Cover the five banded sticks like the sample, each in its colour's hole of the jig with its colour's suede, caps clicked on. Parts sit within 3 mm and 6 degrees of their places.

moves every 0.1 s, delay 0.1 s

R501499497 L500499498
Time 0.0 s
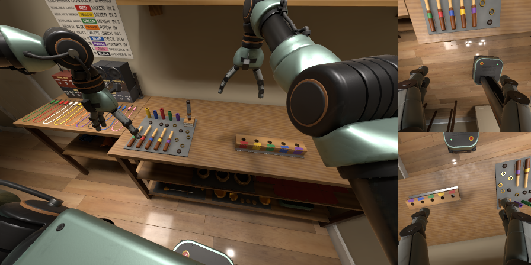C544 R535563371500600500405500530126t500425646i512574647m488574647e544525294 L428578335500600500595500469126t500575645i512426647m488426647e374513276

L501499498
L503499498500499499500
L505499498499496498500
R501500497 L508500497499494496500
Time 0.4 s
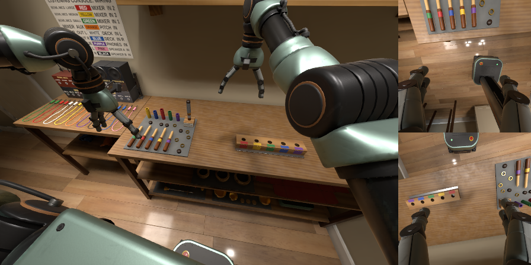C544 R535563371500600500405500531126t500425646i512574647m488574647e544526295 L429578334502600499596498471126t500575645i512426647m488426647e374513276

L511500496498492494500
L516500495497489492500
L518499495496486491500
L522499495495483490500
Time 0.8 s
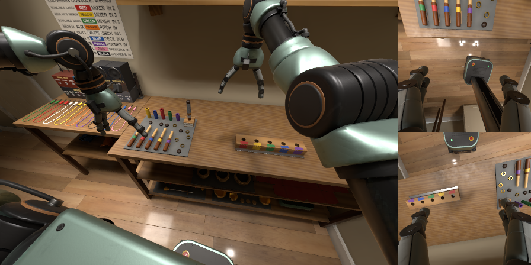C544 R535563371500600500405500530126t500425646i512574647m488574647e544526295 L435579333512599496598488486126t500575645i512426647m488426647e374513277

L524498494494481488500
L527496494492478487500
L529494495490477486500
L531492496488474485500
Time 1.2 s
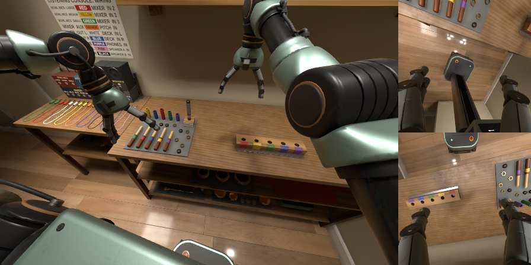C544 R535563371500600500405500530126t500425646i512574647m488574647e544526295 L446577331531595491594471517126t500575645i512426647m488426647e375513278

L533490497485472484500
L533487498482470484500
L532484500480469484500
L533482502478467483500
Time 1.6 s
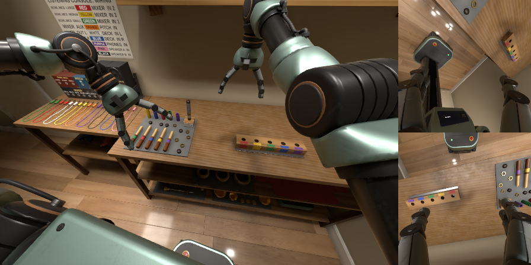C544 R535563371500600500405500531126t500425646i512574647m488574647e544526295 L460572331555583488570463561126t500575645i512426647m488426647e375513279

L531480505475466483500
L529478508472466483500
L527475511469466483500
L525475514467466483500
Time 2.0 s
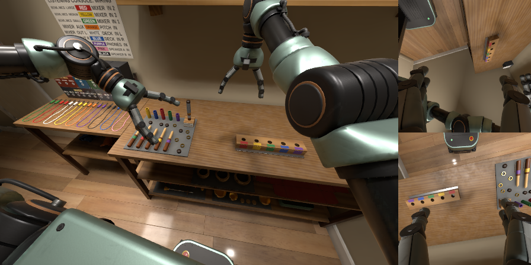C544 R535563371500600500405500530126t500425646i512574647m488574647e544526295 L471565334575566490530479593126t500575645i512426647m488426647e374515280

L521475518465466482500
L518475521462467482500
L513476524460468481500
L510478526459469481500
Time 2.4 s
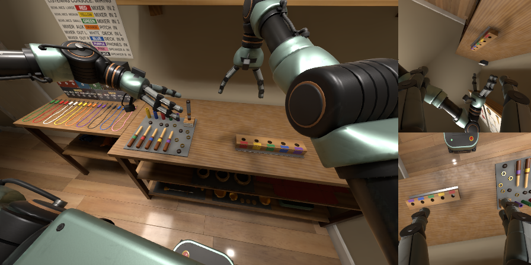C544 R535563371500600500405500530126t500425646i512574647m488574647e544526295 L480553344591540504480536591126t500575645i512426647m488426647e375516282

L506481526459471481500
L502483528458472481500
L498486530457473480500
L495491529459475480500
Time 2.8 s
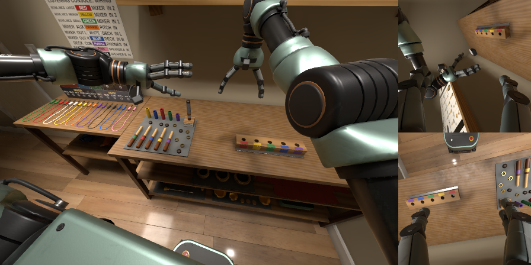C544 R535563371500600500405500530126t500425646i512574647m488574647e544526295 L481546355595525520468581549126t500575645i512426647m488426647e374517284

L492495528460476480500
L490497527460477480500
L489500525462479481500
L489503523464480482500
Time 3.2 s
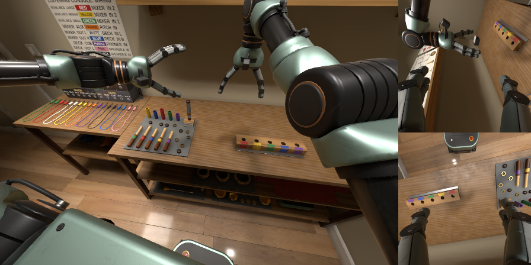C544 R535563371500600500405500530126t500425646i512574647m488574647e544526295 L477545369589516542492598480126t500575645i512426647m488426647e374519285

L488506520466481482500
L487507518468482482500
L487508515471484483500
L488509513474485485500
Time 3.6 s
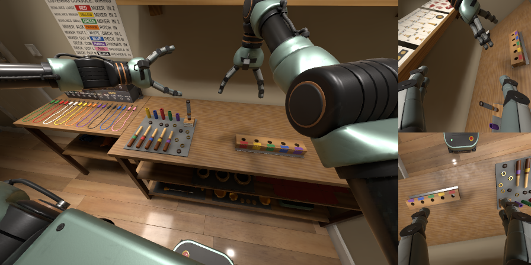C544 R535563371500600500405500531126t500425646i512574647m488574647e544526295 L472548378581518556525576440126t500575645i512426647m488426647e374520286

L489509511476486486500
L490509508479488488500
L491508506482490489500
L493507504485491491500
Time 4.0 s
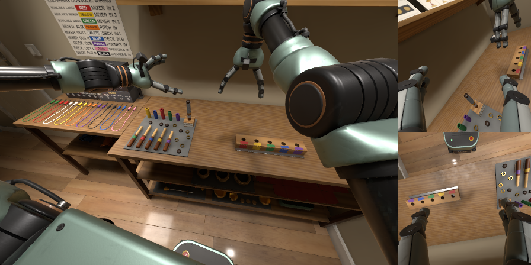C544 R535563371500600500405500530126t500425646i512574647m488574647e544526295 L468553383574522563548548426126t500575645i512426647m488426647e374521287

L494506503488493493500
L496504502491494495500
L497502501494496496500
L498501499497498498500
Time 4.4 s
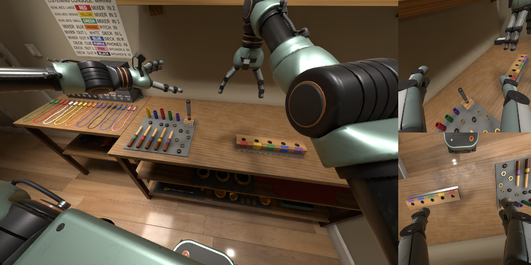C544 R535563371500600500405500530126t500425646i512574647m488574647e544526295 L466555385571525566557534425126t500575645i512426647m488426647e374521287

L499500498
hold
hold
hold
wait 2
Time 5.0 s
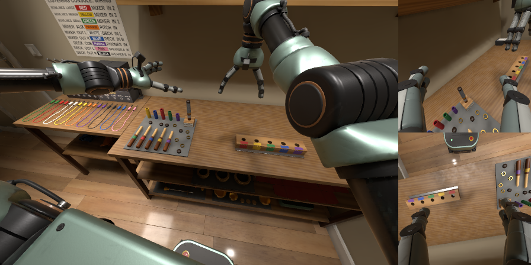C544 R535563371500600500405500530126t500425646i512574647m488574647e544526295 L466555385571526566558532425126t500575645i512426647m488426647e373522287

L497498500500499500500
L492498504500497500500
L486497509499494500500
L479497514499491500500
L472496518498488500500
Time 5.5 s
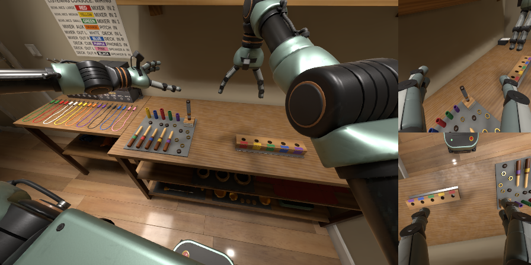C544 R535563371500600500405500530126t500425646i512574647m488574647e544526295 L462555388567526570563531428126t500575645i512426647m488426647e372524287

L465498520498485499500
L458500522496483499500
L453503521495482499500
L449506520493480498500
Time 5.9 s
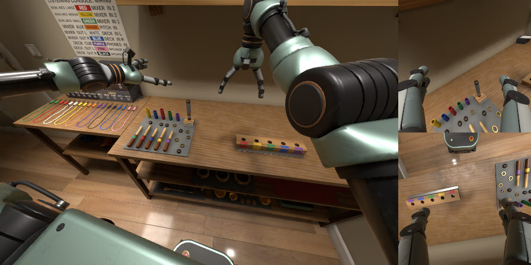C544 R535563371500600500405500530126t500425646i512574647m488574647e544526295 L449555396554528580575528440126t500575645i512426647m488426647e370530286

L445511518491479497500
L443516515488478497500
L445522509486479496500
L447528504484480495500
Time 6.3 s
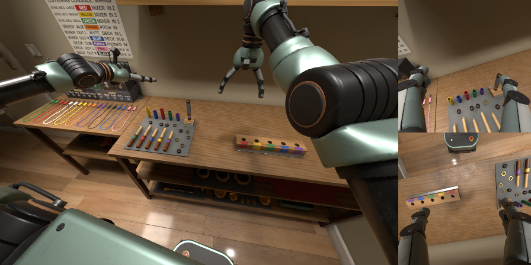C544 R535563371500600500405500530126t500425646i512574647m488574647e544526295 L427560405531538587590518460126t500575645i512426647m488426647e367541286

L452535499482481494500e499540504
L458539493480483495500e501537505
L465544488478484494500e503540508
Re500500500 L474545483477487493500e507538509
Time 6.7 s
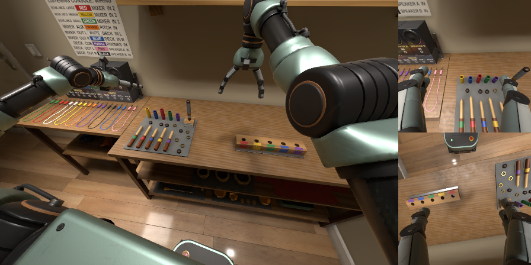C544 R535563371500600500405500531126t500425646i512574647m488574647e544526295 L406575407512558581598504483126t500575645i512426647m488426647e366556288

L482546479476490492500e509538510
L490545477477492493500
L497543477477494494500
L502540478479496496500
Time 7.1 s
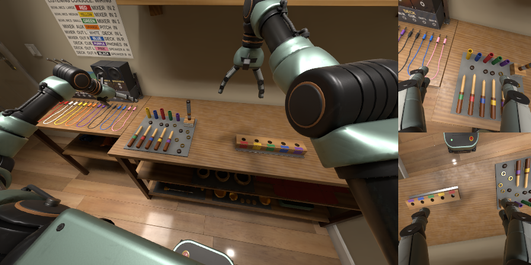C544 R535563371500600500405500530126t500425646i512574647m488574647e544527295 L398596398509582557599489500126t500575645i512426647m488426647e370573293

L506536480481498497500
L507531484485498500500
L508525489489498502500
L507521493492498503500
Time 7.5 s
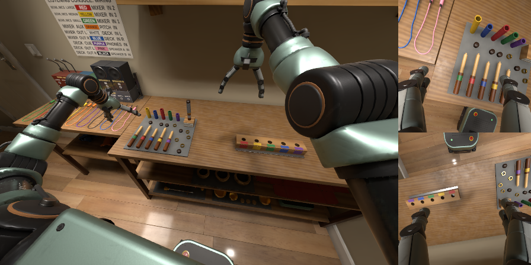C544 R535563371500600500405500531126t500425646i512574647m488574647e544527295 L399610392510592537599487506126t500575645i512426647m488426647e376583297

L506517495494499503500
L504512497496499503500
L503508497497499503500
L503504498498499502500
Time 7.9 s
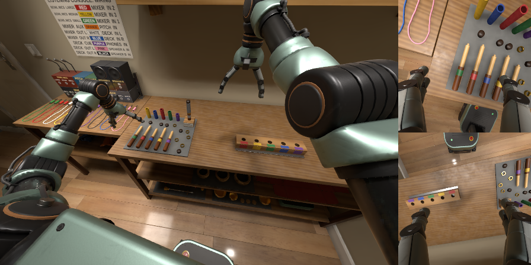C544 R535563371500600500405500531126t500425646i512574647m488574647e544527295 L402618390506596528599492509126t500575645i512426647m488426647e383591301

L502501498
hold
hold
hold
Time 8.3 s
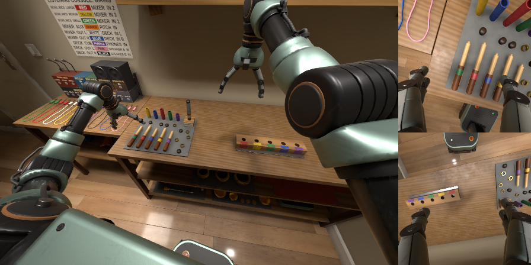C544 R535563371500600500405500530126t500425646i512574647m488574647e544527295 L402619389504596526599493510126t500575645i512426647m488426647e384592301

hold
hold
L501497497
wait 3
R505503500502501502500 L500499498t500496500i500504500m500504500
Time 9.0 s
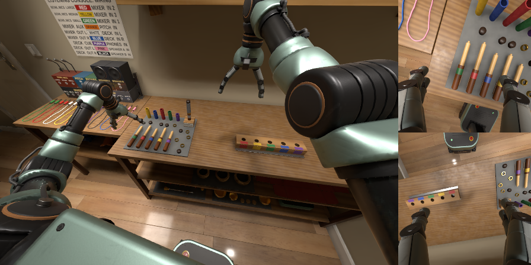C544 R535563371500600500405500530126t500425646i512574647m488574647e544527295 L402619389504596526599493510126t500575645i512426647m488426647e384592301

R509507505503502504500 L499500498t500488500i500512500m500512500
R513508507504502504500 L498500497499500500500t500488500i500512500m500512500
R509506505502501503500 L498500497t500490500i500511500m500511500
L499500498t500493500i500511500m500511500
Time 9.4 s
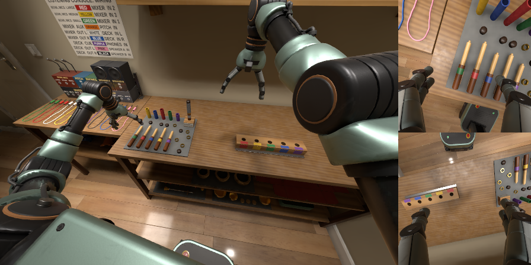C544 R538565374496600503406495532126t500425646i512574647m488574647e546525294 L402619389504597526599493510108t500563646i512438647m488438647e383591301

Lt500495500i500511500m500511500
L500499498t500495500i500511500m500511500
L501498498500500501500t500494500i500511500m500511500
L501498498t500492500i500511500m500511500
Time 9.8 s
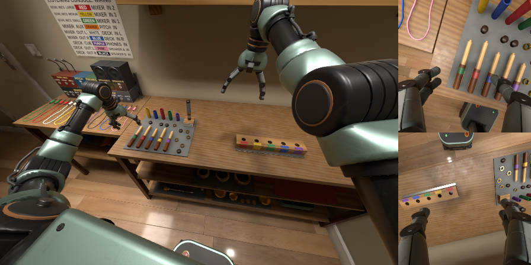C544 R538566375495600503406494532126t500425646i512574647m488574647e547526295 L401620388504597525599493510088t500556646i512451647m488451647e383591301

Lt500492500i500511500m500511500
Lt500491500i500512500m500512500
Lt500491500i500512500m500512500
Lt500491500i500512500m500512500
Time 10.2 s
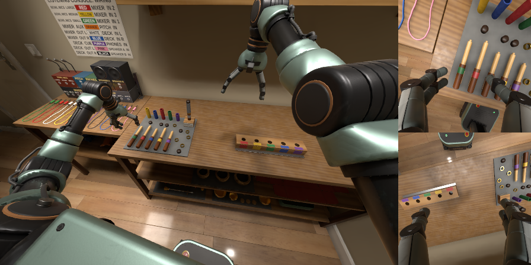C544 R538566375495600503406494532126t500425646i512574647m488574647e547527295 L401620388504597525599494510065t500546646i512464647m488464647e383592301

Lt500491500i500506500m500506500
L500500498t500489500i500506500m500506500
L498501497499500500500t500488500i500504500m500504500
R501499496 L498501497t500494499i500502499m500502499
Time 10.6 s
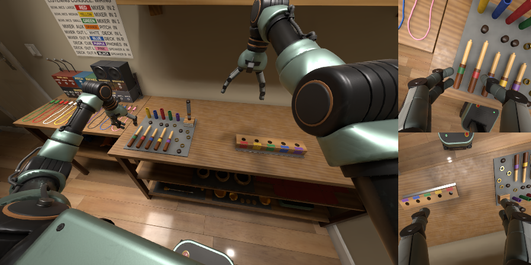C544 R538566375495600503406494532126t500425646i512574647m488574647e547527295 L401620388504597525599494510047t500536646i512473647m488473647e383592301

Lt500492498i500508498m500508498
Lt500496500i500501500m500501500
Lt500494498i500504499m500504499
Lt500487497i500508498m500508498
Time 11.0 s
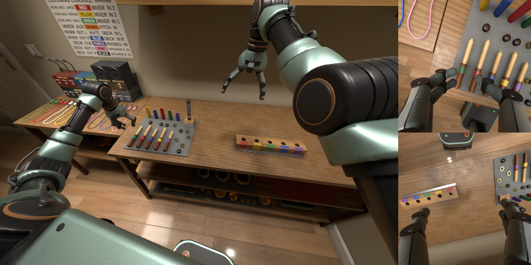C544 R538565374495600503406494532126t500425646i512574647m488574647e547526295 L401621388504597524599494510031t500527645i512479646m488479646e383591300

Lt500499501i500498501m500498501
Li500496501m500496501
R501500497 Lt500506502
R502502498500501501500
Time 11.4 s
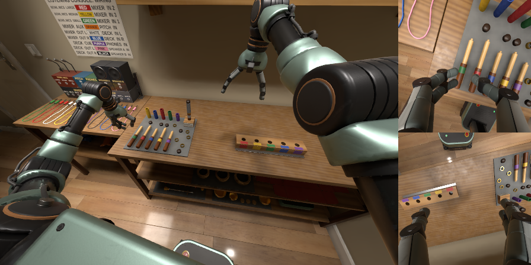C544 R538565374495600503406494532126t500425646i512574647m488574647e547526295 L401621388504597524599494510028t500523646i512478646m488478646e383591300

R503504499500502503500 Lt500501500
R505507501500503505500
R506509502500504506500
R507512503500505507500
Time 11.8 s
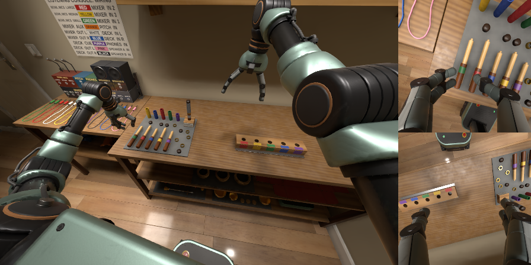C544 R539567375492600503407491535126t500425646i512574647m488574647e548528296 L401621388504597524599494510031t500525646i512477646m488477646e383591300

R509514504500506508500
R511517505500507509500e514522505
R513519504500508510500e516529508
R515522503499509511500e518534505
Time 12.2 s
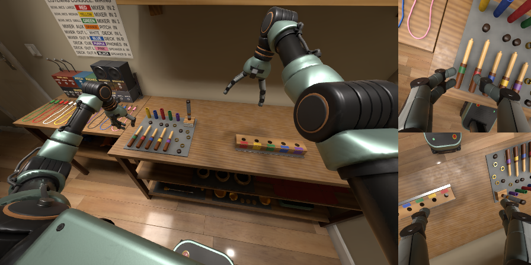C544 R542573378481598504411481543126t500425646i512574647m488574647e553535298 L401621388504597524599494510031t500525646i512477646m488477646e383591300

R518525502499511512500
R521527501499512512500
R523529499499511511500
R527530497500511510500
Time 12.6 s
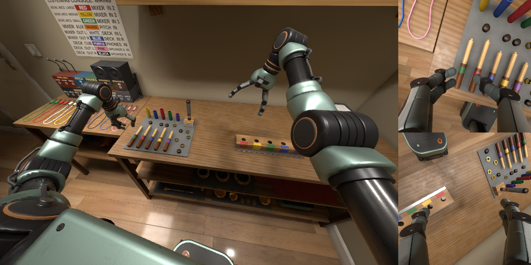C544 R548583380466594507423468555126t500425646i512574647m488574647e561551300 L400621388504597524599494510031t500525646i512477646m488477646e383591300

R533532495501510508500
R540532493503509506500
R545529491506506502500
R549528487508504499500
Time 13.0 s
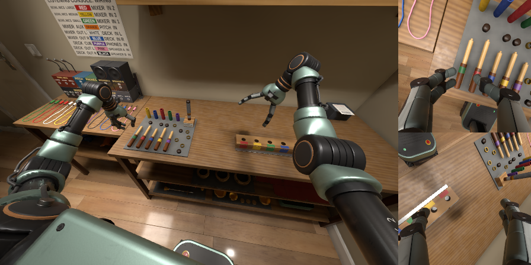C544 R561596380457589514435459565126t500425646i512574647m488574647e569569298 L400621388504597524599494510031t500525646i512477646m488477646e383591300

R549524484509503496500
R549524480509502494500
R548523476508501492500
R545520474508500490500
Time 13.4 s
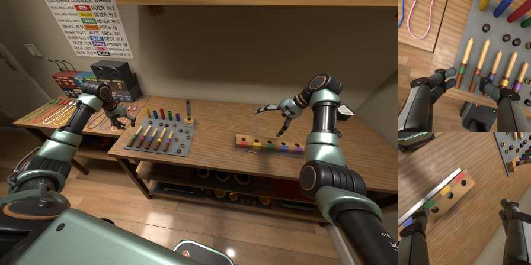C544 R583608373463589528436454562126t500425646i512574647m488574647e581590287 L400621388504597524599494510031t500525646i512477646m488477646e383591300

R544518471508499488500
R540514470507497487500
R536511468506496486500
R532509467506495485500
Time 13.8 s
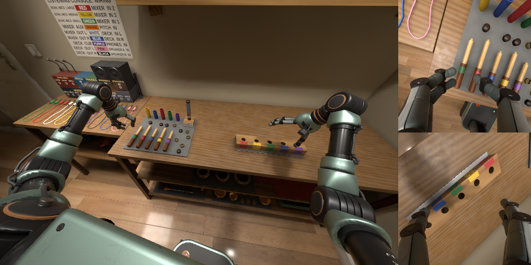C544 R601615362478590537427460556126t500425646i512574647m488574647e588603274 L400621388504597524599494510031t500525646i512477646m488477646e383591301

R527507467505495485500
R522505468504494486500
R518503470503493486500
R515502471502493486500
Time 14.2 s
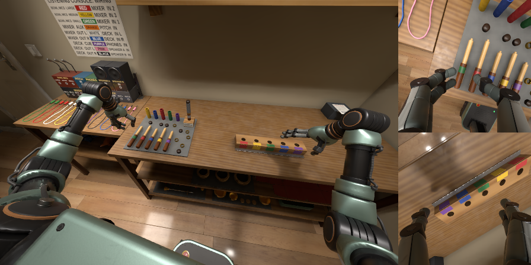C544 R611618349494591542416473547126t500425646i512574647m488574647e594611261 L400621388504597524599494510031t500525646i512477646m488477646e383592301

R511500473502493487500
R507499475501493489500
R505499478501494490500
R503499480500494491500
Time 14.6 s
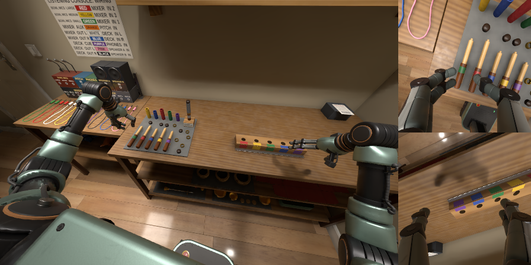C544 R615618340505590544409486539126t500425646i512574647m488574647e597614253 L400621388504597524599494510031t500525646i512477646m488477646e383592301

R502499483500495492500
R501498486500495494500
R500498489500496495500
R500498492500498497500
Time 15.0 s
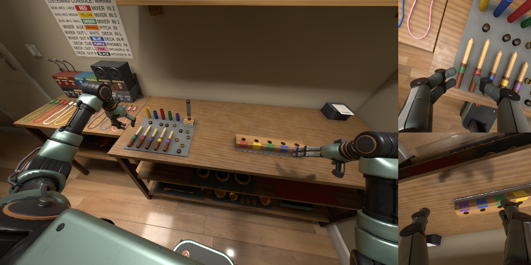C544 R616618333512588545405497531126t500425646i512574647m488574647e600616244 L400621388504597524599494510031t500525646i512477646m488477646e383592301

R500499495500499498500
hold
hold
hold
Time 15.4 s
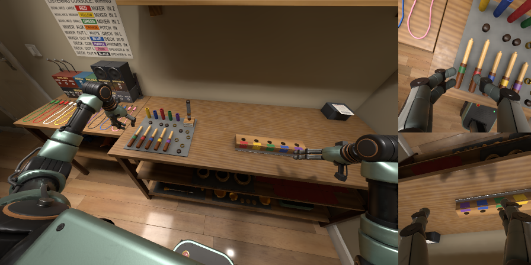C544 R616618331514588545404500530126t500425646i512574647m488574647e600616243 L400621388504597524599494510031t500525646i512477646m488477646e383592301

hold
R500499498
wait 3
R499505492499499499500 L499500498
R496511485497498499500 L498500497499500500500
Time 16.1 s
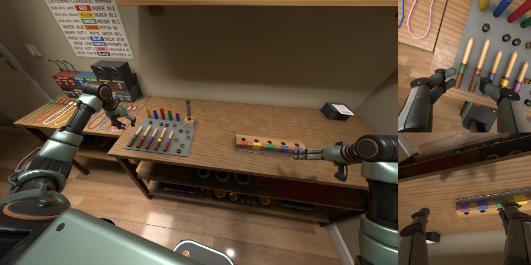C544 R616618331514588545404500530126t500425646i512574647m488574647e601616242 L400621388504597524599494510031t500525646i512477646m488477646e383592301

R492519477496497499500 L497501496498501500500
R489526471495497498500 L496502496
R487533466493497499500 L495503495498500500500
R484536464492496500500 L495503495498500501500
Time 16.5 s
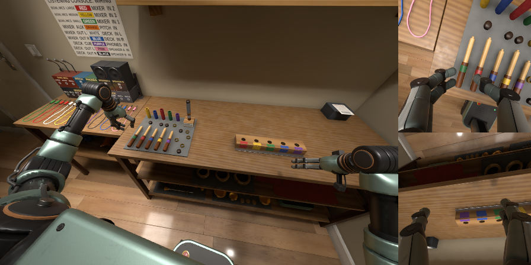C544 R612627321514590540403504526126t500425646i512574647m488574647e600619230 L399622387504597522599494509031t500525646i512477646m488477646e382591300

R483538464492496501500 L495504495497500501500
R483540465492497502500 L495504495
R483541467492498504500 L495503495498500500500
R483541468493499505500 L495503495498500500500
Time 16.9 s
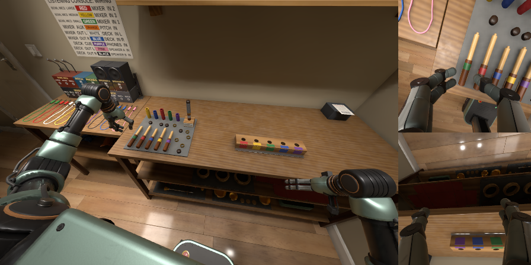C544 R605643307511595530402505521126t500425646i512574647m488574647e597622216 L397624386503598519599495509031t500525646i512477646m488477646e382591300

R484543469493501506500 L495503496497500500500
R485544470493502506500 L495503496
R486546471493503506500 L495503495498501501500
R487545471494504506500 L495504494498501501500
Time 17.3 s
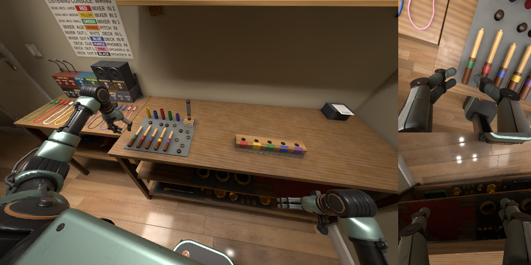C544 R599659296504597522402500521126t500425646i512574647m488574647e592624207 L395625385503599516599495509031t500525646i512477646m488477646e382591300

R488545472495505506500 L495503495498500501500
R489546473495505505500 L495503496498500500500
R489547473495506505500 L495503496497500500500
R489547472495506505500 L495504495
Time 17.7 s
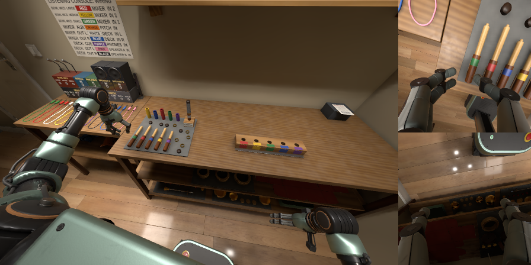C544 R593681284497599513404493529126t500425646i512574647m488574647e583626197 L392627383502599512600497509031t500525646i512477646m488477646e382591300

R490545472496507504500 L495503495498501501500
R490546471496507503500 L495503495498501501500
R490546471496507502500 L495503495497500501500
R489546470496507502500 L495504495
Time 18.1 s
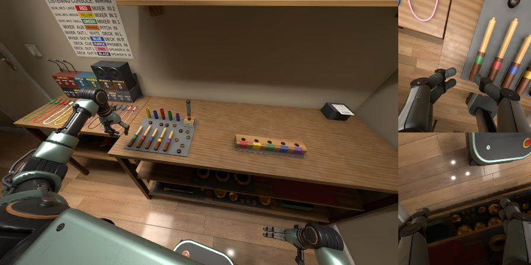C544 R590697274493599508408490537126t500425646i512574647m488574647e577627192 L391629381502600509600498508031t500525646i512477646m488477646e381591299

R489545469496507501500 L495503496498500500500
R489544469497507500500 L495503495498501500500
R488545468497506500500 L495503495497501500500
R489543469498505499500 L495504495
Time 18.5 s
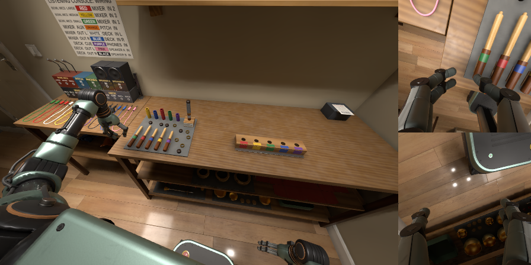C544 R584719260491600503413491548126t500425646i512574647m488574647e567628189 L388631380501600506600498508031t500525646i512477646m488477646e381591299

R488544467498505498500 L495503496498500501500
R488542468498505497500 L495503495498500501500
R489538470499503497500 L496503495498500501500
R492532475500502496500 L496503496498500500500
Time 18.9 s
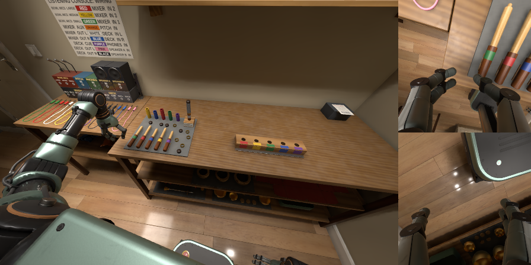C544 R580735248494600500416494553126t500425646i512574647m488574647e561629189 L386633378501600503600499507031t500525646i512477646m488477646e381591299

R494525480501501496500 L497501497498500500500
R495519486501500497500 L498500497
R497511491 L499500498
R500503497
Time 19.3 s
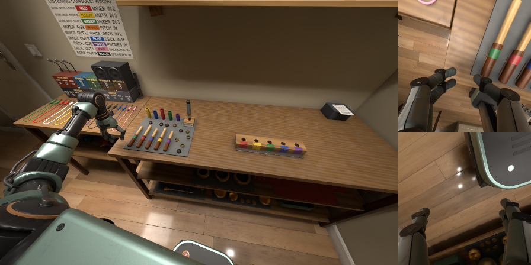C544 R577746240498600501416498555126t500425646i512574647m488574647e557629189 L385634377501600500600499507031t500525646i512477646m488477646e382591299

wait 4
R501500500
hold
hold
hold
B501496495
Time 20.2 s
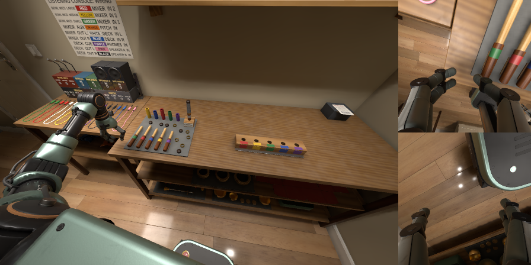C544 R577747239499600501416499555126t500425646i512574647m488574647e557629190 L385634377500600500600500507031t500525646i512477646m488477646e382591299

B504484482
B507468464
B510454449
B511447441
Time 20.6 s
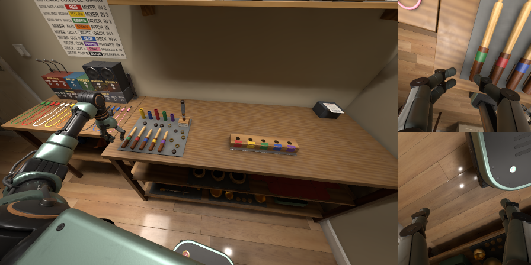C544 R579746239499600501416499555126t500425646i512574647m488574647e562630188 L386635377501600500600499508031t500525646i512477646m488477646e388591301

B511447442
B509455450
L496500497500500500500 B506470465
B503488485
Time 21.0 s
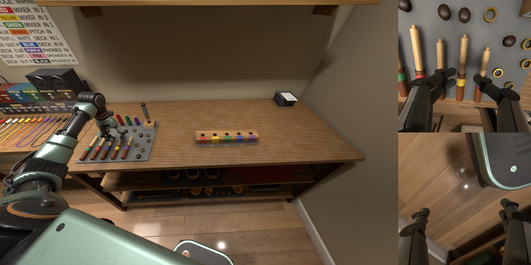C544 R576747239498600501416498555126t500425646i512574647m488574647e556629189 L384634377500600500600500507031t500525646i512477646m488477646e380591299

L494502499
hold
hold
hold
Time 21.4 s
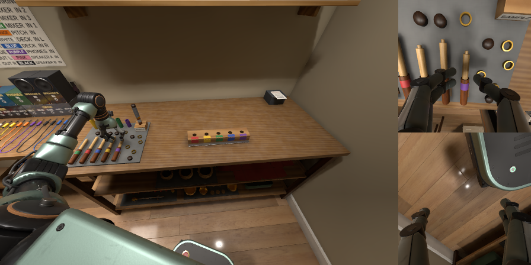C544 R577747239499600501416499555126t500425646i512574647m488574647e558629190 L385635377500600500600500507031t500525646i512477646m488477646e382591299

hold
hold
hold
hold
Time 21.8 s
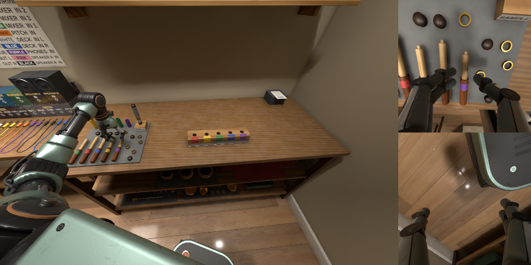C544 R577747239499600501416498555126t500425646i512574647m488574647e557629190 L384634377500600500600500507031t500525646i512477646m488477646e381591299

hold
hold
L501501497
L502504496
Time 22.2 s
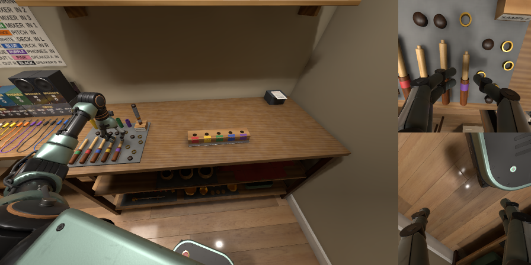C544 R577747239499600501416499555126t500425646i512574647m488574647e557629190 L384634377500600500600500507031t500525646i512477646m488477646e382591299

L501507496
L501508498
hold
L501501499
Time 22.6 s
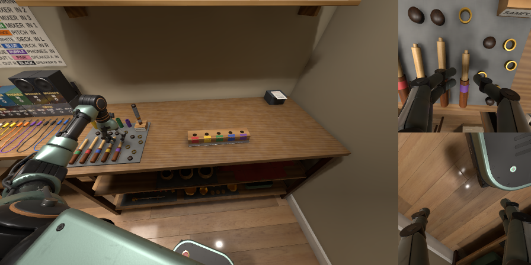C544 R577747240499600501416499555126t500425646i512574647m488574647e557630190 L385637376500600500600500507031t500525646i512477646m488477646e381592298

hold
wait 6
L501505499t500498499i500501500m500501500
L501512499t500494498i500504499m500504499
L501515499t500498500i500501500m500501500
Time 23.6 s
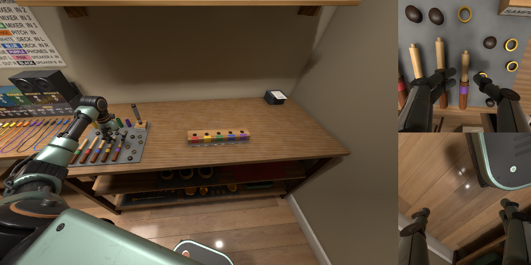C544 R577747239499600501416499555126t500425646i512574647m488574647e557630190 L385639376500600500600500507031t500524645i512477646m488477646e382593298

L501514499t500495499i500504499m500504499
L501510498t500497501i500504501m500504501
L501505498
L500501499t500497501i500504501m500504501
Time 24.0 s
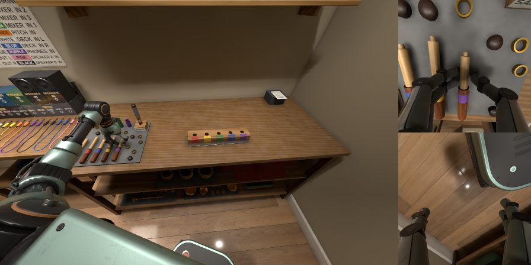C544 R577747239499600501416499555126t500425646i512574647m488574647e557629190 L385645376500600500600500507021t500519645i512481646m488481646e383595297

Lt500496500i500505500m500505500
Lt500495500i500506500m500506500
Lt500495500i500506500m500506500
Lt500499499i500502499m500502499
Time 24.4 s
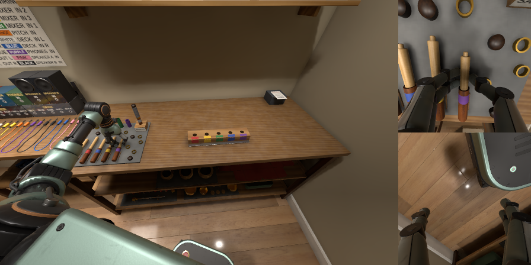C544 R577747240499600501416498555126t500425646i512574647m488574647e557630190 L385645376500600500600500507013t500516646i512485647m488485647e383595298

Lt500493496i500506497m500506497
L501501499t500487493i500510495m500510495
Lt500484493i500512495m500512495
Li500511496
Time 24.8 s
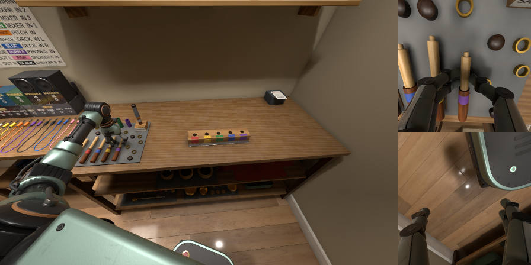C544 R577747240499600501416498555126t500425646i512574647m488574647e557630190 L385645376500600500600500507011t500514645i512487646m488487646e383596297

hold
L501499499
L501495499
L503491498501501500500
L508483499503503500500
L515479500506505500500
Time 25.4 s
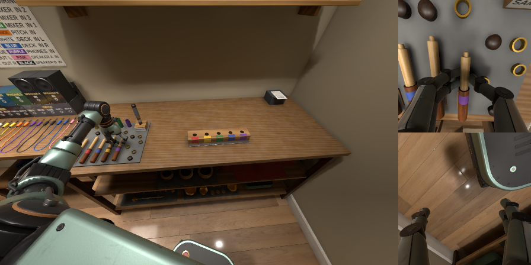C544 R577747239499600501416499555126t500425646i512574647m488574647e557629190 L387643376500600501600500506011t500514645i512487646m488487646e382594296

L529476501510508500500
L542476502512511500500
L550477503514513499500
L551479503514513498500
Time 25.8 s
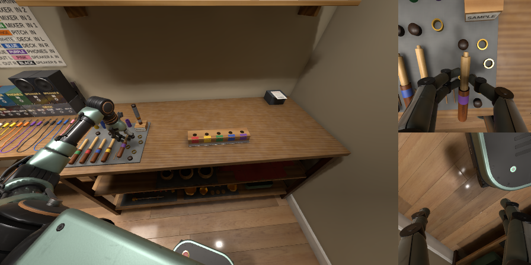C544 R577747239499600501416499555126t500425646i512574647m488574647e557630190 L402633378501598518600500491010t500514644i512487646m488487646e378592293

L551481503514513498500
L552482504514513497500
L551484504514513496500
L553484504514514495500
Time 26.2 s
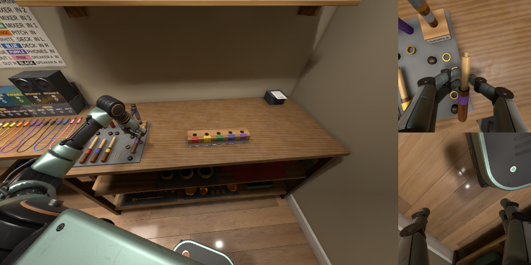C544 R577747240499600501416499555126t500425646i512574647m488574647e557630190 L420627380508594534597500476010t500514644i512487646m488487646e379594293

L551485504514513495500
L552485504514513495500
L552485504513513494500
L552485504513513493500
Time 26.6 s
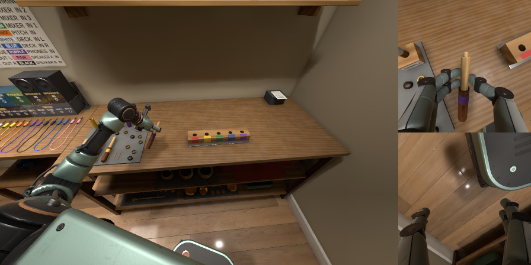C544 R577747240499600501416499555126t500425646i512574647m488574647e557629190 L441621382522585548591500458010t500514644i512487646m488487646e387604294

L552486504513513493500
L551487504512513492500
L552488504512514492500
L551488505512513491500
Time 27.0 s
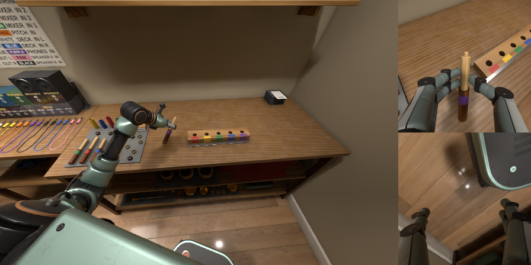C544 R577747240499600501416499555126t500425646i512574647m488574647e557630190 L465615384543571556580500440010t500514644i512487646m488487646e406618295

L552488505512513490500
L551488504511513490500
L551488504510513490500
L551489505509513490500
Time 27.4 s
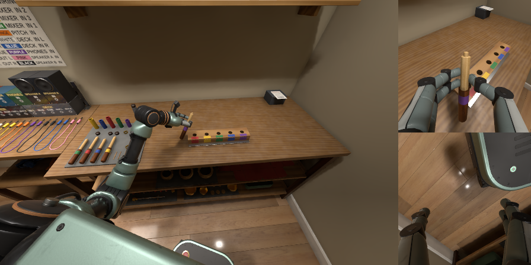C544 R577747240499600501416498555126t500425646i512574647m488574647e557629190 L487610386562554557567500426010t500514644i512487646m488487646e424624295

L551490506509513489500
L552490506509513488500
L551490505508513488500
L551490505508513488500
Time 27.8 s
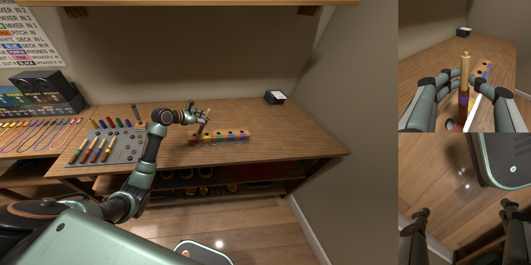C544 R577747239499600501416498555126t500425646i512574647m488574647e557629190 L509606389579537549552500415010t500514644i512487646m488487646e441625296

L551491505507513487500
L551493506506513487500
L550493506506513487500
L548494506505512487500
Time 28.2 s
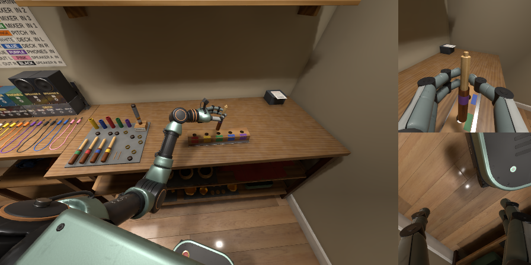C544 R577747239499600501416498555126t500425646i512574647m488574647e556629190 L531602391592517535536500407010t500514644i512487646m488487646e454621300

L544495505504511488500
L541496504503510490500
L536498503502507493500
L533500503501504495500
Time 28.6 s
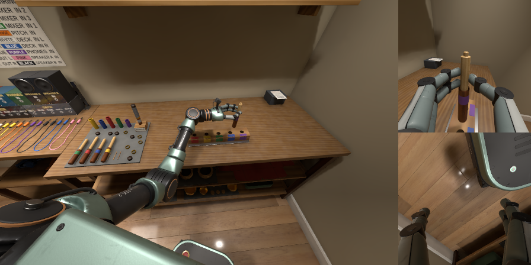C544 R577747239499600501416498555126t500425646i512574647m488574647e556629190 L547601393597503523523500403010t500514644i512487646m488487646e462616305

L526504502
L520506502
L510505501501500500500
L503501500
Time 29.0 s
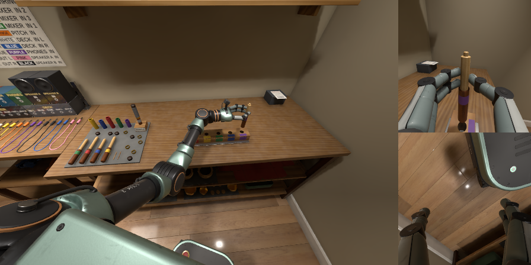C544 R576747239499600501416498555126t500425646i512574647m488574647e556629190 L557603394598500521521500402010t500514644i512487646m488487646e468610308

L499500499500500500500
hold
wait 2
L498499499
L498499500
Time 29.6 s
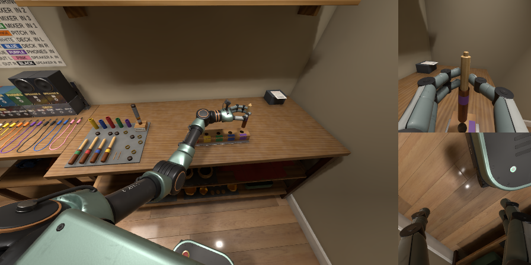C544 R577747239499600501416498555126t500425646i512574647m488574647e556629190 L558603394598500521521500402010t500514644i512487646m488487646e469609309

L498499500
hold
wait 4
L500503499
L500507498
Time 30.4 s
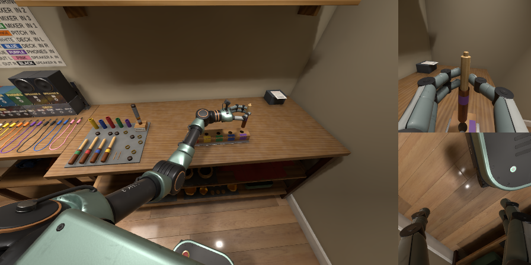C544 R577747239499600501416498555126t500425646i512574647m488574647e556629190 L557603394598500521521500402010t500514644i512487646m488487646e469609309

L501513498
L501515498
L500513499
L499509499
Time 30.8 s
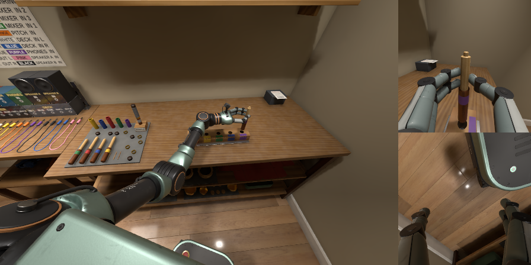C544 R577747239499600501416498555126t500425646i512574647m488574647e556629190 L558609394598500521521500402010t500514644i512487646m488487646e468610309

L499506499500500501500
L499504499t500486494i500512495
L499503499
L499504499
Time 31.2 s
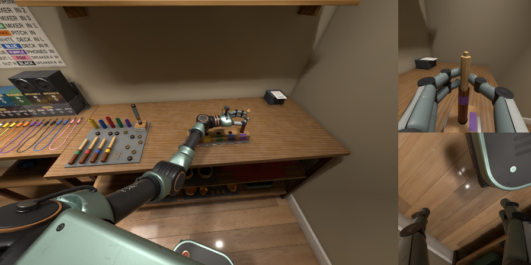C544 R577747239499600501416498555126t500425646i512574647m488574647e556629190 L558612394598501521521500402010t500514644i512487646m488487646e468610309

L499505499
L499507499
L499510499
L499513499
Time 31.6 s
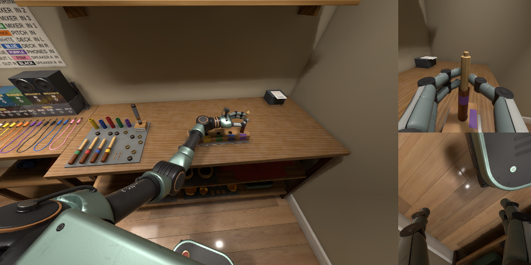C544 R577747239499600501416498555126t500425646i512574647m488574647e556629190 L558615394598501521521500402010t500514645i512487646m488487646e468609309

L499515499
L499515499
L499512500
L499509500t500489496i500509497m500509497
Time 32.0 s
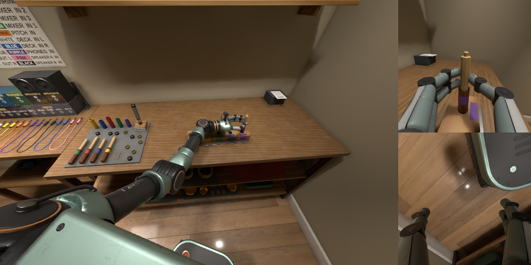C544 R577747239499600501416498555126t500425646i512574647m488574647e556629190 L558621393598501521521500402010t500514645i512487646m488487646e468609309

Lt500496499i500503499m500503499
Lt500501500i500499500m500499500
Lt500502500i500498500m500498500
Lt500503500i500497500m500497500
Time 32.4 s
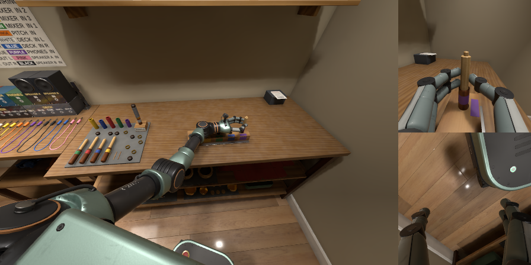C544 R577747239499600501416498555126t500425646i512574647m488574647e556629190 L558623394598500521521501402013t500515645i512486646m488486646e468608311

L500500499t500504500i500496500m500496500
Lt500507500i500493500m500493500
Li500494500m500494500
L499498499t500504500m500495500
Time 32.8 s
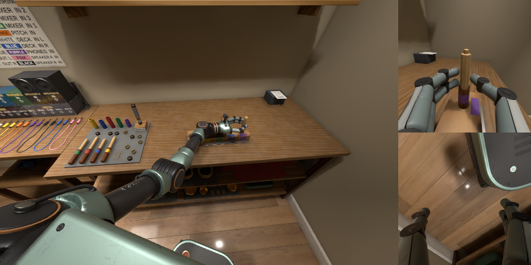C544 R577747239499600501416498555126t500425646i512574647m488574647e556629190 L558623394598501521521500402024t500521645i512480646m488480646e468608310

hold
Li500499500
Lt500501500i500499500
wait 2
L495496498500500499500
L489493497
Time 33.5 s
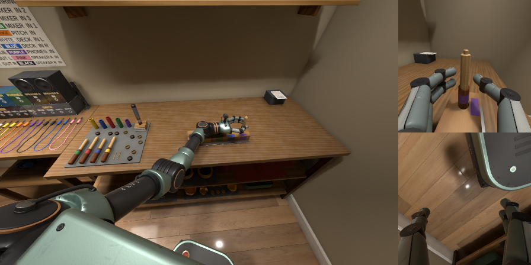C544 R577747239499600501416498555126t500425646i512574647m488574647e556629190 L558623394598501521521500402031t500525645i512477647m488476646e468608310

L482490495500500500500
L477489494499499501500
L472491494499496504500
L469495494499494506500
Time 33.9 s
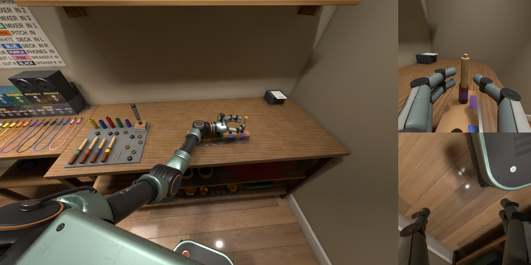C544 R577747239499600501416498555126t500425646i512574647m488574647e556629190 L550620392598502522522500402031t500525645i512477647m488476646e463616304

L466498494498492508500
L461499494497491509500
L456499494496490510500
L451500493495489511500
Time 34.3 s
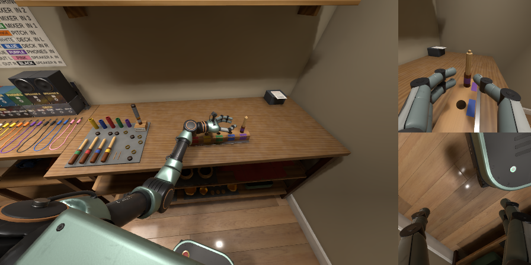C544 R577747239499600501416498555126t500425646i512574647m488574647e556629190 L538620391594512531532500405031t500525645i512477647m488476646e457622298

L447500493495488512500
L445501493494487512500
L443501492493487513500
L444501492492487512500
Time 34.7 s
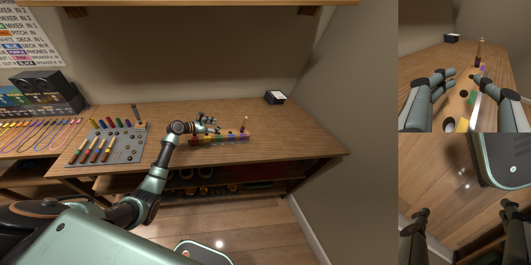C544 R577747239499600501416498555126t500425646i512574647m488574647e557629190 L513621388582533547550500413031t500525645i512477647m488476646e440629289

L444501493492487512500
L443502494491487512500
L444502494490487511500
L443502494490486511500
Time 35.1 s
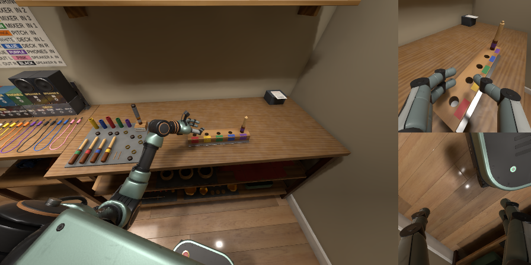C544 R577747239499600501416498555126t500425646i512574647m488574647e557629190 L490622386565552555564500424031t500525645i512477647m488476646e422627288

L444502493490486510500
L444502493489487510500
L444502494488487509500
L443502494488486509500
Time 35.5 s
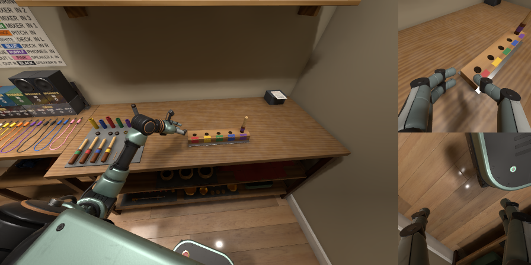C544 R577747240499600501416498555126t500425646i512574647m488574647e557630190 L467624384546568557578500437031t500525645i512477647m488476646e402619290

L445502494488487508500
L445502494487487508500
L443503494487487507500
L444503494487487506500
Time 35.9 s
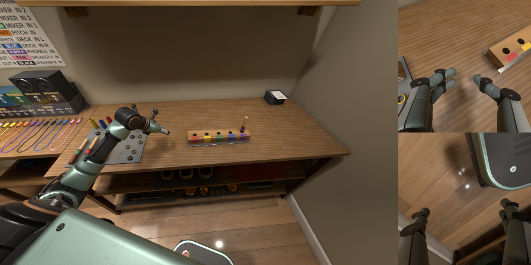C544 R577747240499600501416498555126t500425646i512574647m488574647e557630190 L446625382529580552587499451031t500525645i512477647m488476646e388608290

L445502494487487506500
L444502494486486506500
L445503495486487505500
L445503495486487503500
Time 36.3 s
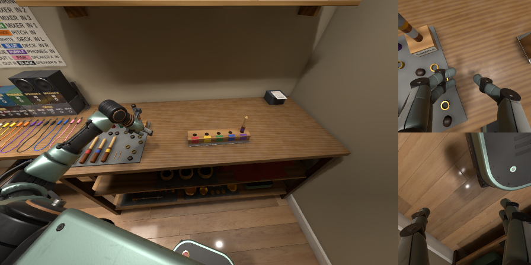C544 R577747240499600501416498555126t500425646i512574647m488574647e557630190 L422627380513591539595500469031t500525645i512477647m488476646e376591290

L444504495486487503500
L442504494485486503500
L444504495486487502500
L444504495486487502500
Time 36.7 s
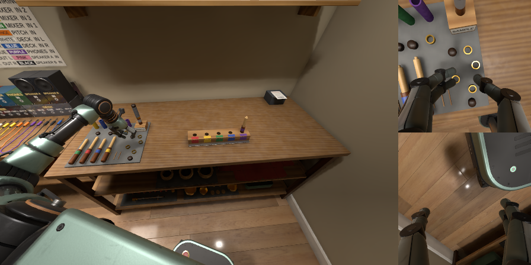C544 R577747240499600501416498555126t500425646i512574647m488574647e557630190 L399629378504598522599499487031t500525645i512477647m488476646e372583291

L447505495487488501500
L450505495488489500500
L453505494492493500500
L454506494496497501500
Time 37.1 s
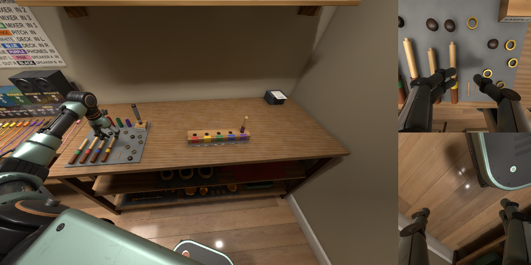C544 R577747239499600501416499555126t500425646i512574647m488574647e557629190 L374632376502600502600498506031t500525645i512477647m488476646e376585296

L460508495
L471509496
L485510498
L495509499
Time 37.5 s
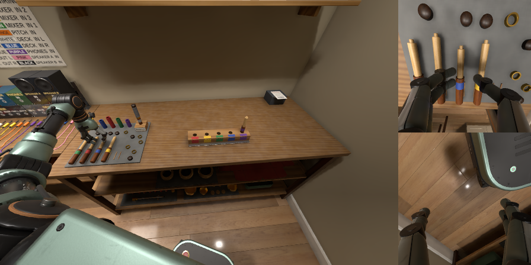C544 R577747240499600501416499555126t500425646i512574647m488574647e557630190 L361636374501600499600499507031t500525645i512477647m488476646e376584297

L501505499
hold
hold
hold
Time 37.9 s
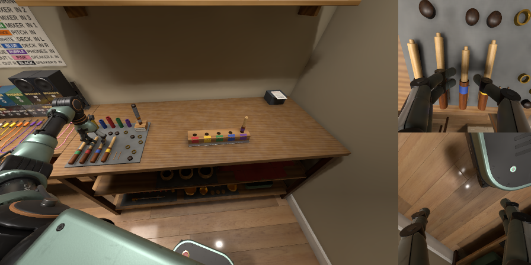C544 R577747239499600501416499555126t500425646i512574647m488574647e557629190 L359639374501600500600500507031t500525645i512477647m488476646e376584297

hold
hold
L502498499
hold
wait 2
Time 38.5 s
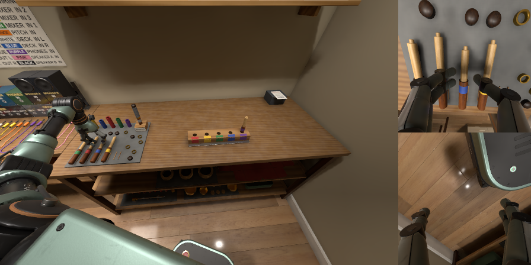C544 R577747239499600501416499555126t500425646i512574647m488574647e557630190 L359638374500600500600500507031t500525645i512477647m488476646e376584297

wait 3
L501504499
L501510499
L501514499
L500512499t500497500i500504500m500504500
L500509499t500496500i500505500m500505500
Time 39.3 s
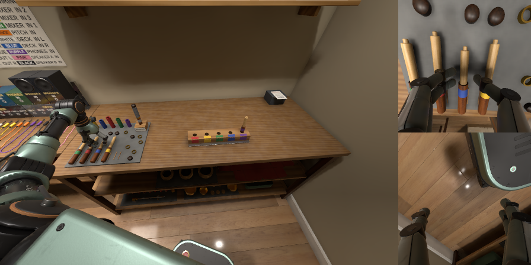C544 R577747239499600501416499555126t500425646i512574647m488574647e557629190 L359642374500600500600500507031t500525645i512477647m488476646e377586297

L501505499t500496500i500505500
Lt500496500i500505500m500505500
Lt500496500i500505500m500505500
Lt500496500i500505500m500505500
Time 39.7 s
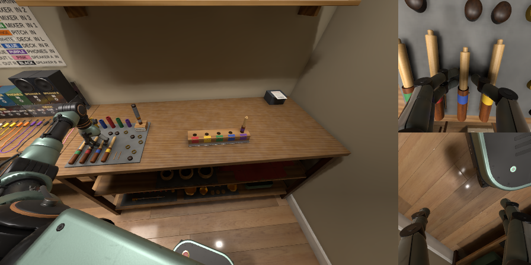C544 R577747239499600501416499555126t500425646i512574647m488574647e557630190 L359645374500600500600500507020t500520645i512482647m488482646e378587297

Lt500496500i500505500m500505500
Lt500496500i500505500m500505500
Lt500501500i500505500m500501500
Lt500495498i500504498m500504498
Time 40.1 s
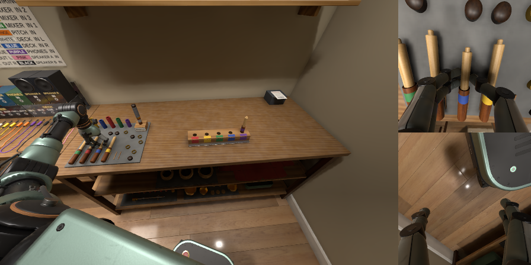C544 R577747240499600501416499555126t500425646i512574647m488574647e557630190 L359645374500600500600500507013t500517646i512487647m488486647e378587297

Lt500488495i500508496m500508496
Lt500483493i500510495m500512495
hold
Li500511496
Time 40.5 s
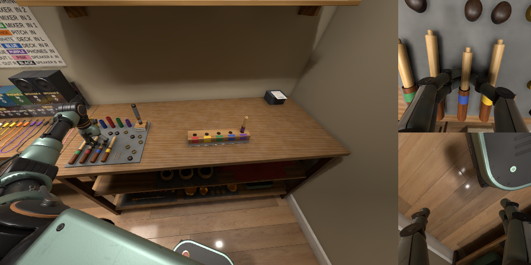C544 R577747239499600501416499555126t500425646i512574647m488574647e557630190 L359645374500600500600500507011t500515645i512488646m488487646e378587297

L500494499501500501500
L501489499501501501500
L502485498501504503500
L504486498501508505500
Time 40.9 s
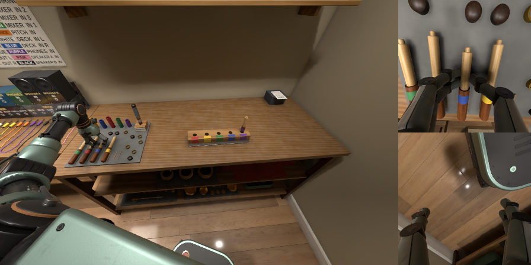C544 R577747239499600501416499555126t500425646i512574647m488574647e557629190 L359644374499600501600501507011t500515645i512488646m488487646e377586296

L508484499502513507500
L513484500502516508500
L517483500502519508500
L521485500502519506500
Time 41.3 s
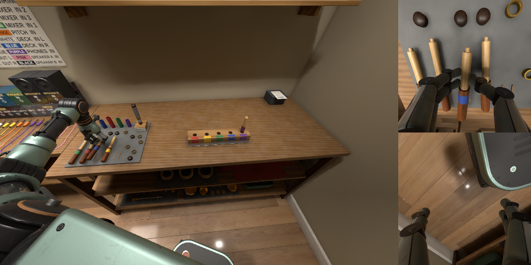C544 R577747239499600501416499555126t500425646i512574647m488574647e557630190 L362638374491600504599510491011t500515645i512488646m488487646e374583293

L525485501503520505500
L527485501503520504500
L530486501503520504500
L533486502503520503500
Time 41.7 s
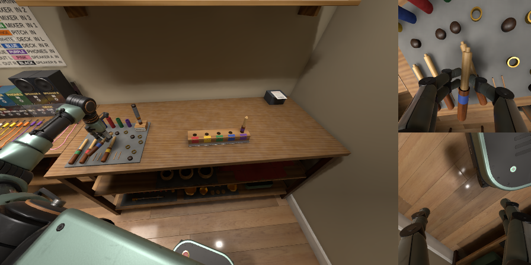C544 R577747239499600501416499555126t500425646i512574647m488574647e557630190 L371632375484598511592518464011t500515645i512488646m488487646e370579290

L536487502504520501500
L536487502504520499500
L539487502504520498500
L541487503505519497500
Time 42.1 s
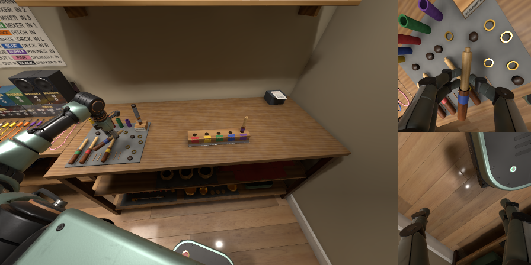C544 R577747240499600501416499555126t500425646i512574647m488574647e557630190 L387627377487597521575523439011t500515645i512488646m488487646e369576289

L544488503506519496500
L545489503506518494500
L546489503506518492500
L547489504507517491500
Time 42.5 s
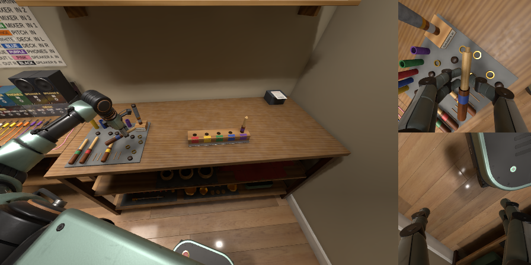C544 R577747240499600501416499555126t500425646i512574647m488574647e557630190 L405622378501595531558525423011t500515645i512488646m488487646e370579290

L549489504508517490500
L549490504507515488500
L548490504507514487500
L550491504507514486500
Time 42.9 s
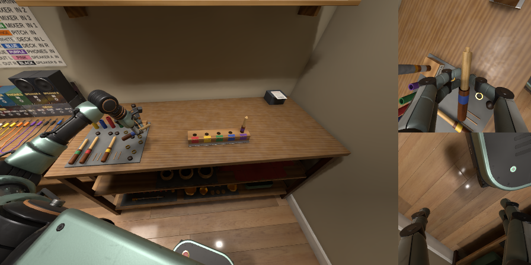C544 R577747240499600501416499555126t500425646i512574647m488574647e557630190 L425618380523590537543525413011t500515645i512488646m488487646e375587292

L550491505507513485500
L550492505506512484500
L550492505506511483500
L551492504506510482500
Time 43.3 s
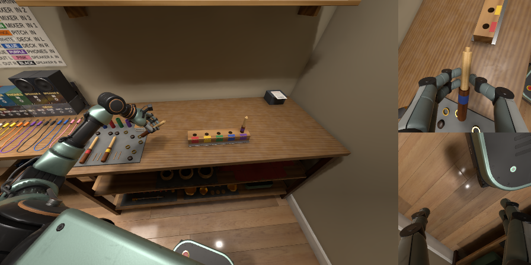C544 R577747239499600501416499555126t500425646i512574647m488574647e557629190 L446615383547579539533525409011t500515645i512488646m488487646e384599295

L551493504505509482500
L550493505504508482500
L551494505504508481500
L551494505503507481500
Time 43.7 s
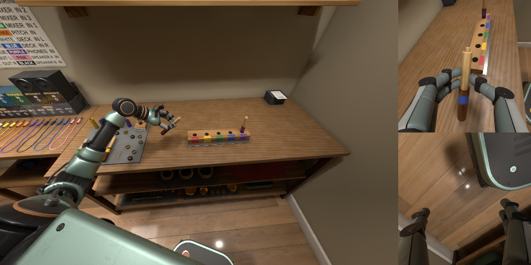C544 R577747239499600501416499555126t500425646i512574647m488574647e557629190 L468612385570561536527523407011t500515645i512488646m488487646e399611298

L553494504502506480500
L554494505501505480500
L554495505500505480500
L556495505499505480500
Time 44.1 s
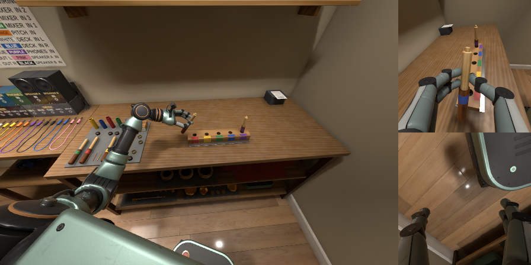C544 R577747239499600501416499555126t500425646i512574647m488574647e557629190 L487610386585542531525519405011t500515645i512488646m488487646e412618300

L556496505499504481500
L556495506498503482500
L557496505497503483500
L558496505496503485500
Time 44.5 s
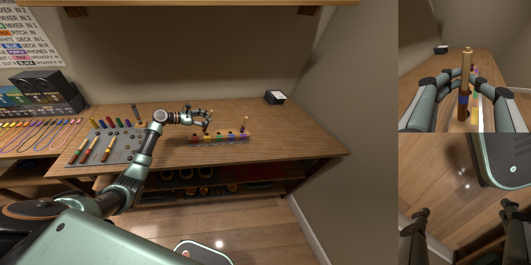C544 R577747239499600501416499555126t500425646i512574647m488574647e557629190 L513607389596514524523509403011t500515645i512488646m488487646e439622302

L555497505497502488500
L550498505497501492500
L541502503
L530504502499500499500
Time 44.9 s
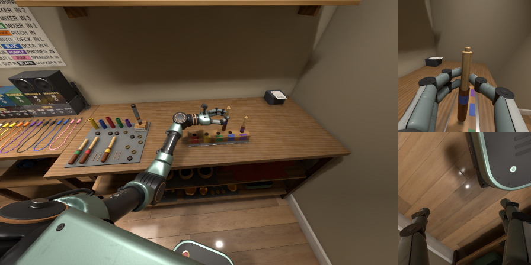C544 R577747239499600501416498555126t500425646i512574647m488574647e556629190 L535607391598500521521501402011t500515645i512488646m488487646e455618304

L515508501
L505509500
hold
hold
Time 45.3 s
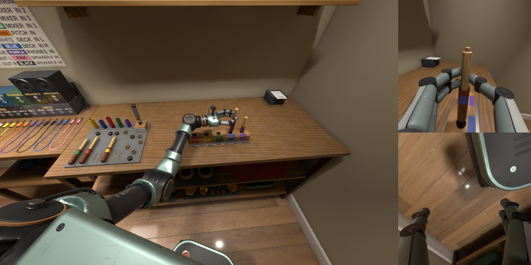C544 R577747239499600501416498555126t500425646i512574647m488574647e556629190 L541610392598500521521500402011t500515645i512488646m488487646e458617305

L499499499
hold
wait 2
L498499500
hold
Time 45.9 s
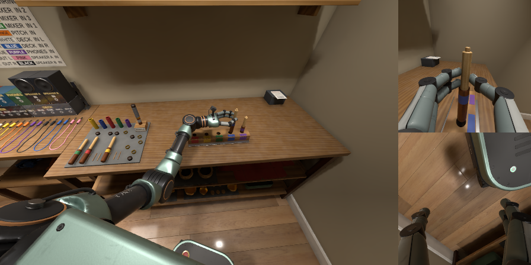C544 R577747239499600501416498555126t500425646i512574647m488574647e556629190 L541610392598500521521500402011t500515645i512488646m488487646e458617305

L498499499
hold
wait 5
L499499501499500500500
L498501502498500499500
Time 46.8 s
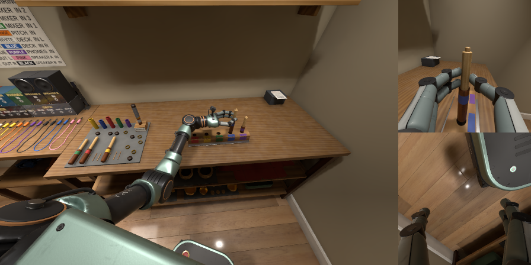C544 R577747239499600501416498555126t500425646i512574647m488574647e556629190 L541611392598501521521500402011t500515645i512488646m488487646e458617305

L498502502
L499503500
L499503499
L500504498
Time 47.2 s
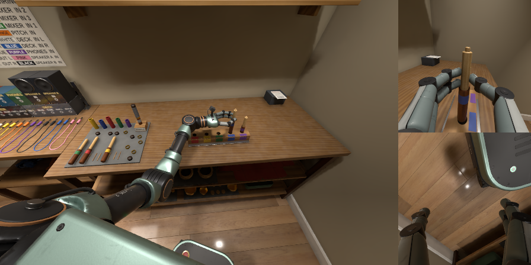C544 R577747239499600501416498555126t500425646i512574647m488574647e556629190 L540612393598500521521498402011t500515645i512488646m488487646e457617305

L499506499
L500507499
L499510499
L500513499i500512495m500511496
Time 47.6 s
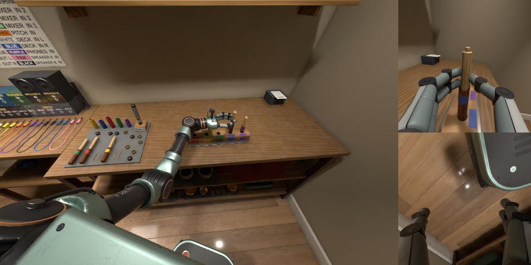C544 R577747239499600501416498555126t500425646i512574647m488574647e556629190 L540615392598500521521498402011t500515645i512488646m488487646e457617305

L499516499
L499515500
L499513500
L500508499t500489495i500509496m500508497
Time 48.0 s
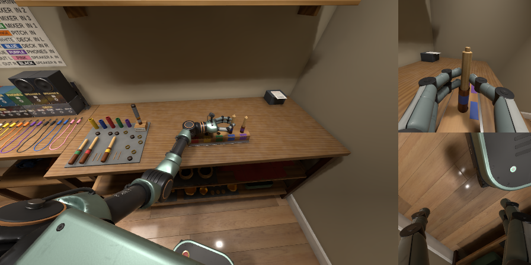C544 R577747239499600501416498555126t500425646i512574647m488574647e556629190 L540621393598500521521498402011t500515645i512488646m488487646e457617305

L500504499t500496499i500503499m500503499
Lt500501500i500499500m500499500
Lt500502500i500498500m500498500
Lt500503500i500497500m500497500
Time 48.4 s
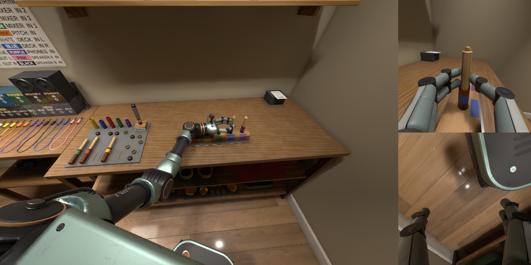C544 R577747239499600501416498555126t500425646i512574647m488574647e557629190 L541623393598500521521498402014t500517645i512486647m488486646e457617306

Lt500504500i500496500m500496500
Lt500507500i500491500m500492500
Lt500505500
hold
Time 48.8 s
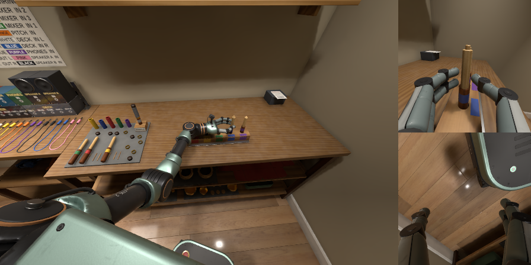C544 R577747239499600501416498555126t500425646i512574647m488574647e556629190 L541623393598500521521498402027t500523645i512479647m488479646e457617305

Lt500501500
Lt500501500m500499500
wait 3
L491494497
L483490495499500501500
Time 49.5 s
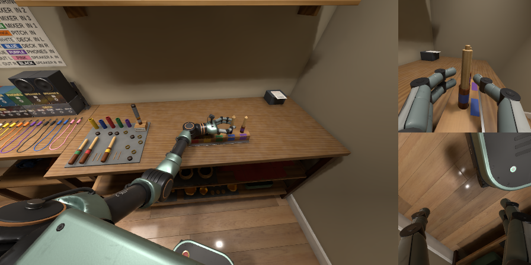C544 R577747239499600501416498555126t500425646i512574647m488574647e556629190 L541623393598500521521498402031t500525645i512477647m488477646e457617305

L473489494498498503500
L466490494498496505500
L458495495498493508500
L451498496497491511500
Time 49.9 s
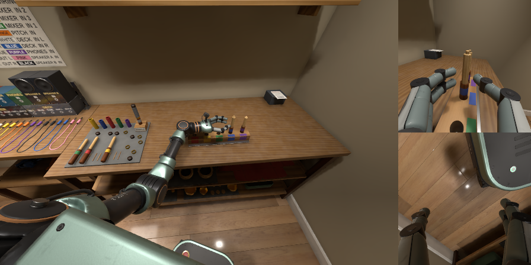C544 R577747239499600501416498555126t500425646i512574647m488574647e556629190 L529620391597506525525497403031t500525645i512477647m488477646e447623299

L447501496496489513500
L443503496495488514500
L442504496495488513500
L444504497494488513500
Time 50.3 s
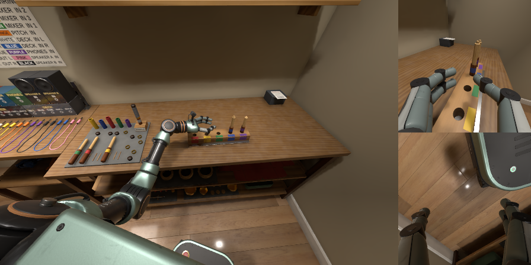C544 R577747239499600501416498555126t500425646i512574647m488574647e557629190 L507621390589525538540498408031t500525645i512477647m488477646e430626293

L443504498493487513500
L444504498493488513500
L443505497492488513500
L444505497491488512500
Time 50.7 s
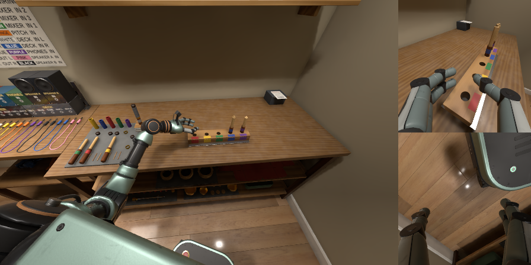C544 R577747239499600501416498555126t500425646i512574647m488574647e557629190 L486623390576543548554498416031t500525645i512477647m488477646e415624291

L447505498491488511500
L453504498492489510500
L462504498494491508500
L470503498495493506500
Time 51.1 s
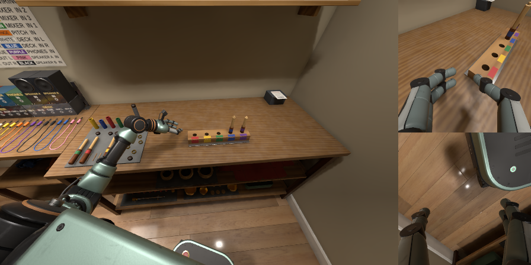C544 R577747240499600501416498555126t500425646i512574647m488574647e557630190 L464626389560560553567498426031t500525645i512477647m488477646e397616289

L483501499
hold
hold
hold
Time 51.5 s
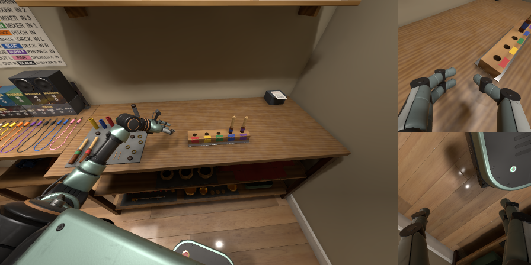C544 R577747240499600501416499555126t500425646i512574647m488574647e557630190 L456628389553565554572499431031t500525645i512477647m488477646e391611289

hold
hold
L501499498
hold
hold
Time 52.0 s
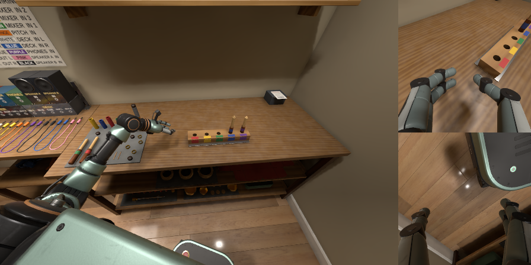C544 R577747240499600501416498555126t500425646i512574647m488574647e557630190 L456628389553565554572499431031t500525645i512477647m488477646e391611289

hold
B500502505
B501509519
B501517536
B501521544
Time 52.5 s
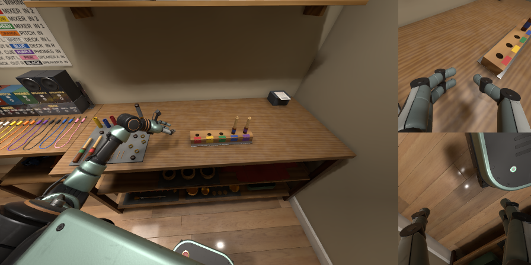C544 R576747240498600501416498555126t500425646i512574647m488574647e556629189 L455627389553565554572499431031t500525645i512477647m488477646e392611290

B501519538
B501511523
hold
L505497498500500501500
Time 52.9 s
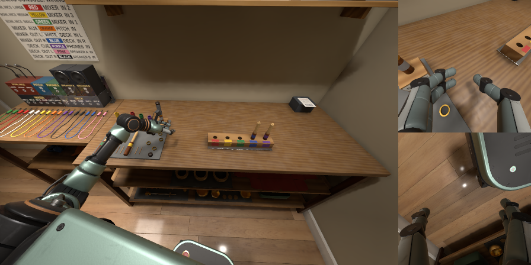C544 R578747239499600501416499555126t500425646i512574647m488574647e558630189 L457628389554565554572498430031t500525645i512477647m488477646e393611288

hold
hold
hold
hold
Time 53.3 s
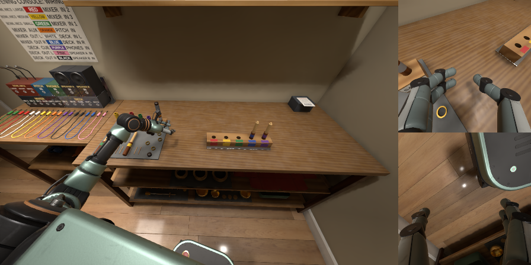C544 R577747240499600501416498555126t500425646i512574647m488574647e557629190 L456628389553565554572499431031t500525645i512477647m488477646e392611289

hold
hold
L491499499498498502500
L480499498496495504500
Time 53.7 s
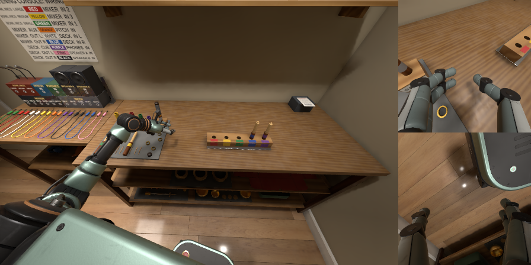C544 R577747240499600501416498555126t500425646i512574647m488574647e557629190 L455628389552566554573499431031t500525645i512477647m488477646e391611289

L468499498494492506500
L459499497491490507500
L453499497489489508500
L449499498488488509500
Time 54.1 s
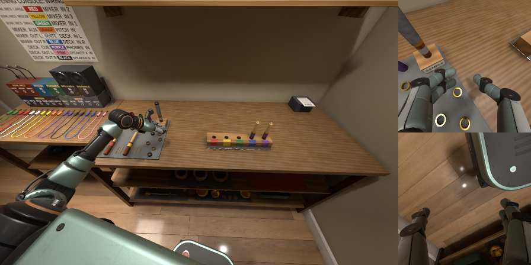C544 R577747240499600501416498555126t500425646i512574647m488574647e557630190 L439628389539577551581498441031t500525645i512477647m488477646e382601289

L447500498488488509500
L447500498487487508500
L448500498487487507500
L447500498486487507500
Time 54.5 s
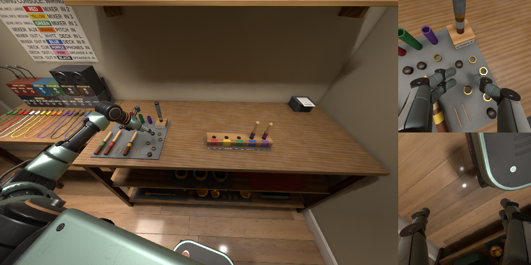C544 R577747240499600501416498555126t500425646i512574647m488574647e557630190 L417629388521589541590499457031t500525645i512477647m488477646e376591291

L447500498486488506500
L446501498486487506500
L447501498486487505500
L448502498486487505500
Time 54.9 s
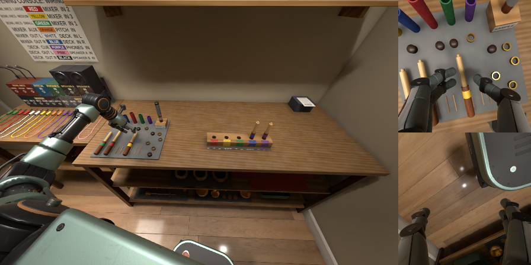C544 R577747240499600501416499555126t500425646i512574647m488574647e557630190 L397630388509596528596499472031t500525645i512477647m488477646e377589294

L452502499487489504500
L456503499487490503500
L460502499488491503500
L466502498490492502500
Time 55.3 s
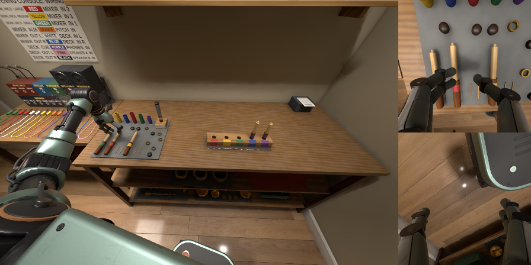C544 R577747239499600501416499555126t500425646i512574647m488574647e557629190 L375631387502600508599499489031t500525645i512477647m488477646e385589305

L469503498493494502500
L470504498496496502500
L475506499498498502500
L480508499
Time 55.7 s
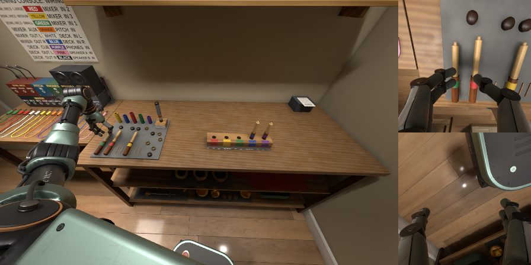C544 R577747239499600501416499555126t500425646i512574647m488574647e557629190 L363634387500600500600500495031t500525645i512477647m488477646e389585312

L490510499
L497509499
L501506499
hold
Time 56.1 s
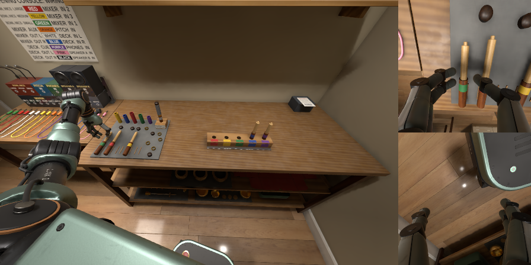C544 R577747239499600501416499555126t500425646i512574647m488574647e557629190 L360637387500600500600500495031t500525645i512477647m488477646e390584313

hold
L500498499
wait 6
L501505499
L500512499500500499500
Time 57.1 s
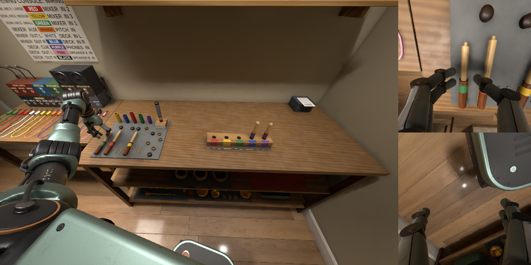C544 R577747239499600501416499555126t500425646i512574647m488574647e557629190 L360638387500600500600500495031t500525645i512477647m488477646e390585313

L501516499
L500513500t500496500i500504500m500504500
L501510499i500505500m500505500
L501505499t500496500i500505500
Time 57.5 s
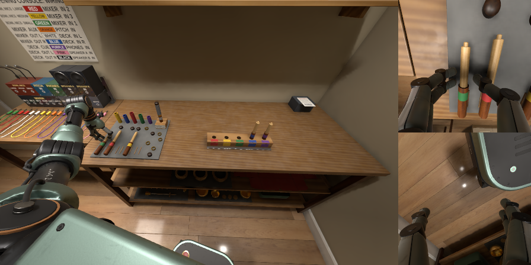C544 R577747239499600501416499555126t500425646i512574647m488574647e557629190 L360645387501600500600499495026t500522645i512479647m488479646e392586314

Lt500496500i500505500m500505500
Lt500496500i500505500m500505500
L500499499t500496500i500505500m500505500
Lt500496500i500505500m500505500
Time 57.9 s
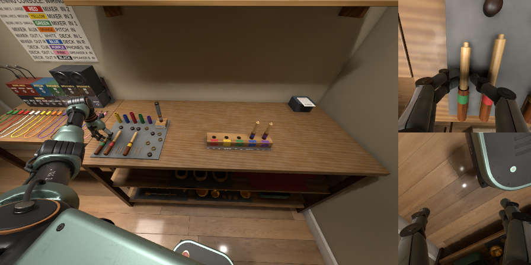C544 R577747239499600501416499555126t500425646i512574647m488574647e557629190 L360645387501600500600499495017t500518645i512484647m488484647e392586314

Lt500496500i500505500m500505500
Lt500499500i500501500m500501500
Lt500494498i500504498m500504498
Lt500488495i500509496m500509496
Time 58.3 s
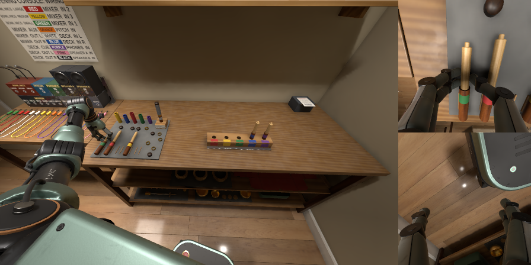C544 R577747239499600501416499555126t500425646i512574647m488574647e557629190 L360645387500600500600500495013t500517646i512486647m488486647e392586314

Lt500484493i500512495m500512495
hold
Lt500485493m500512495
L501494499500500501500i500512495
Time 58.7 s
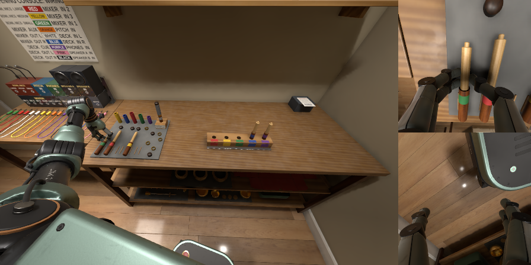C544 R577747239499600501416499555126t500425646i512574647m488574647e557629190 L360645387501600500600499495011t500515645i512487646m488487646e392586314

L501489499501500501500
L502485498502502501500
L504483498503503500500
L511480498505505500500
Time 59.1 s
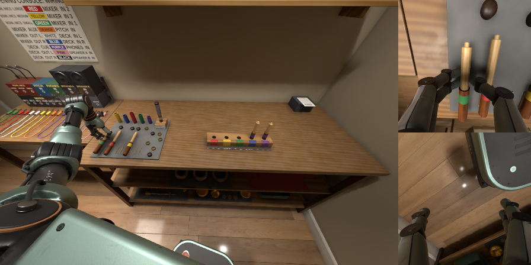C544 R577747239499600501416499555126t500425646i512574647m488574647e557629190 L361641387499600502600501493010t500515645i512487646m488487646e389587311

L518479498506506499500
L525481497507507499500
L530482498508508498500
L536483498509509498500
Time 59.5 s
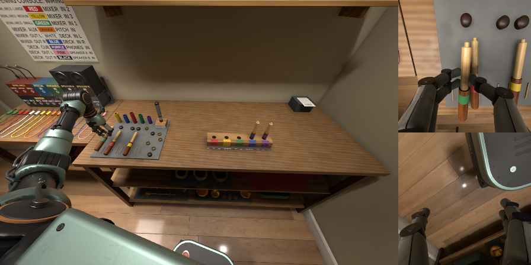C544 R577747239499600501416499555126t500425646i512574647m488574647e557629190 L368634387500599510599501485010t500515645i512487646m488487646e383588304

L541483498510511497500
L547484497511512497500
L550484497512513496500
L554484497513513495500
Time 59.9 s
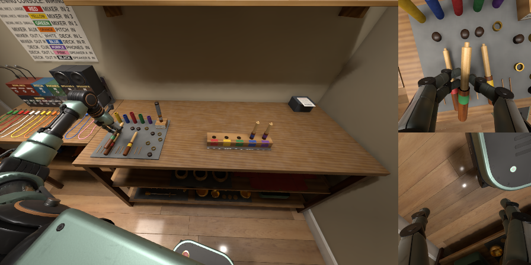C544 R577747239499600501416499555126t500425646i512574647m488574647e557629190 L388627386507596526595502468010t500515645i512487646m488487646e373583293

L556484497513514493500
L557486497513514493500
L555487498512514493500
L555488498512514492500
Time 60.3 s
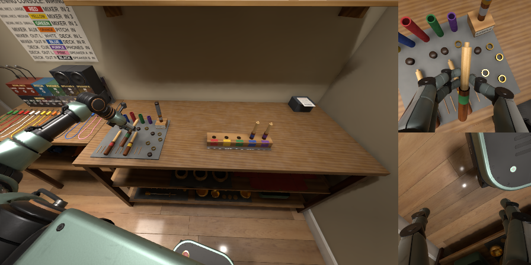C544 R577747240499600501416499555126t500425646i512574647m488574647e557630190 L411622385521589539587501451010t500515645i512487646m488487646e368575289

L555488499512514491500
L555489498511514491500
L555490499511514491500
L555491499511514491500
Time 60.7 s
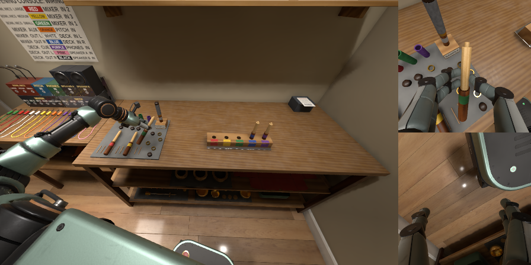C544 R577747240499600501416499555126t500425646i512574647m488574647e557629190 L431618384537581546577500437010t500515645i512487646m488487646e370580289

L556491499510514490500
L555491498509513490500
L555492498509513490500
L556492498509514489500
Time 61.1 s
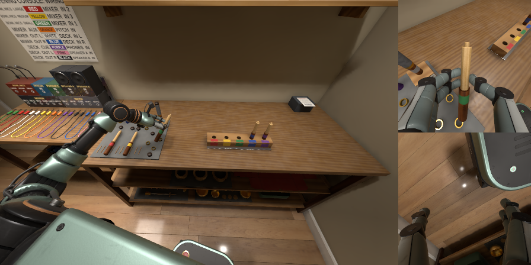C544 R577747239499600501416499555126t500425646i512574647m488574647e557629190 L457615384559566547562500421010t500515645i512487646m488487646e385602292

L555493498508514488500
L554493498507513488500
L556494499507513488500
L555493499506514488500
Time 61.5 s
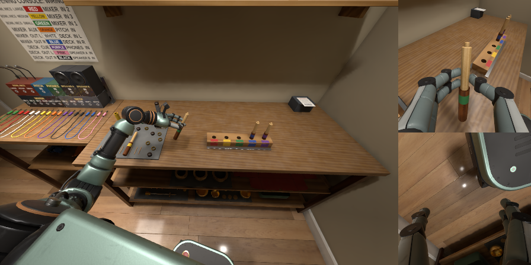C544 R577747239499600501416499555126t500425646i512574647m488574647e557629190 L477612383575552541548500412010t500515645i512487646m488487646e399614294

L556494499506514488500
L555494498505514487500
L555495498504513487500
L555495499504513487500
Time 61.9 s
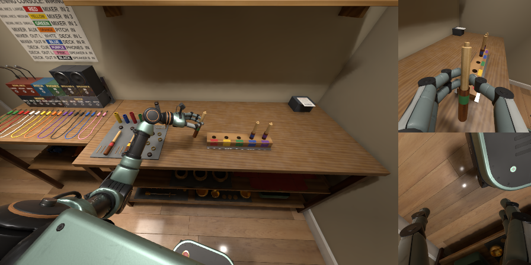C544 R577747239499600501416499555126t500425646i512574647m488574647e557629190 L503609383591532526527500404010t500515645i512487646m488487646e426623299

L556496499503513487500
L555496499502514487500
L555496500502513487500
L550497500501512488500
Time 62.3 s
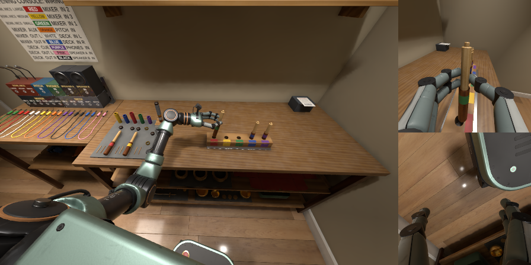C544 R577747239499600501416498555126t500425646i512574647m488574647e556629190 L526608382599514508508500400010t500515645i512487646m488487646e446620304

L546498499501511489500
L542498499500508491500
L539499499500505494500
L533502498
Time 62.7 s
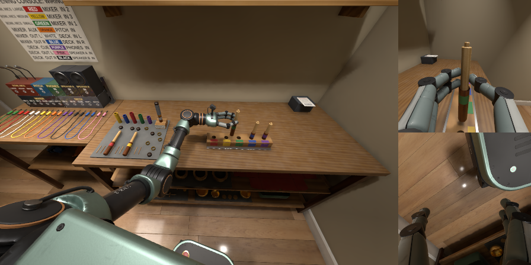C544 R577747239499600501416498555126t500425646i512574647m488574647e556629190 L542607382600501497497500400010t500515645i512487646m488487646e457615308

L526504498
L515507499
L504509500
L499506500500500500500
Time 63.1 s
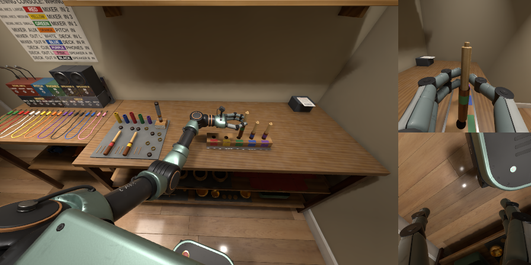C544 R576747239499600501416498555126t500425646i512574647m488574647e556629190 L551610382600500496496500400010t500515645i512487646m488487646e464610310

hold
hold
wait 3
L498499499
hold
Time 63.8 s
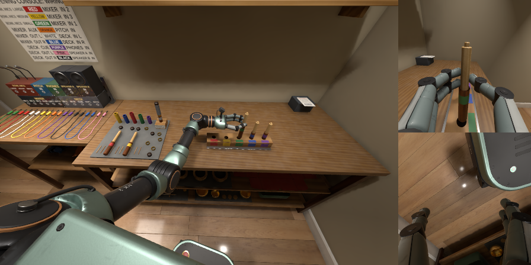C544 R577747239499600501416498555126t500425646i512574647m488574647e556629190 L551611382600500495495500400010t500515645i512487646m488487646e464610310

L498499499
hold
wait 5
L499500500
L499502501
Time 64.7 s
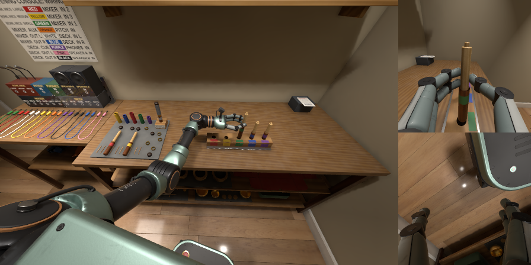C544 R577747239499600501416498555126t500425646i512574647m488574647e556629190 L551611382600500495495500400010t500515645i512487646m488487646e464610310

L499504501
L499505500
L499506500
L499507499
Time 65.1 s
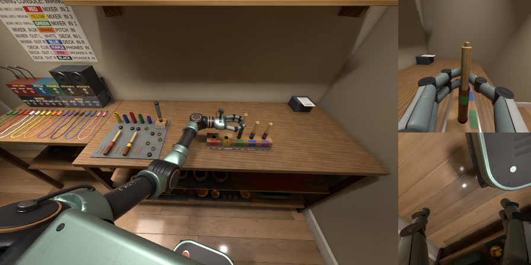C544 R577747239499600501416498555126t500425646i512574647m488574647e556629190 L551613382600500495495500400010t500515645i512487646m488487646e463610311

L499510499
L499514499500500501500
L499516499
L499515499
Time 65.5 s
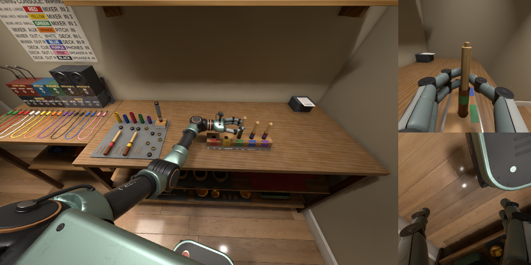C544 R577747239499600501416498555126t500425646i512574647m488574647e556629190 L551619382600501495495500400010t500515645i512487646m488487646e463609311

L499512499
L499508499t500489496i500509497m500510496
L499504499t500496499i500503499m500503499
Lt500501500i500499500m500499500
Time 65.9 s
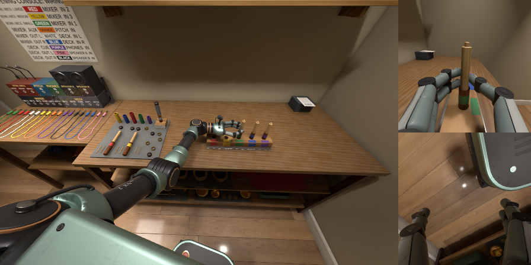C544 R577747239499600501416498555126t500425646i512574647m488574647e556629190 L551623382600501495495500400011t500515645i512487646m488487646e463609312

Lt500502500i500498500m500498500
Lt500503500i500497500m500497500
Lt500504500i500496500m500496500
Lt500507500i500492500m500492500
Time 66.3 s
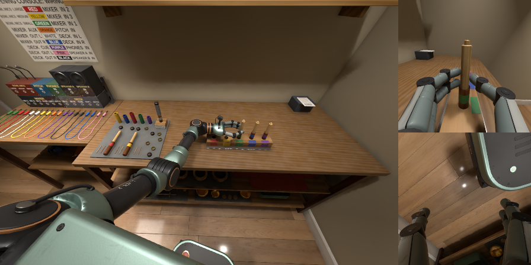C544 R577747239499600501416498555126t500425646i512574647m488574647e556629190 L551623382600501495495500400018t500519645i512484646m488484646e463609312

hold
Li500495500m500495500
hold
hold
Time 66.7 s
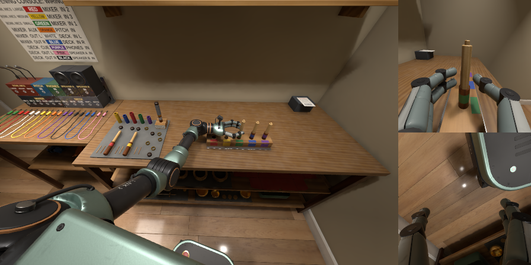C544 R577747239499600501416498555126t500425646i512574647m488574647e556629190 L551623382600501495495500400030t500524645i512477646m488477646e463609312

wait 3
L493495499500500499500
L485490500
L477487502499498501500
L472484504498496504500
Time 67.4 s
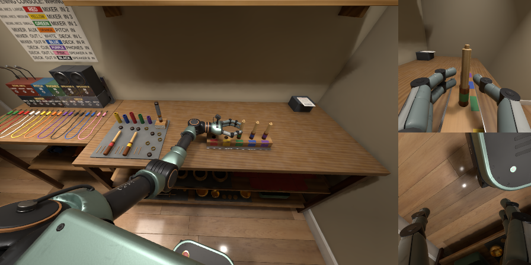C544 R576747239499600501416498555126t500425646i512574647m488574647e556629190 L547621383600501496496500400030t500524645i512477646m488477646e462610311

L467482509496493508500
L462480514494491511500
L457483516493489512500
L454487514493488513500
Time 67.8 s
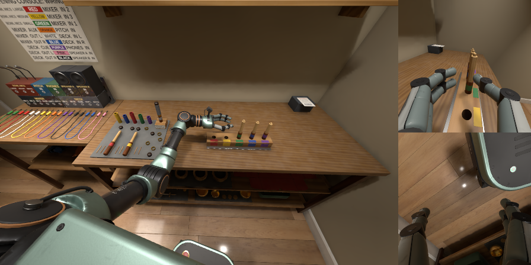C544 R577747239499600501416498555126t500425646i512574647m488574647e556629190 L531614388598516508509492401030t500524645i512477646m488477646e451616308

L453492512492488513500
L452495510492488513500
L451500508492487513500
L451503506492487513500
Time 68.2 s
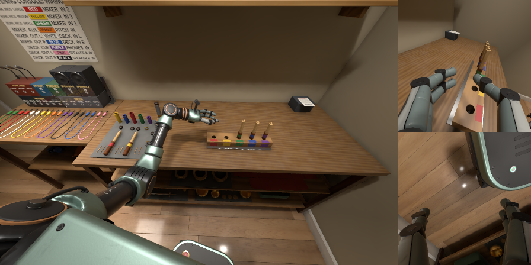C544 R577747239499600501416498555126t500425646i512574647m488574647e557629190 L514612393592533520526486404030t500524645i512477646m488477646e442617308

L452506503491488513500
L453508501491488512500
L453511500491488512500
L454511499491488512500
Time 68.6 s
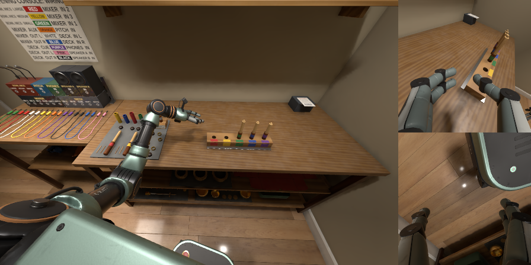C544 R577747239499600501416498555126t500425646i512574647m488574647e557629190 L491617395578554531547481414030t500524645i512477646m488477646e426617307

L455512497490488512500
L457513496489488512500
L456513495489488512500
L457513495489488511500
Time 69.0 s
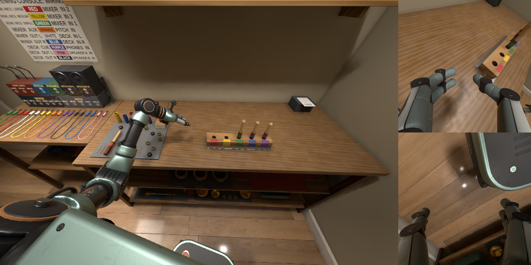C544 R577747239499600501416498555126t500425646i512574647m488574647e557629190 L475622394564569534563478425030t500524645i512477646m488477646e418616306

L458514494489488511500
L458514494489488511500
L458514493489488511500
L457513493488487511500
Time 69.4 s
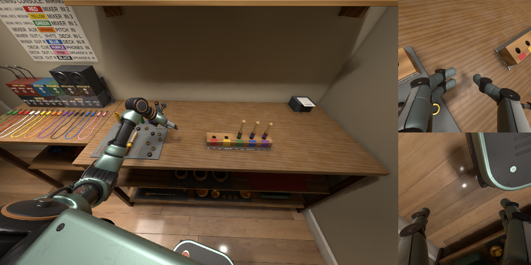C544 R577747239499600501416498555126t500425646i512574647m488574647e557629190 L455629392545584531579479443030t500524645i512477646m488477646e408612304

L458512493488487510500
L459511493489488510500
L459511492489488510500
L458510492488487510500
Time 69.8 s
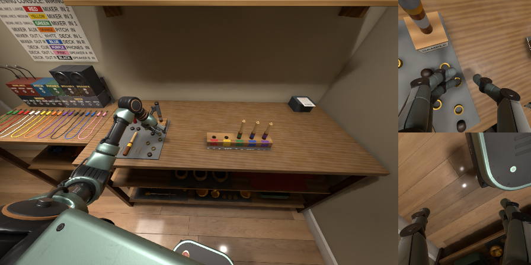C544 R577747239499600501416498555126t500425646i512574647m488574647e557629190 L437635389527593523591483461030t500524645i512477646m488477646e403609304

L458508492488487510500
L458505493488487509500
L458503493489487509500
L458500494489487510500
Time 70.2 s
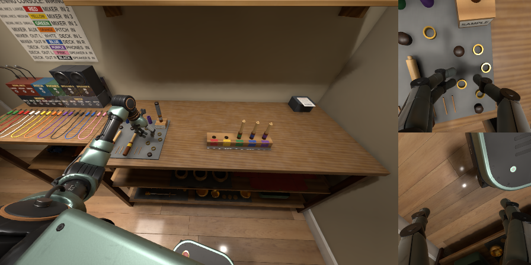C544 R577747239499600501416498555126t500425646i512574647m488574647e557629190 L419638387512599510598490481030t500524645i512477646m488477646e400605306

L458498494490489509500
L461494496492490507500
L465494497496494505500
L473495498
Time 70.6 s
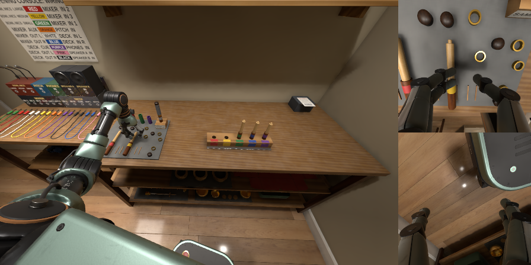C544 R577747239499600501416498555126t500425646i512574647m488574647e557629190 L404637385502600500600498495030t500524645i512477646m488477646e399601308

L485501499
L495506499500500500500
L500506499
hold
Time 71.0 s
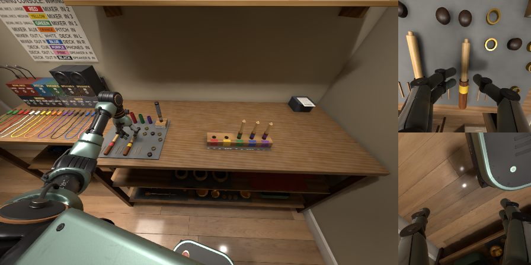C544 R577747239499600501416499555126t500425646i512574647m488574647e557629190 L399639385501600500600499495030t500524645i512477646m488477646e396600308

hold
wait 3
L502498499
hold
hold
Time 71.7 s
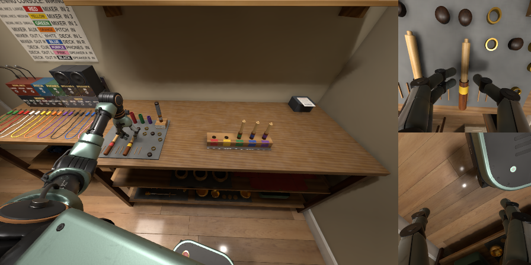C544 R577747239499600501416499555126t500425646i512574647m488574647e557629190 L399639385501600500600499495030t500524645i512477646m488477646e396600308

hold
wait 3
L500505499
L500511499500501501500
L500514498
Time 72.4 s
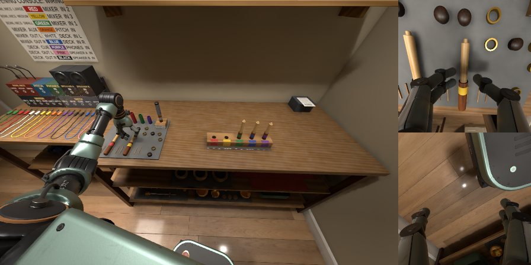C544 R577747239499600501416499555126t500425646i512574647m488574647e557629190 L399641385500600500600500495030t500524645i512477646m488477646e397600308

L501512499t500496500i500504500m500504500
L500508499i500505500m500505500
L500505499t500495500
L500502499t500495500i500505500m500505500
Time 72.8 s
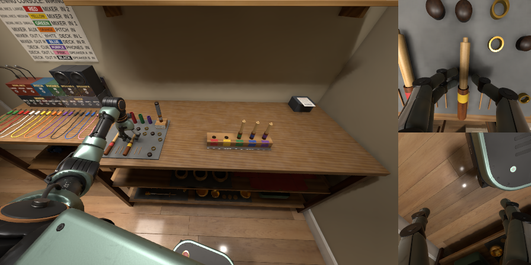C544 R577747239499600501416499555126t500425646i512574647m488574647e557629190 L399645385500600500600500495022t500520645i512481646m488481646e397602307

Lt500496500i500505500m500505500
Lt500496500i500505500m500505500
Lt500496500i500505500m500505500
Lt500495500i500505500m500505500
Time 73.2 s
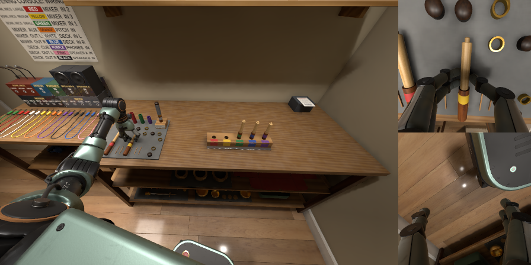C544 R577747239499600501416498555126t500425646i512574647m488574647e557629190 L399645385500600500600500495014t500517646i512486647m488486647e397602307

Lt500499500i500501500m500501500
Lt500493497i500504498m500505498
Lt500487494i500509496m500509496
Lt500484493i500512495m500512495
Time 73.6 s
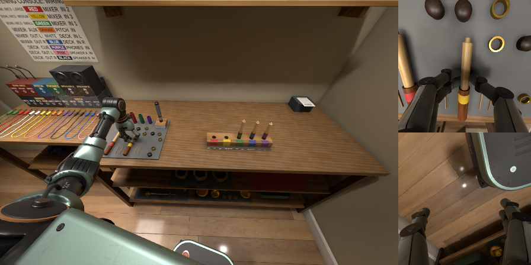C544 R577747239499600501416498555126t500425646i512574647m488574647e557629190 L399645385500600500600500495011t500515645i512487646m488487647e397602307

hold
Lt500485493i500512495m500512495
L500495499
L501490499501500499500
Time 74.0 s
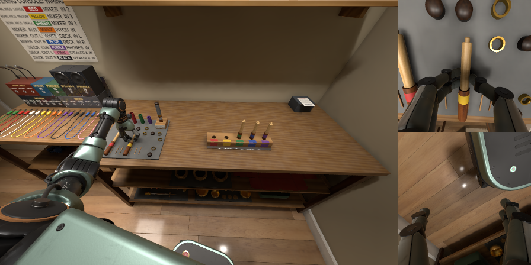C544 R577747239499600501416498555126t500425646i512574647m488574647e557629190 L399645385500600500600500495010t500515645i512487646m488487646e397602307

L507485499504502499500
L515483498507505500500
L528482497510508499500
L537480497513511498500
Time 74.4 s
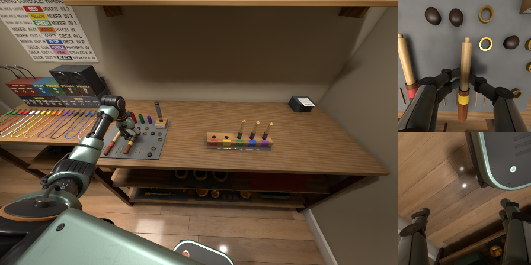C544 R577747239499600501416499555126t500425646i512574647m488574647e557629190 L405639385501600508599500489010t500514645i512487646m488487646e394602304

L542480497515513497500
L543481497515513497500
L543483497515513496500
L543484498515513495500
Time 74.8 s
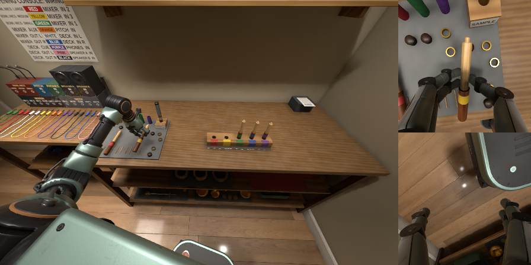C544 R577747239499600501416499555126t500425646i512574647m488574647e557629190 L420632384507596526596501473010t500514645i512487646m488487646e392604300

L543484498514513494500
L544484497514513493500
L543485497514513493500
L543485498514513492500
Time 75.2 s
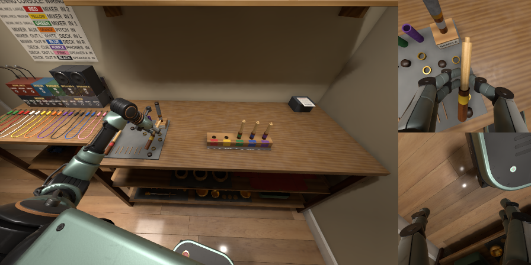C544 R577747239499600501416499555126t500425646i512574647m488574647e557629190 L440625384523587544589500454010t500514645i512487646m488487646e392608295

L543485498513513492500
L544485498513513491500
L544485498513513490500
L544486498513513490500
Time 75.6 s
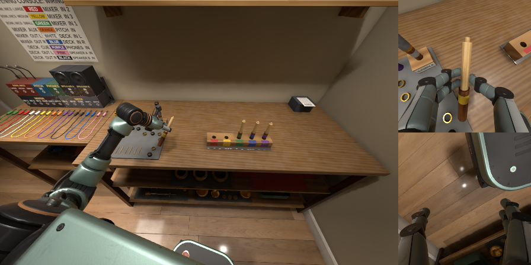C544 R577747239499600501416499555126t500425646i512574647m488574647e557629190 L456620384539576552580500440010t500514645i512487646m488487646e395612293

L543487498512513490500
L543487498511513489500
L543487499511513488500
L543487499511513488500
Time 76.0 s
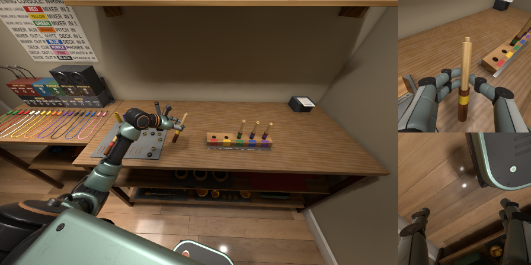C544 R577747240499600501416498555126t500425646i512574647m488574647e557629190 L474615383559560555568500427010t500514645i512487646m488487646e404618292

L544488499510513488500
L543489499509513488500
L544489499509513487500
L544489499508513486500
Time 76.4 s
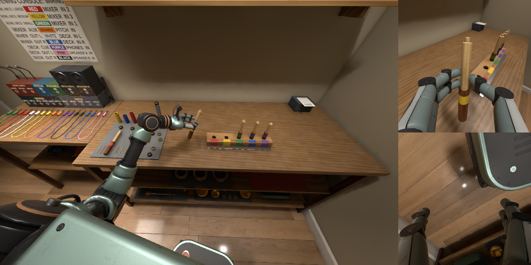C544 R577747240499600501416498555126t500425646i512574647m488574647e557629190 L493610383577540549553500415010t500514645i512487646m488487646e417624291

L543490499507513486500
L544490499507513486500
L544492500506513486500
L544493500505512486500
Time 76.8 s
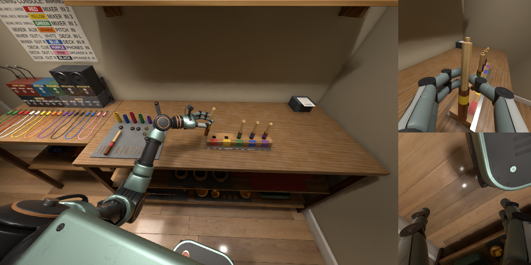C544 R577747239499600501416498555126t500425646i512574647m488574647e557629190 L511606383591519536537500407010t500514645i512487646m488487646e432627293

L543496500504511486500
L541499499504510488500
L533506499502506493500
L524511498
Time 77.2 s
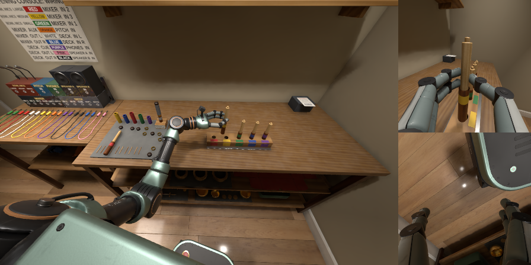C544 R577747239499600501416498555126t500425646i512574647m488574647e556629190 L530605382598500522522500402010t500514645i512487646m488487646e450625296

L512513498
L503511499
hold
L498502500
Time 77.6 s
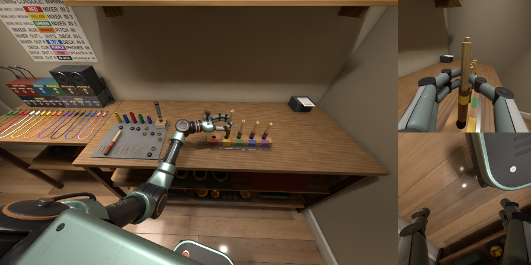C544 R577747239499600501416498555126t500425646i512574647m488574647e556629190 L534610382598500522522500402010t500514645i512487646m488487646e452625295

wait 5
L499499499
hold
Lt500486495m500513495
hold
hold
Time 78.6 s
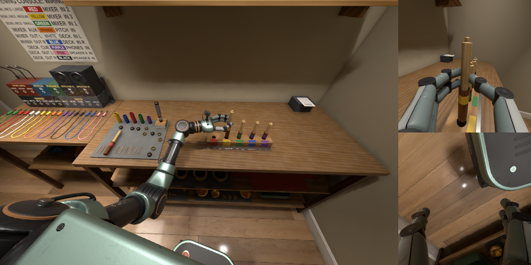C544 R577747239499600501416498555126t500425646i512574647m488574647e556629190 L533610382598500522522500402010t500515645i512487646m488487646e452625295

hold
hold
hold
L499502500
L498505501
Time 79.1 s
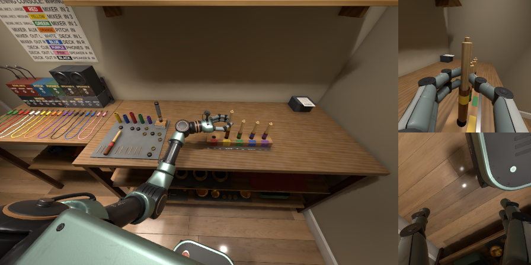C544 R577747239499600501416498555126t500425646i512574647m488574647e556629190 L533610382598500522522500402010t500515645i512487646m488487646e452625295

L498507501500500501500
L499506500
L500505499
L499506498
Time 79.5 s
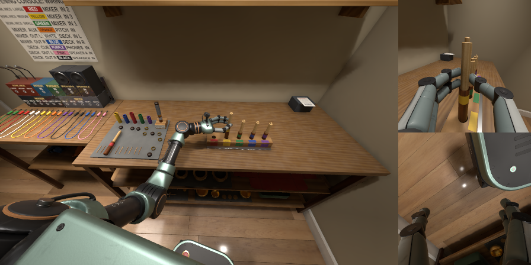C544 R577747239499600501416498555126t500425646i512574647m488574647e557629190 L533613383598501522522500402010t500515645i512487646m488487646e452625295

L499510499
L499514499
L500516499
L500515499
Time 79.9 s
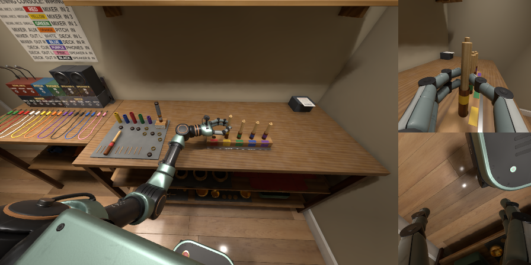C544 R577747239499600501416498555126t500425646i512574647m488574647e557629190 L533619383598501522522500402010t500515645i512487646m488487646e451625295

L500513499
L499509499t500489495i500509496m500510496
Lt500496499i500503499m500503499
L499501500t500501500i500499500m500499500
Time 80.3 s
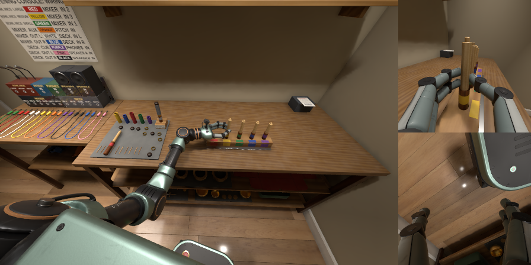C544 R577747239499600501416498555126t500425646i512574647m488574647e557629190 L533623383598501522522500402011t500515645i512487646m488487646e451626294

Lt500502500i500498500m500498500
Lt500503500i500497500m500497500
Lt500504500i500496500m500496500
Lt500507500i500492500m500492500
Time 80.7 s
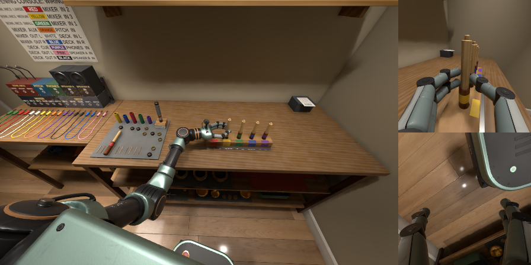C544 R577747239499600501416498555126t500425646i512574647m488574647e556629190 L533623383598501522522500402016t500518646i512485646m488485647e451625294

Li500493500m500493500
hold
hold
hold
Lm500499500
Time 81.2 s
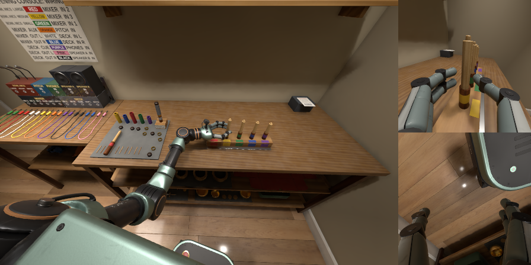C544 R577747239499600501416498555126t500425646i512574647m488574647e556629190 L533623383598501522522500402030t500524646i512477646m488477647e451625295

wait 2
L492494496
L482490494
L471489493499497503500
L464491495498494507500
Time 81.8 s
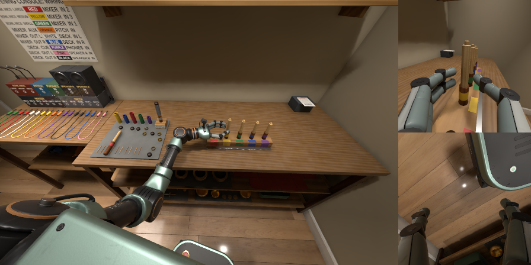C544 R577747239499600501416498555126t500425646i512574647m488574647e556629190 L528621382597501522522500403031t500524646i512477646m488476647e449626293

L458494497497491510500
L455497498496489512500
L453500499495488514500
L453501499495488514500
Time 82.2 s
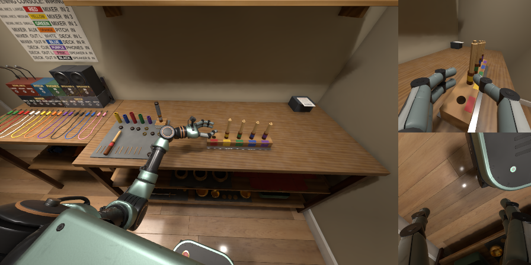C544 R577747239499600501416498555126t500425646i512574647m488574647e557629190 L509620381591520536537499407031t500524646i512477646m488476647e432629287

L453501500494487513500
L454501500493487513500
L454500500492488513500
L454501500492488512500
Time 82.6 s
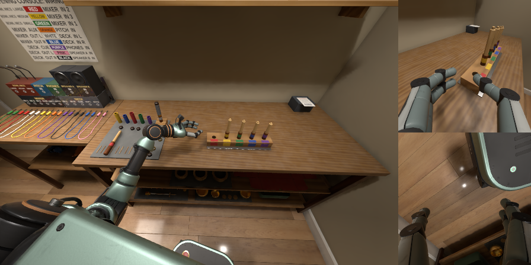C544 R577747239499600501416498555126t500425646i512574647m488574647e557630190 L492621382579538548552500414031t500524646i512477646m488476647e419628285

L454502500491488512500
L454502500491487512500
L454501500490487512500
L454502500490487511500
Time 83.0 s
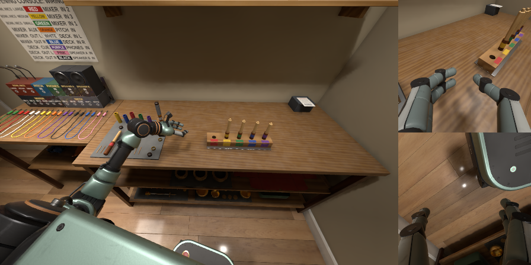C544 R577747240499600501416498555126t500425646i512574647m488574647e557630190 L470623383560559554568500426031t500524646i512477646m488476647e398618287

L454502500489488510500
L453502501489488510500
L454502501489488510500
L455502501488487509500
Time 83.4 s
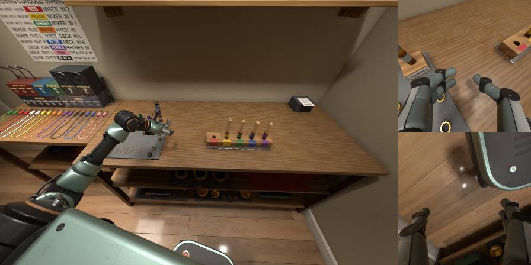C544 R577747240499600501416498555126t500425646i512574647m488574647e557630190 L450624383541575553579500439031t500524646i512477646m488476647e386606289

L454502501487487509500
L453502501487487508500
L454503501487488507500
L454503501487488507500
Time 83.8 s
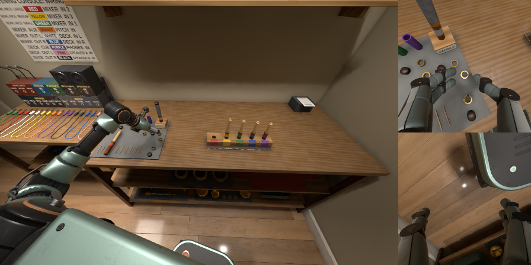C544 R577747240499600501416498555126t500425646i512574647m488574647e557630190 L431626384523587544589499454031t500524646i512477646m488476647e381598292

L454503502486487507500
L454503502486487506500
L455504502486488505500
L453504501485487505500
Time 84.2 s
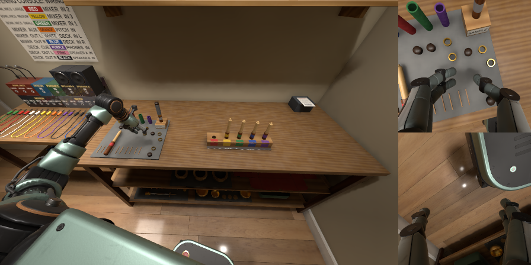C544 R577747239499600501416498555126t500425646i512574647m488574647e557630190 L411628385509596528596499471031t500524646i512477646m488476647e382595296

L454504502486487504500
L455505502486488503500
L457505502487489503500
L460505501488490502500
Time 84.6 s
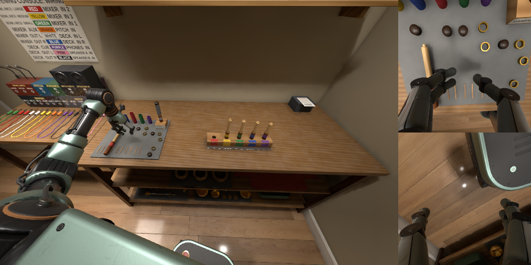C544 R577747239499600501416499555126t500425646i512574647m488574647e557629190 L395631386503599511599499486031t500524646i512477646m488476647e386595302

L461505501491493502500
L461506500495496501500
L465508500
L473509500
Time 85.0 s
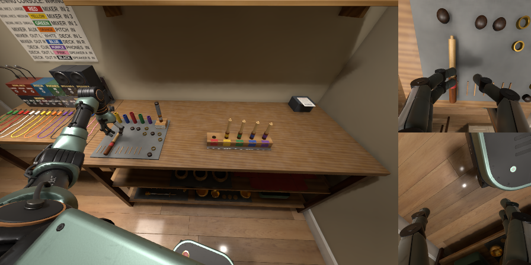C544 R577747239499600501416499555126t500425646i512574647m488574647e557629190 L377634386501600500600499495031t500524646i512477646m488476647e390590309

L485510500
L496509499
L501506499
hold
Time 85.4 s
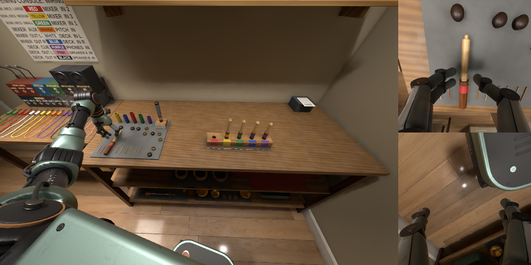C544 R577747239499600501416499555126t500425646i512574647m488574647e557629190 L373638386501600500600499495031t500524646i512477646m488476647e390590309

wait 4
L501498499
hold
L502498499
hold
hold
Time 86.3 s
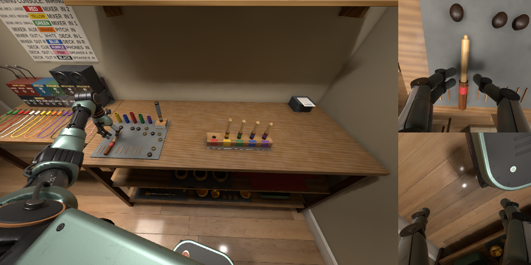C544 R577747239499600501416499555126t500425646i512574647m488574647e557629190 L373638387501600500600499495031t500524646i512477646m488476647e390590309

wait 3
L500505498500500501500
L499511497
L500514497
L500512498t500495500i500504500m500504500
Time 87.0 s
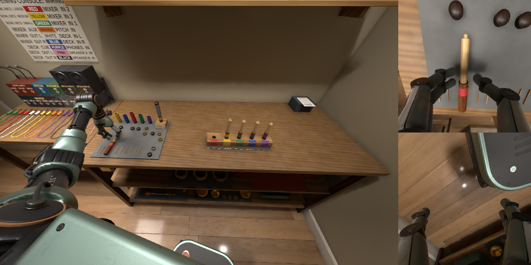C544 R577747239499600501416499555126t500425646i512574647m488574647e557629190 L373641386500600500600500495031t500524646i512477646m488476647e390592309

L500509499i500505500m500505500
L500505499t500495500m500505500
Lt500495500i500505500m500505500
Lt500495500i500505500m500505500
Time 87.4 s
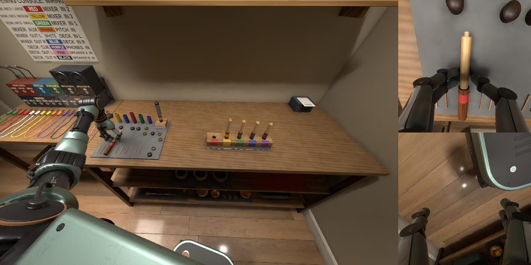C544 R577747239499600501416499555126t500425646i512574647m488574647e557629190 L373645386500600500600500495022t500520646i512481647m488481647e391593308

Lt500495500i500505500m500505500
Lt500495500i500505500m500505500
Lt500499500i500501500m500506500
Lt500494497i500504498m500504498
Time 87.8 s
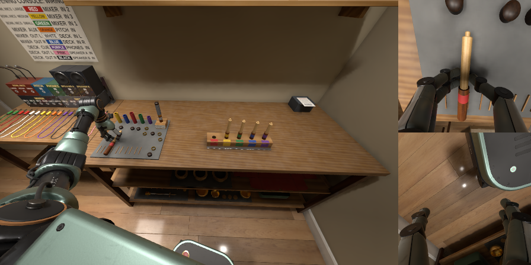C544 R577747239499600501416498555126t500425646i512574647m488574647e557629190 L373645386500600500600500495013t500516646i512486647m488485647e390593309

Lt500488494i500508496m500508496
Lt500483492i500512495m500511495
Lm500512495
hold
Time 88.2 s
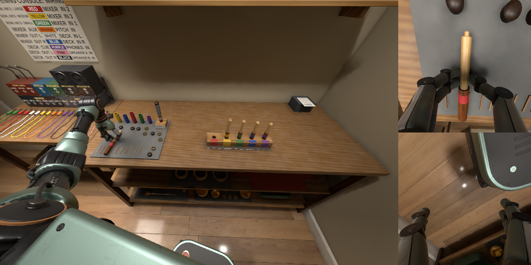C544 R577747239499600501416499555126t500425646i512574647m488574647e557629190 L373645386500600500600500495011t500514645i512486646m488486646e391593308

hold
L501494500
L502490500
L506487500502501500500
L511486499504502500500
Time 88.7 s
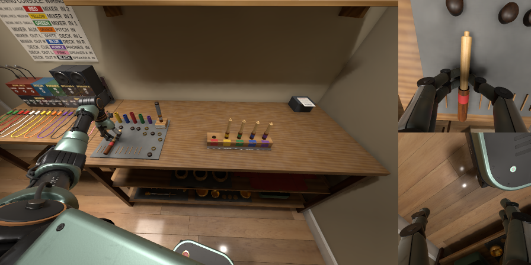C544 R577747239499600501416499555126t500425646i512574647m488574647e557629190 L373644386500600500600500495011t500514645i512486646m488486646e391592309

L519486498507504499500
L527487498509506499500
L534487497511508499500
L538486497512509498500
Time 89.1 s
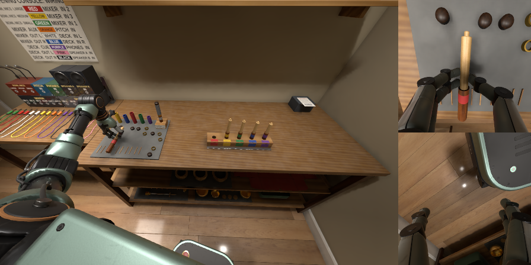C544 R577747239499600501416499555126t500425646i512574647m488574647e557629190 L382638386501599511599501488011t500514645i512486646m488486646e384593300

L543485497514510497500
L546485497515510496500
L548485497515511495500
L550485497516511494500
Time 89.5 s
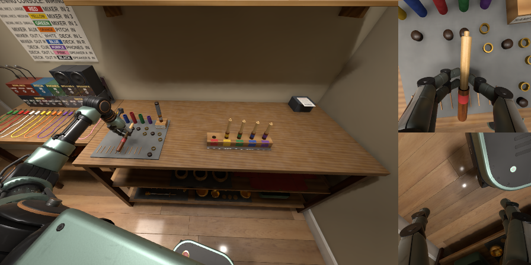C544 R577747239499600501416499555126t500425646i512574647m488574647e557630190 L400633386507595530597501475011t500514645i512486646m488486646e375589292

L551485497516511494500
L551486497516511493500
L549486498515511493500
L548487499515511492500
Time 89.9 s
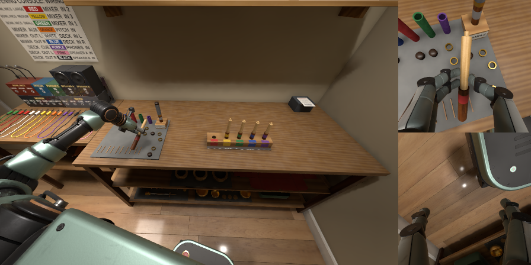C544 R577747240499600501416499555126t500425646i512574647m488574647e557630190 L420627385520586548592500461011t500514645i512486646m488486646e371584287

L550487499515512492500
L549487498515512491500
L549486498515511491500
L549487498514511491500
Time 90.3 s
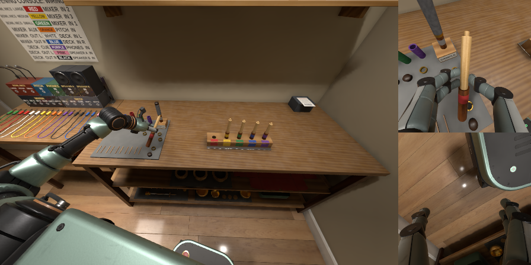C544 R577747240499600501416499555126t500425646i512574647m488574647e557630190 L438623385536573558585500448011t500514645i512486646m488486646e372589286

L550488499513511490500
L549488499513511489500
L548489498513511489500
L548489498512511489500
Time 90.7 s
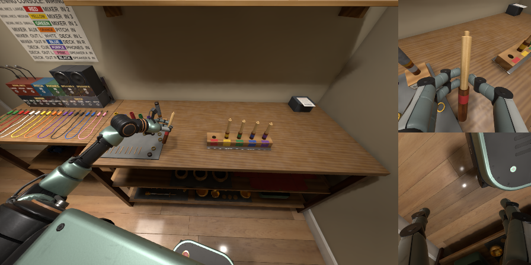C544 R577747239499600501416499555126t500425646i512574647m488574647e557629190 L461617384556553564575500434011t500514645i512486646m488486646e386609284

L549489499512511488500
L550489499511511488500
L549490499511511487500
L549490499510511487500
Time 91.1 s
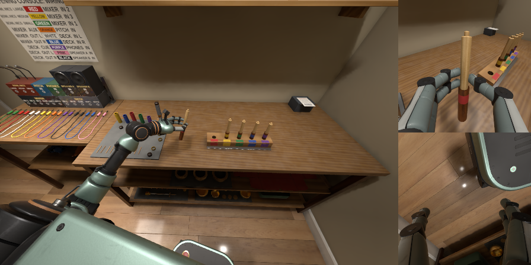C544 R577747240499600501416499555126t500425646i512574647m488574647e557629190 L482612384573532560564500423011t500514645i512486646m488486646e407624283

L549491498510511487500
L550490498510511486500
L546492499508509488500t500486494i500512495
L543493499506508490500
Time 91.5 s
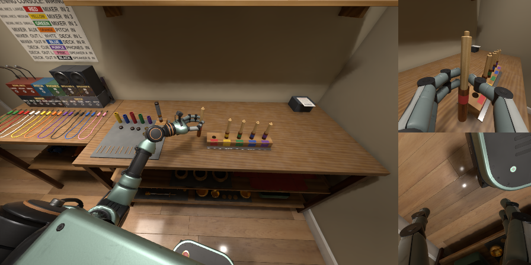C544 R577747239499600501416499555126t500425646i512574647m488574647e557629190 L500609384584511552553500415010t500514645i512486646m488486646e423629284

L537496499503505494500
L528501498
L516506498
L505508499
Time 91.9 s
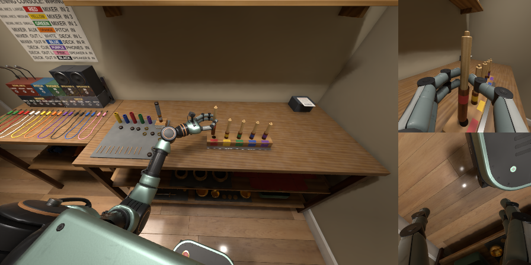C544 R577747239499600501416498555126t500425646i512574647m488574647e556629190 L516608383589500546546499411011t500514645i512486646m488486646e441631284

L498506500
hold
L499500499
hold
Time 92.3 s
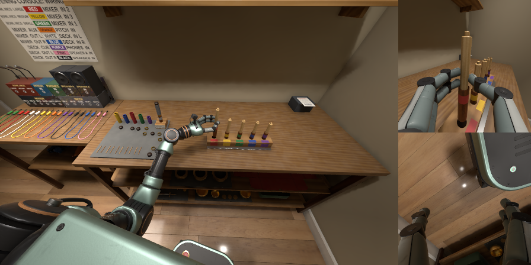C544 R577747239499600501416498555126t500425646i512574647m488574647e557629190 L517610383589501546546499411011t500514645i512486646m488486646e441631284

hold
hold
L499499499
hold
hold
L499499499
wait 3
L498503499501500500500
L497506498
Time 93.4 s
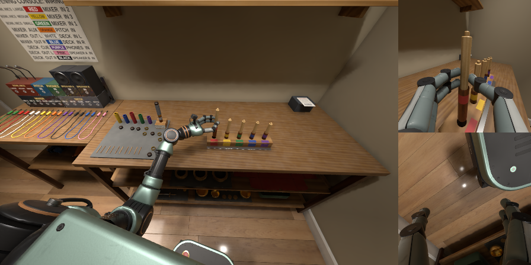C544 R577747239499600501416498555126t500425646i512574647m488574647e557629190 L516610383589501546546500411011t500514645i512486646m488486646e440631283

L497508498
L499506499
L500505500
L500506499
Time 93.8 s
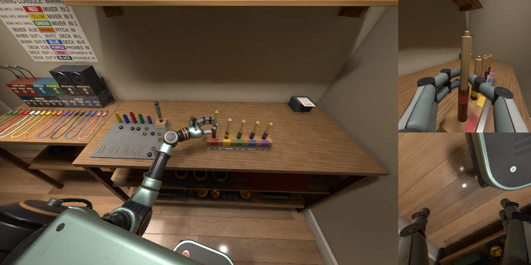C544 R577747239499600501416498555126t500425646i512574647m488574647e557629190 L516613383589500546546500411011t500514645i512486646m488486646e440632282

L499510499
L499514499
L500515499
L500516499m500513494
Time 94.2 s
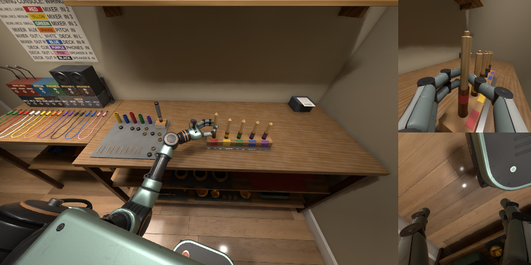C544 R577747240499600501416498555126t500425646i512574647m488574647e557629190 L516618383589500546546500411011t500514645i512486646m488486646e440632281

L500513499
L499509499t500490496i500509497m500510496
L499504499t500496499i500503499m500503499
Lt500501500i500499500m500499500
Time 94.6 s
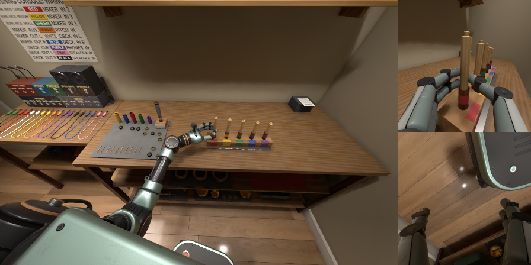C544 R577747239499600501416498555126t500425646i512574647m488574647e557629190 L516623383589500546546500411011t500514645i512486646m488487646e440632281

L500501500500500500500t500502500i500498500m500498500
L500501500t500503500i500497500m500497500
Lt500504500i500496500m500496500
Lt500507500i500493500m500492500
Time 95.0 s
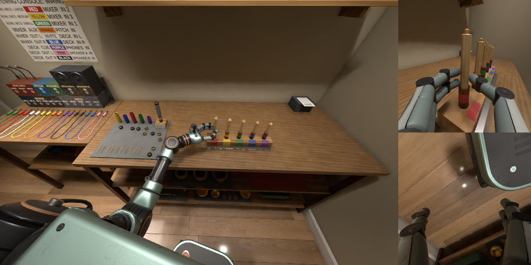C544 R577747240499600501416498555126t500425646i512574647m488574647e557630190 L516624383589500546546500411016t500517645i512484646m488484646e440632281

Lt500506500
hold
Lt500502500i500498500
hold
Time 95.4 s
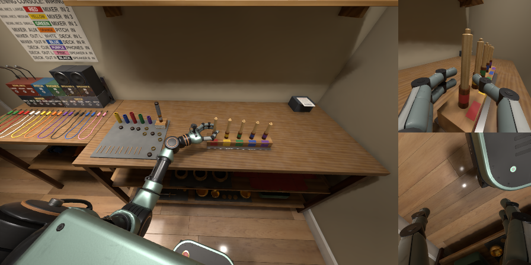C544 R577747239499600501416498555126t500425646i512574647m488574647e557629190 L516623383589500546546500411031t500524645i512477646m488476646e440632281

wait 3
Lt500503501i500497501m500498501
Lt500515504i500485504m500486504
Lt500529505i500472504m500472504
Lt500541500i500459500m500459500
Lt500534496i500463496m500463496
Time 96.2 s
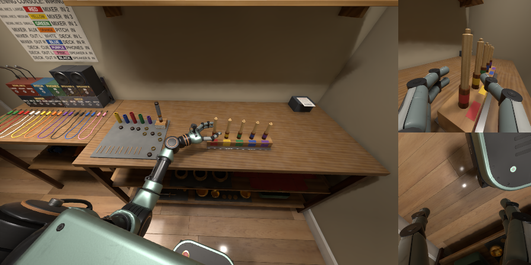C544 R577747239499600501416498555126t500425646i512574647m488574647e557629190 L516623383589500546546500411071t500545650i512457651m488457651e440632281

Lt500521496
Lt500512497
hold
Lt500503499
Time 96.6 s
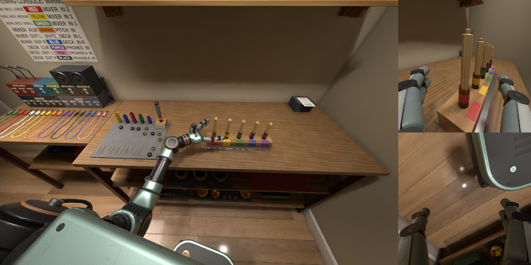C544 R577747239499600501416498555126t500425646i512574647m488574647e557629190 L516623383589500546546500411126t500574646i512427647m488427647e440632281

L495497497t500491500i500509500m500508500
L488492493t500487500i500512500m500512500
L479490491499499502500i500512500m500511500
L472490492497498506500t500492499i500511499m500511499
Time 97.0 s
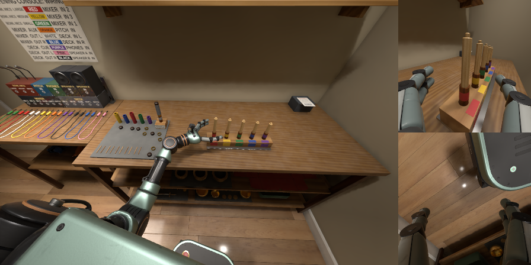C544 R577747239499600501416498555126t500425646i512574647m488574647e556629190 L513622382589500547547500411112t500565646i512437647m488436647e438632280

L466494496494496510500t500493500i500511500m500511500
L463497501492495513500t500494500i500512500m500512500
L463501504491494515500t500493500i500513498m500512499
L463502505491494516500t500493500i500512494m500512495
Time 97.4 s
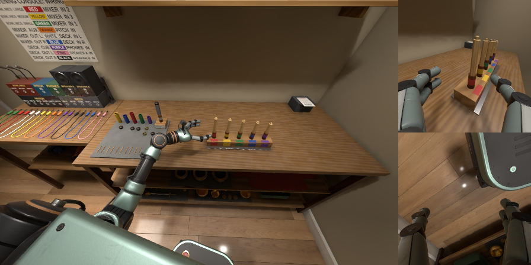C544 R577747240499600501416498555126t500425646i512574647m488574647e557630190 L497621381583521551552500415087t500556646i512453646m488452646e421630280

L463503506490494516500t500492500i500513488m500512490
L463503506490493515500t500492500i500513487m500513486
L464503506490493514500t500491496i500511490m500511489
L464503506489494515500t500490492i500510495m500510494
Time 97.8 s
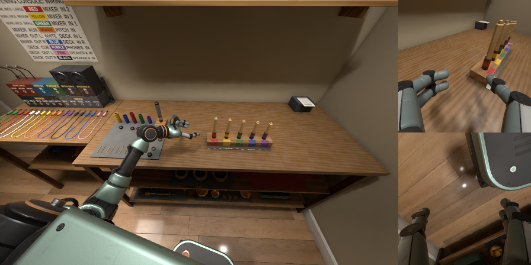C544 R577747240499600501416498555126t500425646i512574647m488574647e557629190 L482623384571545554560500420060t500546645i512470632m488469633e409624285

L464504507489494515500t500490489i500504499m500508498
L464504507488494515500t500488487i500504499
L465505507488494514500t500490491
L466504507488494513500t500492495i500502500
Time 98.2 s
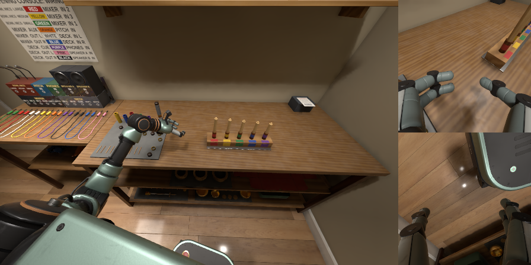C544 R577747240499600501416498555126t500425646i512574647m488574647e557630190 L467626387555567549566501425038t500531631i512475630m488476631e403618292

L465505507488493513500t500494499
L465504507488493514500t500505504i500501500m500501499
L464505508487494514500t500497500m500500499
L466505508486494513500t500497499
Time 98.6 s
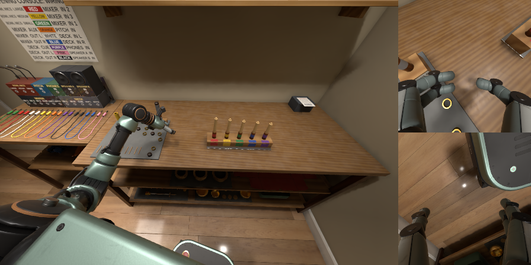C544 R577747240499600501416498555126t500425646i512574647m488574647e557630190 L452629391537584541573501431036t500529632i512476631m488477630e404613300

L466506508486494512500m500499500
L466506507487494512500
L465506507487494512500
L465506508486493512500
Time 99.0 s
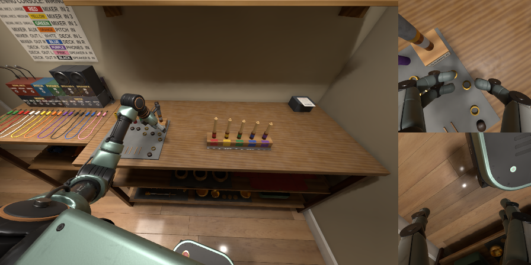C544 R577747239499600501416498555126t500425646i512574647m488574647e557629190 L437632394519595525578501437032t500525630i512476630m488476630e409609308

L466507508486493512500
L468507508486494511500
L469508507487495509500
L470508507490496507500
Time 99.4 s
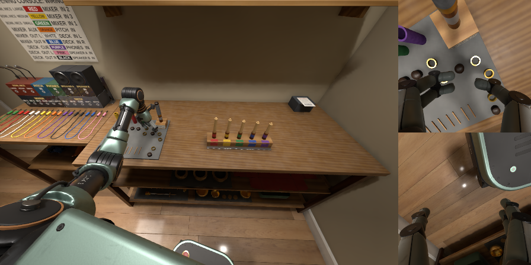C544 R577747239499600501416498555126t500425646i512574647m488574647e557629190 L423636397504600506583501444032t500525630i512476630m488476630e415602318

L471509505494498505500
L475511504498499503500
L482513503
L491512501
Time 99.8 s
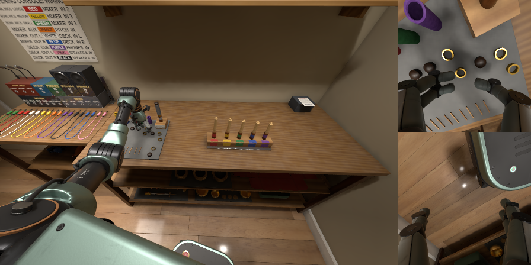C544 R577747239499600501416498555126t500425646i512574647m488574647e557629190 L413641399499600500584501446032t500525630i512476630m488476630e415597321

L499508500
hold
hold
hold
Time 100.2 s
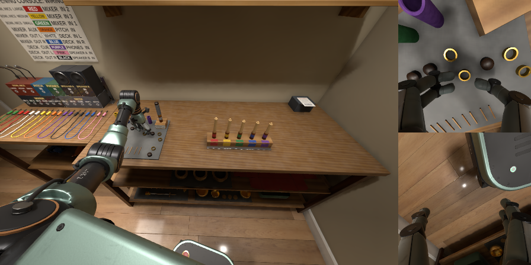C544 R577747239499600501416499555126t500425646i512574647m488574647e557629190 L412643400499600501584501446032t500525630i512476630m488476630e415598321

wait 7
L500505499
L500511498
L500513498
L500511499t500497500i500504500m500504500
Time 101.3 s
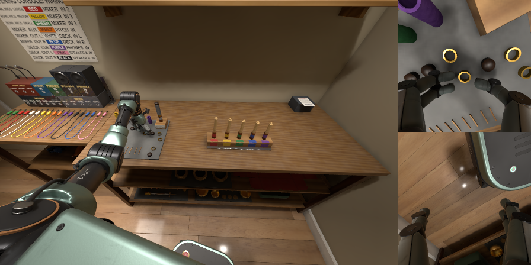C544 R577747239499600501416498555126t500425646i512574647m488574647e557629190 L412646400499600501584501446032t500525630i512476630m488476630e415599320

L501508499t500496500i500505500
L501505499t500496500i500505500m500504500
Lt500497499i500505500m500504500
Lt500497500i500505500m500504500
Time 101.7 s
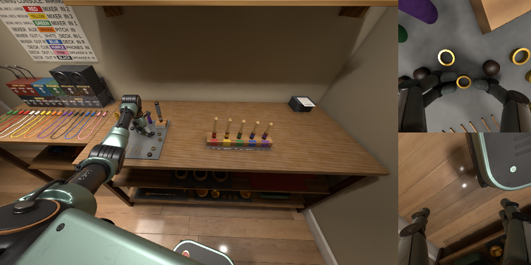C544 R577747239499600501416498555126t500425646i512574647m488574647e557629190 L412650400499600501584501446024t500521629i512481630m488480630e416599320

Li500505500m500504500
Lt500497500i500505500m500504500
Lt500502500i500499500m500504500
Lt500501500i500501500m500500501
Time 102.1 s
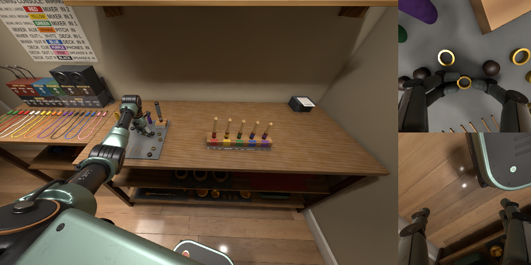C544 R577747239499600501416498555126t500425646i512574647m488574647e557629190 L412650400499600501584501446018t500519629i512485631m488484630e416599320

Lt500499499i500502499m500500499
Lt500496499i500503499m500501499
hold
Lt500496499i500503499m500503499
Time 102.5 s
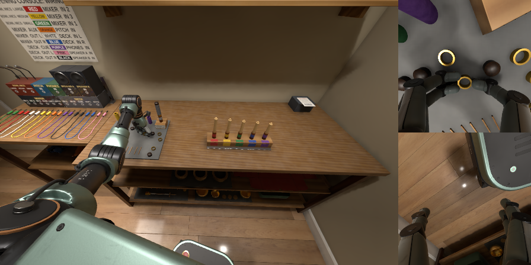C544 R577747239499600501416498555126t500425646i512574647m488574647e557629190 L412650400499600501584502446017t500519628i512486630m488485630e416599320

hold
Li500504499
hold
hold
L500496499
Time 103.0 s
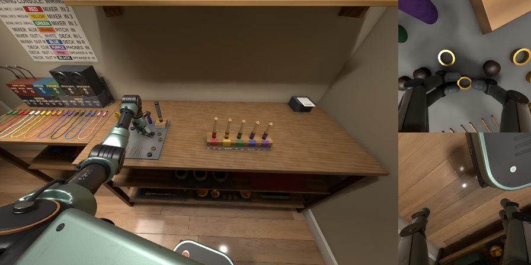C544 R577747239499600501416498555126t500425646i512574647m488574647e557629190 L412650400499600501584502446016t500519629i512486630m488485630e416599320

L500492498500501500500
L500488496500504501500
L501487491500509501500
L502489485500514500500
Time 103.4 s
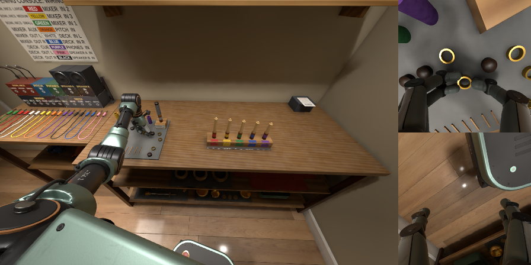C544 R577747239499600501416499555126t500425646i512574647m488574647e557629190 L412646398498600501581502441016t500519629i512486631m488485630e415600319

L502491481500517500500
L503494478500519500500
L503495477500519500500
L503496476500520500500
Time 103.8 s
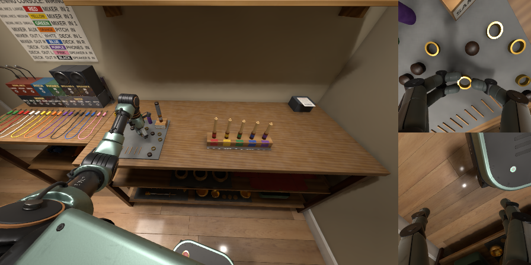C544 R577747239499600501416498555126t500425646i512574647m488574647e557629190 L413644390498600502563503422016t500519629i512486631m488485630e409605312

L503496477500519500500
L503497477500519500500
L503497476500520500500
L503498477500519500500
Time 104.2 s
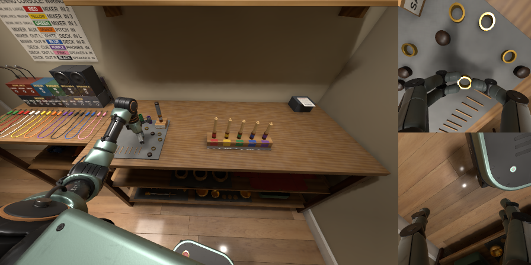C544 R577747239499600501416498555126t500425646i512574647m488574647e557629190 L414643381498600503539504408016t500519629i512486631m488485630e401608304

L502498477500519500500
L502498477500519500500
L503498477500519500500
L503498477500519500500
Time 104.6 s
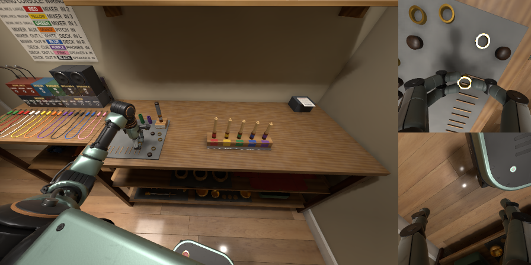C544 R577747239499600501416498555126t500425646i512574647m488574647e557629190 L415643373499600504516504401016t500519629i512486631m488485630e395607299

L503498478500519500500
L503498479500518500500
L502499481500515499500
L502499483500510499500
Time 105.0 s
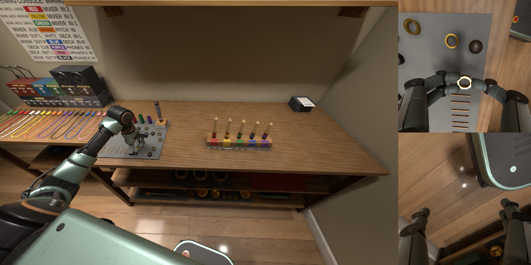C544 R577747240499600501416498555126t500425646i512574647m488574647e557630190 L416642364499600505490505401016t500519629i512486631m488485630e386604292

L502499484500507500500
L502498490
L501499495
L500499499
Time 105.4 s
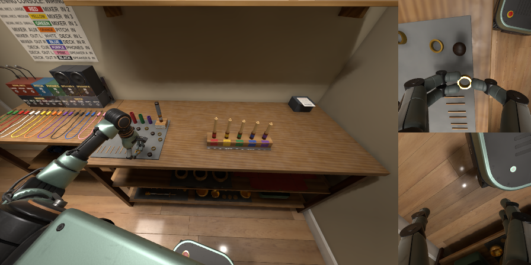C544 R577747240499600501416498555126t500425646i512574647m488574647e557630190 L417642359500600505482505402016t500519629i512486631m488485630e380599288

hold
hold
R500497500 L500496499
R500493500e500493500 L500492499e499492500
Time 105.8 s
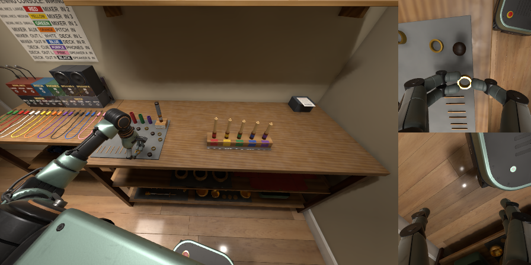C544 R577747240499600501416498555126t500425646i512574647m488574647e557629190 L417642359500600505482505402016t500519629i512486631m488485630e380599288

R500488499e500487501 L500486499e500487500
R500483499e500482501 L501482499e500482500
R500478499e500479499 L501478499e500479500
R501474500e500476497 L501473499e499475501
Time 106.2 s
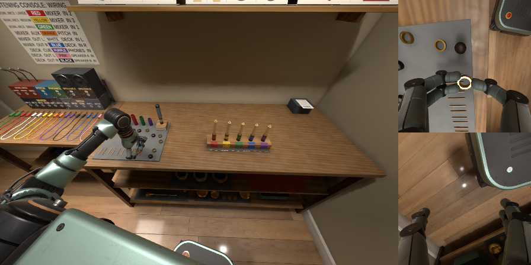C544 R577746240499600501416498555126t500425646i512574647m488574647e557629190 L417642359500600505482505402016t500519629i512486631m488485630e380599288

R501472499e500476496 L500471499e498474501
R500475499e500477498 L500474499e499476501
R500476499e500477499 L500475499e499476500
R500478500e500478501 L501478499e500478500
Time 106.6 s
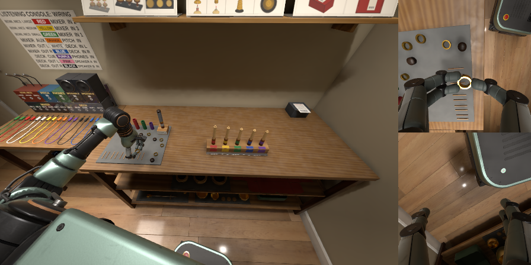C544 R577745239499600501416499555126t500425646i512574647m488574647e557630188 L417640359500600505482505402016t500519629i512486631m488485630e379599288

R500478500e500478501 L501477499e500478500
R500478499e500478500 L500477499e500478500
R500477500e500478500 L500476499e499477500
R500478499e500478500 L500477499e500478500
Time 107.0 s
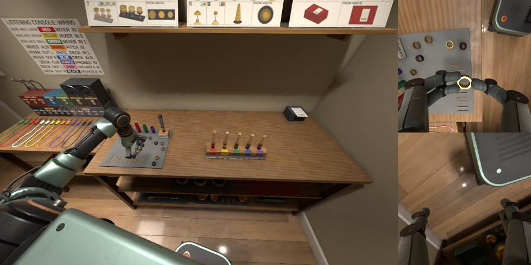C544 R577745239499600501416498555126t500425646i512574647m488574647e557630189 L417641359500600505482505402016t500519629i512486631m488485630e379599288

R501478500e500478500 L501477499e500478500
R500479500e500479501 L501478499e500479500
R500477500e500478500 L501477499e500478500
R500477499e500477499 L500476499e500477500
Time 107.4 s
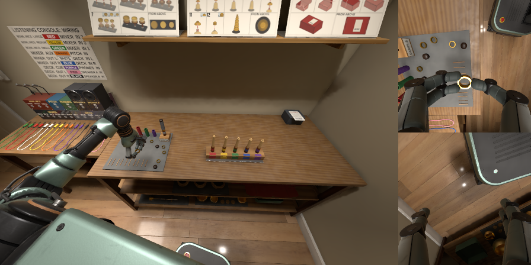C544 R577745240499600501416498555126t500425646i512574647m488574647e557629189 L417641359500600505482505402016t500519629i512486631m488485630e379598288

R501478499e500478500 L500477499e500477500
R501479499e500479501 L500478499e500478500
R500479500e500479501 L501478499e500479500
R500478499e500478500 L501477499e500478500
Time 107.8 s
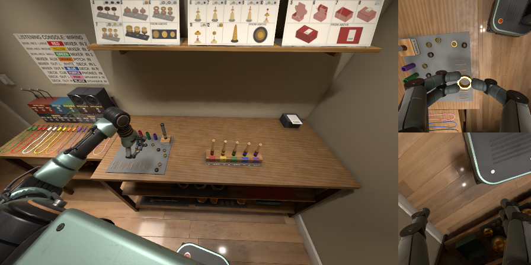C544 R577745240499600501416499555126t500425646i512574647m488574647e557629189 L417641359500600505482505402016t500519629i512486631m488485630e379598288

R500477499e500478500 L500477499e500477500
R500477499e500478500 L500477499t500497500i500504497e499477500
R500478499e500478500 L500477499e500478500
R500479499e500479501 L501478499e500478500
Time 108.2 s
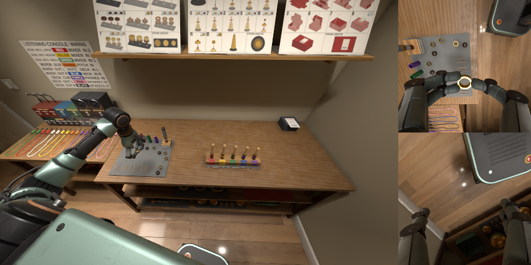C544 R577745239499600501416499555126t500425646i512574647m488574647e557629189 L417641359500600505482505402016t500519629i512486630m488485630e379598288

R500480500e500478502 L501479499e501479499
R500484500e500481505 L501484499e501482498
R500489499e500486504 L500488499e501487499
hold
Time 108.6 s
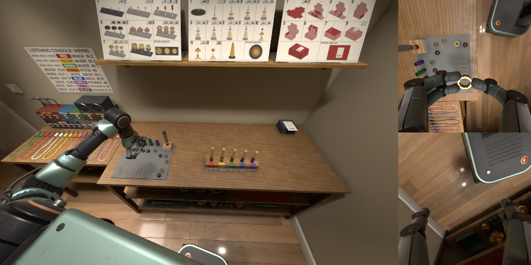C544 R577747240499600501416499555126t500425646i512574647m488574647e557630190 L417642360500600505482505402017t500519630i512486630m488485630e380600288

hold
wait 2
R501499499
hold
B501499494
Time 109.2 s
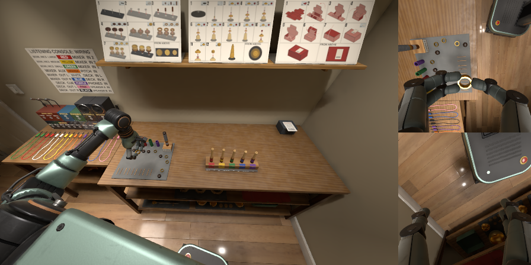C544 R577747240499600501416499555126t500425646i512574647m488574647e557630190 L417642360500600505482505402017t500519630i512486630m488485630e380599288

B504496482
B507493467
B510489453
L504498500 B513487442
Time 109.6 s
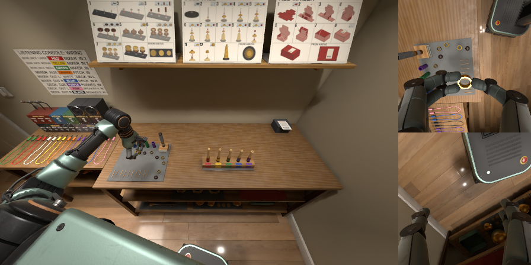C544 R578747240499600501416499555126t500425646i512574647m488574647e558630190 L417642360501600505482505402017t500519630i512486630m488485630e383599291

B515484431
B516483425
B516482423
B516483424
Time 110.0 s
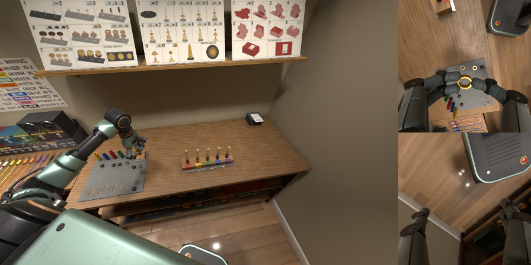C544 R577747239499600501416499555126t500425646i512574647m488574647e557629190 L417642359500600505482505402017t500519630i512486630m488485630e380599287

B514483428
B513485436
B511487445
Lt500496498i500503499 B509491458
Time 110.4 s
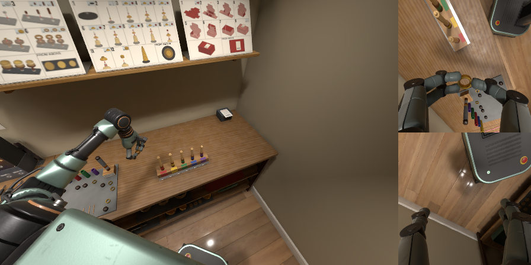C544 R577747239499600501416498555126t500425646i512574647m488574647e557629189 L417642359500600505482505402017t500519630i512486630m488485630e381599290

B506494472
B503498487
L498499499500500499500
hold
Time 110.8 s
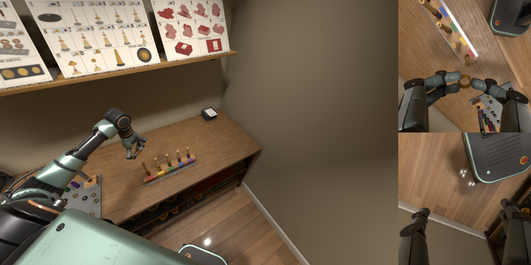C544 R576747239498600501416498555126t500425646i512574647m488574647e556629189 L416642359500600505482505402016t500519629i512486631m488485630e379599287

hold
L501499499
hold
L502499499
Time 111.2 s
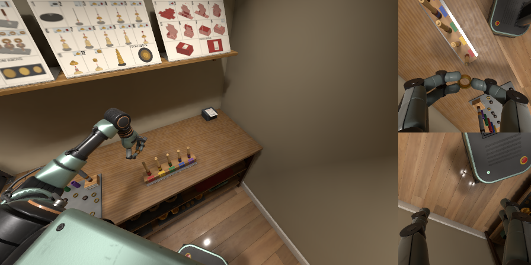C544 R577747240499600501416499555126t500425646i512574647m488574647e557630190 L417642360501600505482505402016t500519629i512486631m488485630e380599288

hold
hold
hold
L500498499
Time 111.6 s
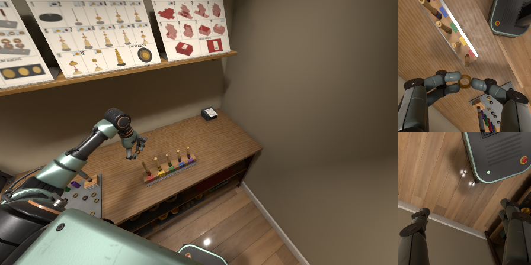C544 R577747240499600501416499555126t500425646i512574647m488574647e557630190 L417642359501600505482505402016t500519629i512486631m488485630e380599288

hold
L500506499500500499500
L500517499
L500526499500500498500
L500530499
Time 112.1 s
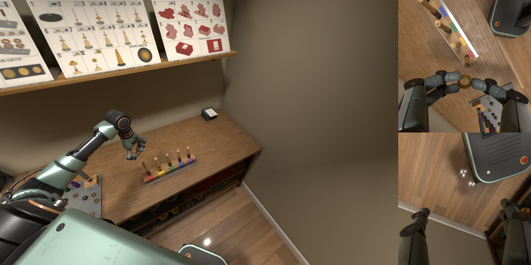C544 R577747240499600501416498555126t500425646i512574647m488574647e557630190 L417645360502600505482505402016t500519629i512486631m488485630e380600287

L500527499501499499500
L501522499
L501514499
L501509499
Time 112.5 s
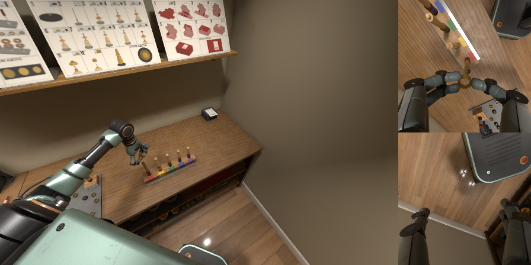C544 R577747239499600501416499555126t500425646i512574647m488574647e557629190 L417657360503600505483505402016t500519629i512486631m488485630e383606284

L500504499
hold
hold
hold
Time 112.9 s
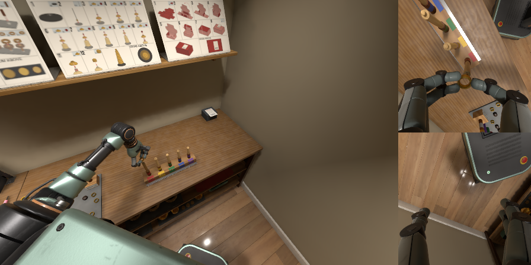C544 R577747240499600501416499555126t500425646i512574647m488574647e557629190 L417659360503600505483506402016t500519629i512486631m488485630e385608283

hold
hold
hold
L501498499
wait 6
L499501497499500502500
L499503496498500503500
L499506496
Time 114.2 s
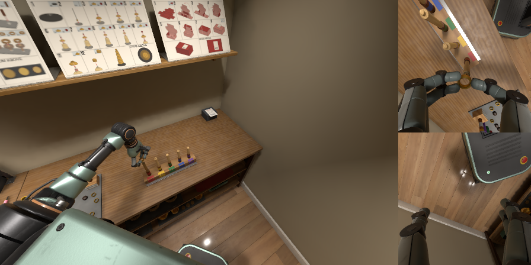C544 R577747240499600501416499555126t500425646i512574647m488574647e557630190 L417660359501600504483504402016t500519629i512486631m488485630e386609284

L500508498
L500510499500500501500
L500511499
L500510499
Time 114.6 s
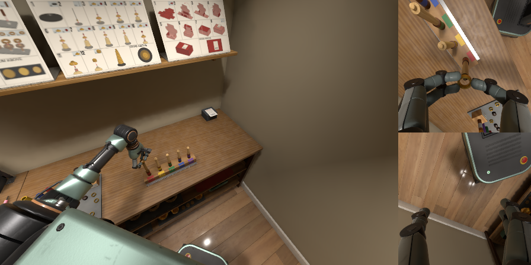C544 R577747240499600501416499555126t500425646i512574647m488574647e557630190 L416664359500600503483503402016t500519629i512486631m488485630e388611283

L501508498
L500506499
L500506499
L500509499
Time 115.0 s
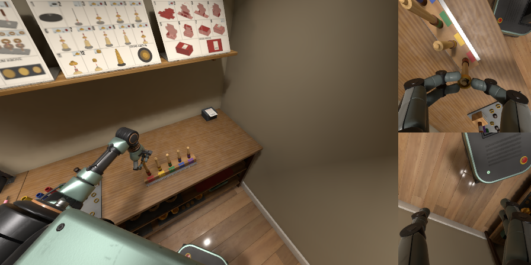C544 R577747240499600501416498555126t500425646i512574647m488574647e557630190 L416668359500600503483503402016t500519629i512486631m488485630e390613282

L500513499
L500517499
L500519499
L501519499
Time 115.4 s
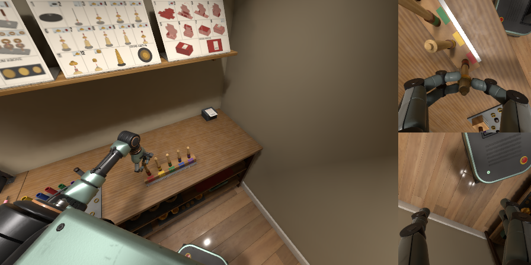C544 R577747240499600501416498555126t500425646i512574647m488574647e557630190 L416674359500600503483503402016t500519629i512486631m488485630e392615281

L500520499
L500520499
L500519499
L501514499
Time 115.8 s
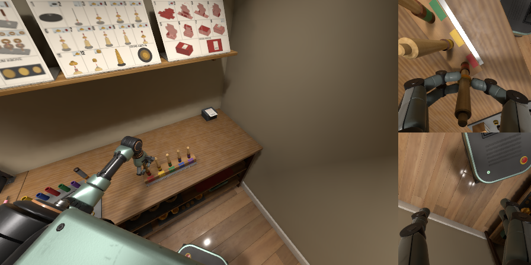C544 R577747240499600501416498555126t500425646i512574647m488574647e557629190 L416682359500600503483503402016t500519629i512486631m488485630e396619280

L501508499t500497499i500503499m500502499
L501503499t500499500i500501500m500501500
L500501499t500501500i500499500m500499500
Lt500502500i500498500m500498500
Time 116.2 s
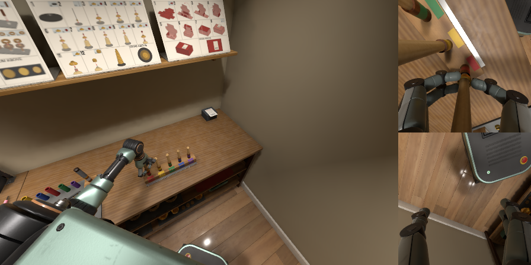C544 R577747240499600501416498555126t500425646i512574647m488574647e557629190 L416686359500600503483503402017t500519630i512486631m488484631e398620280

Lt500504500i500496500m500496500
Lt500505500i500495500m500495500
Li500492500m500494500
hold
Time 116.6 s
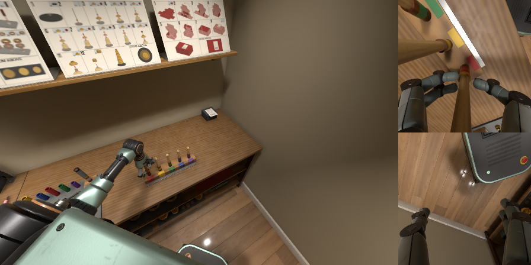C544 R577747240499600501416498555126t500425646i512574647m488574647e557630190 L416686359500600503483503402027t500524629i512480631m488479631e398620280

hold
hold
hold
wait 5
L500489499
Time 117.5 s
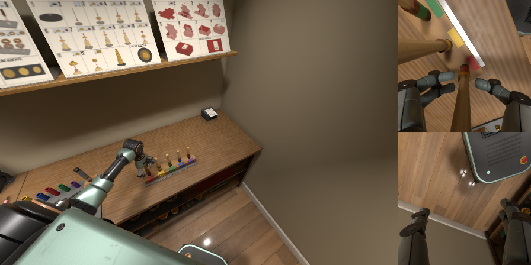C544 R577747240499600501416498555126t500425646i512574647m488574647e557630190 L416686359500600503483503402032t500525629i512476631m488477631e398620280

L500477499
L500465500
L500457499
L500450499
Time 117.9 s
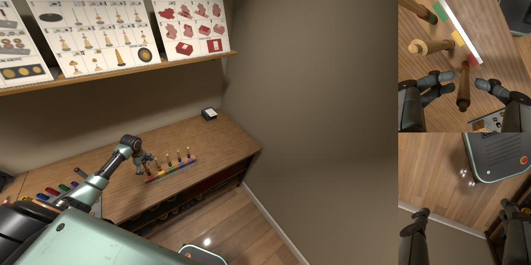C544 R577747240499600501416498555126t500425646i512574647m488574647e557630190 L416673359500600504483504402032t500525629i512476631m488477631e392616281

L497450498
L480467495499501501500
L463490491498501501500
L453508486497501501500
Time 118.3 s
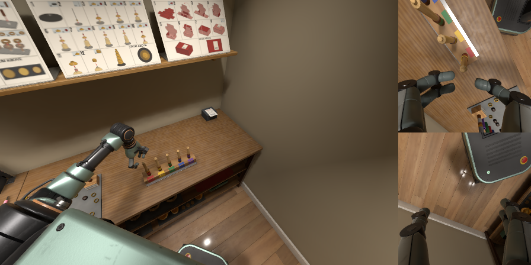C544 R577747239499600501416498555126t500425646i512574647m488574647e557630190 L408660357498600502482502402032t500525629i512476631m488477631e379603282

L452517484497500500500
L454522482497500500500
L457525480498500500500
L459526479498500499500
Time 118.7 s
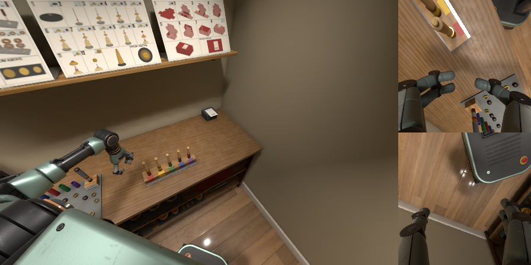C544 R577747240499600501416499555126t500425646i512574647m488574647e557630190 L390669351498600498482498402032t500525629i512476631m488477631e370589278

L459527478
L461527477
L461528476500500499500
L461528475
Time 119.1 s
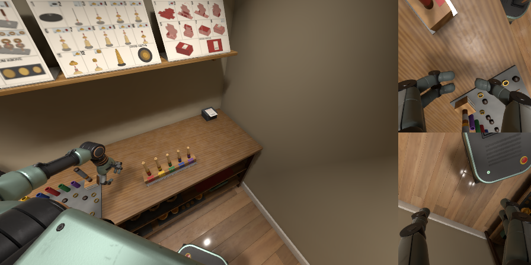C544 R577747240499600501416498555126t500425646i512574647m488574647e557630190 L375679343499600497482497402032t500525629i512476631m488477631e367583276

L462528474501500499500
L462528473502499500500
L463527472502499500500
L465524473503500501500
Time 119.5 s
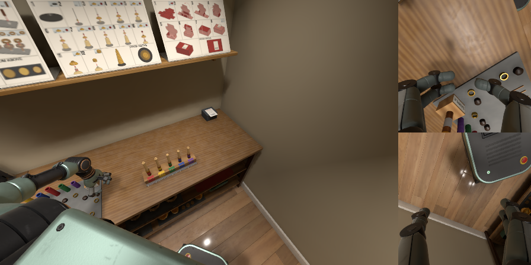C544 R577747240499600501416499555126t500425646i512574647m488574647e557630190 L359691333501600499483499402032t500525629i512476631m488477631e366584272

L468521475503500501500
L475519481
L485517488
L494513495
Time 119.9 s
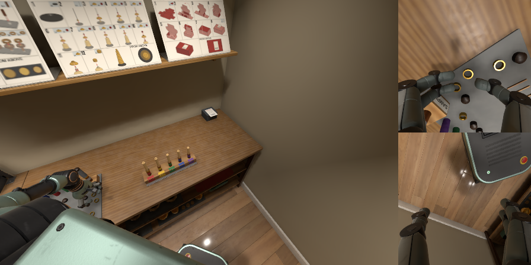C544 R577747240499600501416499555126t500425646i512574647m488574647e557630190 L347701324501600502483502401032t500525629i512476631m488477631e369591267

L499508498
L501504499
hold
hold
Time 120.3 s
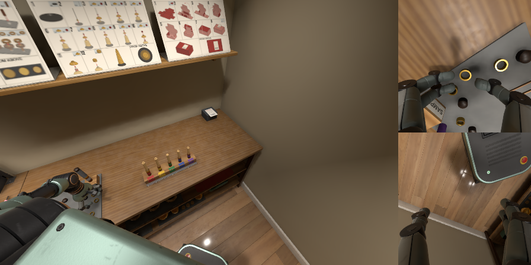C544 R577747240499600501416499555126t500425646i512574647m488574647e557630190 L346704323501600502483502402032t500525629i512476631m488477631e370594267

hold
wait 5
L500504499
L500509498501501500500
L501512498
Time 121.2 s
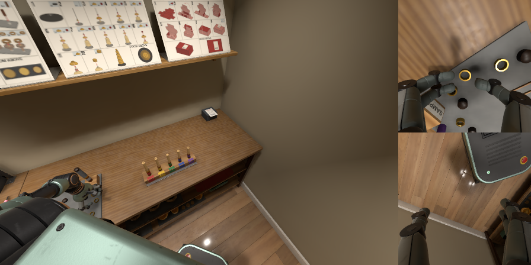C544 R577747240499600501416499555126t500425646i512574647m488574647e557630190 L346706323501600502482502402032t500525629i512476631m488477631e371596267

L501511499t500494500i500505499m500504500
L502508500t500493500i500506499m500505500
L501505500m500505500
Li500505500m500505500
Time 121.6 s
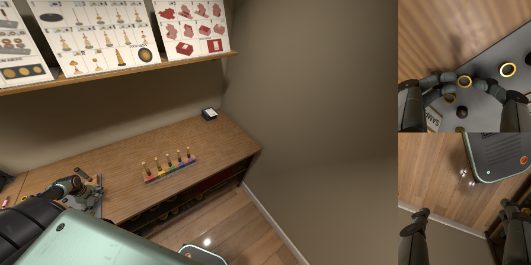C544 R577747240499600501416499555126t500425646i512574647m488574647e557630190 L346710323501600502482502402021t500519629i512481630m488481631e374601267

Lt500498500i500505500m500505500
Li500505500m500505500
Lt500502500i500500499m500501500
Lt500500499i500501499m500501499
Lt500497498i500502499m500502498
Li500502499
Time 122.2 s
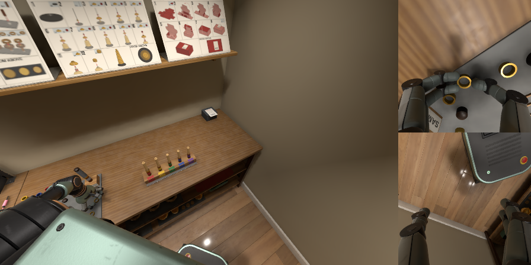C544 R577747240499600501416499555126t500425646i512574647m488574647e557630190 L346710323500600502482502402018t500519629i512484630m488484631e374601267

Lt500496499i500503499m500503499
Lt500497499
hold
L501496499
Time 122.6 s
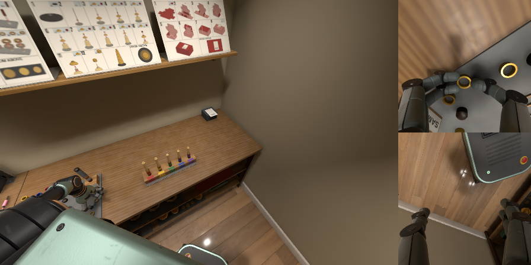C544 R577747240499600501416499555126t500425646i512574647m488574647e557630190 L346710323501600502482502402017t500518629i512484630m488485631e374601267

L501492500
L504485503499500501500
L510479508
L520473517498500501500
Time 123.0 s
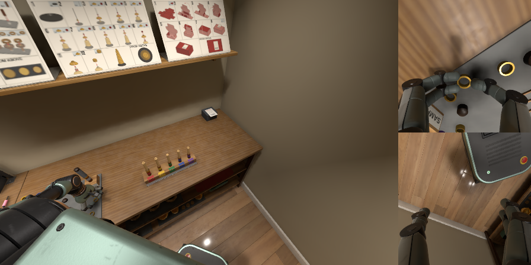C544 R577747240499600501416499555126t500425646i512574647m488574647e557630190 L347708323500600502482502402017t500518629i512484630m488485631e373598267

L529470524497499501500
L535469529497500501500
L536469530
L536470529498500500500
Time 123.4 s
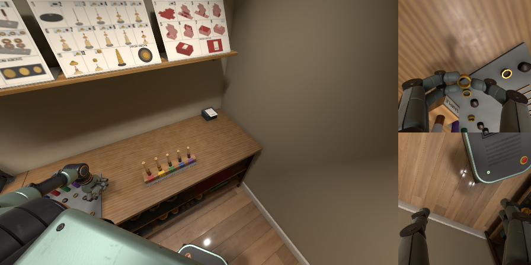C544 R577747240499600501416499555126t500425646i512574647m488574647e557630190 L359695334498600498482498402017t500518629i512484630m488485631e369590271

L537470528
L537471528499501499500
L539471528
L540472527500501498500
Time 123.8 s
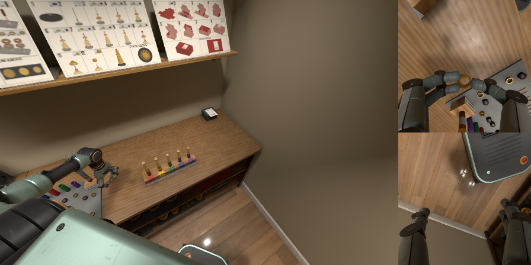C544 R577747240499600501416499555126t500425646i512574647m488574647e557630190 L374683346499600497481496402017t500518629i512484630m488485631e371593276

L540473525500501498500
L541473525501502498500
L542475525501502498500
L543476524501502498500
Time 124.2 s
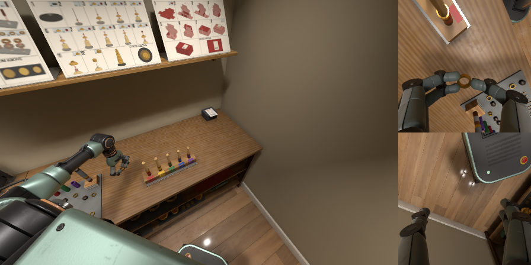C544 R577747240499600501416499555126t500425646i512574647m488574647e557629190 L390672356501600497479497402016t500518629i512484630m488485631e378600282

L545476523501502498500
L546478521502502499500
L548480520503503499500
L548482518503503500500
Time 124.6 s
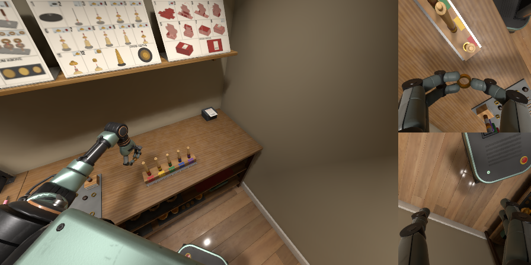C544 R577747239499600501416499555126t500425646i512574647m488574647e557630190 L408663366503600499476500403016t500518629i512484630m488485631e391610290

L549484517503503500500
L551487514503502501500
L552490512503503501500
L551495509503503501500
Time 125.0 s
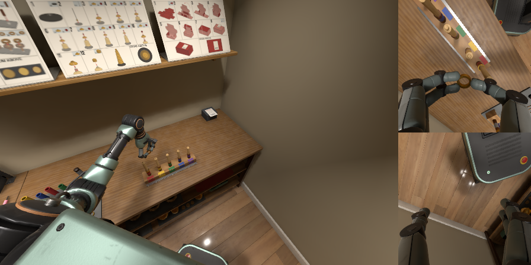C544 R577747239499600501416499555126t500425646i512574647m488574647e557629190 L426658372503600502473503404016t500518629i512484630m488485631e404616295

L547500506502503501500
L537506502
L526511500
L513513498501500500500
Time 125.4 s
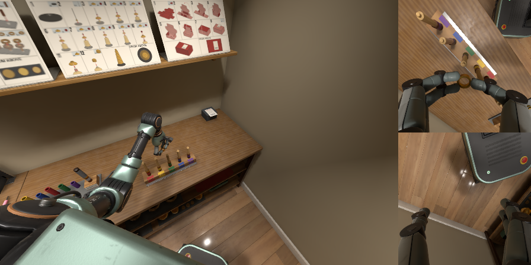C544 R577747239499600501416498555126t500425646i512574647m488574647e556629190 L446659375502600505469505405016t500518629i512484630m488485631e425623298

L504511499
L499506499
hold
L500499499
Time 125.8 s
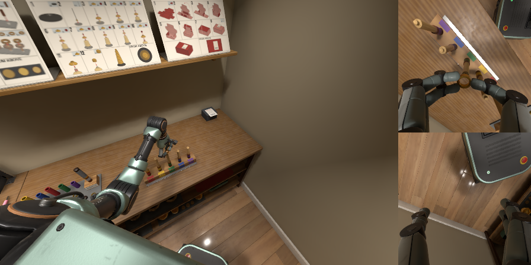C544 R577747239499600501416498555126t500425646i512574647m488574647e557629190 L448662375502600506469506405016t500518629i512484630m488485631e426623298

hold
hold
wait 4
L497501499498500502500
L495504499497500504500
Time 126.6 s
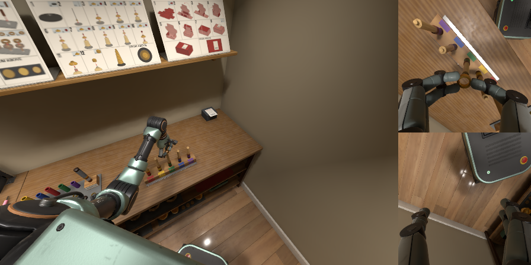C544 R577747239499600501416498555126t500425646i512574647m488574647e557629190 L448663375501600505469505405016t500518629i512484630m488485631e426623298

L497507499
L499509499
L499510499t500498500m500503498
L499511499
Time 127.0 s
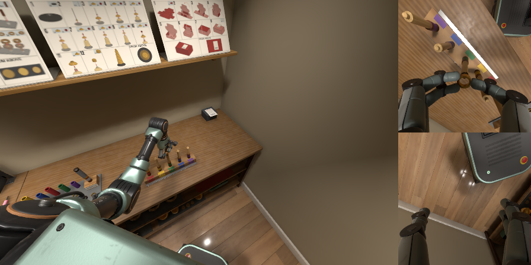C544 R577747239499600501416498555126t500425646i512574647m488574647e557629190 L447666375498600503469502405017t500518629i512485630m488485631e428624298

L499510499
L500508499i500502499
L500506499t500498499
L500507499
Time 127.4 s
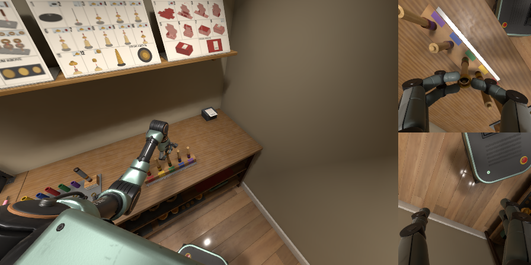C544 R577747239499600501416498555126t500425646i512574647m488574647e557629190 L447670375498600503469502405017t500519630i512485630m488485630e428624297

L500509499
L500513499
L500516499
L500519499
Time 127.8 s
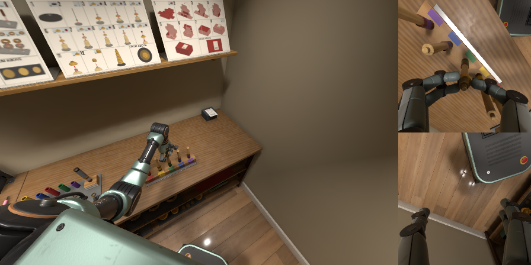C544 R577747239499600501416498555126t500425646i512574647m488574647e557629190 L447676375498600503469502405017t500519630i512485630m488485630e429625296

L500519499
L499520499
L499520499
L500519499
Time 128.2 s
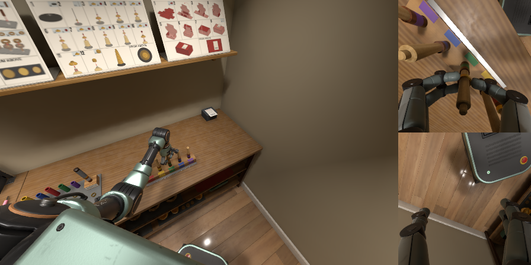C544 R577747239499600501416498555126t500425646i512574647m488574647e557629190 L446685375498600503469502405017t500519630i512485630m488485630e430625296

L500514499
L500509499m500502499
Lt500499500i500501500m500501500
Lt500501500i500499500m500499500
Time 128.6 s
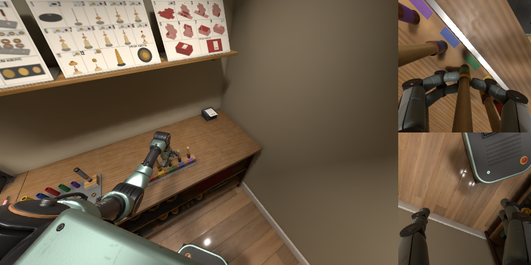C544 R577747239499600501416498555126t500425646i512574647m488574647e557629190 L447689375498600503469502405017t500519630i512485630m488485630e431625296

L500500499t500503500i500498500m500497500
Lt500504500i500496500m500496500
Lt500505500i500495500m500495500
Li500494500m500494500
hold
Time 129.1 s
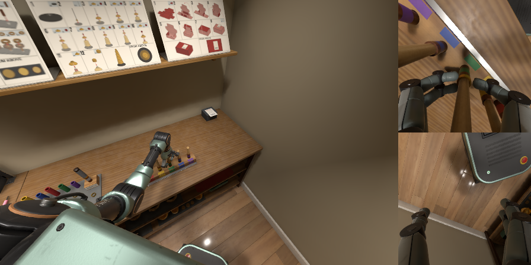C544 R577747239499600501416498555126t500425646i512574647m488574647e557629190 L447689375498600503469502405025t500523630i512481630m488481630e431625296

hold
hold
hold
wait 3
L500489499
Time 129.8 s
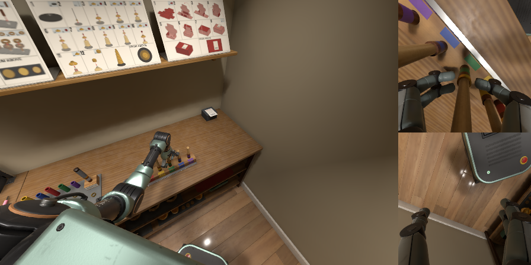C544 R577747239499600501416498555126t500425646i512574647m488574647e557629190 L447689375498600503469502405031t500525630i512477630m488477630e431625296

L500477499
L500464499
L500456498
L499448499
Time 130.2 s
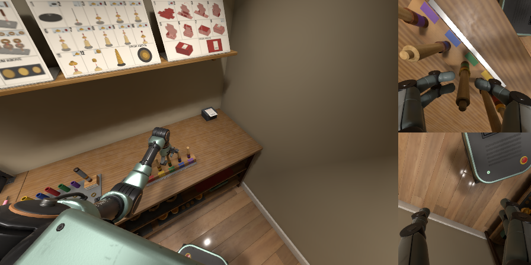C544 R577747239499600501416498555126t500425646i512574647m488574647e557629190 L447677375498600503469503405031t500525630i512477630m488477630e429625296

L494448500
L477461500499500500500
L457476499498500500500
L446491495
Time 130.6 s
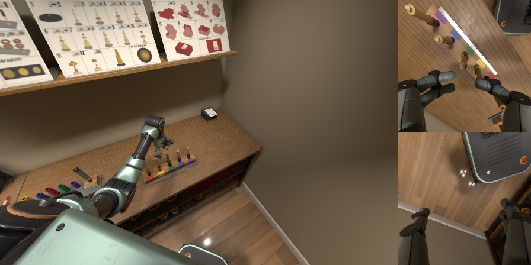C544 R576747239499600501416498555126t500425646i512574647m488574647e556629190 L440661375498600503469502405031t500525630i512477630m488477630e424622299

L443499493499500501500
L445505489
L446508487500501501500
L448510484501502501500
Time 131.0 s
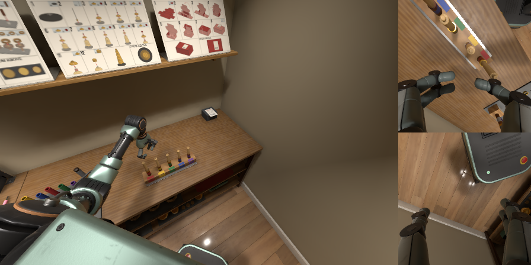C544 R577747239499600501416498555126t500425646i512574647m488574647e557629190 L415662372497600502469501405031t500525630i512477630m488477630e400614294

L449513483
L449515480501502501500
L451516479501502501500
L452518478502502502500
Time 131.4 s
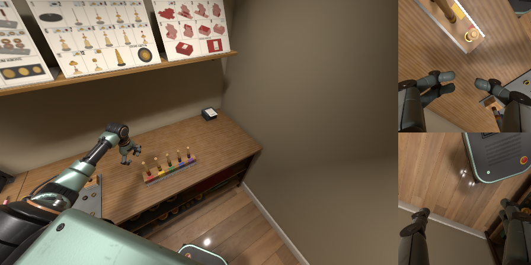C544 R577747239499600501416498555126t500425646i512574647m488574647e557629190 L395668365496600503466501406031t500525630i512477630m488477630e383605285

L453519477502502502500
L454520476502502501500
L456520476501502501500
L456521474501502501500
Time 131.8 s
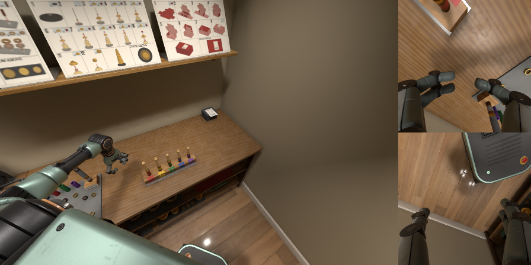C544 R577747240499600501416498555126t500425646i512574647m488574647e557630190 L375677356494600505463503407031t500525630i512477630m488477630e372593278

L457522474501502501500
L457523473501502502500
L458524471500503502500
L459523471
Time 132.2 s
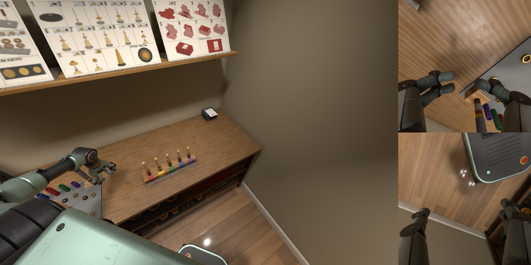C544 R577747240499600501416499555126t500425646i512574647m488574647e557630190 L360686347492599507461503408031t500525630i512477630m488477630e368588274

L459523471500502501500
L462523471
L467522474499501501500
L476520480499501501500
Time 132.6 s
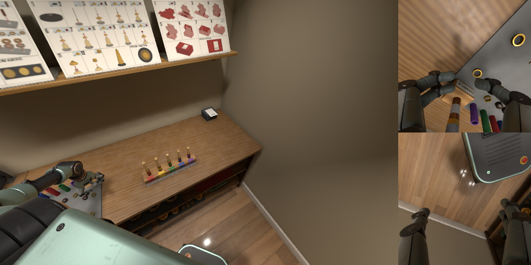C544 R577747240499600501416499555126t500425646i512574647m488574647e557630190 L341697334492599506458502409031t500525630i512477630m488477630e370592270

L486517489
L494513494
L499509498
L500504499
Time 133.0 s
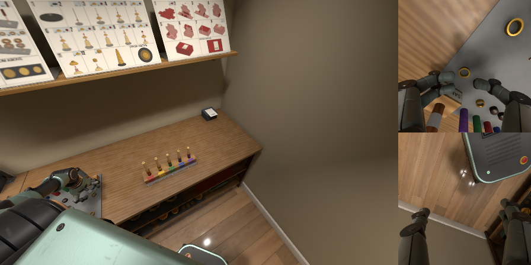C544 R577747240499600501416498555126t500425646i512574647m488574647e557630190 L337703331492599506458502409031t500525630i512477630m488477630e373598271

hold
hold
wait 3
L502499500
hold
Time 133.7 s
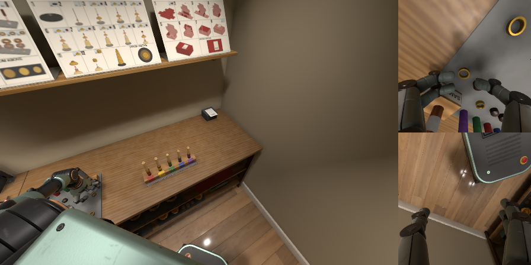C544 R577747240499600501416499555126t500425646i512574647m488574647e557630190 L337704331491599506458502409031t500525630i512477630m488477630e373598271

L501499500
hold
hold
L501498500
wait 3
L500504499
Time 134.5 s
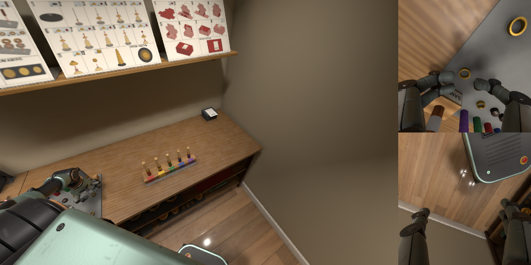C544 R577747240499600501416499555126t500425646i512574647m488574647e557630190 L338704331491599506458502409031t500525630i512477630m488477630e374599271

L500510499
L501513499
L501512500t500494500i500504500m500504500
L501509500t500493500i500505500m500505500
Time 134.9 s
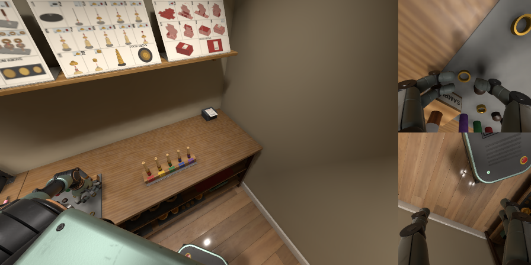C544 R577747240499600501416499555126t500425646i512574647m488574647e557630190 L337708331491599506458502409031t500525630i512477630m488477630e378603274

L501506499i500505500m500505500
L501502499t500497500i500505500m500505500
Lt500498500i500504500m500505500
Lt500498500i500504501m500505500
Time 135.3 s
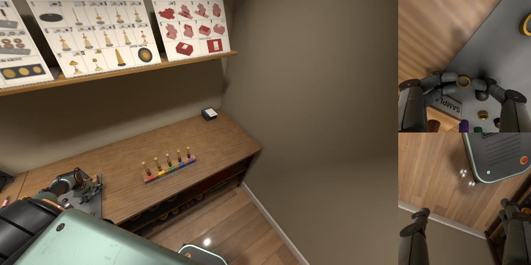C544 R577747240499600501416498555126t500425646i512574647m488574647e557630190 L337710331491599506458502409019t500518630i512483630m488483631e379605275

Lt500502500i500501501m500499500
Lt500500499i500501500m500501499
Lt500497498i500502499m500502498
hold
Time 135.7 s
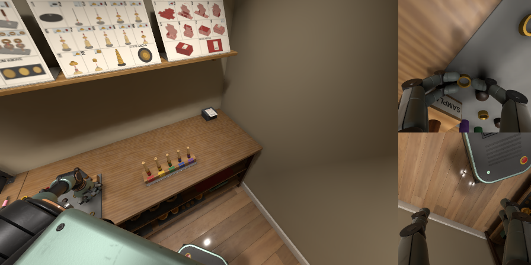C544 R577747240499600501416498555126t500425646i512574647m488574647e557630190 L337710331491599506458502409018t500519630i512484630m488484631e379605275

Lt500496498i500502499m500504499
Li500503499
Lt500497499
L500499499
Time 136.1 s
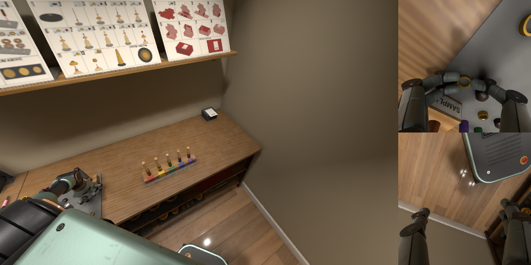C544 R577747240499600501416498555126t500425646i512574647m488574647e557630190 L338710331491599506458502409016t500518629i512484630m488484630e379605275

L500497499
L500494500
L504487504
L511481509500500499500t500498500i500502500m500502499
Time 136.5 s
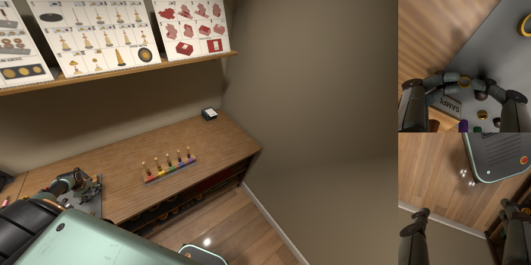C544 R577747240499600501416499555126t500425646i512574647m488574647e557630190 L338710331491599506458502409016t500518629i512485630m488485631e378604274

L524477519499501498500
L536476529499501498500t500498499i500502499
L542477534499501498500
L544478535
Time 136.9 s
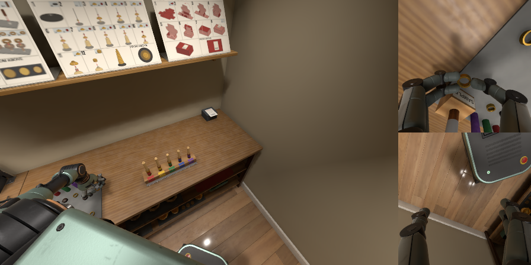C544 R577747240499600501416499555126t500425646i512574647m488574647e557630190 L346702339493600505457502410017t500518630i512485631m488485631e375600274

L546478534500501498500
L546479532500501498500
L547480531500501498500
L547480531500502499500
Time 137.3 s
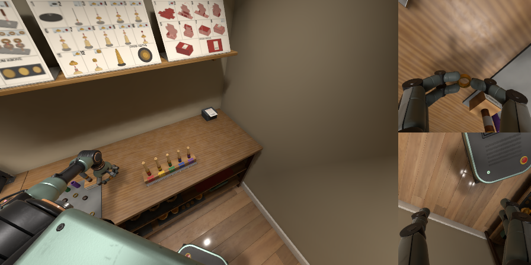C544 R577747240499600501416499555126t500425646i512574647m488574647e557630190 L367692354496600504456502410016t500518629i512485630m488485631e379603279

L547481529500502499500
L548481528501502499500
L550480528501502499500
L550480527501502500500
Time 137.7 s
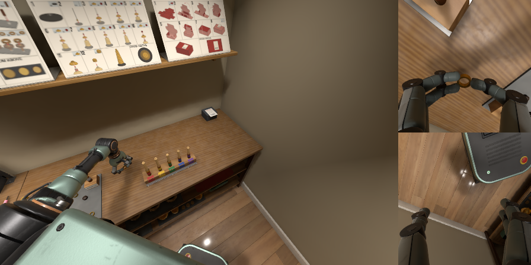C544 R577747239499600501416499555126t500425646i512574647m488574647e557630190 L383686364497600505454503411016t500518629i512485630m488485631e386608284

L551481526501502500500
L552482524501502501500
L551482522501503501500
L553482521
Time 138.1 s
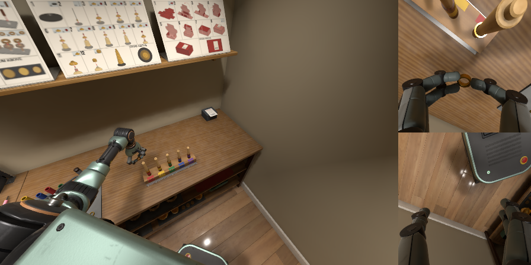C544 R577747239499600501416499555126t500425646i512574647m488574647e557630190 L404678375497600506451504413016t500518629i512485630m488485631e399615292

L553483520501502501500
L554483519501502501500
L555484517501502501500
L555484515501502501500
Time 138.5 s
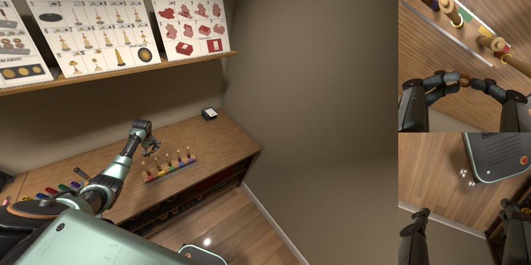C544 R577747239499600501416499555126t500425646i512574647m488574647e557629190 L428671385496600507448504415016t500518629i512485630m488485631e421618303

L556485513
L557485511502501501500
L557487509
L557489507
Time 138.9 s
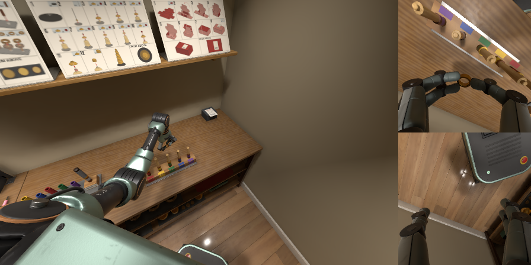C544 R577747239499600501416499555126t500425646i512574647m488574647e557629190 L451665390495599509446505416016t500518629i512485630m488485631e439617308

L555491504
L550494501501500501500
L541500499
L530505498t500498500i500503498m500503499
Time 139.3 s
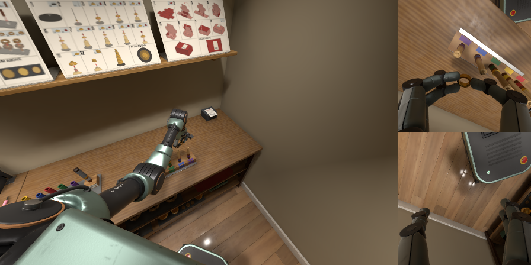C544 R577747239499600501416498555126t500425646i512574647m488574647e556629190 L473662392494599510446505416016t500518629i512485630m488485631e454613310

L515509497
L505510498
L499507499
hold
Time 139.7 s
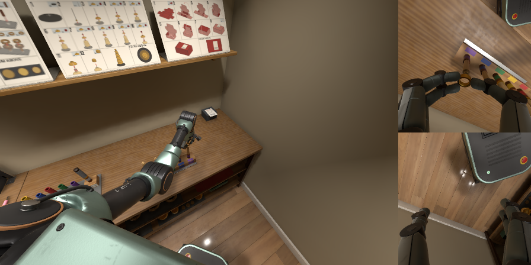C544 R577747239499600501416498555126t500425646i512574647m488574647e556629190 L479666391493599510446505416016t500518630i512485630m488485631e457613310

hold
hold
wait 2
L498499499
hold
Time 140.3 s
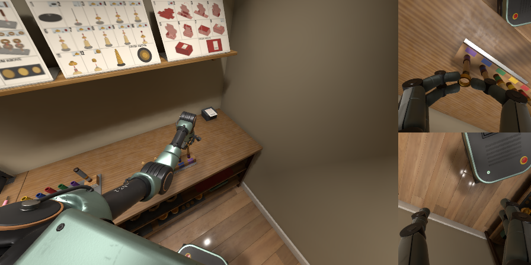C544 R577747239499600501416498555126t500425646i512574647m488574647e556629190 L479666391494599510446505416016t500518630i512485630m488485631e457613310

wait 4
L499499499
hold
hold
L498500498507500502500
L497501498514500503500
L498504497512501503500
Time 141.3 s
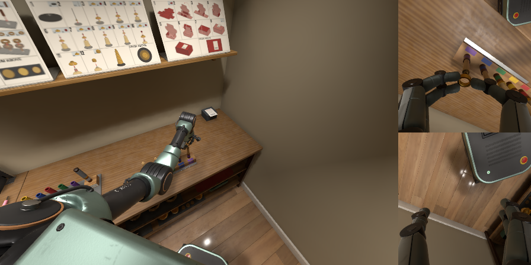C544 R577747239499600501416498555126t500425646i512574647m488574647e556629189 L478667391492598516446509416016t500518630i512485630m488485631e457617305

L499506498i500502499
L500510499
L500512500
L499510500
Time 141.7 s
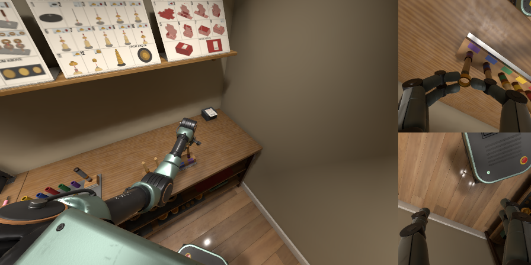C544 R577747240499600501416498555126t500425646i512574647m488574647e556629190 L477669392490597524445515418016t500518630i512485630m488485631e457619303

L499508499
L499506499
L500507499
L500509499
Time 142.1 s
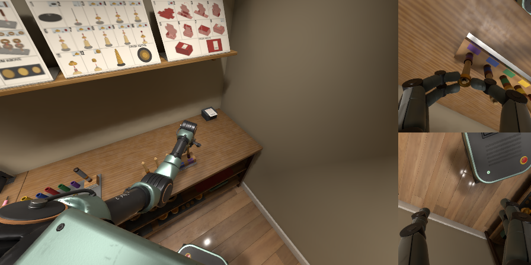C544 R577747239499600501416498555126t500425646i512574647m488574647e556629190 L477673391490597523445514418016t500518630i512485630m488485631e457619302

L499513499
L499517499
L499520499
L500521499
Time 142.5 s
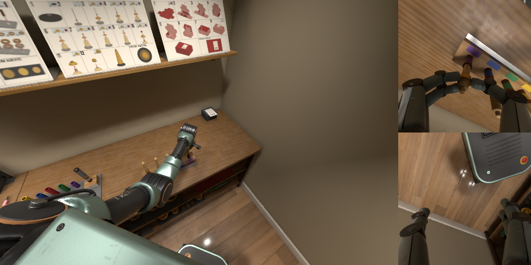C544 R577747239499600501416498555126t500425646i512574647m488574647e556629190 L477680391490597523445514418016t500518630i512485630m488485631e457619303

L500520499
L500515499
L499509499
L499504499t500499500i500501500m500501500
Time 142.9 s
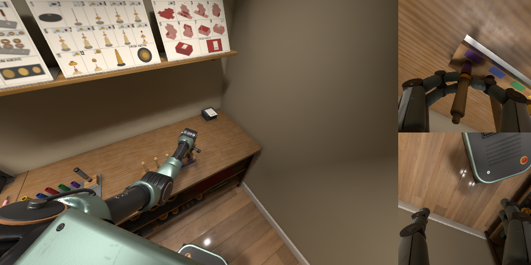C544 R577747239499600501416498555126t500425646i512574647m488574647e556629190 L478688391490597523445514418016t500518630i512485630m488485631e457618303

Lt500501500i500499500m500499500
Lt500502500i500498500m500498500
Lt500504500i500496500m500496500
Lt500505500i500495500m500495500
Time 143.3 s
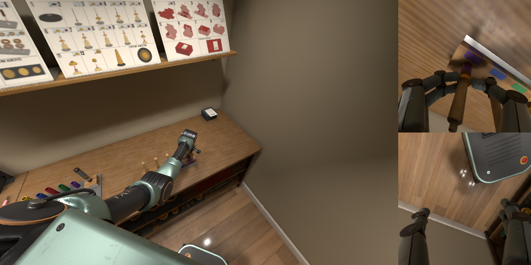C544 R577747239499600501416498555126t500425646i512574647m488574647e556629190 L477688391490597524445515418019t500520630i512484630m488484631e457618304

Lt500505500i500494501m500493500
hold
Lt500501500
Li500498500
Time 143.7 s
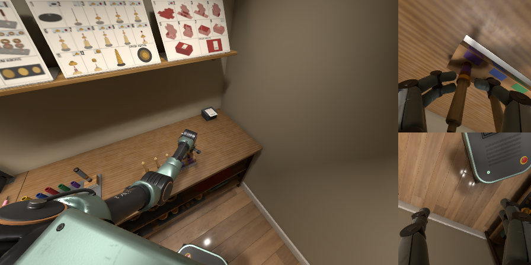C544 R577747239499600501416498555126t500425646i512574647m488574647e556629190 L477688391490597523445515418031t500525630i512478631m488477631e457618303

hold
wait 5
L500489500500499500500
L500478501
L500465501
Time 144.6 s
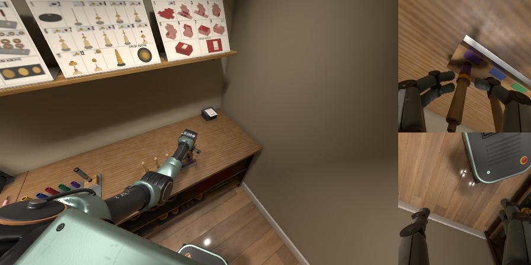C544 R577747239499600501416498555126t500425646i512574647m488574647e556629190 L478686392490597523446515417031t500525630i512476631m488476631e457618303

L498456499500499499500
L493452500500497499500
L484452502499493499500
L469462504498489498500
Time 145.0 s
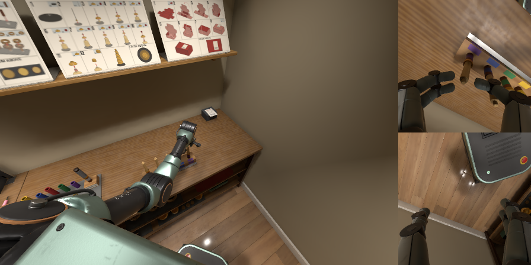C544 R577747239499600501416498555126t500425646i512574647m488574647e556629190 L476669392491597523448515416031t500525630i512476631m488476631e455619304

L455473504498486497500
L446484501497484497500
L444489498497483497500
L444494494497484498500
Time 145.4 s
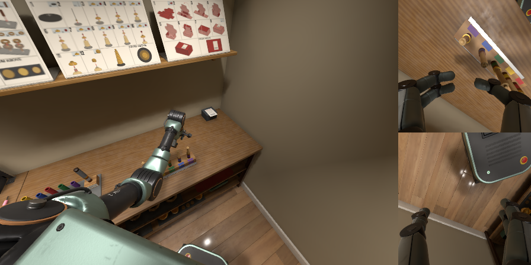C544 R577747239499600501416498555126t500425646i512574647m488574647e557629190 L458659393490598518467514407031t500525630i512476631m488476631e441618307

L444498491498484498500
L445502488498484498500
L447505485498484498500
L447508482498483498500
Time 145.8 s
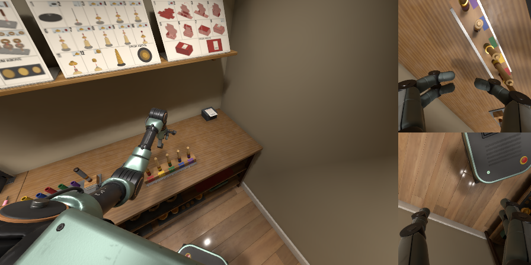C544 R577747239499600501416498555126t500425646i512574647m488574647e557629190 L436659390490599513489512401031t500525630i512476631m488476631e423617305

L448511479498483498500
L451513477499484497500
L453514475499485498500
L453515472499485498500
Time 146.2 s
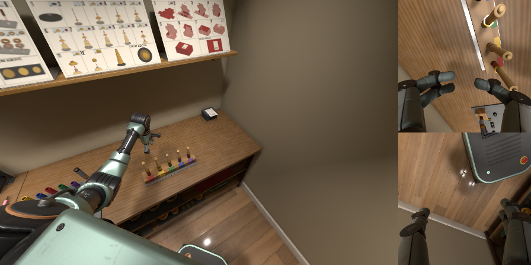C544 R577747239499600501416498555126t500425646i512574647m488574647e557629190 L415664381491599508513509401031t500525630i512476631m488476631e405615297

L456516470499485498500
L457518468499484498500
L459519466499484498500
L462519466500484498500
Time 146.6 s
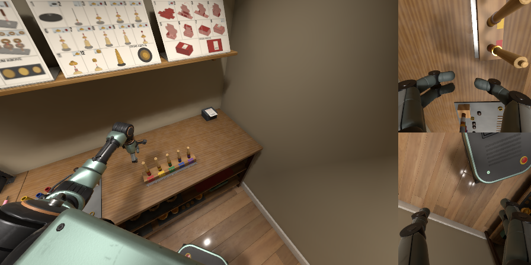C544 R577747239499600501416498555126t500425646i512574647m488574647e557629190 L397671370492600504535507406031t500525630i512476631m488476631e388609287

L462520464500484498500
L463520462500484498500
L466520462500485498500
L467520460500484498500
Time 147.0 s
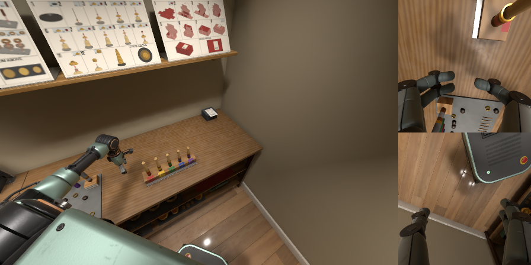C544 R577747240499600501416498555126t500425646i512574647m488574647e557630190 L383679357493600503553506415031t500525630i512476631m488476631e377601279

L469519459500484498500
L469519457500484498500
L470519457500484498500
L471519455500484498500
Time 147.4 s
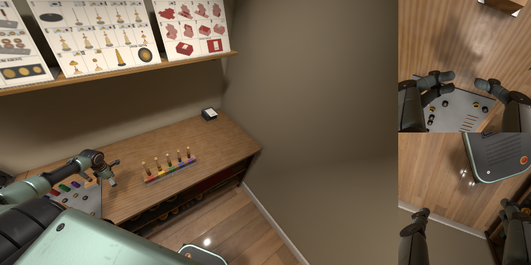C544 R577747240499600501416498555126t500425646i512574647m488574647e557630190 L368689338496600501573504431031t500525630i512476631m488476631e366585271

L474517455500484499500
L475516453500484499500
L476515453500484498500
L478514454500488499500
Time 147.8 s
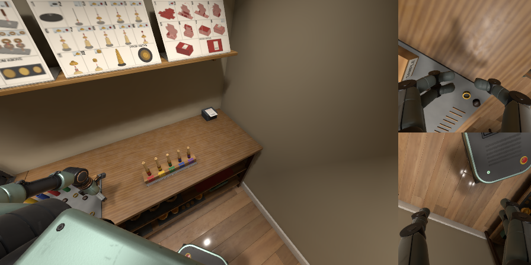C544 R577747240499600501416499555126t500425646i512574647m488574647e557630190 L358696322498600501585502447031t500525630i512476631m488476631e364578269

L481512458500493500500
L488511471
L495511485
L499510494500500500500
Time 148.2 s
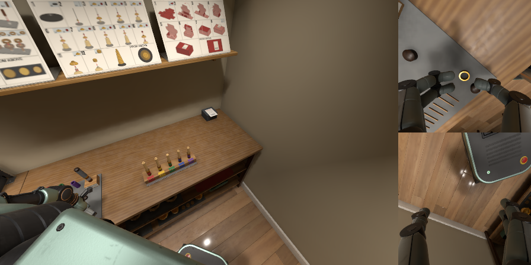C544 R577747240499600501416499555126t500425646i512574647m488574647e557630190 L350701307498600501591502458031t500525630i512476631m488476631e362576265

L500506498
L501503500
hold
hold
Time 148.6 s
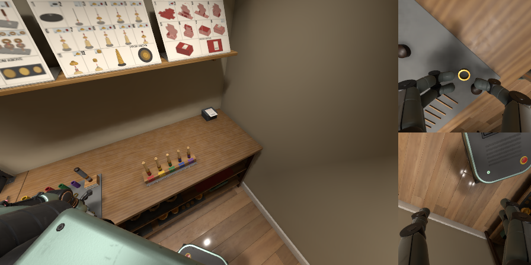C544 R577747240499600501416499555126t500425646i512574647m488574647e557630190 L350705305499600501591502458031t500525630i512476631m488476631e364581261

hold
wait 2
L502498500
L503498500
hold
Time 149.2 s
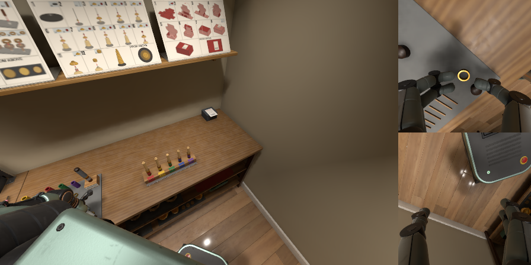C544 R577747240499600501416499555126t500425646i512574647m488574647e557630190 L350704305499600501591502458031t500525630i512476631m488476631e364581261

hold
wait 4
L499504500
L498509500
L499512500
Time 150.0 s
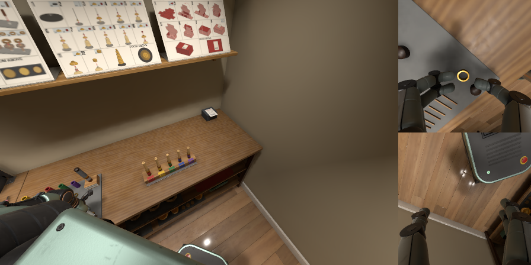C544 R577747240499600501416499555126t500425646i512574647m488574647e557630190 L350705305498600501591502458031t500525630i512476631m488476631e364582260

L500510500t500495500i500504500m500505500
L501508499t500494500i500505500
L501505499i500505500m500505500
L501502500t500497500i500505500m500505500
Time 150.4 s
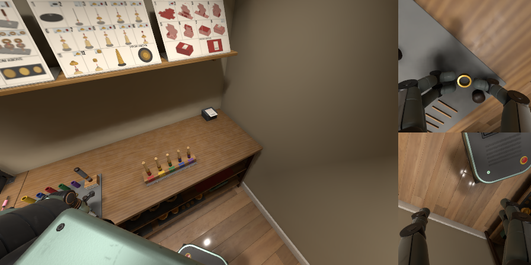C544 R577747240499600501416499555126t500425646i512574647m488574647e557630190 L350710305499600501591501458023t500520630i512480631m488480631e367590258

Li500505500m500505500
Lt500498500i500505500m500505500
Lt500502500i500501500m500501500
Lt500500499i500501499m500501499
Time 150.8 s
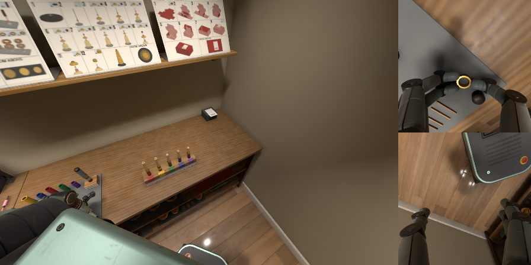C544 R577747240499600501416498555126t500425646i512574647m488574647e557630190 L349710306499600501591502458017t500519629i512484631m488485631e367590258

Lt500498498i500502498m500502498
hold
Lt500496499i500503499m500503499
hold
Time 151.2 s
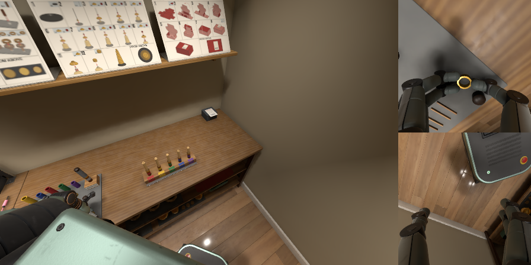C544 R577747240499600501416498555126t500425646i512574647m488574647e557630190 L349710305499600501591502458017t500519628i512485630m488485630e367590257

hold
L500496500
L501492501
L503486507
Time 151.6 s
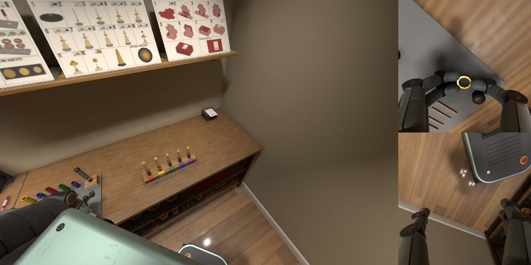C544 R577747240499600501416499555126t500425646i512574647m488574647e557630190 L350709306499600501591502458016t500518629i512485630m488485631e367589258

L506482516
L513481531499499500500
L519482544
L523483550499498500500
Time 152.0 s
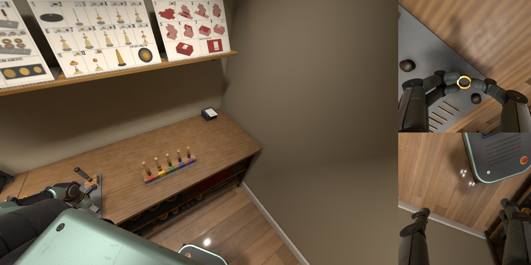C544 R577747240499600501416499555126t500425646i512574647m488574647e557630190 L354702317499600500591501459016t500518629i512485630m488485631e366586264

L524484549499498500500
L527483549499498501500
L528483546499498501500
L531482547500498501500
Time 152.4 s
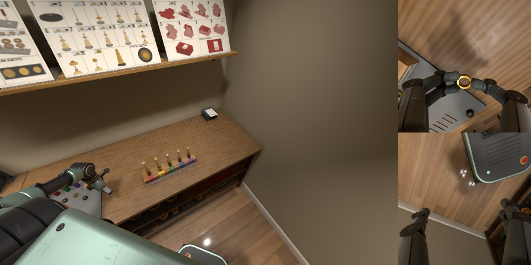C544 R577747240499600501416499555126t500425646i512574647m488574647e557630190 L365696337498600498592501461016t500518629i512485630m488485631e372595270

L532482545500498500500
L535481544500498500500
L535481540500498501500
L538480539
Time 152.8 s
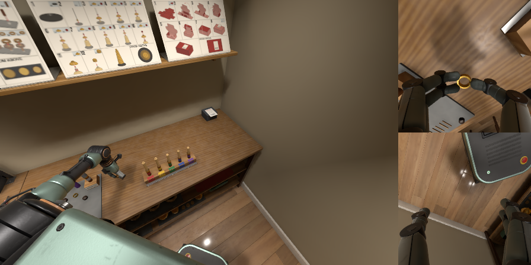C544 R577747239499600501416499555126t500425646i512574647m488574647e557629190 L378689355498600498593501464016t500518629i512485630m488485631e381605280

L540480537500499501500
L542479535
L543479532500499501500
L544479529
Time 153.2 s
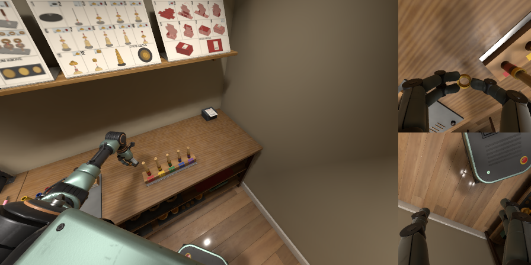C544 R577747239499600501416499555126t500425646i512574647m488574647e557629190 L395681369497600498594502465016t500518629i512485630m488485631e395612292

L547479527
L548479524
L548479520
L550479517501501501500
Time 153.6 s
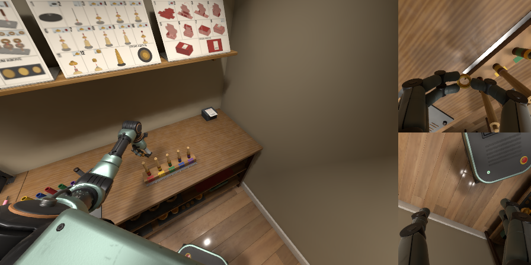C544 R577747239499600501416499555126t500425646i512574647m488574647e557629190 L414672380496600498594503465016t500518629i512485630m488485631e410615302

L552479515501502501500
L553480511501502500500
L554480508501503500500
L554482504502503500500
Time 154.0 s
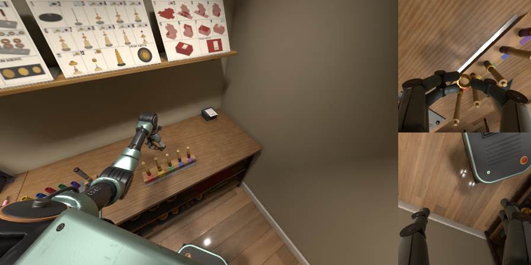C544 R577747239499600501416499555126t500425646i512574647m488574647e557629190 L436664385496600499593504462016t500518629i512485630m488485631e425616308

L554484501502504500500
L550487498502503500500
L545490496501503500500
L534496494
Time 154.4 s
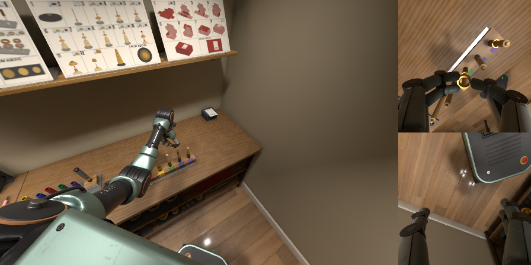C544 R577747239499600501416498555126t500425646i512574647m488574647e556629190 L456659385495600502591505458016t500518629i512485630m488485631e440617308

L526501494
L514507496
L505512498
L499512498
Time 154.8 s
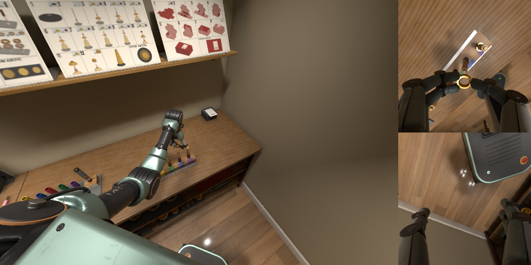C544 R577747239499600501416498555126t500425646i512574647m488574647e556629190 L463662384495600502590505458016t500518629i512485630m488485631e445618307

L499510499
L499505499
hold
hold
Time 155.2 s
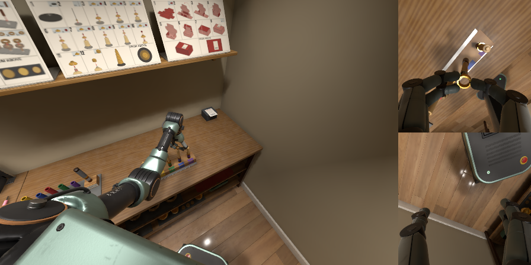C544 R577747239499600501416498555126t500425646i512574647m488574647e557629190 L463665384496600502590505458016t500518629i512485630m488485631e445618307

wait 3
L498499499
hold
Lt500498500i500504498
hold
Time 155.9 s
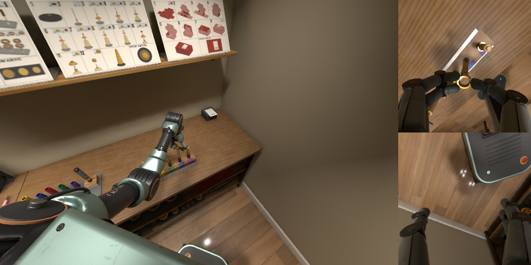C544 R577747239499600501416498555126t500425646i512574647m488574647e557629190 L463665384496600502590505458016t500518629i512485630m488485631e445618307

hold
hold
hold
hold
L499505498501500499500
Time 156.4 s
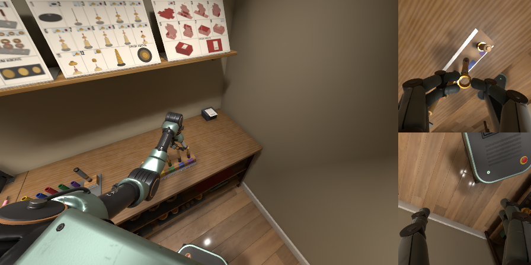C544 R577747239499600501416498555126t500425646i512574647m488574647e557629190 L463665384496600502590505458017t500519629i512485630m488485631e445618306

L498511498502500499500
L498513498
L499512499501500499500
L500510499
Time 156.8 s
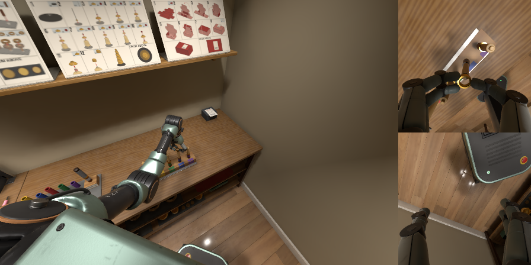C544 R577747239499600501416498555126t500425646i512574647m488574647e557629190 L462669383496600503591505458017t500519629i512485630m488485631e444620305

L500508499
L500506499
L500507499
L500510499
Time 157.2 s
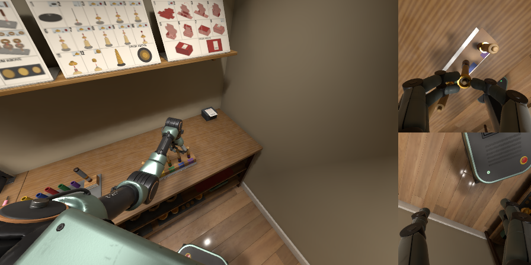C544 R577747239499600501416498555126t500425646i512574647m488574647e557629190 L462673383497600504591504458017t500519630i512485630m488485631e444620304

L500513499
L499519499
L499523499
L499525499
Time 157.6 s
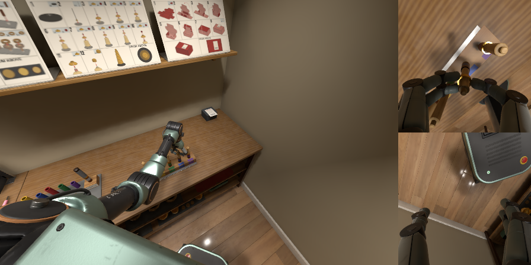C544 R577747239499600501416498555126t500425646i512574647m488574647e557629190 L462681383497600503591504458017t500519630i512485630m488485631e444620304

L500524499i500502499
L500518499
L500510499t500498499m500502499
L499504499t500499500i500501500m500501500
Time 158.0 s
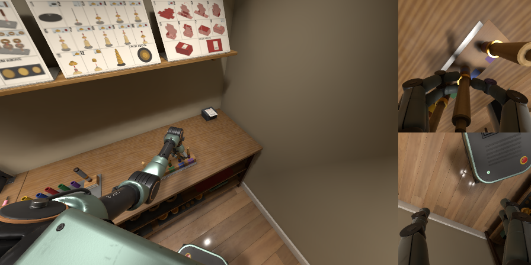C544 R577747239499600501416498555126t500425646i512574647m488574647e557629190 L463689383497600503591504458017t500519629i512485630m488485631e445620305

L499501499t500501500i500499500m500499500
Lt500503500i500498500m500498500
Lt500504500i500496500m500496500
Lt500505500i500495500m500495500
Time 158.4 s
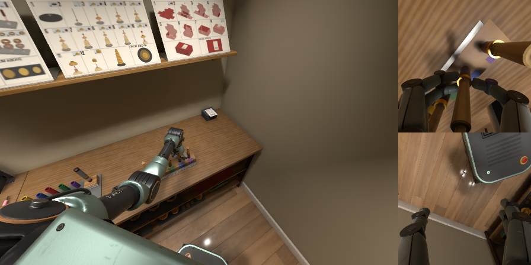C544 R577747239499600501416498555126t500425646i512574647m488574647e557629190 L462689383497600504591504458021t500521629i512483630m488483631e445620305

Li500494500m500493500
Lm500495500
Li500497500
hold
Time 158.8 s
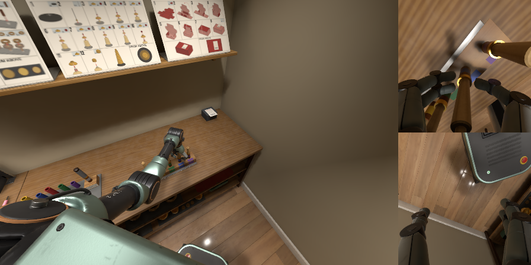C544 R577747239499600501416498555126t500425646i512574647m488574647e557629190 L462689383497600504591504458031t500525629i512477631m488477631e445620305

hold
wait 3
L500492499
L500483499
L500471499
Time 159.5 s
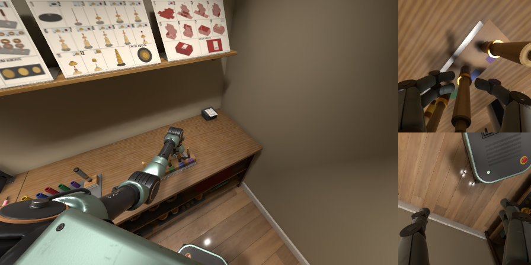C544 R577747239499600501416498555126t500425646i512574647m488574647e557629190 L462686383497600504591504458031t500525629i512477631m488477631e445620304

L500462499
L500455500
L500456499499500500500
L500461499
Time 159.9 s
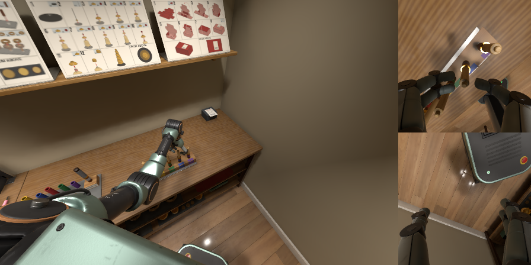C544 R577747239499600501416498555126t500425646i512574647m488574647e557629190 L462670383497600504591504458031t500525629i512477631m488477631e444620305

L500469499
L500481499
hold
hold
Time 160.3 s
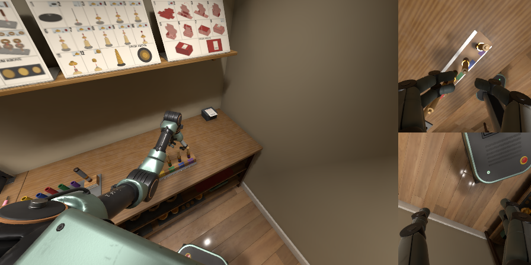C544 R577747239499600501416498555126t500425646i512574647m488574647e557629190 L463662383497600503591504458031t500525629i512477631m488477631e444619306

hold
B499503500
B495511500
B489523500
B484535500
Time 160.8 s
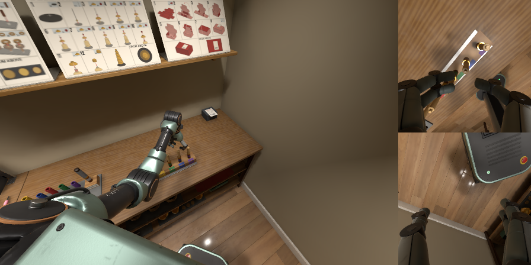C544 R575747239498600501416498555126t500425646i512574647m488574647e553629189 L462662383497600503591504458031t500525629i512477631m488477631e440619305

B479546500
B475554500
L497500500 B472560499
B472561499
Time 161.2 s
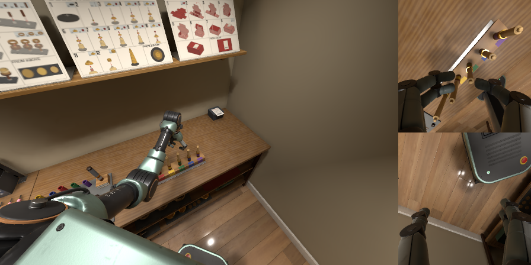C544 R576747239498600501416498555126t500425646i512574647m488574647e555629189 L462662383497600503591504458031t500525629i512477631m488477631e442619306

B473560500
B474557500
B477551500
B480544500
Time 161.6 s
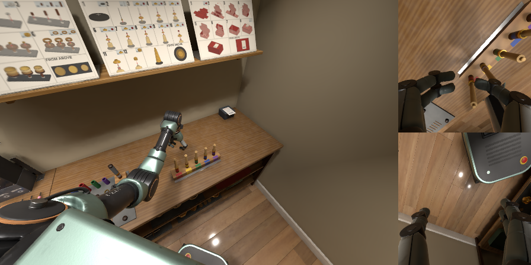C544 R577747239499600501416499555126t500425646i512574647m488574647e554629189 L463662384497600503591504458031t500525629i512477631m488477631e442619306

B485533500
B490522500
hold
hold
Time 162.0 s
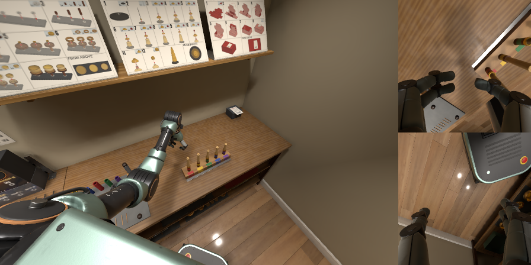C544 R578747240499600501416499555126t500425646i512574647m488574647e559630190 L464662384498600503591503458031t500525629i512477631m488477631e446619307

hold
hold
hold
hold
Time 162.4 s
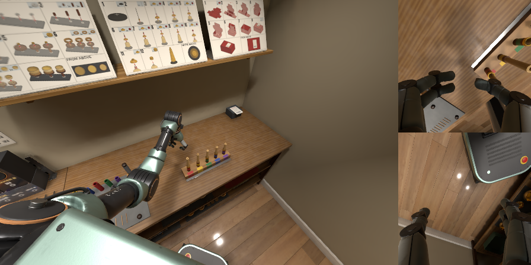C544 R576747239498600501416498555126t500425646i512574647m488574647e555629190 L462662383497600503591504458031t500525629i512477631m488477631e442619306

hold
hold
hold
hold
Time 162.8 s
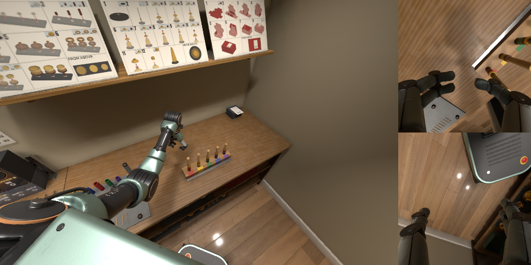C544 R577747239499600501416498555126t500425646i512574647m488574647e557629190 L463662383497600503591504458031t500525629i512477631m488477631e444619306

hold
L493503494500503500500
L486507487500507500500
L479513479500512500500
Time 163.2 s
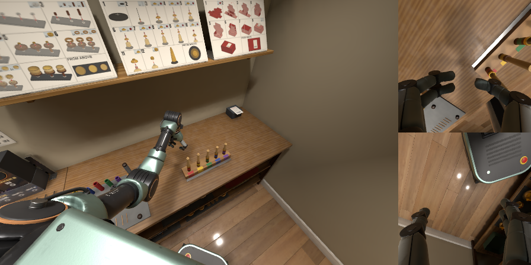C544 R577747239499600501416498555126t500425646i512574647m488574647e556629190 L461663382497600503589504455031t500525629i512477631m488477631e441620304

L475516473500516500500
L472520467500518500500
L470522464499519500500
L470522462499519500500
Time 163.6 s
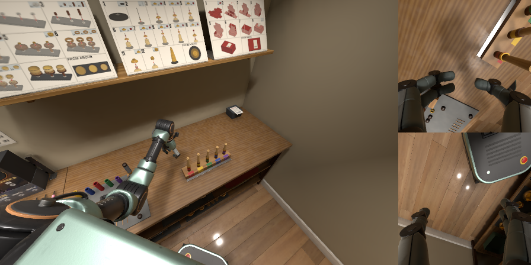C544 R577747239499600501416498555126t500425646i512574647m488574647e557629190 L451670371498600504577504436031t500525629i512477631m488477631e429627292

L470521463499519500500
L469522462499520500500
L468522463499520499500
L467521464500520499500
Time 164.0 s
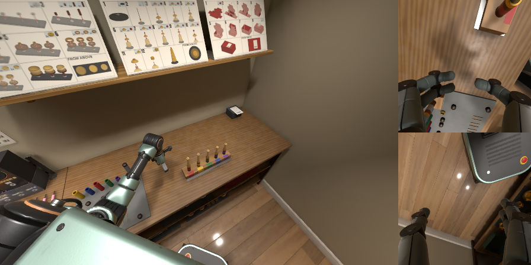C544 R577747239499600501416498555126t500425646i512574647m488574647e557629190 L438679356499600503557504418031t500525629i512477631m488477631e412628278

L465521464500520500500
L465519468500520500500
L464518470499519500500
L461517473499520500500
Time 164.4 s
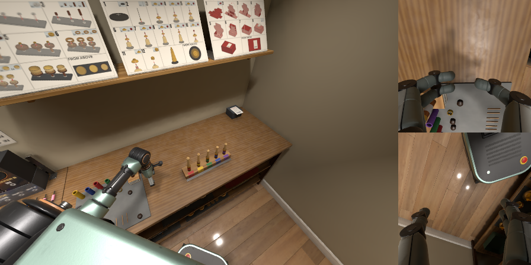C544 R577747240499600501416498555126t500425646i512574647m488574647e557630190 L424688343500600503531503405031t500525629i512477631m488477631e394621266

L461516477499520500500
L459515481500520500500
L458513484500519500500
L457511490500519500500
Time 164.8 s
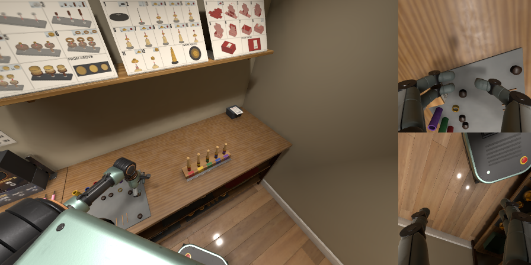C544 R577747240499600501416498555126t500425646i512574647m488574647e557630190 L410694335500600503506503400031t500525629i512477631m488477631e383612262

L457509494500520500500
L458507500500520500500
L458505504499520501500
L461504508500518501500
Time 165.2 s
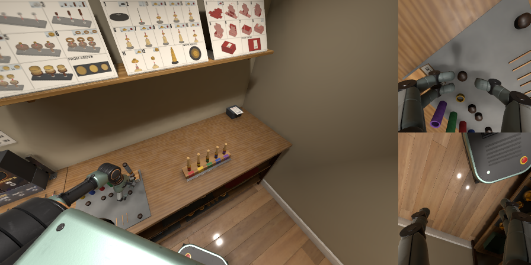C544 R577747240499600501416498555126t500425646i512574647m488574647e557630190 L390699333501600502475502403031t500525629i512477631m488477631e374601264

L464503511500516501500
L471504511500510500500
L479505510
L489508505
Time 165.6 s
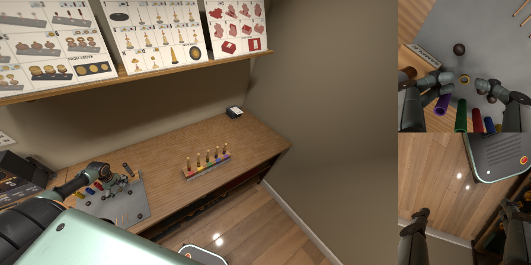C544 R577747240499600501416499555126t500425646i512574647m488574647e557630190 L376701337502600502458502409031t500525629i512477631m488477631e375602268

L496509502500500501500
L500505500
L501501499
hold
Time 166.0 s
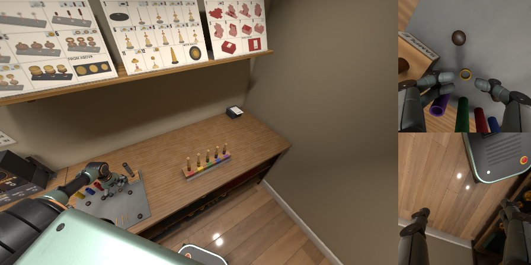C544 R577747240499600501416499555126t500425646i512574647m488574647e557630190 L374704338501600501458502409031t500525629i512477631m488477631e377605269

hold
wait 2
L501499500
L502499500
hold
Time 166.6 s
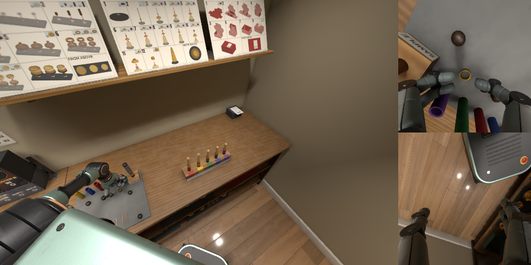C544 R577747240499600501416499555126t500425646i512574647m488574647e557630190 L374704338501600501458502409031t500525629i512477631m488477631e378605269

hold
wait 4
L499504498
L498509497
L499512498
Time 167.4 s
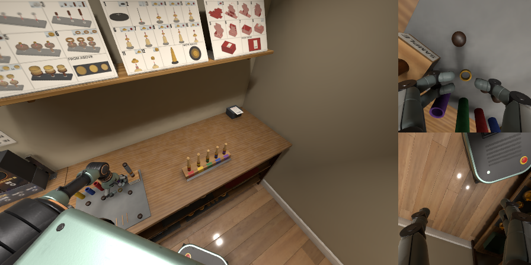C544 R577747240499600501416499555126t500425646i512574647m488574647e557630190 L374705338501600501458502409031t500525629i512477631m488477631e379606269

L500511499t500494500i500504500m500504500
L500509499t500493500i500505500m500505500
L501506499i500505500m500505500
Li500505500m500505500
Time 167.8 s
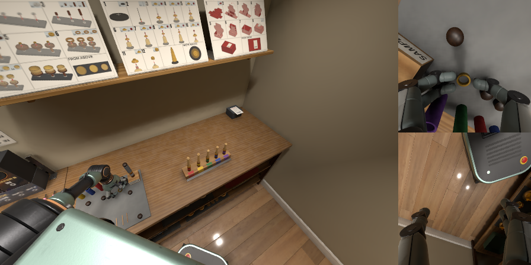C544 R577747240499600501416499555126t500425646i512574647m488574647e557630190 L374710338501600501458502409024t500521630i512479631m488479631e381609270

Lt500498500i500505500m500505500
Li500505500m500505500
Lt500503500i500499500m500505500
Lt500500499i500501499m500501499
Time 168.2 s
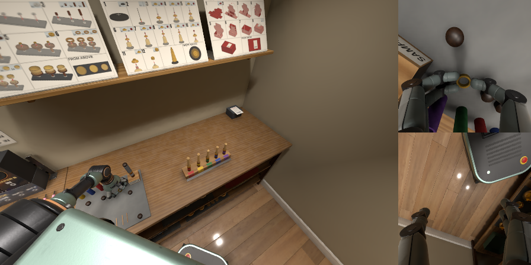C544 R577747240499600501416498555126t500425646i512574647m488574647e557630190 L374710338501600502458502409017t500518630i512484631m488485631e382610270

Lt500497498i500502498m500501498
hold
Lt500497499i500503499m500501499
Lm500502500
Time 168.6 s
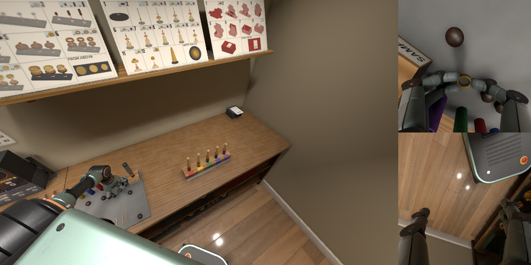C544 R577747240499600501416499555126t500425646i512574647m488574647e557630190 L374710338501600501458502409017t500518629i512484630m488485630e382610270

hold
L501495500
L501491499
L505485497500499501500m500502499
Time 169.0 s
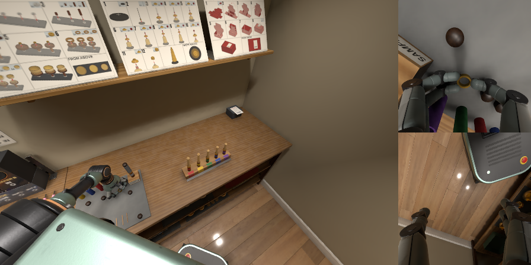C544 R577747240499600501416499555126t500425646i512574647m488574647e557630190 L374709337501600501458502409017t500518629i512484630m488485631e381608269

L512482495
L526478492498498500500i500503499
L538476491498497500500t500497499
L545475495498497501500i500504499m500503499
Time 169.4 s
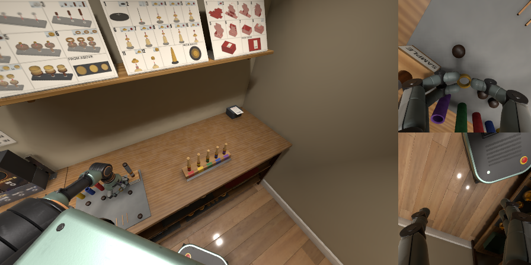C544 R577747240499600501416499555126t500425646i512574647m488574647e557630190 L381702335500600500460500408017t500518629i512484630m488485631e377605267

L549474499498497500500
L551473505499497499500
L548475509500497499500
L548475513500497499500
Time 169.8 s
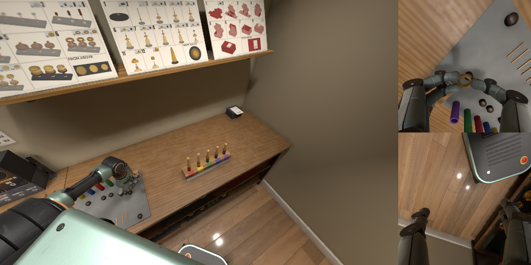C544 R577747240499600501416499555126t500425646i512574647m488574647e557630190 L403690336500600499464499407016t500518629i512485631m488485631e378606266

L547475515500497499500i500504498
L546475518501497498500
L546476521502498498500
L545477522502498498500
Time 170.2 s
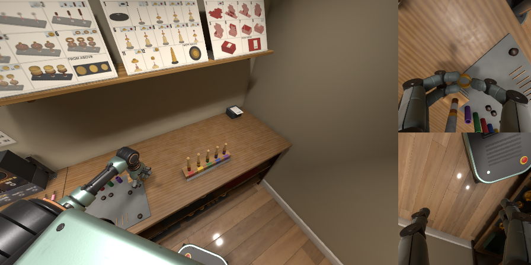C544 R577747240499600501416499555126t500425646i512574647m488574647e557630190 L422681343502600500468501405016t500518629i512485631m488485631e390617270

L546477524502498499500
L544478524502497499500
L544478525502497499500
L543479525502497499500
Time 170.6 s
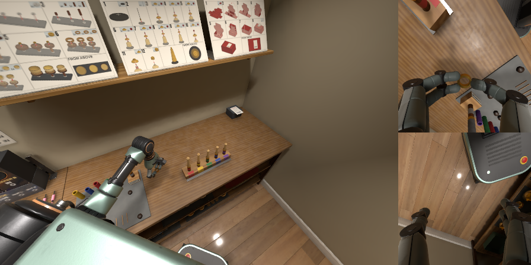C544 R577747240499600501416499555126t500425646i512574647m488574647e557629190 L440672354504600503472504404016t500518629i512485631m488485631e410627279

L545479525502498499500
L545481525502497499500
L546481525502497499500
L545482523501497500500
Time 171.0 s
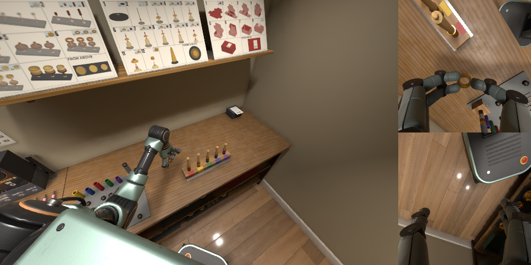C544 R577747239499600501416499555126t500425646i512574647m488574647e557629190 L458664364505600505476506403016t500518629i512485631m488485631e432629289

L547483523501497501500
L549485521501496502500
L550487519501496502500
L549490513500497502500
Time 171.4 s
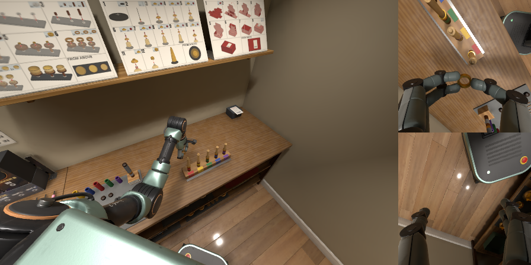C544 R577747239499600501416498555126t500425646i512574647m488574647e556629190 L478658373503600506480506402016t500518629i512485631m488486631e453624297

L547495508499497502500
L538501503
L527506499
L513509498
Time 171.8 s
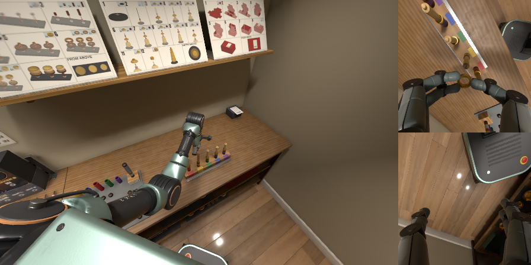C544 R576747239499600501416498555126t500425646i512574647m488574647e556629190 L494658375500600505483505402016t500518629i512485631m488486631e465618300

L504510498
L499507499
hold
hold
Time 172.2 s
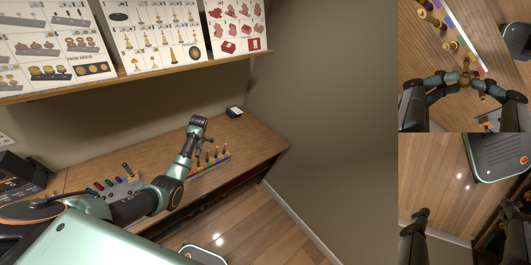C544 R577747239499600501416498555126t500425646i512574647m488574647e556629190 L496661375501600505483505402016t500518629i512485631m488485631e467618299

hold
hold
L498499499
L497499499
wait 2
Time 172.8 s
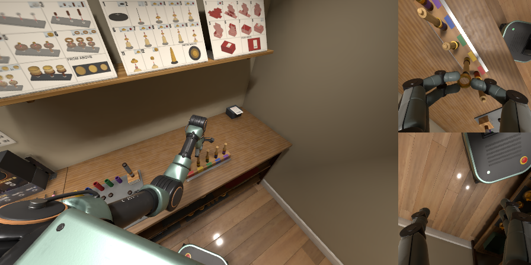C544 R577747239499600501416498555126t500425646i512574647m488574647e556629190 L495661375501600505483505402016t500518629i512485631m488485631e466618299

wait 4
L498504498499500501500
L497509498
L497512499499500501500
L498512499
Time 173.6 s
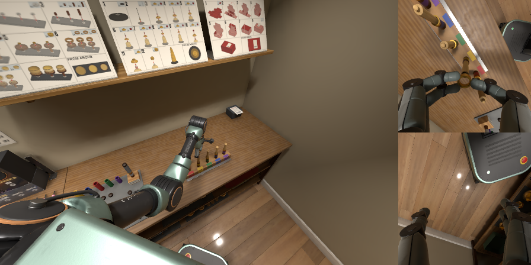C544 R577747239499600501416498555126t500425646i512574647m488574647e556629190 L494664375500600504483504402016t500518629i512485631m488485631e466618299

L499509499
L500508499
L500507499t500497500i500505497m500503498
L499507499
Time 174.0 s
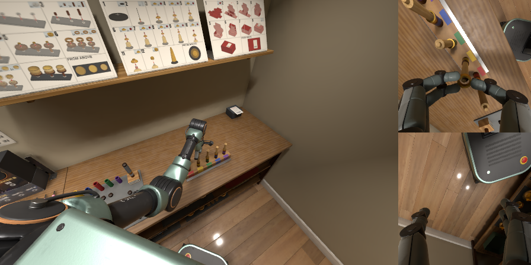C544 R577747239499600501416498555126t500425646i512574647m488574647e556629190 L494668375499600504483503402016t500518629i512485631m488485631e465619299

L499510499
L499513499
L499516499
L499519499
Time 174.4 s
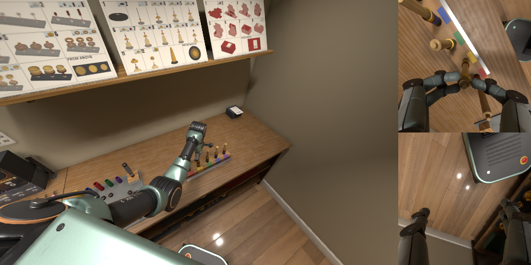C544 R577747239499600501416498555126t500425646i512574647m488574647e556629190 L494673375499600503483503402017t500519630i512485630m488486630e465619299

L499520499
L499520500
L499520500
L499518500
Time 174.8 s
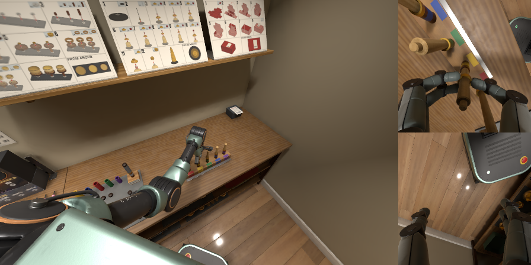C544 R577747239499600501416498555126t500425646i512574647m488574647e556629190 L494681375499600503483503402017t500519630i512485630m488486630e464619299

L499514499
L500509499i500503498m500502499
L500504499t500499500i500501500m500501500
Lt500501500i500499500m500499500
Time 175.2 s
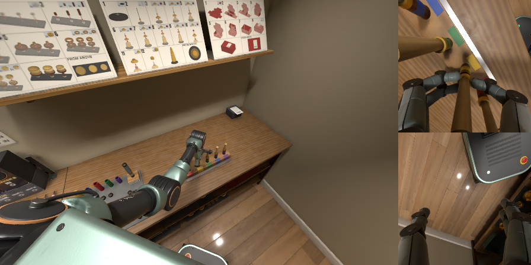C544 R577747239499600501416498555126t500425646i512574647m488574647e556629190 L494687375499600503483503402017t500519630i512485630m488486630e464619300

Lt500502500i500498500m500498500
Lt500504500i500496500m500496500
Lt500505500i500495500m500495500
Li500494500m500493500
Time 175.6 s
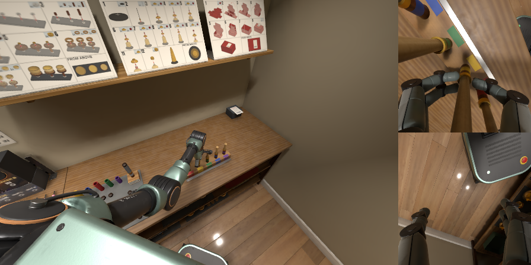C544 R577747239499600501416498555126t500425646i512574647m488574647e556629190 L494687375499600504483503402022t500522630i512482631m488483631e464619300

Lt500502499
Li500497500
hold
hold
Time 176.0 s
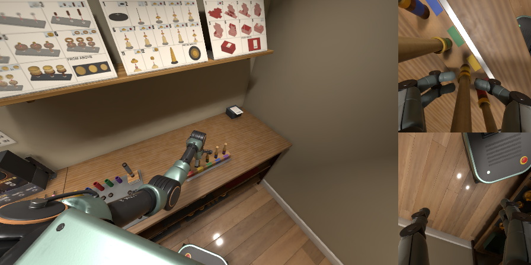C544 R577747239499600501416498555126t500425646i512574647m488574647e556629190 L494687375499600504483503402031t500525629i512477631m488477631e464619300

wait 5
L499489499
L499478499
L499465499
L499457499499500501500
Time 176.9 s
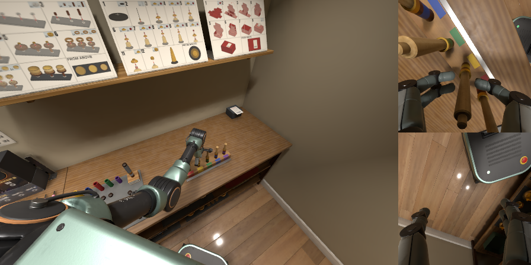C544 R577747239499600501416498555126t500425646i512574647m488574647e556629190 L494680375499600504483504402031t500525629i512477631m488477631e464619299

L499449500
L496449500500499500500
L478460503503497500500
L459476505504495500500
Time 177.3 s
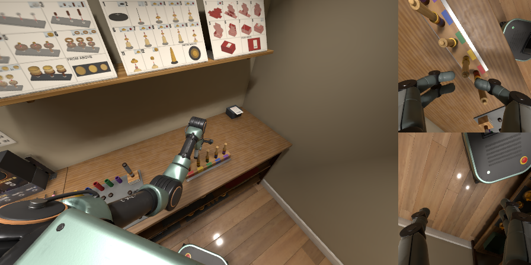C544 R576747239499600501416498555126t500425646i512574647m488574647e556629190 L491661375499600505484505401031t500525629i512477631m488477631e464619299

L445489505504493500500
L443493503504493501500
L443496500504493501500
L444496497503493502500
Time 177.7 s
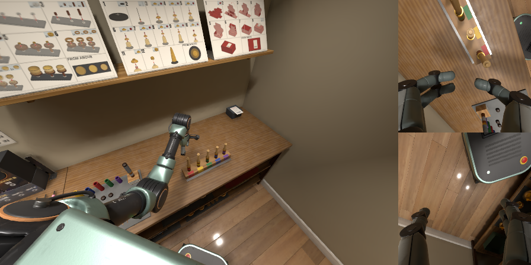C544 R577747239499600501416498555126t500425646i512574647m488574647e557629190 L472657377498599511492510401031t500525629i512477631m488477631e453623299

L445496495502493502500
L444496493501493503500
L444497491500493503500
L446498489500494504500
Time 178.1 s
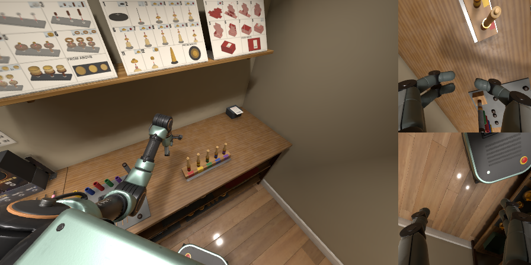C544 R577747239499600501416498555126t500425646i512574647m488574647e557629190 L447656375493599513503513401031t500525629i512477631m488477631e428625296

L445498487500494504500
L447499486499494504500
L447499485499493505500
L447500484498493505500
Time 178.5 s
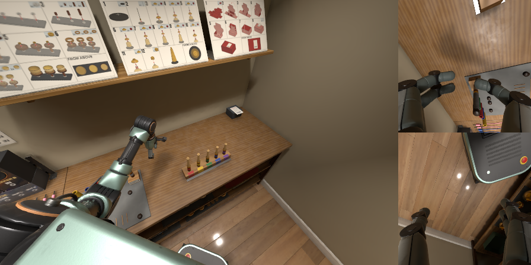C544 R577747239499600501416498555126t500425646i512574647m488574647e557629190 L424656370486598511511513401031t500525629i512477631m488477631e407620292

L447501483498494505500
L447502482497494506500
L450503481497495506500
L450505481497495506500
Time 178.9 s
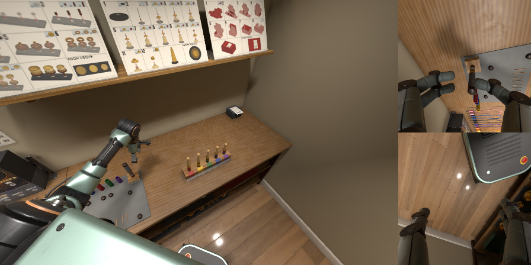C544 R577747239499600501416498555126t500425646i512574647m488574647e557630190 L403657363477597506519510402031t500525629i512477631m488477631e389610286

L449506480497495507500
L449508479496495507500
L450510478496495507500
L452512479496495507500
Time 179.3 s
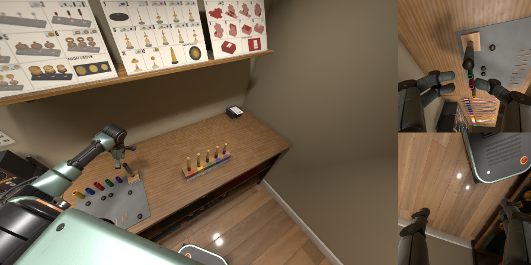C544 R577747240499600501416498555126t500425646i512574647m488574647e557630190 L382661355468595499525507403031t500525629i512477631m488477631e376598281

L452514478496495508500
L454516479496496508500
L454520479496497508500
L456523480496497508500
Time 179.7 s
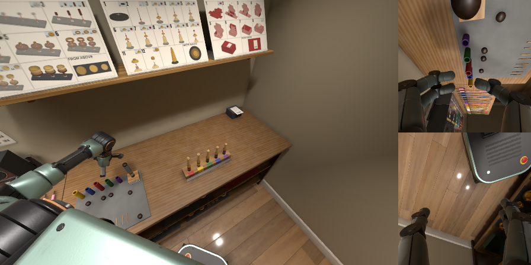C544 R577747240499600501416498555126t500425646i512574647m488574647e557630190 L362668347458590492530505405031t500525629i512477631m488477631e371592277

L460525481497497507500
L466526484498498505500
L475525488499499503500
L484524492
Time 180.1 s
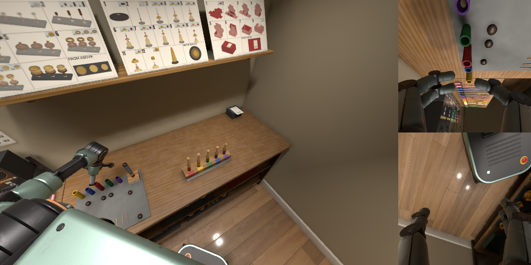C544 R577747240499600501416499555126t500425646i512574647m488574647e557630190 L347679341452587487533504406031t500525629i512477631m488477631e374597275

L493518496
L498512498
L501505500
hold
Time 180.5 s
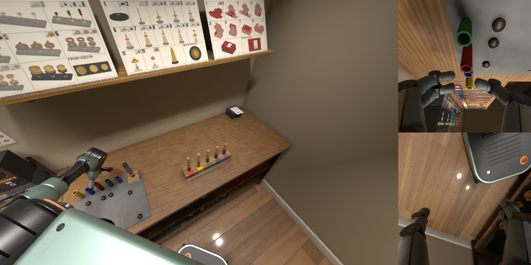C544 R577747240499600501416499555126t500425646i512574647m488574647e557630190 L345685340452587487533504406031t500525629i512477631m488477631e377602275

hold
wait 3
L502498499
hold
hold
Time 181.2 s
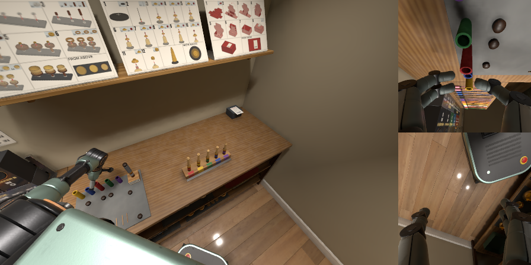C544 R577747240499600501416499555126t500425646i512574647m488574647e557630190 L345685340452587487532504406031t500525629i512477631m488477631e377602275

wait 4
L500505498
L500512498
L500520498
L500524499
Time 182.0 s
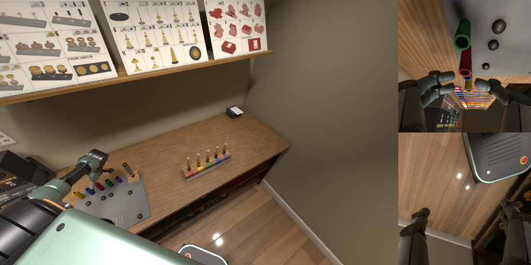C544 R577747240499600501416499555126t500425646i512574647m488574647e557630190 L345689339452587487533504406031t500525629i512477631m488477631e380605276

L501529498
L501529499
L501524499
L501516499500501501500t500494500i500504500m500504500
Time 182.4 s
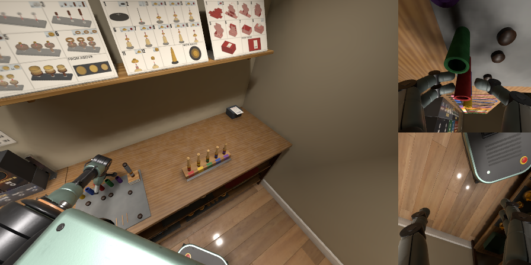C544 R577747240499600501416499555126t500425646i512574647m488574647e557630190 L345699339452587487533504406031t500525629i512477631m488477631e386611278

L501509499t500493500i500505500m500505500
L501504499i500505500m500505500
Li500505500m500505500
Li500505500m500505500
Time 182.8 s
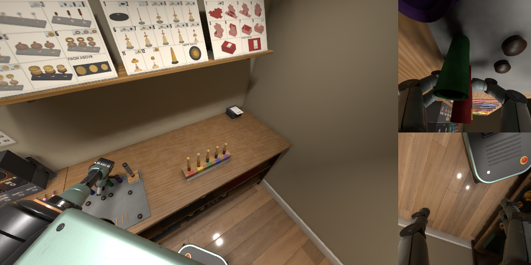C544 R577747240499600501416499555126t500425646i512574647m488574647e557630190 L345704339451586487532504405021t500519629i512481631m488481631e390614280

L500499500t500503500i500501500m500505500
Lt500501499i500501499m500501499
Lt500498498i500502498
hold
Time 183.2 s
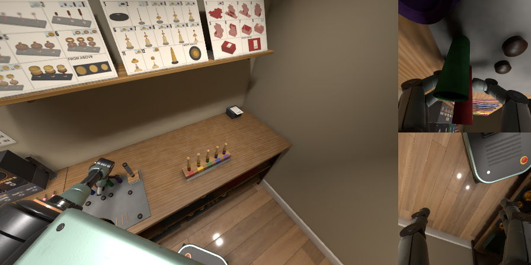C544 R577747240499600501416499555126t500425646i512574647m488574647e557630190 L345704339451586487532504405019t500520629i512483631m488485631e390614280

Lt500498500i500502500m500501500
hold
hold
L500495499t500498500
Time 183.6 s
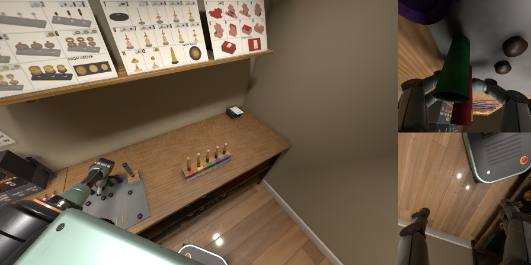C544 R577747240499600501416499555126t500425646i512574647m488574647e557630190 L345704339451586487532504405018t500519629i512484631m488484631e390614280

L500491499500499499500i500502499
L500483499t500497499i500503498m500502499
L501474499
L503460500
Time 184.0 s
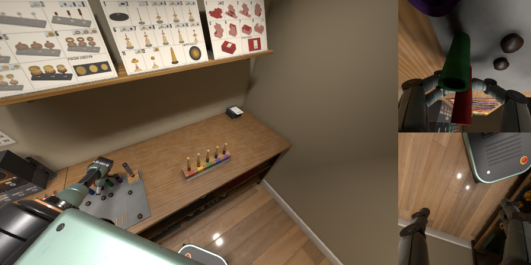C544 R577747239499600501416499555126t500425646i512574647m488574647e557630190 L345701339452587486533503406017t500519629i512484631m488484631e387612279

L507451501t500497499i500504499
L516448503m500502499
L526450505t500496498i500504498m500503499
L536454507
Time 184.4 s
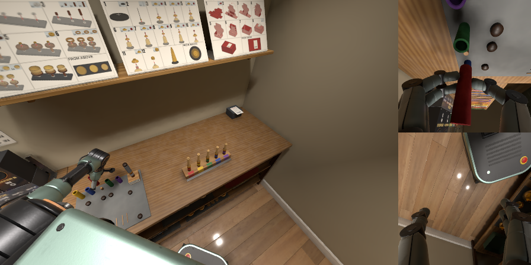C544 R577747240499600501416499555126t500425646i512574647m488574647e557630190 L349681340452587487532504405017t500518629i512484631m488485630e374598275

L542460508i500505498
L547465509
L548470510500501500500
L546476509500506500500
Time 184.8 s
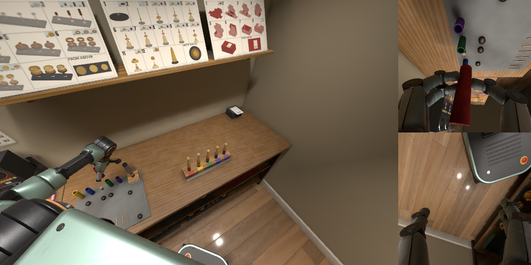C544 R577747240499600501416499555126t500425646i512574647m488574647e557630190 L364667343452587487532504405016t500518629i512484631m488485630e373595277

L541481507500512500500
L536485505500517499500
L533487505500519499500
L532489505500520499500
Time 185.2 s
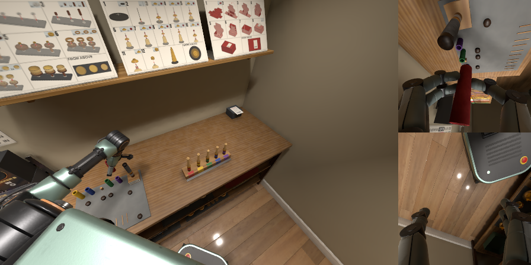C544 R577747239499600501416499555126t500425646i512574647m488574647e557630190 L381659347451587495518504402016t500518629i512484631m488486630e377602277

L532490505501520499500
L533490505501521499500
L533491505500520500500
L533492505500520500500
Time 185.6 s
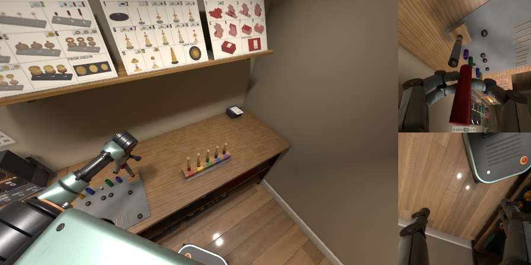C544 R577747240499600501416499555126t500425646i512574647m488574647e557630190 L396654350453588511485505401016t500518629i512485631m488486630e383610275

L533492506500520499500
L533492506500521499500
L532493505500520499500
L533494505501520499500
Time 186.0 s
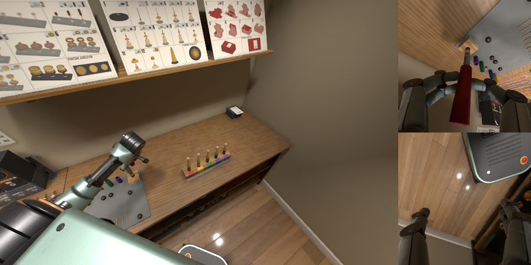C544 R577747240499600501416499555126t500425646i512574647m488574647e557630190 L409651353459588524458505409016t500518629i512485631m488486630e392618274

L533494506501520499500
L533494506500520499500
L533495506500521499500t500497500i500505497
L533496506500521499500
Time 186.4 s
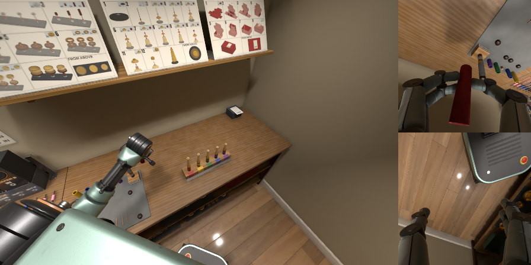C544 R577747240499600501416498555126t500425646i512574647m488574647e557630190 L421650355467588533437506422016t500518629i512485631m488486630e400623273

L533496506500521499500
L532496506500520499500
L532496506500520499500
L533496506500520499500
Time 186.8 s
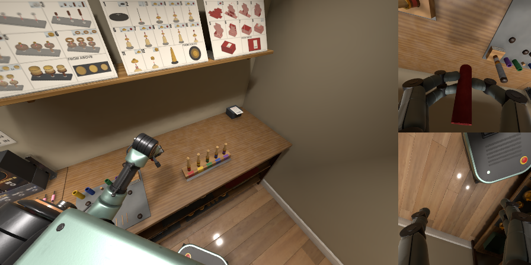C544 R577747240499600501416498555126t500425646i512574647m488574647e557630190 L436648359481589542416507447016t500518630i512485631m488486630e414630272

L532497506500520500500
L532498506500520500500
L532498506500520499500t500496498m500501500
L533498506499520499500
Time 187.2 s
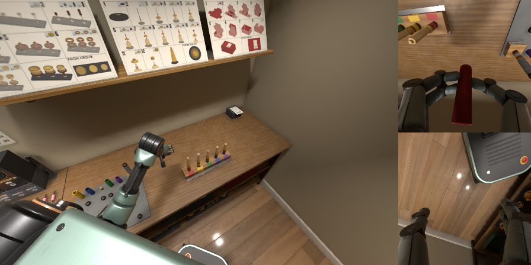C544 R577747240499600501416498555126t500425646i512574647m488574647e557630190 L450647361494589545404507473016t500518630i512485631m488486630e425633272

L531499506499520499500
L532499506499520499500
L532500507500520499500
L533500507500518499500
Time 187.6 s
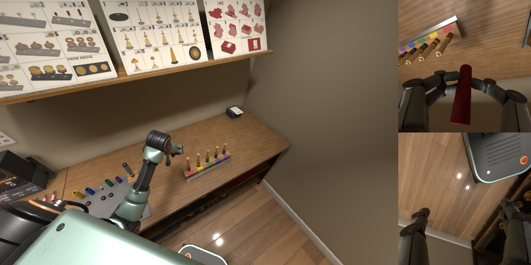C544 R577747240499600501416498555126t500425646i512574647m488574647e557629190 L464647364507590544400508501016t500518629i512485631m488485631e436634275

L532502507500515500500
L530504506500509500500
L525507504
L515509502
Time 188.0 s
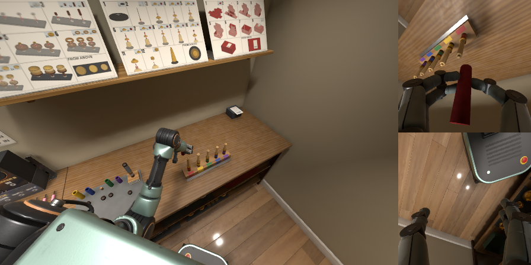C544 R577747239499600501416498555126t500425646i512574647m488574647e557630190 L477649367515590542402508519016t500518629i512485631m488485631e448633276

L505510500
L499507498
hold
hold
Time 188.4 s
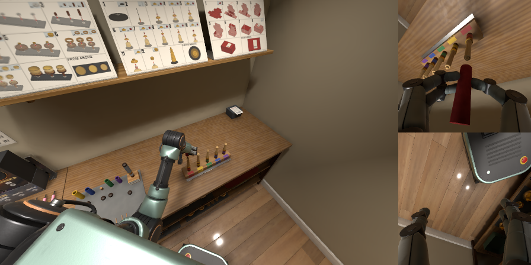C544 R577747240499600501416498555126t500425646i512574647m488574647e557629190 L479652367515590542402508518016t500518629i512485631m488485631e449633274

hold
hold
hold
hold
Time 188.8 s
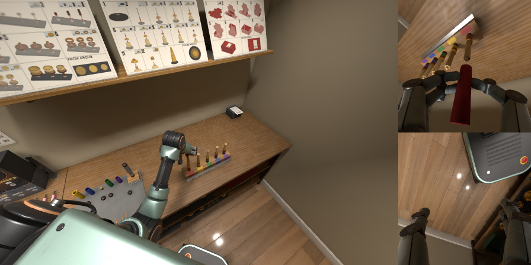C544 R577747240499600501416498555126t500425646i512574647m488574647e557629190 L479652368515590542402508518016t500518629i512485631m488485631e449633274

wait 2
L500501500504500499500
L500503500507500498500
L500509499506500499500
L499513499
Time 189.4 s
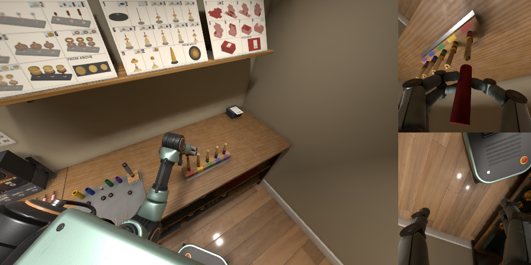C544 R577747239499600501416498555126t500425646i512574647m488574647e556629190 L479653368516587546402508519016t500518629i512485631m488485631e449634271

L499515499501500500500
L499513499
L500511499
L500508499
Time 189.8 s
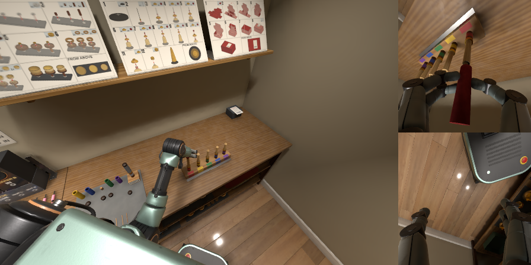C544 R577747240499600501416498555126t500425646i512574647m488574647e557629190 L479658368516586548402508519016t500518629i512485631m488485631e448634268

L500506499
L499507499
L499512499
L499514499
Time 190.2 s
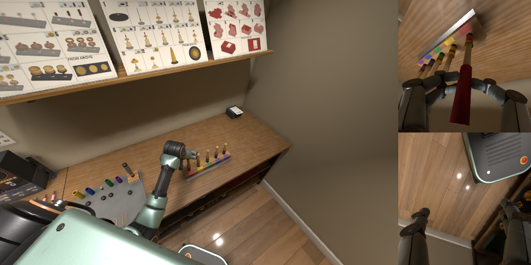C544 R577747240499600501416498555126t500425646i512574647m488574647e557630190 L479662368516586548402508519016t500518629i512485631m488485631e447635267

L499517499
L499520499
L499522499
L500523499
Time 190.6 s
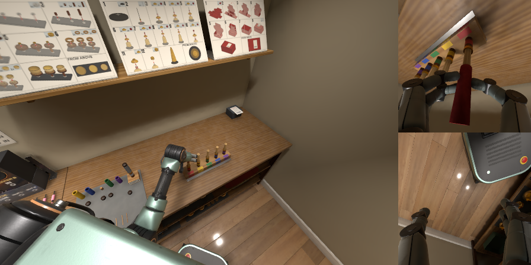C544 R577747240499600501416498555126t500425646i512574647m488574647e557630190 L479670368516586548402508519016t500518629i512484631m488485631e446635265

L500522499
L500521499
L499516499
L499510499t500498499i500505497
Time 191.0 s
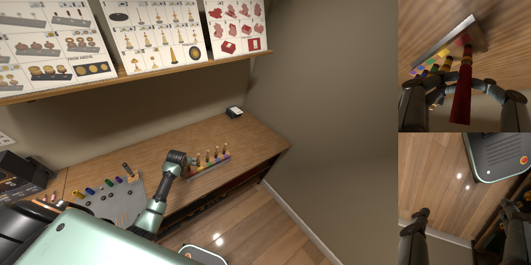C544 R577747240499600501416498555126t500425646i512574647m488574647e557630190 L480679368516586548402508519016t500518629i512484631m488485631e446635264

Lt500499500i500502499m500501500
Lt500501500i500499500m500499500
Lt500502500i500498500m500498500
Lt500503500i500496500m500496500
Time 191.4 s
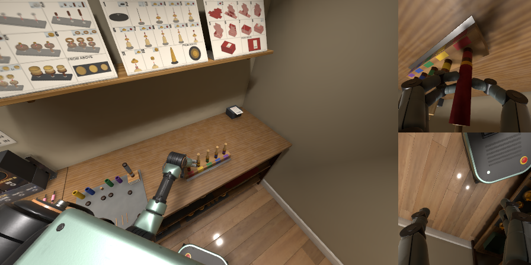C544 R577747240499600501416498555126t500425646i512574647m488574647e557630190 L480681368516586548402508519019t500519630i512483631m488484631e446635264

Lt500504500i500495500m500495500
Lt500505500i500494500m500493499
Lt500503500i500496500
hold
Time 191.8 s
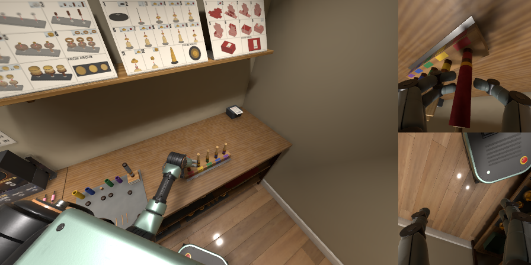C544 R577747240499600501416498555126t500425646i512574647m488574647e557630190 L480681368516586548402508519030t500524629i512477631m488478631e446635264

Lm500499500
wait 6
L499500499
hold
hold
hold
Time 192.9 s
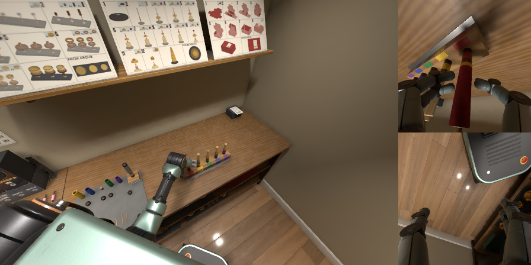C544 R577747240499600501416498555126t500425646i512574647m488574647e557629190 L479681368516586548402508519031t500525629i512477631m488476631e445635264

L499489499
L499477500
L500464500
L499456500
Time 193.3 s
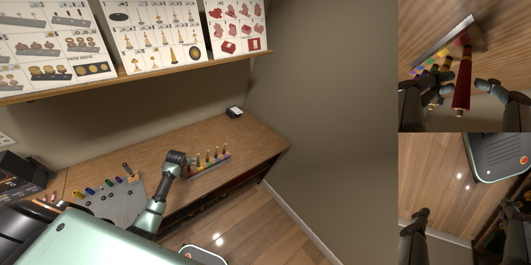C544 R577747240499600501416498555126t500425646i512574647m488574647e557630190 L479673368517586548402508519031t500525629i512477631m488476631e446635265

L494451499500496500500
L486452499499492500500
L472461499498487499500
L458471501498483499500
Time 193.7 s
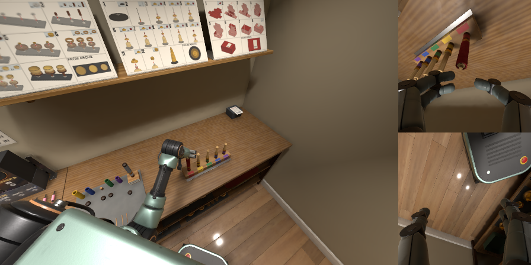C544 R577747240499600501416498555126t500425646i512574647m488574647e556630190 L474655368512586549401509509031t500525629i512477631m488476631e444635269

L449481502498480499500
L448487503498480499500
L446490503498480499500
L445493503498481499500
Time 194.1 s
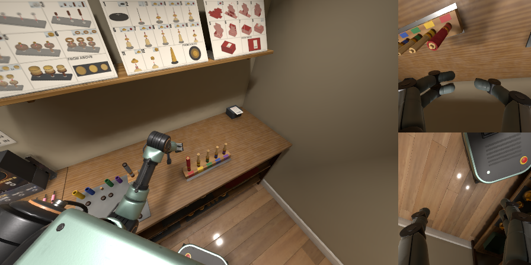C544 R577747240499600501416498555126t500425646i512574647m488574647e557630190 L453649369500588548402510481031t500525629i512477631m488476631e423632276

L446497503498481499500
L445500503498480499500
L445502502498480498500
L444504500497480498500
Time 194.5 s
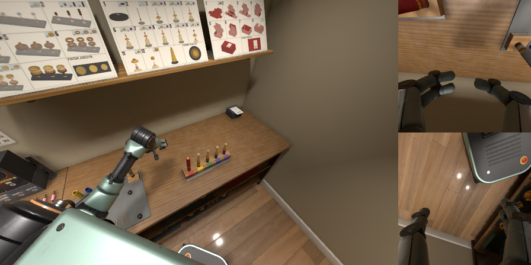C544 R577747240499600501416498555126t500425646i512574647m488574647e557630190 L433649371490589545410511458031t500525629i512477631m488476631e406625279

L445507499497481497500
L447509497498482497500
L446511495498481498500
L449513494498481498500
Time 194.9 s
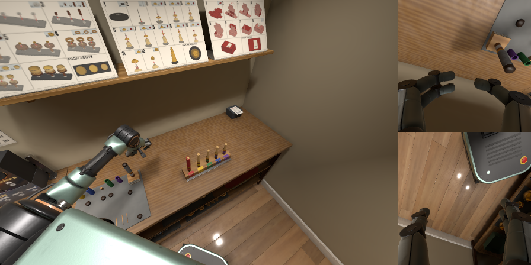C544 R577747240499600501416498555126t500425646i512574647m488574647e557630190 L408653370481591536427512433031t500525629i512477631m488476631e381605279

L449515491497481497500
L450517489497481497500
L451520487497481497500
L453522484497480497500
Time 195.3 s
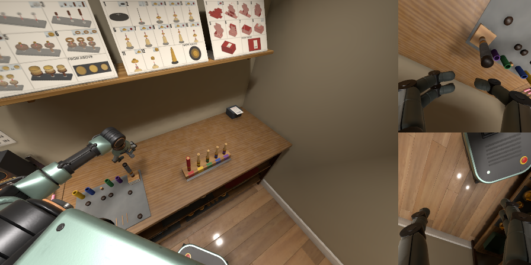C544 R577747240499600501416498555126t500425646i512574647m488574647e557630190 L389660367477593528446511417031t500525629i512477631m488476631e373594279

L456523481497481497500
L458525478497481497500
L461527476496481498500
L463528474496481498500
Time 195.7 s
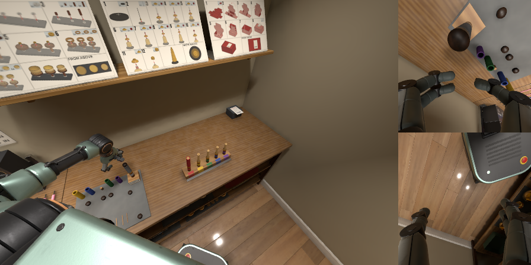C544 R577747240499600501416499555126t500425646i512574647m488574647e557630190 L371670359475595517471509405031t500525629i512477631m488476631e369587277

L469529474496483498500
L475529475497486499500
L484528480498492499500
L490525486
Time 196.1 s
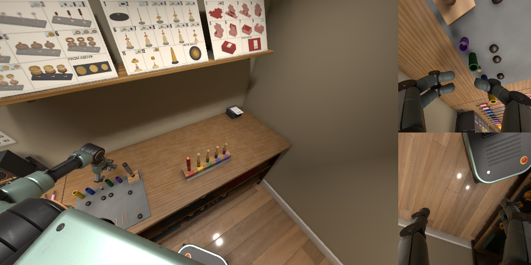C544 R577747240499600501416499555126t500425646i512574647m488574647e557630190 L358684348475597505494504400031t500525629i512477631m488476631e371592274

L496518493
L499512497
L501505500
hold
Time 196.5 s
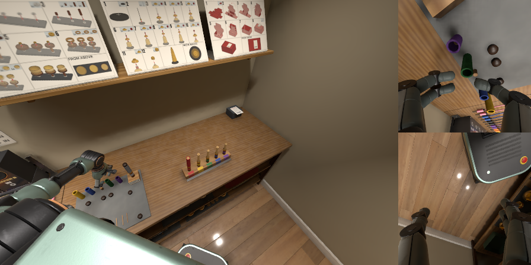C544 R577747240499600501416499555126t500425646i512574647m488574647e557630190 L357690347475597505494504400031t500525629i512477631m488476631e373598273

hold
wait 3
L501498499
hold
hold
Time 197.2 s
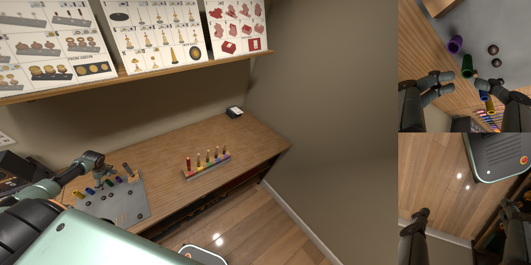C544 R577747240499600501416499555126t500425646i512574647m488574647e557630190 L357690347475597505494504400031t500525629i512477631m488476631e373597273

L501499499
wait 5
L501500497501499501500
L500501496
L500506496
L500512498
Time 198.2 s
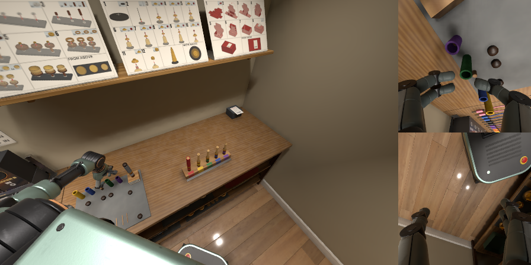C544 R577747240499600501416499555126t500425646i512574647m488574647e557630190 L357691346474596506495505400031t500525629i512477631m488476631e373597272

L501522499
L500528500
L501526500
L501518499t500495500i500504500m500504500
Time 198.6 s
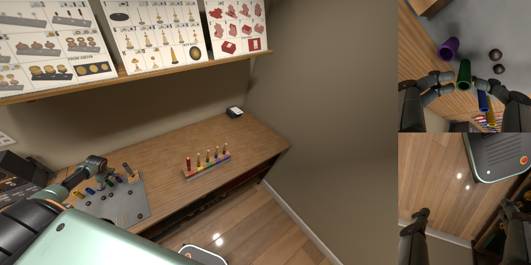C544 R577747240499600501416499555126t500425646i512574647m488574647e557630190 L357701346474596506495504400031t500525629i512477631m488476631e380607273

L501509499i500505500m500505500
L501504499t500495500i500505500m500505500
Li500505500m500505500
Lt500498500i500505500m500505500
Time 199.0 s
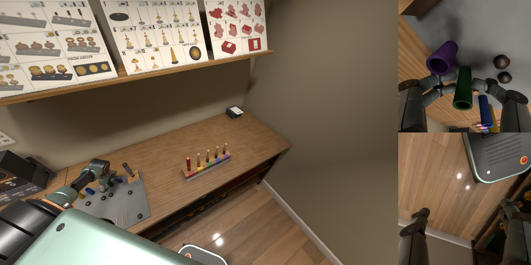C544 R577747240499600501416499555126t500425646i512574647m488574647e557630190 L357705346474596506495504400021t500519629i512481631m488481631e383609274

Lt500498500i500505500m500505500
Lt500502500i500501500m500505500
Lt500500499i500501499m500501499
L500499499t500497498i500502499m500501499
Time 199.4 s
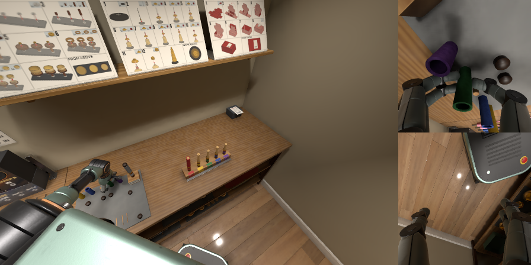C544 R577747240499600501416499555126t500425646i512574647m488574647e557630190 L357705346474596506495505400018t500519630i512484631m488485631e383609274

Li500502499m500500499
Lt500497499
Lm500501499
Li500503499m500502499
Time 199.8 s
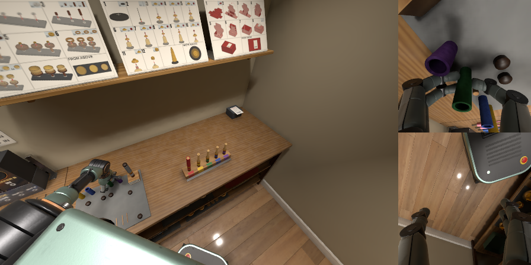C544 R577747240499600501416499555126t500425646i512574647m488574647e557630190 L357705346474596506495505400017t500519629i512484631m488485631e383609274

L501498499
L501495499t500497499
L500489499i500503499
L500480499
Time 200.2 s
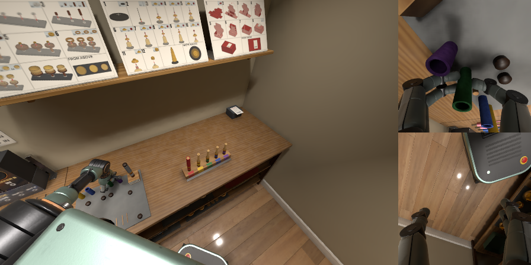C544 R577747240499600501416499555126t500425646i512574647m488574647e557630190 L357704346474596506495505400016t500518629i512485631m488485630e381608273

L502470501500501500500i500504498m500503499
L507462508500507499500
L514458517500513499500t500497499
L521459524500518499500
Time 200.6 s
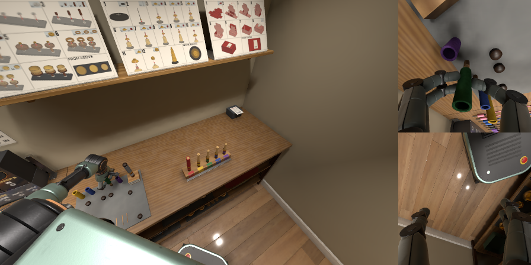C544 R577747240499600501416499555126t500425646i512574647m488574647e557630190 L359691348475596508489505401016t500518629i512485631m488486630e374598273

L526462528500519499500t500496498i500504498
L530465529500519498500
L534467528500519498500
L538469526500519498500t500497499
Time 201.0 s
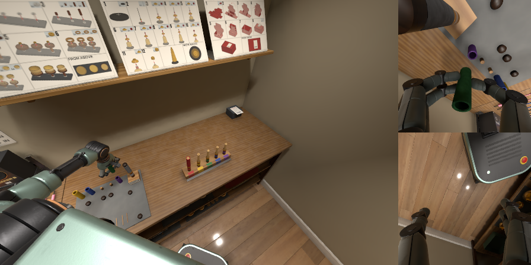C544 R577747240499600501416499555126t500425646i512574647m488574647e557630190 L369677359479597514463505407015t500518629i512485631m488486630e372594277

L541471525500520498500
L544474522500520498500
L547476520501519498500
L548479517501518498500
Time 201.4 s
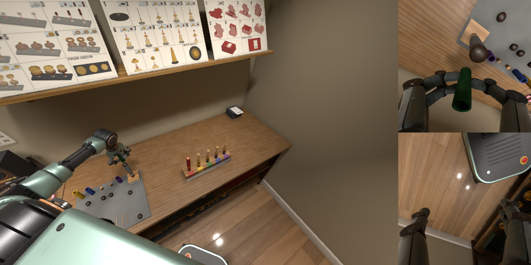C544 R577747240499600501416499555126t500425646i512574647m488574647e557630190 L384667369486597518442507419016t500518629i512485631m488486630e376597281

L549481514501519498500
L551483511501519498500
L552485509501518499500
L555487506500519499500
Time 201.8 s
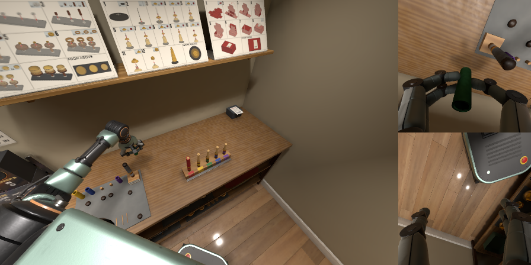C544 R577747239499600501416499555126t500425646i512574647m488574647e557629190 L407658375495597523421510440016t500518629i512485631m488486630e388609287

L555489504500519499500
L554491501500519499500
L555492499500519499500
L555493497500519500500
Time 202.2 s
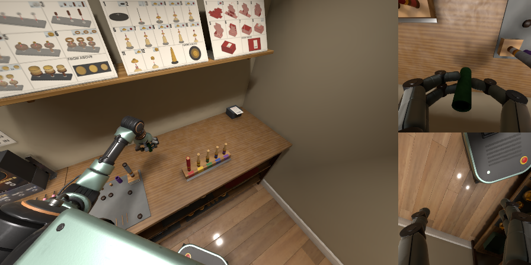C544 R577747239499600501416499555126t500425646i512574647m488574647e557630190 L426655377501597523409511460016t500518629i512485631m488486630e400616291

L555493496500519500500
L555494494500519500500
L553495493500519501500
L554495492500519501500
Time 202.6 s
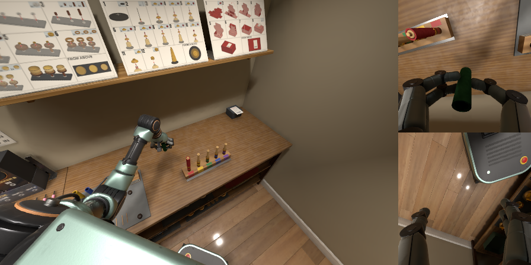C544 R577747239499600501416499555126t500425646i512574647m488574647e557629190 L452652375508597522401511490016t500518629i512485631m488486630e425625293

L551494492499518501500
L547495491499516501500
L540496492499512502500
L532500493499507501500
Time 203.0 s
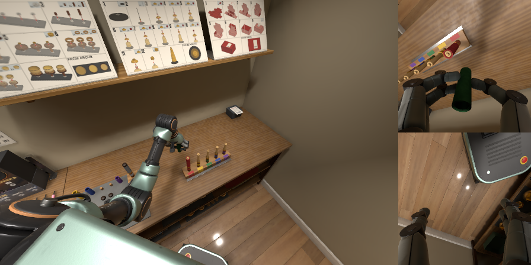C544 R577747239499600501416498555126t500425646i512574647m488574647e556629190 L470650373511598519401509512016t500518629i512485631m488486630e441627293

L524501495
L513502496
L504500498
hold
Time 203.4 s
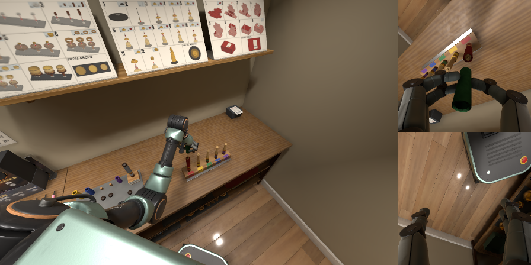C544 R577747239499600501416498555126t500425646i512574647m488574647e556629190 L481651371511598517402508518016t500518629i512485631m488486630e452627292

hold
hold
hold
L499500499i500505497
L498500499
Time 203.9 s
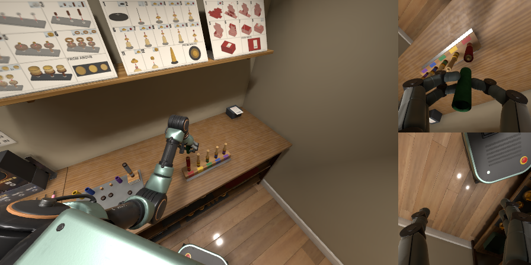C544 R577747239499600501416498555126t500425646i512574647m488574647e556629190 L481651370511598517402508518016t500518629i512485631m488486630e452627292

hold
hold
hold
B504499495
B516495481
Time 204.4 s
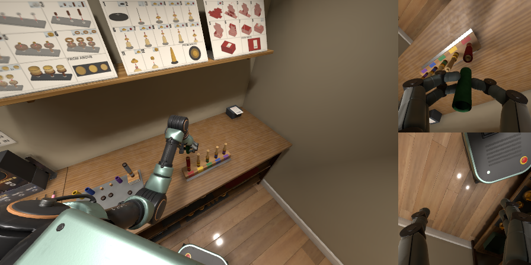C544 R577747239499600501416498555126t500425646i512574647m488574647e557629190 L480651370511598517402508518015t500518629i512485630m488486630e452627292

B530490465
B539487455
B536488458
B524492472
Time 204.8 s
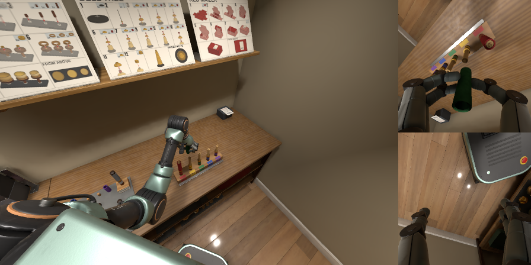C544 R578747240499600501416499555126t500425646i512574647m488574647e558630191 L481651371512598517402509518015t500518629i512485630m488486630e453627293

hold
hold
hold
hold
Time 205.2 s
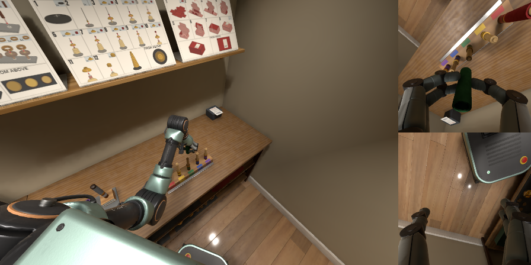C544 R576747239499600501416498555126t500425646i512574647m488574647e556629189 L480651369511598517402508518015t500518629i512485630m488486630e451627291

hold
hold
L502501502
hold
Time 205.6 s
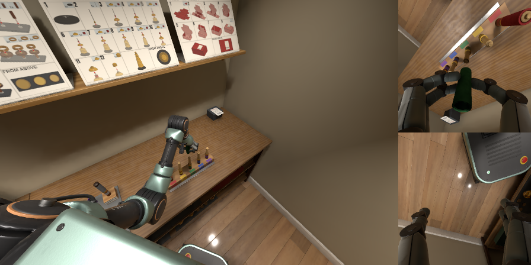C544 R576747239499600501416498555126t500425646i512574647m488574647e556629189 L480651370511598517402508518015t500518629i512485630m488486630e451627291

L498498496501500500500
L498498497
L500499500500500500500
hold
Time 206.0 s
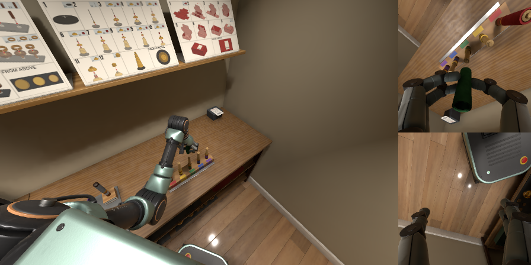C544 R577747240499600501416498555126t500425646i512574647m488574647e557630190 L481651371511598518402508518015t500518629i512485630m488486630e452627292

L500500500
hold
hold
hold
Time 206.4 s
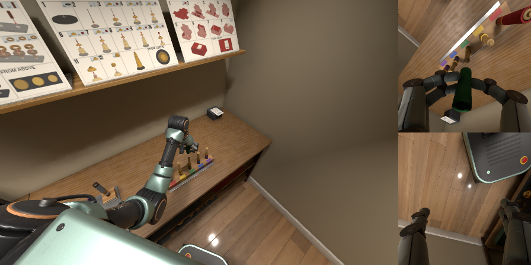C544 R577747239499600501416498555126t500425646i512574647m488574647e556629190 L480651370511598517402508518015t500518629i512485630m488486630e452627291

hold
hold
L500505499501500500500
L500510498502500499500
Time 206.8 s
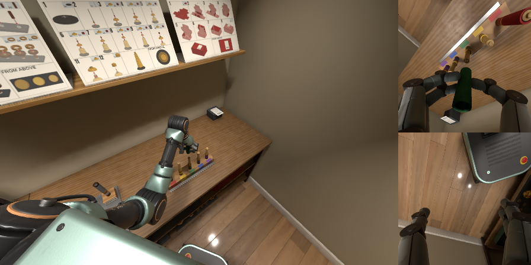C544 R577747239499600501416498555126t500425646i512574647m488574647e556629190 L480651371511598517402508518015t500518629i512485630m488486630e452627291

L500513498502500499500
L500512498502500499500
L500514499502500500500
L500515499
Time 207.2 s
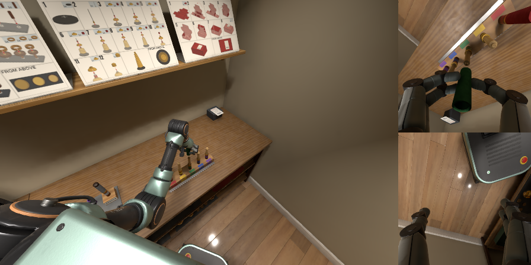C544 R577747239499600501416498555126t500425646i512574647m488574647e557629190 L481656370512597519402508518015t500518629i512485630m488486630e451628289

L499515499
L499513499
L499510499
L500507499
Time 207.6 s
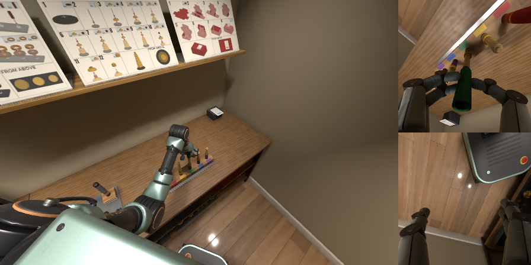C544 R577747239499600501416498555126t500425646i512574647m488574647e556629190 L481663370512597520402508518015t500518629i512485630m488486630e450630286

L500506499
L500507499
L499510499
L499513499
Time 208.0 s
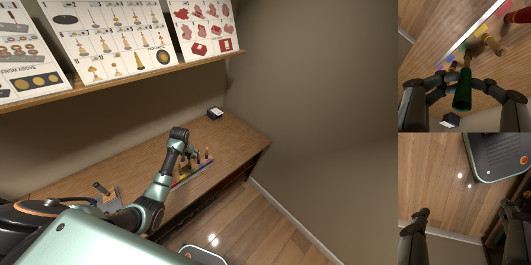C544 R577747239499600501416498555126t500425646i512574647m488574647e556629190 L481666370512597520402508518015t500518629i512485630m488486630e450630285

L499519499
L499523499
L499525499
L499524499
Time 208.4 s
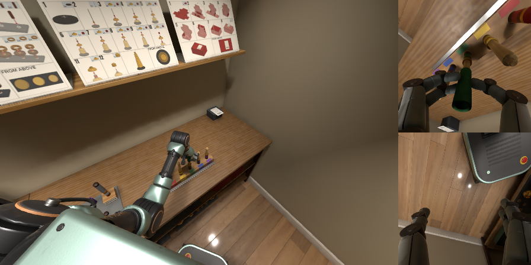C544 R577747239499600501416498555126t500425646i512574647m488574647e557629190 L481674370512597520402508518016t500518629i512485630m488486630e449631284

L500518499
L500511499t500498499i500504498
L500504499t500499500i500501500m500501500
Lt500501500i500499500m500499500
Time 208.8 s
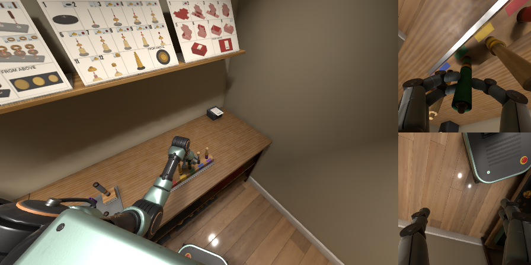C544 R577747239499600501416498555126t500425646i512574647m488574647e557629190 L481681370512597521402508518016t500519629i512485630m488486630e449631283

Lt500502500i500498500m500498500
Lt500503500i500497500m500496500
Lt500504500i500495500m500495500
Lt500505500i500493500m500493500
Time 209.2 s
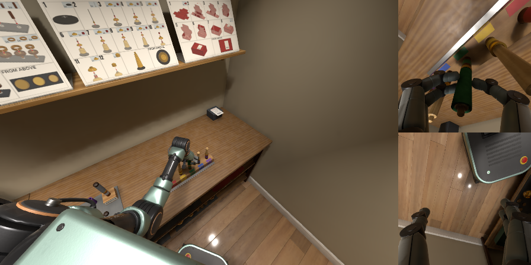C544 R577747239499600501416498555126t500425646i512574647m488574647e557630190 L481682370512597520402508518021t500521629i512483630m488483631e449631283

Lt500503500
hold
hold
hold
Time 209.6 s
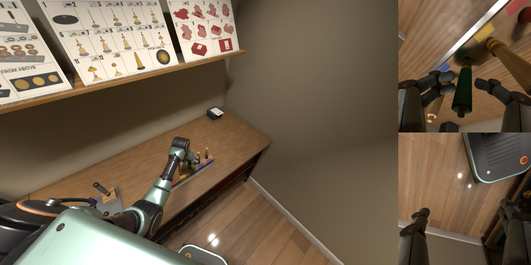C544 R577747239499600501416498555126t500425646i512574647m488574647e557629190 L481682370512597521402508518031t500525629i512477630m488477631e449631283

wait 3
L499493499
L499485499
L499474499
L499465499
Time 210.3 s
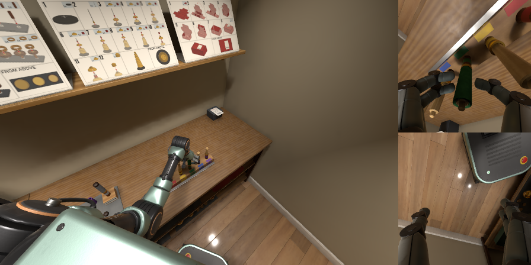C544 R577747239499600501416498555126t500425646i512574647m488574647e557629190 L481679370512597521402508518031t500525629i512476630m488477631e449631283

L499459499
L500458500499500500500
L500463500
L500472499
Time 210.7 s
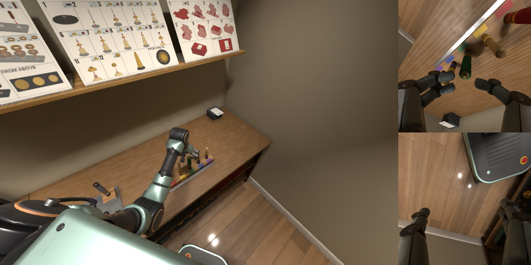C544 R577747239499600501416498555126t500425646i512574647m488574647e557629190 L481664370512597521402508518031t500525629i512476630m488477631e450630286

L499484499
L499493499
hold
hold
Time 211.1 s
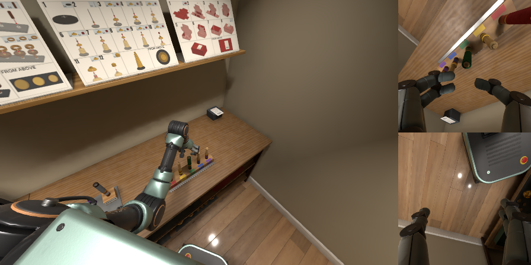C544 R577747239499600501416498555126t500425646i512574647m488574647e556629190 L480656370512597520402508518031t500525629i512476630m488477631e451629288

hold
hold
L500499500
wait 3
L500499499 B498501505
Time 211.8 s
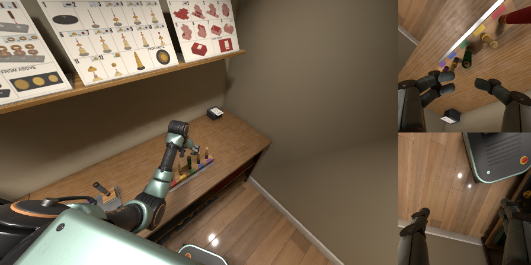C544 R577747239499600501416498555126t500425646i512574647m488574647e556629190 L481656370512597520402508518031t500525629i512476630m488477631e451628288

B493503518
B485506537
B478508553
B473509563
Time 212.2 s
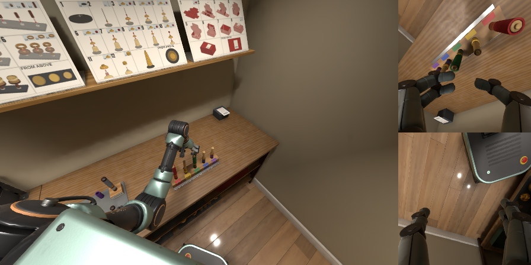C544 R576747239498600501416498555126t500425646i512574647m488574647e555629188 L480656370511597520402508518031t500525629i512476630m488477631e452628289

B473509564
B477508555
B483506541
B491503523
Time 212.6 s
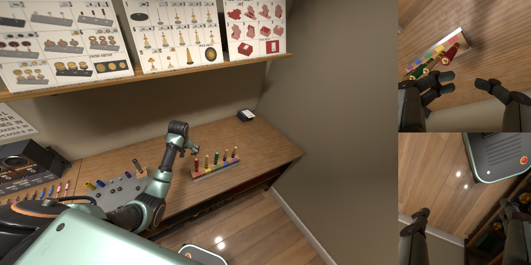C544 R578747240499600501416499555126t500425646i512574647m488574647e558630191 L481656371512597520402509518031t500525629i512476630m488477631e453629289

hold
hold
hold
hold
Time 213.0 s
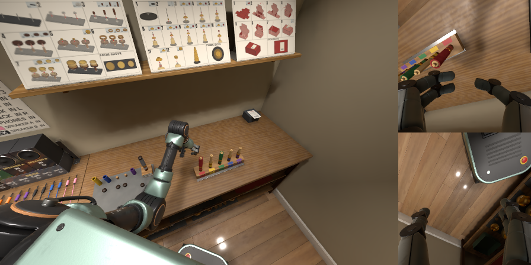C544 R576747239499600501416498555126t500425646i512574647m488574647e556629190 L481656370512597520402508518031t500525629i512476630m488477631e451628288

hold
hold
hold
L500500500
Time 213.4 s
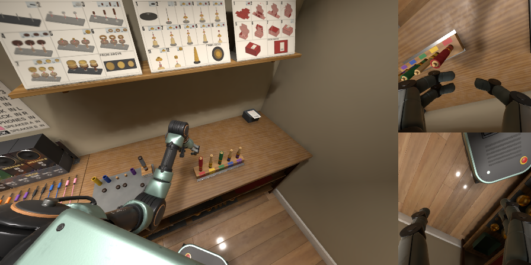C544 R577747240499600501416498555126t500425646i512574647m488574647e557629190 L481656370512597520402508518031t500525629i512476630m488477631e451629288

hold
hold
L493496497500497500500
L486494496500493500500
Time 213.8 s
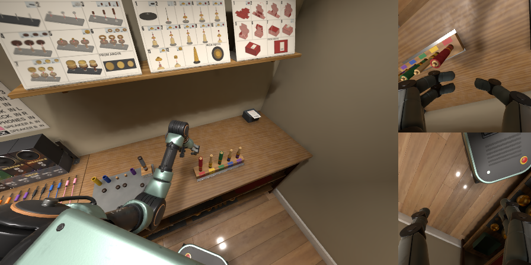C544 R577747239499600501416498555126t500425646i512574647m488574647e556629190 L481656370512597520402508518031t500525629i512476630m488477631e451628288

L477494495501488500500
L470496494501485500500
L465498493500482501500
L462498493500481501500
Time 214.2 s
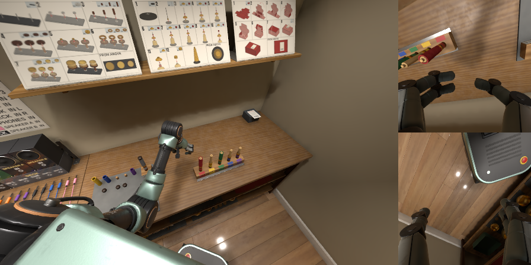C544 R577747239499600501416498555126t500425646i512574647m488574647e556629190 L471654369508597523400508500031t500525629i512476630m488477631e444630287

L461499493501481501500
L460501493501480500500
L462501493500480500500
L461502493500480501500
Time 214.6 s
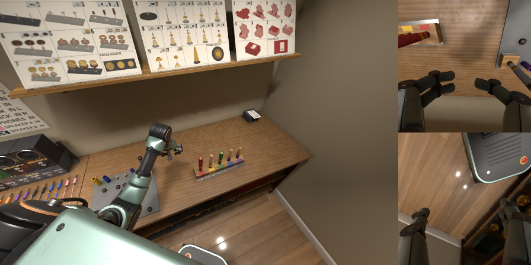C544 R577747239499600501416498555126t500425646i512574647m488574647e557629190 L455655366501597524404507473031t500525629i512476630m488477631e430630285

L461502493500481501500
L461502493500481501500
L461502493500480501500
L461503492500480501500
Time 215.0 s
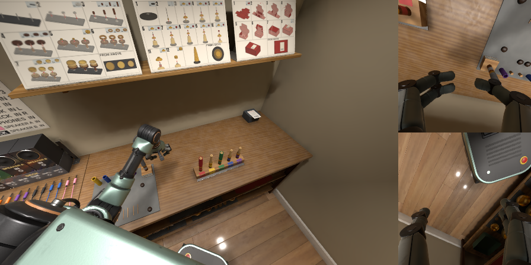C544 R577747240499600501416498555126t500425646i512574647m488574647e557630190 L437656364492597523417506444031t500525629i512476630m488477631e410626282

L461503493501481501500
L462503493501481501500
L462504493500481500500
L461504492500480500500
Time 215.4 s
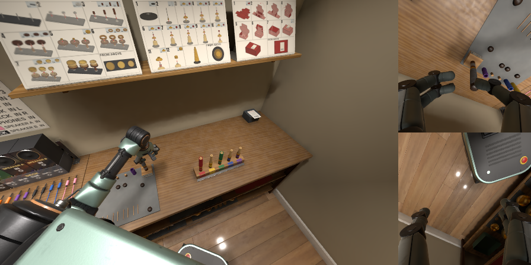C544 R577747240499600501416498555126t500425646i512574647m488574647e557630190 L421658361485597520435506424031t500525629i512476630m488477631e395618280

L461504493500480501500
L462504493500480501500
L463505493500481501500
L463505493500481501500
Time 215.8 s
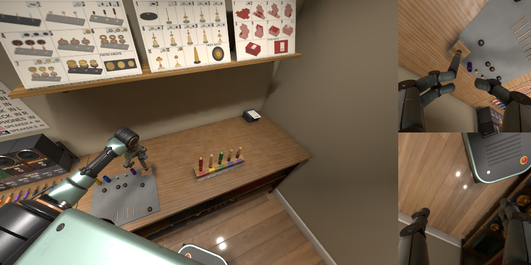C544 R577747240499600501416498555126t500425646i512574647m488574647e557630190 L407660359479597516456505410031t500525629i512476630m488477631e385610279

L461505493500481500500
L458506493500483500500
L453508492500489500500
L449510491500495500500
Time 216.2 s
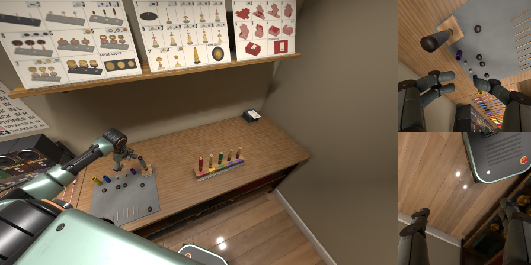C544 R577747240499600501416498555126t500425646i512574647m488574647e557629190 L390663356476597510480505402031t500525629i512476630m488477631e375597278

L446510490
L448511490
L447512491
L449514492
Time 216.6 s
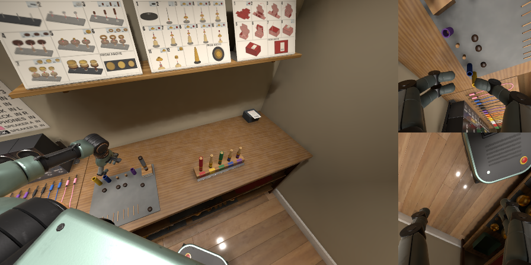C544 R577747240499600501416498555126t500425646i512574647m488574647e557630190 L365669352476597509482505402031t500525629i512476630m488477631e365572280

L449516492
L449519491
L456521492
L462524492
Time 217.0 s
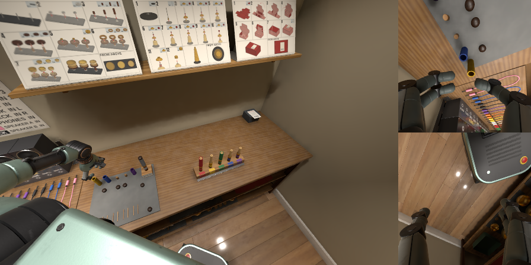C544 R577747240499600501416499555126t500425646i512574647m488574647e557630190 L345677350476597509482505402031t500525629i512476630m488477631e365578277

L475525494
L488523497
L497518499
L500512499
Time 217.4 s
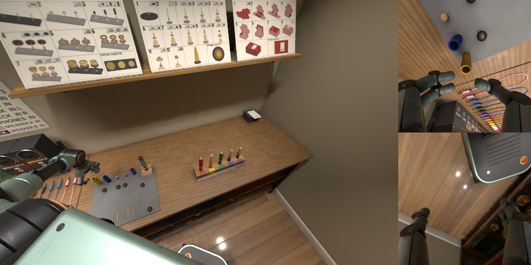C544 R577747240499600501416499555126t500425646i512574647m488574647e557630190 L338686348476597509482505402031t500525629i512476630m488477631e370589276

L501505499500500501500
L501502499
hold
hold
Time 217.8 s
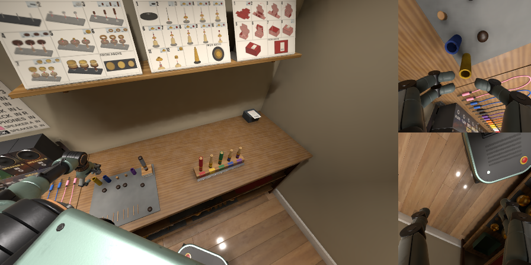C544 R577747240499600501416499555126t500425646i512574647m488574647e557630190 L338688348476597509482504402031t500525629i512476630m488477631e372594276

hold
hold
L502498499
L502497499
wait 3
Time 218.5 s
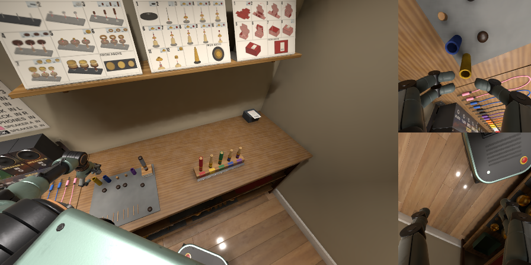C544 R577747240499600501416499555126t500425646i512574647m488574647e557630190 L338688348476597509482504402031t500525629i512476630m488477631e372593276

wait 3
L500505499
L499512498
L500520498
L500524499
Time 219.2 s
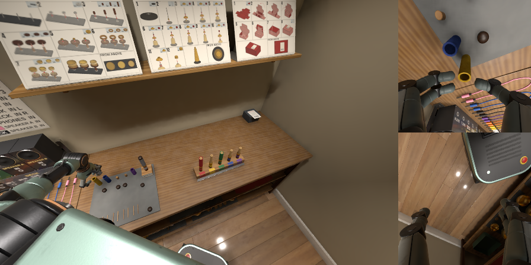C544 R577747240499600501416499555126t500425646i512574647m488574647e557630190 L337693348476597509482504402031t500525629i512476630m488477631e375598277

L501524500
L501520500
L500516499
L500512499t500494500i500504500m500504500
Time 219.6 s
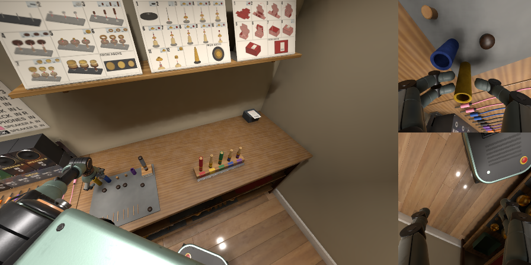C544 R577747239499600501416499555126t500425646i512574647m488574647e557629190 L337702348476597509482504402031t500525629i512476630m488477631e381605281

L501508499t500493500i500505500m500505500
L501504499m500505500
L501501499i500505500m500505500
Lt500498500i500505500m500505500
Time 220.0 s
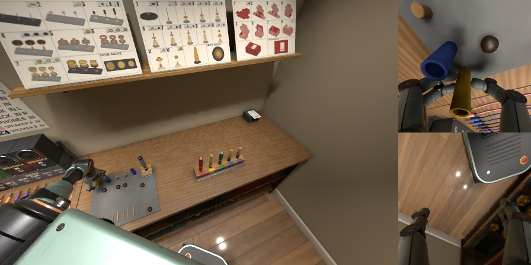C544 R577747240499600501416499555126t500425646i512574647m488574647e557630190 L338705348476597509482504402020t500519629i512481630m488482631e383607283

Li500505500m500505500
Lt500502500i500501500m500501500
Lt500499498i500501499m500501499
Lt500497497i500502498m500501498
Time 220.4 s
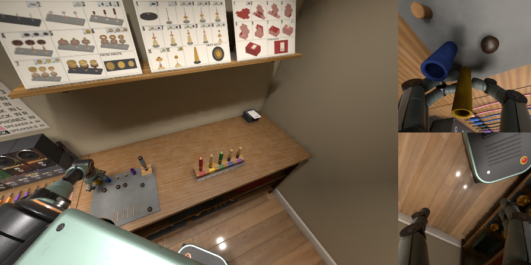C544 R577747240499600501416499555126t500425646i512574647m488574647e557630190 L338705348476597509482504402018t500519630i512484631m488485631e383607283

hold
Lt500496499i500503499m500503499
hold
hold
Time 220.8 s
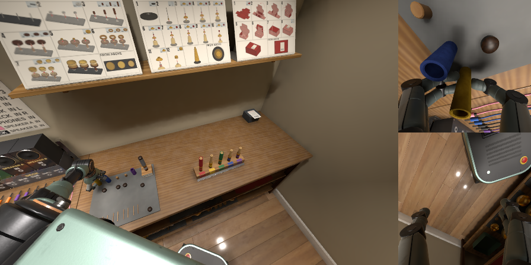C544 R577747240499600501416499555126t500425646i512574647m488574647e557630190 L338705348475597509482504402016t500517629i512484630m488485630e384607283

L501496499i500504499
L501492499m500503499
L500485499
L500478500500501501500
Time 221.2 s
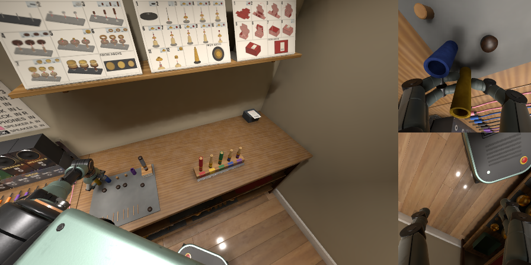C544 R577747239499600501416499555126t500425646i512574647m488574647e557630190 L338703348475597509482504402016t500517629i512484631m488485630e383606282

L503468503500505501500
L508461507499510500500
L517463513499515499500
L524468519499518499500
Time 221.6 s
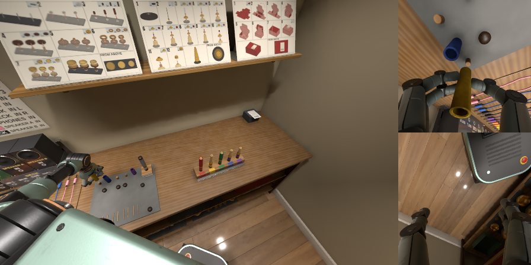C544 R577747240499600501416499555126t500425646i512574647m488574647e557630190 L341689351476596511470504405015t500517629i512484631m488486630e373595277

L529473522499520499500
L529476522499520499500
L531478522500520499500
L533479522500520499500
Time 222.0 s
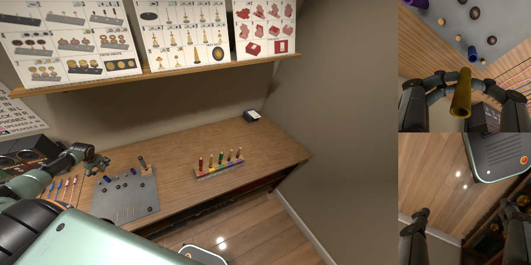C544 R577747239499600501416499555126t500425646i512574647m488574647e557630190 L352679360481597516444503417015t500517629i512484631m488486630e371591278

L535481521500520499500
L537483520499520499500
L538484519499520499500
L538484518499520499500
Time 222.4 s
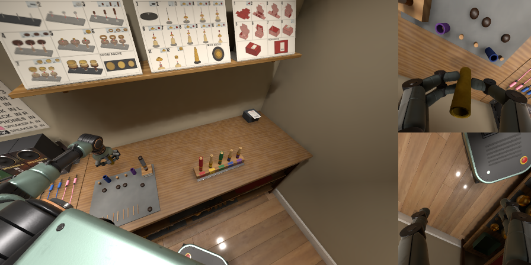C544 R577747240499600501416499555126t500425646i512574647m488574647e557630190 L367672369487597520423503436015t500517629i512484631m488486630e373593281

L538485516499520499500
L539486515500519499500
L540487515500520499500
L539488513499520499500
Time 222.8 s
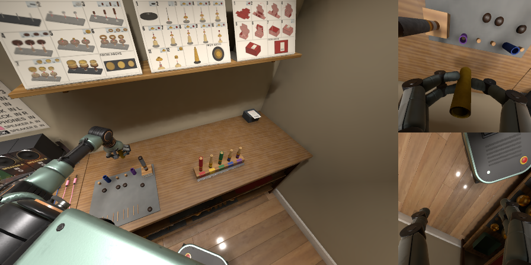C544 R577747240499600501416499555126t500425646i512574647m488574647e557630190 L383667376494597522408504460015t500517629i512484631m488486630e378599285

L541489512499520499500i500504497
L542489511500520499500
L543490510500520499500
L543490509499520499500
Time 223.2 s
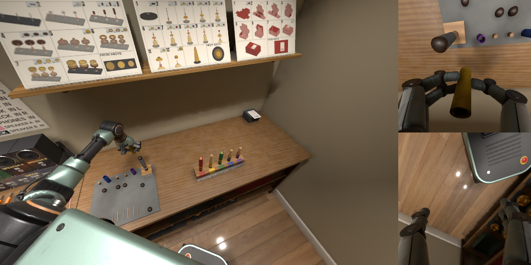C544 R577747239499600501416499555126t500425646i512574647m488574647e557629190 L400663381502598522401505488015t500517629i512484630m488486630e386606289

L543491508499520499500
L540492507499518499500
L527494503500512500500
hold
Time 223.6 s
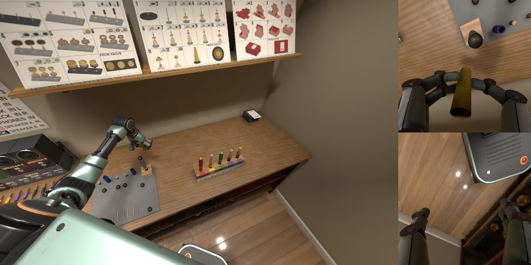C544 R577747239499600501416499555126t500425646i512574647m488574647e557630190 L415660384508598519401506511015t500517629i512485630m488486630e394611294

hold
hold
L500499499
hold
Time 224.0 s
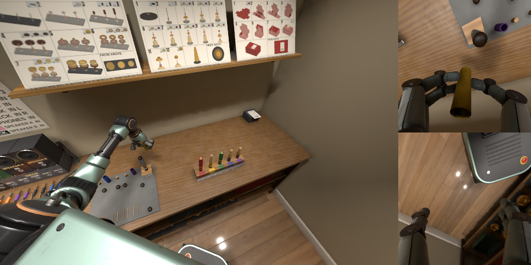C544 R577747239499600501416499555126t500425646i512574647m488574647e557629190 L415660384508598520401505512015t500517629i512485630m488486630e396611295

L501499500
L500500499
hold
hold
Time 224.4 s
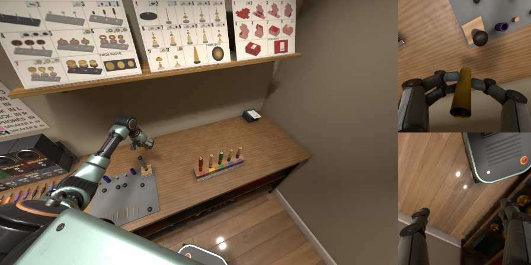C544 R577747239499600501416498555126t500425646i512574647m488574647e557629190 L415660384508598519401505512015t500517629i512485630m488486630e396612295

hold
hold
L517496501500508499500
L534493503499516499500
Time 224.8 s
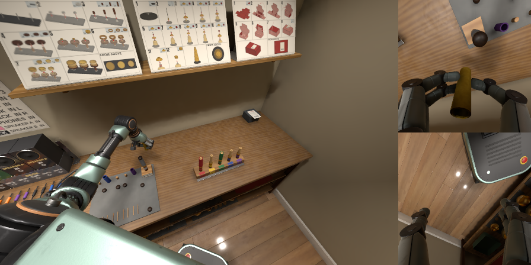C544 R577747239499600501416499555126t500425646i512574647m488574647e557629190 L416660384508598519401505513015t500517629i512485630m488486630e396612295

L544492504499520500500
L545493503499520500500
L543493501500520499500
L542493500500520499500
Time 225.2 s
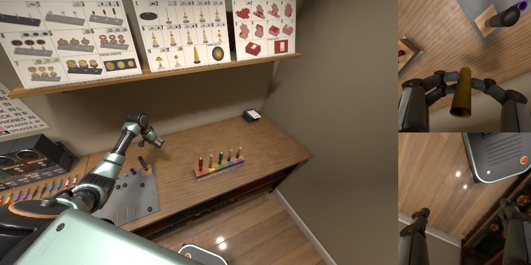C544 R577747239499600501416499555126t500425646i512574647m488574647e557629190 L433658385514598515408507539015t500517629i512485630m488486630e407616299

L543494499500520499500
L544495499499520500500
L543495498499520500500
L544494497500520500500
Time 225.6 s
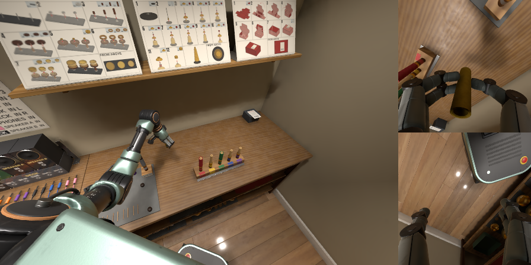C544 R577747239499600501416499555126t500425646i512574647m488574647e557629190 L451656385518598510423508564015t500517629i512485630m488486630e421618304

L542495495500519499500
L542495495500519499500
L542495494500520500500
L542495494500520500500
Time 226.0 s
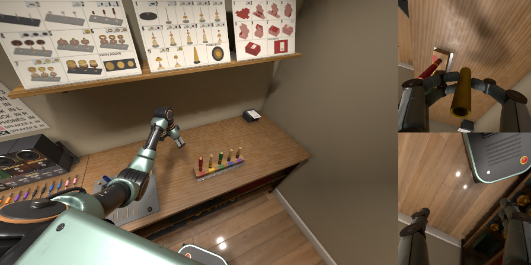C544 R577747239499600501416498555126t500425646i512574647m488574647e557629190 L470654383521598504447508584015t500517629i512485630m488486630e439618307

L542495493500520500500
L541496492500520500500
L541496491500520500500
L541496490500520500500
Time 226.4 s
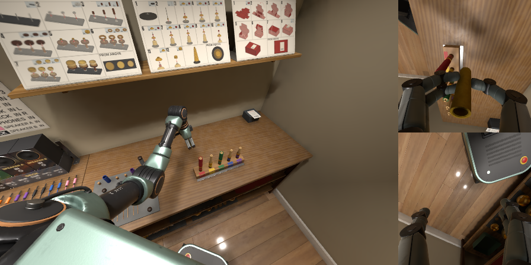C544 R577747239499600501416498555126t500425646i512574647m488574647e556629190 L486652380521598498470509595015t500517629i512485630m488486630e449617308

L539496490500519500500
L539497488500519500500
L540497488500517500500
L538498487500512500500
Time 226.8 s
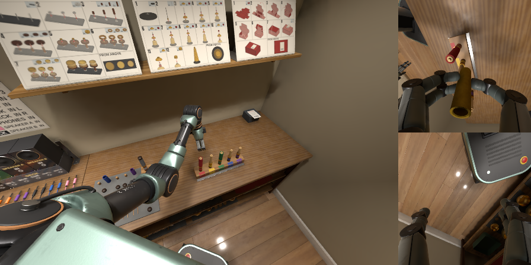C544 R577747239499600501416498555126t500425646i512574647m488574647e556629190 L504651375519598492500509600015t500517629i512485630m488486630e465612308

L533501488500506500500
L525505490
L514508494
L504509497
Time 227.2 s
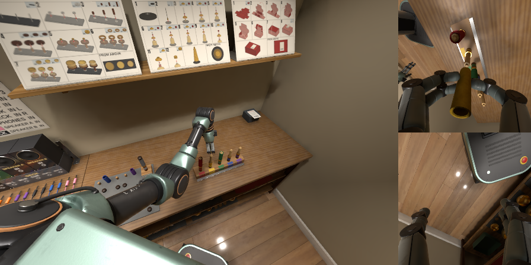C544 R576747239499600501416498555126t500425646i512574647m488574647e556629190 L515653372518598490505509599015t500517629i512485630m488486630e472610306

L499507499
hold
hold
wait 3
L497499499
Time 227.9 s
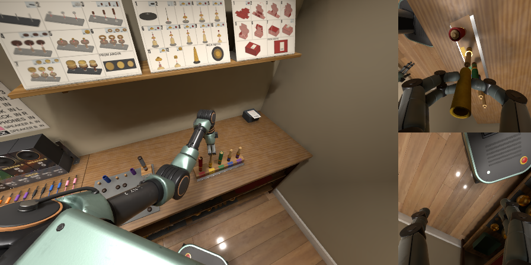C544 R577747239499600501416498555126t500425646i512574647m488574647e556629190 L515655372519598490505509599015t500517629i512485630m488486630e472610305

hold
hold
hold
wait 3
L500505500501500501500
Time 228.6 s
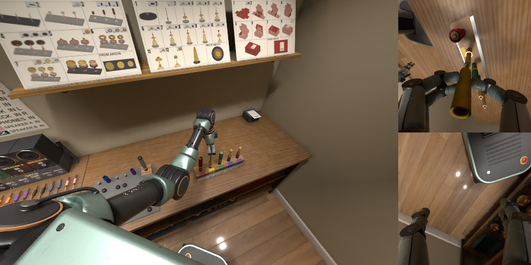C544 R577747239499600501416498555126t500425646i512574647m488574647e556629190 L515655372519598490505509599015t500517629i512485630m488486630e472611305

L501511500
L501514500
L500512500
L499510500
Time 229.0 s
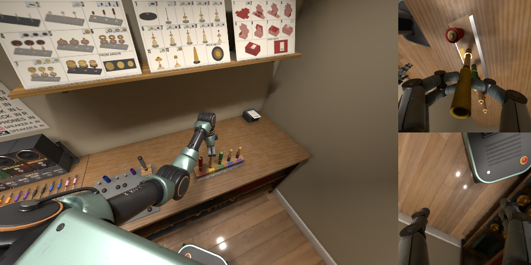C544 R577747239499600501416498555126t500425646i512574647m488574647e556629190 L515660372518598491505508600015t500517629i512485630m488486630e472611305

L498507499
L499506499
L499506499
L499510499
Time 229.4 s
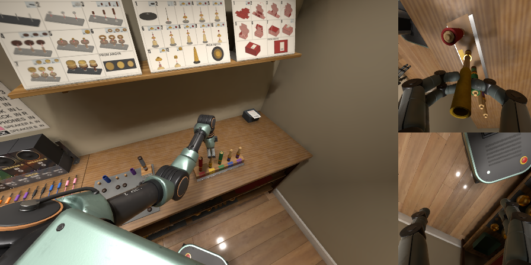C544 R577747239499600501416498555126t500425646i512574647m488574647e556629190 L515663372518598491505508600015t500517629i512485630m488486630e471611305

L499513499
L499516499
L499518499
L499519499
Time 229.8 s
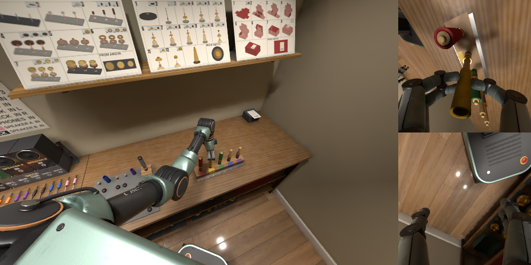C544 R577747239499600501416498555126t500425646i512574647m488574647e556629190 L515671372518598491505508600015t500517629i512485630m488486630e471611305

L499519499
L499519500
L499518499
L499514499
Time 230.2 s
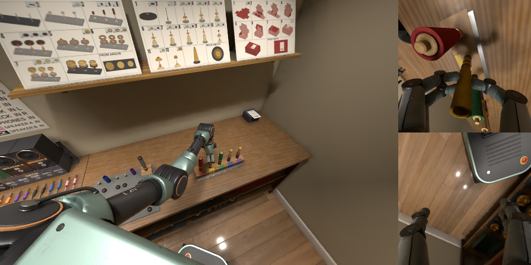C544 R577747239499600501416498555126t500425646i512574647m488574647e556629190 L515679372518598491505508600016t500518629i512484630m488486630e470611306

L499509499t500498500i500503499
L499504499t500499500i500501500m500501500
Lt500501500i500499500m500499500
Lt500502500i500498500m500498500
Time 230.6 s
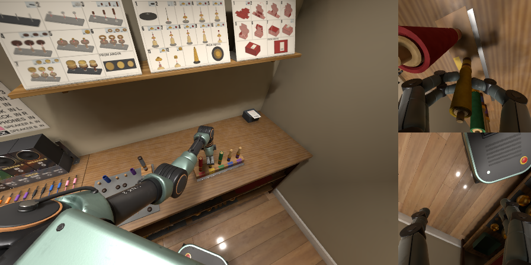C544 R577747239499600501416498555126t500425646i512574647m488574647e556629190 L515681372518598491505508600016t500518629i512484630m488485631e470610307

Lt500503500i500496500m500496500
Lt500504500i500495500m500495500
Lt500505500i500495500m500493500
Li500496500
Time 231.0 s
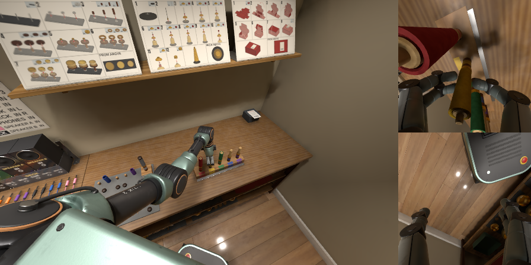C544 R577747239499600501416498555126t500425646i512574647m488574647e556629190 L515681372518598491505508600026t500523629i512479630m488480631e470611306

Lt500502500
hold
hold
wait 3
L500489500
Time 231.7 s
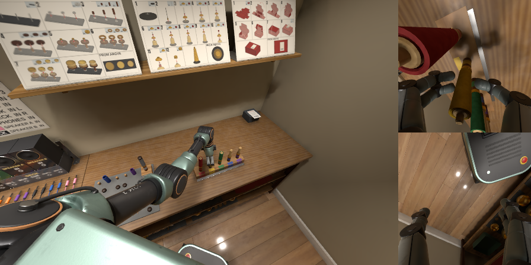C544 R577747239499600501416498555126t500425646i512574647m488574647e556629190 L515681372518598491505508600031t500525629i512477630m488477631e470611306

L500478500
L500464500
L497458498500500499500
L487457501500496498500
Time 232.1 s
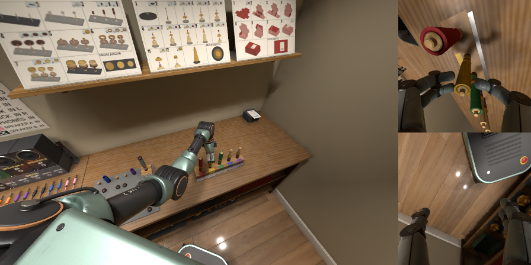C544 R577747239499600501416498555126t500425646i512574647m488574647e556629190 L515669372518598492505507600031t500525629i512477630m488477631e470612305

L473466503499491497500
L456478505498487496500
L445489505498485495500
L440495505498483496500
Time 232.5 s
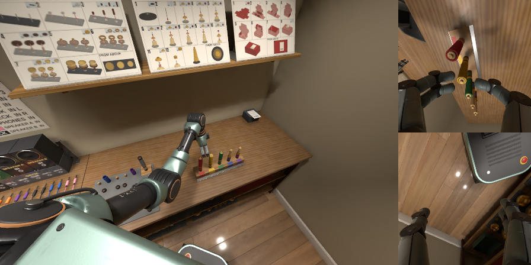C544 R576747239499600501416498555126t500425646i512574647m488574647e556629190 L500659374525597494489509599031t500525629i512477630m488477631e459617304

L440496504498483496500
L441496502498484497500
L442497501498485498500
L442497500499485498500
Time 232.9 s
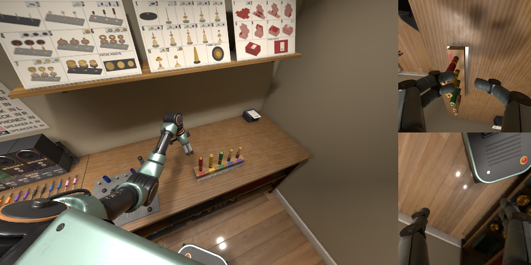C544 R577747239499600501416498555126t500425646i512574647m488574647e557629190 L479658376529596497469512594031t500525629i512477630m488477631e444621303

L442497499499485499500
L441497498499485499500
L441498497498485500500
L442499496499486500500
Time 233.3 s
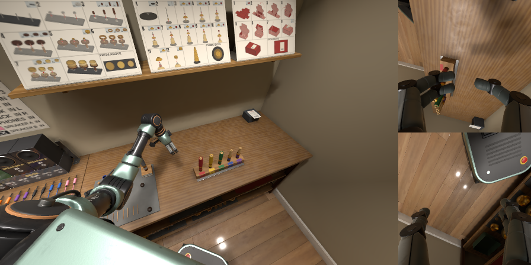C544 R577747239499600501416498555126t500425646i512574647m488574647e557629190 L455657376531595502450514586031t500525629i512477630m488477631e421621300

L442500495499486501500
L442501493499486501500
L443502492499486501500
L443503492500486502500
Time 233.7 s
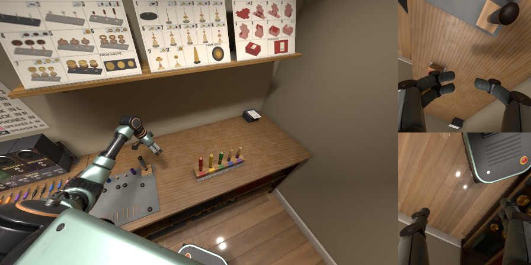C544 R577747239499600501416498555126t500425646i512574647m488574647e557629190 L431658375529595507434515573031t500525629i512477630m488477631e400614295

L443504491500487502500
L444506490500487502500
L445508489501487502500
L446510487501487502500
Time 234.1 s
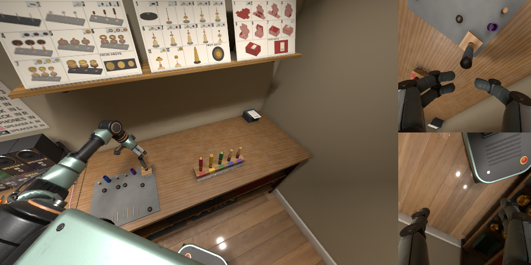C544 R577747239499600501416498555126t500425646i512574647m488574647e557630190 L405661371524596512419513558031t500525629i512477630m488477631e378599286

L445512486501487503500
L446514485501487503500
L447516484501487503500
L449519483502488502500
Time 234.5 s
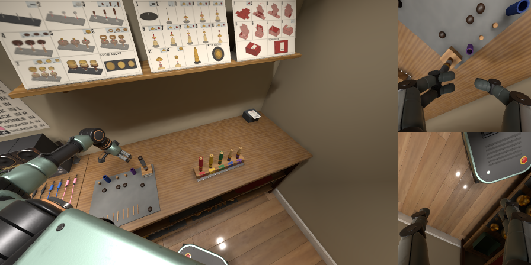C544 R577747240499600501416498555126t500425646i512574647m488574647e557630190 L383667366518597517409509541031t500525629i512477630m488477631e369585280

L452521483502488502500
L452524482502487502500
L455527482502488502500
L459530481502490502500
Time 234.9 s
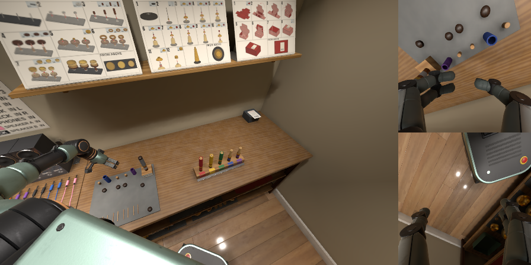C544 R577747240499600501416498555126t500425646i512574647m488574647e557630190 L362677359512597523403506525031t500525629i512477630m488477631e367582277

L465529483502493502500
L475525488501496501500
L485522492
L494517496
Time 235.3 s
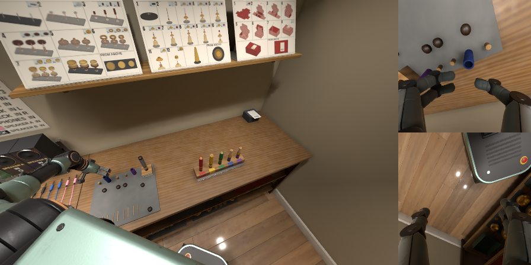C544 R577747240499600501416498555126t500425646i512574647m488574647e557630190 L351689354510596525402505519031t500525629i512477630m488477631e371592276

L499511498
hold
L501501499
hold
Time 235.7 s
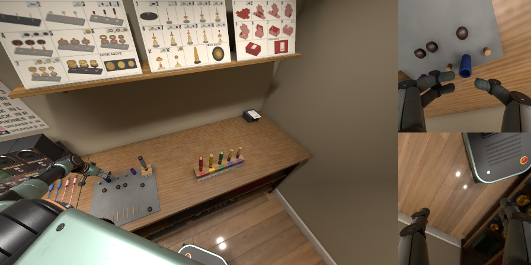C544 R577747239499600501416499555126t500425646i512574647m488574647e557630190 L351692354510596525402505519031t500525629i512477630m488477631e373596276

hold
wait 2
L502498499
hold
L502498499
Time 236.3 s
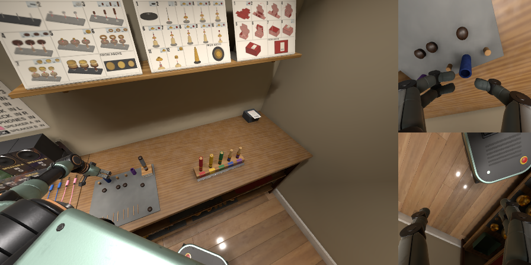C544 R577747240499600501416499555126t500425646i512574647m488574647e557630190 L351692354509596525402505519031t500525629i512477630m488477631e373596276

hold
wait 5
L499505499
L498512498500499501500
L499521498
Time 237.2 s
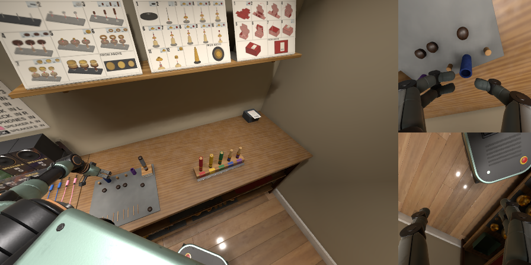C544 R577747240499600501416499555126t500425646i512574647m488574647e557630190 L351693354509596525402505519031t500525629i512477630m488477631e373596276

L500524499
L501522499
L501514499t500494500i500504500m500504500
L501508499t500493500i500505500m500505500
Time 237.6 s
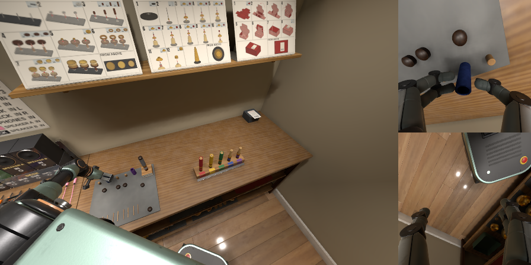C544 R577747239499600501416499555126t500425646i512574647m488574647e557629190 L350703353509597525402504518031t500525629i512477630m488477631e381604281

L501504499m500505500
Li500505500m500505500
L500499499t500498500i500505500m500505500
Lm500505500
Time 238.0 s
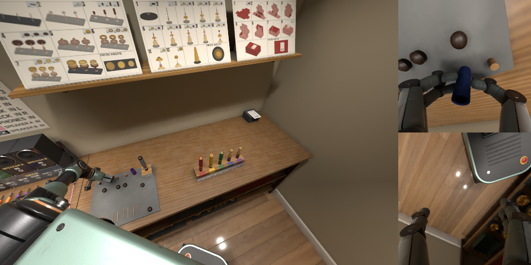C544 R577747240499600501416499555126t500425646i512574647m488574647e557630190 L351705353509597525402504518019t500518630i512482630m488483631e382605283

Lt500503500i500499500m500505500
Lt500500499i500501499m500501499
Lt500497498i500502499m500501499
Lm500499499
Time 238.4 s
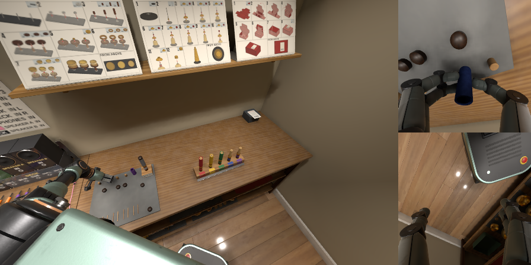C544 R577747240499600501416499555126t500425646i512574647m488574647e557630190 L350705353508597525402504518018t500520630i512483630m488486631e382605283

hold
Lm500501500
Li500503499m500502499
Lm500503499
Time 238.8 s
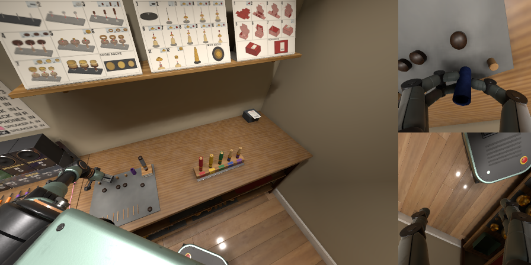C544 R577747240499600501416499555126t500425646i512574647m488574647e557630190 L350705353508597525402504518017t500518629i512484630m488485631e382605283

L501497499
L501494499500501500500
L500487499i500503499
L501480500500500500500
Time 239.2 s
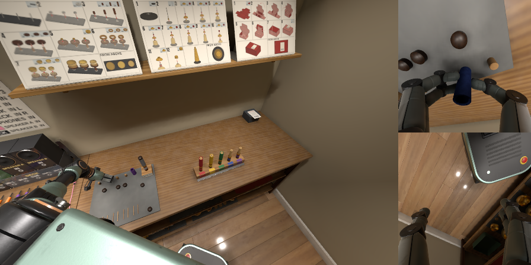C544 R577747240499600501416499555126t500425646i512574647m488574647e557630190 L351704353508597525402504518016t500518629i512484630m488485630e382605282

L505472505500496500500
L511467512500492500500t500497499
L522469522500488499500i500504498
L533473531500483499500
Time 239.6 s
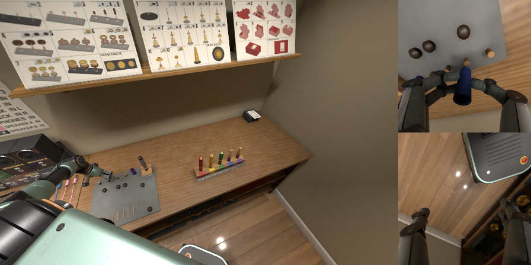C544 R577747240499600501416499555126t500425646i512574647m488574647e557630190 L352694356507597525401504513016t500518629i512484630m488486630e375598277

L539476534499480499500
L542478533499480499500
L544478531499480499500
L545479528500480499500
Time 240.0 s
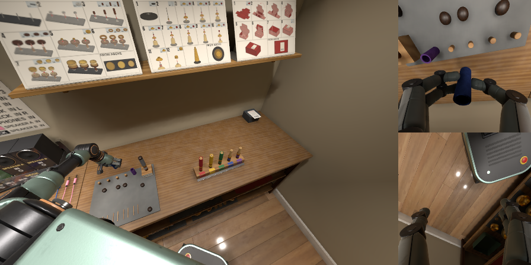C544 R577747239499600501416499555126t500425646i512574647m488574647e557630190 L369683370501597525401505485016t500518629i512484630m488486630e378601282

L545479524500480500500t500497499m500503499
L547480522500480500500
L549480520500480499500i500504498
L550481518500480499500
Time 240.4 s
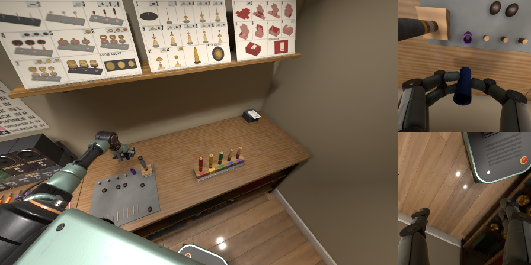C544 R577747240499600501416499555126t500425646i512574647m488574647e557630190 L387675380495597524410505458015t500518629i512485630m488486630e388609289

L550482515499480499500
L552482513499480499500
L553482511500481500500
L554482509500481500500
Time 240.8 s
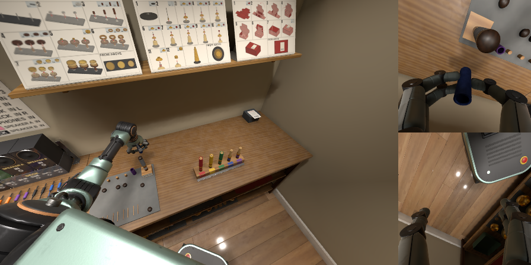C544 R577747239499600501416499555126t500425646i512574647m488574647e557629190 L408668387490597521425506434015t500518629i512485630m488486630e405616297

L554483506500480499500
L554483504500480499500
L554484502500480500500
L555484500500480500500
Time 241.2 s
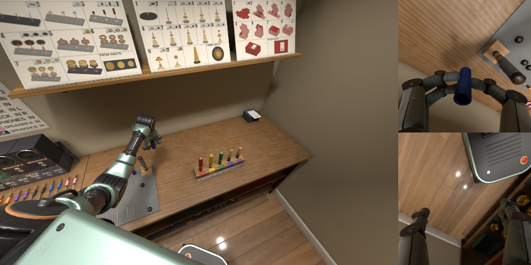C544 R577747239499600501416499555126t500425646i512574647m488574647e557629190 L430661389485597517446507416015t500518629i512485630m488486630e425619303

L553486498500481499500
L553487496501481499500
L553488494501481499500
L554488492500480499500
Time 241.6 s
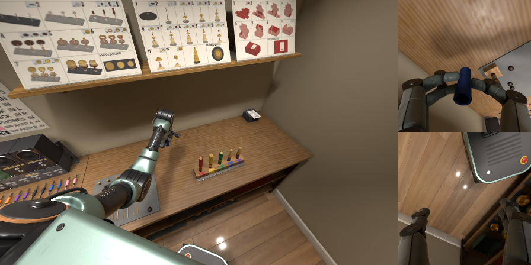C544 R577747239499600501416499555126t500425646i512574647m488574647e557629190 L451656388482597513472507404015t500518629i512485630m488486630e444618306

L554488490500480499500
L552490489501481499500
L547493488501484499500
L541496488500488499500
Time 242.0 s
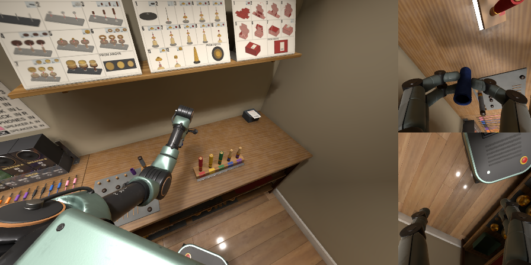C544 R577747239499600501416498555126t500425646i512574647m488574647e556629190 L473652384480598508499508400015t500518629i512485630m488486630e461615306

L532501489
L523504492500498500500
L512504495
hold
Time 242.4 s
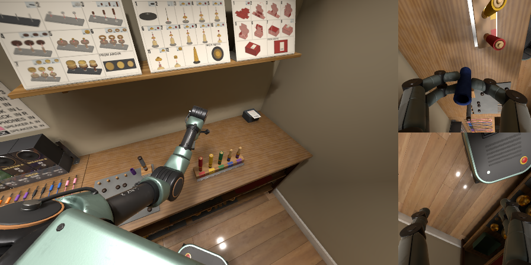C544 R577747239499600501416498555126t500425646i512574647m488574647e556629190 L485653380480598506507508401015t500518629i512485630m488486630e468613305

L499500499
hold
hold
hold
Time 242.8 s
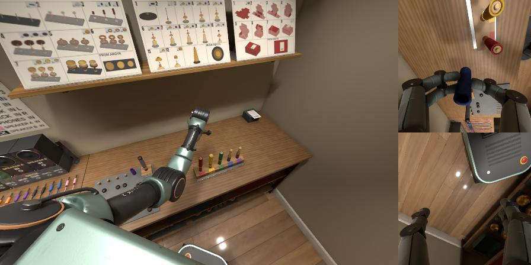C544 R577747239499600501416498555126t500425646i512574647m488574647e556629190 L486653380480598506507508401015t500518629i512485630m488486630e468613305

L498499499
L497500499
Li500505497m500502500
L499499499
hold
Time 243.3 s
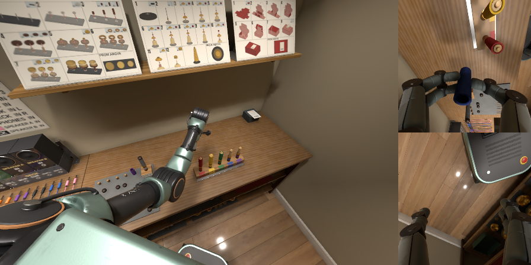C544 R577747239499600501416498555126t500425646i512574647m488574647e556629190 L485653380480598506507508401015t500518629i512485630m488486630e468613304

hold
B502498495
B508492482
B516483463
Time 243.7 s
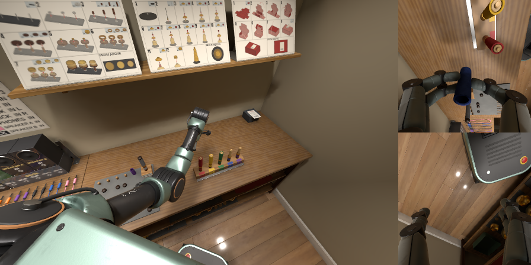C544 R577747239499600501416498555126t500425646i512574647m488574647e557629190 L486653380480598506507508401015t500518629i512485630m488486631e468613305

B522475447
B525471439
B525471439
B522475447
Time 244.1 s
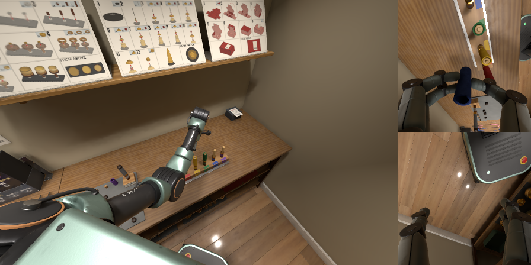C544 R577747239499600501416498555126t500425646i512574647m488574647e557629189 L486653380480598506507508401015t500518629i512485630m488486631e471613305

B516482461
B508492480
hold
hold
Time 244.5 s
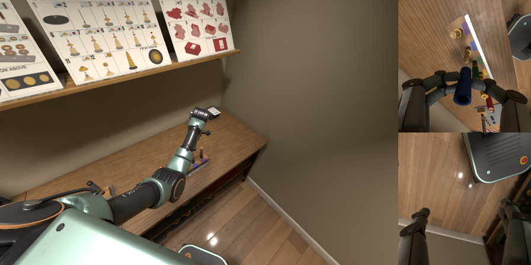C544 R575747239498600501416498555126t500425646i512574647m488574647e554629189 L484653380479598506507508401015t500518629i512485630m488486631e466614304

hold
hold
hold
hold
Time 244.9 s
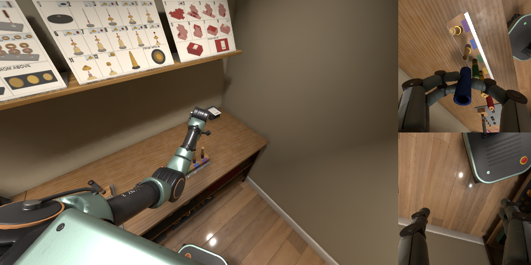C544 R577747239499600501416498555126t500425646i512574647m488574647e557629190 L486653380480598506507508401015t500518629i512485630m488486631e469613305

hold
hold
hold
hold
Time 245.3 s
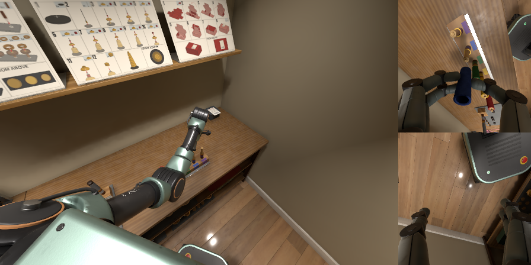C544 R577747239499600501416498555126t500425646i512574647m488574647e556629190 L485653380480598506507508401015t500518629i512485630m488486631e468613304

hold
hold
hold
hold
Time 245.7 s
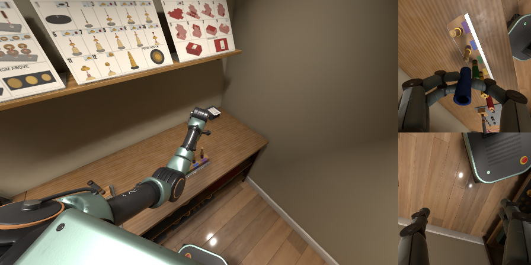C544 R577747239499600501416498555126t500425646i512574647m488574647e556629190 L485653380480598506507508401015t500518629i512485630m488486631e468613304

hold
hold
L501505501500500501500
L501510502500500502500
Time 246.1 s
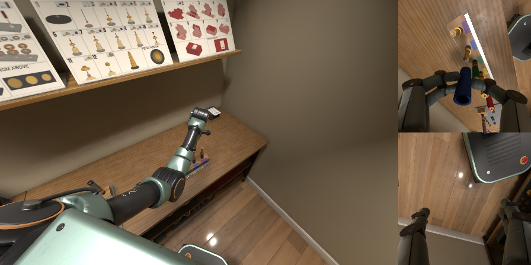C544 R577747239499600501416498555126t500425646i512574647m488574647e556629190 L486654381479598506507508401015t500518629i512485630m488486631e468613305

L501512501500500502500
L501511500500500502500
L500513500
L499514499
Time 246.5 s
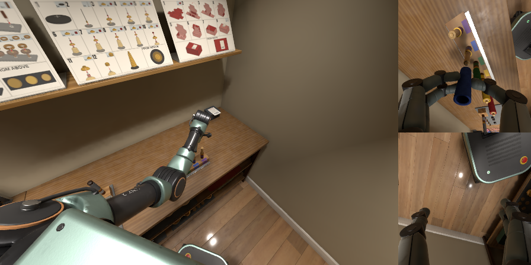C544 R577747239499600501416498555126t500425646i512574647m488574647e556629190 L486659381477597506507508401015t500518629i512485630m488486631e469613305

L499515499t500497500m500503498
L499513499
L499510499
L499508499
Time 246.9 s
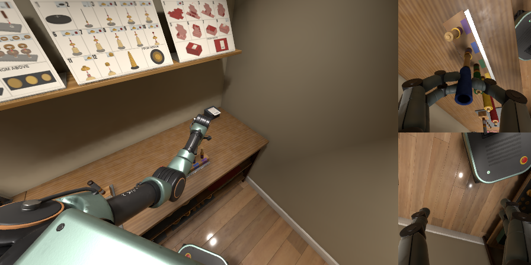C544 R577747239499600501416498555126t500425646i512574647m488574647e556629190 L486664381477597506507508401015t500518630i512485630m488487630e468613305

L499506499
L499507499
L499512499
L500516499
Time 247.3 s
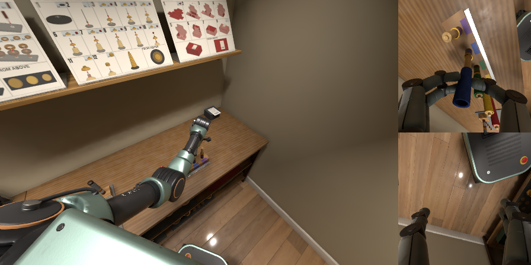C544 R577747240499600501416498555126t500425646i512574647m488574647e556629190 L486668382477597506507508401016t500519630i512485629m488486630e468613305

L500520499
L499523499
L499525498
L499521499
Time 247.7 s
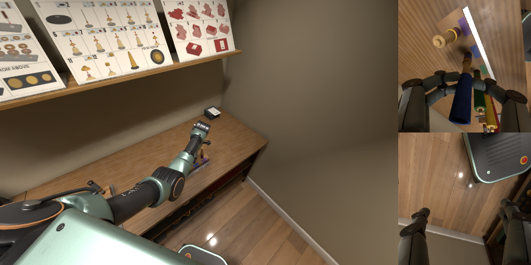C544 R577747239499600501416498555126t500425646i512574647m488574647e556629190 L486677381477597506507508401016t500519631i512485629m488487630e467613305

L499514499t500495498i500504499m500501500
L499508499t500496498i500503499
L500504499t500499500i500501500
Lt500501500i500500499m500500499
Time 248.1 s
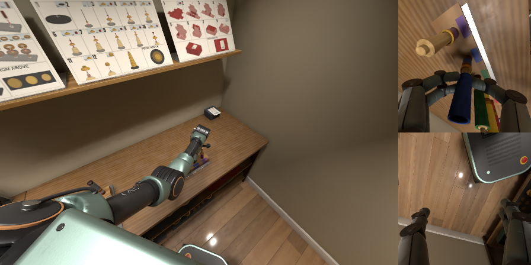C544 R577747239499600501416498555126t500425646i512574647m488574647e556629190 L486681381477597506507508401016t500519631i512485630m488486630e467613306

Lt500503500i500498500m500498500
Lt500504500i500496500m500497500
Lt500504500i500495500m500495500
Lt500504499i500495500m500492500
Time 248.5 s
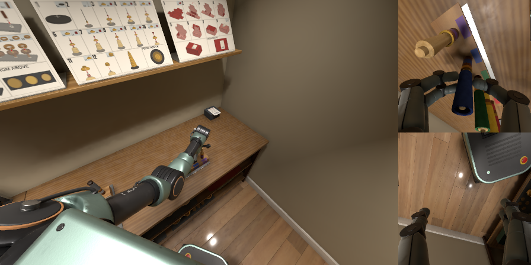C544 R577747239499600501416498555126t500425646i512574647m488574647e556629190 L486681381477597506507508401024t500523631i512481630m488483630e467613306

Li500496500
L499499499t500501499
hold
hold
hold
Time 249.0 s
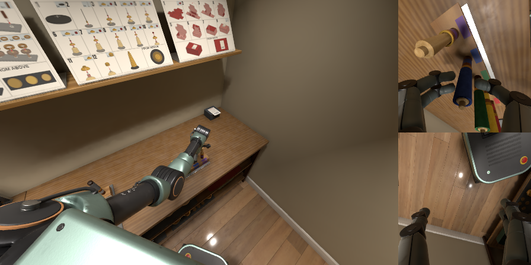C544 R577747239499600501416498555126t500425646i512574647m488574647e556629190 L486681381477597506507508401031t500525630i512477631m488477630e467613306

hold
Li500499501
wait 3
L499494499
L499488499
L499479499
L500473499
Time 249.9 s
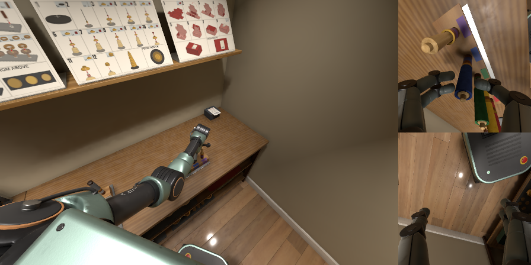C544 R577747239499600501416498555126t500425646i512574647m488574647e556629190 L486677381477597506507508401032t500525630i512476631m488477630e467613305

L500468499
L500468499500500501500
L500471499
L500477499
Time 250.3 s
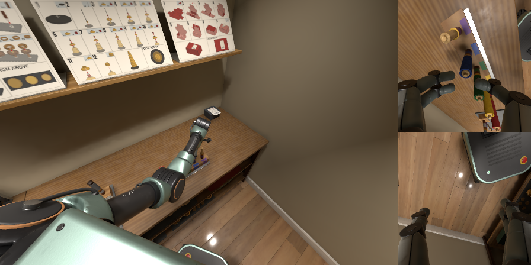C544 R577747239499600501416498555126t500425646i512574647m488574647e556629190 L486665381476597507507508401032t500525630i512476631m488477630e469613304

L499486499500500500500
hold
hold
hold
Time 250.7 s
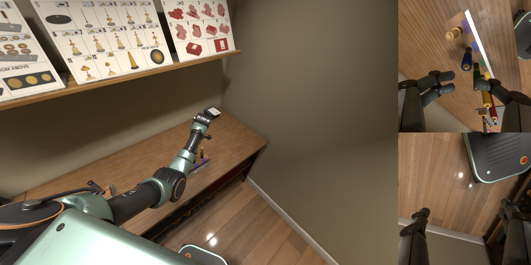C544 R577747239499600501416498555126t500425646i512574647m488574647e556629190 L486662381476597506507508401032t500525630i512476631m488477630e469613304

B499501503
B497505513
B494510528
B491515544
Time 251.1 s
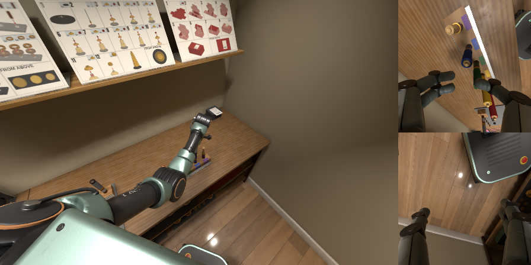C544 R576747239498600501416498555126t500425646i512574647m488574647e555629189 L486662381476597507507508401032t500525630i512476631m488477630e469613305

B488519556
B485523567
B483526573
B483527578
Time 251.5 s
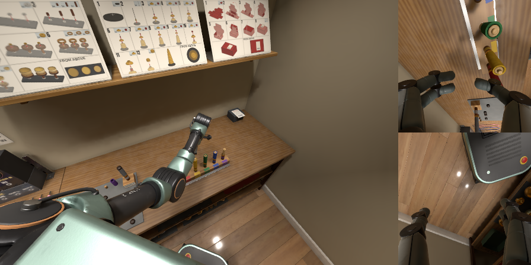C544 R576747239499600501416498555126t500425646i512574647m488574647e556629189 L486662381476597506507508401032t500525630i512476631m488477630e468613304

B483526577
L499499499 B484524573
B485522567
B488519556
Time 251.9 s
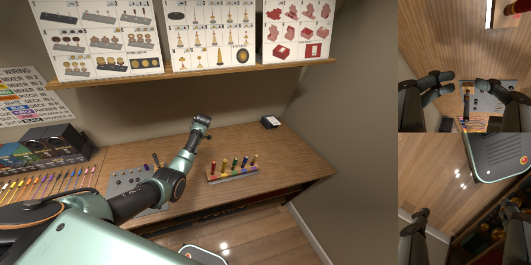C544 R577747239499600501416499555126t500425646i512574647m488574647e557629189 L486662381476597506507508401032t500525630i512476631m488477630e469613304

B490515544
B494510529
B497504514
hold
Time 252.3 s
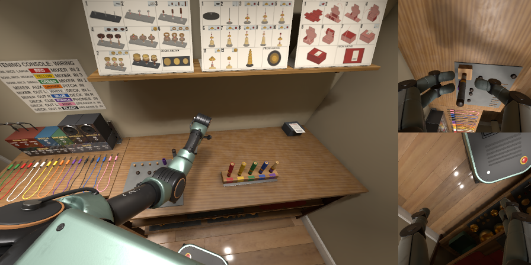C544 R578747239499600501416499555126t500425646i512574647m488574647e558630190 L487662381477597507507508401032t500525630i512476631m488477630e470613305

hold
hold
hold
hold
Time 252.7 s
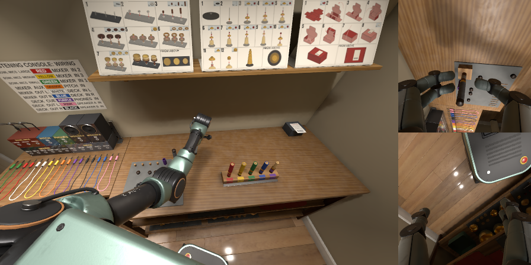C544 R576747239498600501416498555126t500425646i512574647m488574647e556629190 L486662381476597506507508401032t500525630i512476631m488477630e468613304

hold
hold
hold
L491496500500503500500
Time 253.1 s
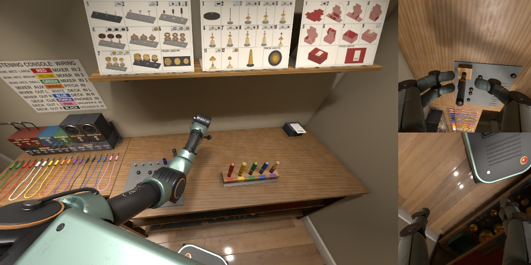C544 R577747239499600501416498555126t500425646i512574647m488574647e556629190 L486662381476597506507508401032t500525630i512476631m488477630e469613304

L480492500500507500500
L466490501499511500500
L458490502499514501500
L451492503499516501500
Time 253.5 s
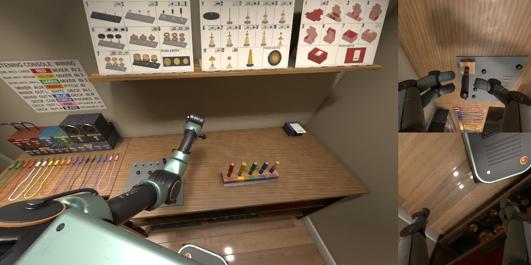C544 R577747239499600501416498555126t500425646i512574647m488574647e556629190 L475659382477597509493508401032t500525630i512476631m488477630e461617303

L448495503499517501500
L446501503499518501500
L447508503499518501500
L450519503499518501500
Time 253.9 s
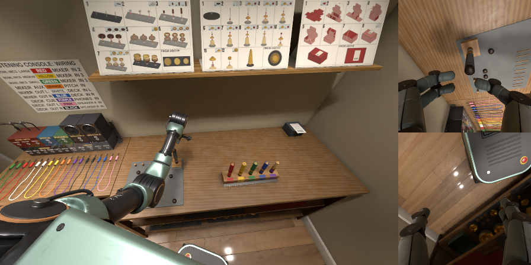C544 R577747239499600501416498555126t500425646i512574647m488574647e556629190 L456658384478597513471506404032t500525630i512476631m488477630e449621302

L457527503499518501500
L464538501499518501500
L473543501500518501500
L482546500500516501500
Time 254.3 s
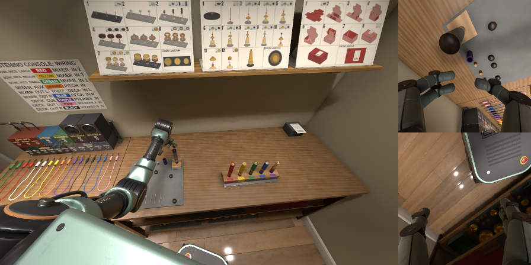C544 R577747239499600501416498555126t500425646i512574647m488574647e557629190 L440671385481597517448504415032t500525630i512476631m488477630e434623299

L489544500500514500500
L495537499500509500500
L498529499
L500520499
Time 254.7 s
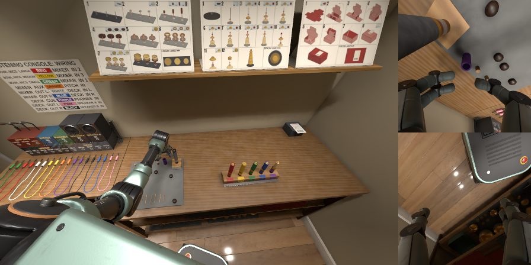C544 R577747239499600501416498555126t500425646i512574647m488574647e557629190 L436690386483597519434504425032t500525630i512476631m488477630e431625296

L500512499
L500505499
hold
hold
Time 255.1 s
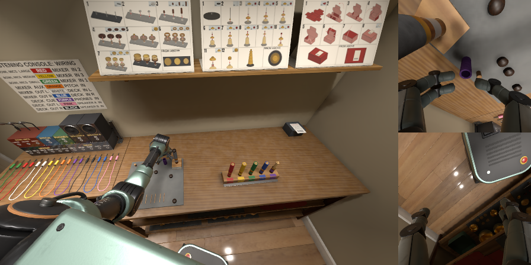C544 R577747239499600501416498555126t500425646i512574647m488574647e557629190 L436693386483597520435504424032t500525630i512476631m488477630e431625297

L500499499
hold
hold
L501499499
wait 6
L498506499
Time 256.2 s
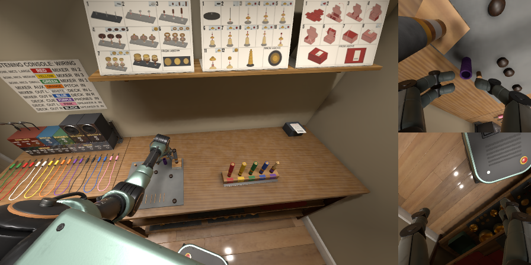C544 R577747239499600501416498555126t500425646i512574647m488574647e557629190 L436693386483597520435504424032t500525630i512476631m488477630e431625297

L497513499501500500500
L498517499
L500518499
L500516499
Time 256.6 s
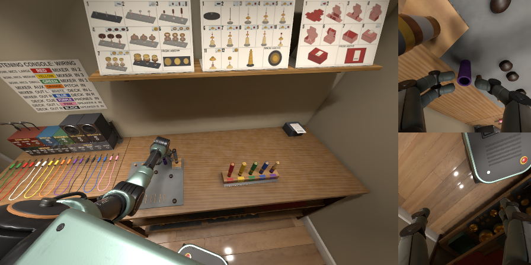C544 R577747239499600501416498555126t500425646i512574647m488574647e557629190 L435699386483596520435504424032t500525630i512476631m488477630e432625297

L500513499t500495500i500505500m500504501
L500508499
L500505499t500495500i500505500m500505500
Lt500497500i500506500m500506500
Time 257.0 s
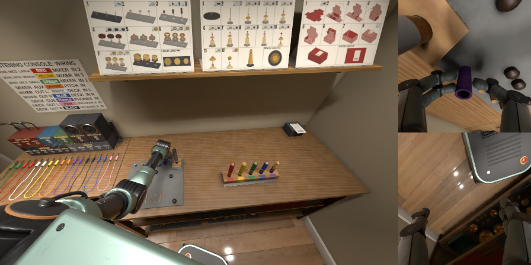C544 R577747239499600501416498555126t500425646i512574647m488574647e557629190 L435704385483596520435504424024t500521630i512480631m488480631e433624298

Lt500498500i500505500m500506500
Lt500497500i500506500m500505500
Lt500502499i500500499m500506499
Lt500500499i500502499m500501499
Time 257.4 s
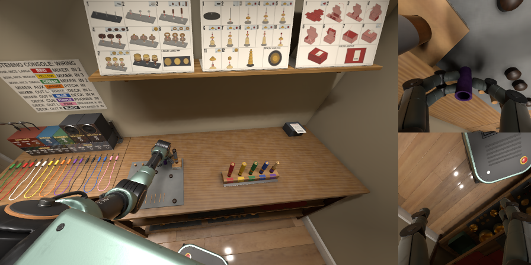C544 R577747239499600501416498555126t500425646i512574647m488574647e557629190 L435705386483596520435505424017t500520630i512484632m488486631e434624299

Lt500497498i500503498m500501499
hold
Lt500497499i500502499
hold
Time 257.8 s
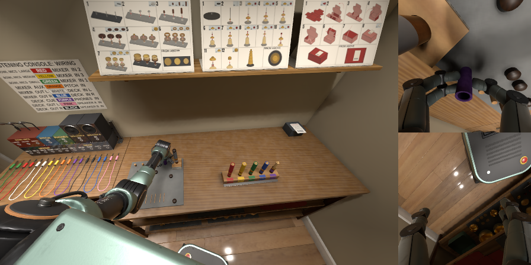C544 R577747239499600501416498555126t500425646i512574647m488574647e557629190 L435705385483596520435505424017t500519629i512485631m488486631e434624299

Li500503499
L499496499t500497499i500504499m500502499
L500491499
L500483499i500504498m500503499
L500475499t500497499
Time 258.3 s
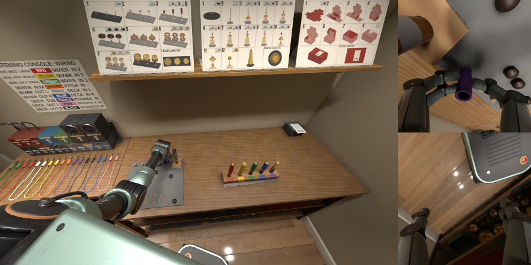C544 R577747239499600501416498555126t500425646i512574647m488574647e557629190 L435702385483596520435505424016t500519629i512485631m488486631e433624297

L499464499
L500454499i500504498
L500449500500499500500
L502449499499498500500t500496498i500505498
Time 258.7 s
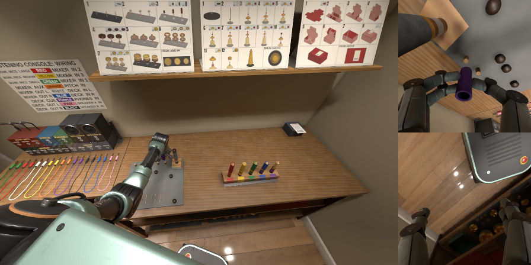C544 R577747239499600501416498555126t500425646i512574647m488574647e557629190 L435685385483596521435505424016t500519630i512485631m488487631e429625295

L507449500499496499500
L515451500499494498500
L524454500500493498500i500505497m500503499
L531459500500493498500
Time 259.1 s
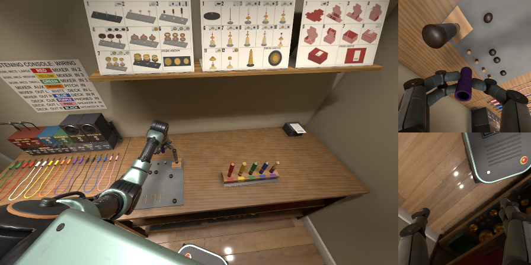C544 R577747239499600501416499555126t500425646i512574647m488574647e557629190 L441665385484597519441506420015t500519629i512485631m488487631e431623299

L538465500500492498500
L541470501499492498500
L545476501499493498500
L547481501500493498500
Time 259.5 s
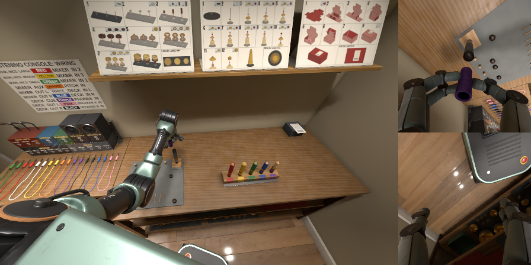C544 R577747239499600501416498555126t500425646i512574647m488574647e557629190 L457652386485597517450507414015t500519629i512486631m488487631e445620304

L545491500500494498500
L539499500500495498500
L527509499500496499500
L515514499
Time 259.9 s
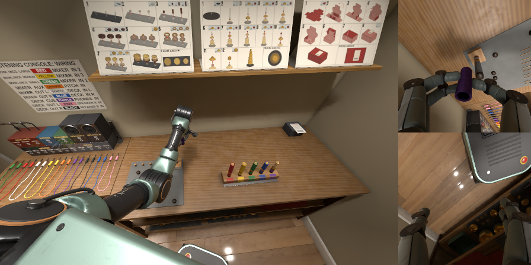C544 R576747239499600501416498555126t500425646i512574647m488574647e556629190 L473652386486598515457508410015t500519629i512486631m488487631e457617305

L506511499
hold
hold
hold
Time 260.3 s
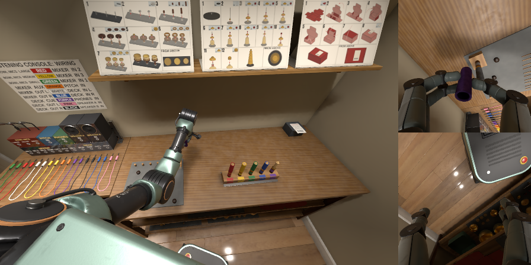C544 R577747239499600501416498555126t500425646i512574647m488574647e557629190 L475655386486598515457508410015t500519629i512486631m488487631e458617304

hold
B500499499
B502495493
B505486480
B509475464
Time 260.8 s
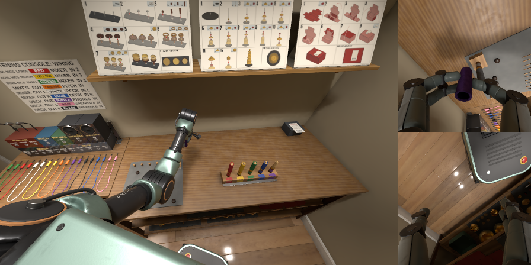C544 R578747239499600501416499555126t500425646i512574647m488574647e558630190 L476655386486598515457508410015t500519629i512486631m488487631e460618304

B513465450
B515457438
B517451429
B517447424
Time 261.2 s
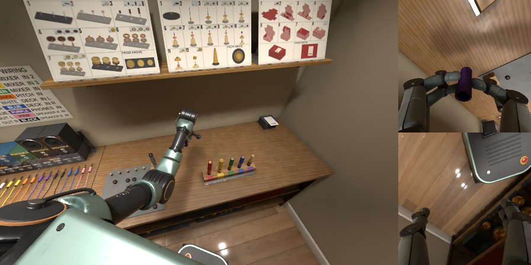C544 R577747239499600501416499555126t500425646i512574647m488574647e557629189 L475655386486598515457508410015t500519629i512486631m488487631e459617304

B517447424
Lt500496499i500506496m500502499 B517448424
B516450427
B514457436
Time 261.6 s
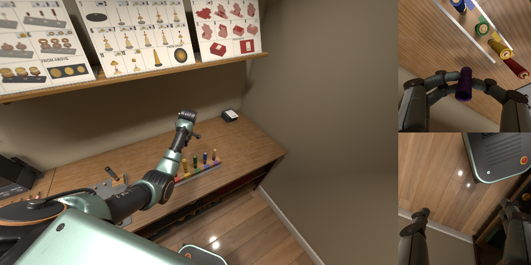C544 R576747239498600501416498555126t500425646i512574647m488574647e556629189 L475654386485598515457508410015t500519629i512486631m488487631e458618304

B512464448
B510473460
B506484477
hold
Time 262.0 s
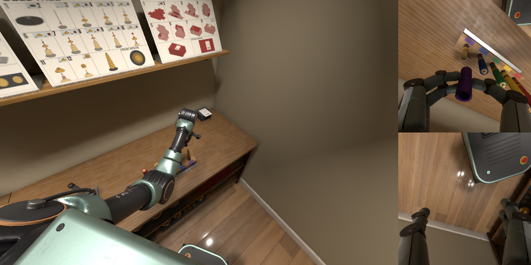C544 R575747239498600501416498555126t500425646i512574647m488574647e554629189 L474654386485598515457508410015t500519629i512486631m488487631e456618304

hold
hold
L499499500500500499500
L503499500
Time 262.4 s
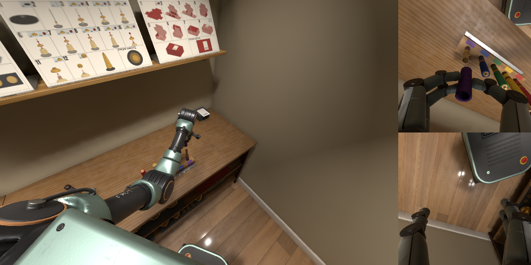C544 R577747239499600501416499555126t500425646i512574647m488574647e558629190 L475655386486598515457508410015t500519629i512486631m488487631e459618304

hold
hold
hold
hold
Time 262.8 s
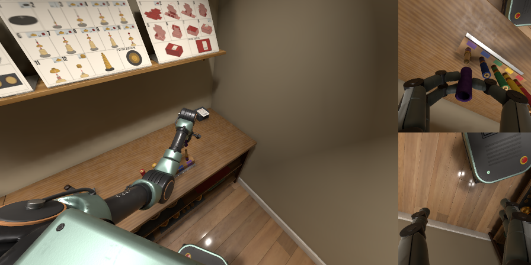C544 R576747239499600501416498555126t500425646i512574647m488574647e556629190 L475654386486598515457508410015t500519629i512486631m488487631e458617304

hold
hold
hold
hold
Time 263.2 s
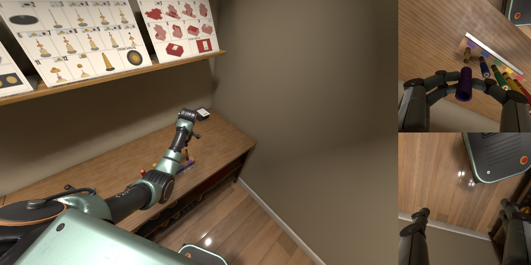C544 R577747239499600501416498555126t500425646i512574647m488574647e556629190 L475655386486598515457508410015t500519629i512486631m488487631e458617304

hold
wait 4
L500505500
L500511502501500501500
L499514501
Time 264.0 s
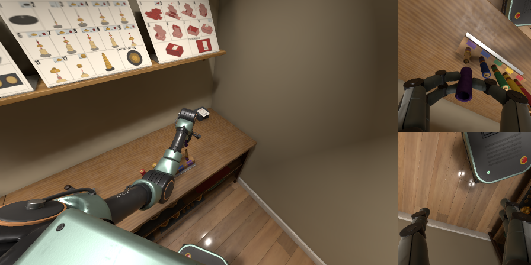C544 R577747239499600501416498555126t500425646i512574647m488574647e556629190 L475656387486598515457508410015t500519629i512486631m488487631e458618304

L499513500
L499514500501500500500
L500515499
L500514499
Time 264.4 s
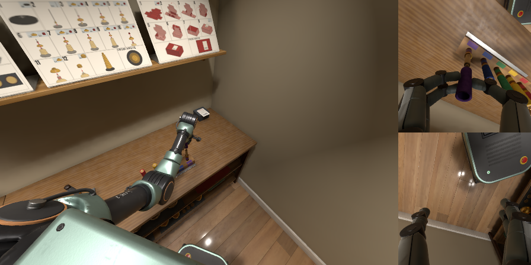C544 R577747239499600501416498555126t500425646i512574647m488574647e556629190 L475662387485597517457509410015t500519629i512486631m488487631e458618303

L500513498
L499510499
L499508499
L499506500
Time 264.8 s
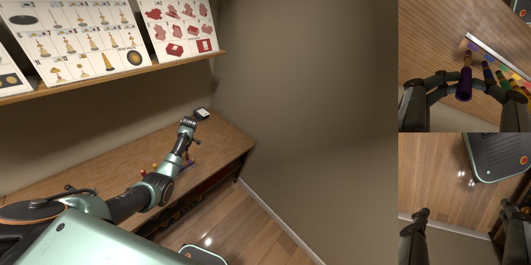C544 R577747239499600501416498555126t500425646i512574647m488574647e556629190 L475667387485597517457509410015t500519629i512486631m488487631e458619302

L499506499
L499509499
L500513499
L500516499
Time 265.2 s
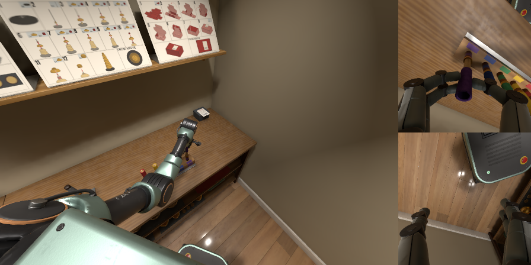C544 R577747239499600501416498555126t500425646i512574647m488574647e556629190 L475671387485597517457509410015t500519630i512486630m488487631e457619302

L500516499
L499516499
L499515499
L499512499
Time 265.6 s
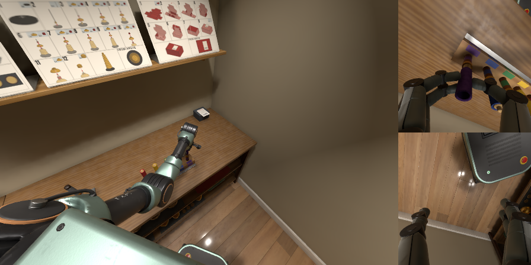C544 R577747239499600501416498555126t500425646i512574647m488574647e556629190 L475677387485597517457509410015t500519630i512486630m488487631e457619302

L500508499t500497500i500505498m500501500
L500504500t500499500i500502499
Lt500501500i500499500m500499500
L499500499t500502500i500498500m500498500
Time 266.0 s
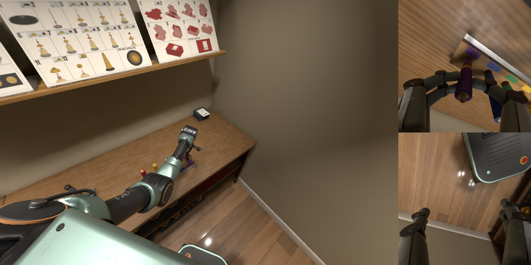C544 R577747239499600501416498555126t500425646i512574647m488574647e556629190 L475681387485597517457509410016t500519630i512485631m488487631e457619303

Lt500503500i500496500m500497500
Lt500504500i500495500m500496500
Lt500506499i500493500m500491499
Lt500503499
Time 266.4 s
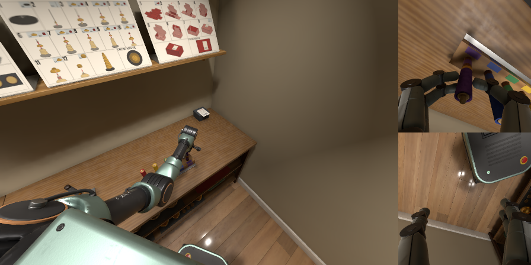C544 R577747239499600501416498555126t500425646i512574647m488574647e556629190 L475682387485597517457509410024t500523630i512481631m488483631e457619302

Lm500495500
Lt500499500
hold
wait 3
L500489499
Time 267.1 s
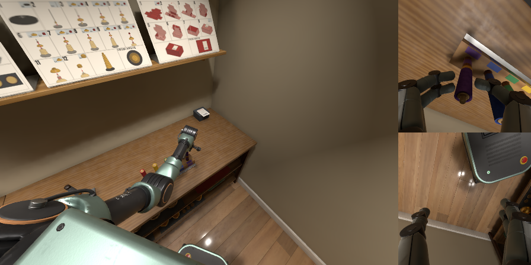C544 R577747239499600501416498555126t500425646i512574647m488574647e556629190 L475682387485597517457509410031t500525629i512477631m488477631e457619302

L500478499
L499465499
L495459498
L478464498498502500500
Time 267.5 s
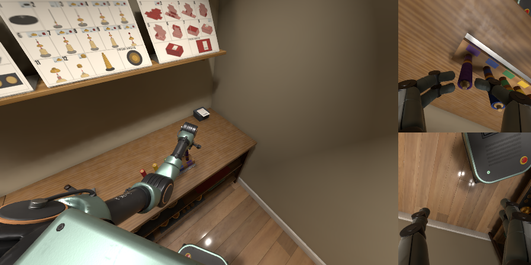C544 R577747239499600501416498555126t500425646i512574647m488574647e556629190 L475672387485597517457509410031t500525629i512477631m488477631e457619302

L458478496496503499500
L446490492496504499500
L443498488496504498500
L446503484496504498500
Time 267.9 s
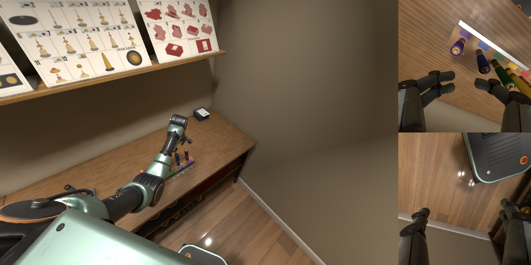C544 R577747239499600501416498555126t500425646i512574647m488574647e556629190 L459664385487598514453506412031t500525629i512477631m488477631e442622301

L447505481496504498500
L448508478497503498500
L449510476498503497500
L450512475498503497500
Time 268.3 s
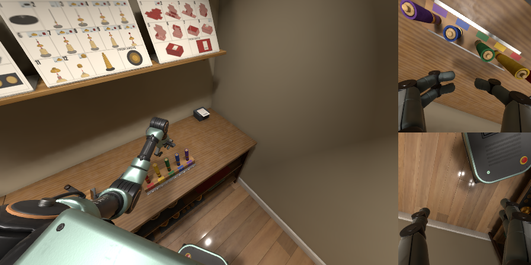C544 R577747239499600501416498555126t500425646i512574647m488574647e557629190 L437667377491599510449503414031t500525629i512477631m488477631e419623295

L452513474497503497500
L453515472497503497500
L455515471498503497500
L456515470499503497500
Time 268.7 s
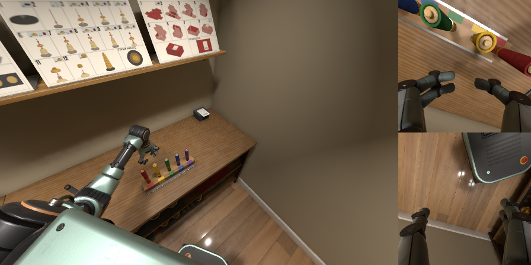C544 R577747239499600501416498555126t500425646i512574647m488574647e557629190 L420672368495600507446503416031t500525629i512477631m488477631e403620288

L456516469499502497500
L457516468498502497500
L458516468498502497500
L458517467499502497500
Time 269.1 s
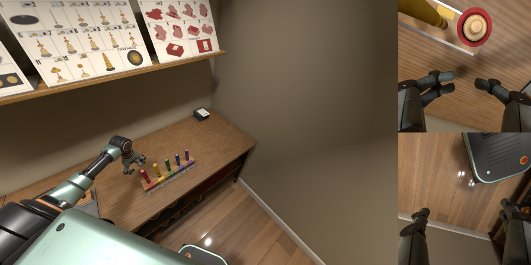C544 R577747240499600501416498555126t500425646i512574647m488574647e557630190 L400680355499600505442503418031t500525629i512477631m488477631e379604275

L459517467499502498500
L460516466499503498500
L460515466
L459515465500502498500
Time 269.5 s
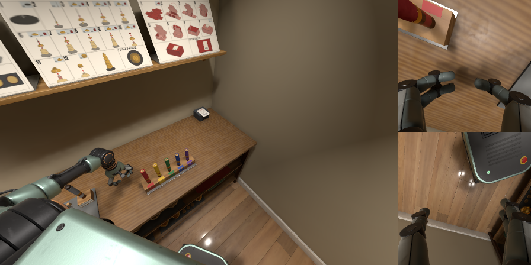C544 R577747240499600501416498555126t500425646i512574647m488574647e557630190 L385686343502600503440504420031t500525629i512477631m488477631e370592271

L459515465
L460514465499502499500
L460513464499502500500
L459511463499502501500
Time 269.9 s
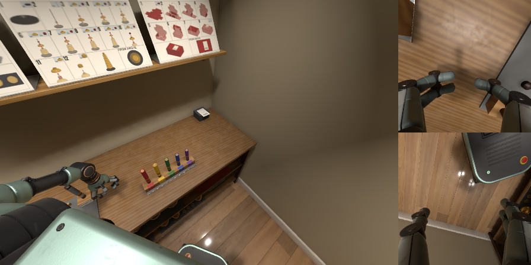C544 R577747240499600501416498555126t500425646i512574647m488574647e557630190 L368693329504600503438505421031t500525629i512477631m488477631e364580270

L460510464
L458508464500502502500
L459506465500502502500
L460503467
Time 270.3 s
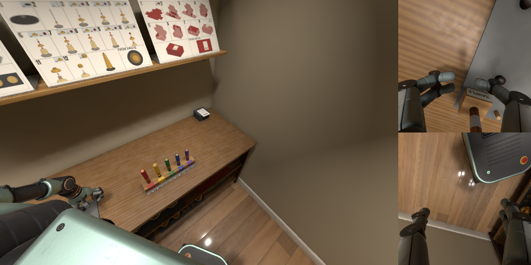C544 R577747240499600501416499555126t500425646i512574647m488574647e557630190 L349698313503600502436504423031t500525629i512477631m488477631e363575267

L462502471
L474504481500500501500
L487507490
L497508496
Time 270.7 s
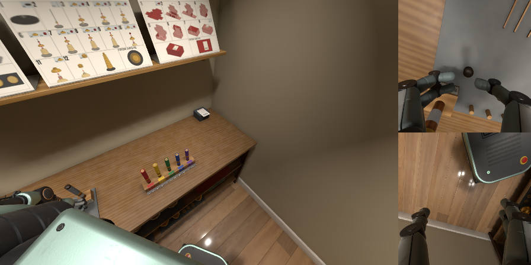C544 R577747240499600501416499555126t500425646i512574647m488574647e557630190 L335700303502600502436503423031t500525629i512477631m488477631e364580262

L501506499
L502503500
hold
hold
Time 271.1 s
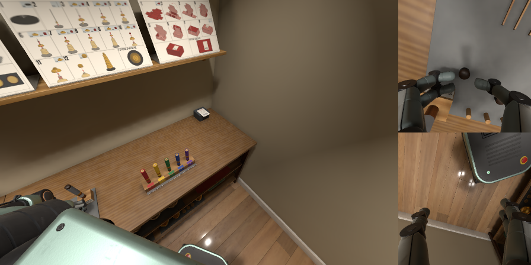C544 R577747240499600501416499555126t500425646i512574647m488574647e557630190 L335703303502600502436503423031t500525629i512477631m488477631e364583261

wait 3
L501498500
hold
L501498500
hold
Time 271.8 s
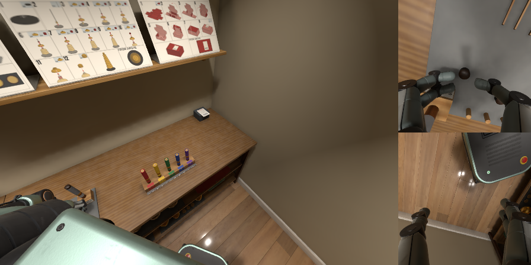C544 R577747240499600501416499555126t500425646i512574647m488574647e557630190 L335702303501600502436503423031t500525629i512477631m488477631e364582261

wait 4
L500505500499500500500
L500512500
L501516499
L501514499t500495500i500504500m500504500
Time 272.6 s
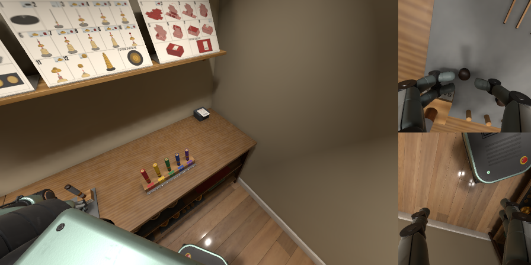C544 R577747240499600501416499555126t500425646i512574647m488574647e557630190 L335706303502600501436502423031t500525629i512477631m488477631e367589260

L501510499t500494500i500505500m500505500
L501506499i500505500m500505500
Lt500497500i500505500m500505500
Lt500498500i500505500m500505500
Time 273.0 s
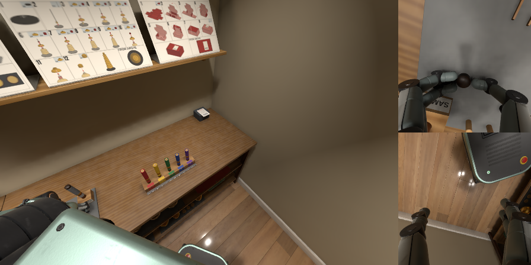C544 R577747240499600501416499555126t500425646i512574647m488574647e557630190 L335710303502600501436502423022t500520629i512481631m488481631e369594260

L501499500t500498500i500505500m500505500
Lt500502500i500502500m500501500
Lt500496497i500503498m500504498
Lt500490494i500507495m500508495
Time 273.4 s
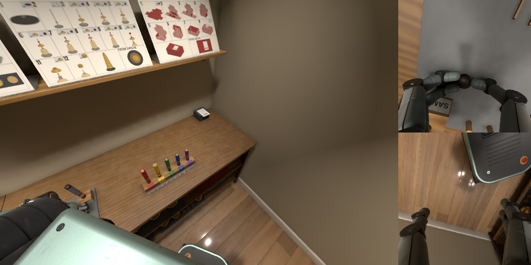C544 R577747240499600501416499555126t500425646i512574647m488574647e557630190 L335710303502600501436502424017t500519630i512485631m488485631e369594260

Lt500486492i500510494m500511494
hold
L501498500t500486493i500512494m500512494
L501495500
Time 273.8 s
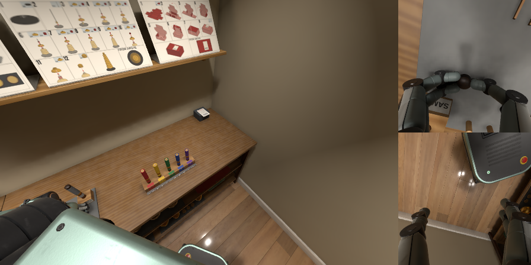C544 R577747240499600501416499555126t500425646i512574647m488574647e557630190 L335710303502600501436502424015t500517628i512485630m488485630e369594260

L501491500t500487493
L505486504m500513493
L511482509500499500500
L523481521499498499500
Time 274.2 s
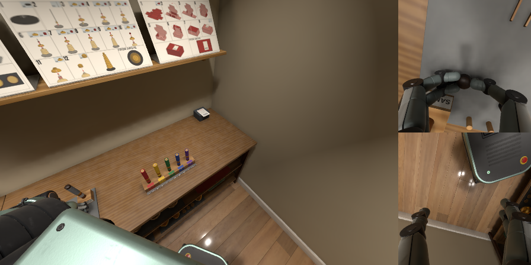C544 R577747240499600501416499555126t500425646i512574647m488574647e557630190 L335707303501600501436502423015t500517629i512485631m488485631e367590260

L535481531498497498500
L542481538498496498500
L542481539498496498500
L542482538499496498500
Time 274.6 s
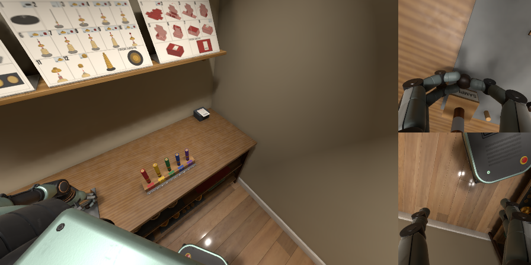C544 R577747240499600501416499555126t500425646i512574647m488574647e557630190 L349699316503600499439501420015t500517629i512485631m488485631e364582267

L542482537499496498500
L542482536500496499500
L543482537500496499500
L542482535500496499500
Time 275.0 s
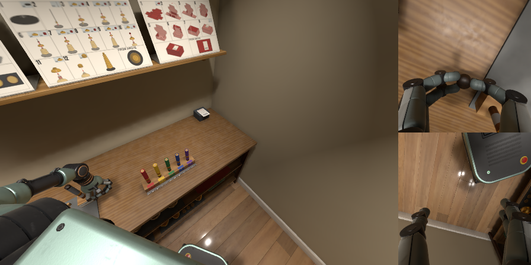C544 R577747240499600501416499555126t500425646i512574647m488574647e557630190 L366692331505600498444501417015t500517629i512485631m488485631e366585270

L543481535501495499500
L543482534501495499500
L545482533502495499500
L545482532502496500500
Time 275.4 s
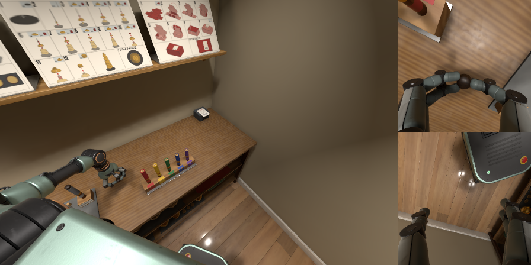C544 R577747240499600501416499555126t500425646i512574647m488574647e557630190 L382686344507600499449502414015t500517629i512485631m488485631e371593273

L545481532502496501500
L547481532502495500500
L546482530502495500500
L547483528502496500500
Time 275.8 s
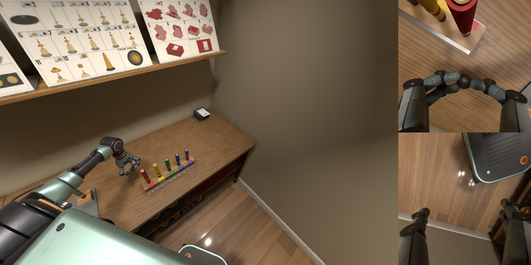C544 R577747240499600501416499555126t500425646i512574647m488574647e557629190 L403678359507600502455505411015t500517629i512485631m488485631e385609282

L548483527502496501500
L548483526502496501500
L550483526502496501500
L550484524502496501500
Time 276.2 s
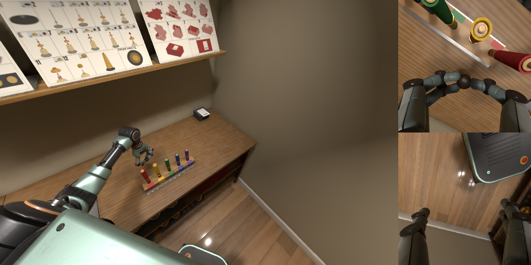C544 R577747239499600501416499555126t500425646i512574647m488574647e557630190 L420672369506600505460507409015t500517629i512485631m488485631e399617289

L551485522502496501500
L552486520502496501500
L553487519502496501500
L554489517501497501500t500488494i500513493m500513492
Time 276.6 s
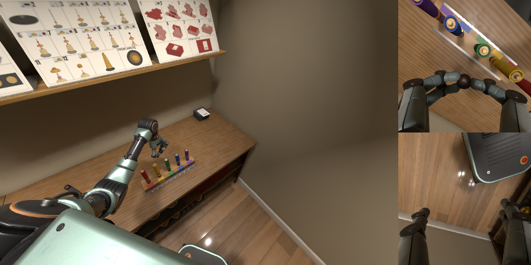C544 R577747239499600501416499555126t500425646i512574647m488574647e557629190 L443665380504600507466508406015t500517629i512485631m488485631e425621300

L555490515501497501500
L552493511
L549496508501498500500
L541501504501499500500
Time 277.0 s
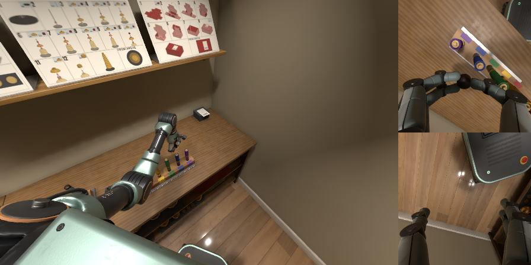C544 R577747239499600501416498555126t500425646i512574647m488574647e556629190 L465662386503600508469509405015t500517629i512485631m488485631e445619306

L530505501
L515508499
L505509499
L499506499
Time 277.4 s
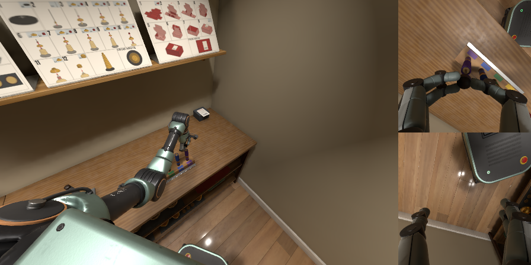C544 R576747239499600501416498555126t500425646i512574647m488574647e556629190 L475664387502600509470509405015t500517629i512485631m488485631e451618306

L499502499
hold
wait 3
L498500499
hold
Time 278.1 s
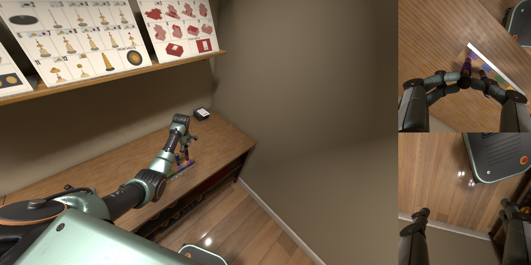C544 R577747239499600501416498555126t500425646i512574647m488574647e556629190 L475666387503600509470510405015t500517629i512485631m488485631e451618306

hold
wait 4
L500503499499500500500
L500508499498500501500
L500511499498500501500
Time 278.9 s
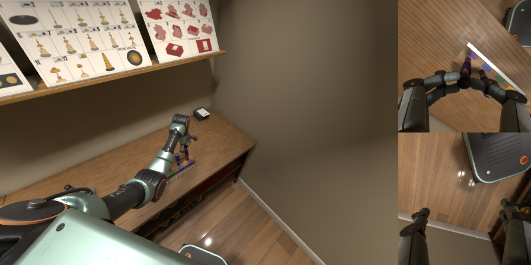C544 R577747239499600501416498555126t500425646i512574647m488574647e557629190 L475667387503600509470509405015t500517629i512485631m488485631e451618306

L500510499
L500508499
L499507499
L499505499
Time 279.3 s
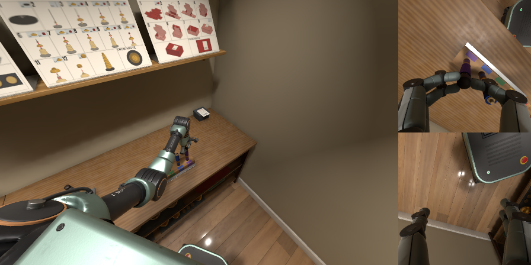C544 R577747239499600501416498555126t500425646i512574647m488574647e556629190 L475671386502600507470507405015t500517629i512485631m488485631e451618306

L499505499
L500505499
L500508499
L499510499
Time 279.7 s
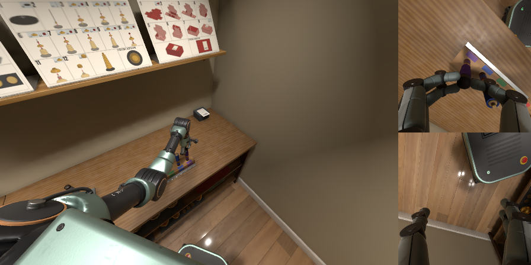C544 R577747240499600501416498555126t500425646i512574647m488574647e556630190 L475673387502600507470508405015t500517629i512485630m488485631e451618307

L499510499
L498511498t500488496i500513493
L498510498
L498506497t500486493i500512494m500512494
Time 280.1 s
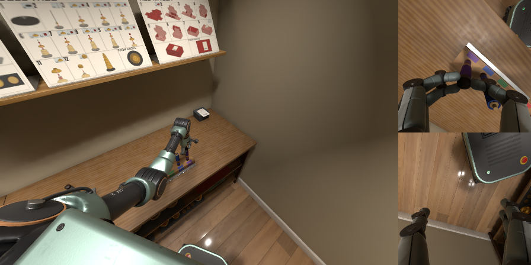C544 R577747240499600501416498555126t500425646i512574647m488574647e556630191 L476673388502600508470508405015t500517628i512486630m488486630e451617308

L498500497
L498495497
L499491498
L499490498
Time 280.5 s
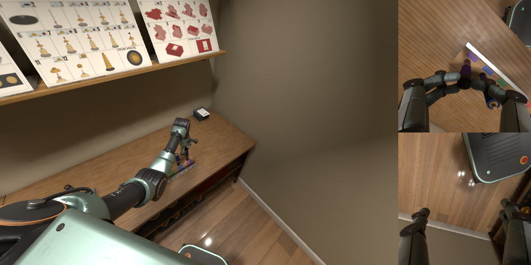C544 R577747239499600501416498555126t500425646i512574647m488574647e556629190 L475673387502600507470507405015t500517628i512485630m488485630e451618306

hold
hold
hold
L500502500501500500500
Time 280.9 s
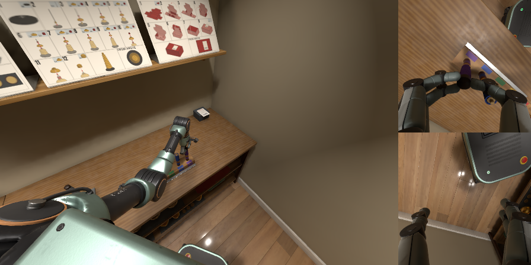C544 R577747239499600501416498555126t500425646i512574647m488574647e556629190 L475671386502600507470508405015t500517629i512485630m488485630e451618306

L500505500
L500506499501500501500
L499504499t500490495i500510495m500510495
L499502499t500497499i500503499m500503499
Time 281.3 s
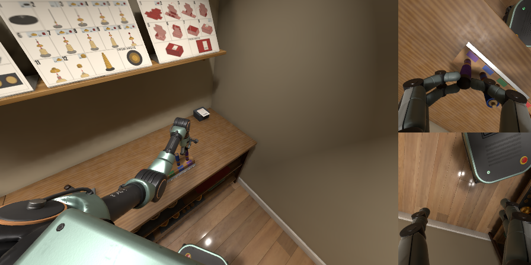C544 R577747239499600501416498555126t500425646i512574647m488574647e557629190 L475673387501600509470509405015t500517629i512485630m488485631e452618305

Lt500501500i500499500m500499500
Lt500502500i500498500m500498500
Lt500503500i500497500m500497500
Lt500504500i500496500m500496500
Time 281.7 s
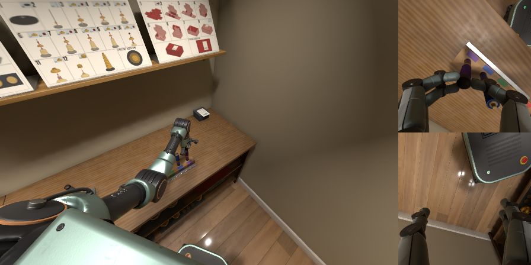C544 R577747239499600501416498555126t500425646i512574647m488574647e557629190 L475673387501600509470509405018t500519629i512483631m488484631e451618306

Lt500507501i500493500m500493500
Lt500504501
L500499499
Li500499500
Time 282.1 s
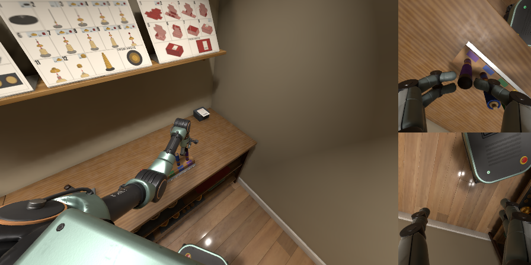C544 R577747239499600501416498555126t500425646i512574647m488574647e556629190 L475673387501600509470509405031t500524630i512477631m488477631e451618305

hold
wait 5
L500493499
L500486498501500499500
L500480499
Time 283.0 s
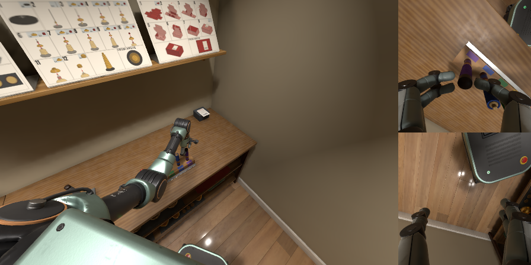C544 R577747239499600501416498555126t500425646i512574647m488574647e557629190 L475672387501600509470509405031t500524630i512477631m488476631e451618305

L499479498
L499484499
hold
hold
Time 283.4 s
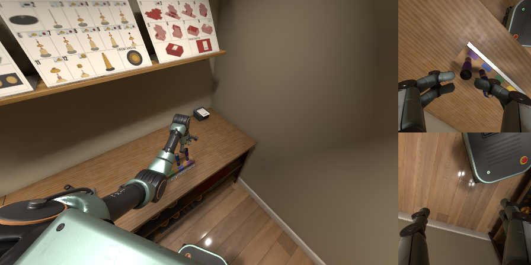C544 R577747239499600501416498555126t500425646i512574647m488574647e557629190 L475666387502600510470510405031t500524630i512477631m488476631e451618305

hold
B497502498
B489508494
B476517488
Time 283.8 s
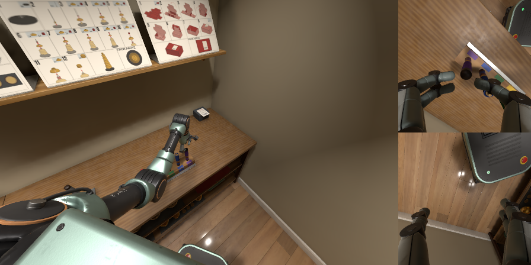C544 R576747239498600501416498555126t500425646i512574647m488574647e555629189 L475666386501600509470509405031t500524630i512477631m488476631e450618304

B464527482
B456533478
B450538475
B450537474
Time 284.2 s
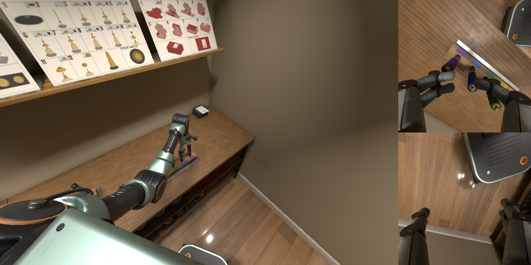C544 R576747239499600501416498555126t500425646i512574647m488574647e556629189 L475665386502600510470510405031t500524630i512477631m488476631e451619305

B454535476
B462529480
B471522485
B483512490
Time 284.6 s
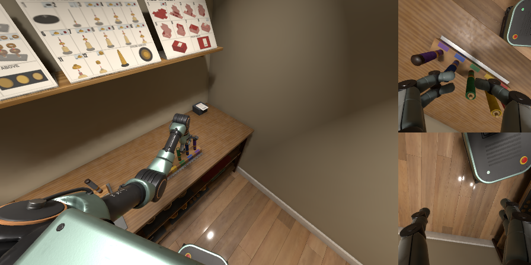C544 R578747240499600501416499555126t500425646i512574647m488574647e558630191 L476665387502600510470510405031t500524630i512477631m488476631e453618307

hold
hold
hold
hold
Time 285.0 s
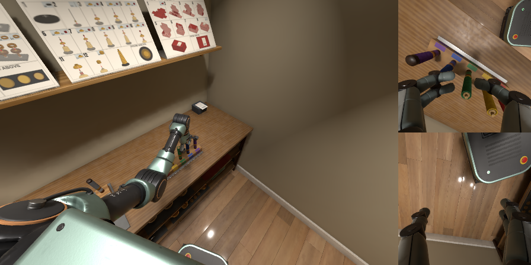C544 R576747239499600501416498555126t500425646i512574647m488574647e556629189 L475666387502600509470510405031t500524630i512477631m488476631e451618305

hold
hold
hold
hold
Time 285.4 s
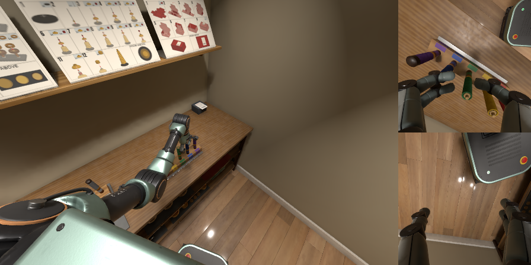C544 R577747239499600501416498555126t500425646i512574647m488574647e557629190 L475665387502600510470510405031t500524630i512477631m488476631e452618306

hold
hold
L496493495500498500500
L491487489500497500500
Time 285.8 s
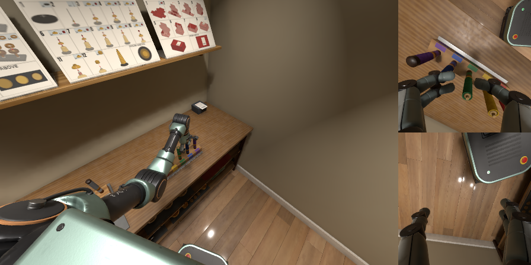C544 R577747239499600501416498555126t500425646i512574647m488574647e556629189 L475665386502600509470509405031t500524630i512477631m488476631e451619305

L484487480500495501500
L478491472500493501500
L471497463499492501500
L466502458499491501500
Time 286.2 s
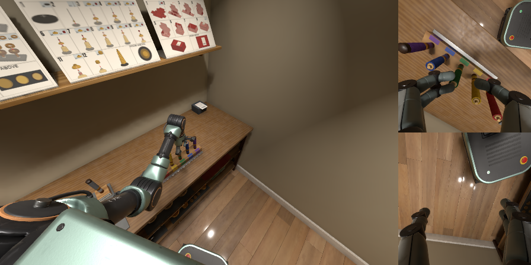C544 R577747239499600501416498555126t500425646i512574647m488574647e556629190 L468661378500600510478510403031t500524630i512477631m488476631e447623300

L463506455499490501500
L463508455499489502500
L464509456498490502500
L464511456498490501500
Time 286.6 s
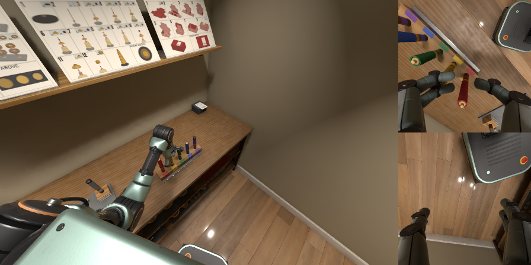C544 R577747239499600501416498555126t500425646i512574647m488574647e557629190 L454664360497600509491508401031t500524630i512477631m488476631e432630286

L464512456498490501500
L464512456499490501500
L464513456499490501500
L465514457499490501500
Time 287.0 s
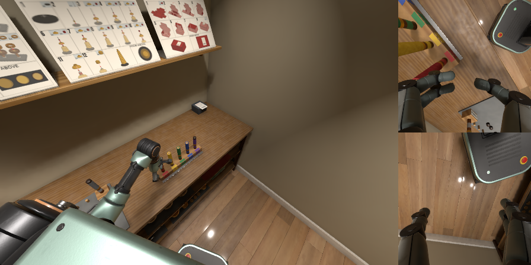C544 R577747240499600501416498555126t500425646i512574647m488574647e557630190 L439669343494600507505507400031t500524630i512477631m488476631e411629271

L465515456498490501500
L465516457498490501500
L466516458498490501500
L466517459499490500500
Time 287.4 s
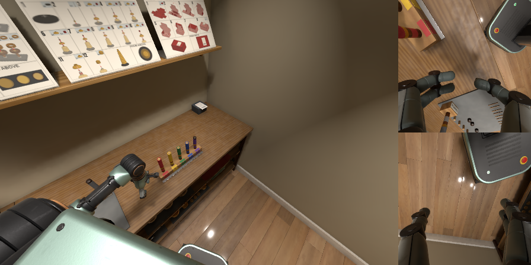C544 R577747240499600501416498555126t500425646i512574647m488574647e557630190 L424675325492600504519505402031t500524630i512477631m488476631e387616259

L467517459499490500500
L468517459498490500500
L469518461498490500500
L468519461499490501500
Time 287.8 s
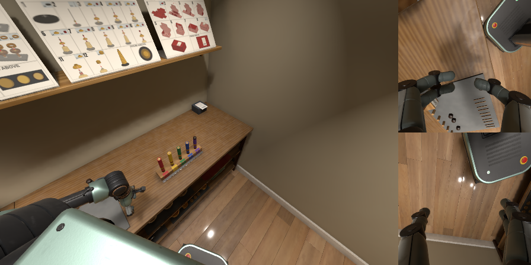C544 R577747240499600501416498555126t500425646i512574647m488574647e557630190 L409684307491600500535503406031t500524630i512477631m488476631e365586259

L467522460499490501500
L468524461498491500500
L472525465
L477525471500498500500
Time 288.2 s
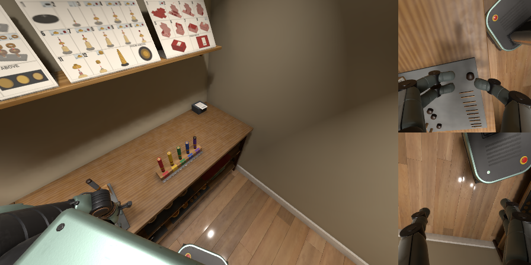C544 R577747240499600501416498555126t500425646i512574647m488574647e557630190 L396694291490599497545502411031t500524630i512477631m488476631e362575259

L485521481
L494515492
L500511499
L502507500
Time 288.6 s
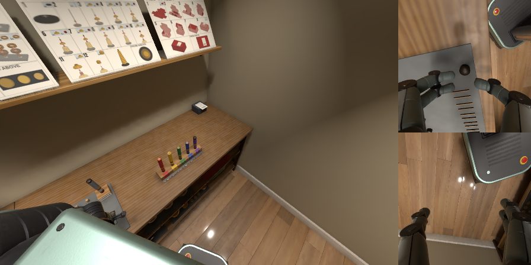C544 R577747240499600501416498555126t500425646i512574647m488574647e557630191 L392701287490599498546502411031t500524630i512477631m488476631e365583248

L502503500
hold
L500500500
hold
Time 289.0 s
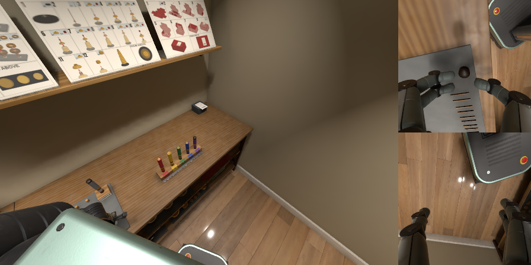C544 R577747240499600501416498555126t500425646i512574647m488574647e557630190 L392702287490599498546502411031t500524630i512477631m488476631e366585246

hold
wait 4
L500505500499500501500
L500511500
L501515500
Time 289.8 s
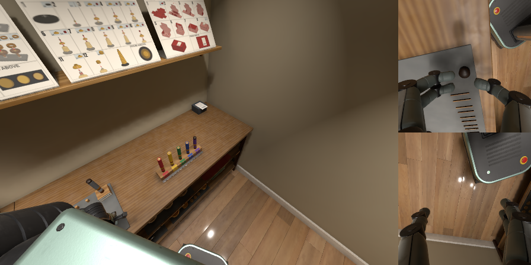C544 R577747240499600501416498555126t500425646i512574647m488574647e557630190 L392703287490599497546502411031t500524630i512477631m488476631e367586245

L500514500t500495500i500504500m500505500
L501510500t500494500i500505500
L501506500i500505500m500505500
Lt500497500i500505500m500505500
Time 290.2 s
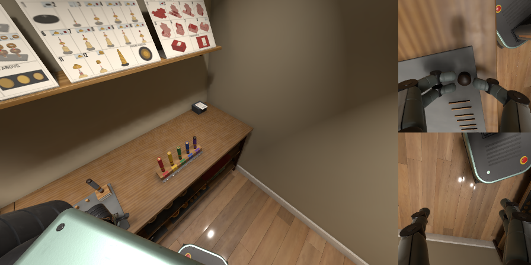C544 R577747240499600501416498555126t500425646i512574647m488574647e557630190 L392709287489599497546502411025t500521630i512479631m488479631e372594240

Lt500498500i500505500m500505500
Lt500498500i500505500m500505500
Lt500502500i500501500m500501500
Lt500496497i500504498m500504498
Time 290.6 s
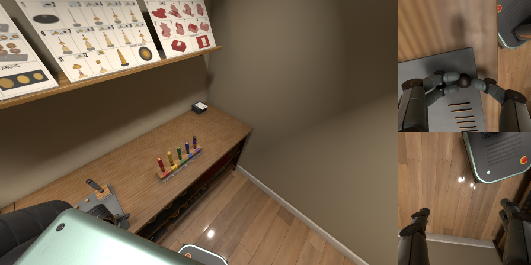C544 R577747240499600501416498555126t500425646i512574647m488574647e557630190 L392709287489599497546502411017t500518630i512484631m488484631e372595239

Lt500490493i500508495m500508495
Lt500486491i500511493m500511493
Lt500488493m500510494
L500496500t500486493i500513493m500512494
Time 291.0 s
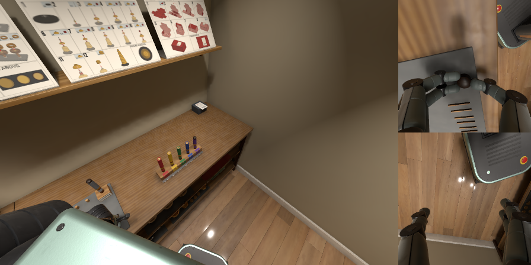C544 R577747240499600501416498555126t500425646i512574647m488574647e557630190 L392709287489599497546502411016t500517628i512485631m488485630e372595239

L501491501
L504484506500503500500
L509478514501508500500
L516473527501513500500
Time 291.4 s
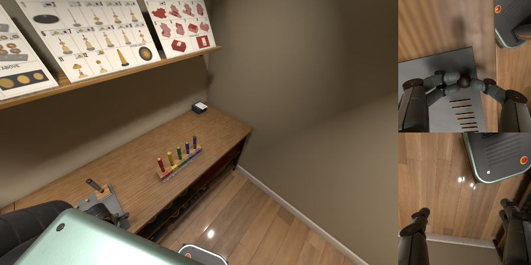C544 R577747240499600501416498555126t500425646i512574647m488574647e557630190 L392706288489599497545502410015t500517629i512485631m488485631e370592241

L521469536500517500500
L524468542500519500500
L524469543501520501500
L525469544501520500500
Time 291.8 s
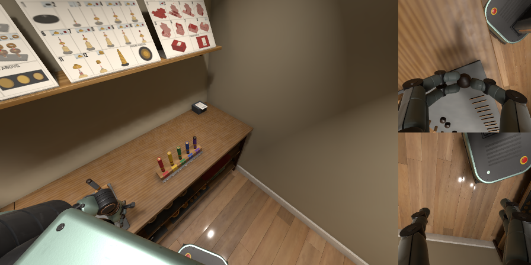C544 R577747240499600501416499555126t500425646i512574647m488574647e557630190 L401693303489599501520503402015t500517629i512485631m488485631e367589254

L525470542501520500500
L525470542501520500500
L526470544501520500500
L525471544501519500500
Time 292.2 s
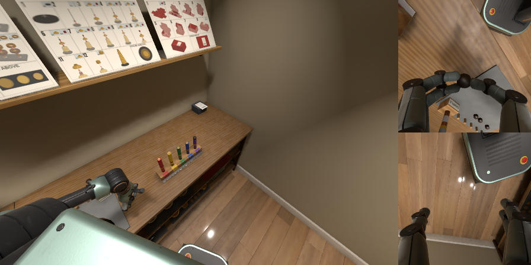C544 R577747240499600501416499555126t500425646i512574647m488574647e557630190 L412680321490599505491504400015t500517629i512485631m488485631e372598260

L525472543502519500500
L525472544502520500500
L526472545501520500500
L525473545501520500500
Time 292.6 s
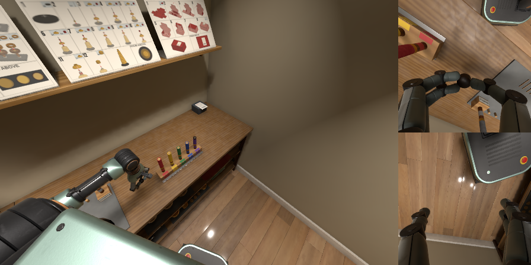C544 R577747240499600501416499555126t500425646i512574647m488574647e557630190 L422669339492599509465506407015t500517629i512485631m488485631e385613269

L525473544501520499500
L524475542501519500500
L522478539501516500500
L519485532501511500500
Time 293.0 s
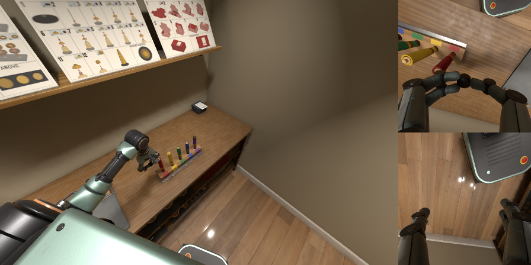C544 R577747240499600501416499555126t500425646i512574647m488574647e557629190 L430660355496599511443507418015t500517629i512485631m488485631e398620279

L514494523
L508502512
L502507503
L499506499
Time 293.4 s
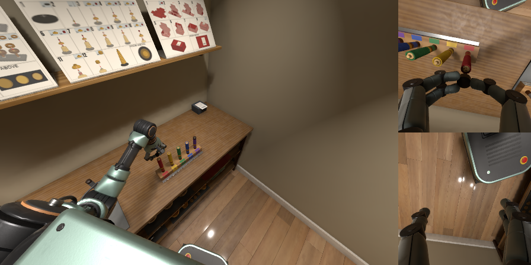C544 R577747239499600501416498555126t500425646i512574647m488574647e556629190 L437657366497599512436507424015t500517629i512485631m488485631e411624288

hold
hold
hold
hold
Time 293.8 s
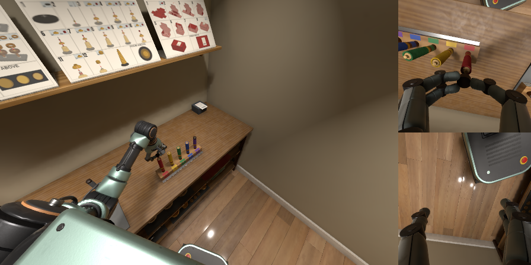C544 R577747240499600501416498555126t500425646i512574647m488574647e557630190 L437659366497599512436508424015t500517629i512485631m488485631e411624288

hold
Lt500487493i500514492
hold
hold
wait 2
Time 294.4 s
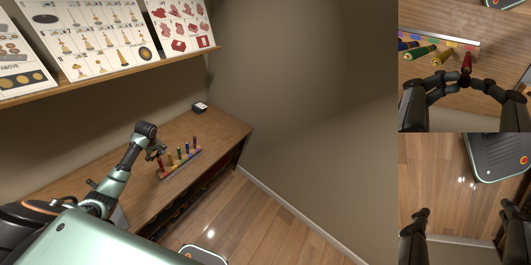C544 R577747240499600501416498555126t500425646i512574647m488574647e557630190 L437659366497599513436508424015t500517629i512485631m488485631e411624288

L500504498
L500509497501500499500
L500511497
L499510498
L500509498
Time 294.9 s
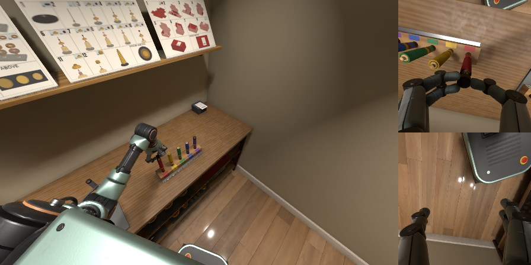C544 R577747240499600501416498555126t500425646i512574647m488574647e557630190 L437662365498599513436509424015t500517629i512485631m488485631e411625286

L500507499
L500505499
L500504499
L500505499
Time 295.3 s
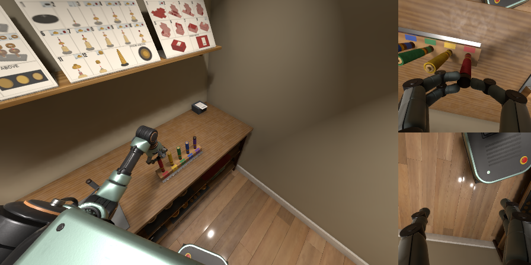C544 R577747239499600501416498555126t500425646i512574647m488574647e557629190 L437665365498599513436509424015t500517629i512485631m488485631e411625285

L499508499
L499510499
L499511499
L499512499t500486493i500513494
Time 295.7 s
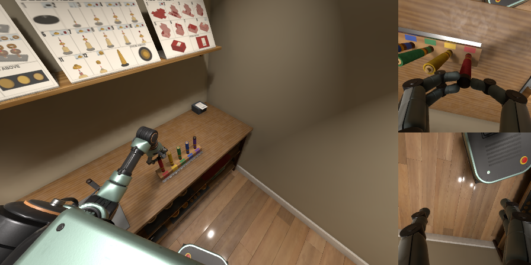C544 R577747240499600501416498555126t500425646i512574647m488574647e556630191 L437666366498599514436510424016t500517628i512485630m488485630e411626286

L498511499
L498506498
L498500499
L499493499
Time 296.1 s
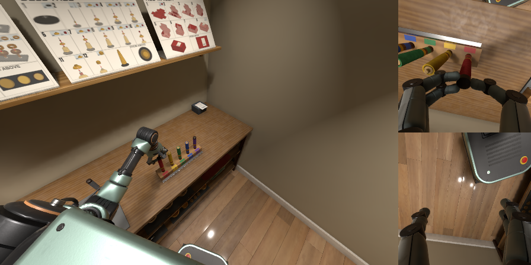C544 R577747240499600501416498555126t500425646i512574647m488574647e556630191 L437667366498599514436509424014t500516628i512486630m488485630e411626285

L499489499
L500490498
L500494498
hold
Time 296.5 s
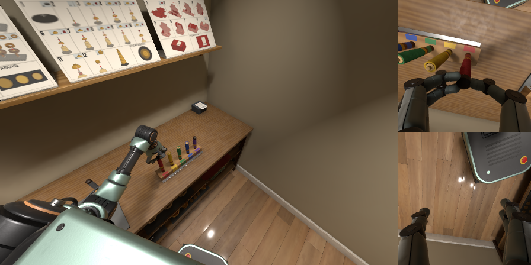C544 R577747239499600501416499555126t500425646i512574647m488574647e557629190 L437664365498599513436509424014t500516628i512486630m488485630e411625285

hold
L500503500501500500500
L501506500502500500500
L500506499
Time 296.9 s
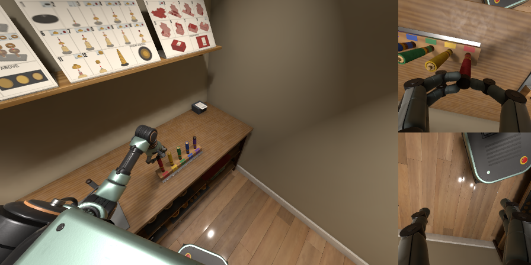C544 R577747239499600501416499555126t500425646i512574647m488574647e557629190 L437665365498599514436509424014t500516628i512486630m488485630e411625284

L500504499t500490495i500508496m500510496
Lt500497499i500503499m500504499
Lt500501500i500499500m500499500
Lt500502500i500498500m500498500
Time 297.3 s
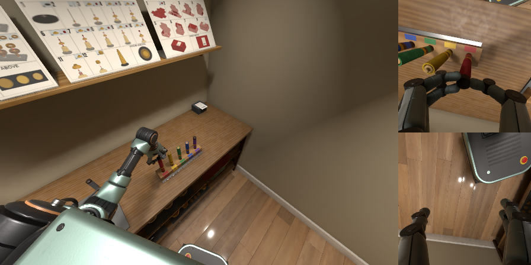C544 R577747240499600501416498555126t500425646i512574647m488574647e557630190 L437666366498599515436510424015t500517629i512485631m488485631e411626284

Lt500503500i500497500m500497500
Lt500504500i500496499m500496499
Lt500507500i500492499m500493499
Lt500505501m500494500
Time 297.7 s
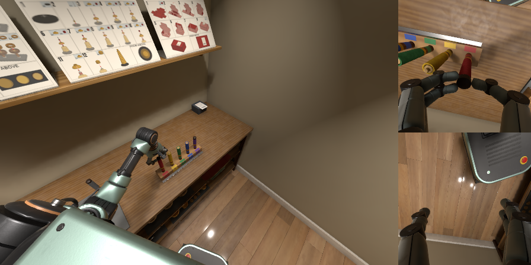C544 R577747239499600501416498555126t500425646i512574647m488574647e557630190 L437666366498599515436510424025t500522629i512480630m488480630e411626284

Li500496500
Lm500499500
hold
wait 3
L500489498
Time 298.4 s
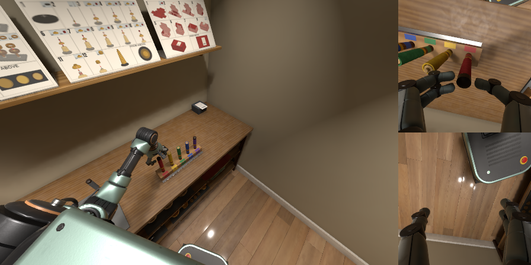C544 R577747240499600501416498555126t500425646i512574647m488574647e557629190 L437666366498599515436510424032t500525630i512476630m488476630e411626284

L498479496500501501500
L493474490499505501500
L486477482498509500500
L475494472496514500500
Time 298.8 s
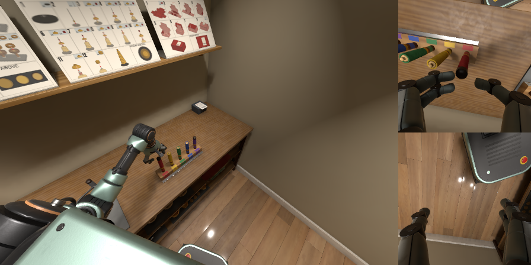C544 R577747239499600501416498555126t500425646i512574647m488574647e556629190 L434658362498599514431509428032t500525630i512476630m488476630e403622284

L466511465495517500500
L463523463494518499500
L463526466495517498500
L463528468495517497500
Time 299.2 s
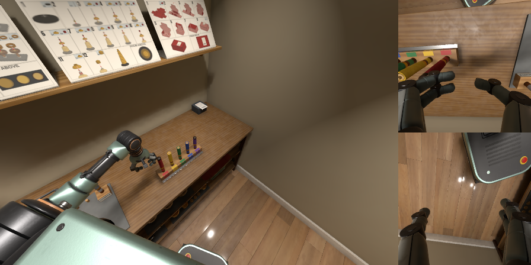C544 R577747240499600501416498555126t500425646i512574647m488574647e557630190 L420665348501600507416505446032t500525630i512476630m488477630e381607275

L463529469495517497500
L462529470495517496500
L461529471496517496500
L459529471497517496500
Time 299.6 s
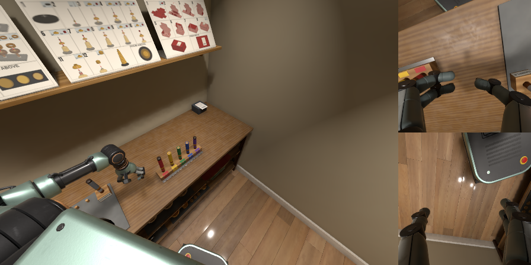C544 R577747240499600501416498555126t500425646i512574647m488574647e557630190 L404678336507600500405506468032t500525630i512476630m488477630e367586272

L459528472498516496500
L457528472498517496500
L458525474499516497500
L456524473501516498500
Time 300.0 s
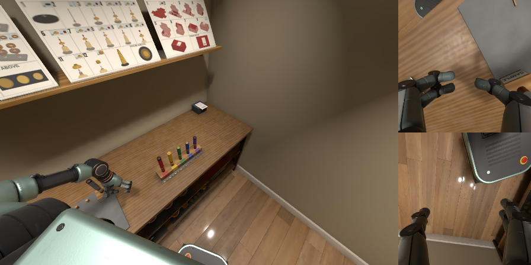C544 R577747240499600501416498555126t500425646i512574647m488574647e557630190 L387690325512599495401511490032t500525630i512476630m488477630e364578271

L455523473502517498500
L453521473503517499500
L453518475504516500500
L450514474505517501500
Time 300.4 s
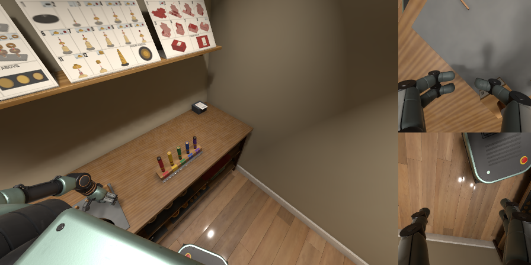C544 R577747240499600501416498555126t500425646i512574647m488574647e557630190 L370698316513599496401513511032t500525630i512476630m488477630e364579267

L451510475506517502500
L449505476508516504500
L451500479509515505500
L454494481508512505500
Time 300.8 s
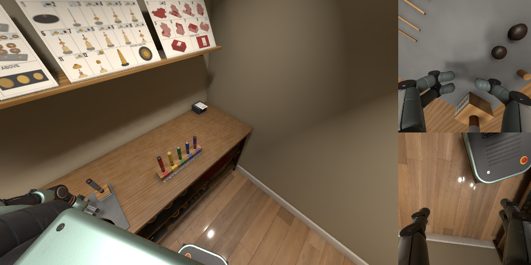C544 R577747240499600501416499555126t500425646i512574647m488574647e557630190 L349702306510599503406508533032t500525630i512476630m488477630e363579263

L460491485505508504500
L473495491503504502500
L487502495
L496506497500501500500
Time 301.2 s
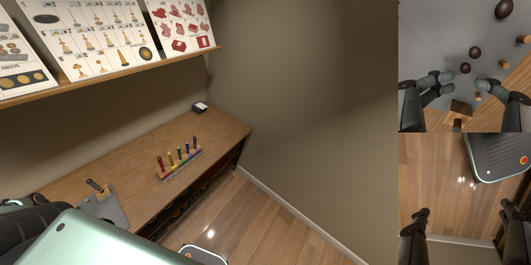C544 R577747240499600501416499555126t500425646i512574647m488574647e557630190 L334700301506599509409502542032t500525630i512476630m488477630e363578261

L500505499
L502503500
hold
hold
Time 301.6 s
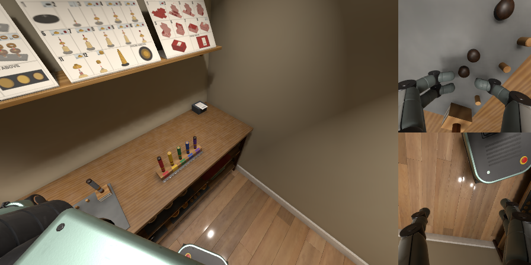C544 R577747240499600501416499555126t500425646i512574647m488574647e557630190 L334702301506599509410502543032t500525630i512476630m488477630e364582259

hold
hold
hold
L501498500
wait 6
L501505499500499500500
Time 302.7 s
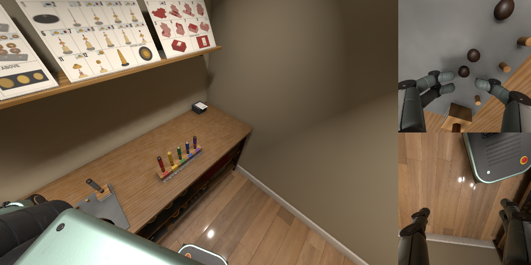C544 R577747240499600501416499555126t500425646i512574647m488574647e557630190 L334702301506599509410502543032t500525630i512476630m488477630e364581260

L501511499
L502515499
L501514500t500495499i500504500m500504500
L501510500t500494499m500505500
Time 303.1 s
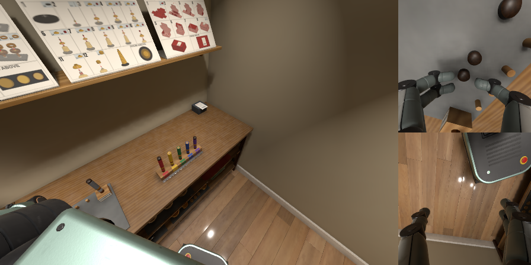C544 R577747240499600501416499555126t500425646i512574647m488574647e557630190 L334707301507599509409502542031t500525630i512476630m488477630e367590258

L501505500t500495500i500505500
L501502499i500505500m500505500
Lt500498500i500505500m500505500
Lt500498500i500505500m500505500
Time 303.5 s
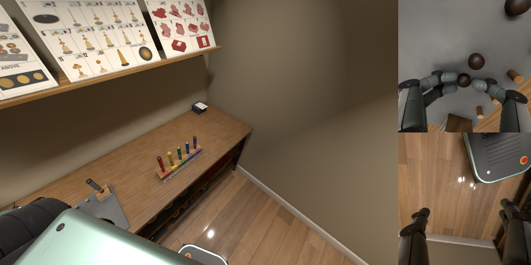C544 R577747240499600501416499555126t500425646i512574647m488574647e557630190 L335710301507599509409502542020t500519630i512482630m488482630e369592258

Lt500502500i500505500m500505500
Lt500499499i500501499m500502499
Lt500492496i500504497m500505497
Lt500486492i500508495m500508495
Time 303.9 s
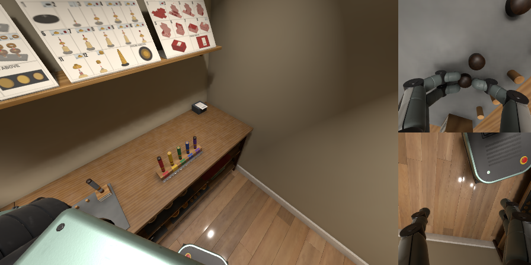C544 R577747240499600501416499555126t500425646i512574647m488574647e557630190 L334710301506599509409502542017t500520629i512485630m488486630e368592258

L501498500t500486492i500510495m500510495
L501496500t500486493i500512494m500512494
L501493500
L504487500499500499500
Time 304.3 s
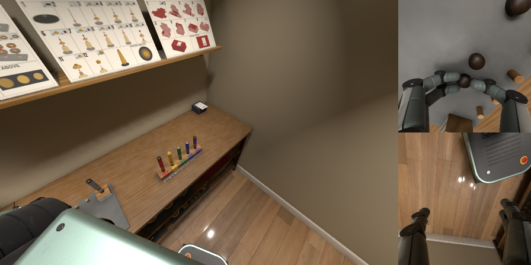C544 R577747240499600501416499555126t500425646i512574647m488574647e557630190 L335709301506599509409502542015t500517628i512485631m488485631e368591258

L510483501497500498500t500487493i500513493
L527483507494501496500
L543485512492501494500
L551485517492501494500
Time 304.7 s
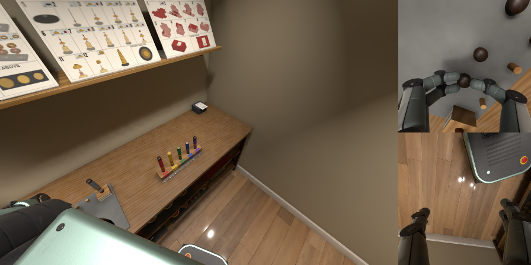C544 R577747240499600501416499555126t500425646i512574647m488574647e557630190 L342703303510599503410508543015t500517629i512485631m488485631e364581261

L550485519493500494500
L550483523493499495500
L547482524494499495500
L545480526495499496500
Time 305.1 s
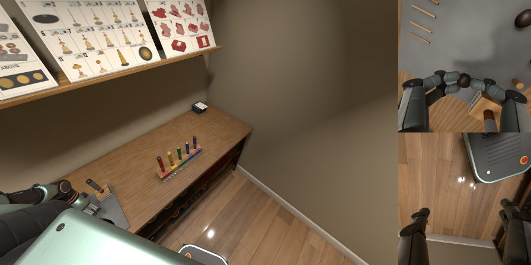C544 R577747240499600501416499555126t500425646i512574647m488574647e557630190 L360698309517598494411518541015t500517629i512485631m488485631e363577266

L545478527496498497500
L543477527497498498500
L542476528498497499500
L541475528499496499500
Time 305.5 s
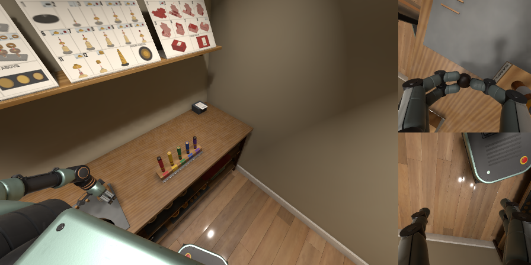C544 R577747240499600501416499555126t500425646i512574647m488574647e557630190 L380688321521597488411524538015t500517629i512485631m488485631e363575273

L542474529499496500500
L540474529500496500500
L539474529501496501500
L539473530501495501500
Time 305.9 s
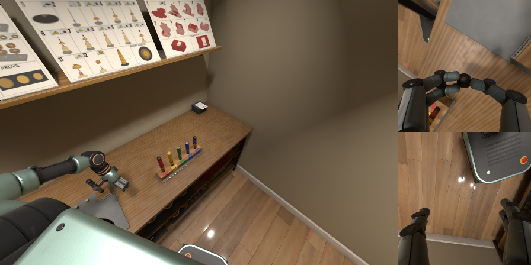C544 R577747240499600501416499555126t500425646i512574647m488574647e557630190 L396678333522597489408524532015t500517629i512485631m488485631e366581275

L538475530501494502500t500488494m500513493
L539474531502494502500
L538475531503494503500
L539475532504493503500
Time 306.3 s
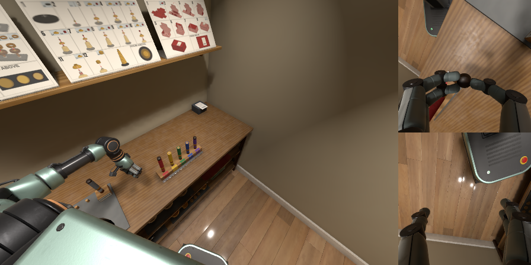C544 R577747240499600501416499555126t500425646i512574647m488574647e557630190 L412668346520598492406521525015t500517629i512485631m488485631e375598278

L539476532504493503500
L540477532505493503500
L541478533505492504500
L540481532505492504500
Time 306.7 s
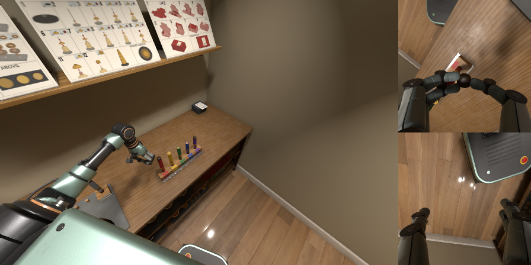C544 R577747240499600501416499555126t500425646i512574647m488574647e557630190 L428658360516599500403516517015t500517629i512485631m488485631e394614288

L540484532506492504500
L539491530505492504500
L537498527504494503500
L529508520503497502500
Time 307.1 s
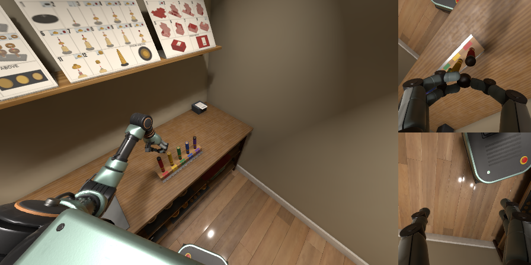C544 R577747239499600501416499555126t500425646i512574647m488574647e557629190 L442653372511599507401510507015t500517629i512485631m488485631e412620296

L517516512
L507516504
L501512500
L499506499
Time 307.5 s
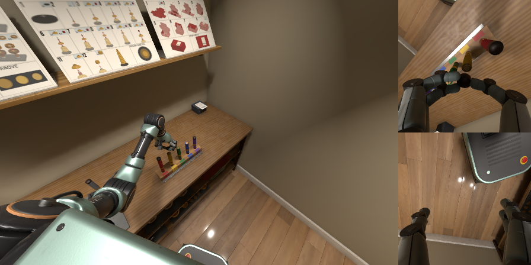C544 R577747239499600501416498555126t500425646i512574647m488574647e556629190 L450659378509599510400508505015t500517629i512485631m488485631e424623298

L499502499
hold
hold
hold
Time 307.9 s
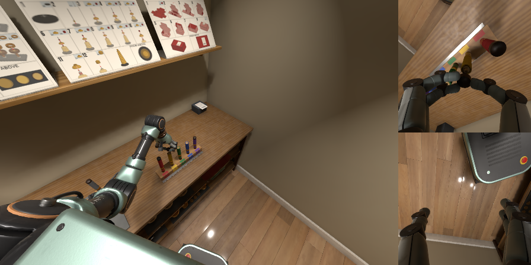C544 R577747239499600501416498555126t500425646i512574647m488574647e557629190 L450660378509599510400508505015t500517629i512485631m488485631e424623298

hold
L499499498
hold
hold
hold
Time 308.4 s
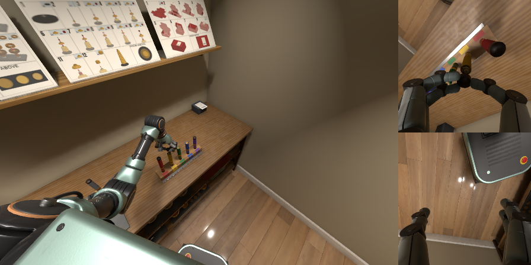C544 R577747239499600501416498555126t500425646i512574647m488574647e557629190 L450660378509599510400508505015t500517629i512485631m488485631e424623298

hold
Li500513492m500513492
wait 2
L500504498501499499500
L500508496
L499511496501500499500
L500510498
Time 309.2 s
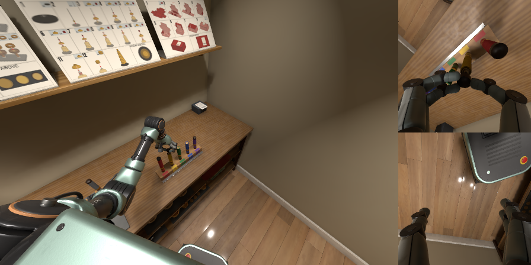C544 R577747239499600501416498555126t500425646i512574647m488574647e557629190 L450662377510599511401509504015t500517629i512485631m488485631e423623297

L500509499
L500507499
L500506499
L500505499
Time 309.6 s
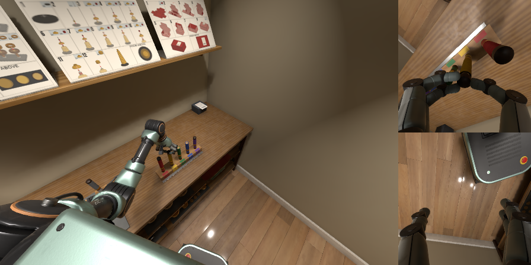C544 R577747239499600501416498555126t500425646i512574647m488574647e557629190 L450666377510599511401510505015t500517629i512485631m488485631e424624295

L500505499
L499508499
L499510499
L499511499
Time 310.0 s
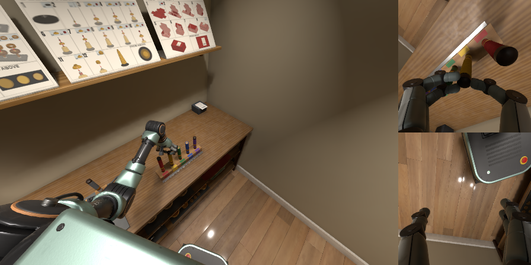C544 R577747240499600501416498555126t500425646i512574647m488574647e557630191 L450667378510599512401510505015t500517629i512485630m488485631e424624296

L499511498t500488496m500513492
Lt500486493i500512495m500512494
L499506498
L499500499
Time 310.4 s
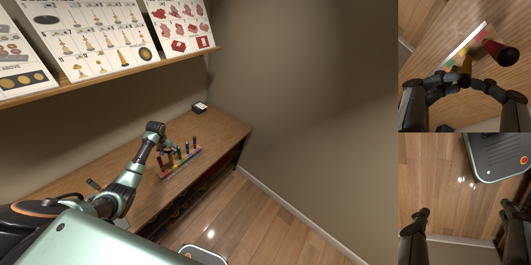C544 R577747240499600501416498555126t500425646i512574647m488574647e556630191 L450668378510599512401510505016t500518628i512485630m488486630e424624296

L499495499
L499491499
L499491499
hold
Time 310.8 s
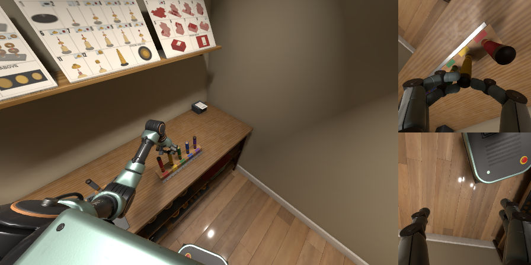C544 R577747239499600501416499555126t500425646i512574647m488574647e557629189 L450665377510599511401510505015t500517629i512485631m488485631e424624295

hold
hold
hold
L500501500
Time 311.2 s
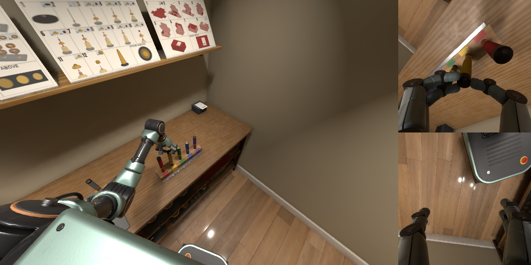C544 R577747239499600501416498555126t500425646i512574647m488574647e557629190 L450665377510599511401510505015t500517629i512485631m488485631e423624296

L499504499500500499500
L499505499
L499504499t500490494i500510495m500509495
Lt500496498i500503498m500503498
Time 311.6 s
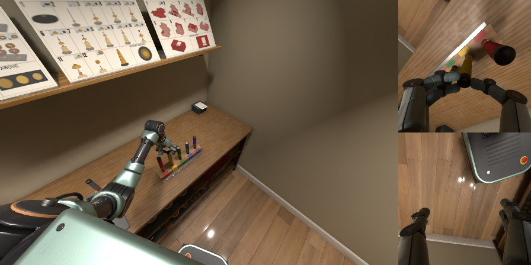C544 R577747239499600501416498555126t500425646i512574647m488574647e557629190 L450667377511599511401511505015t500517629i512485631m488485631e423624295

Lt500501500i500499500m500499500
Lt500502500i500498500m500498500
Lt500504500i500497500m500497500
Lt500505500i500496500m500496500
Lt500507501i500493500m500492500
Lt500504501m500494500
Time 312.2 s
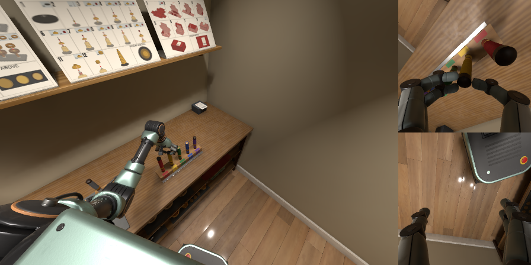C544 R577747239499600501416498555126t500425646i512574647m488574647e557629190 L450667377511599511401511505022t500521629i512482631m488482631e423624295

hold
Li500499500
hold
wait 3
L501489498501501500500
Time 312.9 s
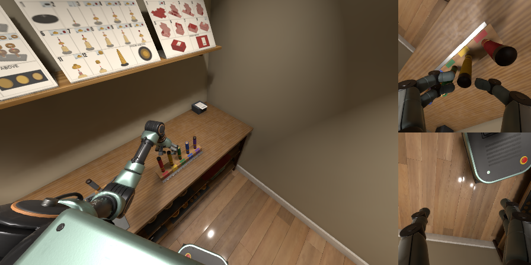C544 R577747239499600501416498555126t500425646i512574647m488574647e557629190 L450667377511599511401511505032t500525630i512476631m488476631e423624295

L500478497
L496470489499501501500
L490470479497500503500
L481481467495500505500
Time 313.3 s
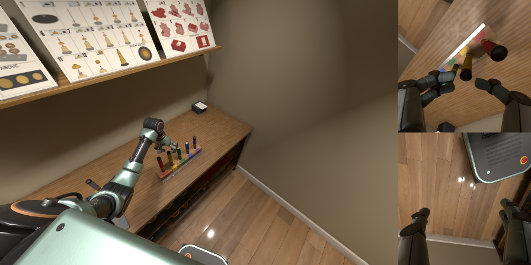C544 R577747239499600501416498555126t500425646i512574647m488574647e557629190 L449659375510599511401510506032t500525630i512476631m488476631e419623295

L472497458494501505500
L465510457494501505500
L461516459494501504500
L460520464495501503500
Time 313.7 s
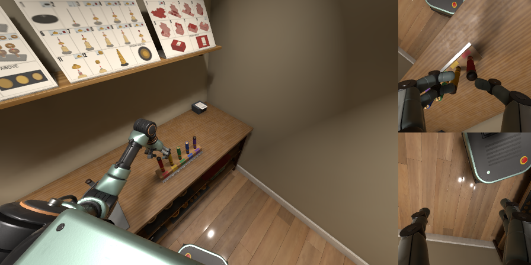C544 R577747239499600501416498555126t500425646i512574647m488574647e557629190 L437659359503600503400503506032t500525630i512476631m488476631e403621285

L459522468496502503500
L458523470496502503500
L457523471496502502500
L456523472496502501500
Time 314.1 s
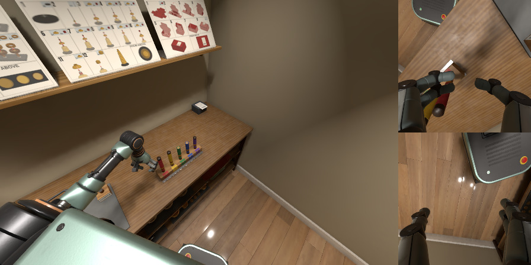C544 R577747240499600501416498555126t500425646i512574647m488574647e557630190 L420668346499600497400499509032t500525630i512476631m488476631e384610275

L454524473497502501500
L453524475498502500500
L454523476498502500500
L453523477
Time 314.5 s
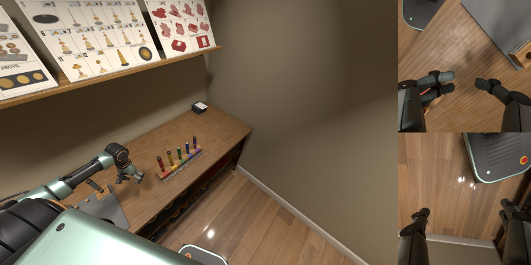C544 R577747240499600501416498555126t500425646i512574647m488574647e557630190 L401678336498600494401498512032t500525630i512476631m488476631e370593271

L453523477499502500500
L452521478
L453520478500502499500
L451519477
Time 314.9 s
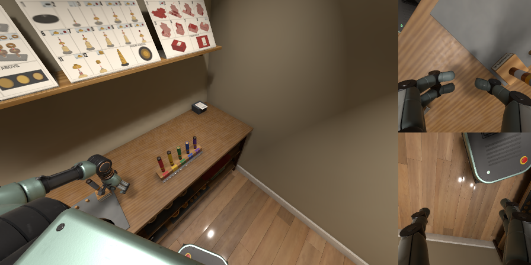C544 R577747240499600501416498555126t500425646i512574647m488574647e557630190 L381688327498600492401499514032t500525630i512476631m488476631e364580271

L450519476501502499500
L450517476502502499500
L451515475502501499500
L451512474502501499500
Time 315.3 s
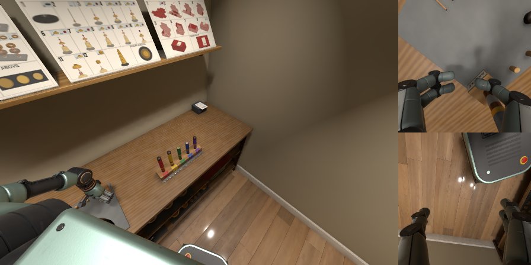C544 R577747240499600501416498555126t500425646i512574647m488574647e557630190 L363695318499600493401500516032t500525630i512476631m488476631e363577269

L450511472502501499500
L452507471503501499500
L453504469504501499500
L456500467
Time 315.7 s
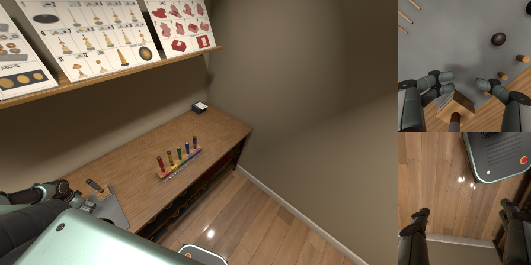C544 R577747240499600501416498555126t500425646i512574647m488574647e557630190 L343700308502600497401502517032t500525630i512476631m488476631e364579265

L464498469502501500500
L475501476
L487505486501500500500
L497507494
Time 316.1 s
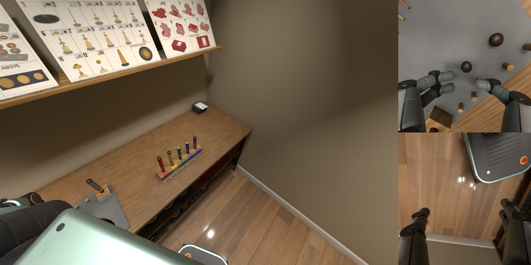C544 R577747240499600501416498555126t500425646i512574647m488574647e557630190 L327701296503600500402502518032t500525630i512476631m488476631e365583260

L501505498
L502503500
hold
hold
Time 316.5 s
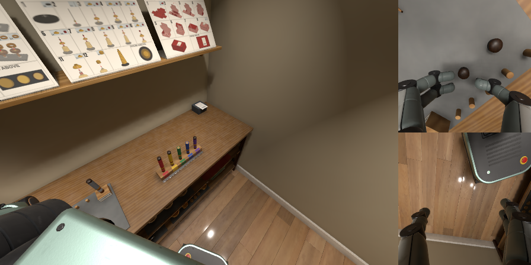C544 R577747240499600501416499555126t500425646i512574647m488574647e557630190 L326703295503600500402502518032t500525630i512476631m488476631e366586259

hold
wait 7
L502504499
L502510498499500501500
L502513499
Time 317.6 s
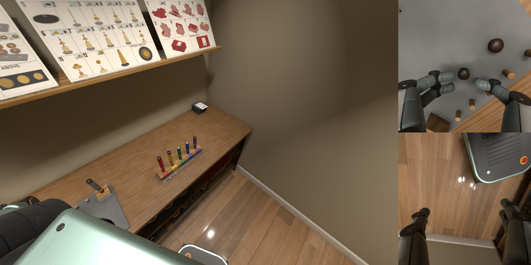C544 R577747240499600501416499555126t500425646i512574647m488574647e557630190 L327705294502600500402502518032t500525630i512476631m488476631e366587259

L501512499t500495500i500504500m500505500
L501509500t500494500i500505500
L501506499i500505500m500505500
Lt500497500i500505500m500506500
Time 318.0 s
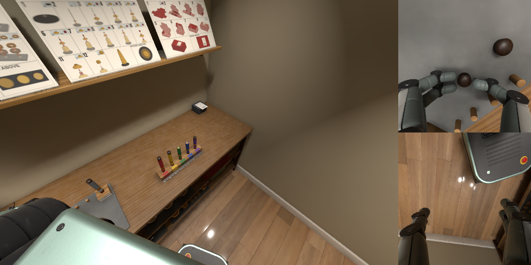C544 R577747240499600501416499555126t500425646i512574647m488574647e557630190 L327710294502600499402502518022t500520630i512481631m488481631e370595260

L501500499t500498500i500505500m500505500
Lt500498500i500505500m500506500
Lt500502500i500505500m500503500
Lt500496497i500503498m500504498
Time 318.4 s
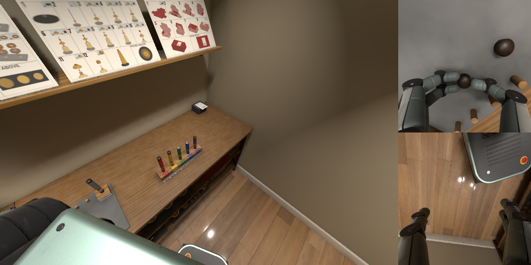C544 R577747240499600501416499555126t500425646i512574647m488574647e557630190 L327710294502600499402502518017t500520630i512485631m488486631e370595260

Lt500490493i500507495m500507495
Lt500485491i500510493m500510493
L501499500t500487493i500510494
L501498500t500486493i500512494m500512494
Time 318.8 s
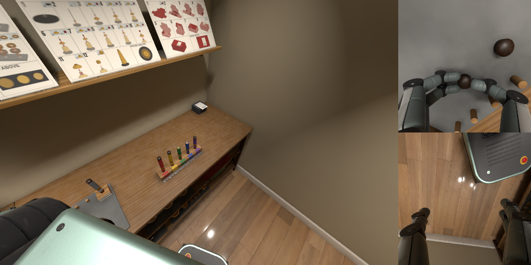C544 R577747240499600501416499555126t500425646i512574647m488574647e557630190 L327710294502600499402502518016t500518628i512485630m488486630e370595260

L500496500
L500493500500499499500
L503489500
L508486500499500499500
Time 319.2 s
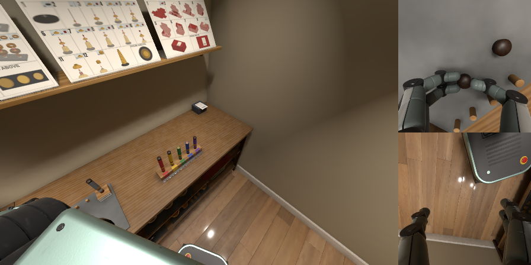C544 R577747240499600501416499555126t500425646i512574647m488574647e557630190 L327708294503600499401503517015t500518629i512485631m488486631e369592259

L521485502498501498500
L535487506497501497500
L547489512496501496500
L551489519496500495500
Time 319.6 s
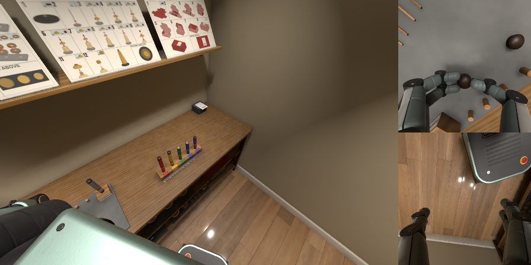C544 R577747240499600501416498555126t500425646i512574647m488574647e557630190 L340703297506600495402507518015t500518629i512485631m488486631e364581261

L551487526496501496500
L548486530496501496500
L545485533497501496500
L543484536498501497500
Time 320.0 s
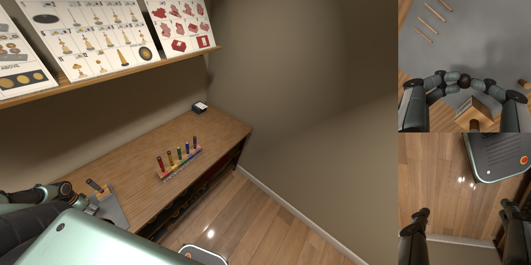C544 R577747240499600501416499555126t500425646i512574647m488574647e557630190 L359698308511599490403513518015t500518629i512485631m488486631e363576267

L541483538499501497500i500513493m500513493
L540482540
L539482540500501498500
L538481540500501498500
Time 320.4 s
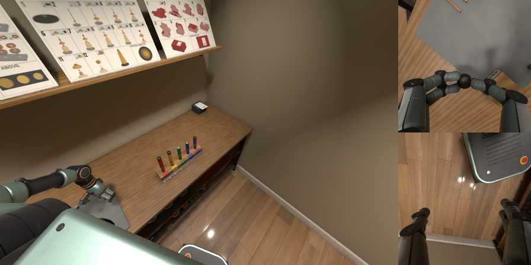C544 R577747240499600501416499555126t500425646i512574647m488574647e557630190 L376691324514598489403516520015t500518629i512485631m488486631e365582270

L536481540
L537480542501501499500
L535480541
L536479542
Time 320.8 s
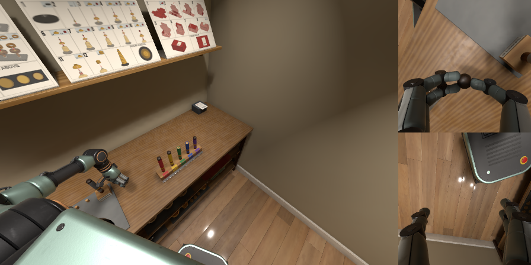C544 R577747240499600501416499555126t500425646i512574647m488574647e557630190 L391683341516598489404518521015t500518629i512485631m488486631e372596274

L536479541501500500500
L537479541502500500500
L537479540502500501500
L537479539502500501500
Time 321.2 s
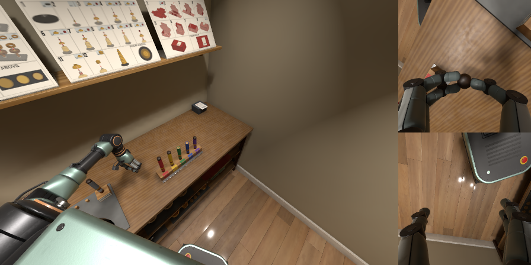C544 R577747240499600501416499555126t500425646i512574647m488574647e557629190 L405675358515598491404517521015t500518629i512485631m488486631e386608285

L538479538503500501500
L540479537503499501500
L542479535502499502500
L543480533502499502500
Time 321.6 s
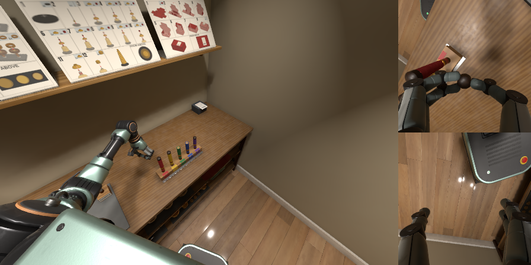C544 R577747239499600501416499555126t500425646i512574647m488574647e557630190 L419668372515599493404516521015t500518629i512485631m488486631e399613295

L545480531502499502500
L547481528502498502500t500487494i500513492
L551482524502498503500
L552485520502497503500
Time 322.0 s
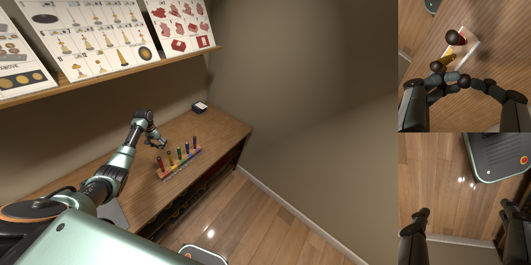C544 R577747239499600501416499555126t500425646i512574647m488574647e557629190 L440659385511599496403512519015t500518629i512485631m488486631e422613310

L550488514502498502500
L545493507502498501500
L536498501
L526503498
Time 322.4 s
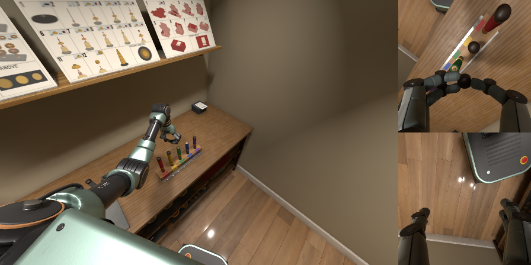C544 R577747239499600501416498555126t500425646i512574647m488574647e556629190 L458656389509600498402509517015t500518629i512485631m488486631e437612313

L514507498
L505511499
L500512499
L499510499
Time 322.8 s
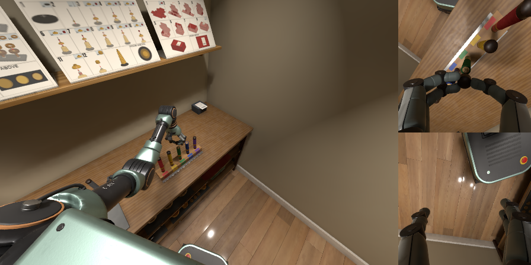C544 R577747239499600501416498555126t500425646i512574647m488574647e557629190 L462661389509600498402509517015t500518629i512485631m488486631e440613313

L499505499
hold
hold
hold
L500499499
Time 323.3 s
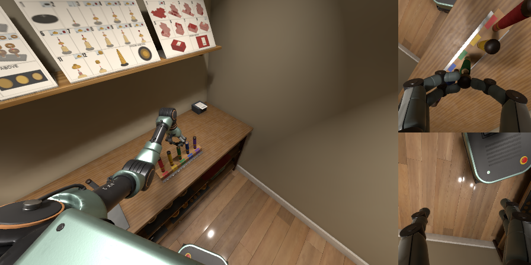C544 R577747239499600501416498555126t500425646i512574647m488574647e557629190 L462662389509600499402509517015t500518629i512485631m488486631e440613313

hold
L499499498
L499499498
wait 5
L502500499500500503500
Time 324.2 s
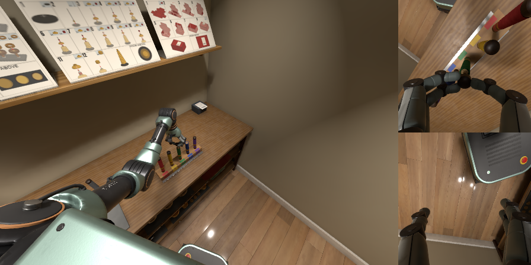C544 R577747239499600501416498555126t500425646i512574647m488574647e557629190 L462662389509600499402509517015t500518629i512485631m488486631e440613312

L503501499501500505500
L503504499
L501507499
L499510499
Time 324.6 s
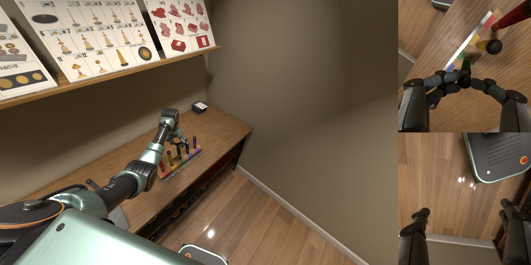C544 R577747239499600501416498555126t500425646i512574647m488574647e556629190 L463664389505600499402505517015t500518629i512485631m488486631e442614312

L499510499
L499508499
L500507499
L500506499
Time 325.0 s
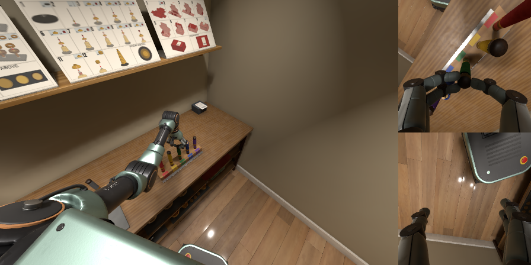C544 R577747239499600501416498555126t500425646i512574647m488574647e557629190 L463668389505600499402505517015t500518629i512485631m488486631e443614312

L500505499i500514491m500513492
L500505499
L500508498
L499510498
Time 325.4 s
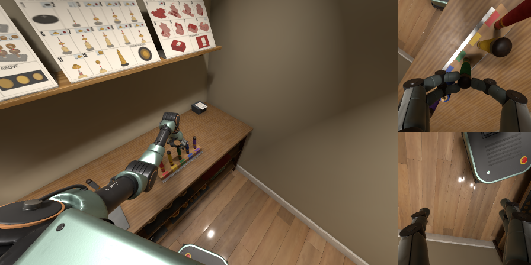C544 R577747240499600501416498555126t500425646i512574647m488574647e556630190 L463669390505600500402505517015t500518629i512485630m488486631e443614313

L499511499
hold
Lt500485492i500512495m500512494
L498506498
L498500497
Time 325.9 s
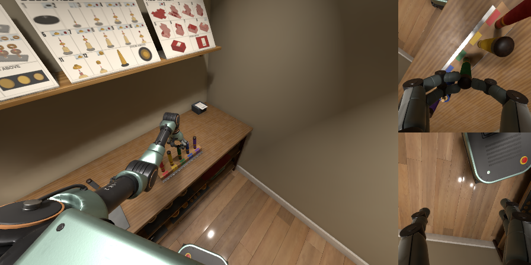C544 R577747240499600501416498555126t500425646i512574647m488574647e556630191 L463670391505600501402505517016t500518629i512485630m488486630e443614313

L498495498
L499491499
L500491499
hold
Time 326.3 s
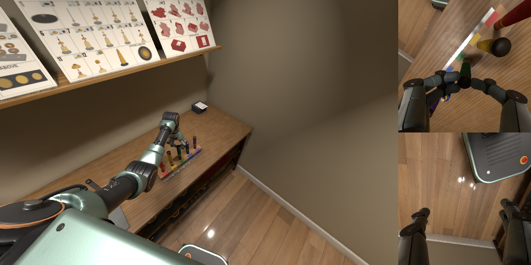C544 R577747239499600501416498555126t500425646i512574647m488574647e557629189 L463668389505600499402505517015t500518629i512485631m488486631e443614312

hold
hold
hold
hold
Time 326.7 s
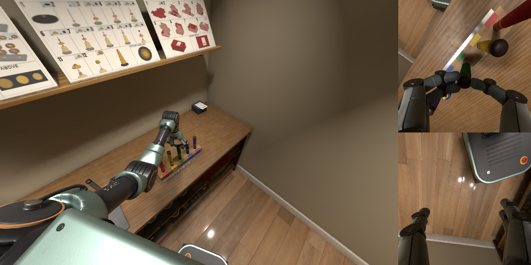C544 R577747239499600501416498555126t500425646i512574647m488574647e557629190 L463667389505600499402505517015t500518629i512485631m488486631e443614312

hold
L499500498
L499503498501500499500i500513493m500513493
L499504499
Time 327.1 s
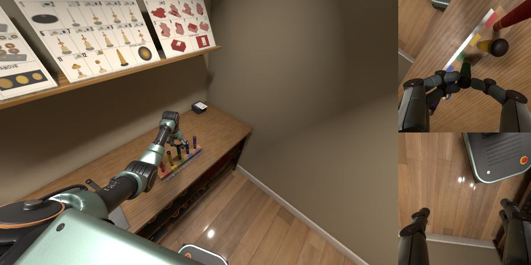C544 R577747239499600501416498555126t500425646i512574647m488574647e557629190 L463668389505600499402505517015t500518629i512485631m488486631e442614312

L499504499t500489494i500510495m500510495
Lt500496498i500504498m500504498
Lt500501500i500499500m500499500
Lt500502500i500498500m500498500
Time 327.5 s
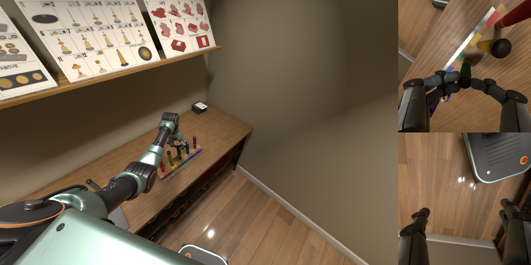C544 R577747239499600501416498555126t500425646i512574647m488574647e557629190 L463669389506600500402506517016t500518629i512485631m488485631e442614311

Lt500504500i500496500m500496500
Lt500505500i500495500m500496500
Lt500506500i500493500m500492500
Lt500503500m500494499
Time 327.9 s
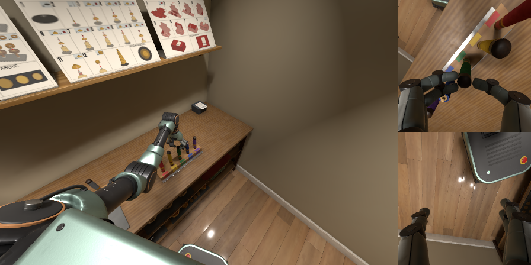C544 R577747239499600501416498555126t500425646i512574647m488574647e557629190 L463669389506600500402506517025t500523629i512481631m488482631e442614311

hold
hold
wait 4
L500489499
L498479499
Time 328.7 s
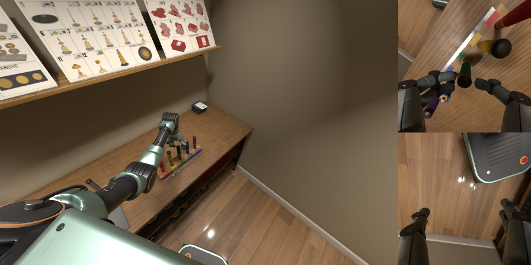C544 R577747239499600501416498555126t500425646i512574647m488574647e557629190 L463669389506600500402506517032t500525629i512476631m488476630e442614311

L488473497502498500500
L474474494503496502500
L460482490504494503500
L449490489504492503500
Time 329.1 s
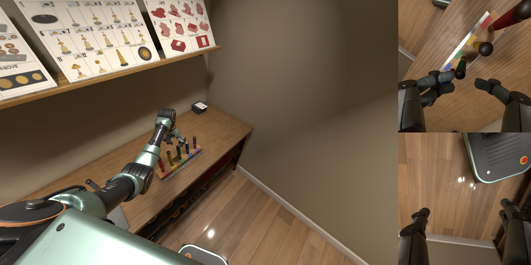C544 R577747239499600501416498555126t500425646i512574647m488574647e556629189 L458660388505600503401504514032t500525629i512476631m488476630e437616310

L444498488503491502500
L444501488503490501500
L445504487502490501500
L445505486501490501500
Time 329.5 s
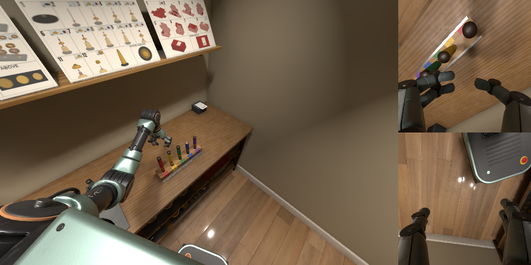C544 R577747239499600501416498555126t500425646i512574647m488574647e557629190 L436658384501600508400501502032t500525629i512476631m488476630e420618304

L445506485501489501500
L446507485501488500500
L446508483500488500500
L446509483500488500500
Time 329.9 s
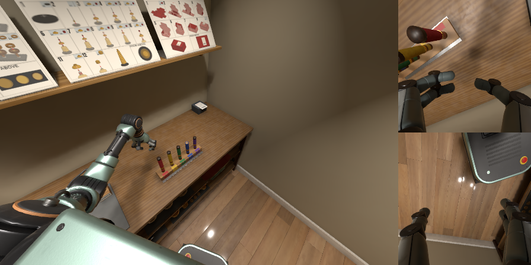C544 R577747239499600501416498555126t500425646i512574647m488574647e557629190 L411662378499600510401500485032t500525629i512476631m488476630e395611294

L447510481500488500500
L448511480499487499500
L450511479499487499500
L449511478499487500500
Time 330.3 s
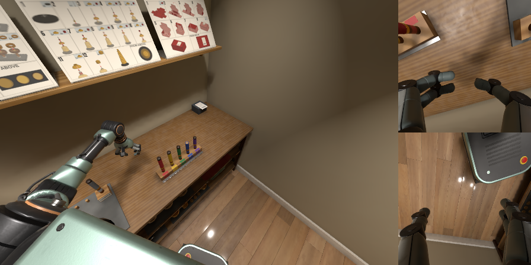C544 R577747240499600501416498555126t500425646i512574647m488574647e557630190 L389666371498600508406501467032t500525629i512476631m488476630e381601287

L451512476499488500500
L452512475498488500500
L453513473498487500500
L453514471498487500500
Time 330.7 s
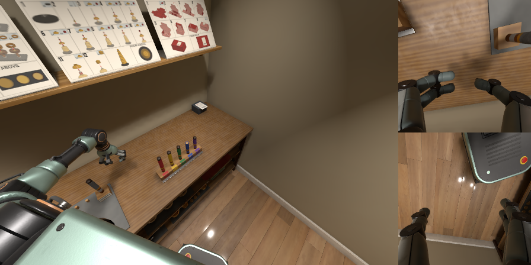C544 R577747240499600501416498555126t500425646i512574647m488574647e557630190 L369672362497600505413500451032t500525629i512476631m488476630e372591281

L454514469499487500500
L456514468499488500500
L458514466499488500500
L460514464499488501500
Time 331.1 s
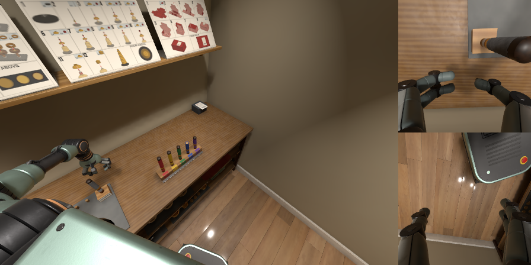C544 R577747240499600501416499555126t500425646i512574647m488574647e557630190 L352678351496600503422499438032t500525629i512476631m488476630e368585279

L461513463499488501500
L462514460500489501500
L466514459500489502500
L466514456501489503500
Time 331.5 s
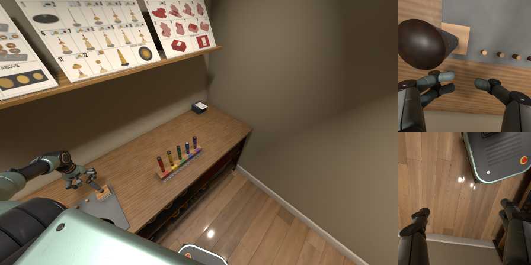C544 R577747240499600501416498555126t500425646i512574647m488574647e557630190 L334685334495600502435498424032t500525629i512476631m488476630e366581274

L469514454501490502500
L472513452502491502500
L475513451503491503500
L477512450504491504500
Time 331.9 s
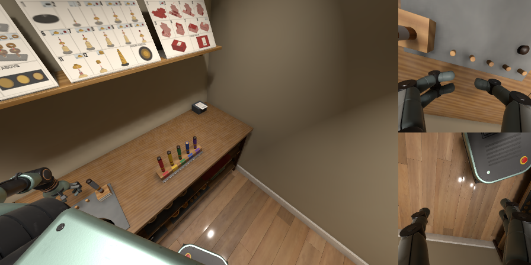C544 R577747240499600501416498555126t500425646i512574647m488574647e557630190 L322690318492600502445498417032t500525629i512476631m488476630e364580270

L481512447505492504500
L484511446505493503500
L487510448504495502500
L490510453
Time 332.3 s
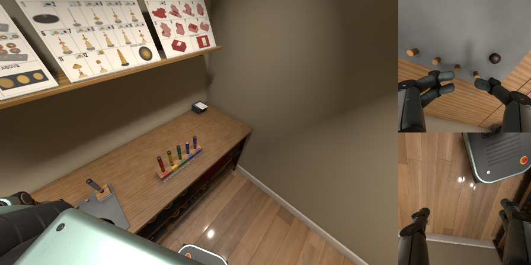C544 R577747240499600501416498555126t500425646i512574647m488574647e557630190 L313696295487599508456501410032t500525629i512476631m488476630e363578259

L495511466501499501500
L499511483
L501509494
L502506498
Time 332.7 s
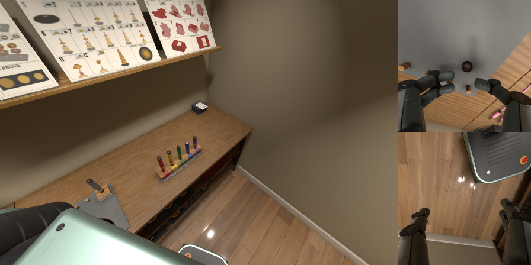C544 R577747240499600501416499555126t500425646i512574647m488574647e557630191 L310701283486598510457503410032t500525629i512476631m488476630e365583254

hold
hold
hold
hold
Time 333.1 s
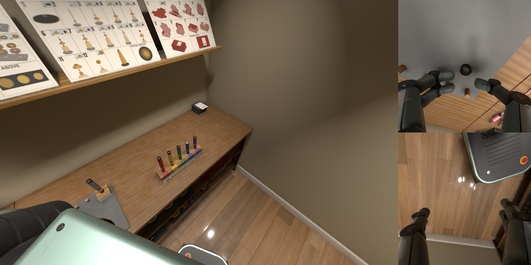C544 R577747240499600501416499555126t500425646i512574647m488574647e557630190 L311702283485598509457502410032t500525629i512476631m488476630e365584253

hold
L501498501
hold
hold
L501499500
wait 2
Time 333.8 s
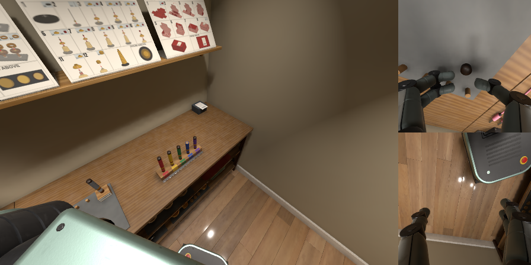C544 R577747240499600501416499555126t500425646i512574647m488574647e557630190 L311702283485598509457502410032t500525629i512476631m488476630e365584254

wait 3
L502500497
L503501496
L502505496
L501509499500500501500
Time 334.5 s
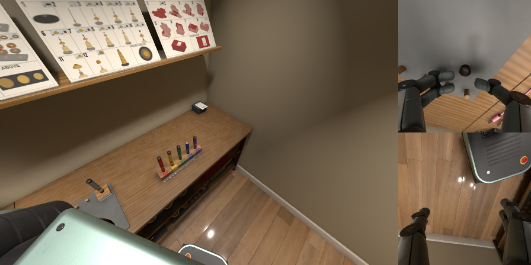C544 R577747240499600501416498555126t500425646i512574647m488574647e557630190 L311702282485598509457502410032t500525629i512476631m488476630e365584253

L500512500
L501513500t500494500i500505499m500504500
L501510500t500493500m500505500
L502506499i500505500
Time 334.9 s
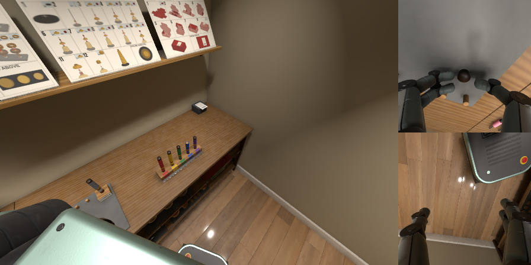C544 R577747240499600501416499555126t500425646i512574647m488574647e557630190 L311708282485598509457502410027t500522629i512478631m488478630e369593253

Li500505500m500505500
Li500505500m500505500
Lt500498500i500505500m500505500
Lt500502500i500505500m500499500
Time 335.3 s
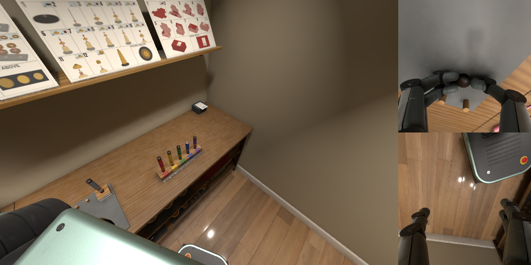C544 R577747240499600501416499555126t500425646i512574647m488574647e557630190 L311709282485598509457502410017t500518630i512484631m488483631e369594253

Lt500501500i500501500m500501500
Lt500495497i500504498m500504498
Lt500490494i500506496m500508496
Lt500494497i500504497m500505498
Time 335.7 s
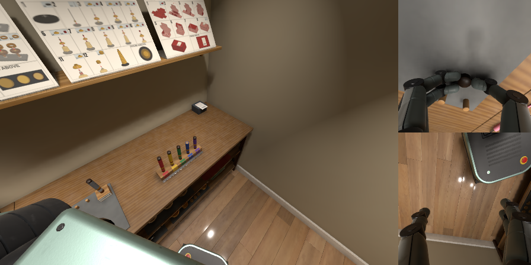C544 R577747240499600501416499555126t500425646i512574647m488574647e557630190 L311709282485598509457502410017t500519629i512486631m488484630e369594253

Lt500493496i500506496m500507497
L500497500t500491496i500508496m500508496
L500494501500500499500
L500487502t500490495i500509495m500510495
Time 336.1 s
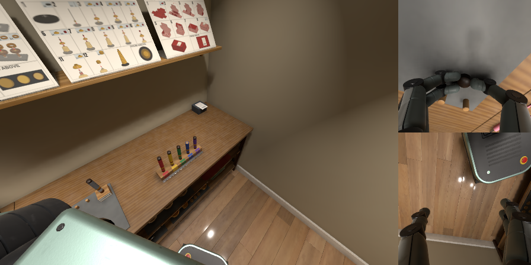C544 R577747240499600501416499555126t500425646i512574647m488574647e557630190 L311709282485598509457502410015t500517629i512485631m488485630e369593253

L501481506499501499500t500489495i500510495
L504474520497503498500
L509471536496505496500m500511495
L513472547496506496500t500489494i500511494
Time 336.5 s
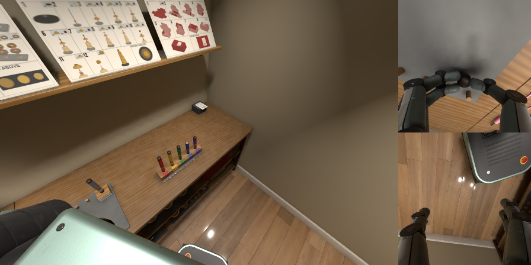C544 R577747240499600501416498555126t500425646i512574647m488574647e557630191 L312701288488599507455501411015t500517629i512485631m488484631e364582258

L516477550497506496500
L519480551497506496500t500488494
L521482549498507496500m500512494
L524482548498507496500t500488493i500512493
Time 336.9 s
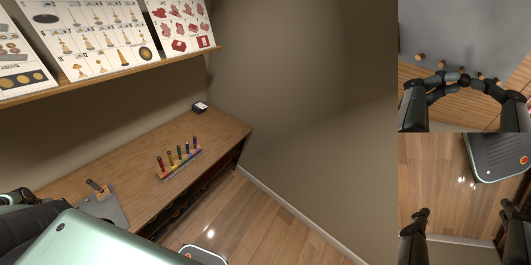C544 R577747240499600501416499555126t500425646i512574647m488574647e557630190 L319692307494600503447499415015t500517629i512485631m488485631e363577267

L526483547498507496500m500512493
L528484546499507497500t500487493m500513493
L530485545499508497500
L533485544499508497500i500513493
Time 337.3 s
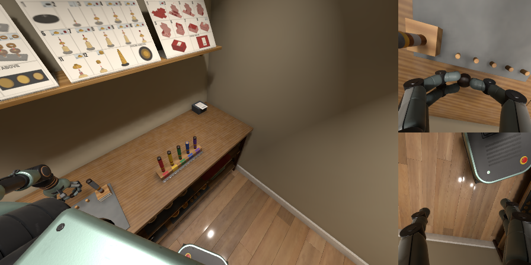C544 R577747240499600501416499555126t500425646i512574647m488574647e557630190 L329686327499600502439500421015t500517629i512485631m488485631e365579274

L535486543500508497500i500513492
L536487540500508497500
L538486540501509497500
L540486538501509498500
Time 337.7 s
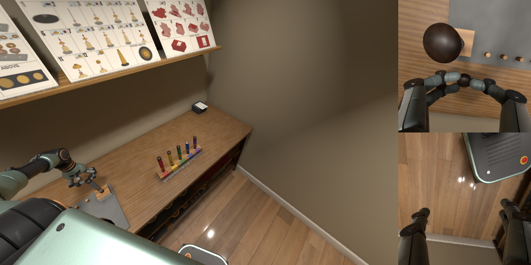C544 R577747240499600501416499555126t500425646i512574647m488574647e557630190 L344681344503600500430503429015t500517629i512485631m488485631e369586279

L542487536501509498500
L543487534501508498500
L544487534502509498500
L545487531502509499500
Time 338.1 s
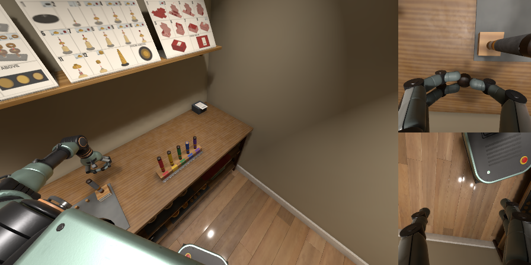C544 R577747240499600501416499555126t500425646i512574647m488574647e557630190 L361675359506600501422506438015t500517629i512485631m488485631e375594285

L547488530502509499500
L547488528502508499500
L548488527502509499500
L549488525502509499500
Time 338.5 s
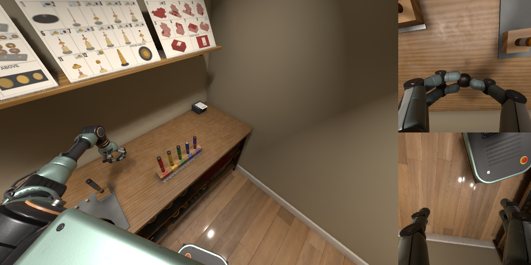C544 R577747239499600501416499555126t500425646i512574647m488574647e557629190 L379671372508600503415508448015t500517629i512485631m488485631e384602292

L551488524503509499500
L550489522503508500500
L552489521503509500500
L552489520503509500500
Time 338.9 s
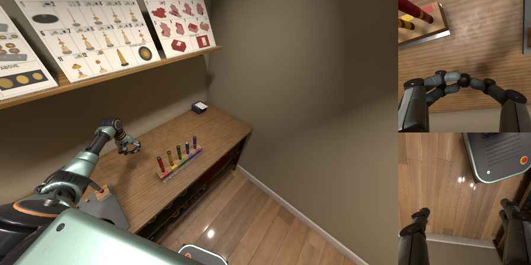C544 R577747239499600501416499555126t500425646i512574647m488574647e557629190 L397667380509599505410510459015t500517629i512485631m488485631e393606298

L553490519503508500500
L553490517504508501500
L554491516504508501500
L554491515504508501500
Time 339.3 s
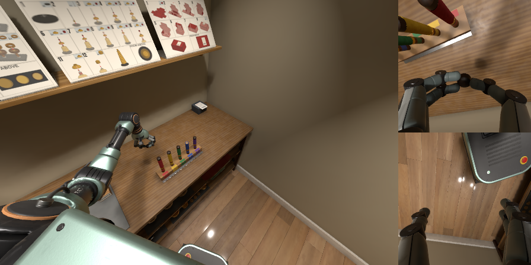C544 R577747239499600501416499555126t500425646i512574647m488574647e557629190 L421663389509599509405511472015t500517629i512485631m488485631e411612306

L555491514504508501500
L555492513504508501500
L555493512504507502500
L555494510504506502500
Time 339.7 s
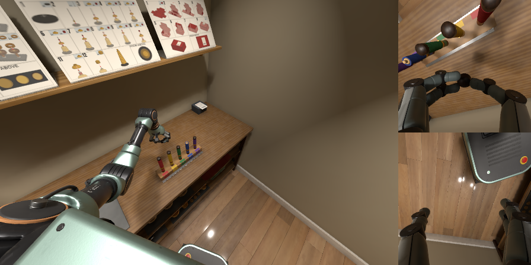C544 R577747239499600501416499555126t500425646i512574647m488574647e557629190 L441660395509599512402511482015t500517629i512485631m488485631e424614310

L554495509504506502500
L551497508504505502500m500514492
L548499507503503501500
L538504505
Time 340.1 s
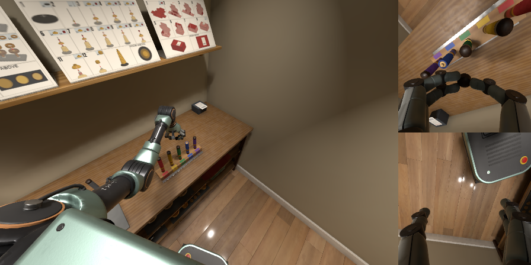C544 R577747239499600501416498555126t500425646i512574647m488574647e556629190 L466659400507598517401509491015t500517629i512485631m488485631e445613313

L527507503
L514510501
L504509499
L499506499
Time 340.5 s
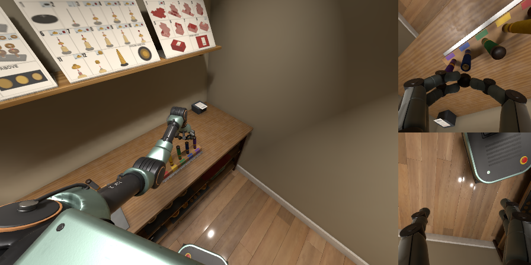C544 R577747239499600501416498555126t500425646i512574647m488574647e556629190 L475662401507598518401509492015t500517629i512486631m488485631e450611314

hold
hold
hold
hold
hold
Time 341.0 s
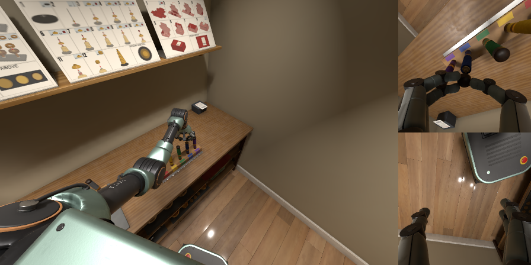C544 R577747239499600501416498555126t500425646i512574647m488574647e556629190 L475663401507598518401509492015t500517629i512486631m488485631e450611314

L499499498
L498499498
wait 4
L500499499
hold
hold
L501504499502500503500
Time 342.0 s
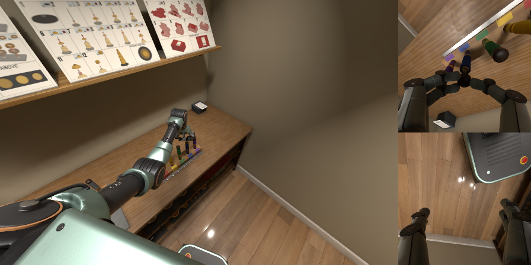C544 R577747239499600501416498555126t500425646i512574647m488574647e556629190 L475663401507598518401509492015t500517629i512486631m488485631e450611313

L502509498503500505500
L502512498502500504500
L500510499
L499508499
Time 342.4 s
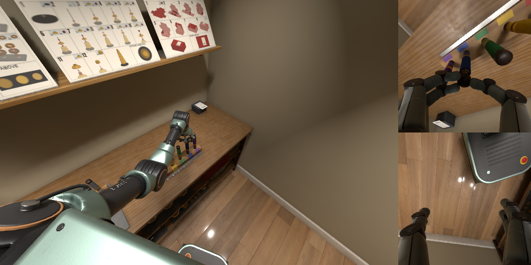C544 R577747239499600501416498555126t500425646i512574647m488574647e556629190 L475667401503598521400504492015t500517629i512486631m488485631e452612312

L499507499501500500500
L499506499
L500505499
L500506499
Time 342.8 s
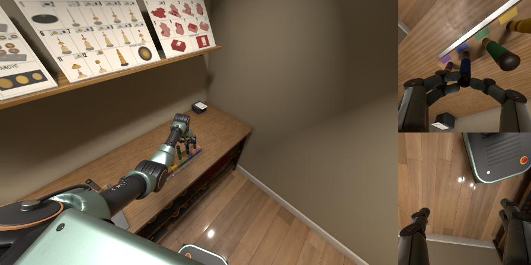C544 R577747239499600501416498555126t500425646i512574647m488574647e557629190 L476670401503598521400504492015t500517629i512486631m488485631e452613312

L500509498
L499511498
L499513498
L498513498t500487495m500514492
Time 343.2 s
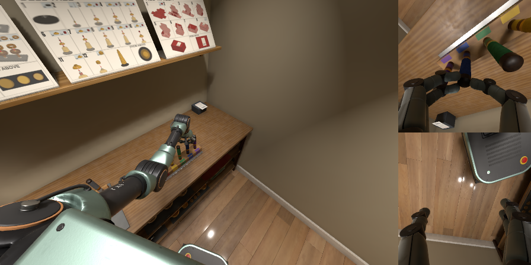C544 R577747240499600501416498555126t500425646i512574647m488574647e556630191 L476670402503597523400505492015t500517629i512486630m488485631e452612313

L498512497t500485492i500512494m500512494
L498507497
L498501497
L498496498
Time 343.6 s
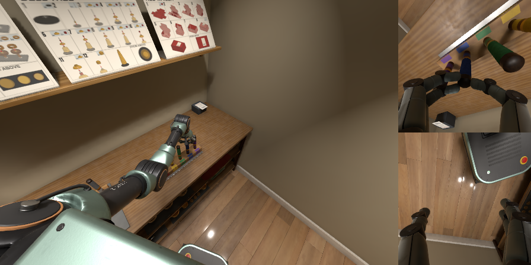C544 R577747240499600501416498555126t500425646i512574647m488574647e556630191 L476670402503597522400505492015t500518629i512486630m488485630e452613313

L499491499
L499491499
hold
hold
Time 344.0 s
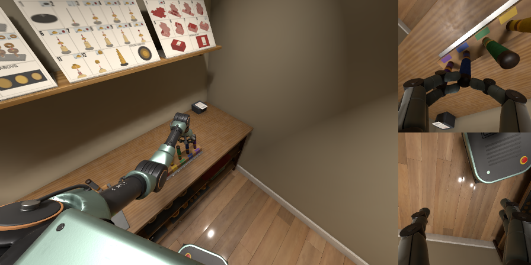C544 R577747239499600501416498555126t500425646i512574647m488574647e556629189 L475668401503598521400505492015t500517629i512485631m488485631e452613311

hold
hold
L499501500
L499504501501500500500
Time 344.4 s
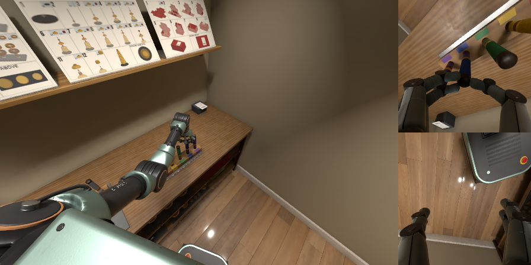C544 R577747239499600501416498555126t500425646i512574647m488574647e556629189 L475668401503598521400505492015t500517629i512485631m488485631e452613311

L499504500
L500504499t500489494i500510495m500510495
Lt500496498i500504498m500504498
Lt500501500i500499500m500499500
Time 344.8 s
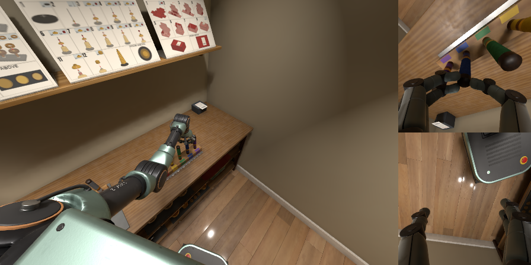C544 R577747239499600501416498555126t500425646i512574647m488574647e556629190 L475670401503597522400505492015t500517629i512485631m488485631e452613312

Lt500502500i500498500m500498500
Lt500504500i500496500m500496500
Lt500505500i500495500m500495500
Lt500507500i500493500m500493500
Lt500504500
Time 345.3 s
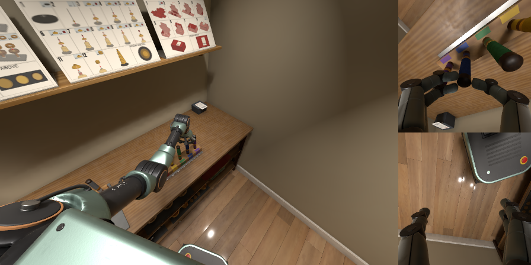C544 R577747239499600501416498555126t500425646i512574647m488574647e557629190 L475671401503598522400505492024t500522629i512481631m488480631e452613311

Lm500497500
hold
L499499499
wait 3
L500493499t500507501i500493499m500493499
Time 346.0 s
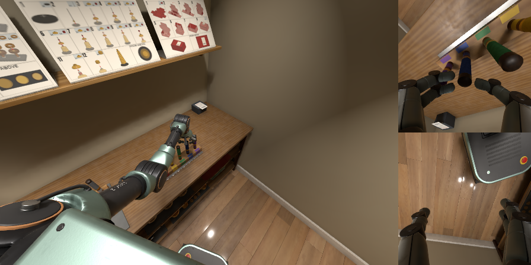C544 R577747239499600501416498555126t500425646i512574647m488574647e556629190 L475670401503597522400505492032t500525629i512476631m488476631e452613311

L499486498t500512505i500487507m500487507
L499481495t500513508
L497481489i500491506m500492506
L495482481
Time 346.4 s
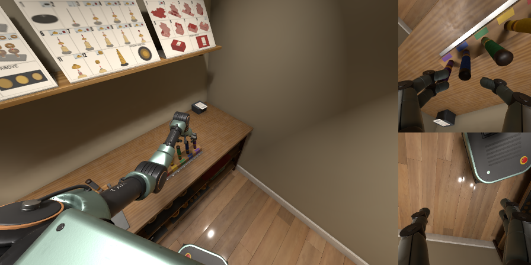C544 R577747239499600501416498555126t500425646i512574647m488574647e556629189 L475665400503597522400505492056t500537636i512465637m488464637e452613311

L493485475
L493487469
L492487467m500499500
L492487466
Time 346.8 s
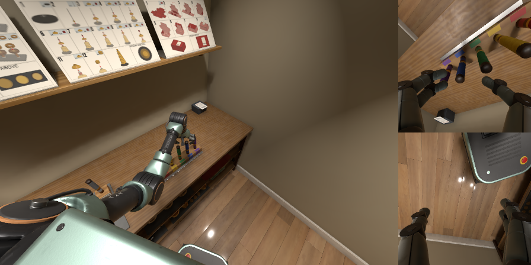C544 R577747239499600501416498555126t500425646i512574647m488574647e557629190 L473659390503597523400505492060t500539638i512462638m488463638e449620304

L491487466
L492489470
L493491474
L495493480
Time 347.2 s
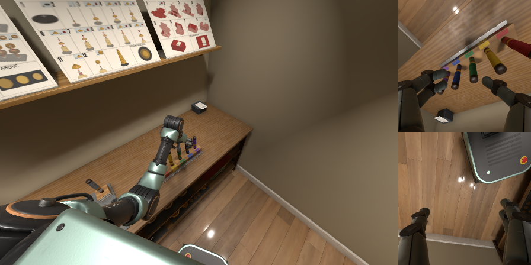C544 R577747239499600501416498555126t500425646i512574647m488574647e557629190 L469654376503597523400505492060t500539638i512462638m488462638e444627293

L497495485
L498497491
hold
hold
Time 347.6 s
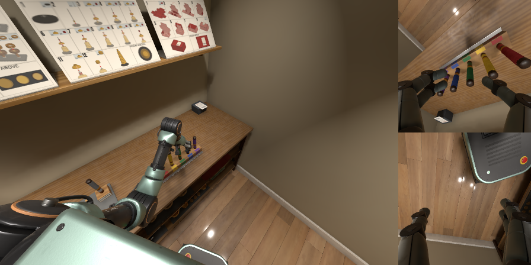C544 R577747239499600501416498555126t500425646i512574647m488574647e557629190 L468653372503597522400505492060t500539638i512462638m488462638e444628290

hold
hold
hold
hold
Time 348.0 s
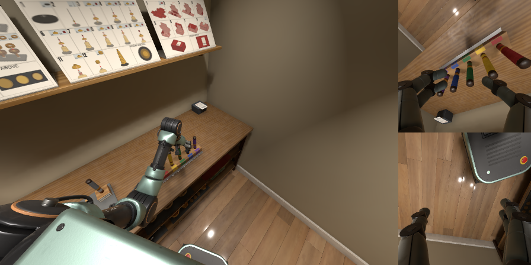C544 R577747239499600501416498555126t500425646i512574647m488574647e557629190 L468653372503597522400505492060t500539638i512462638m488462638e444628290

hold
hold
hold
hold
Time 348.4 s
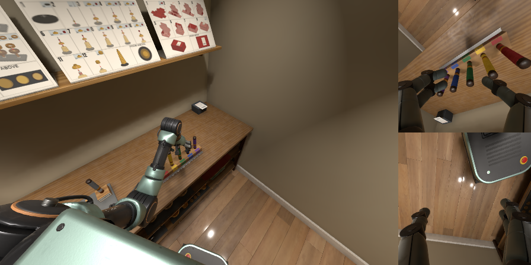C544 R577747239499600501416498555126t500425646i512574647m488574647e557629190 L468653372503597522400505492060t500539638i512462638m488462638e444628290

done
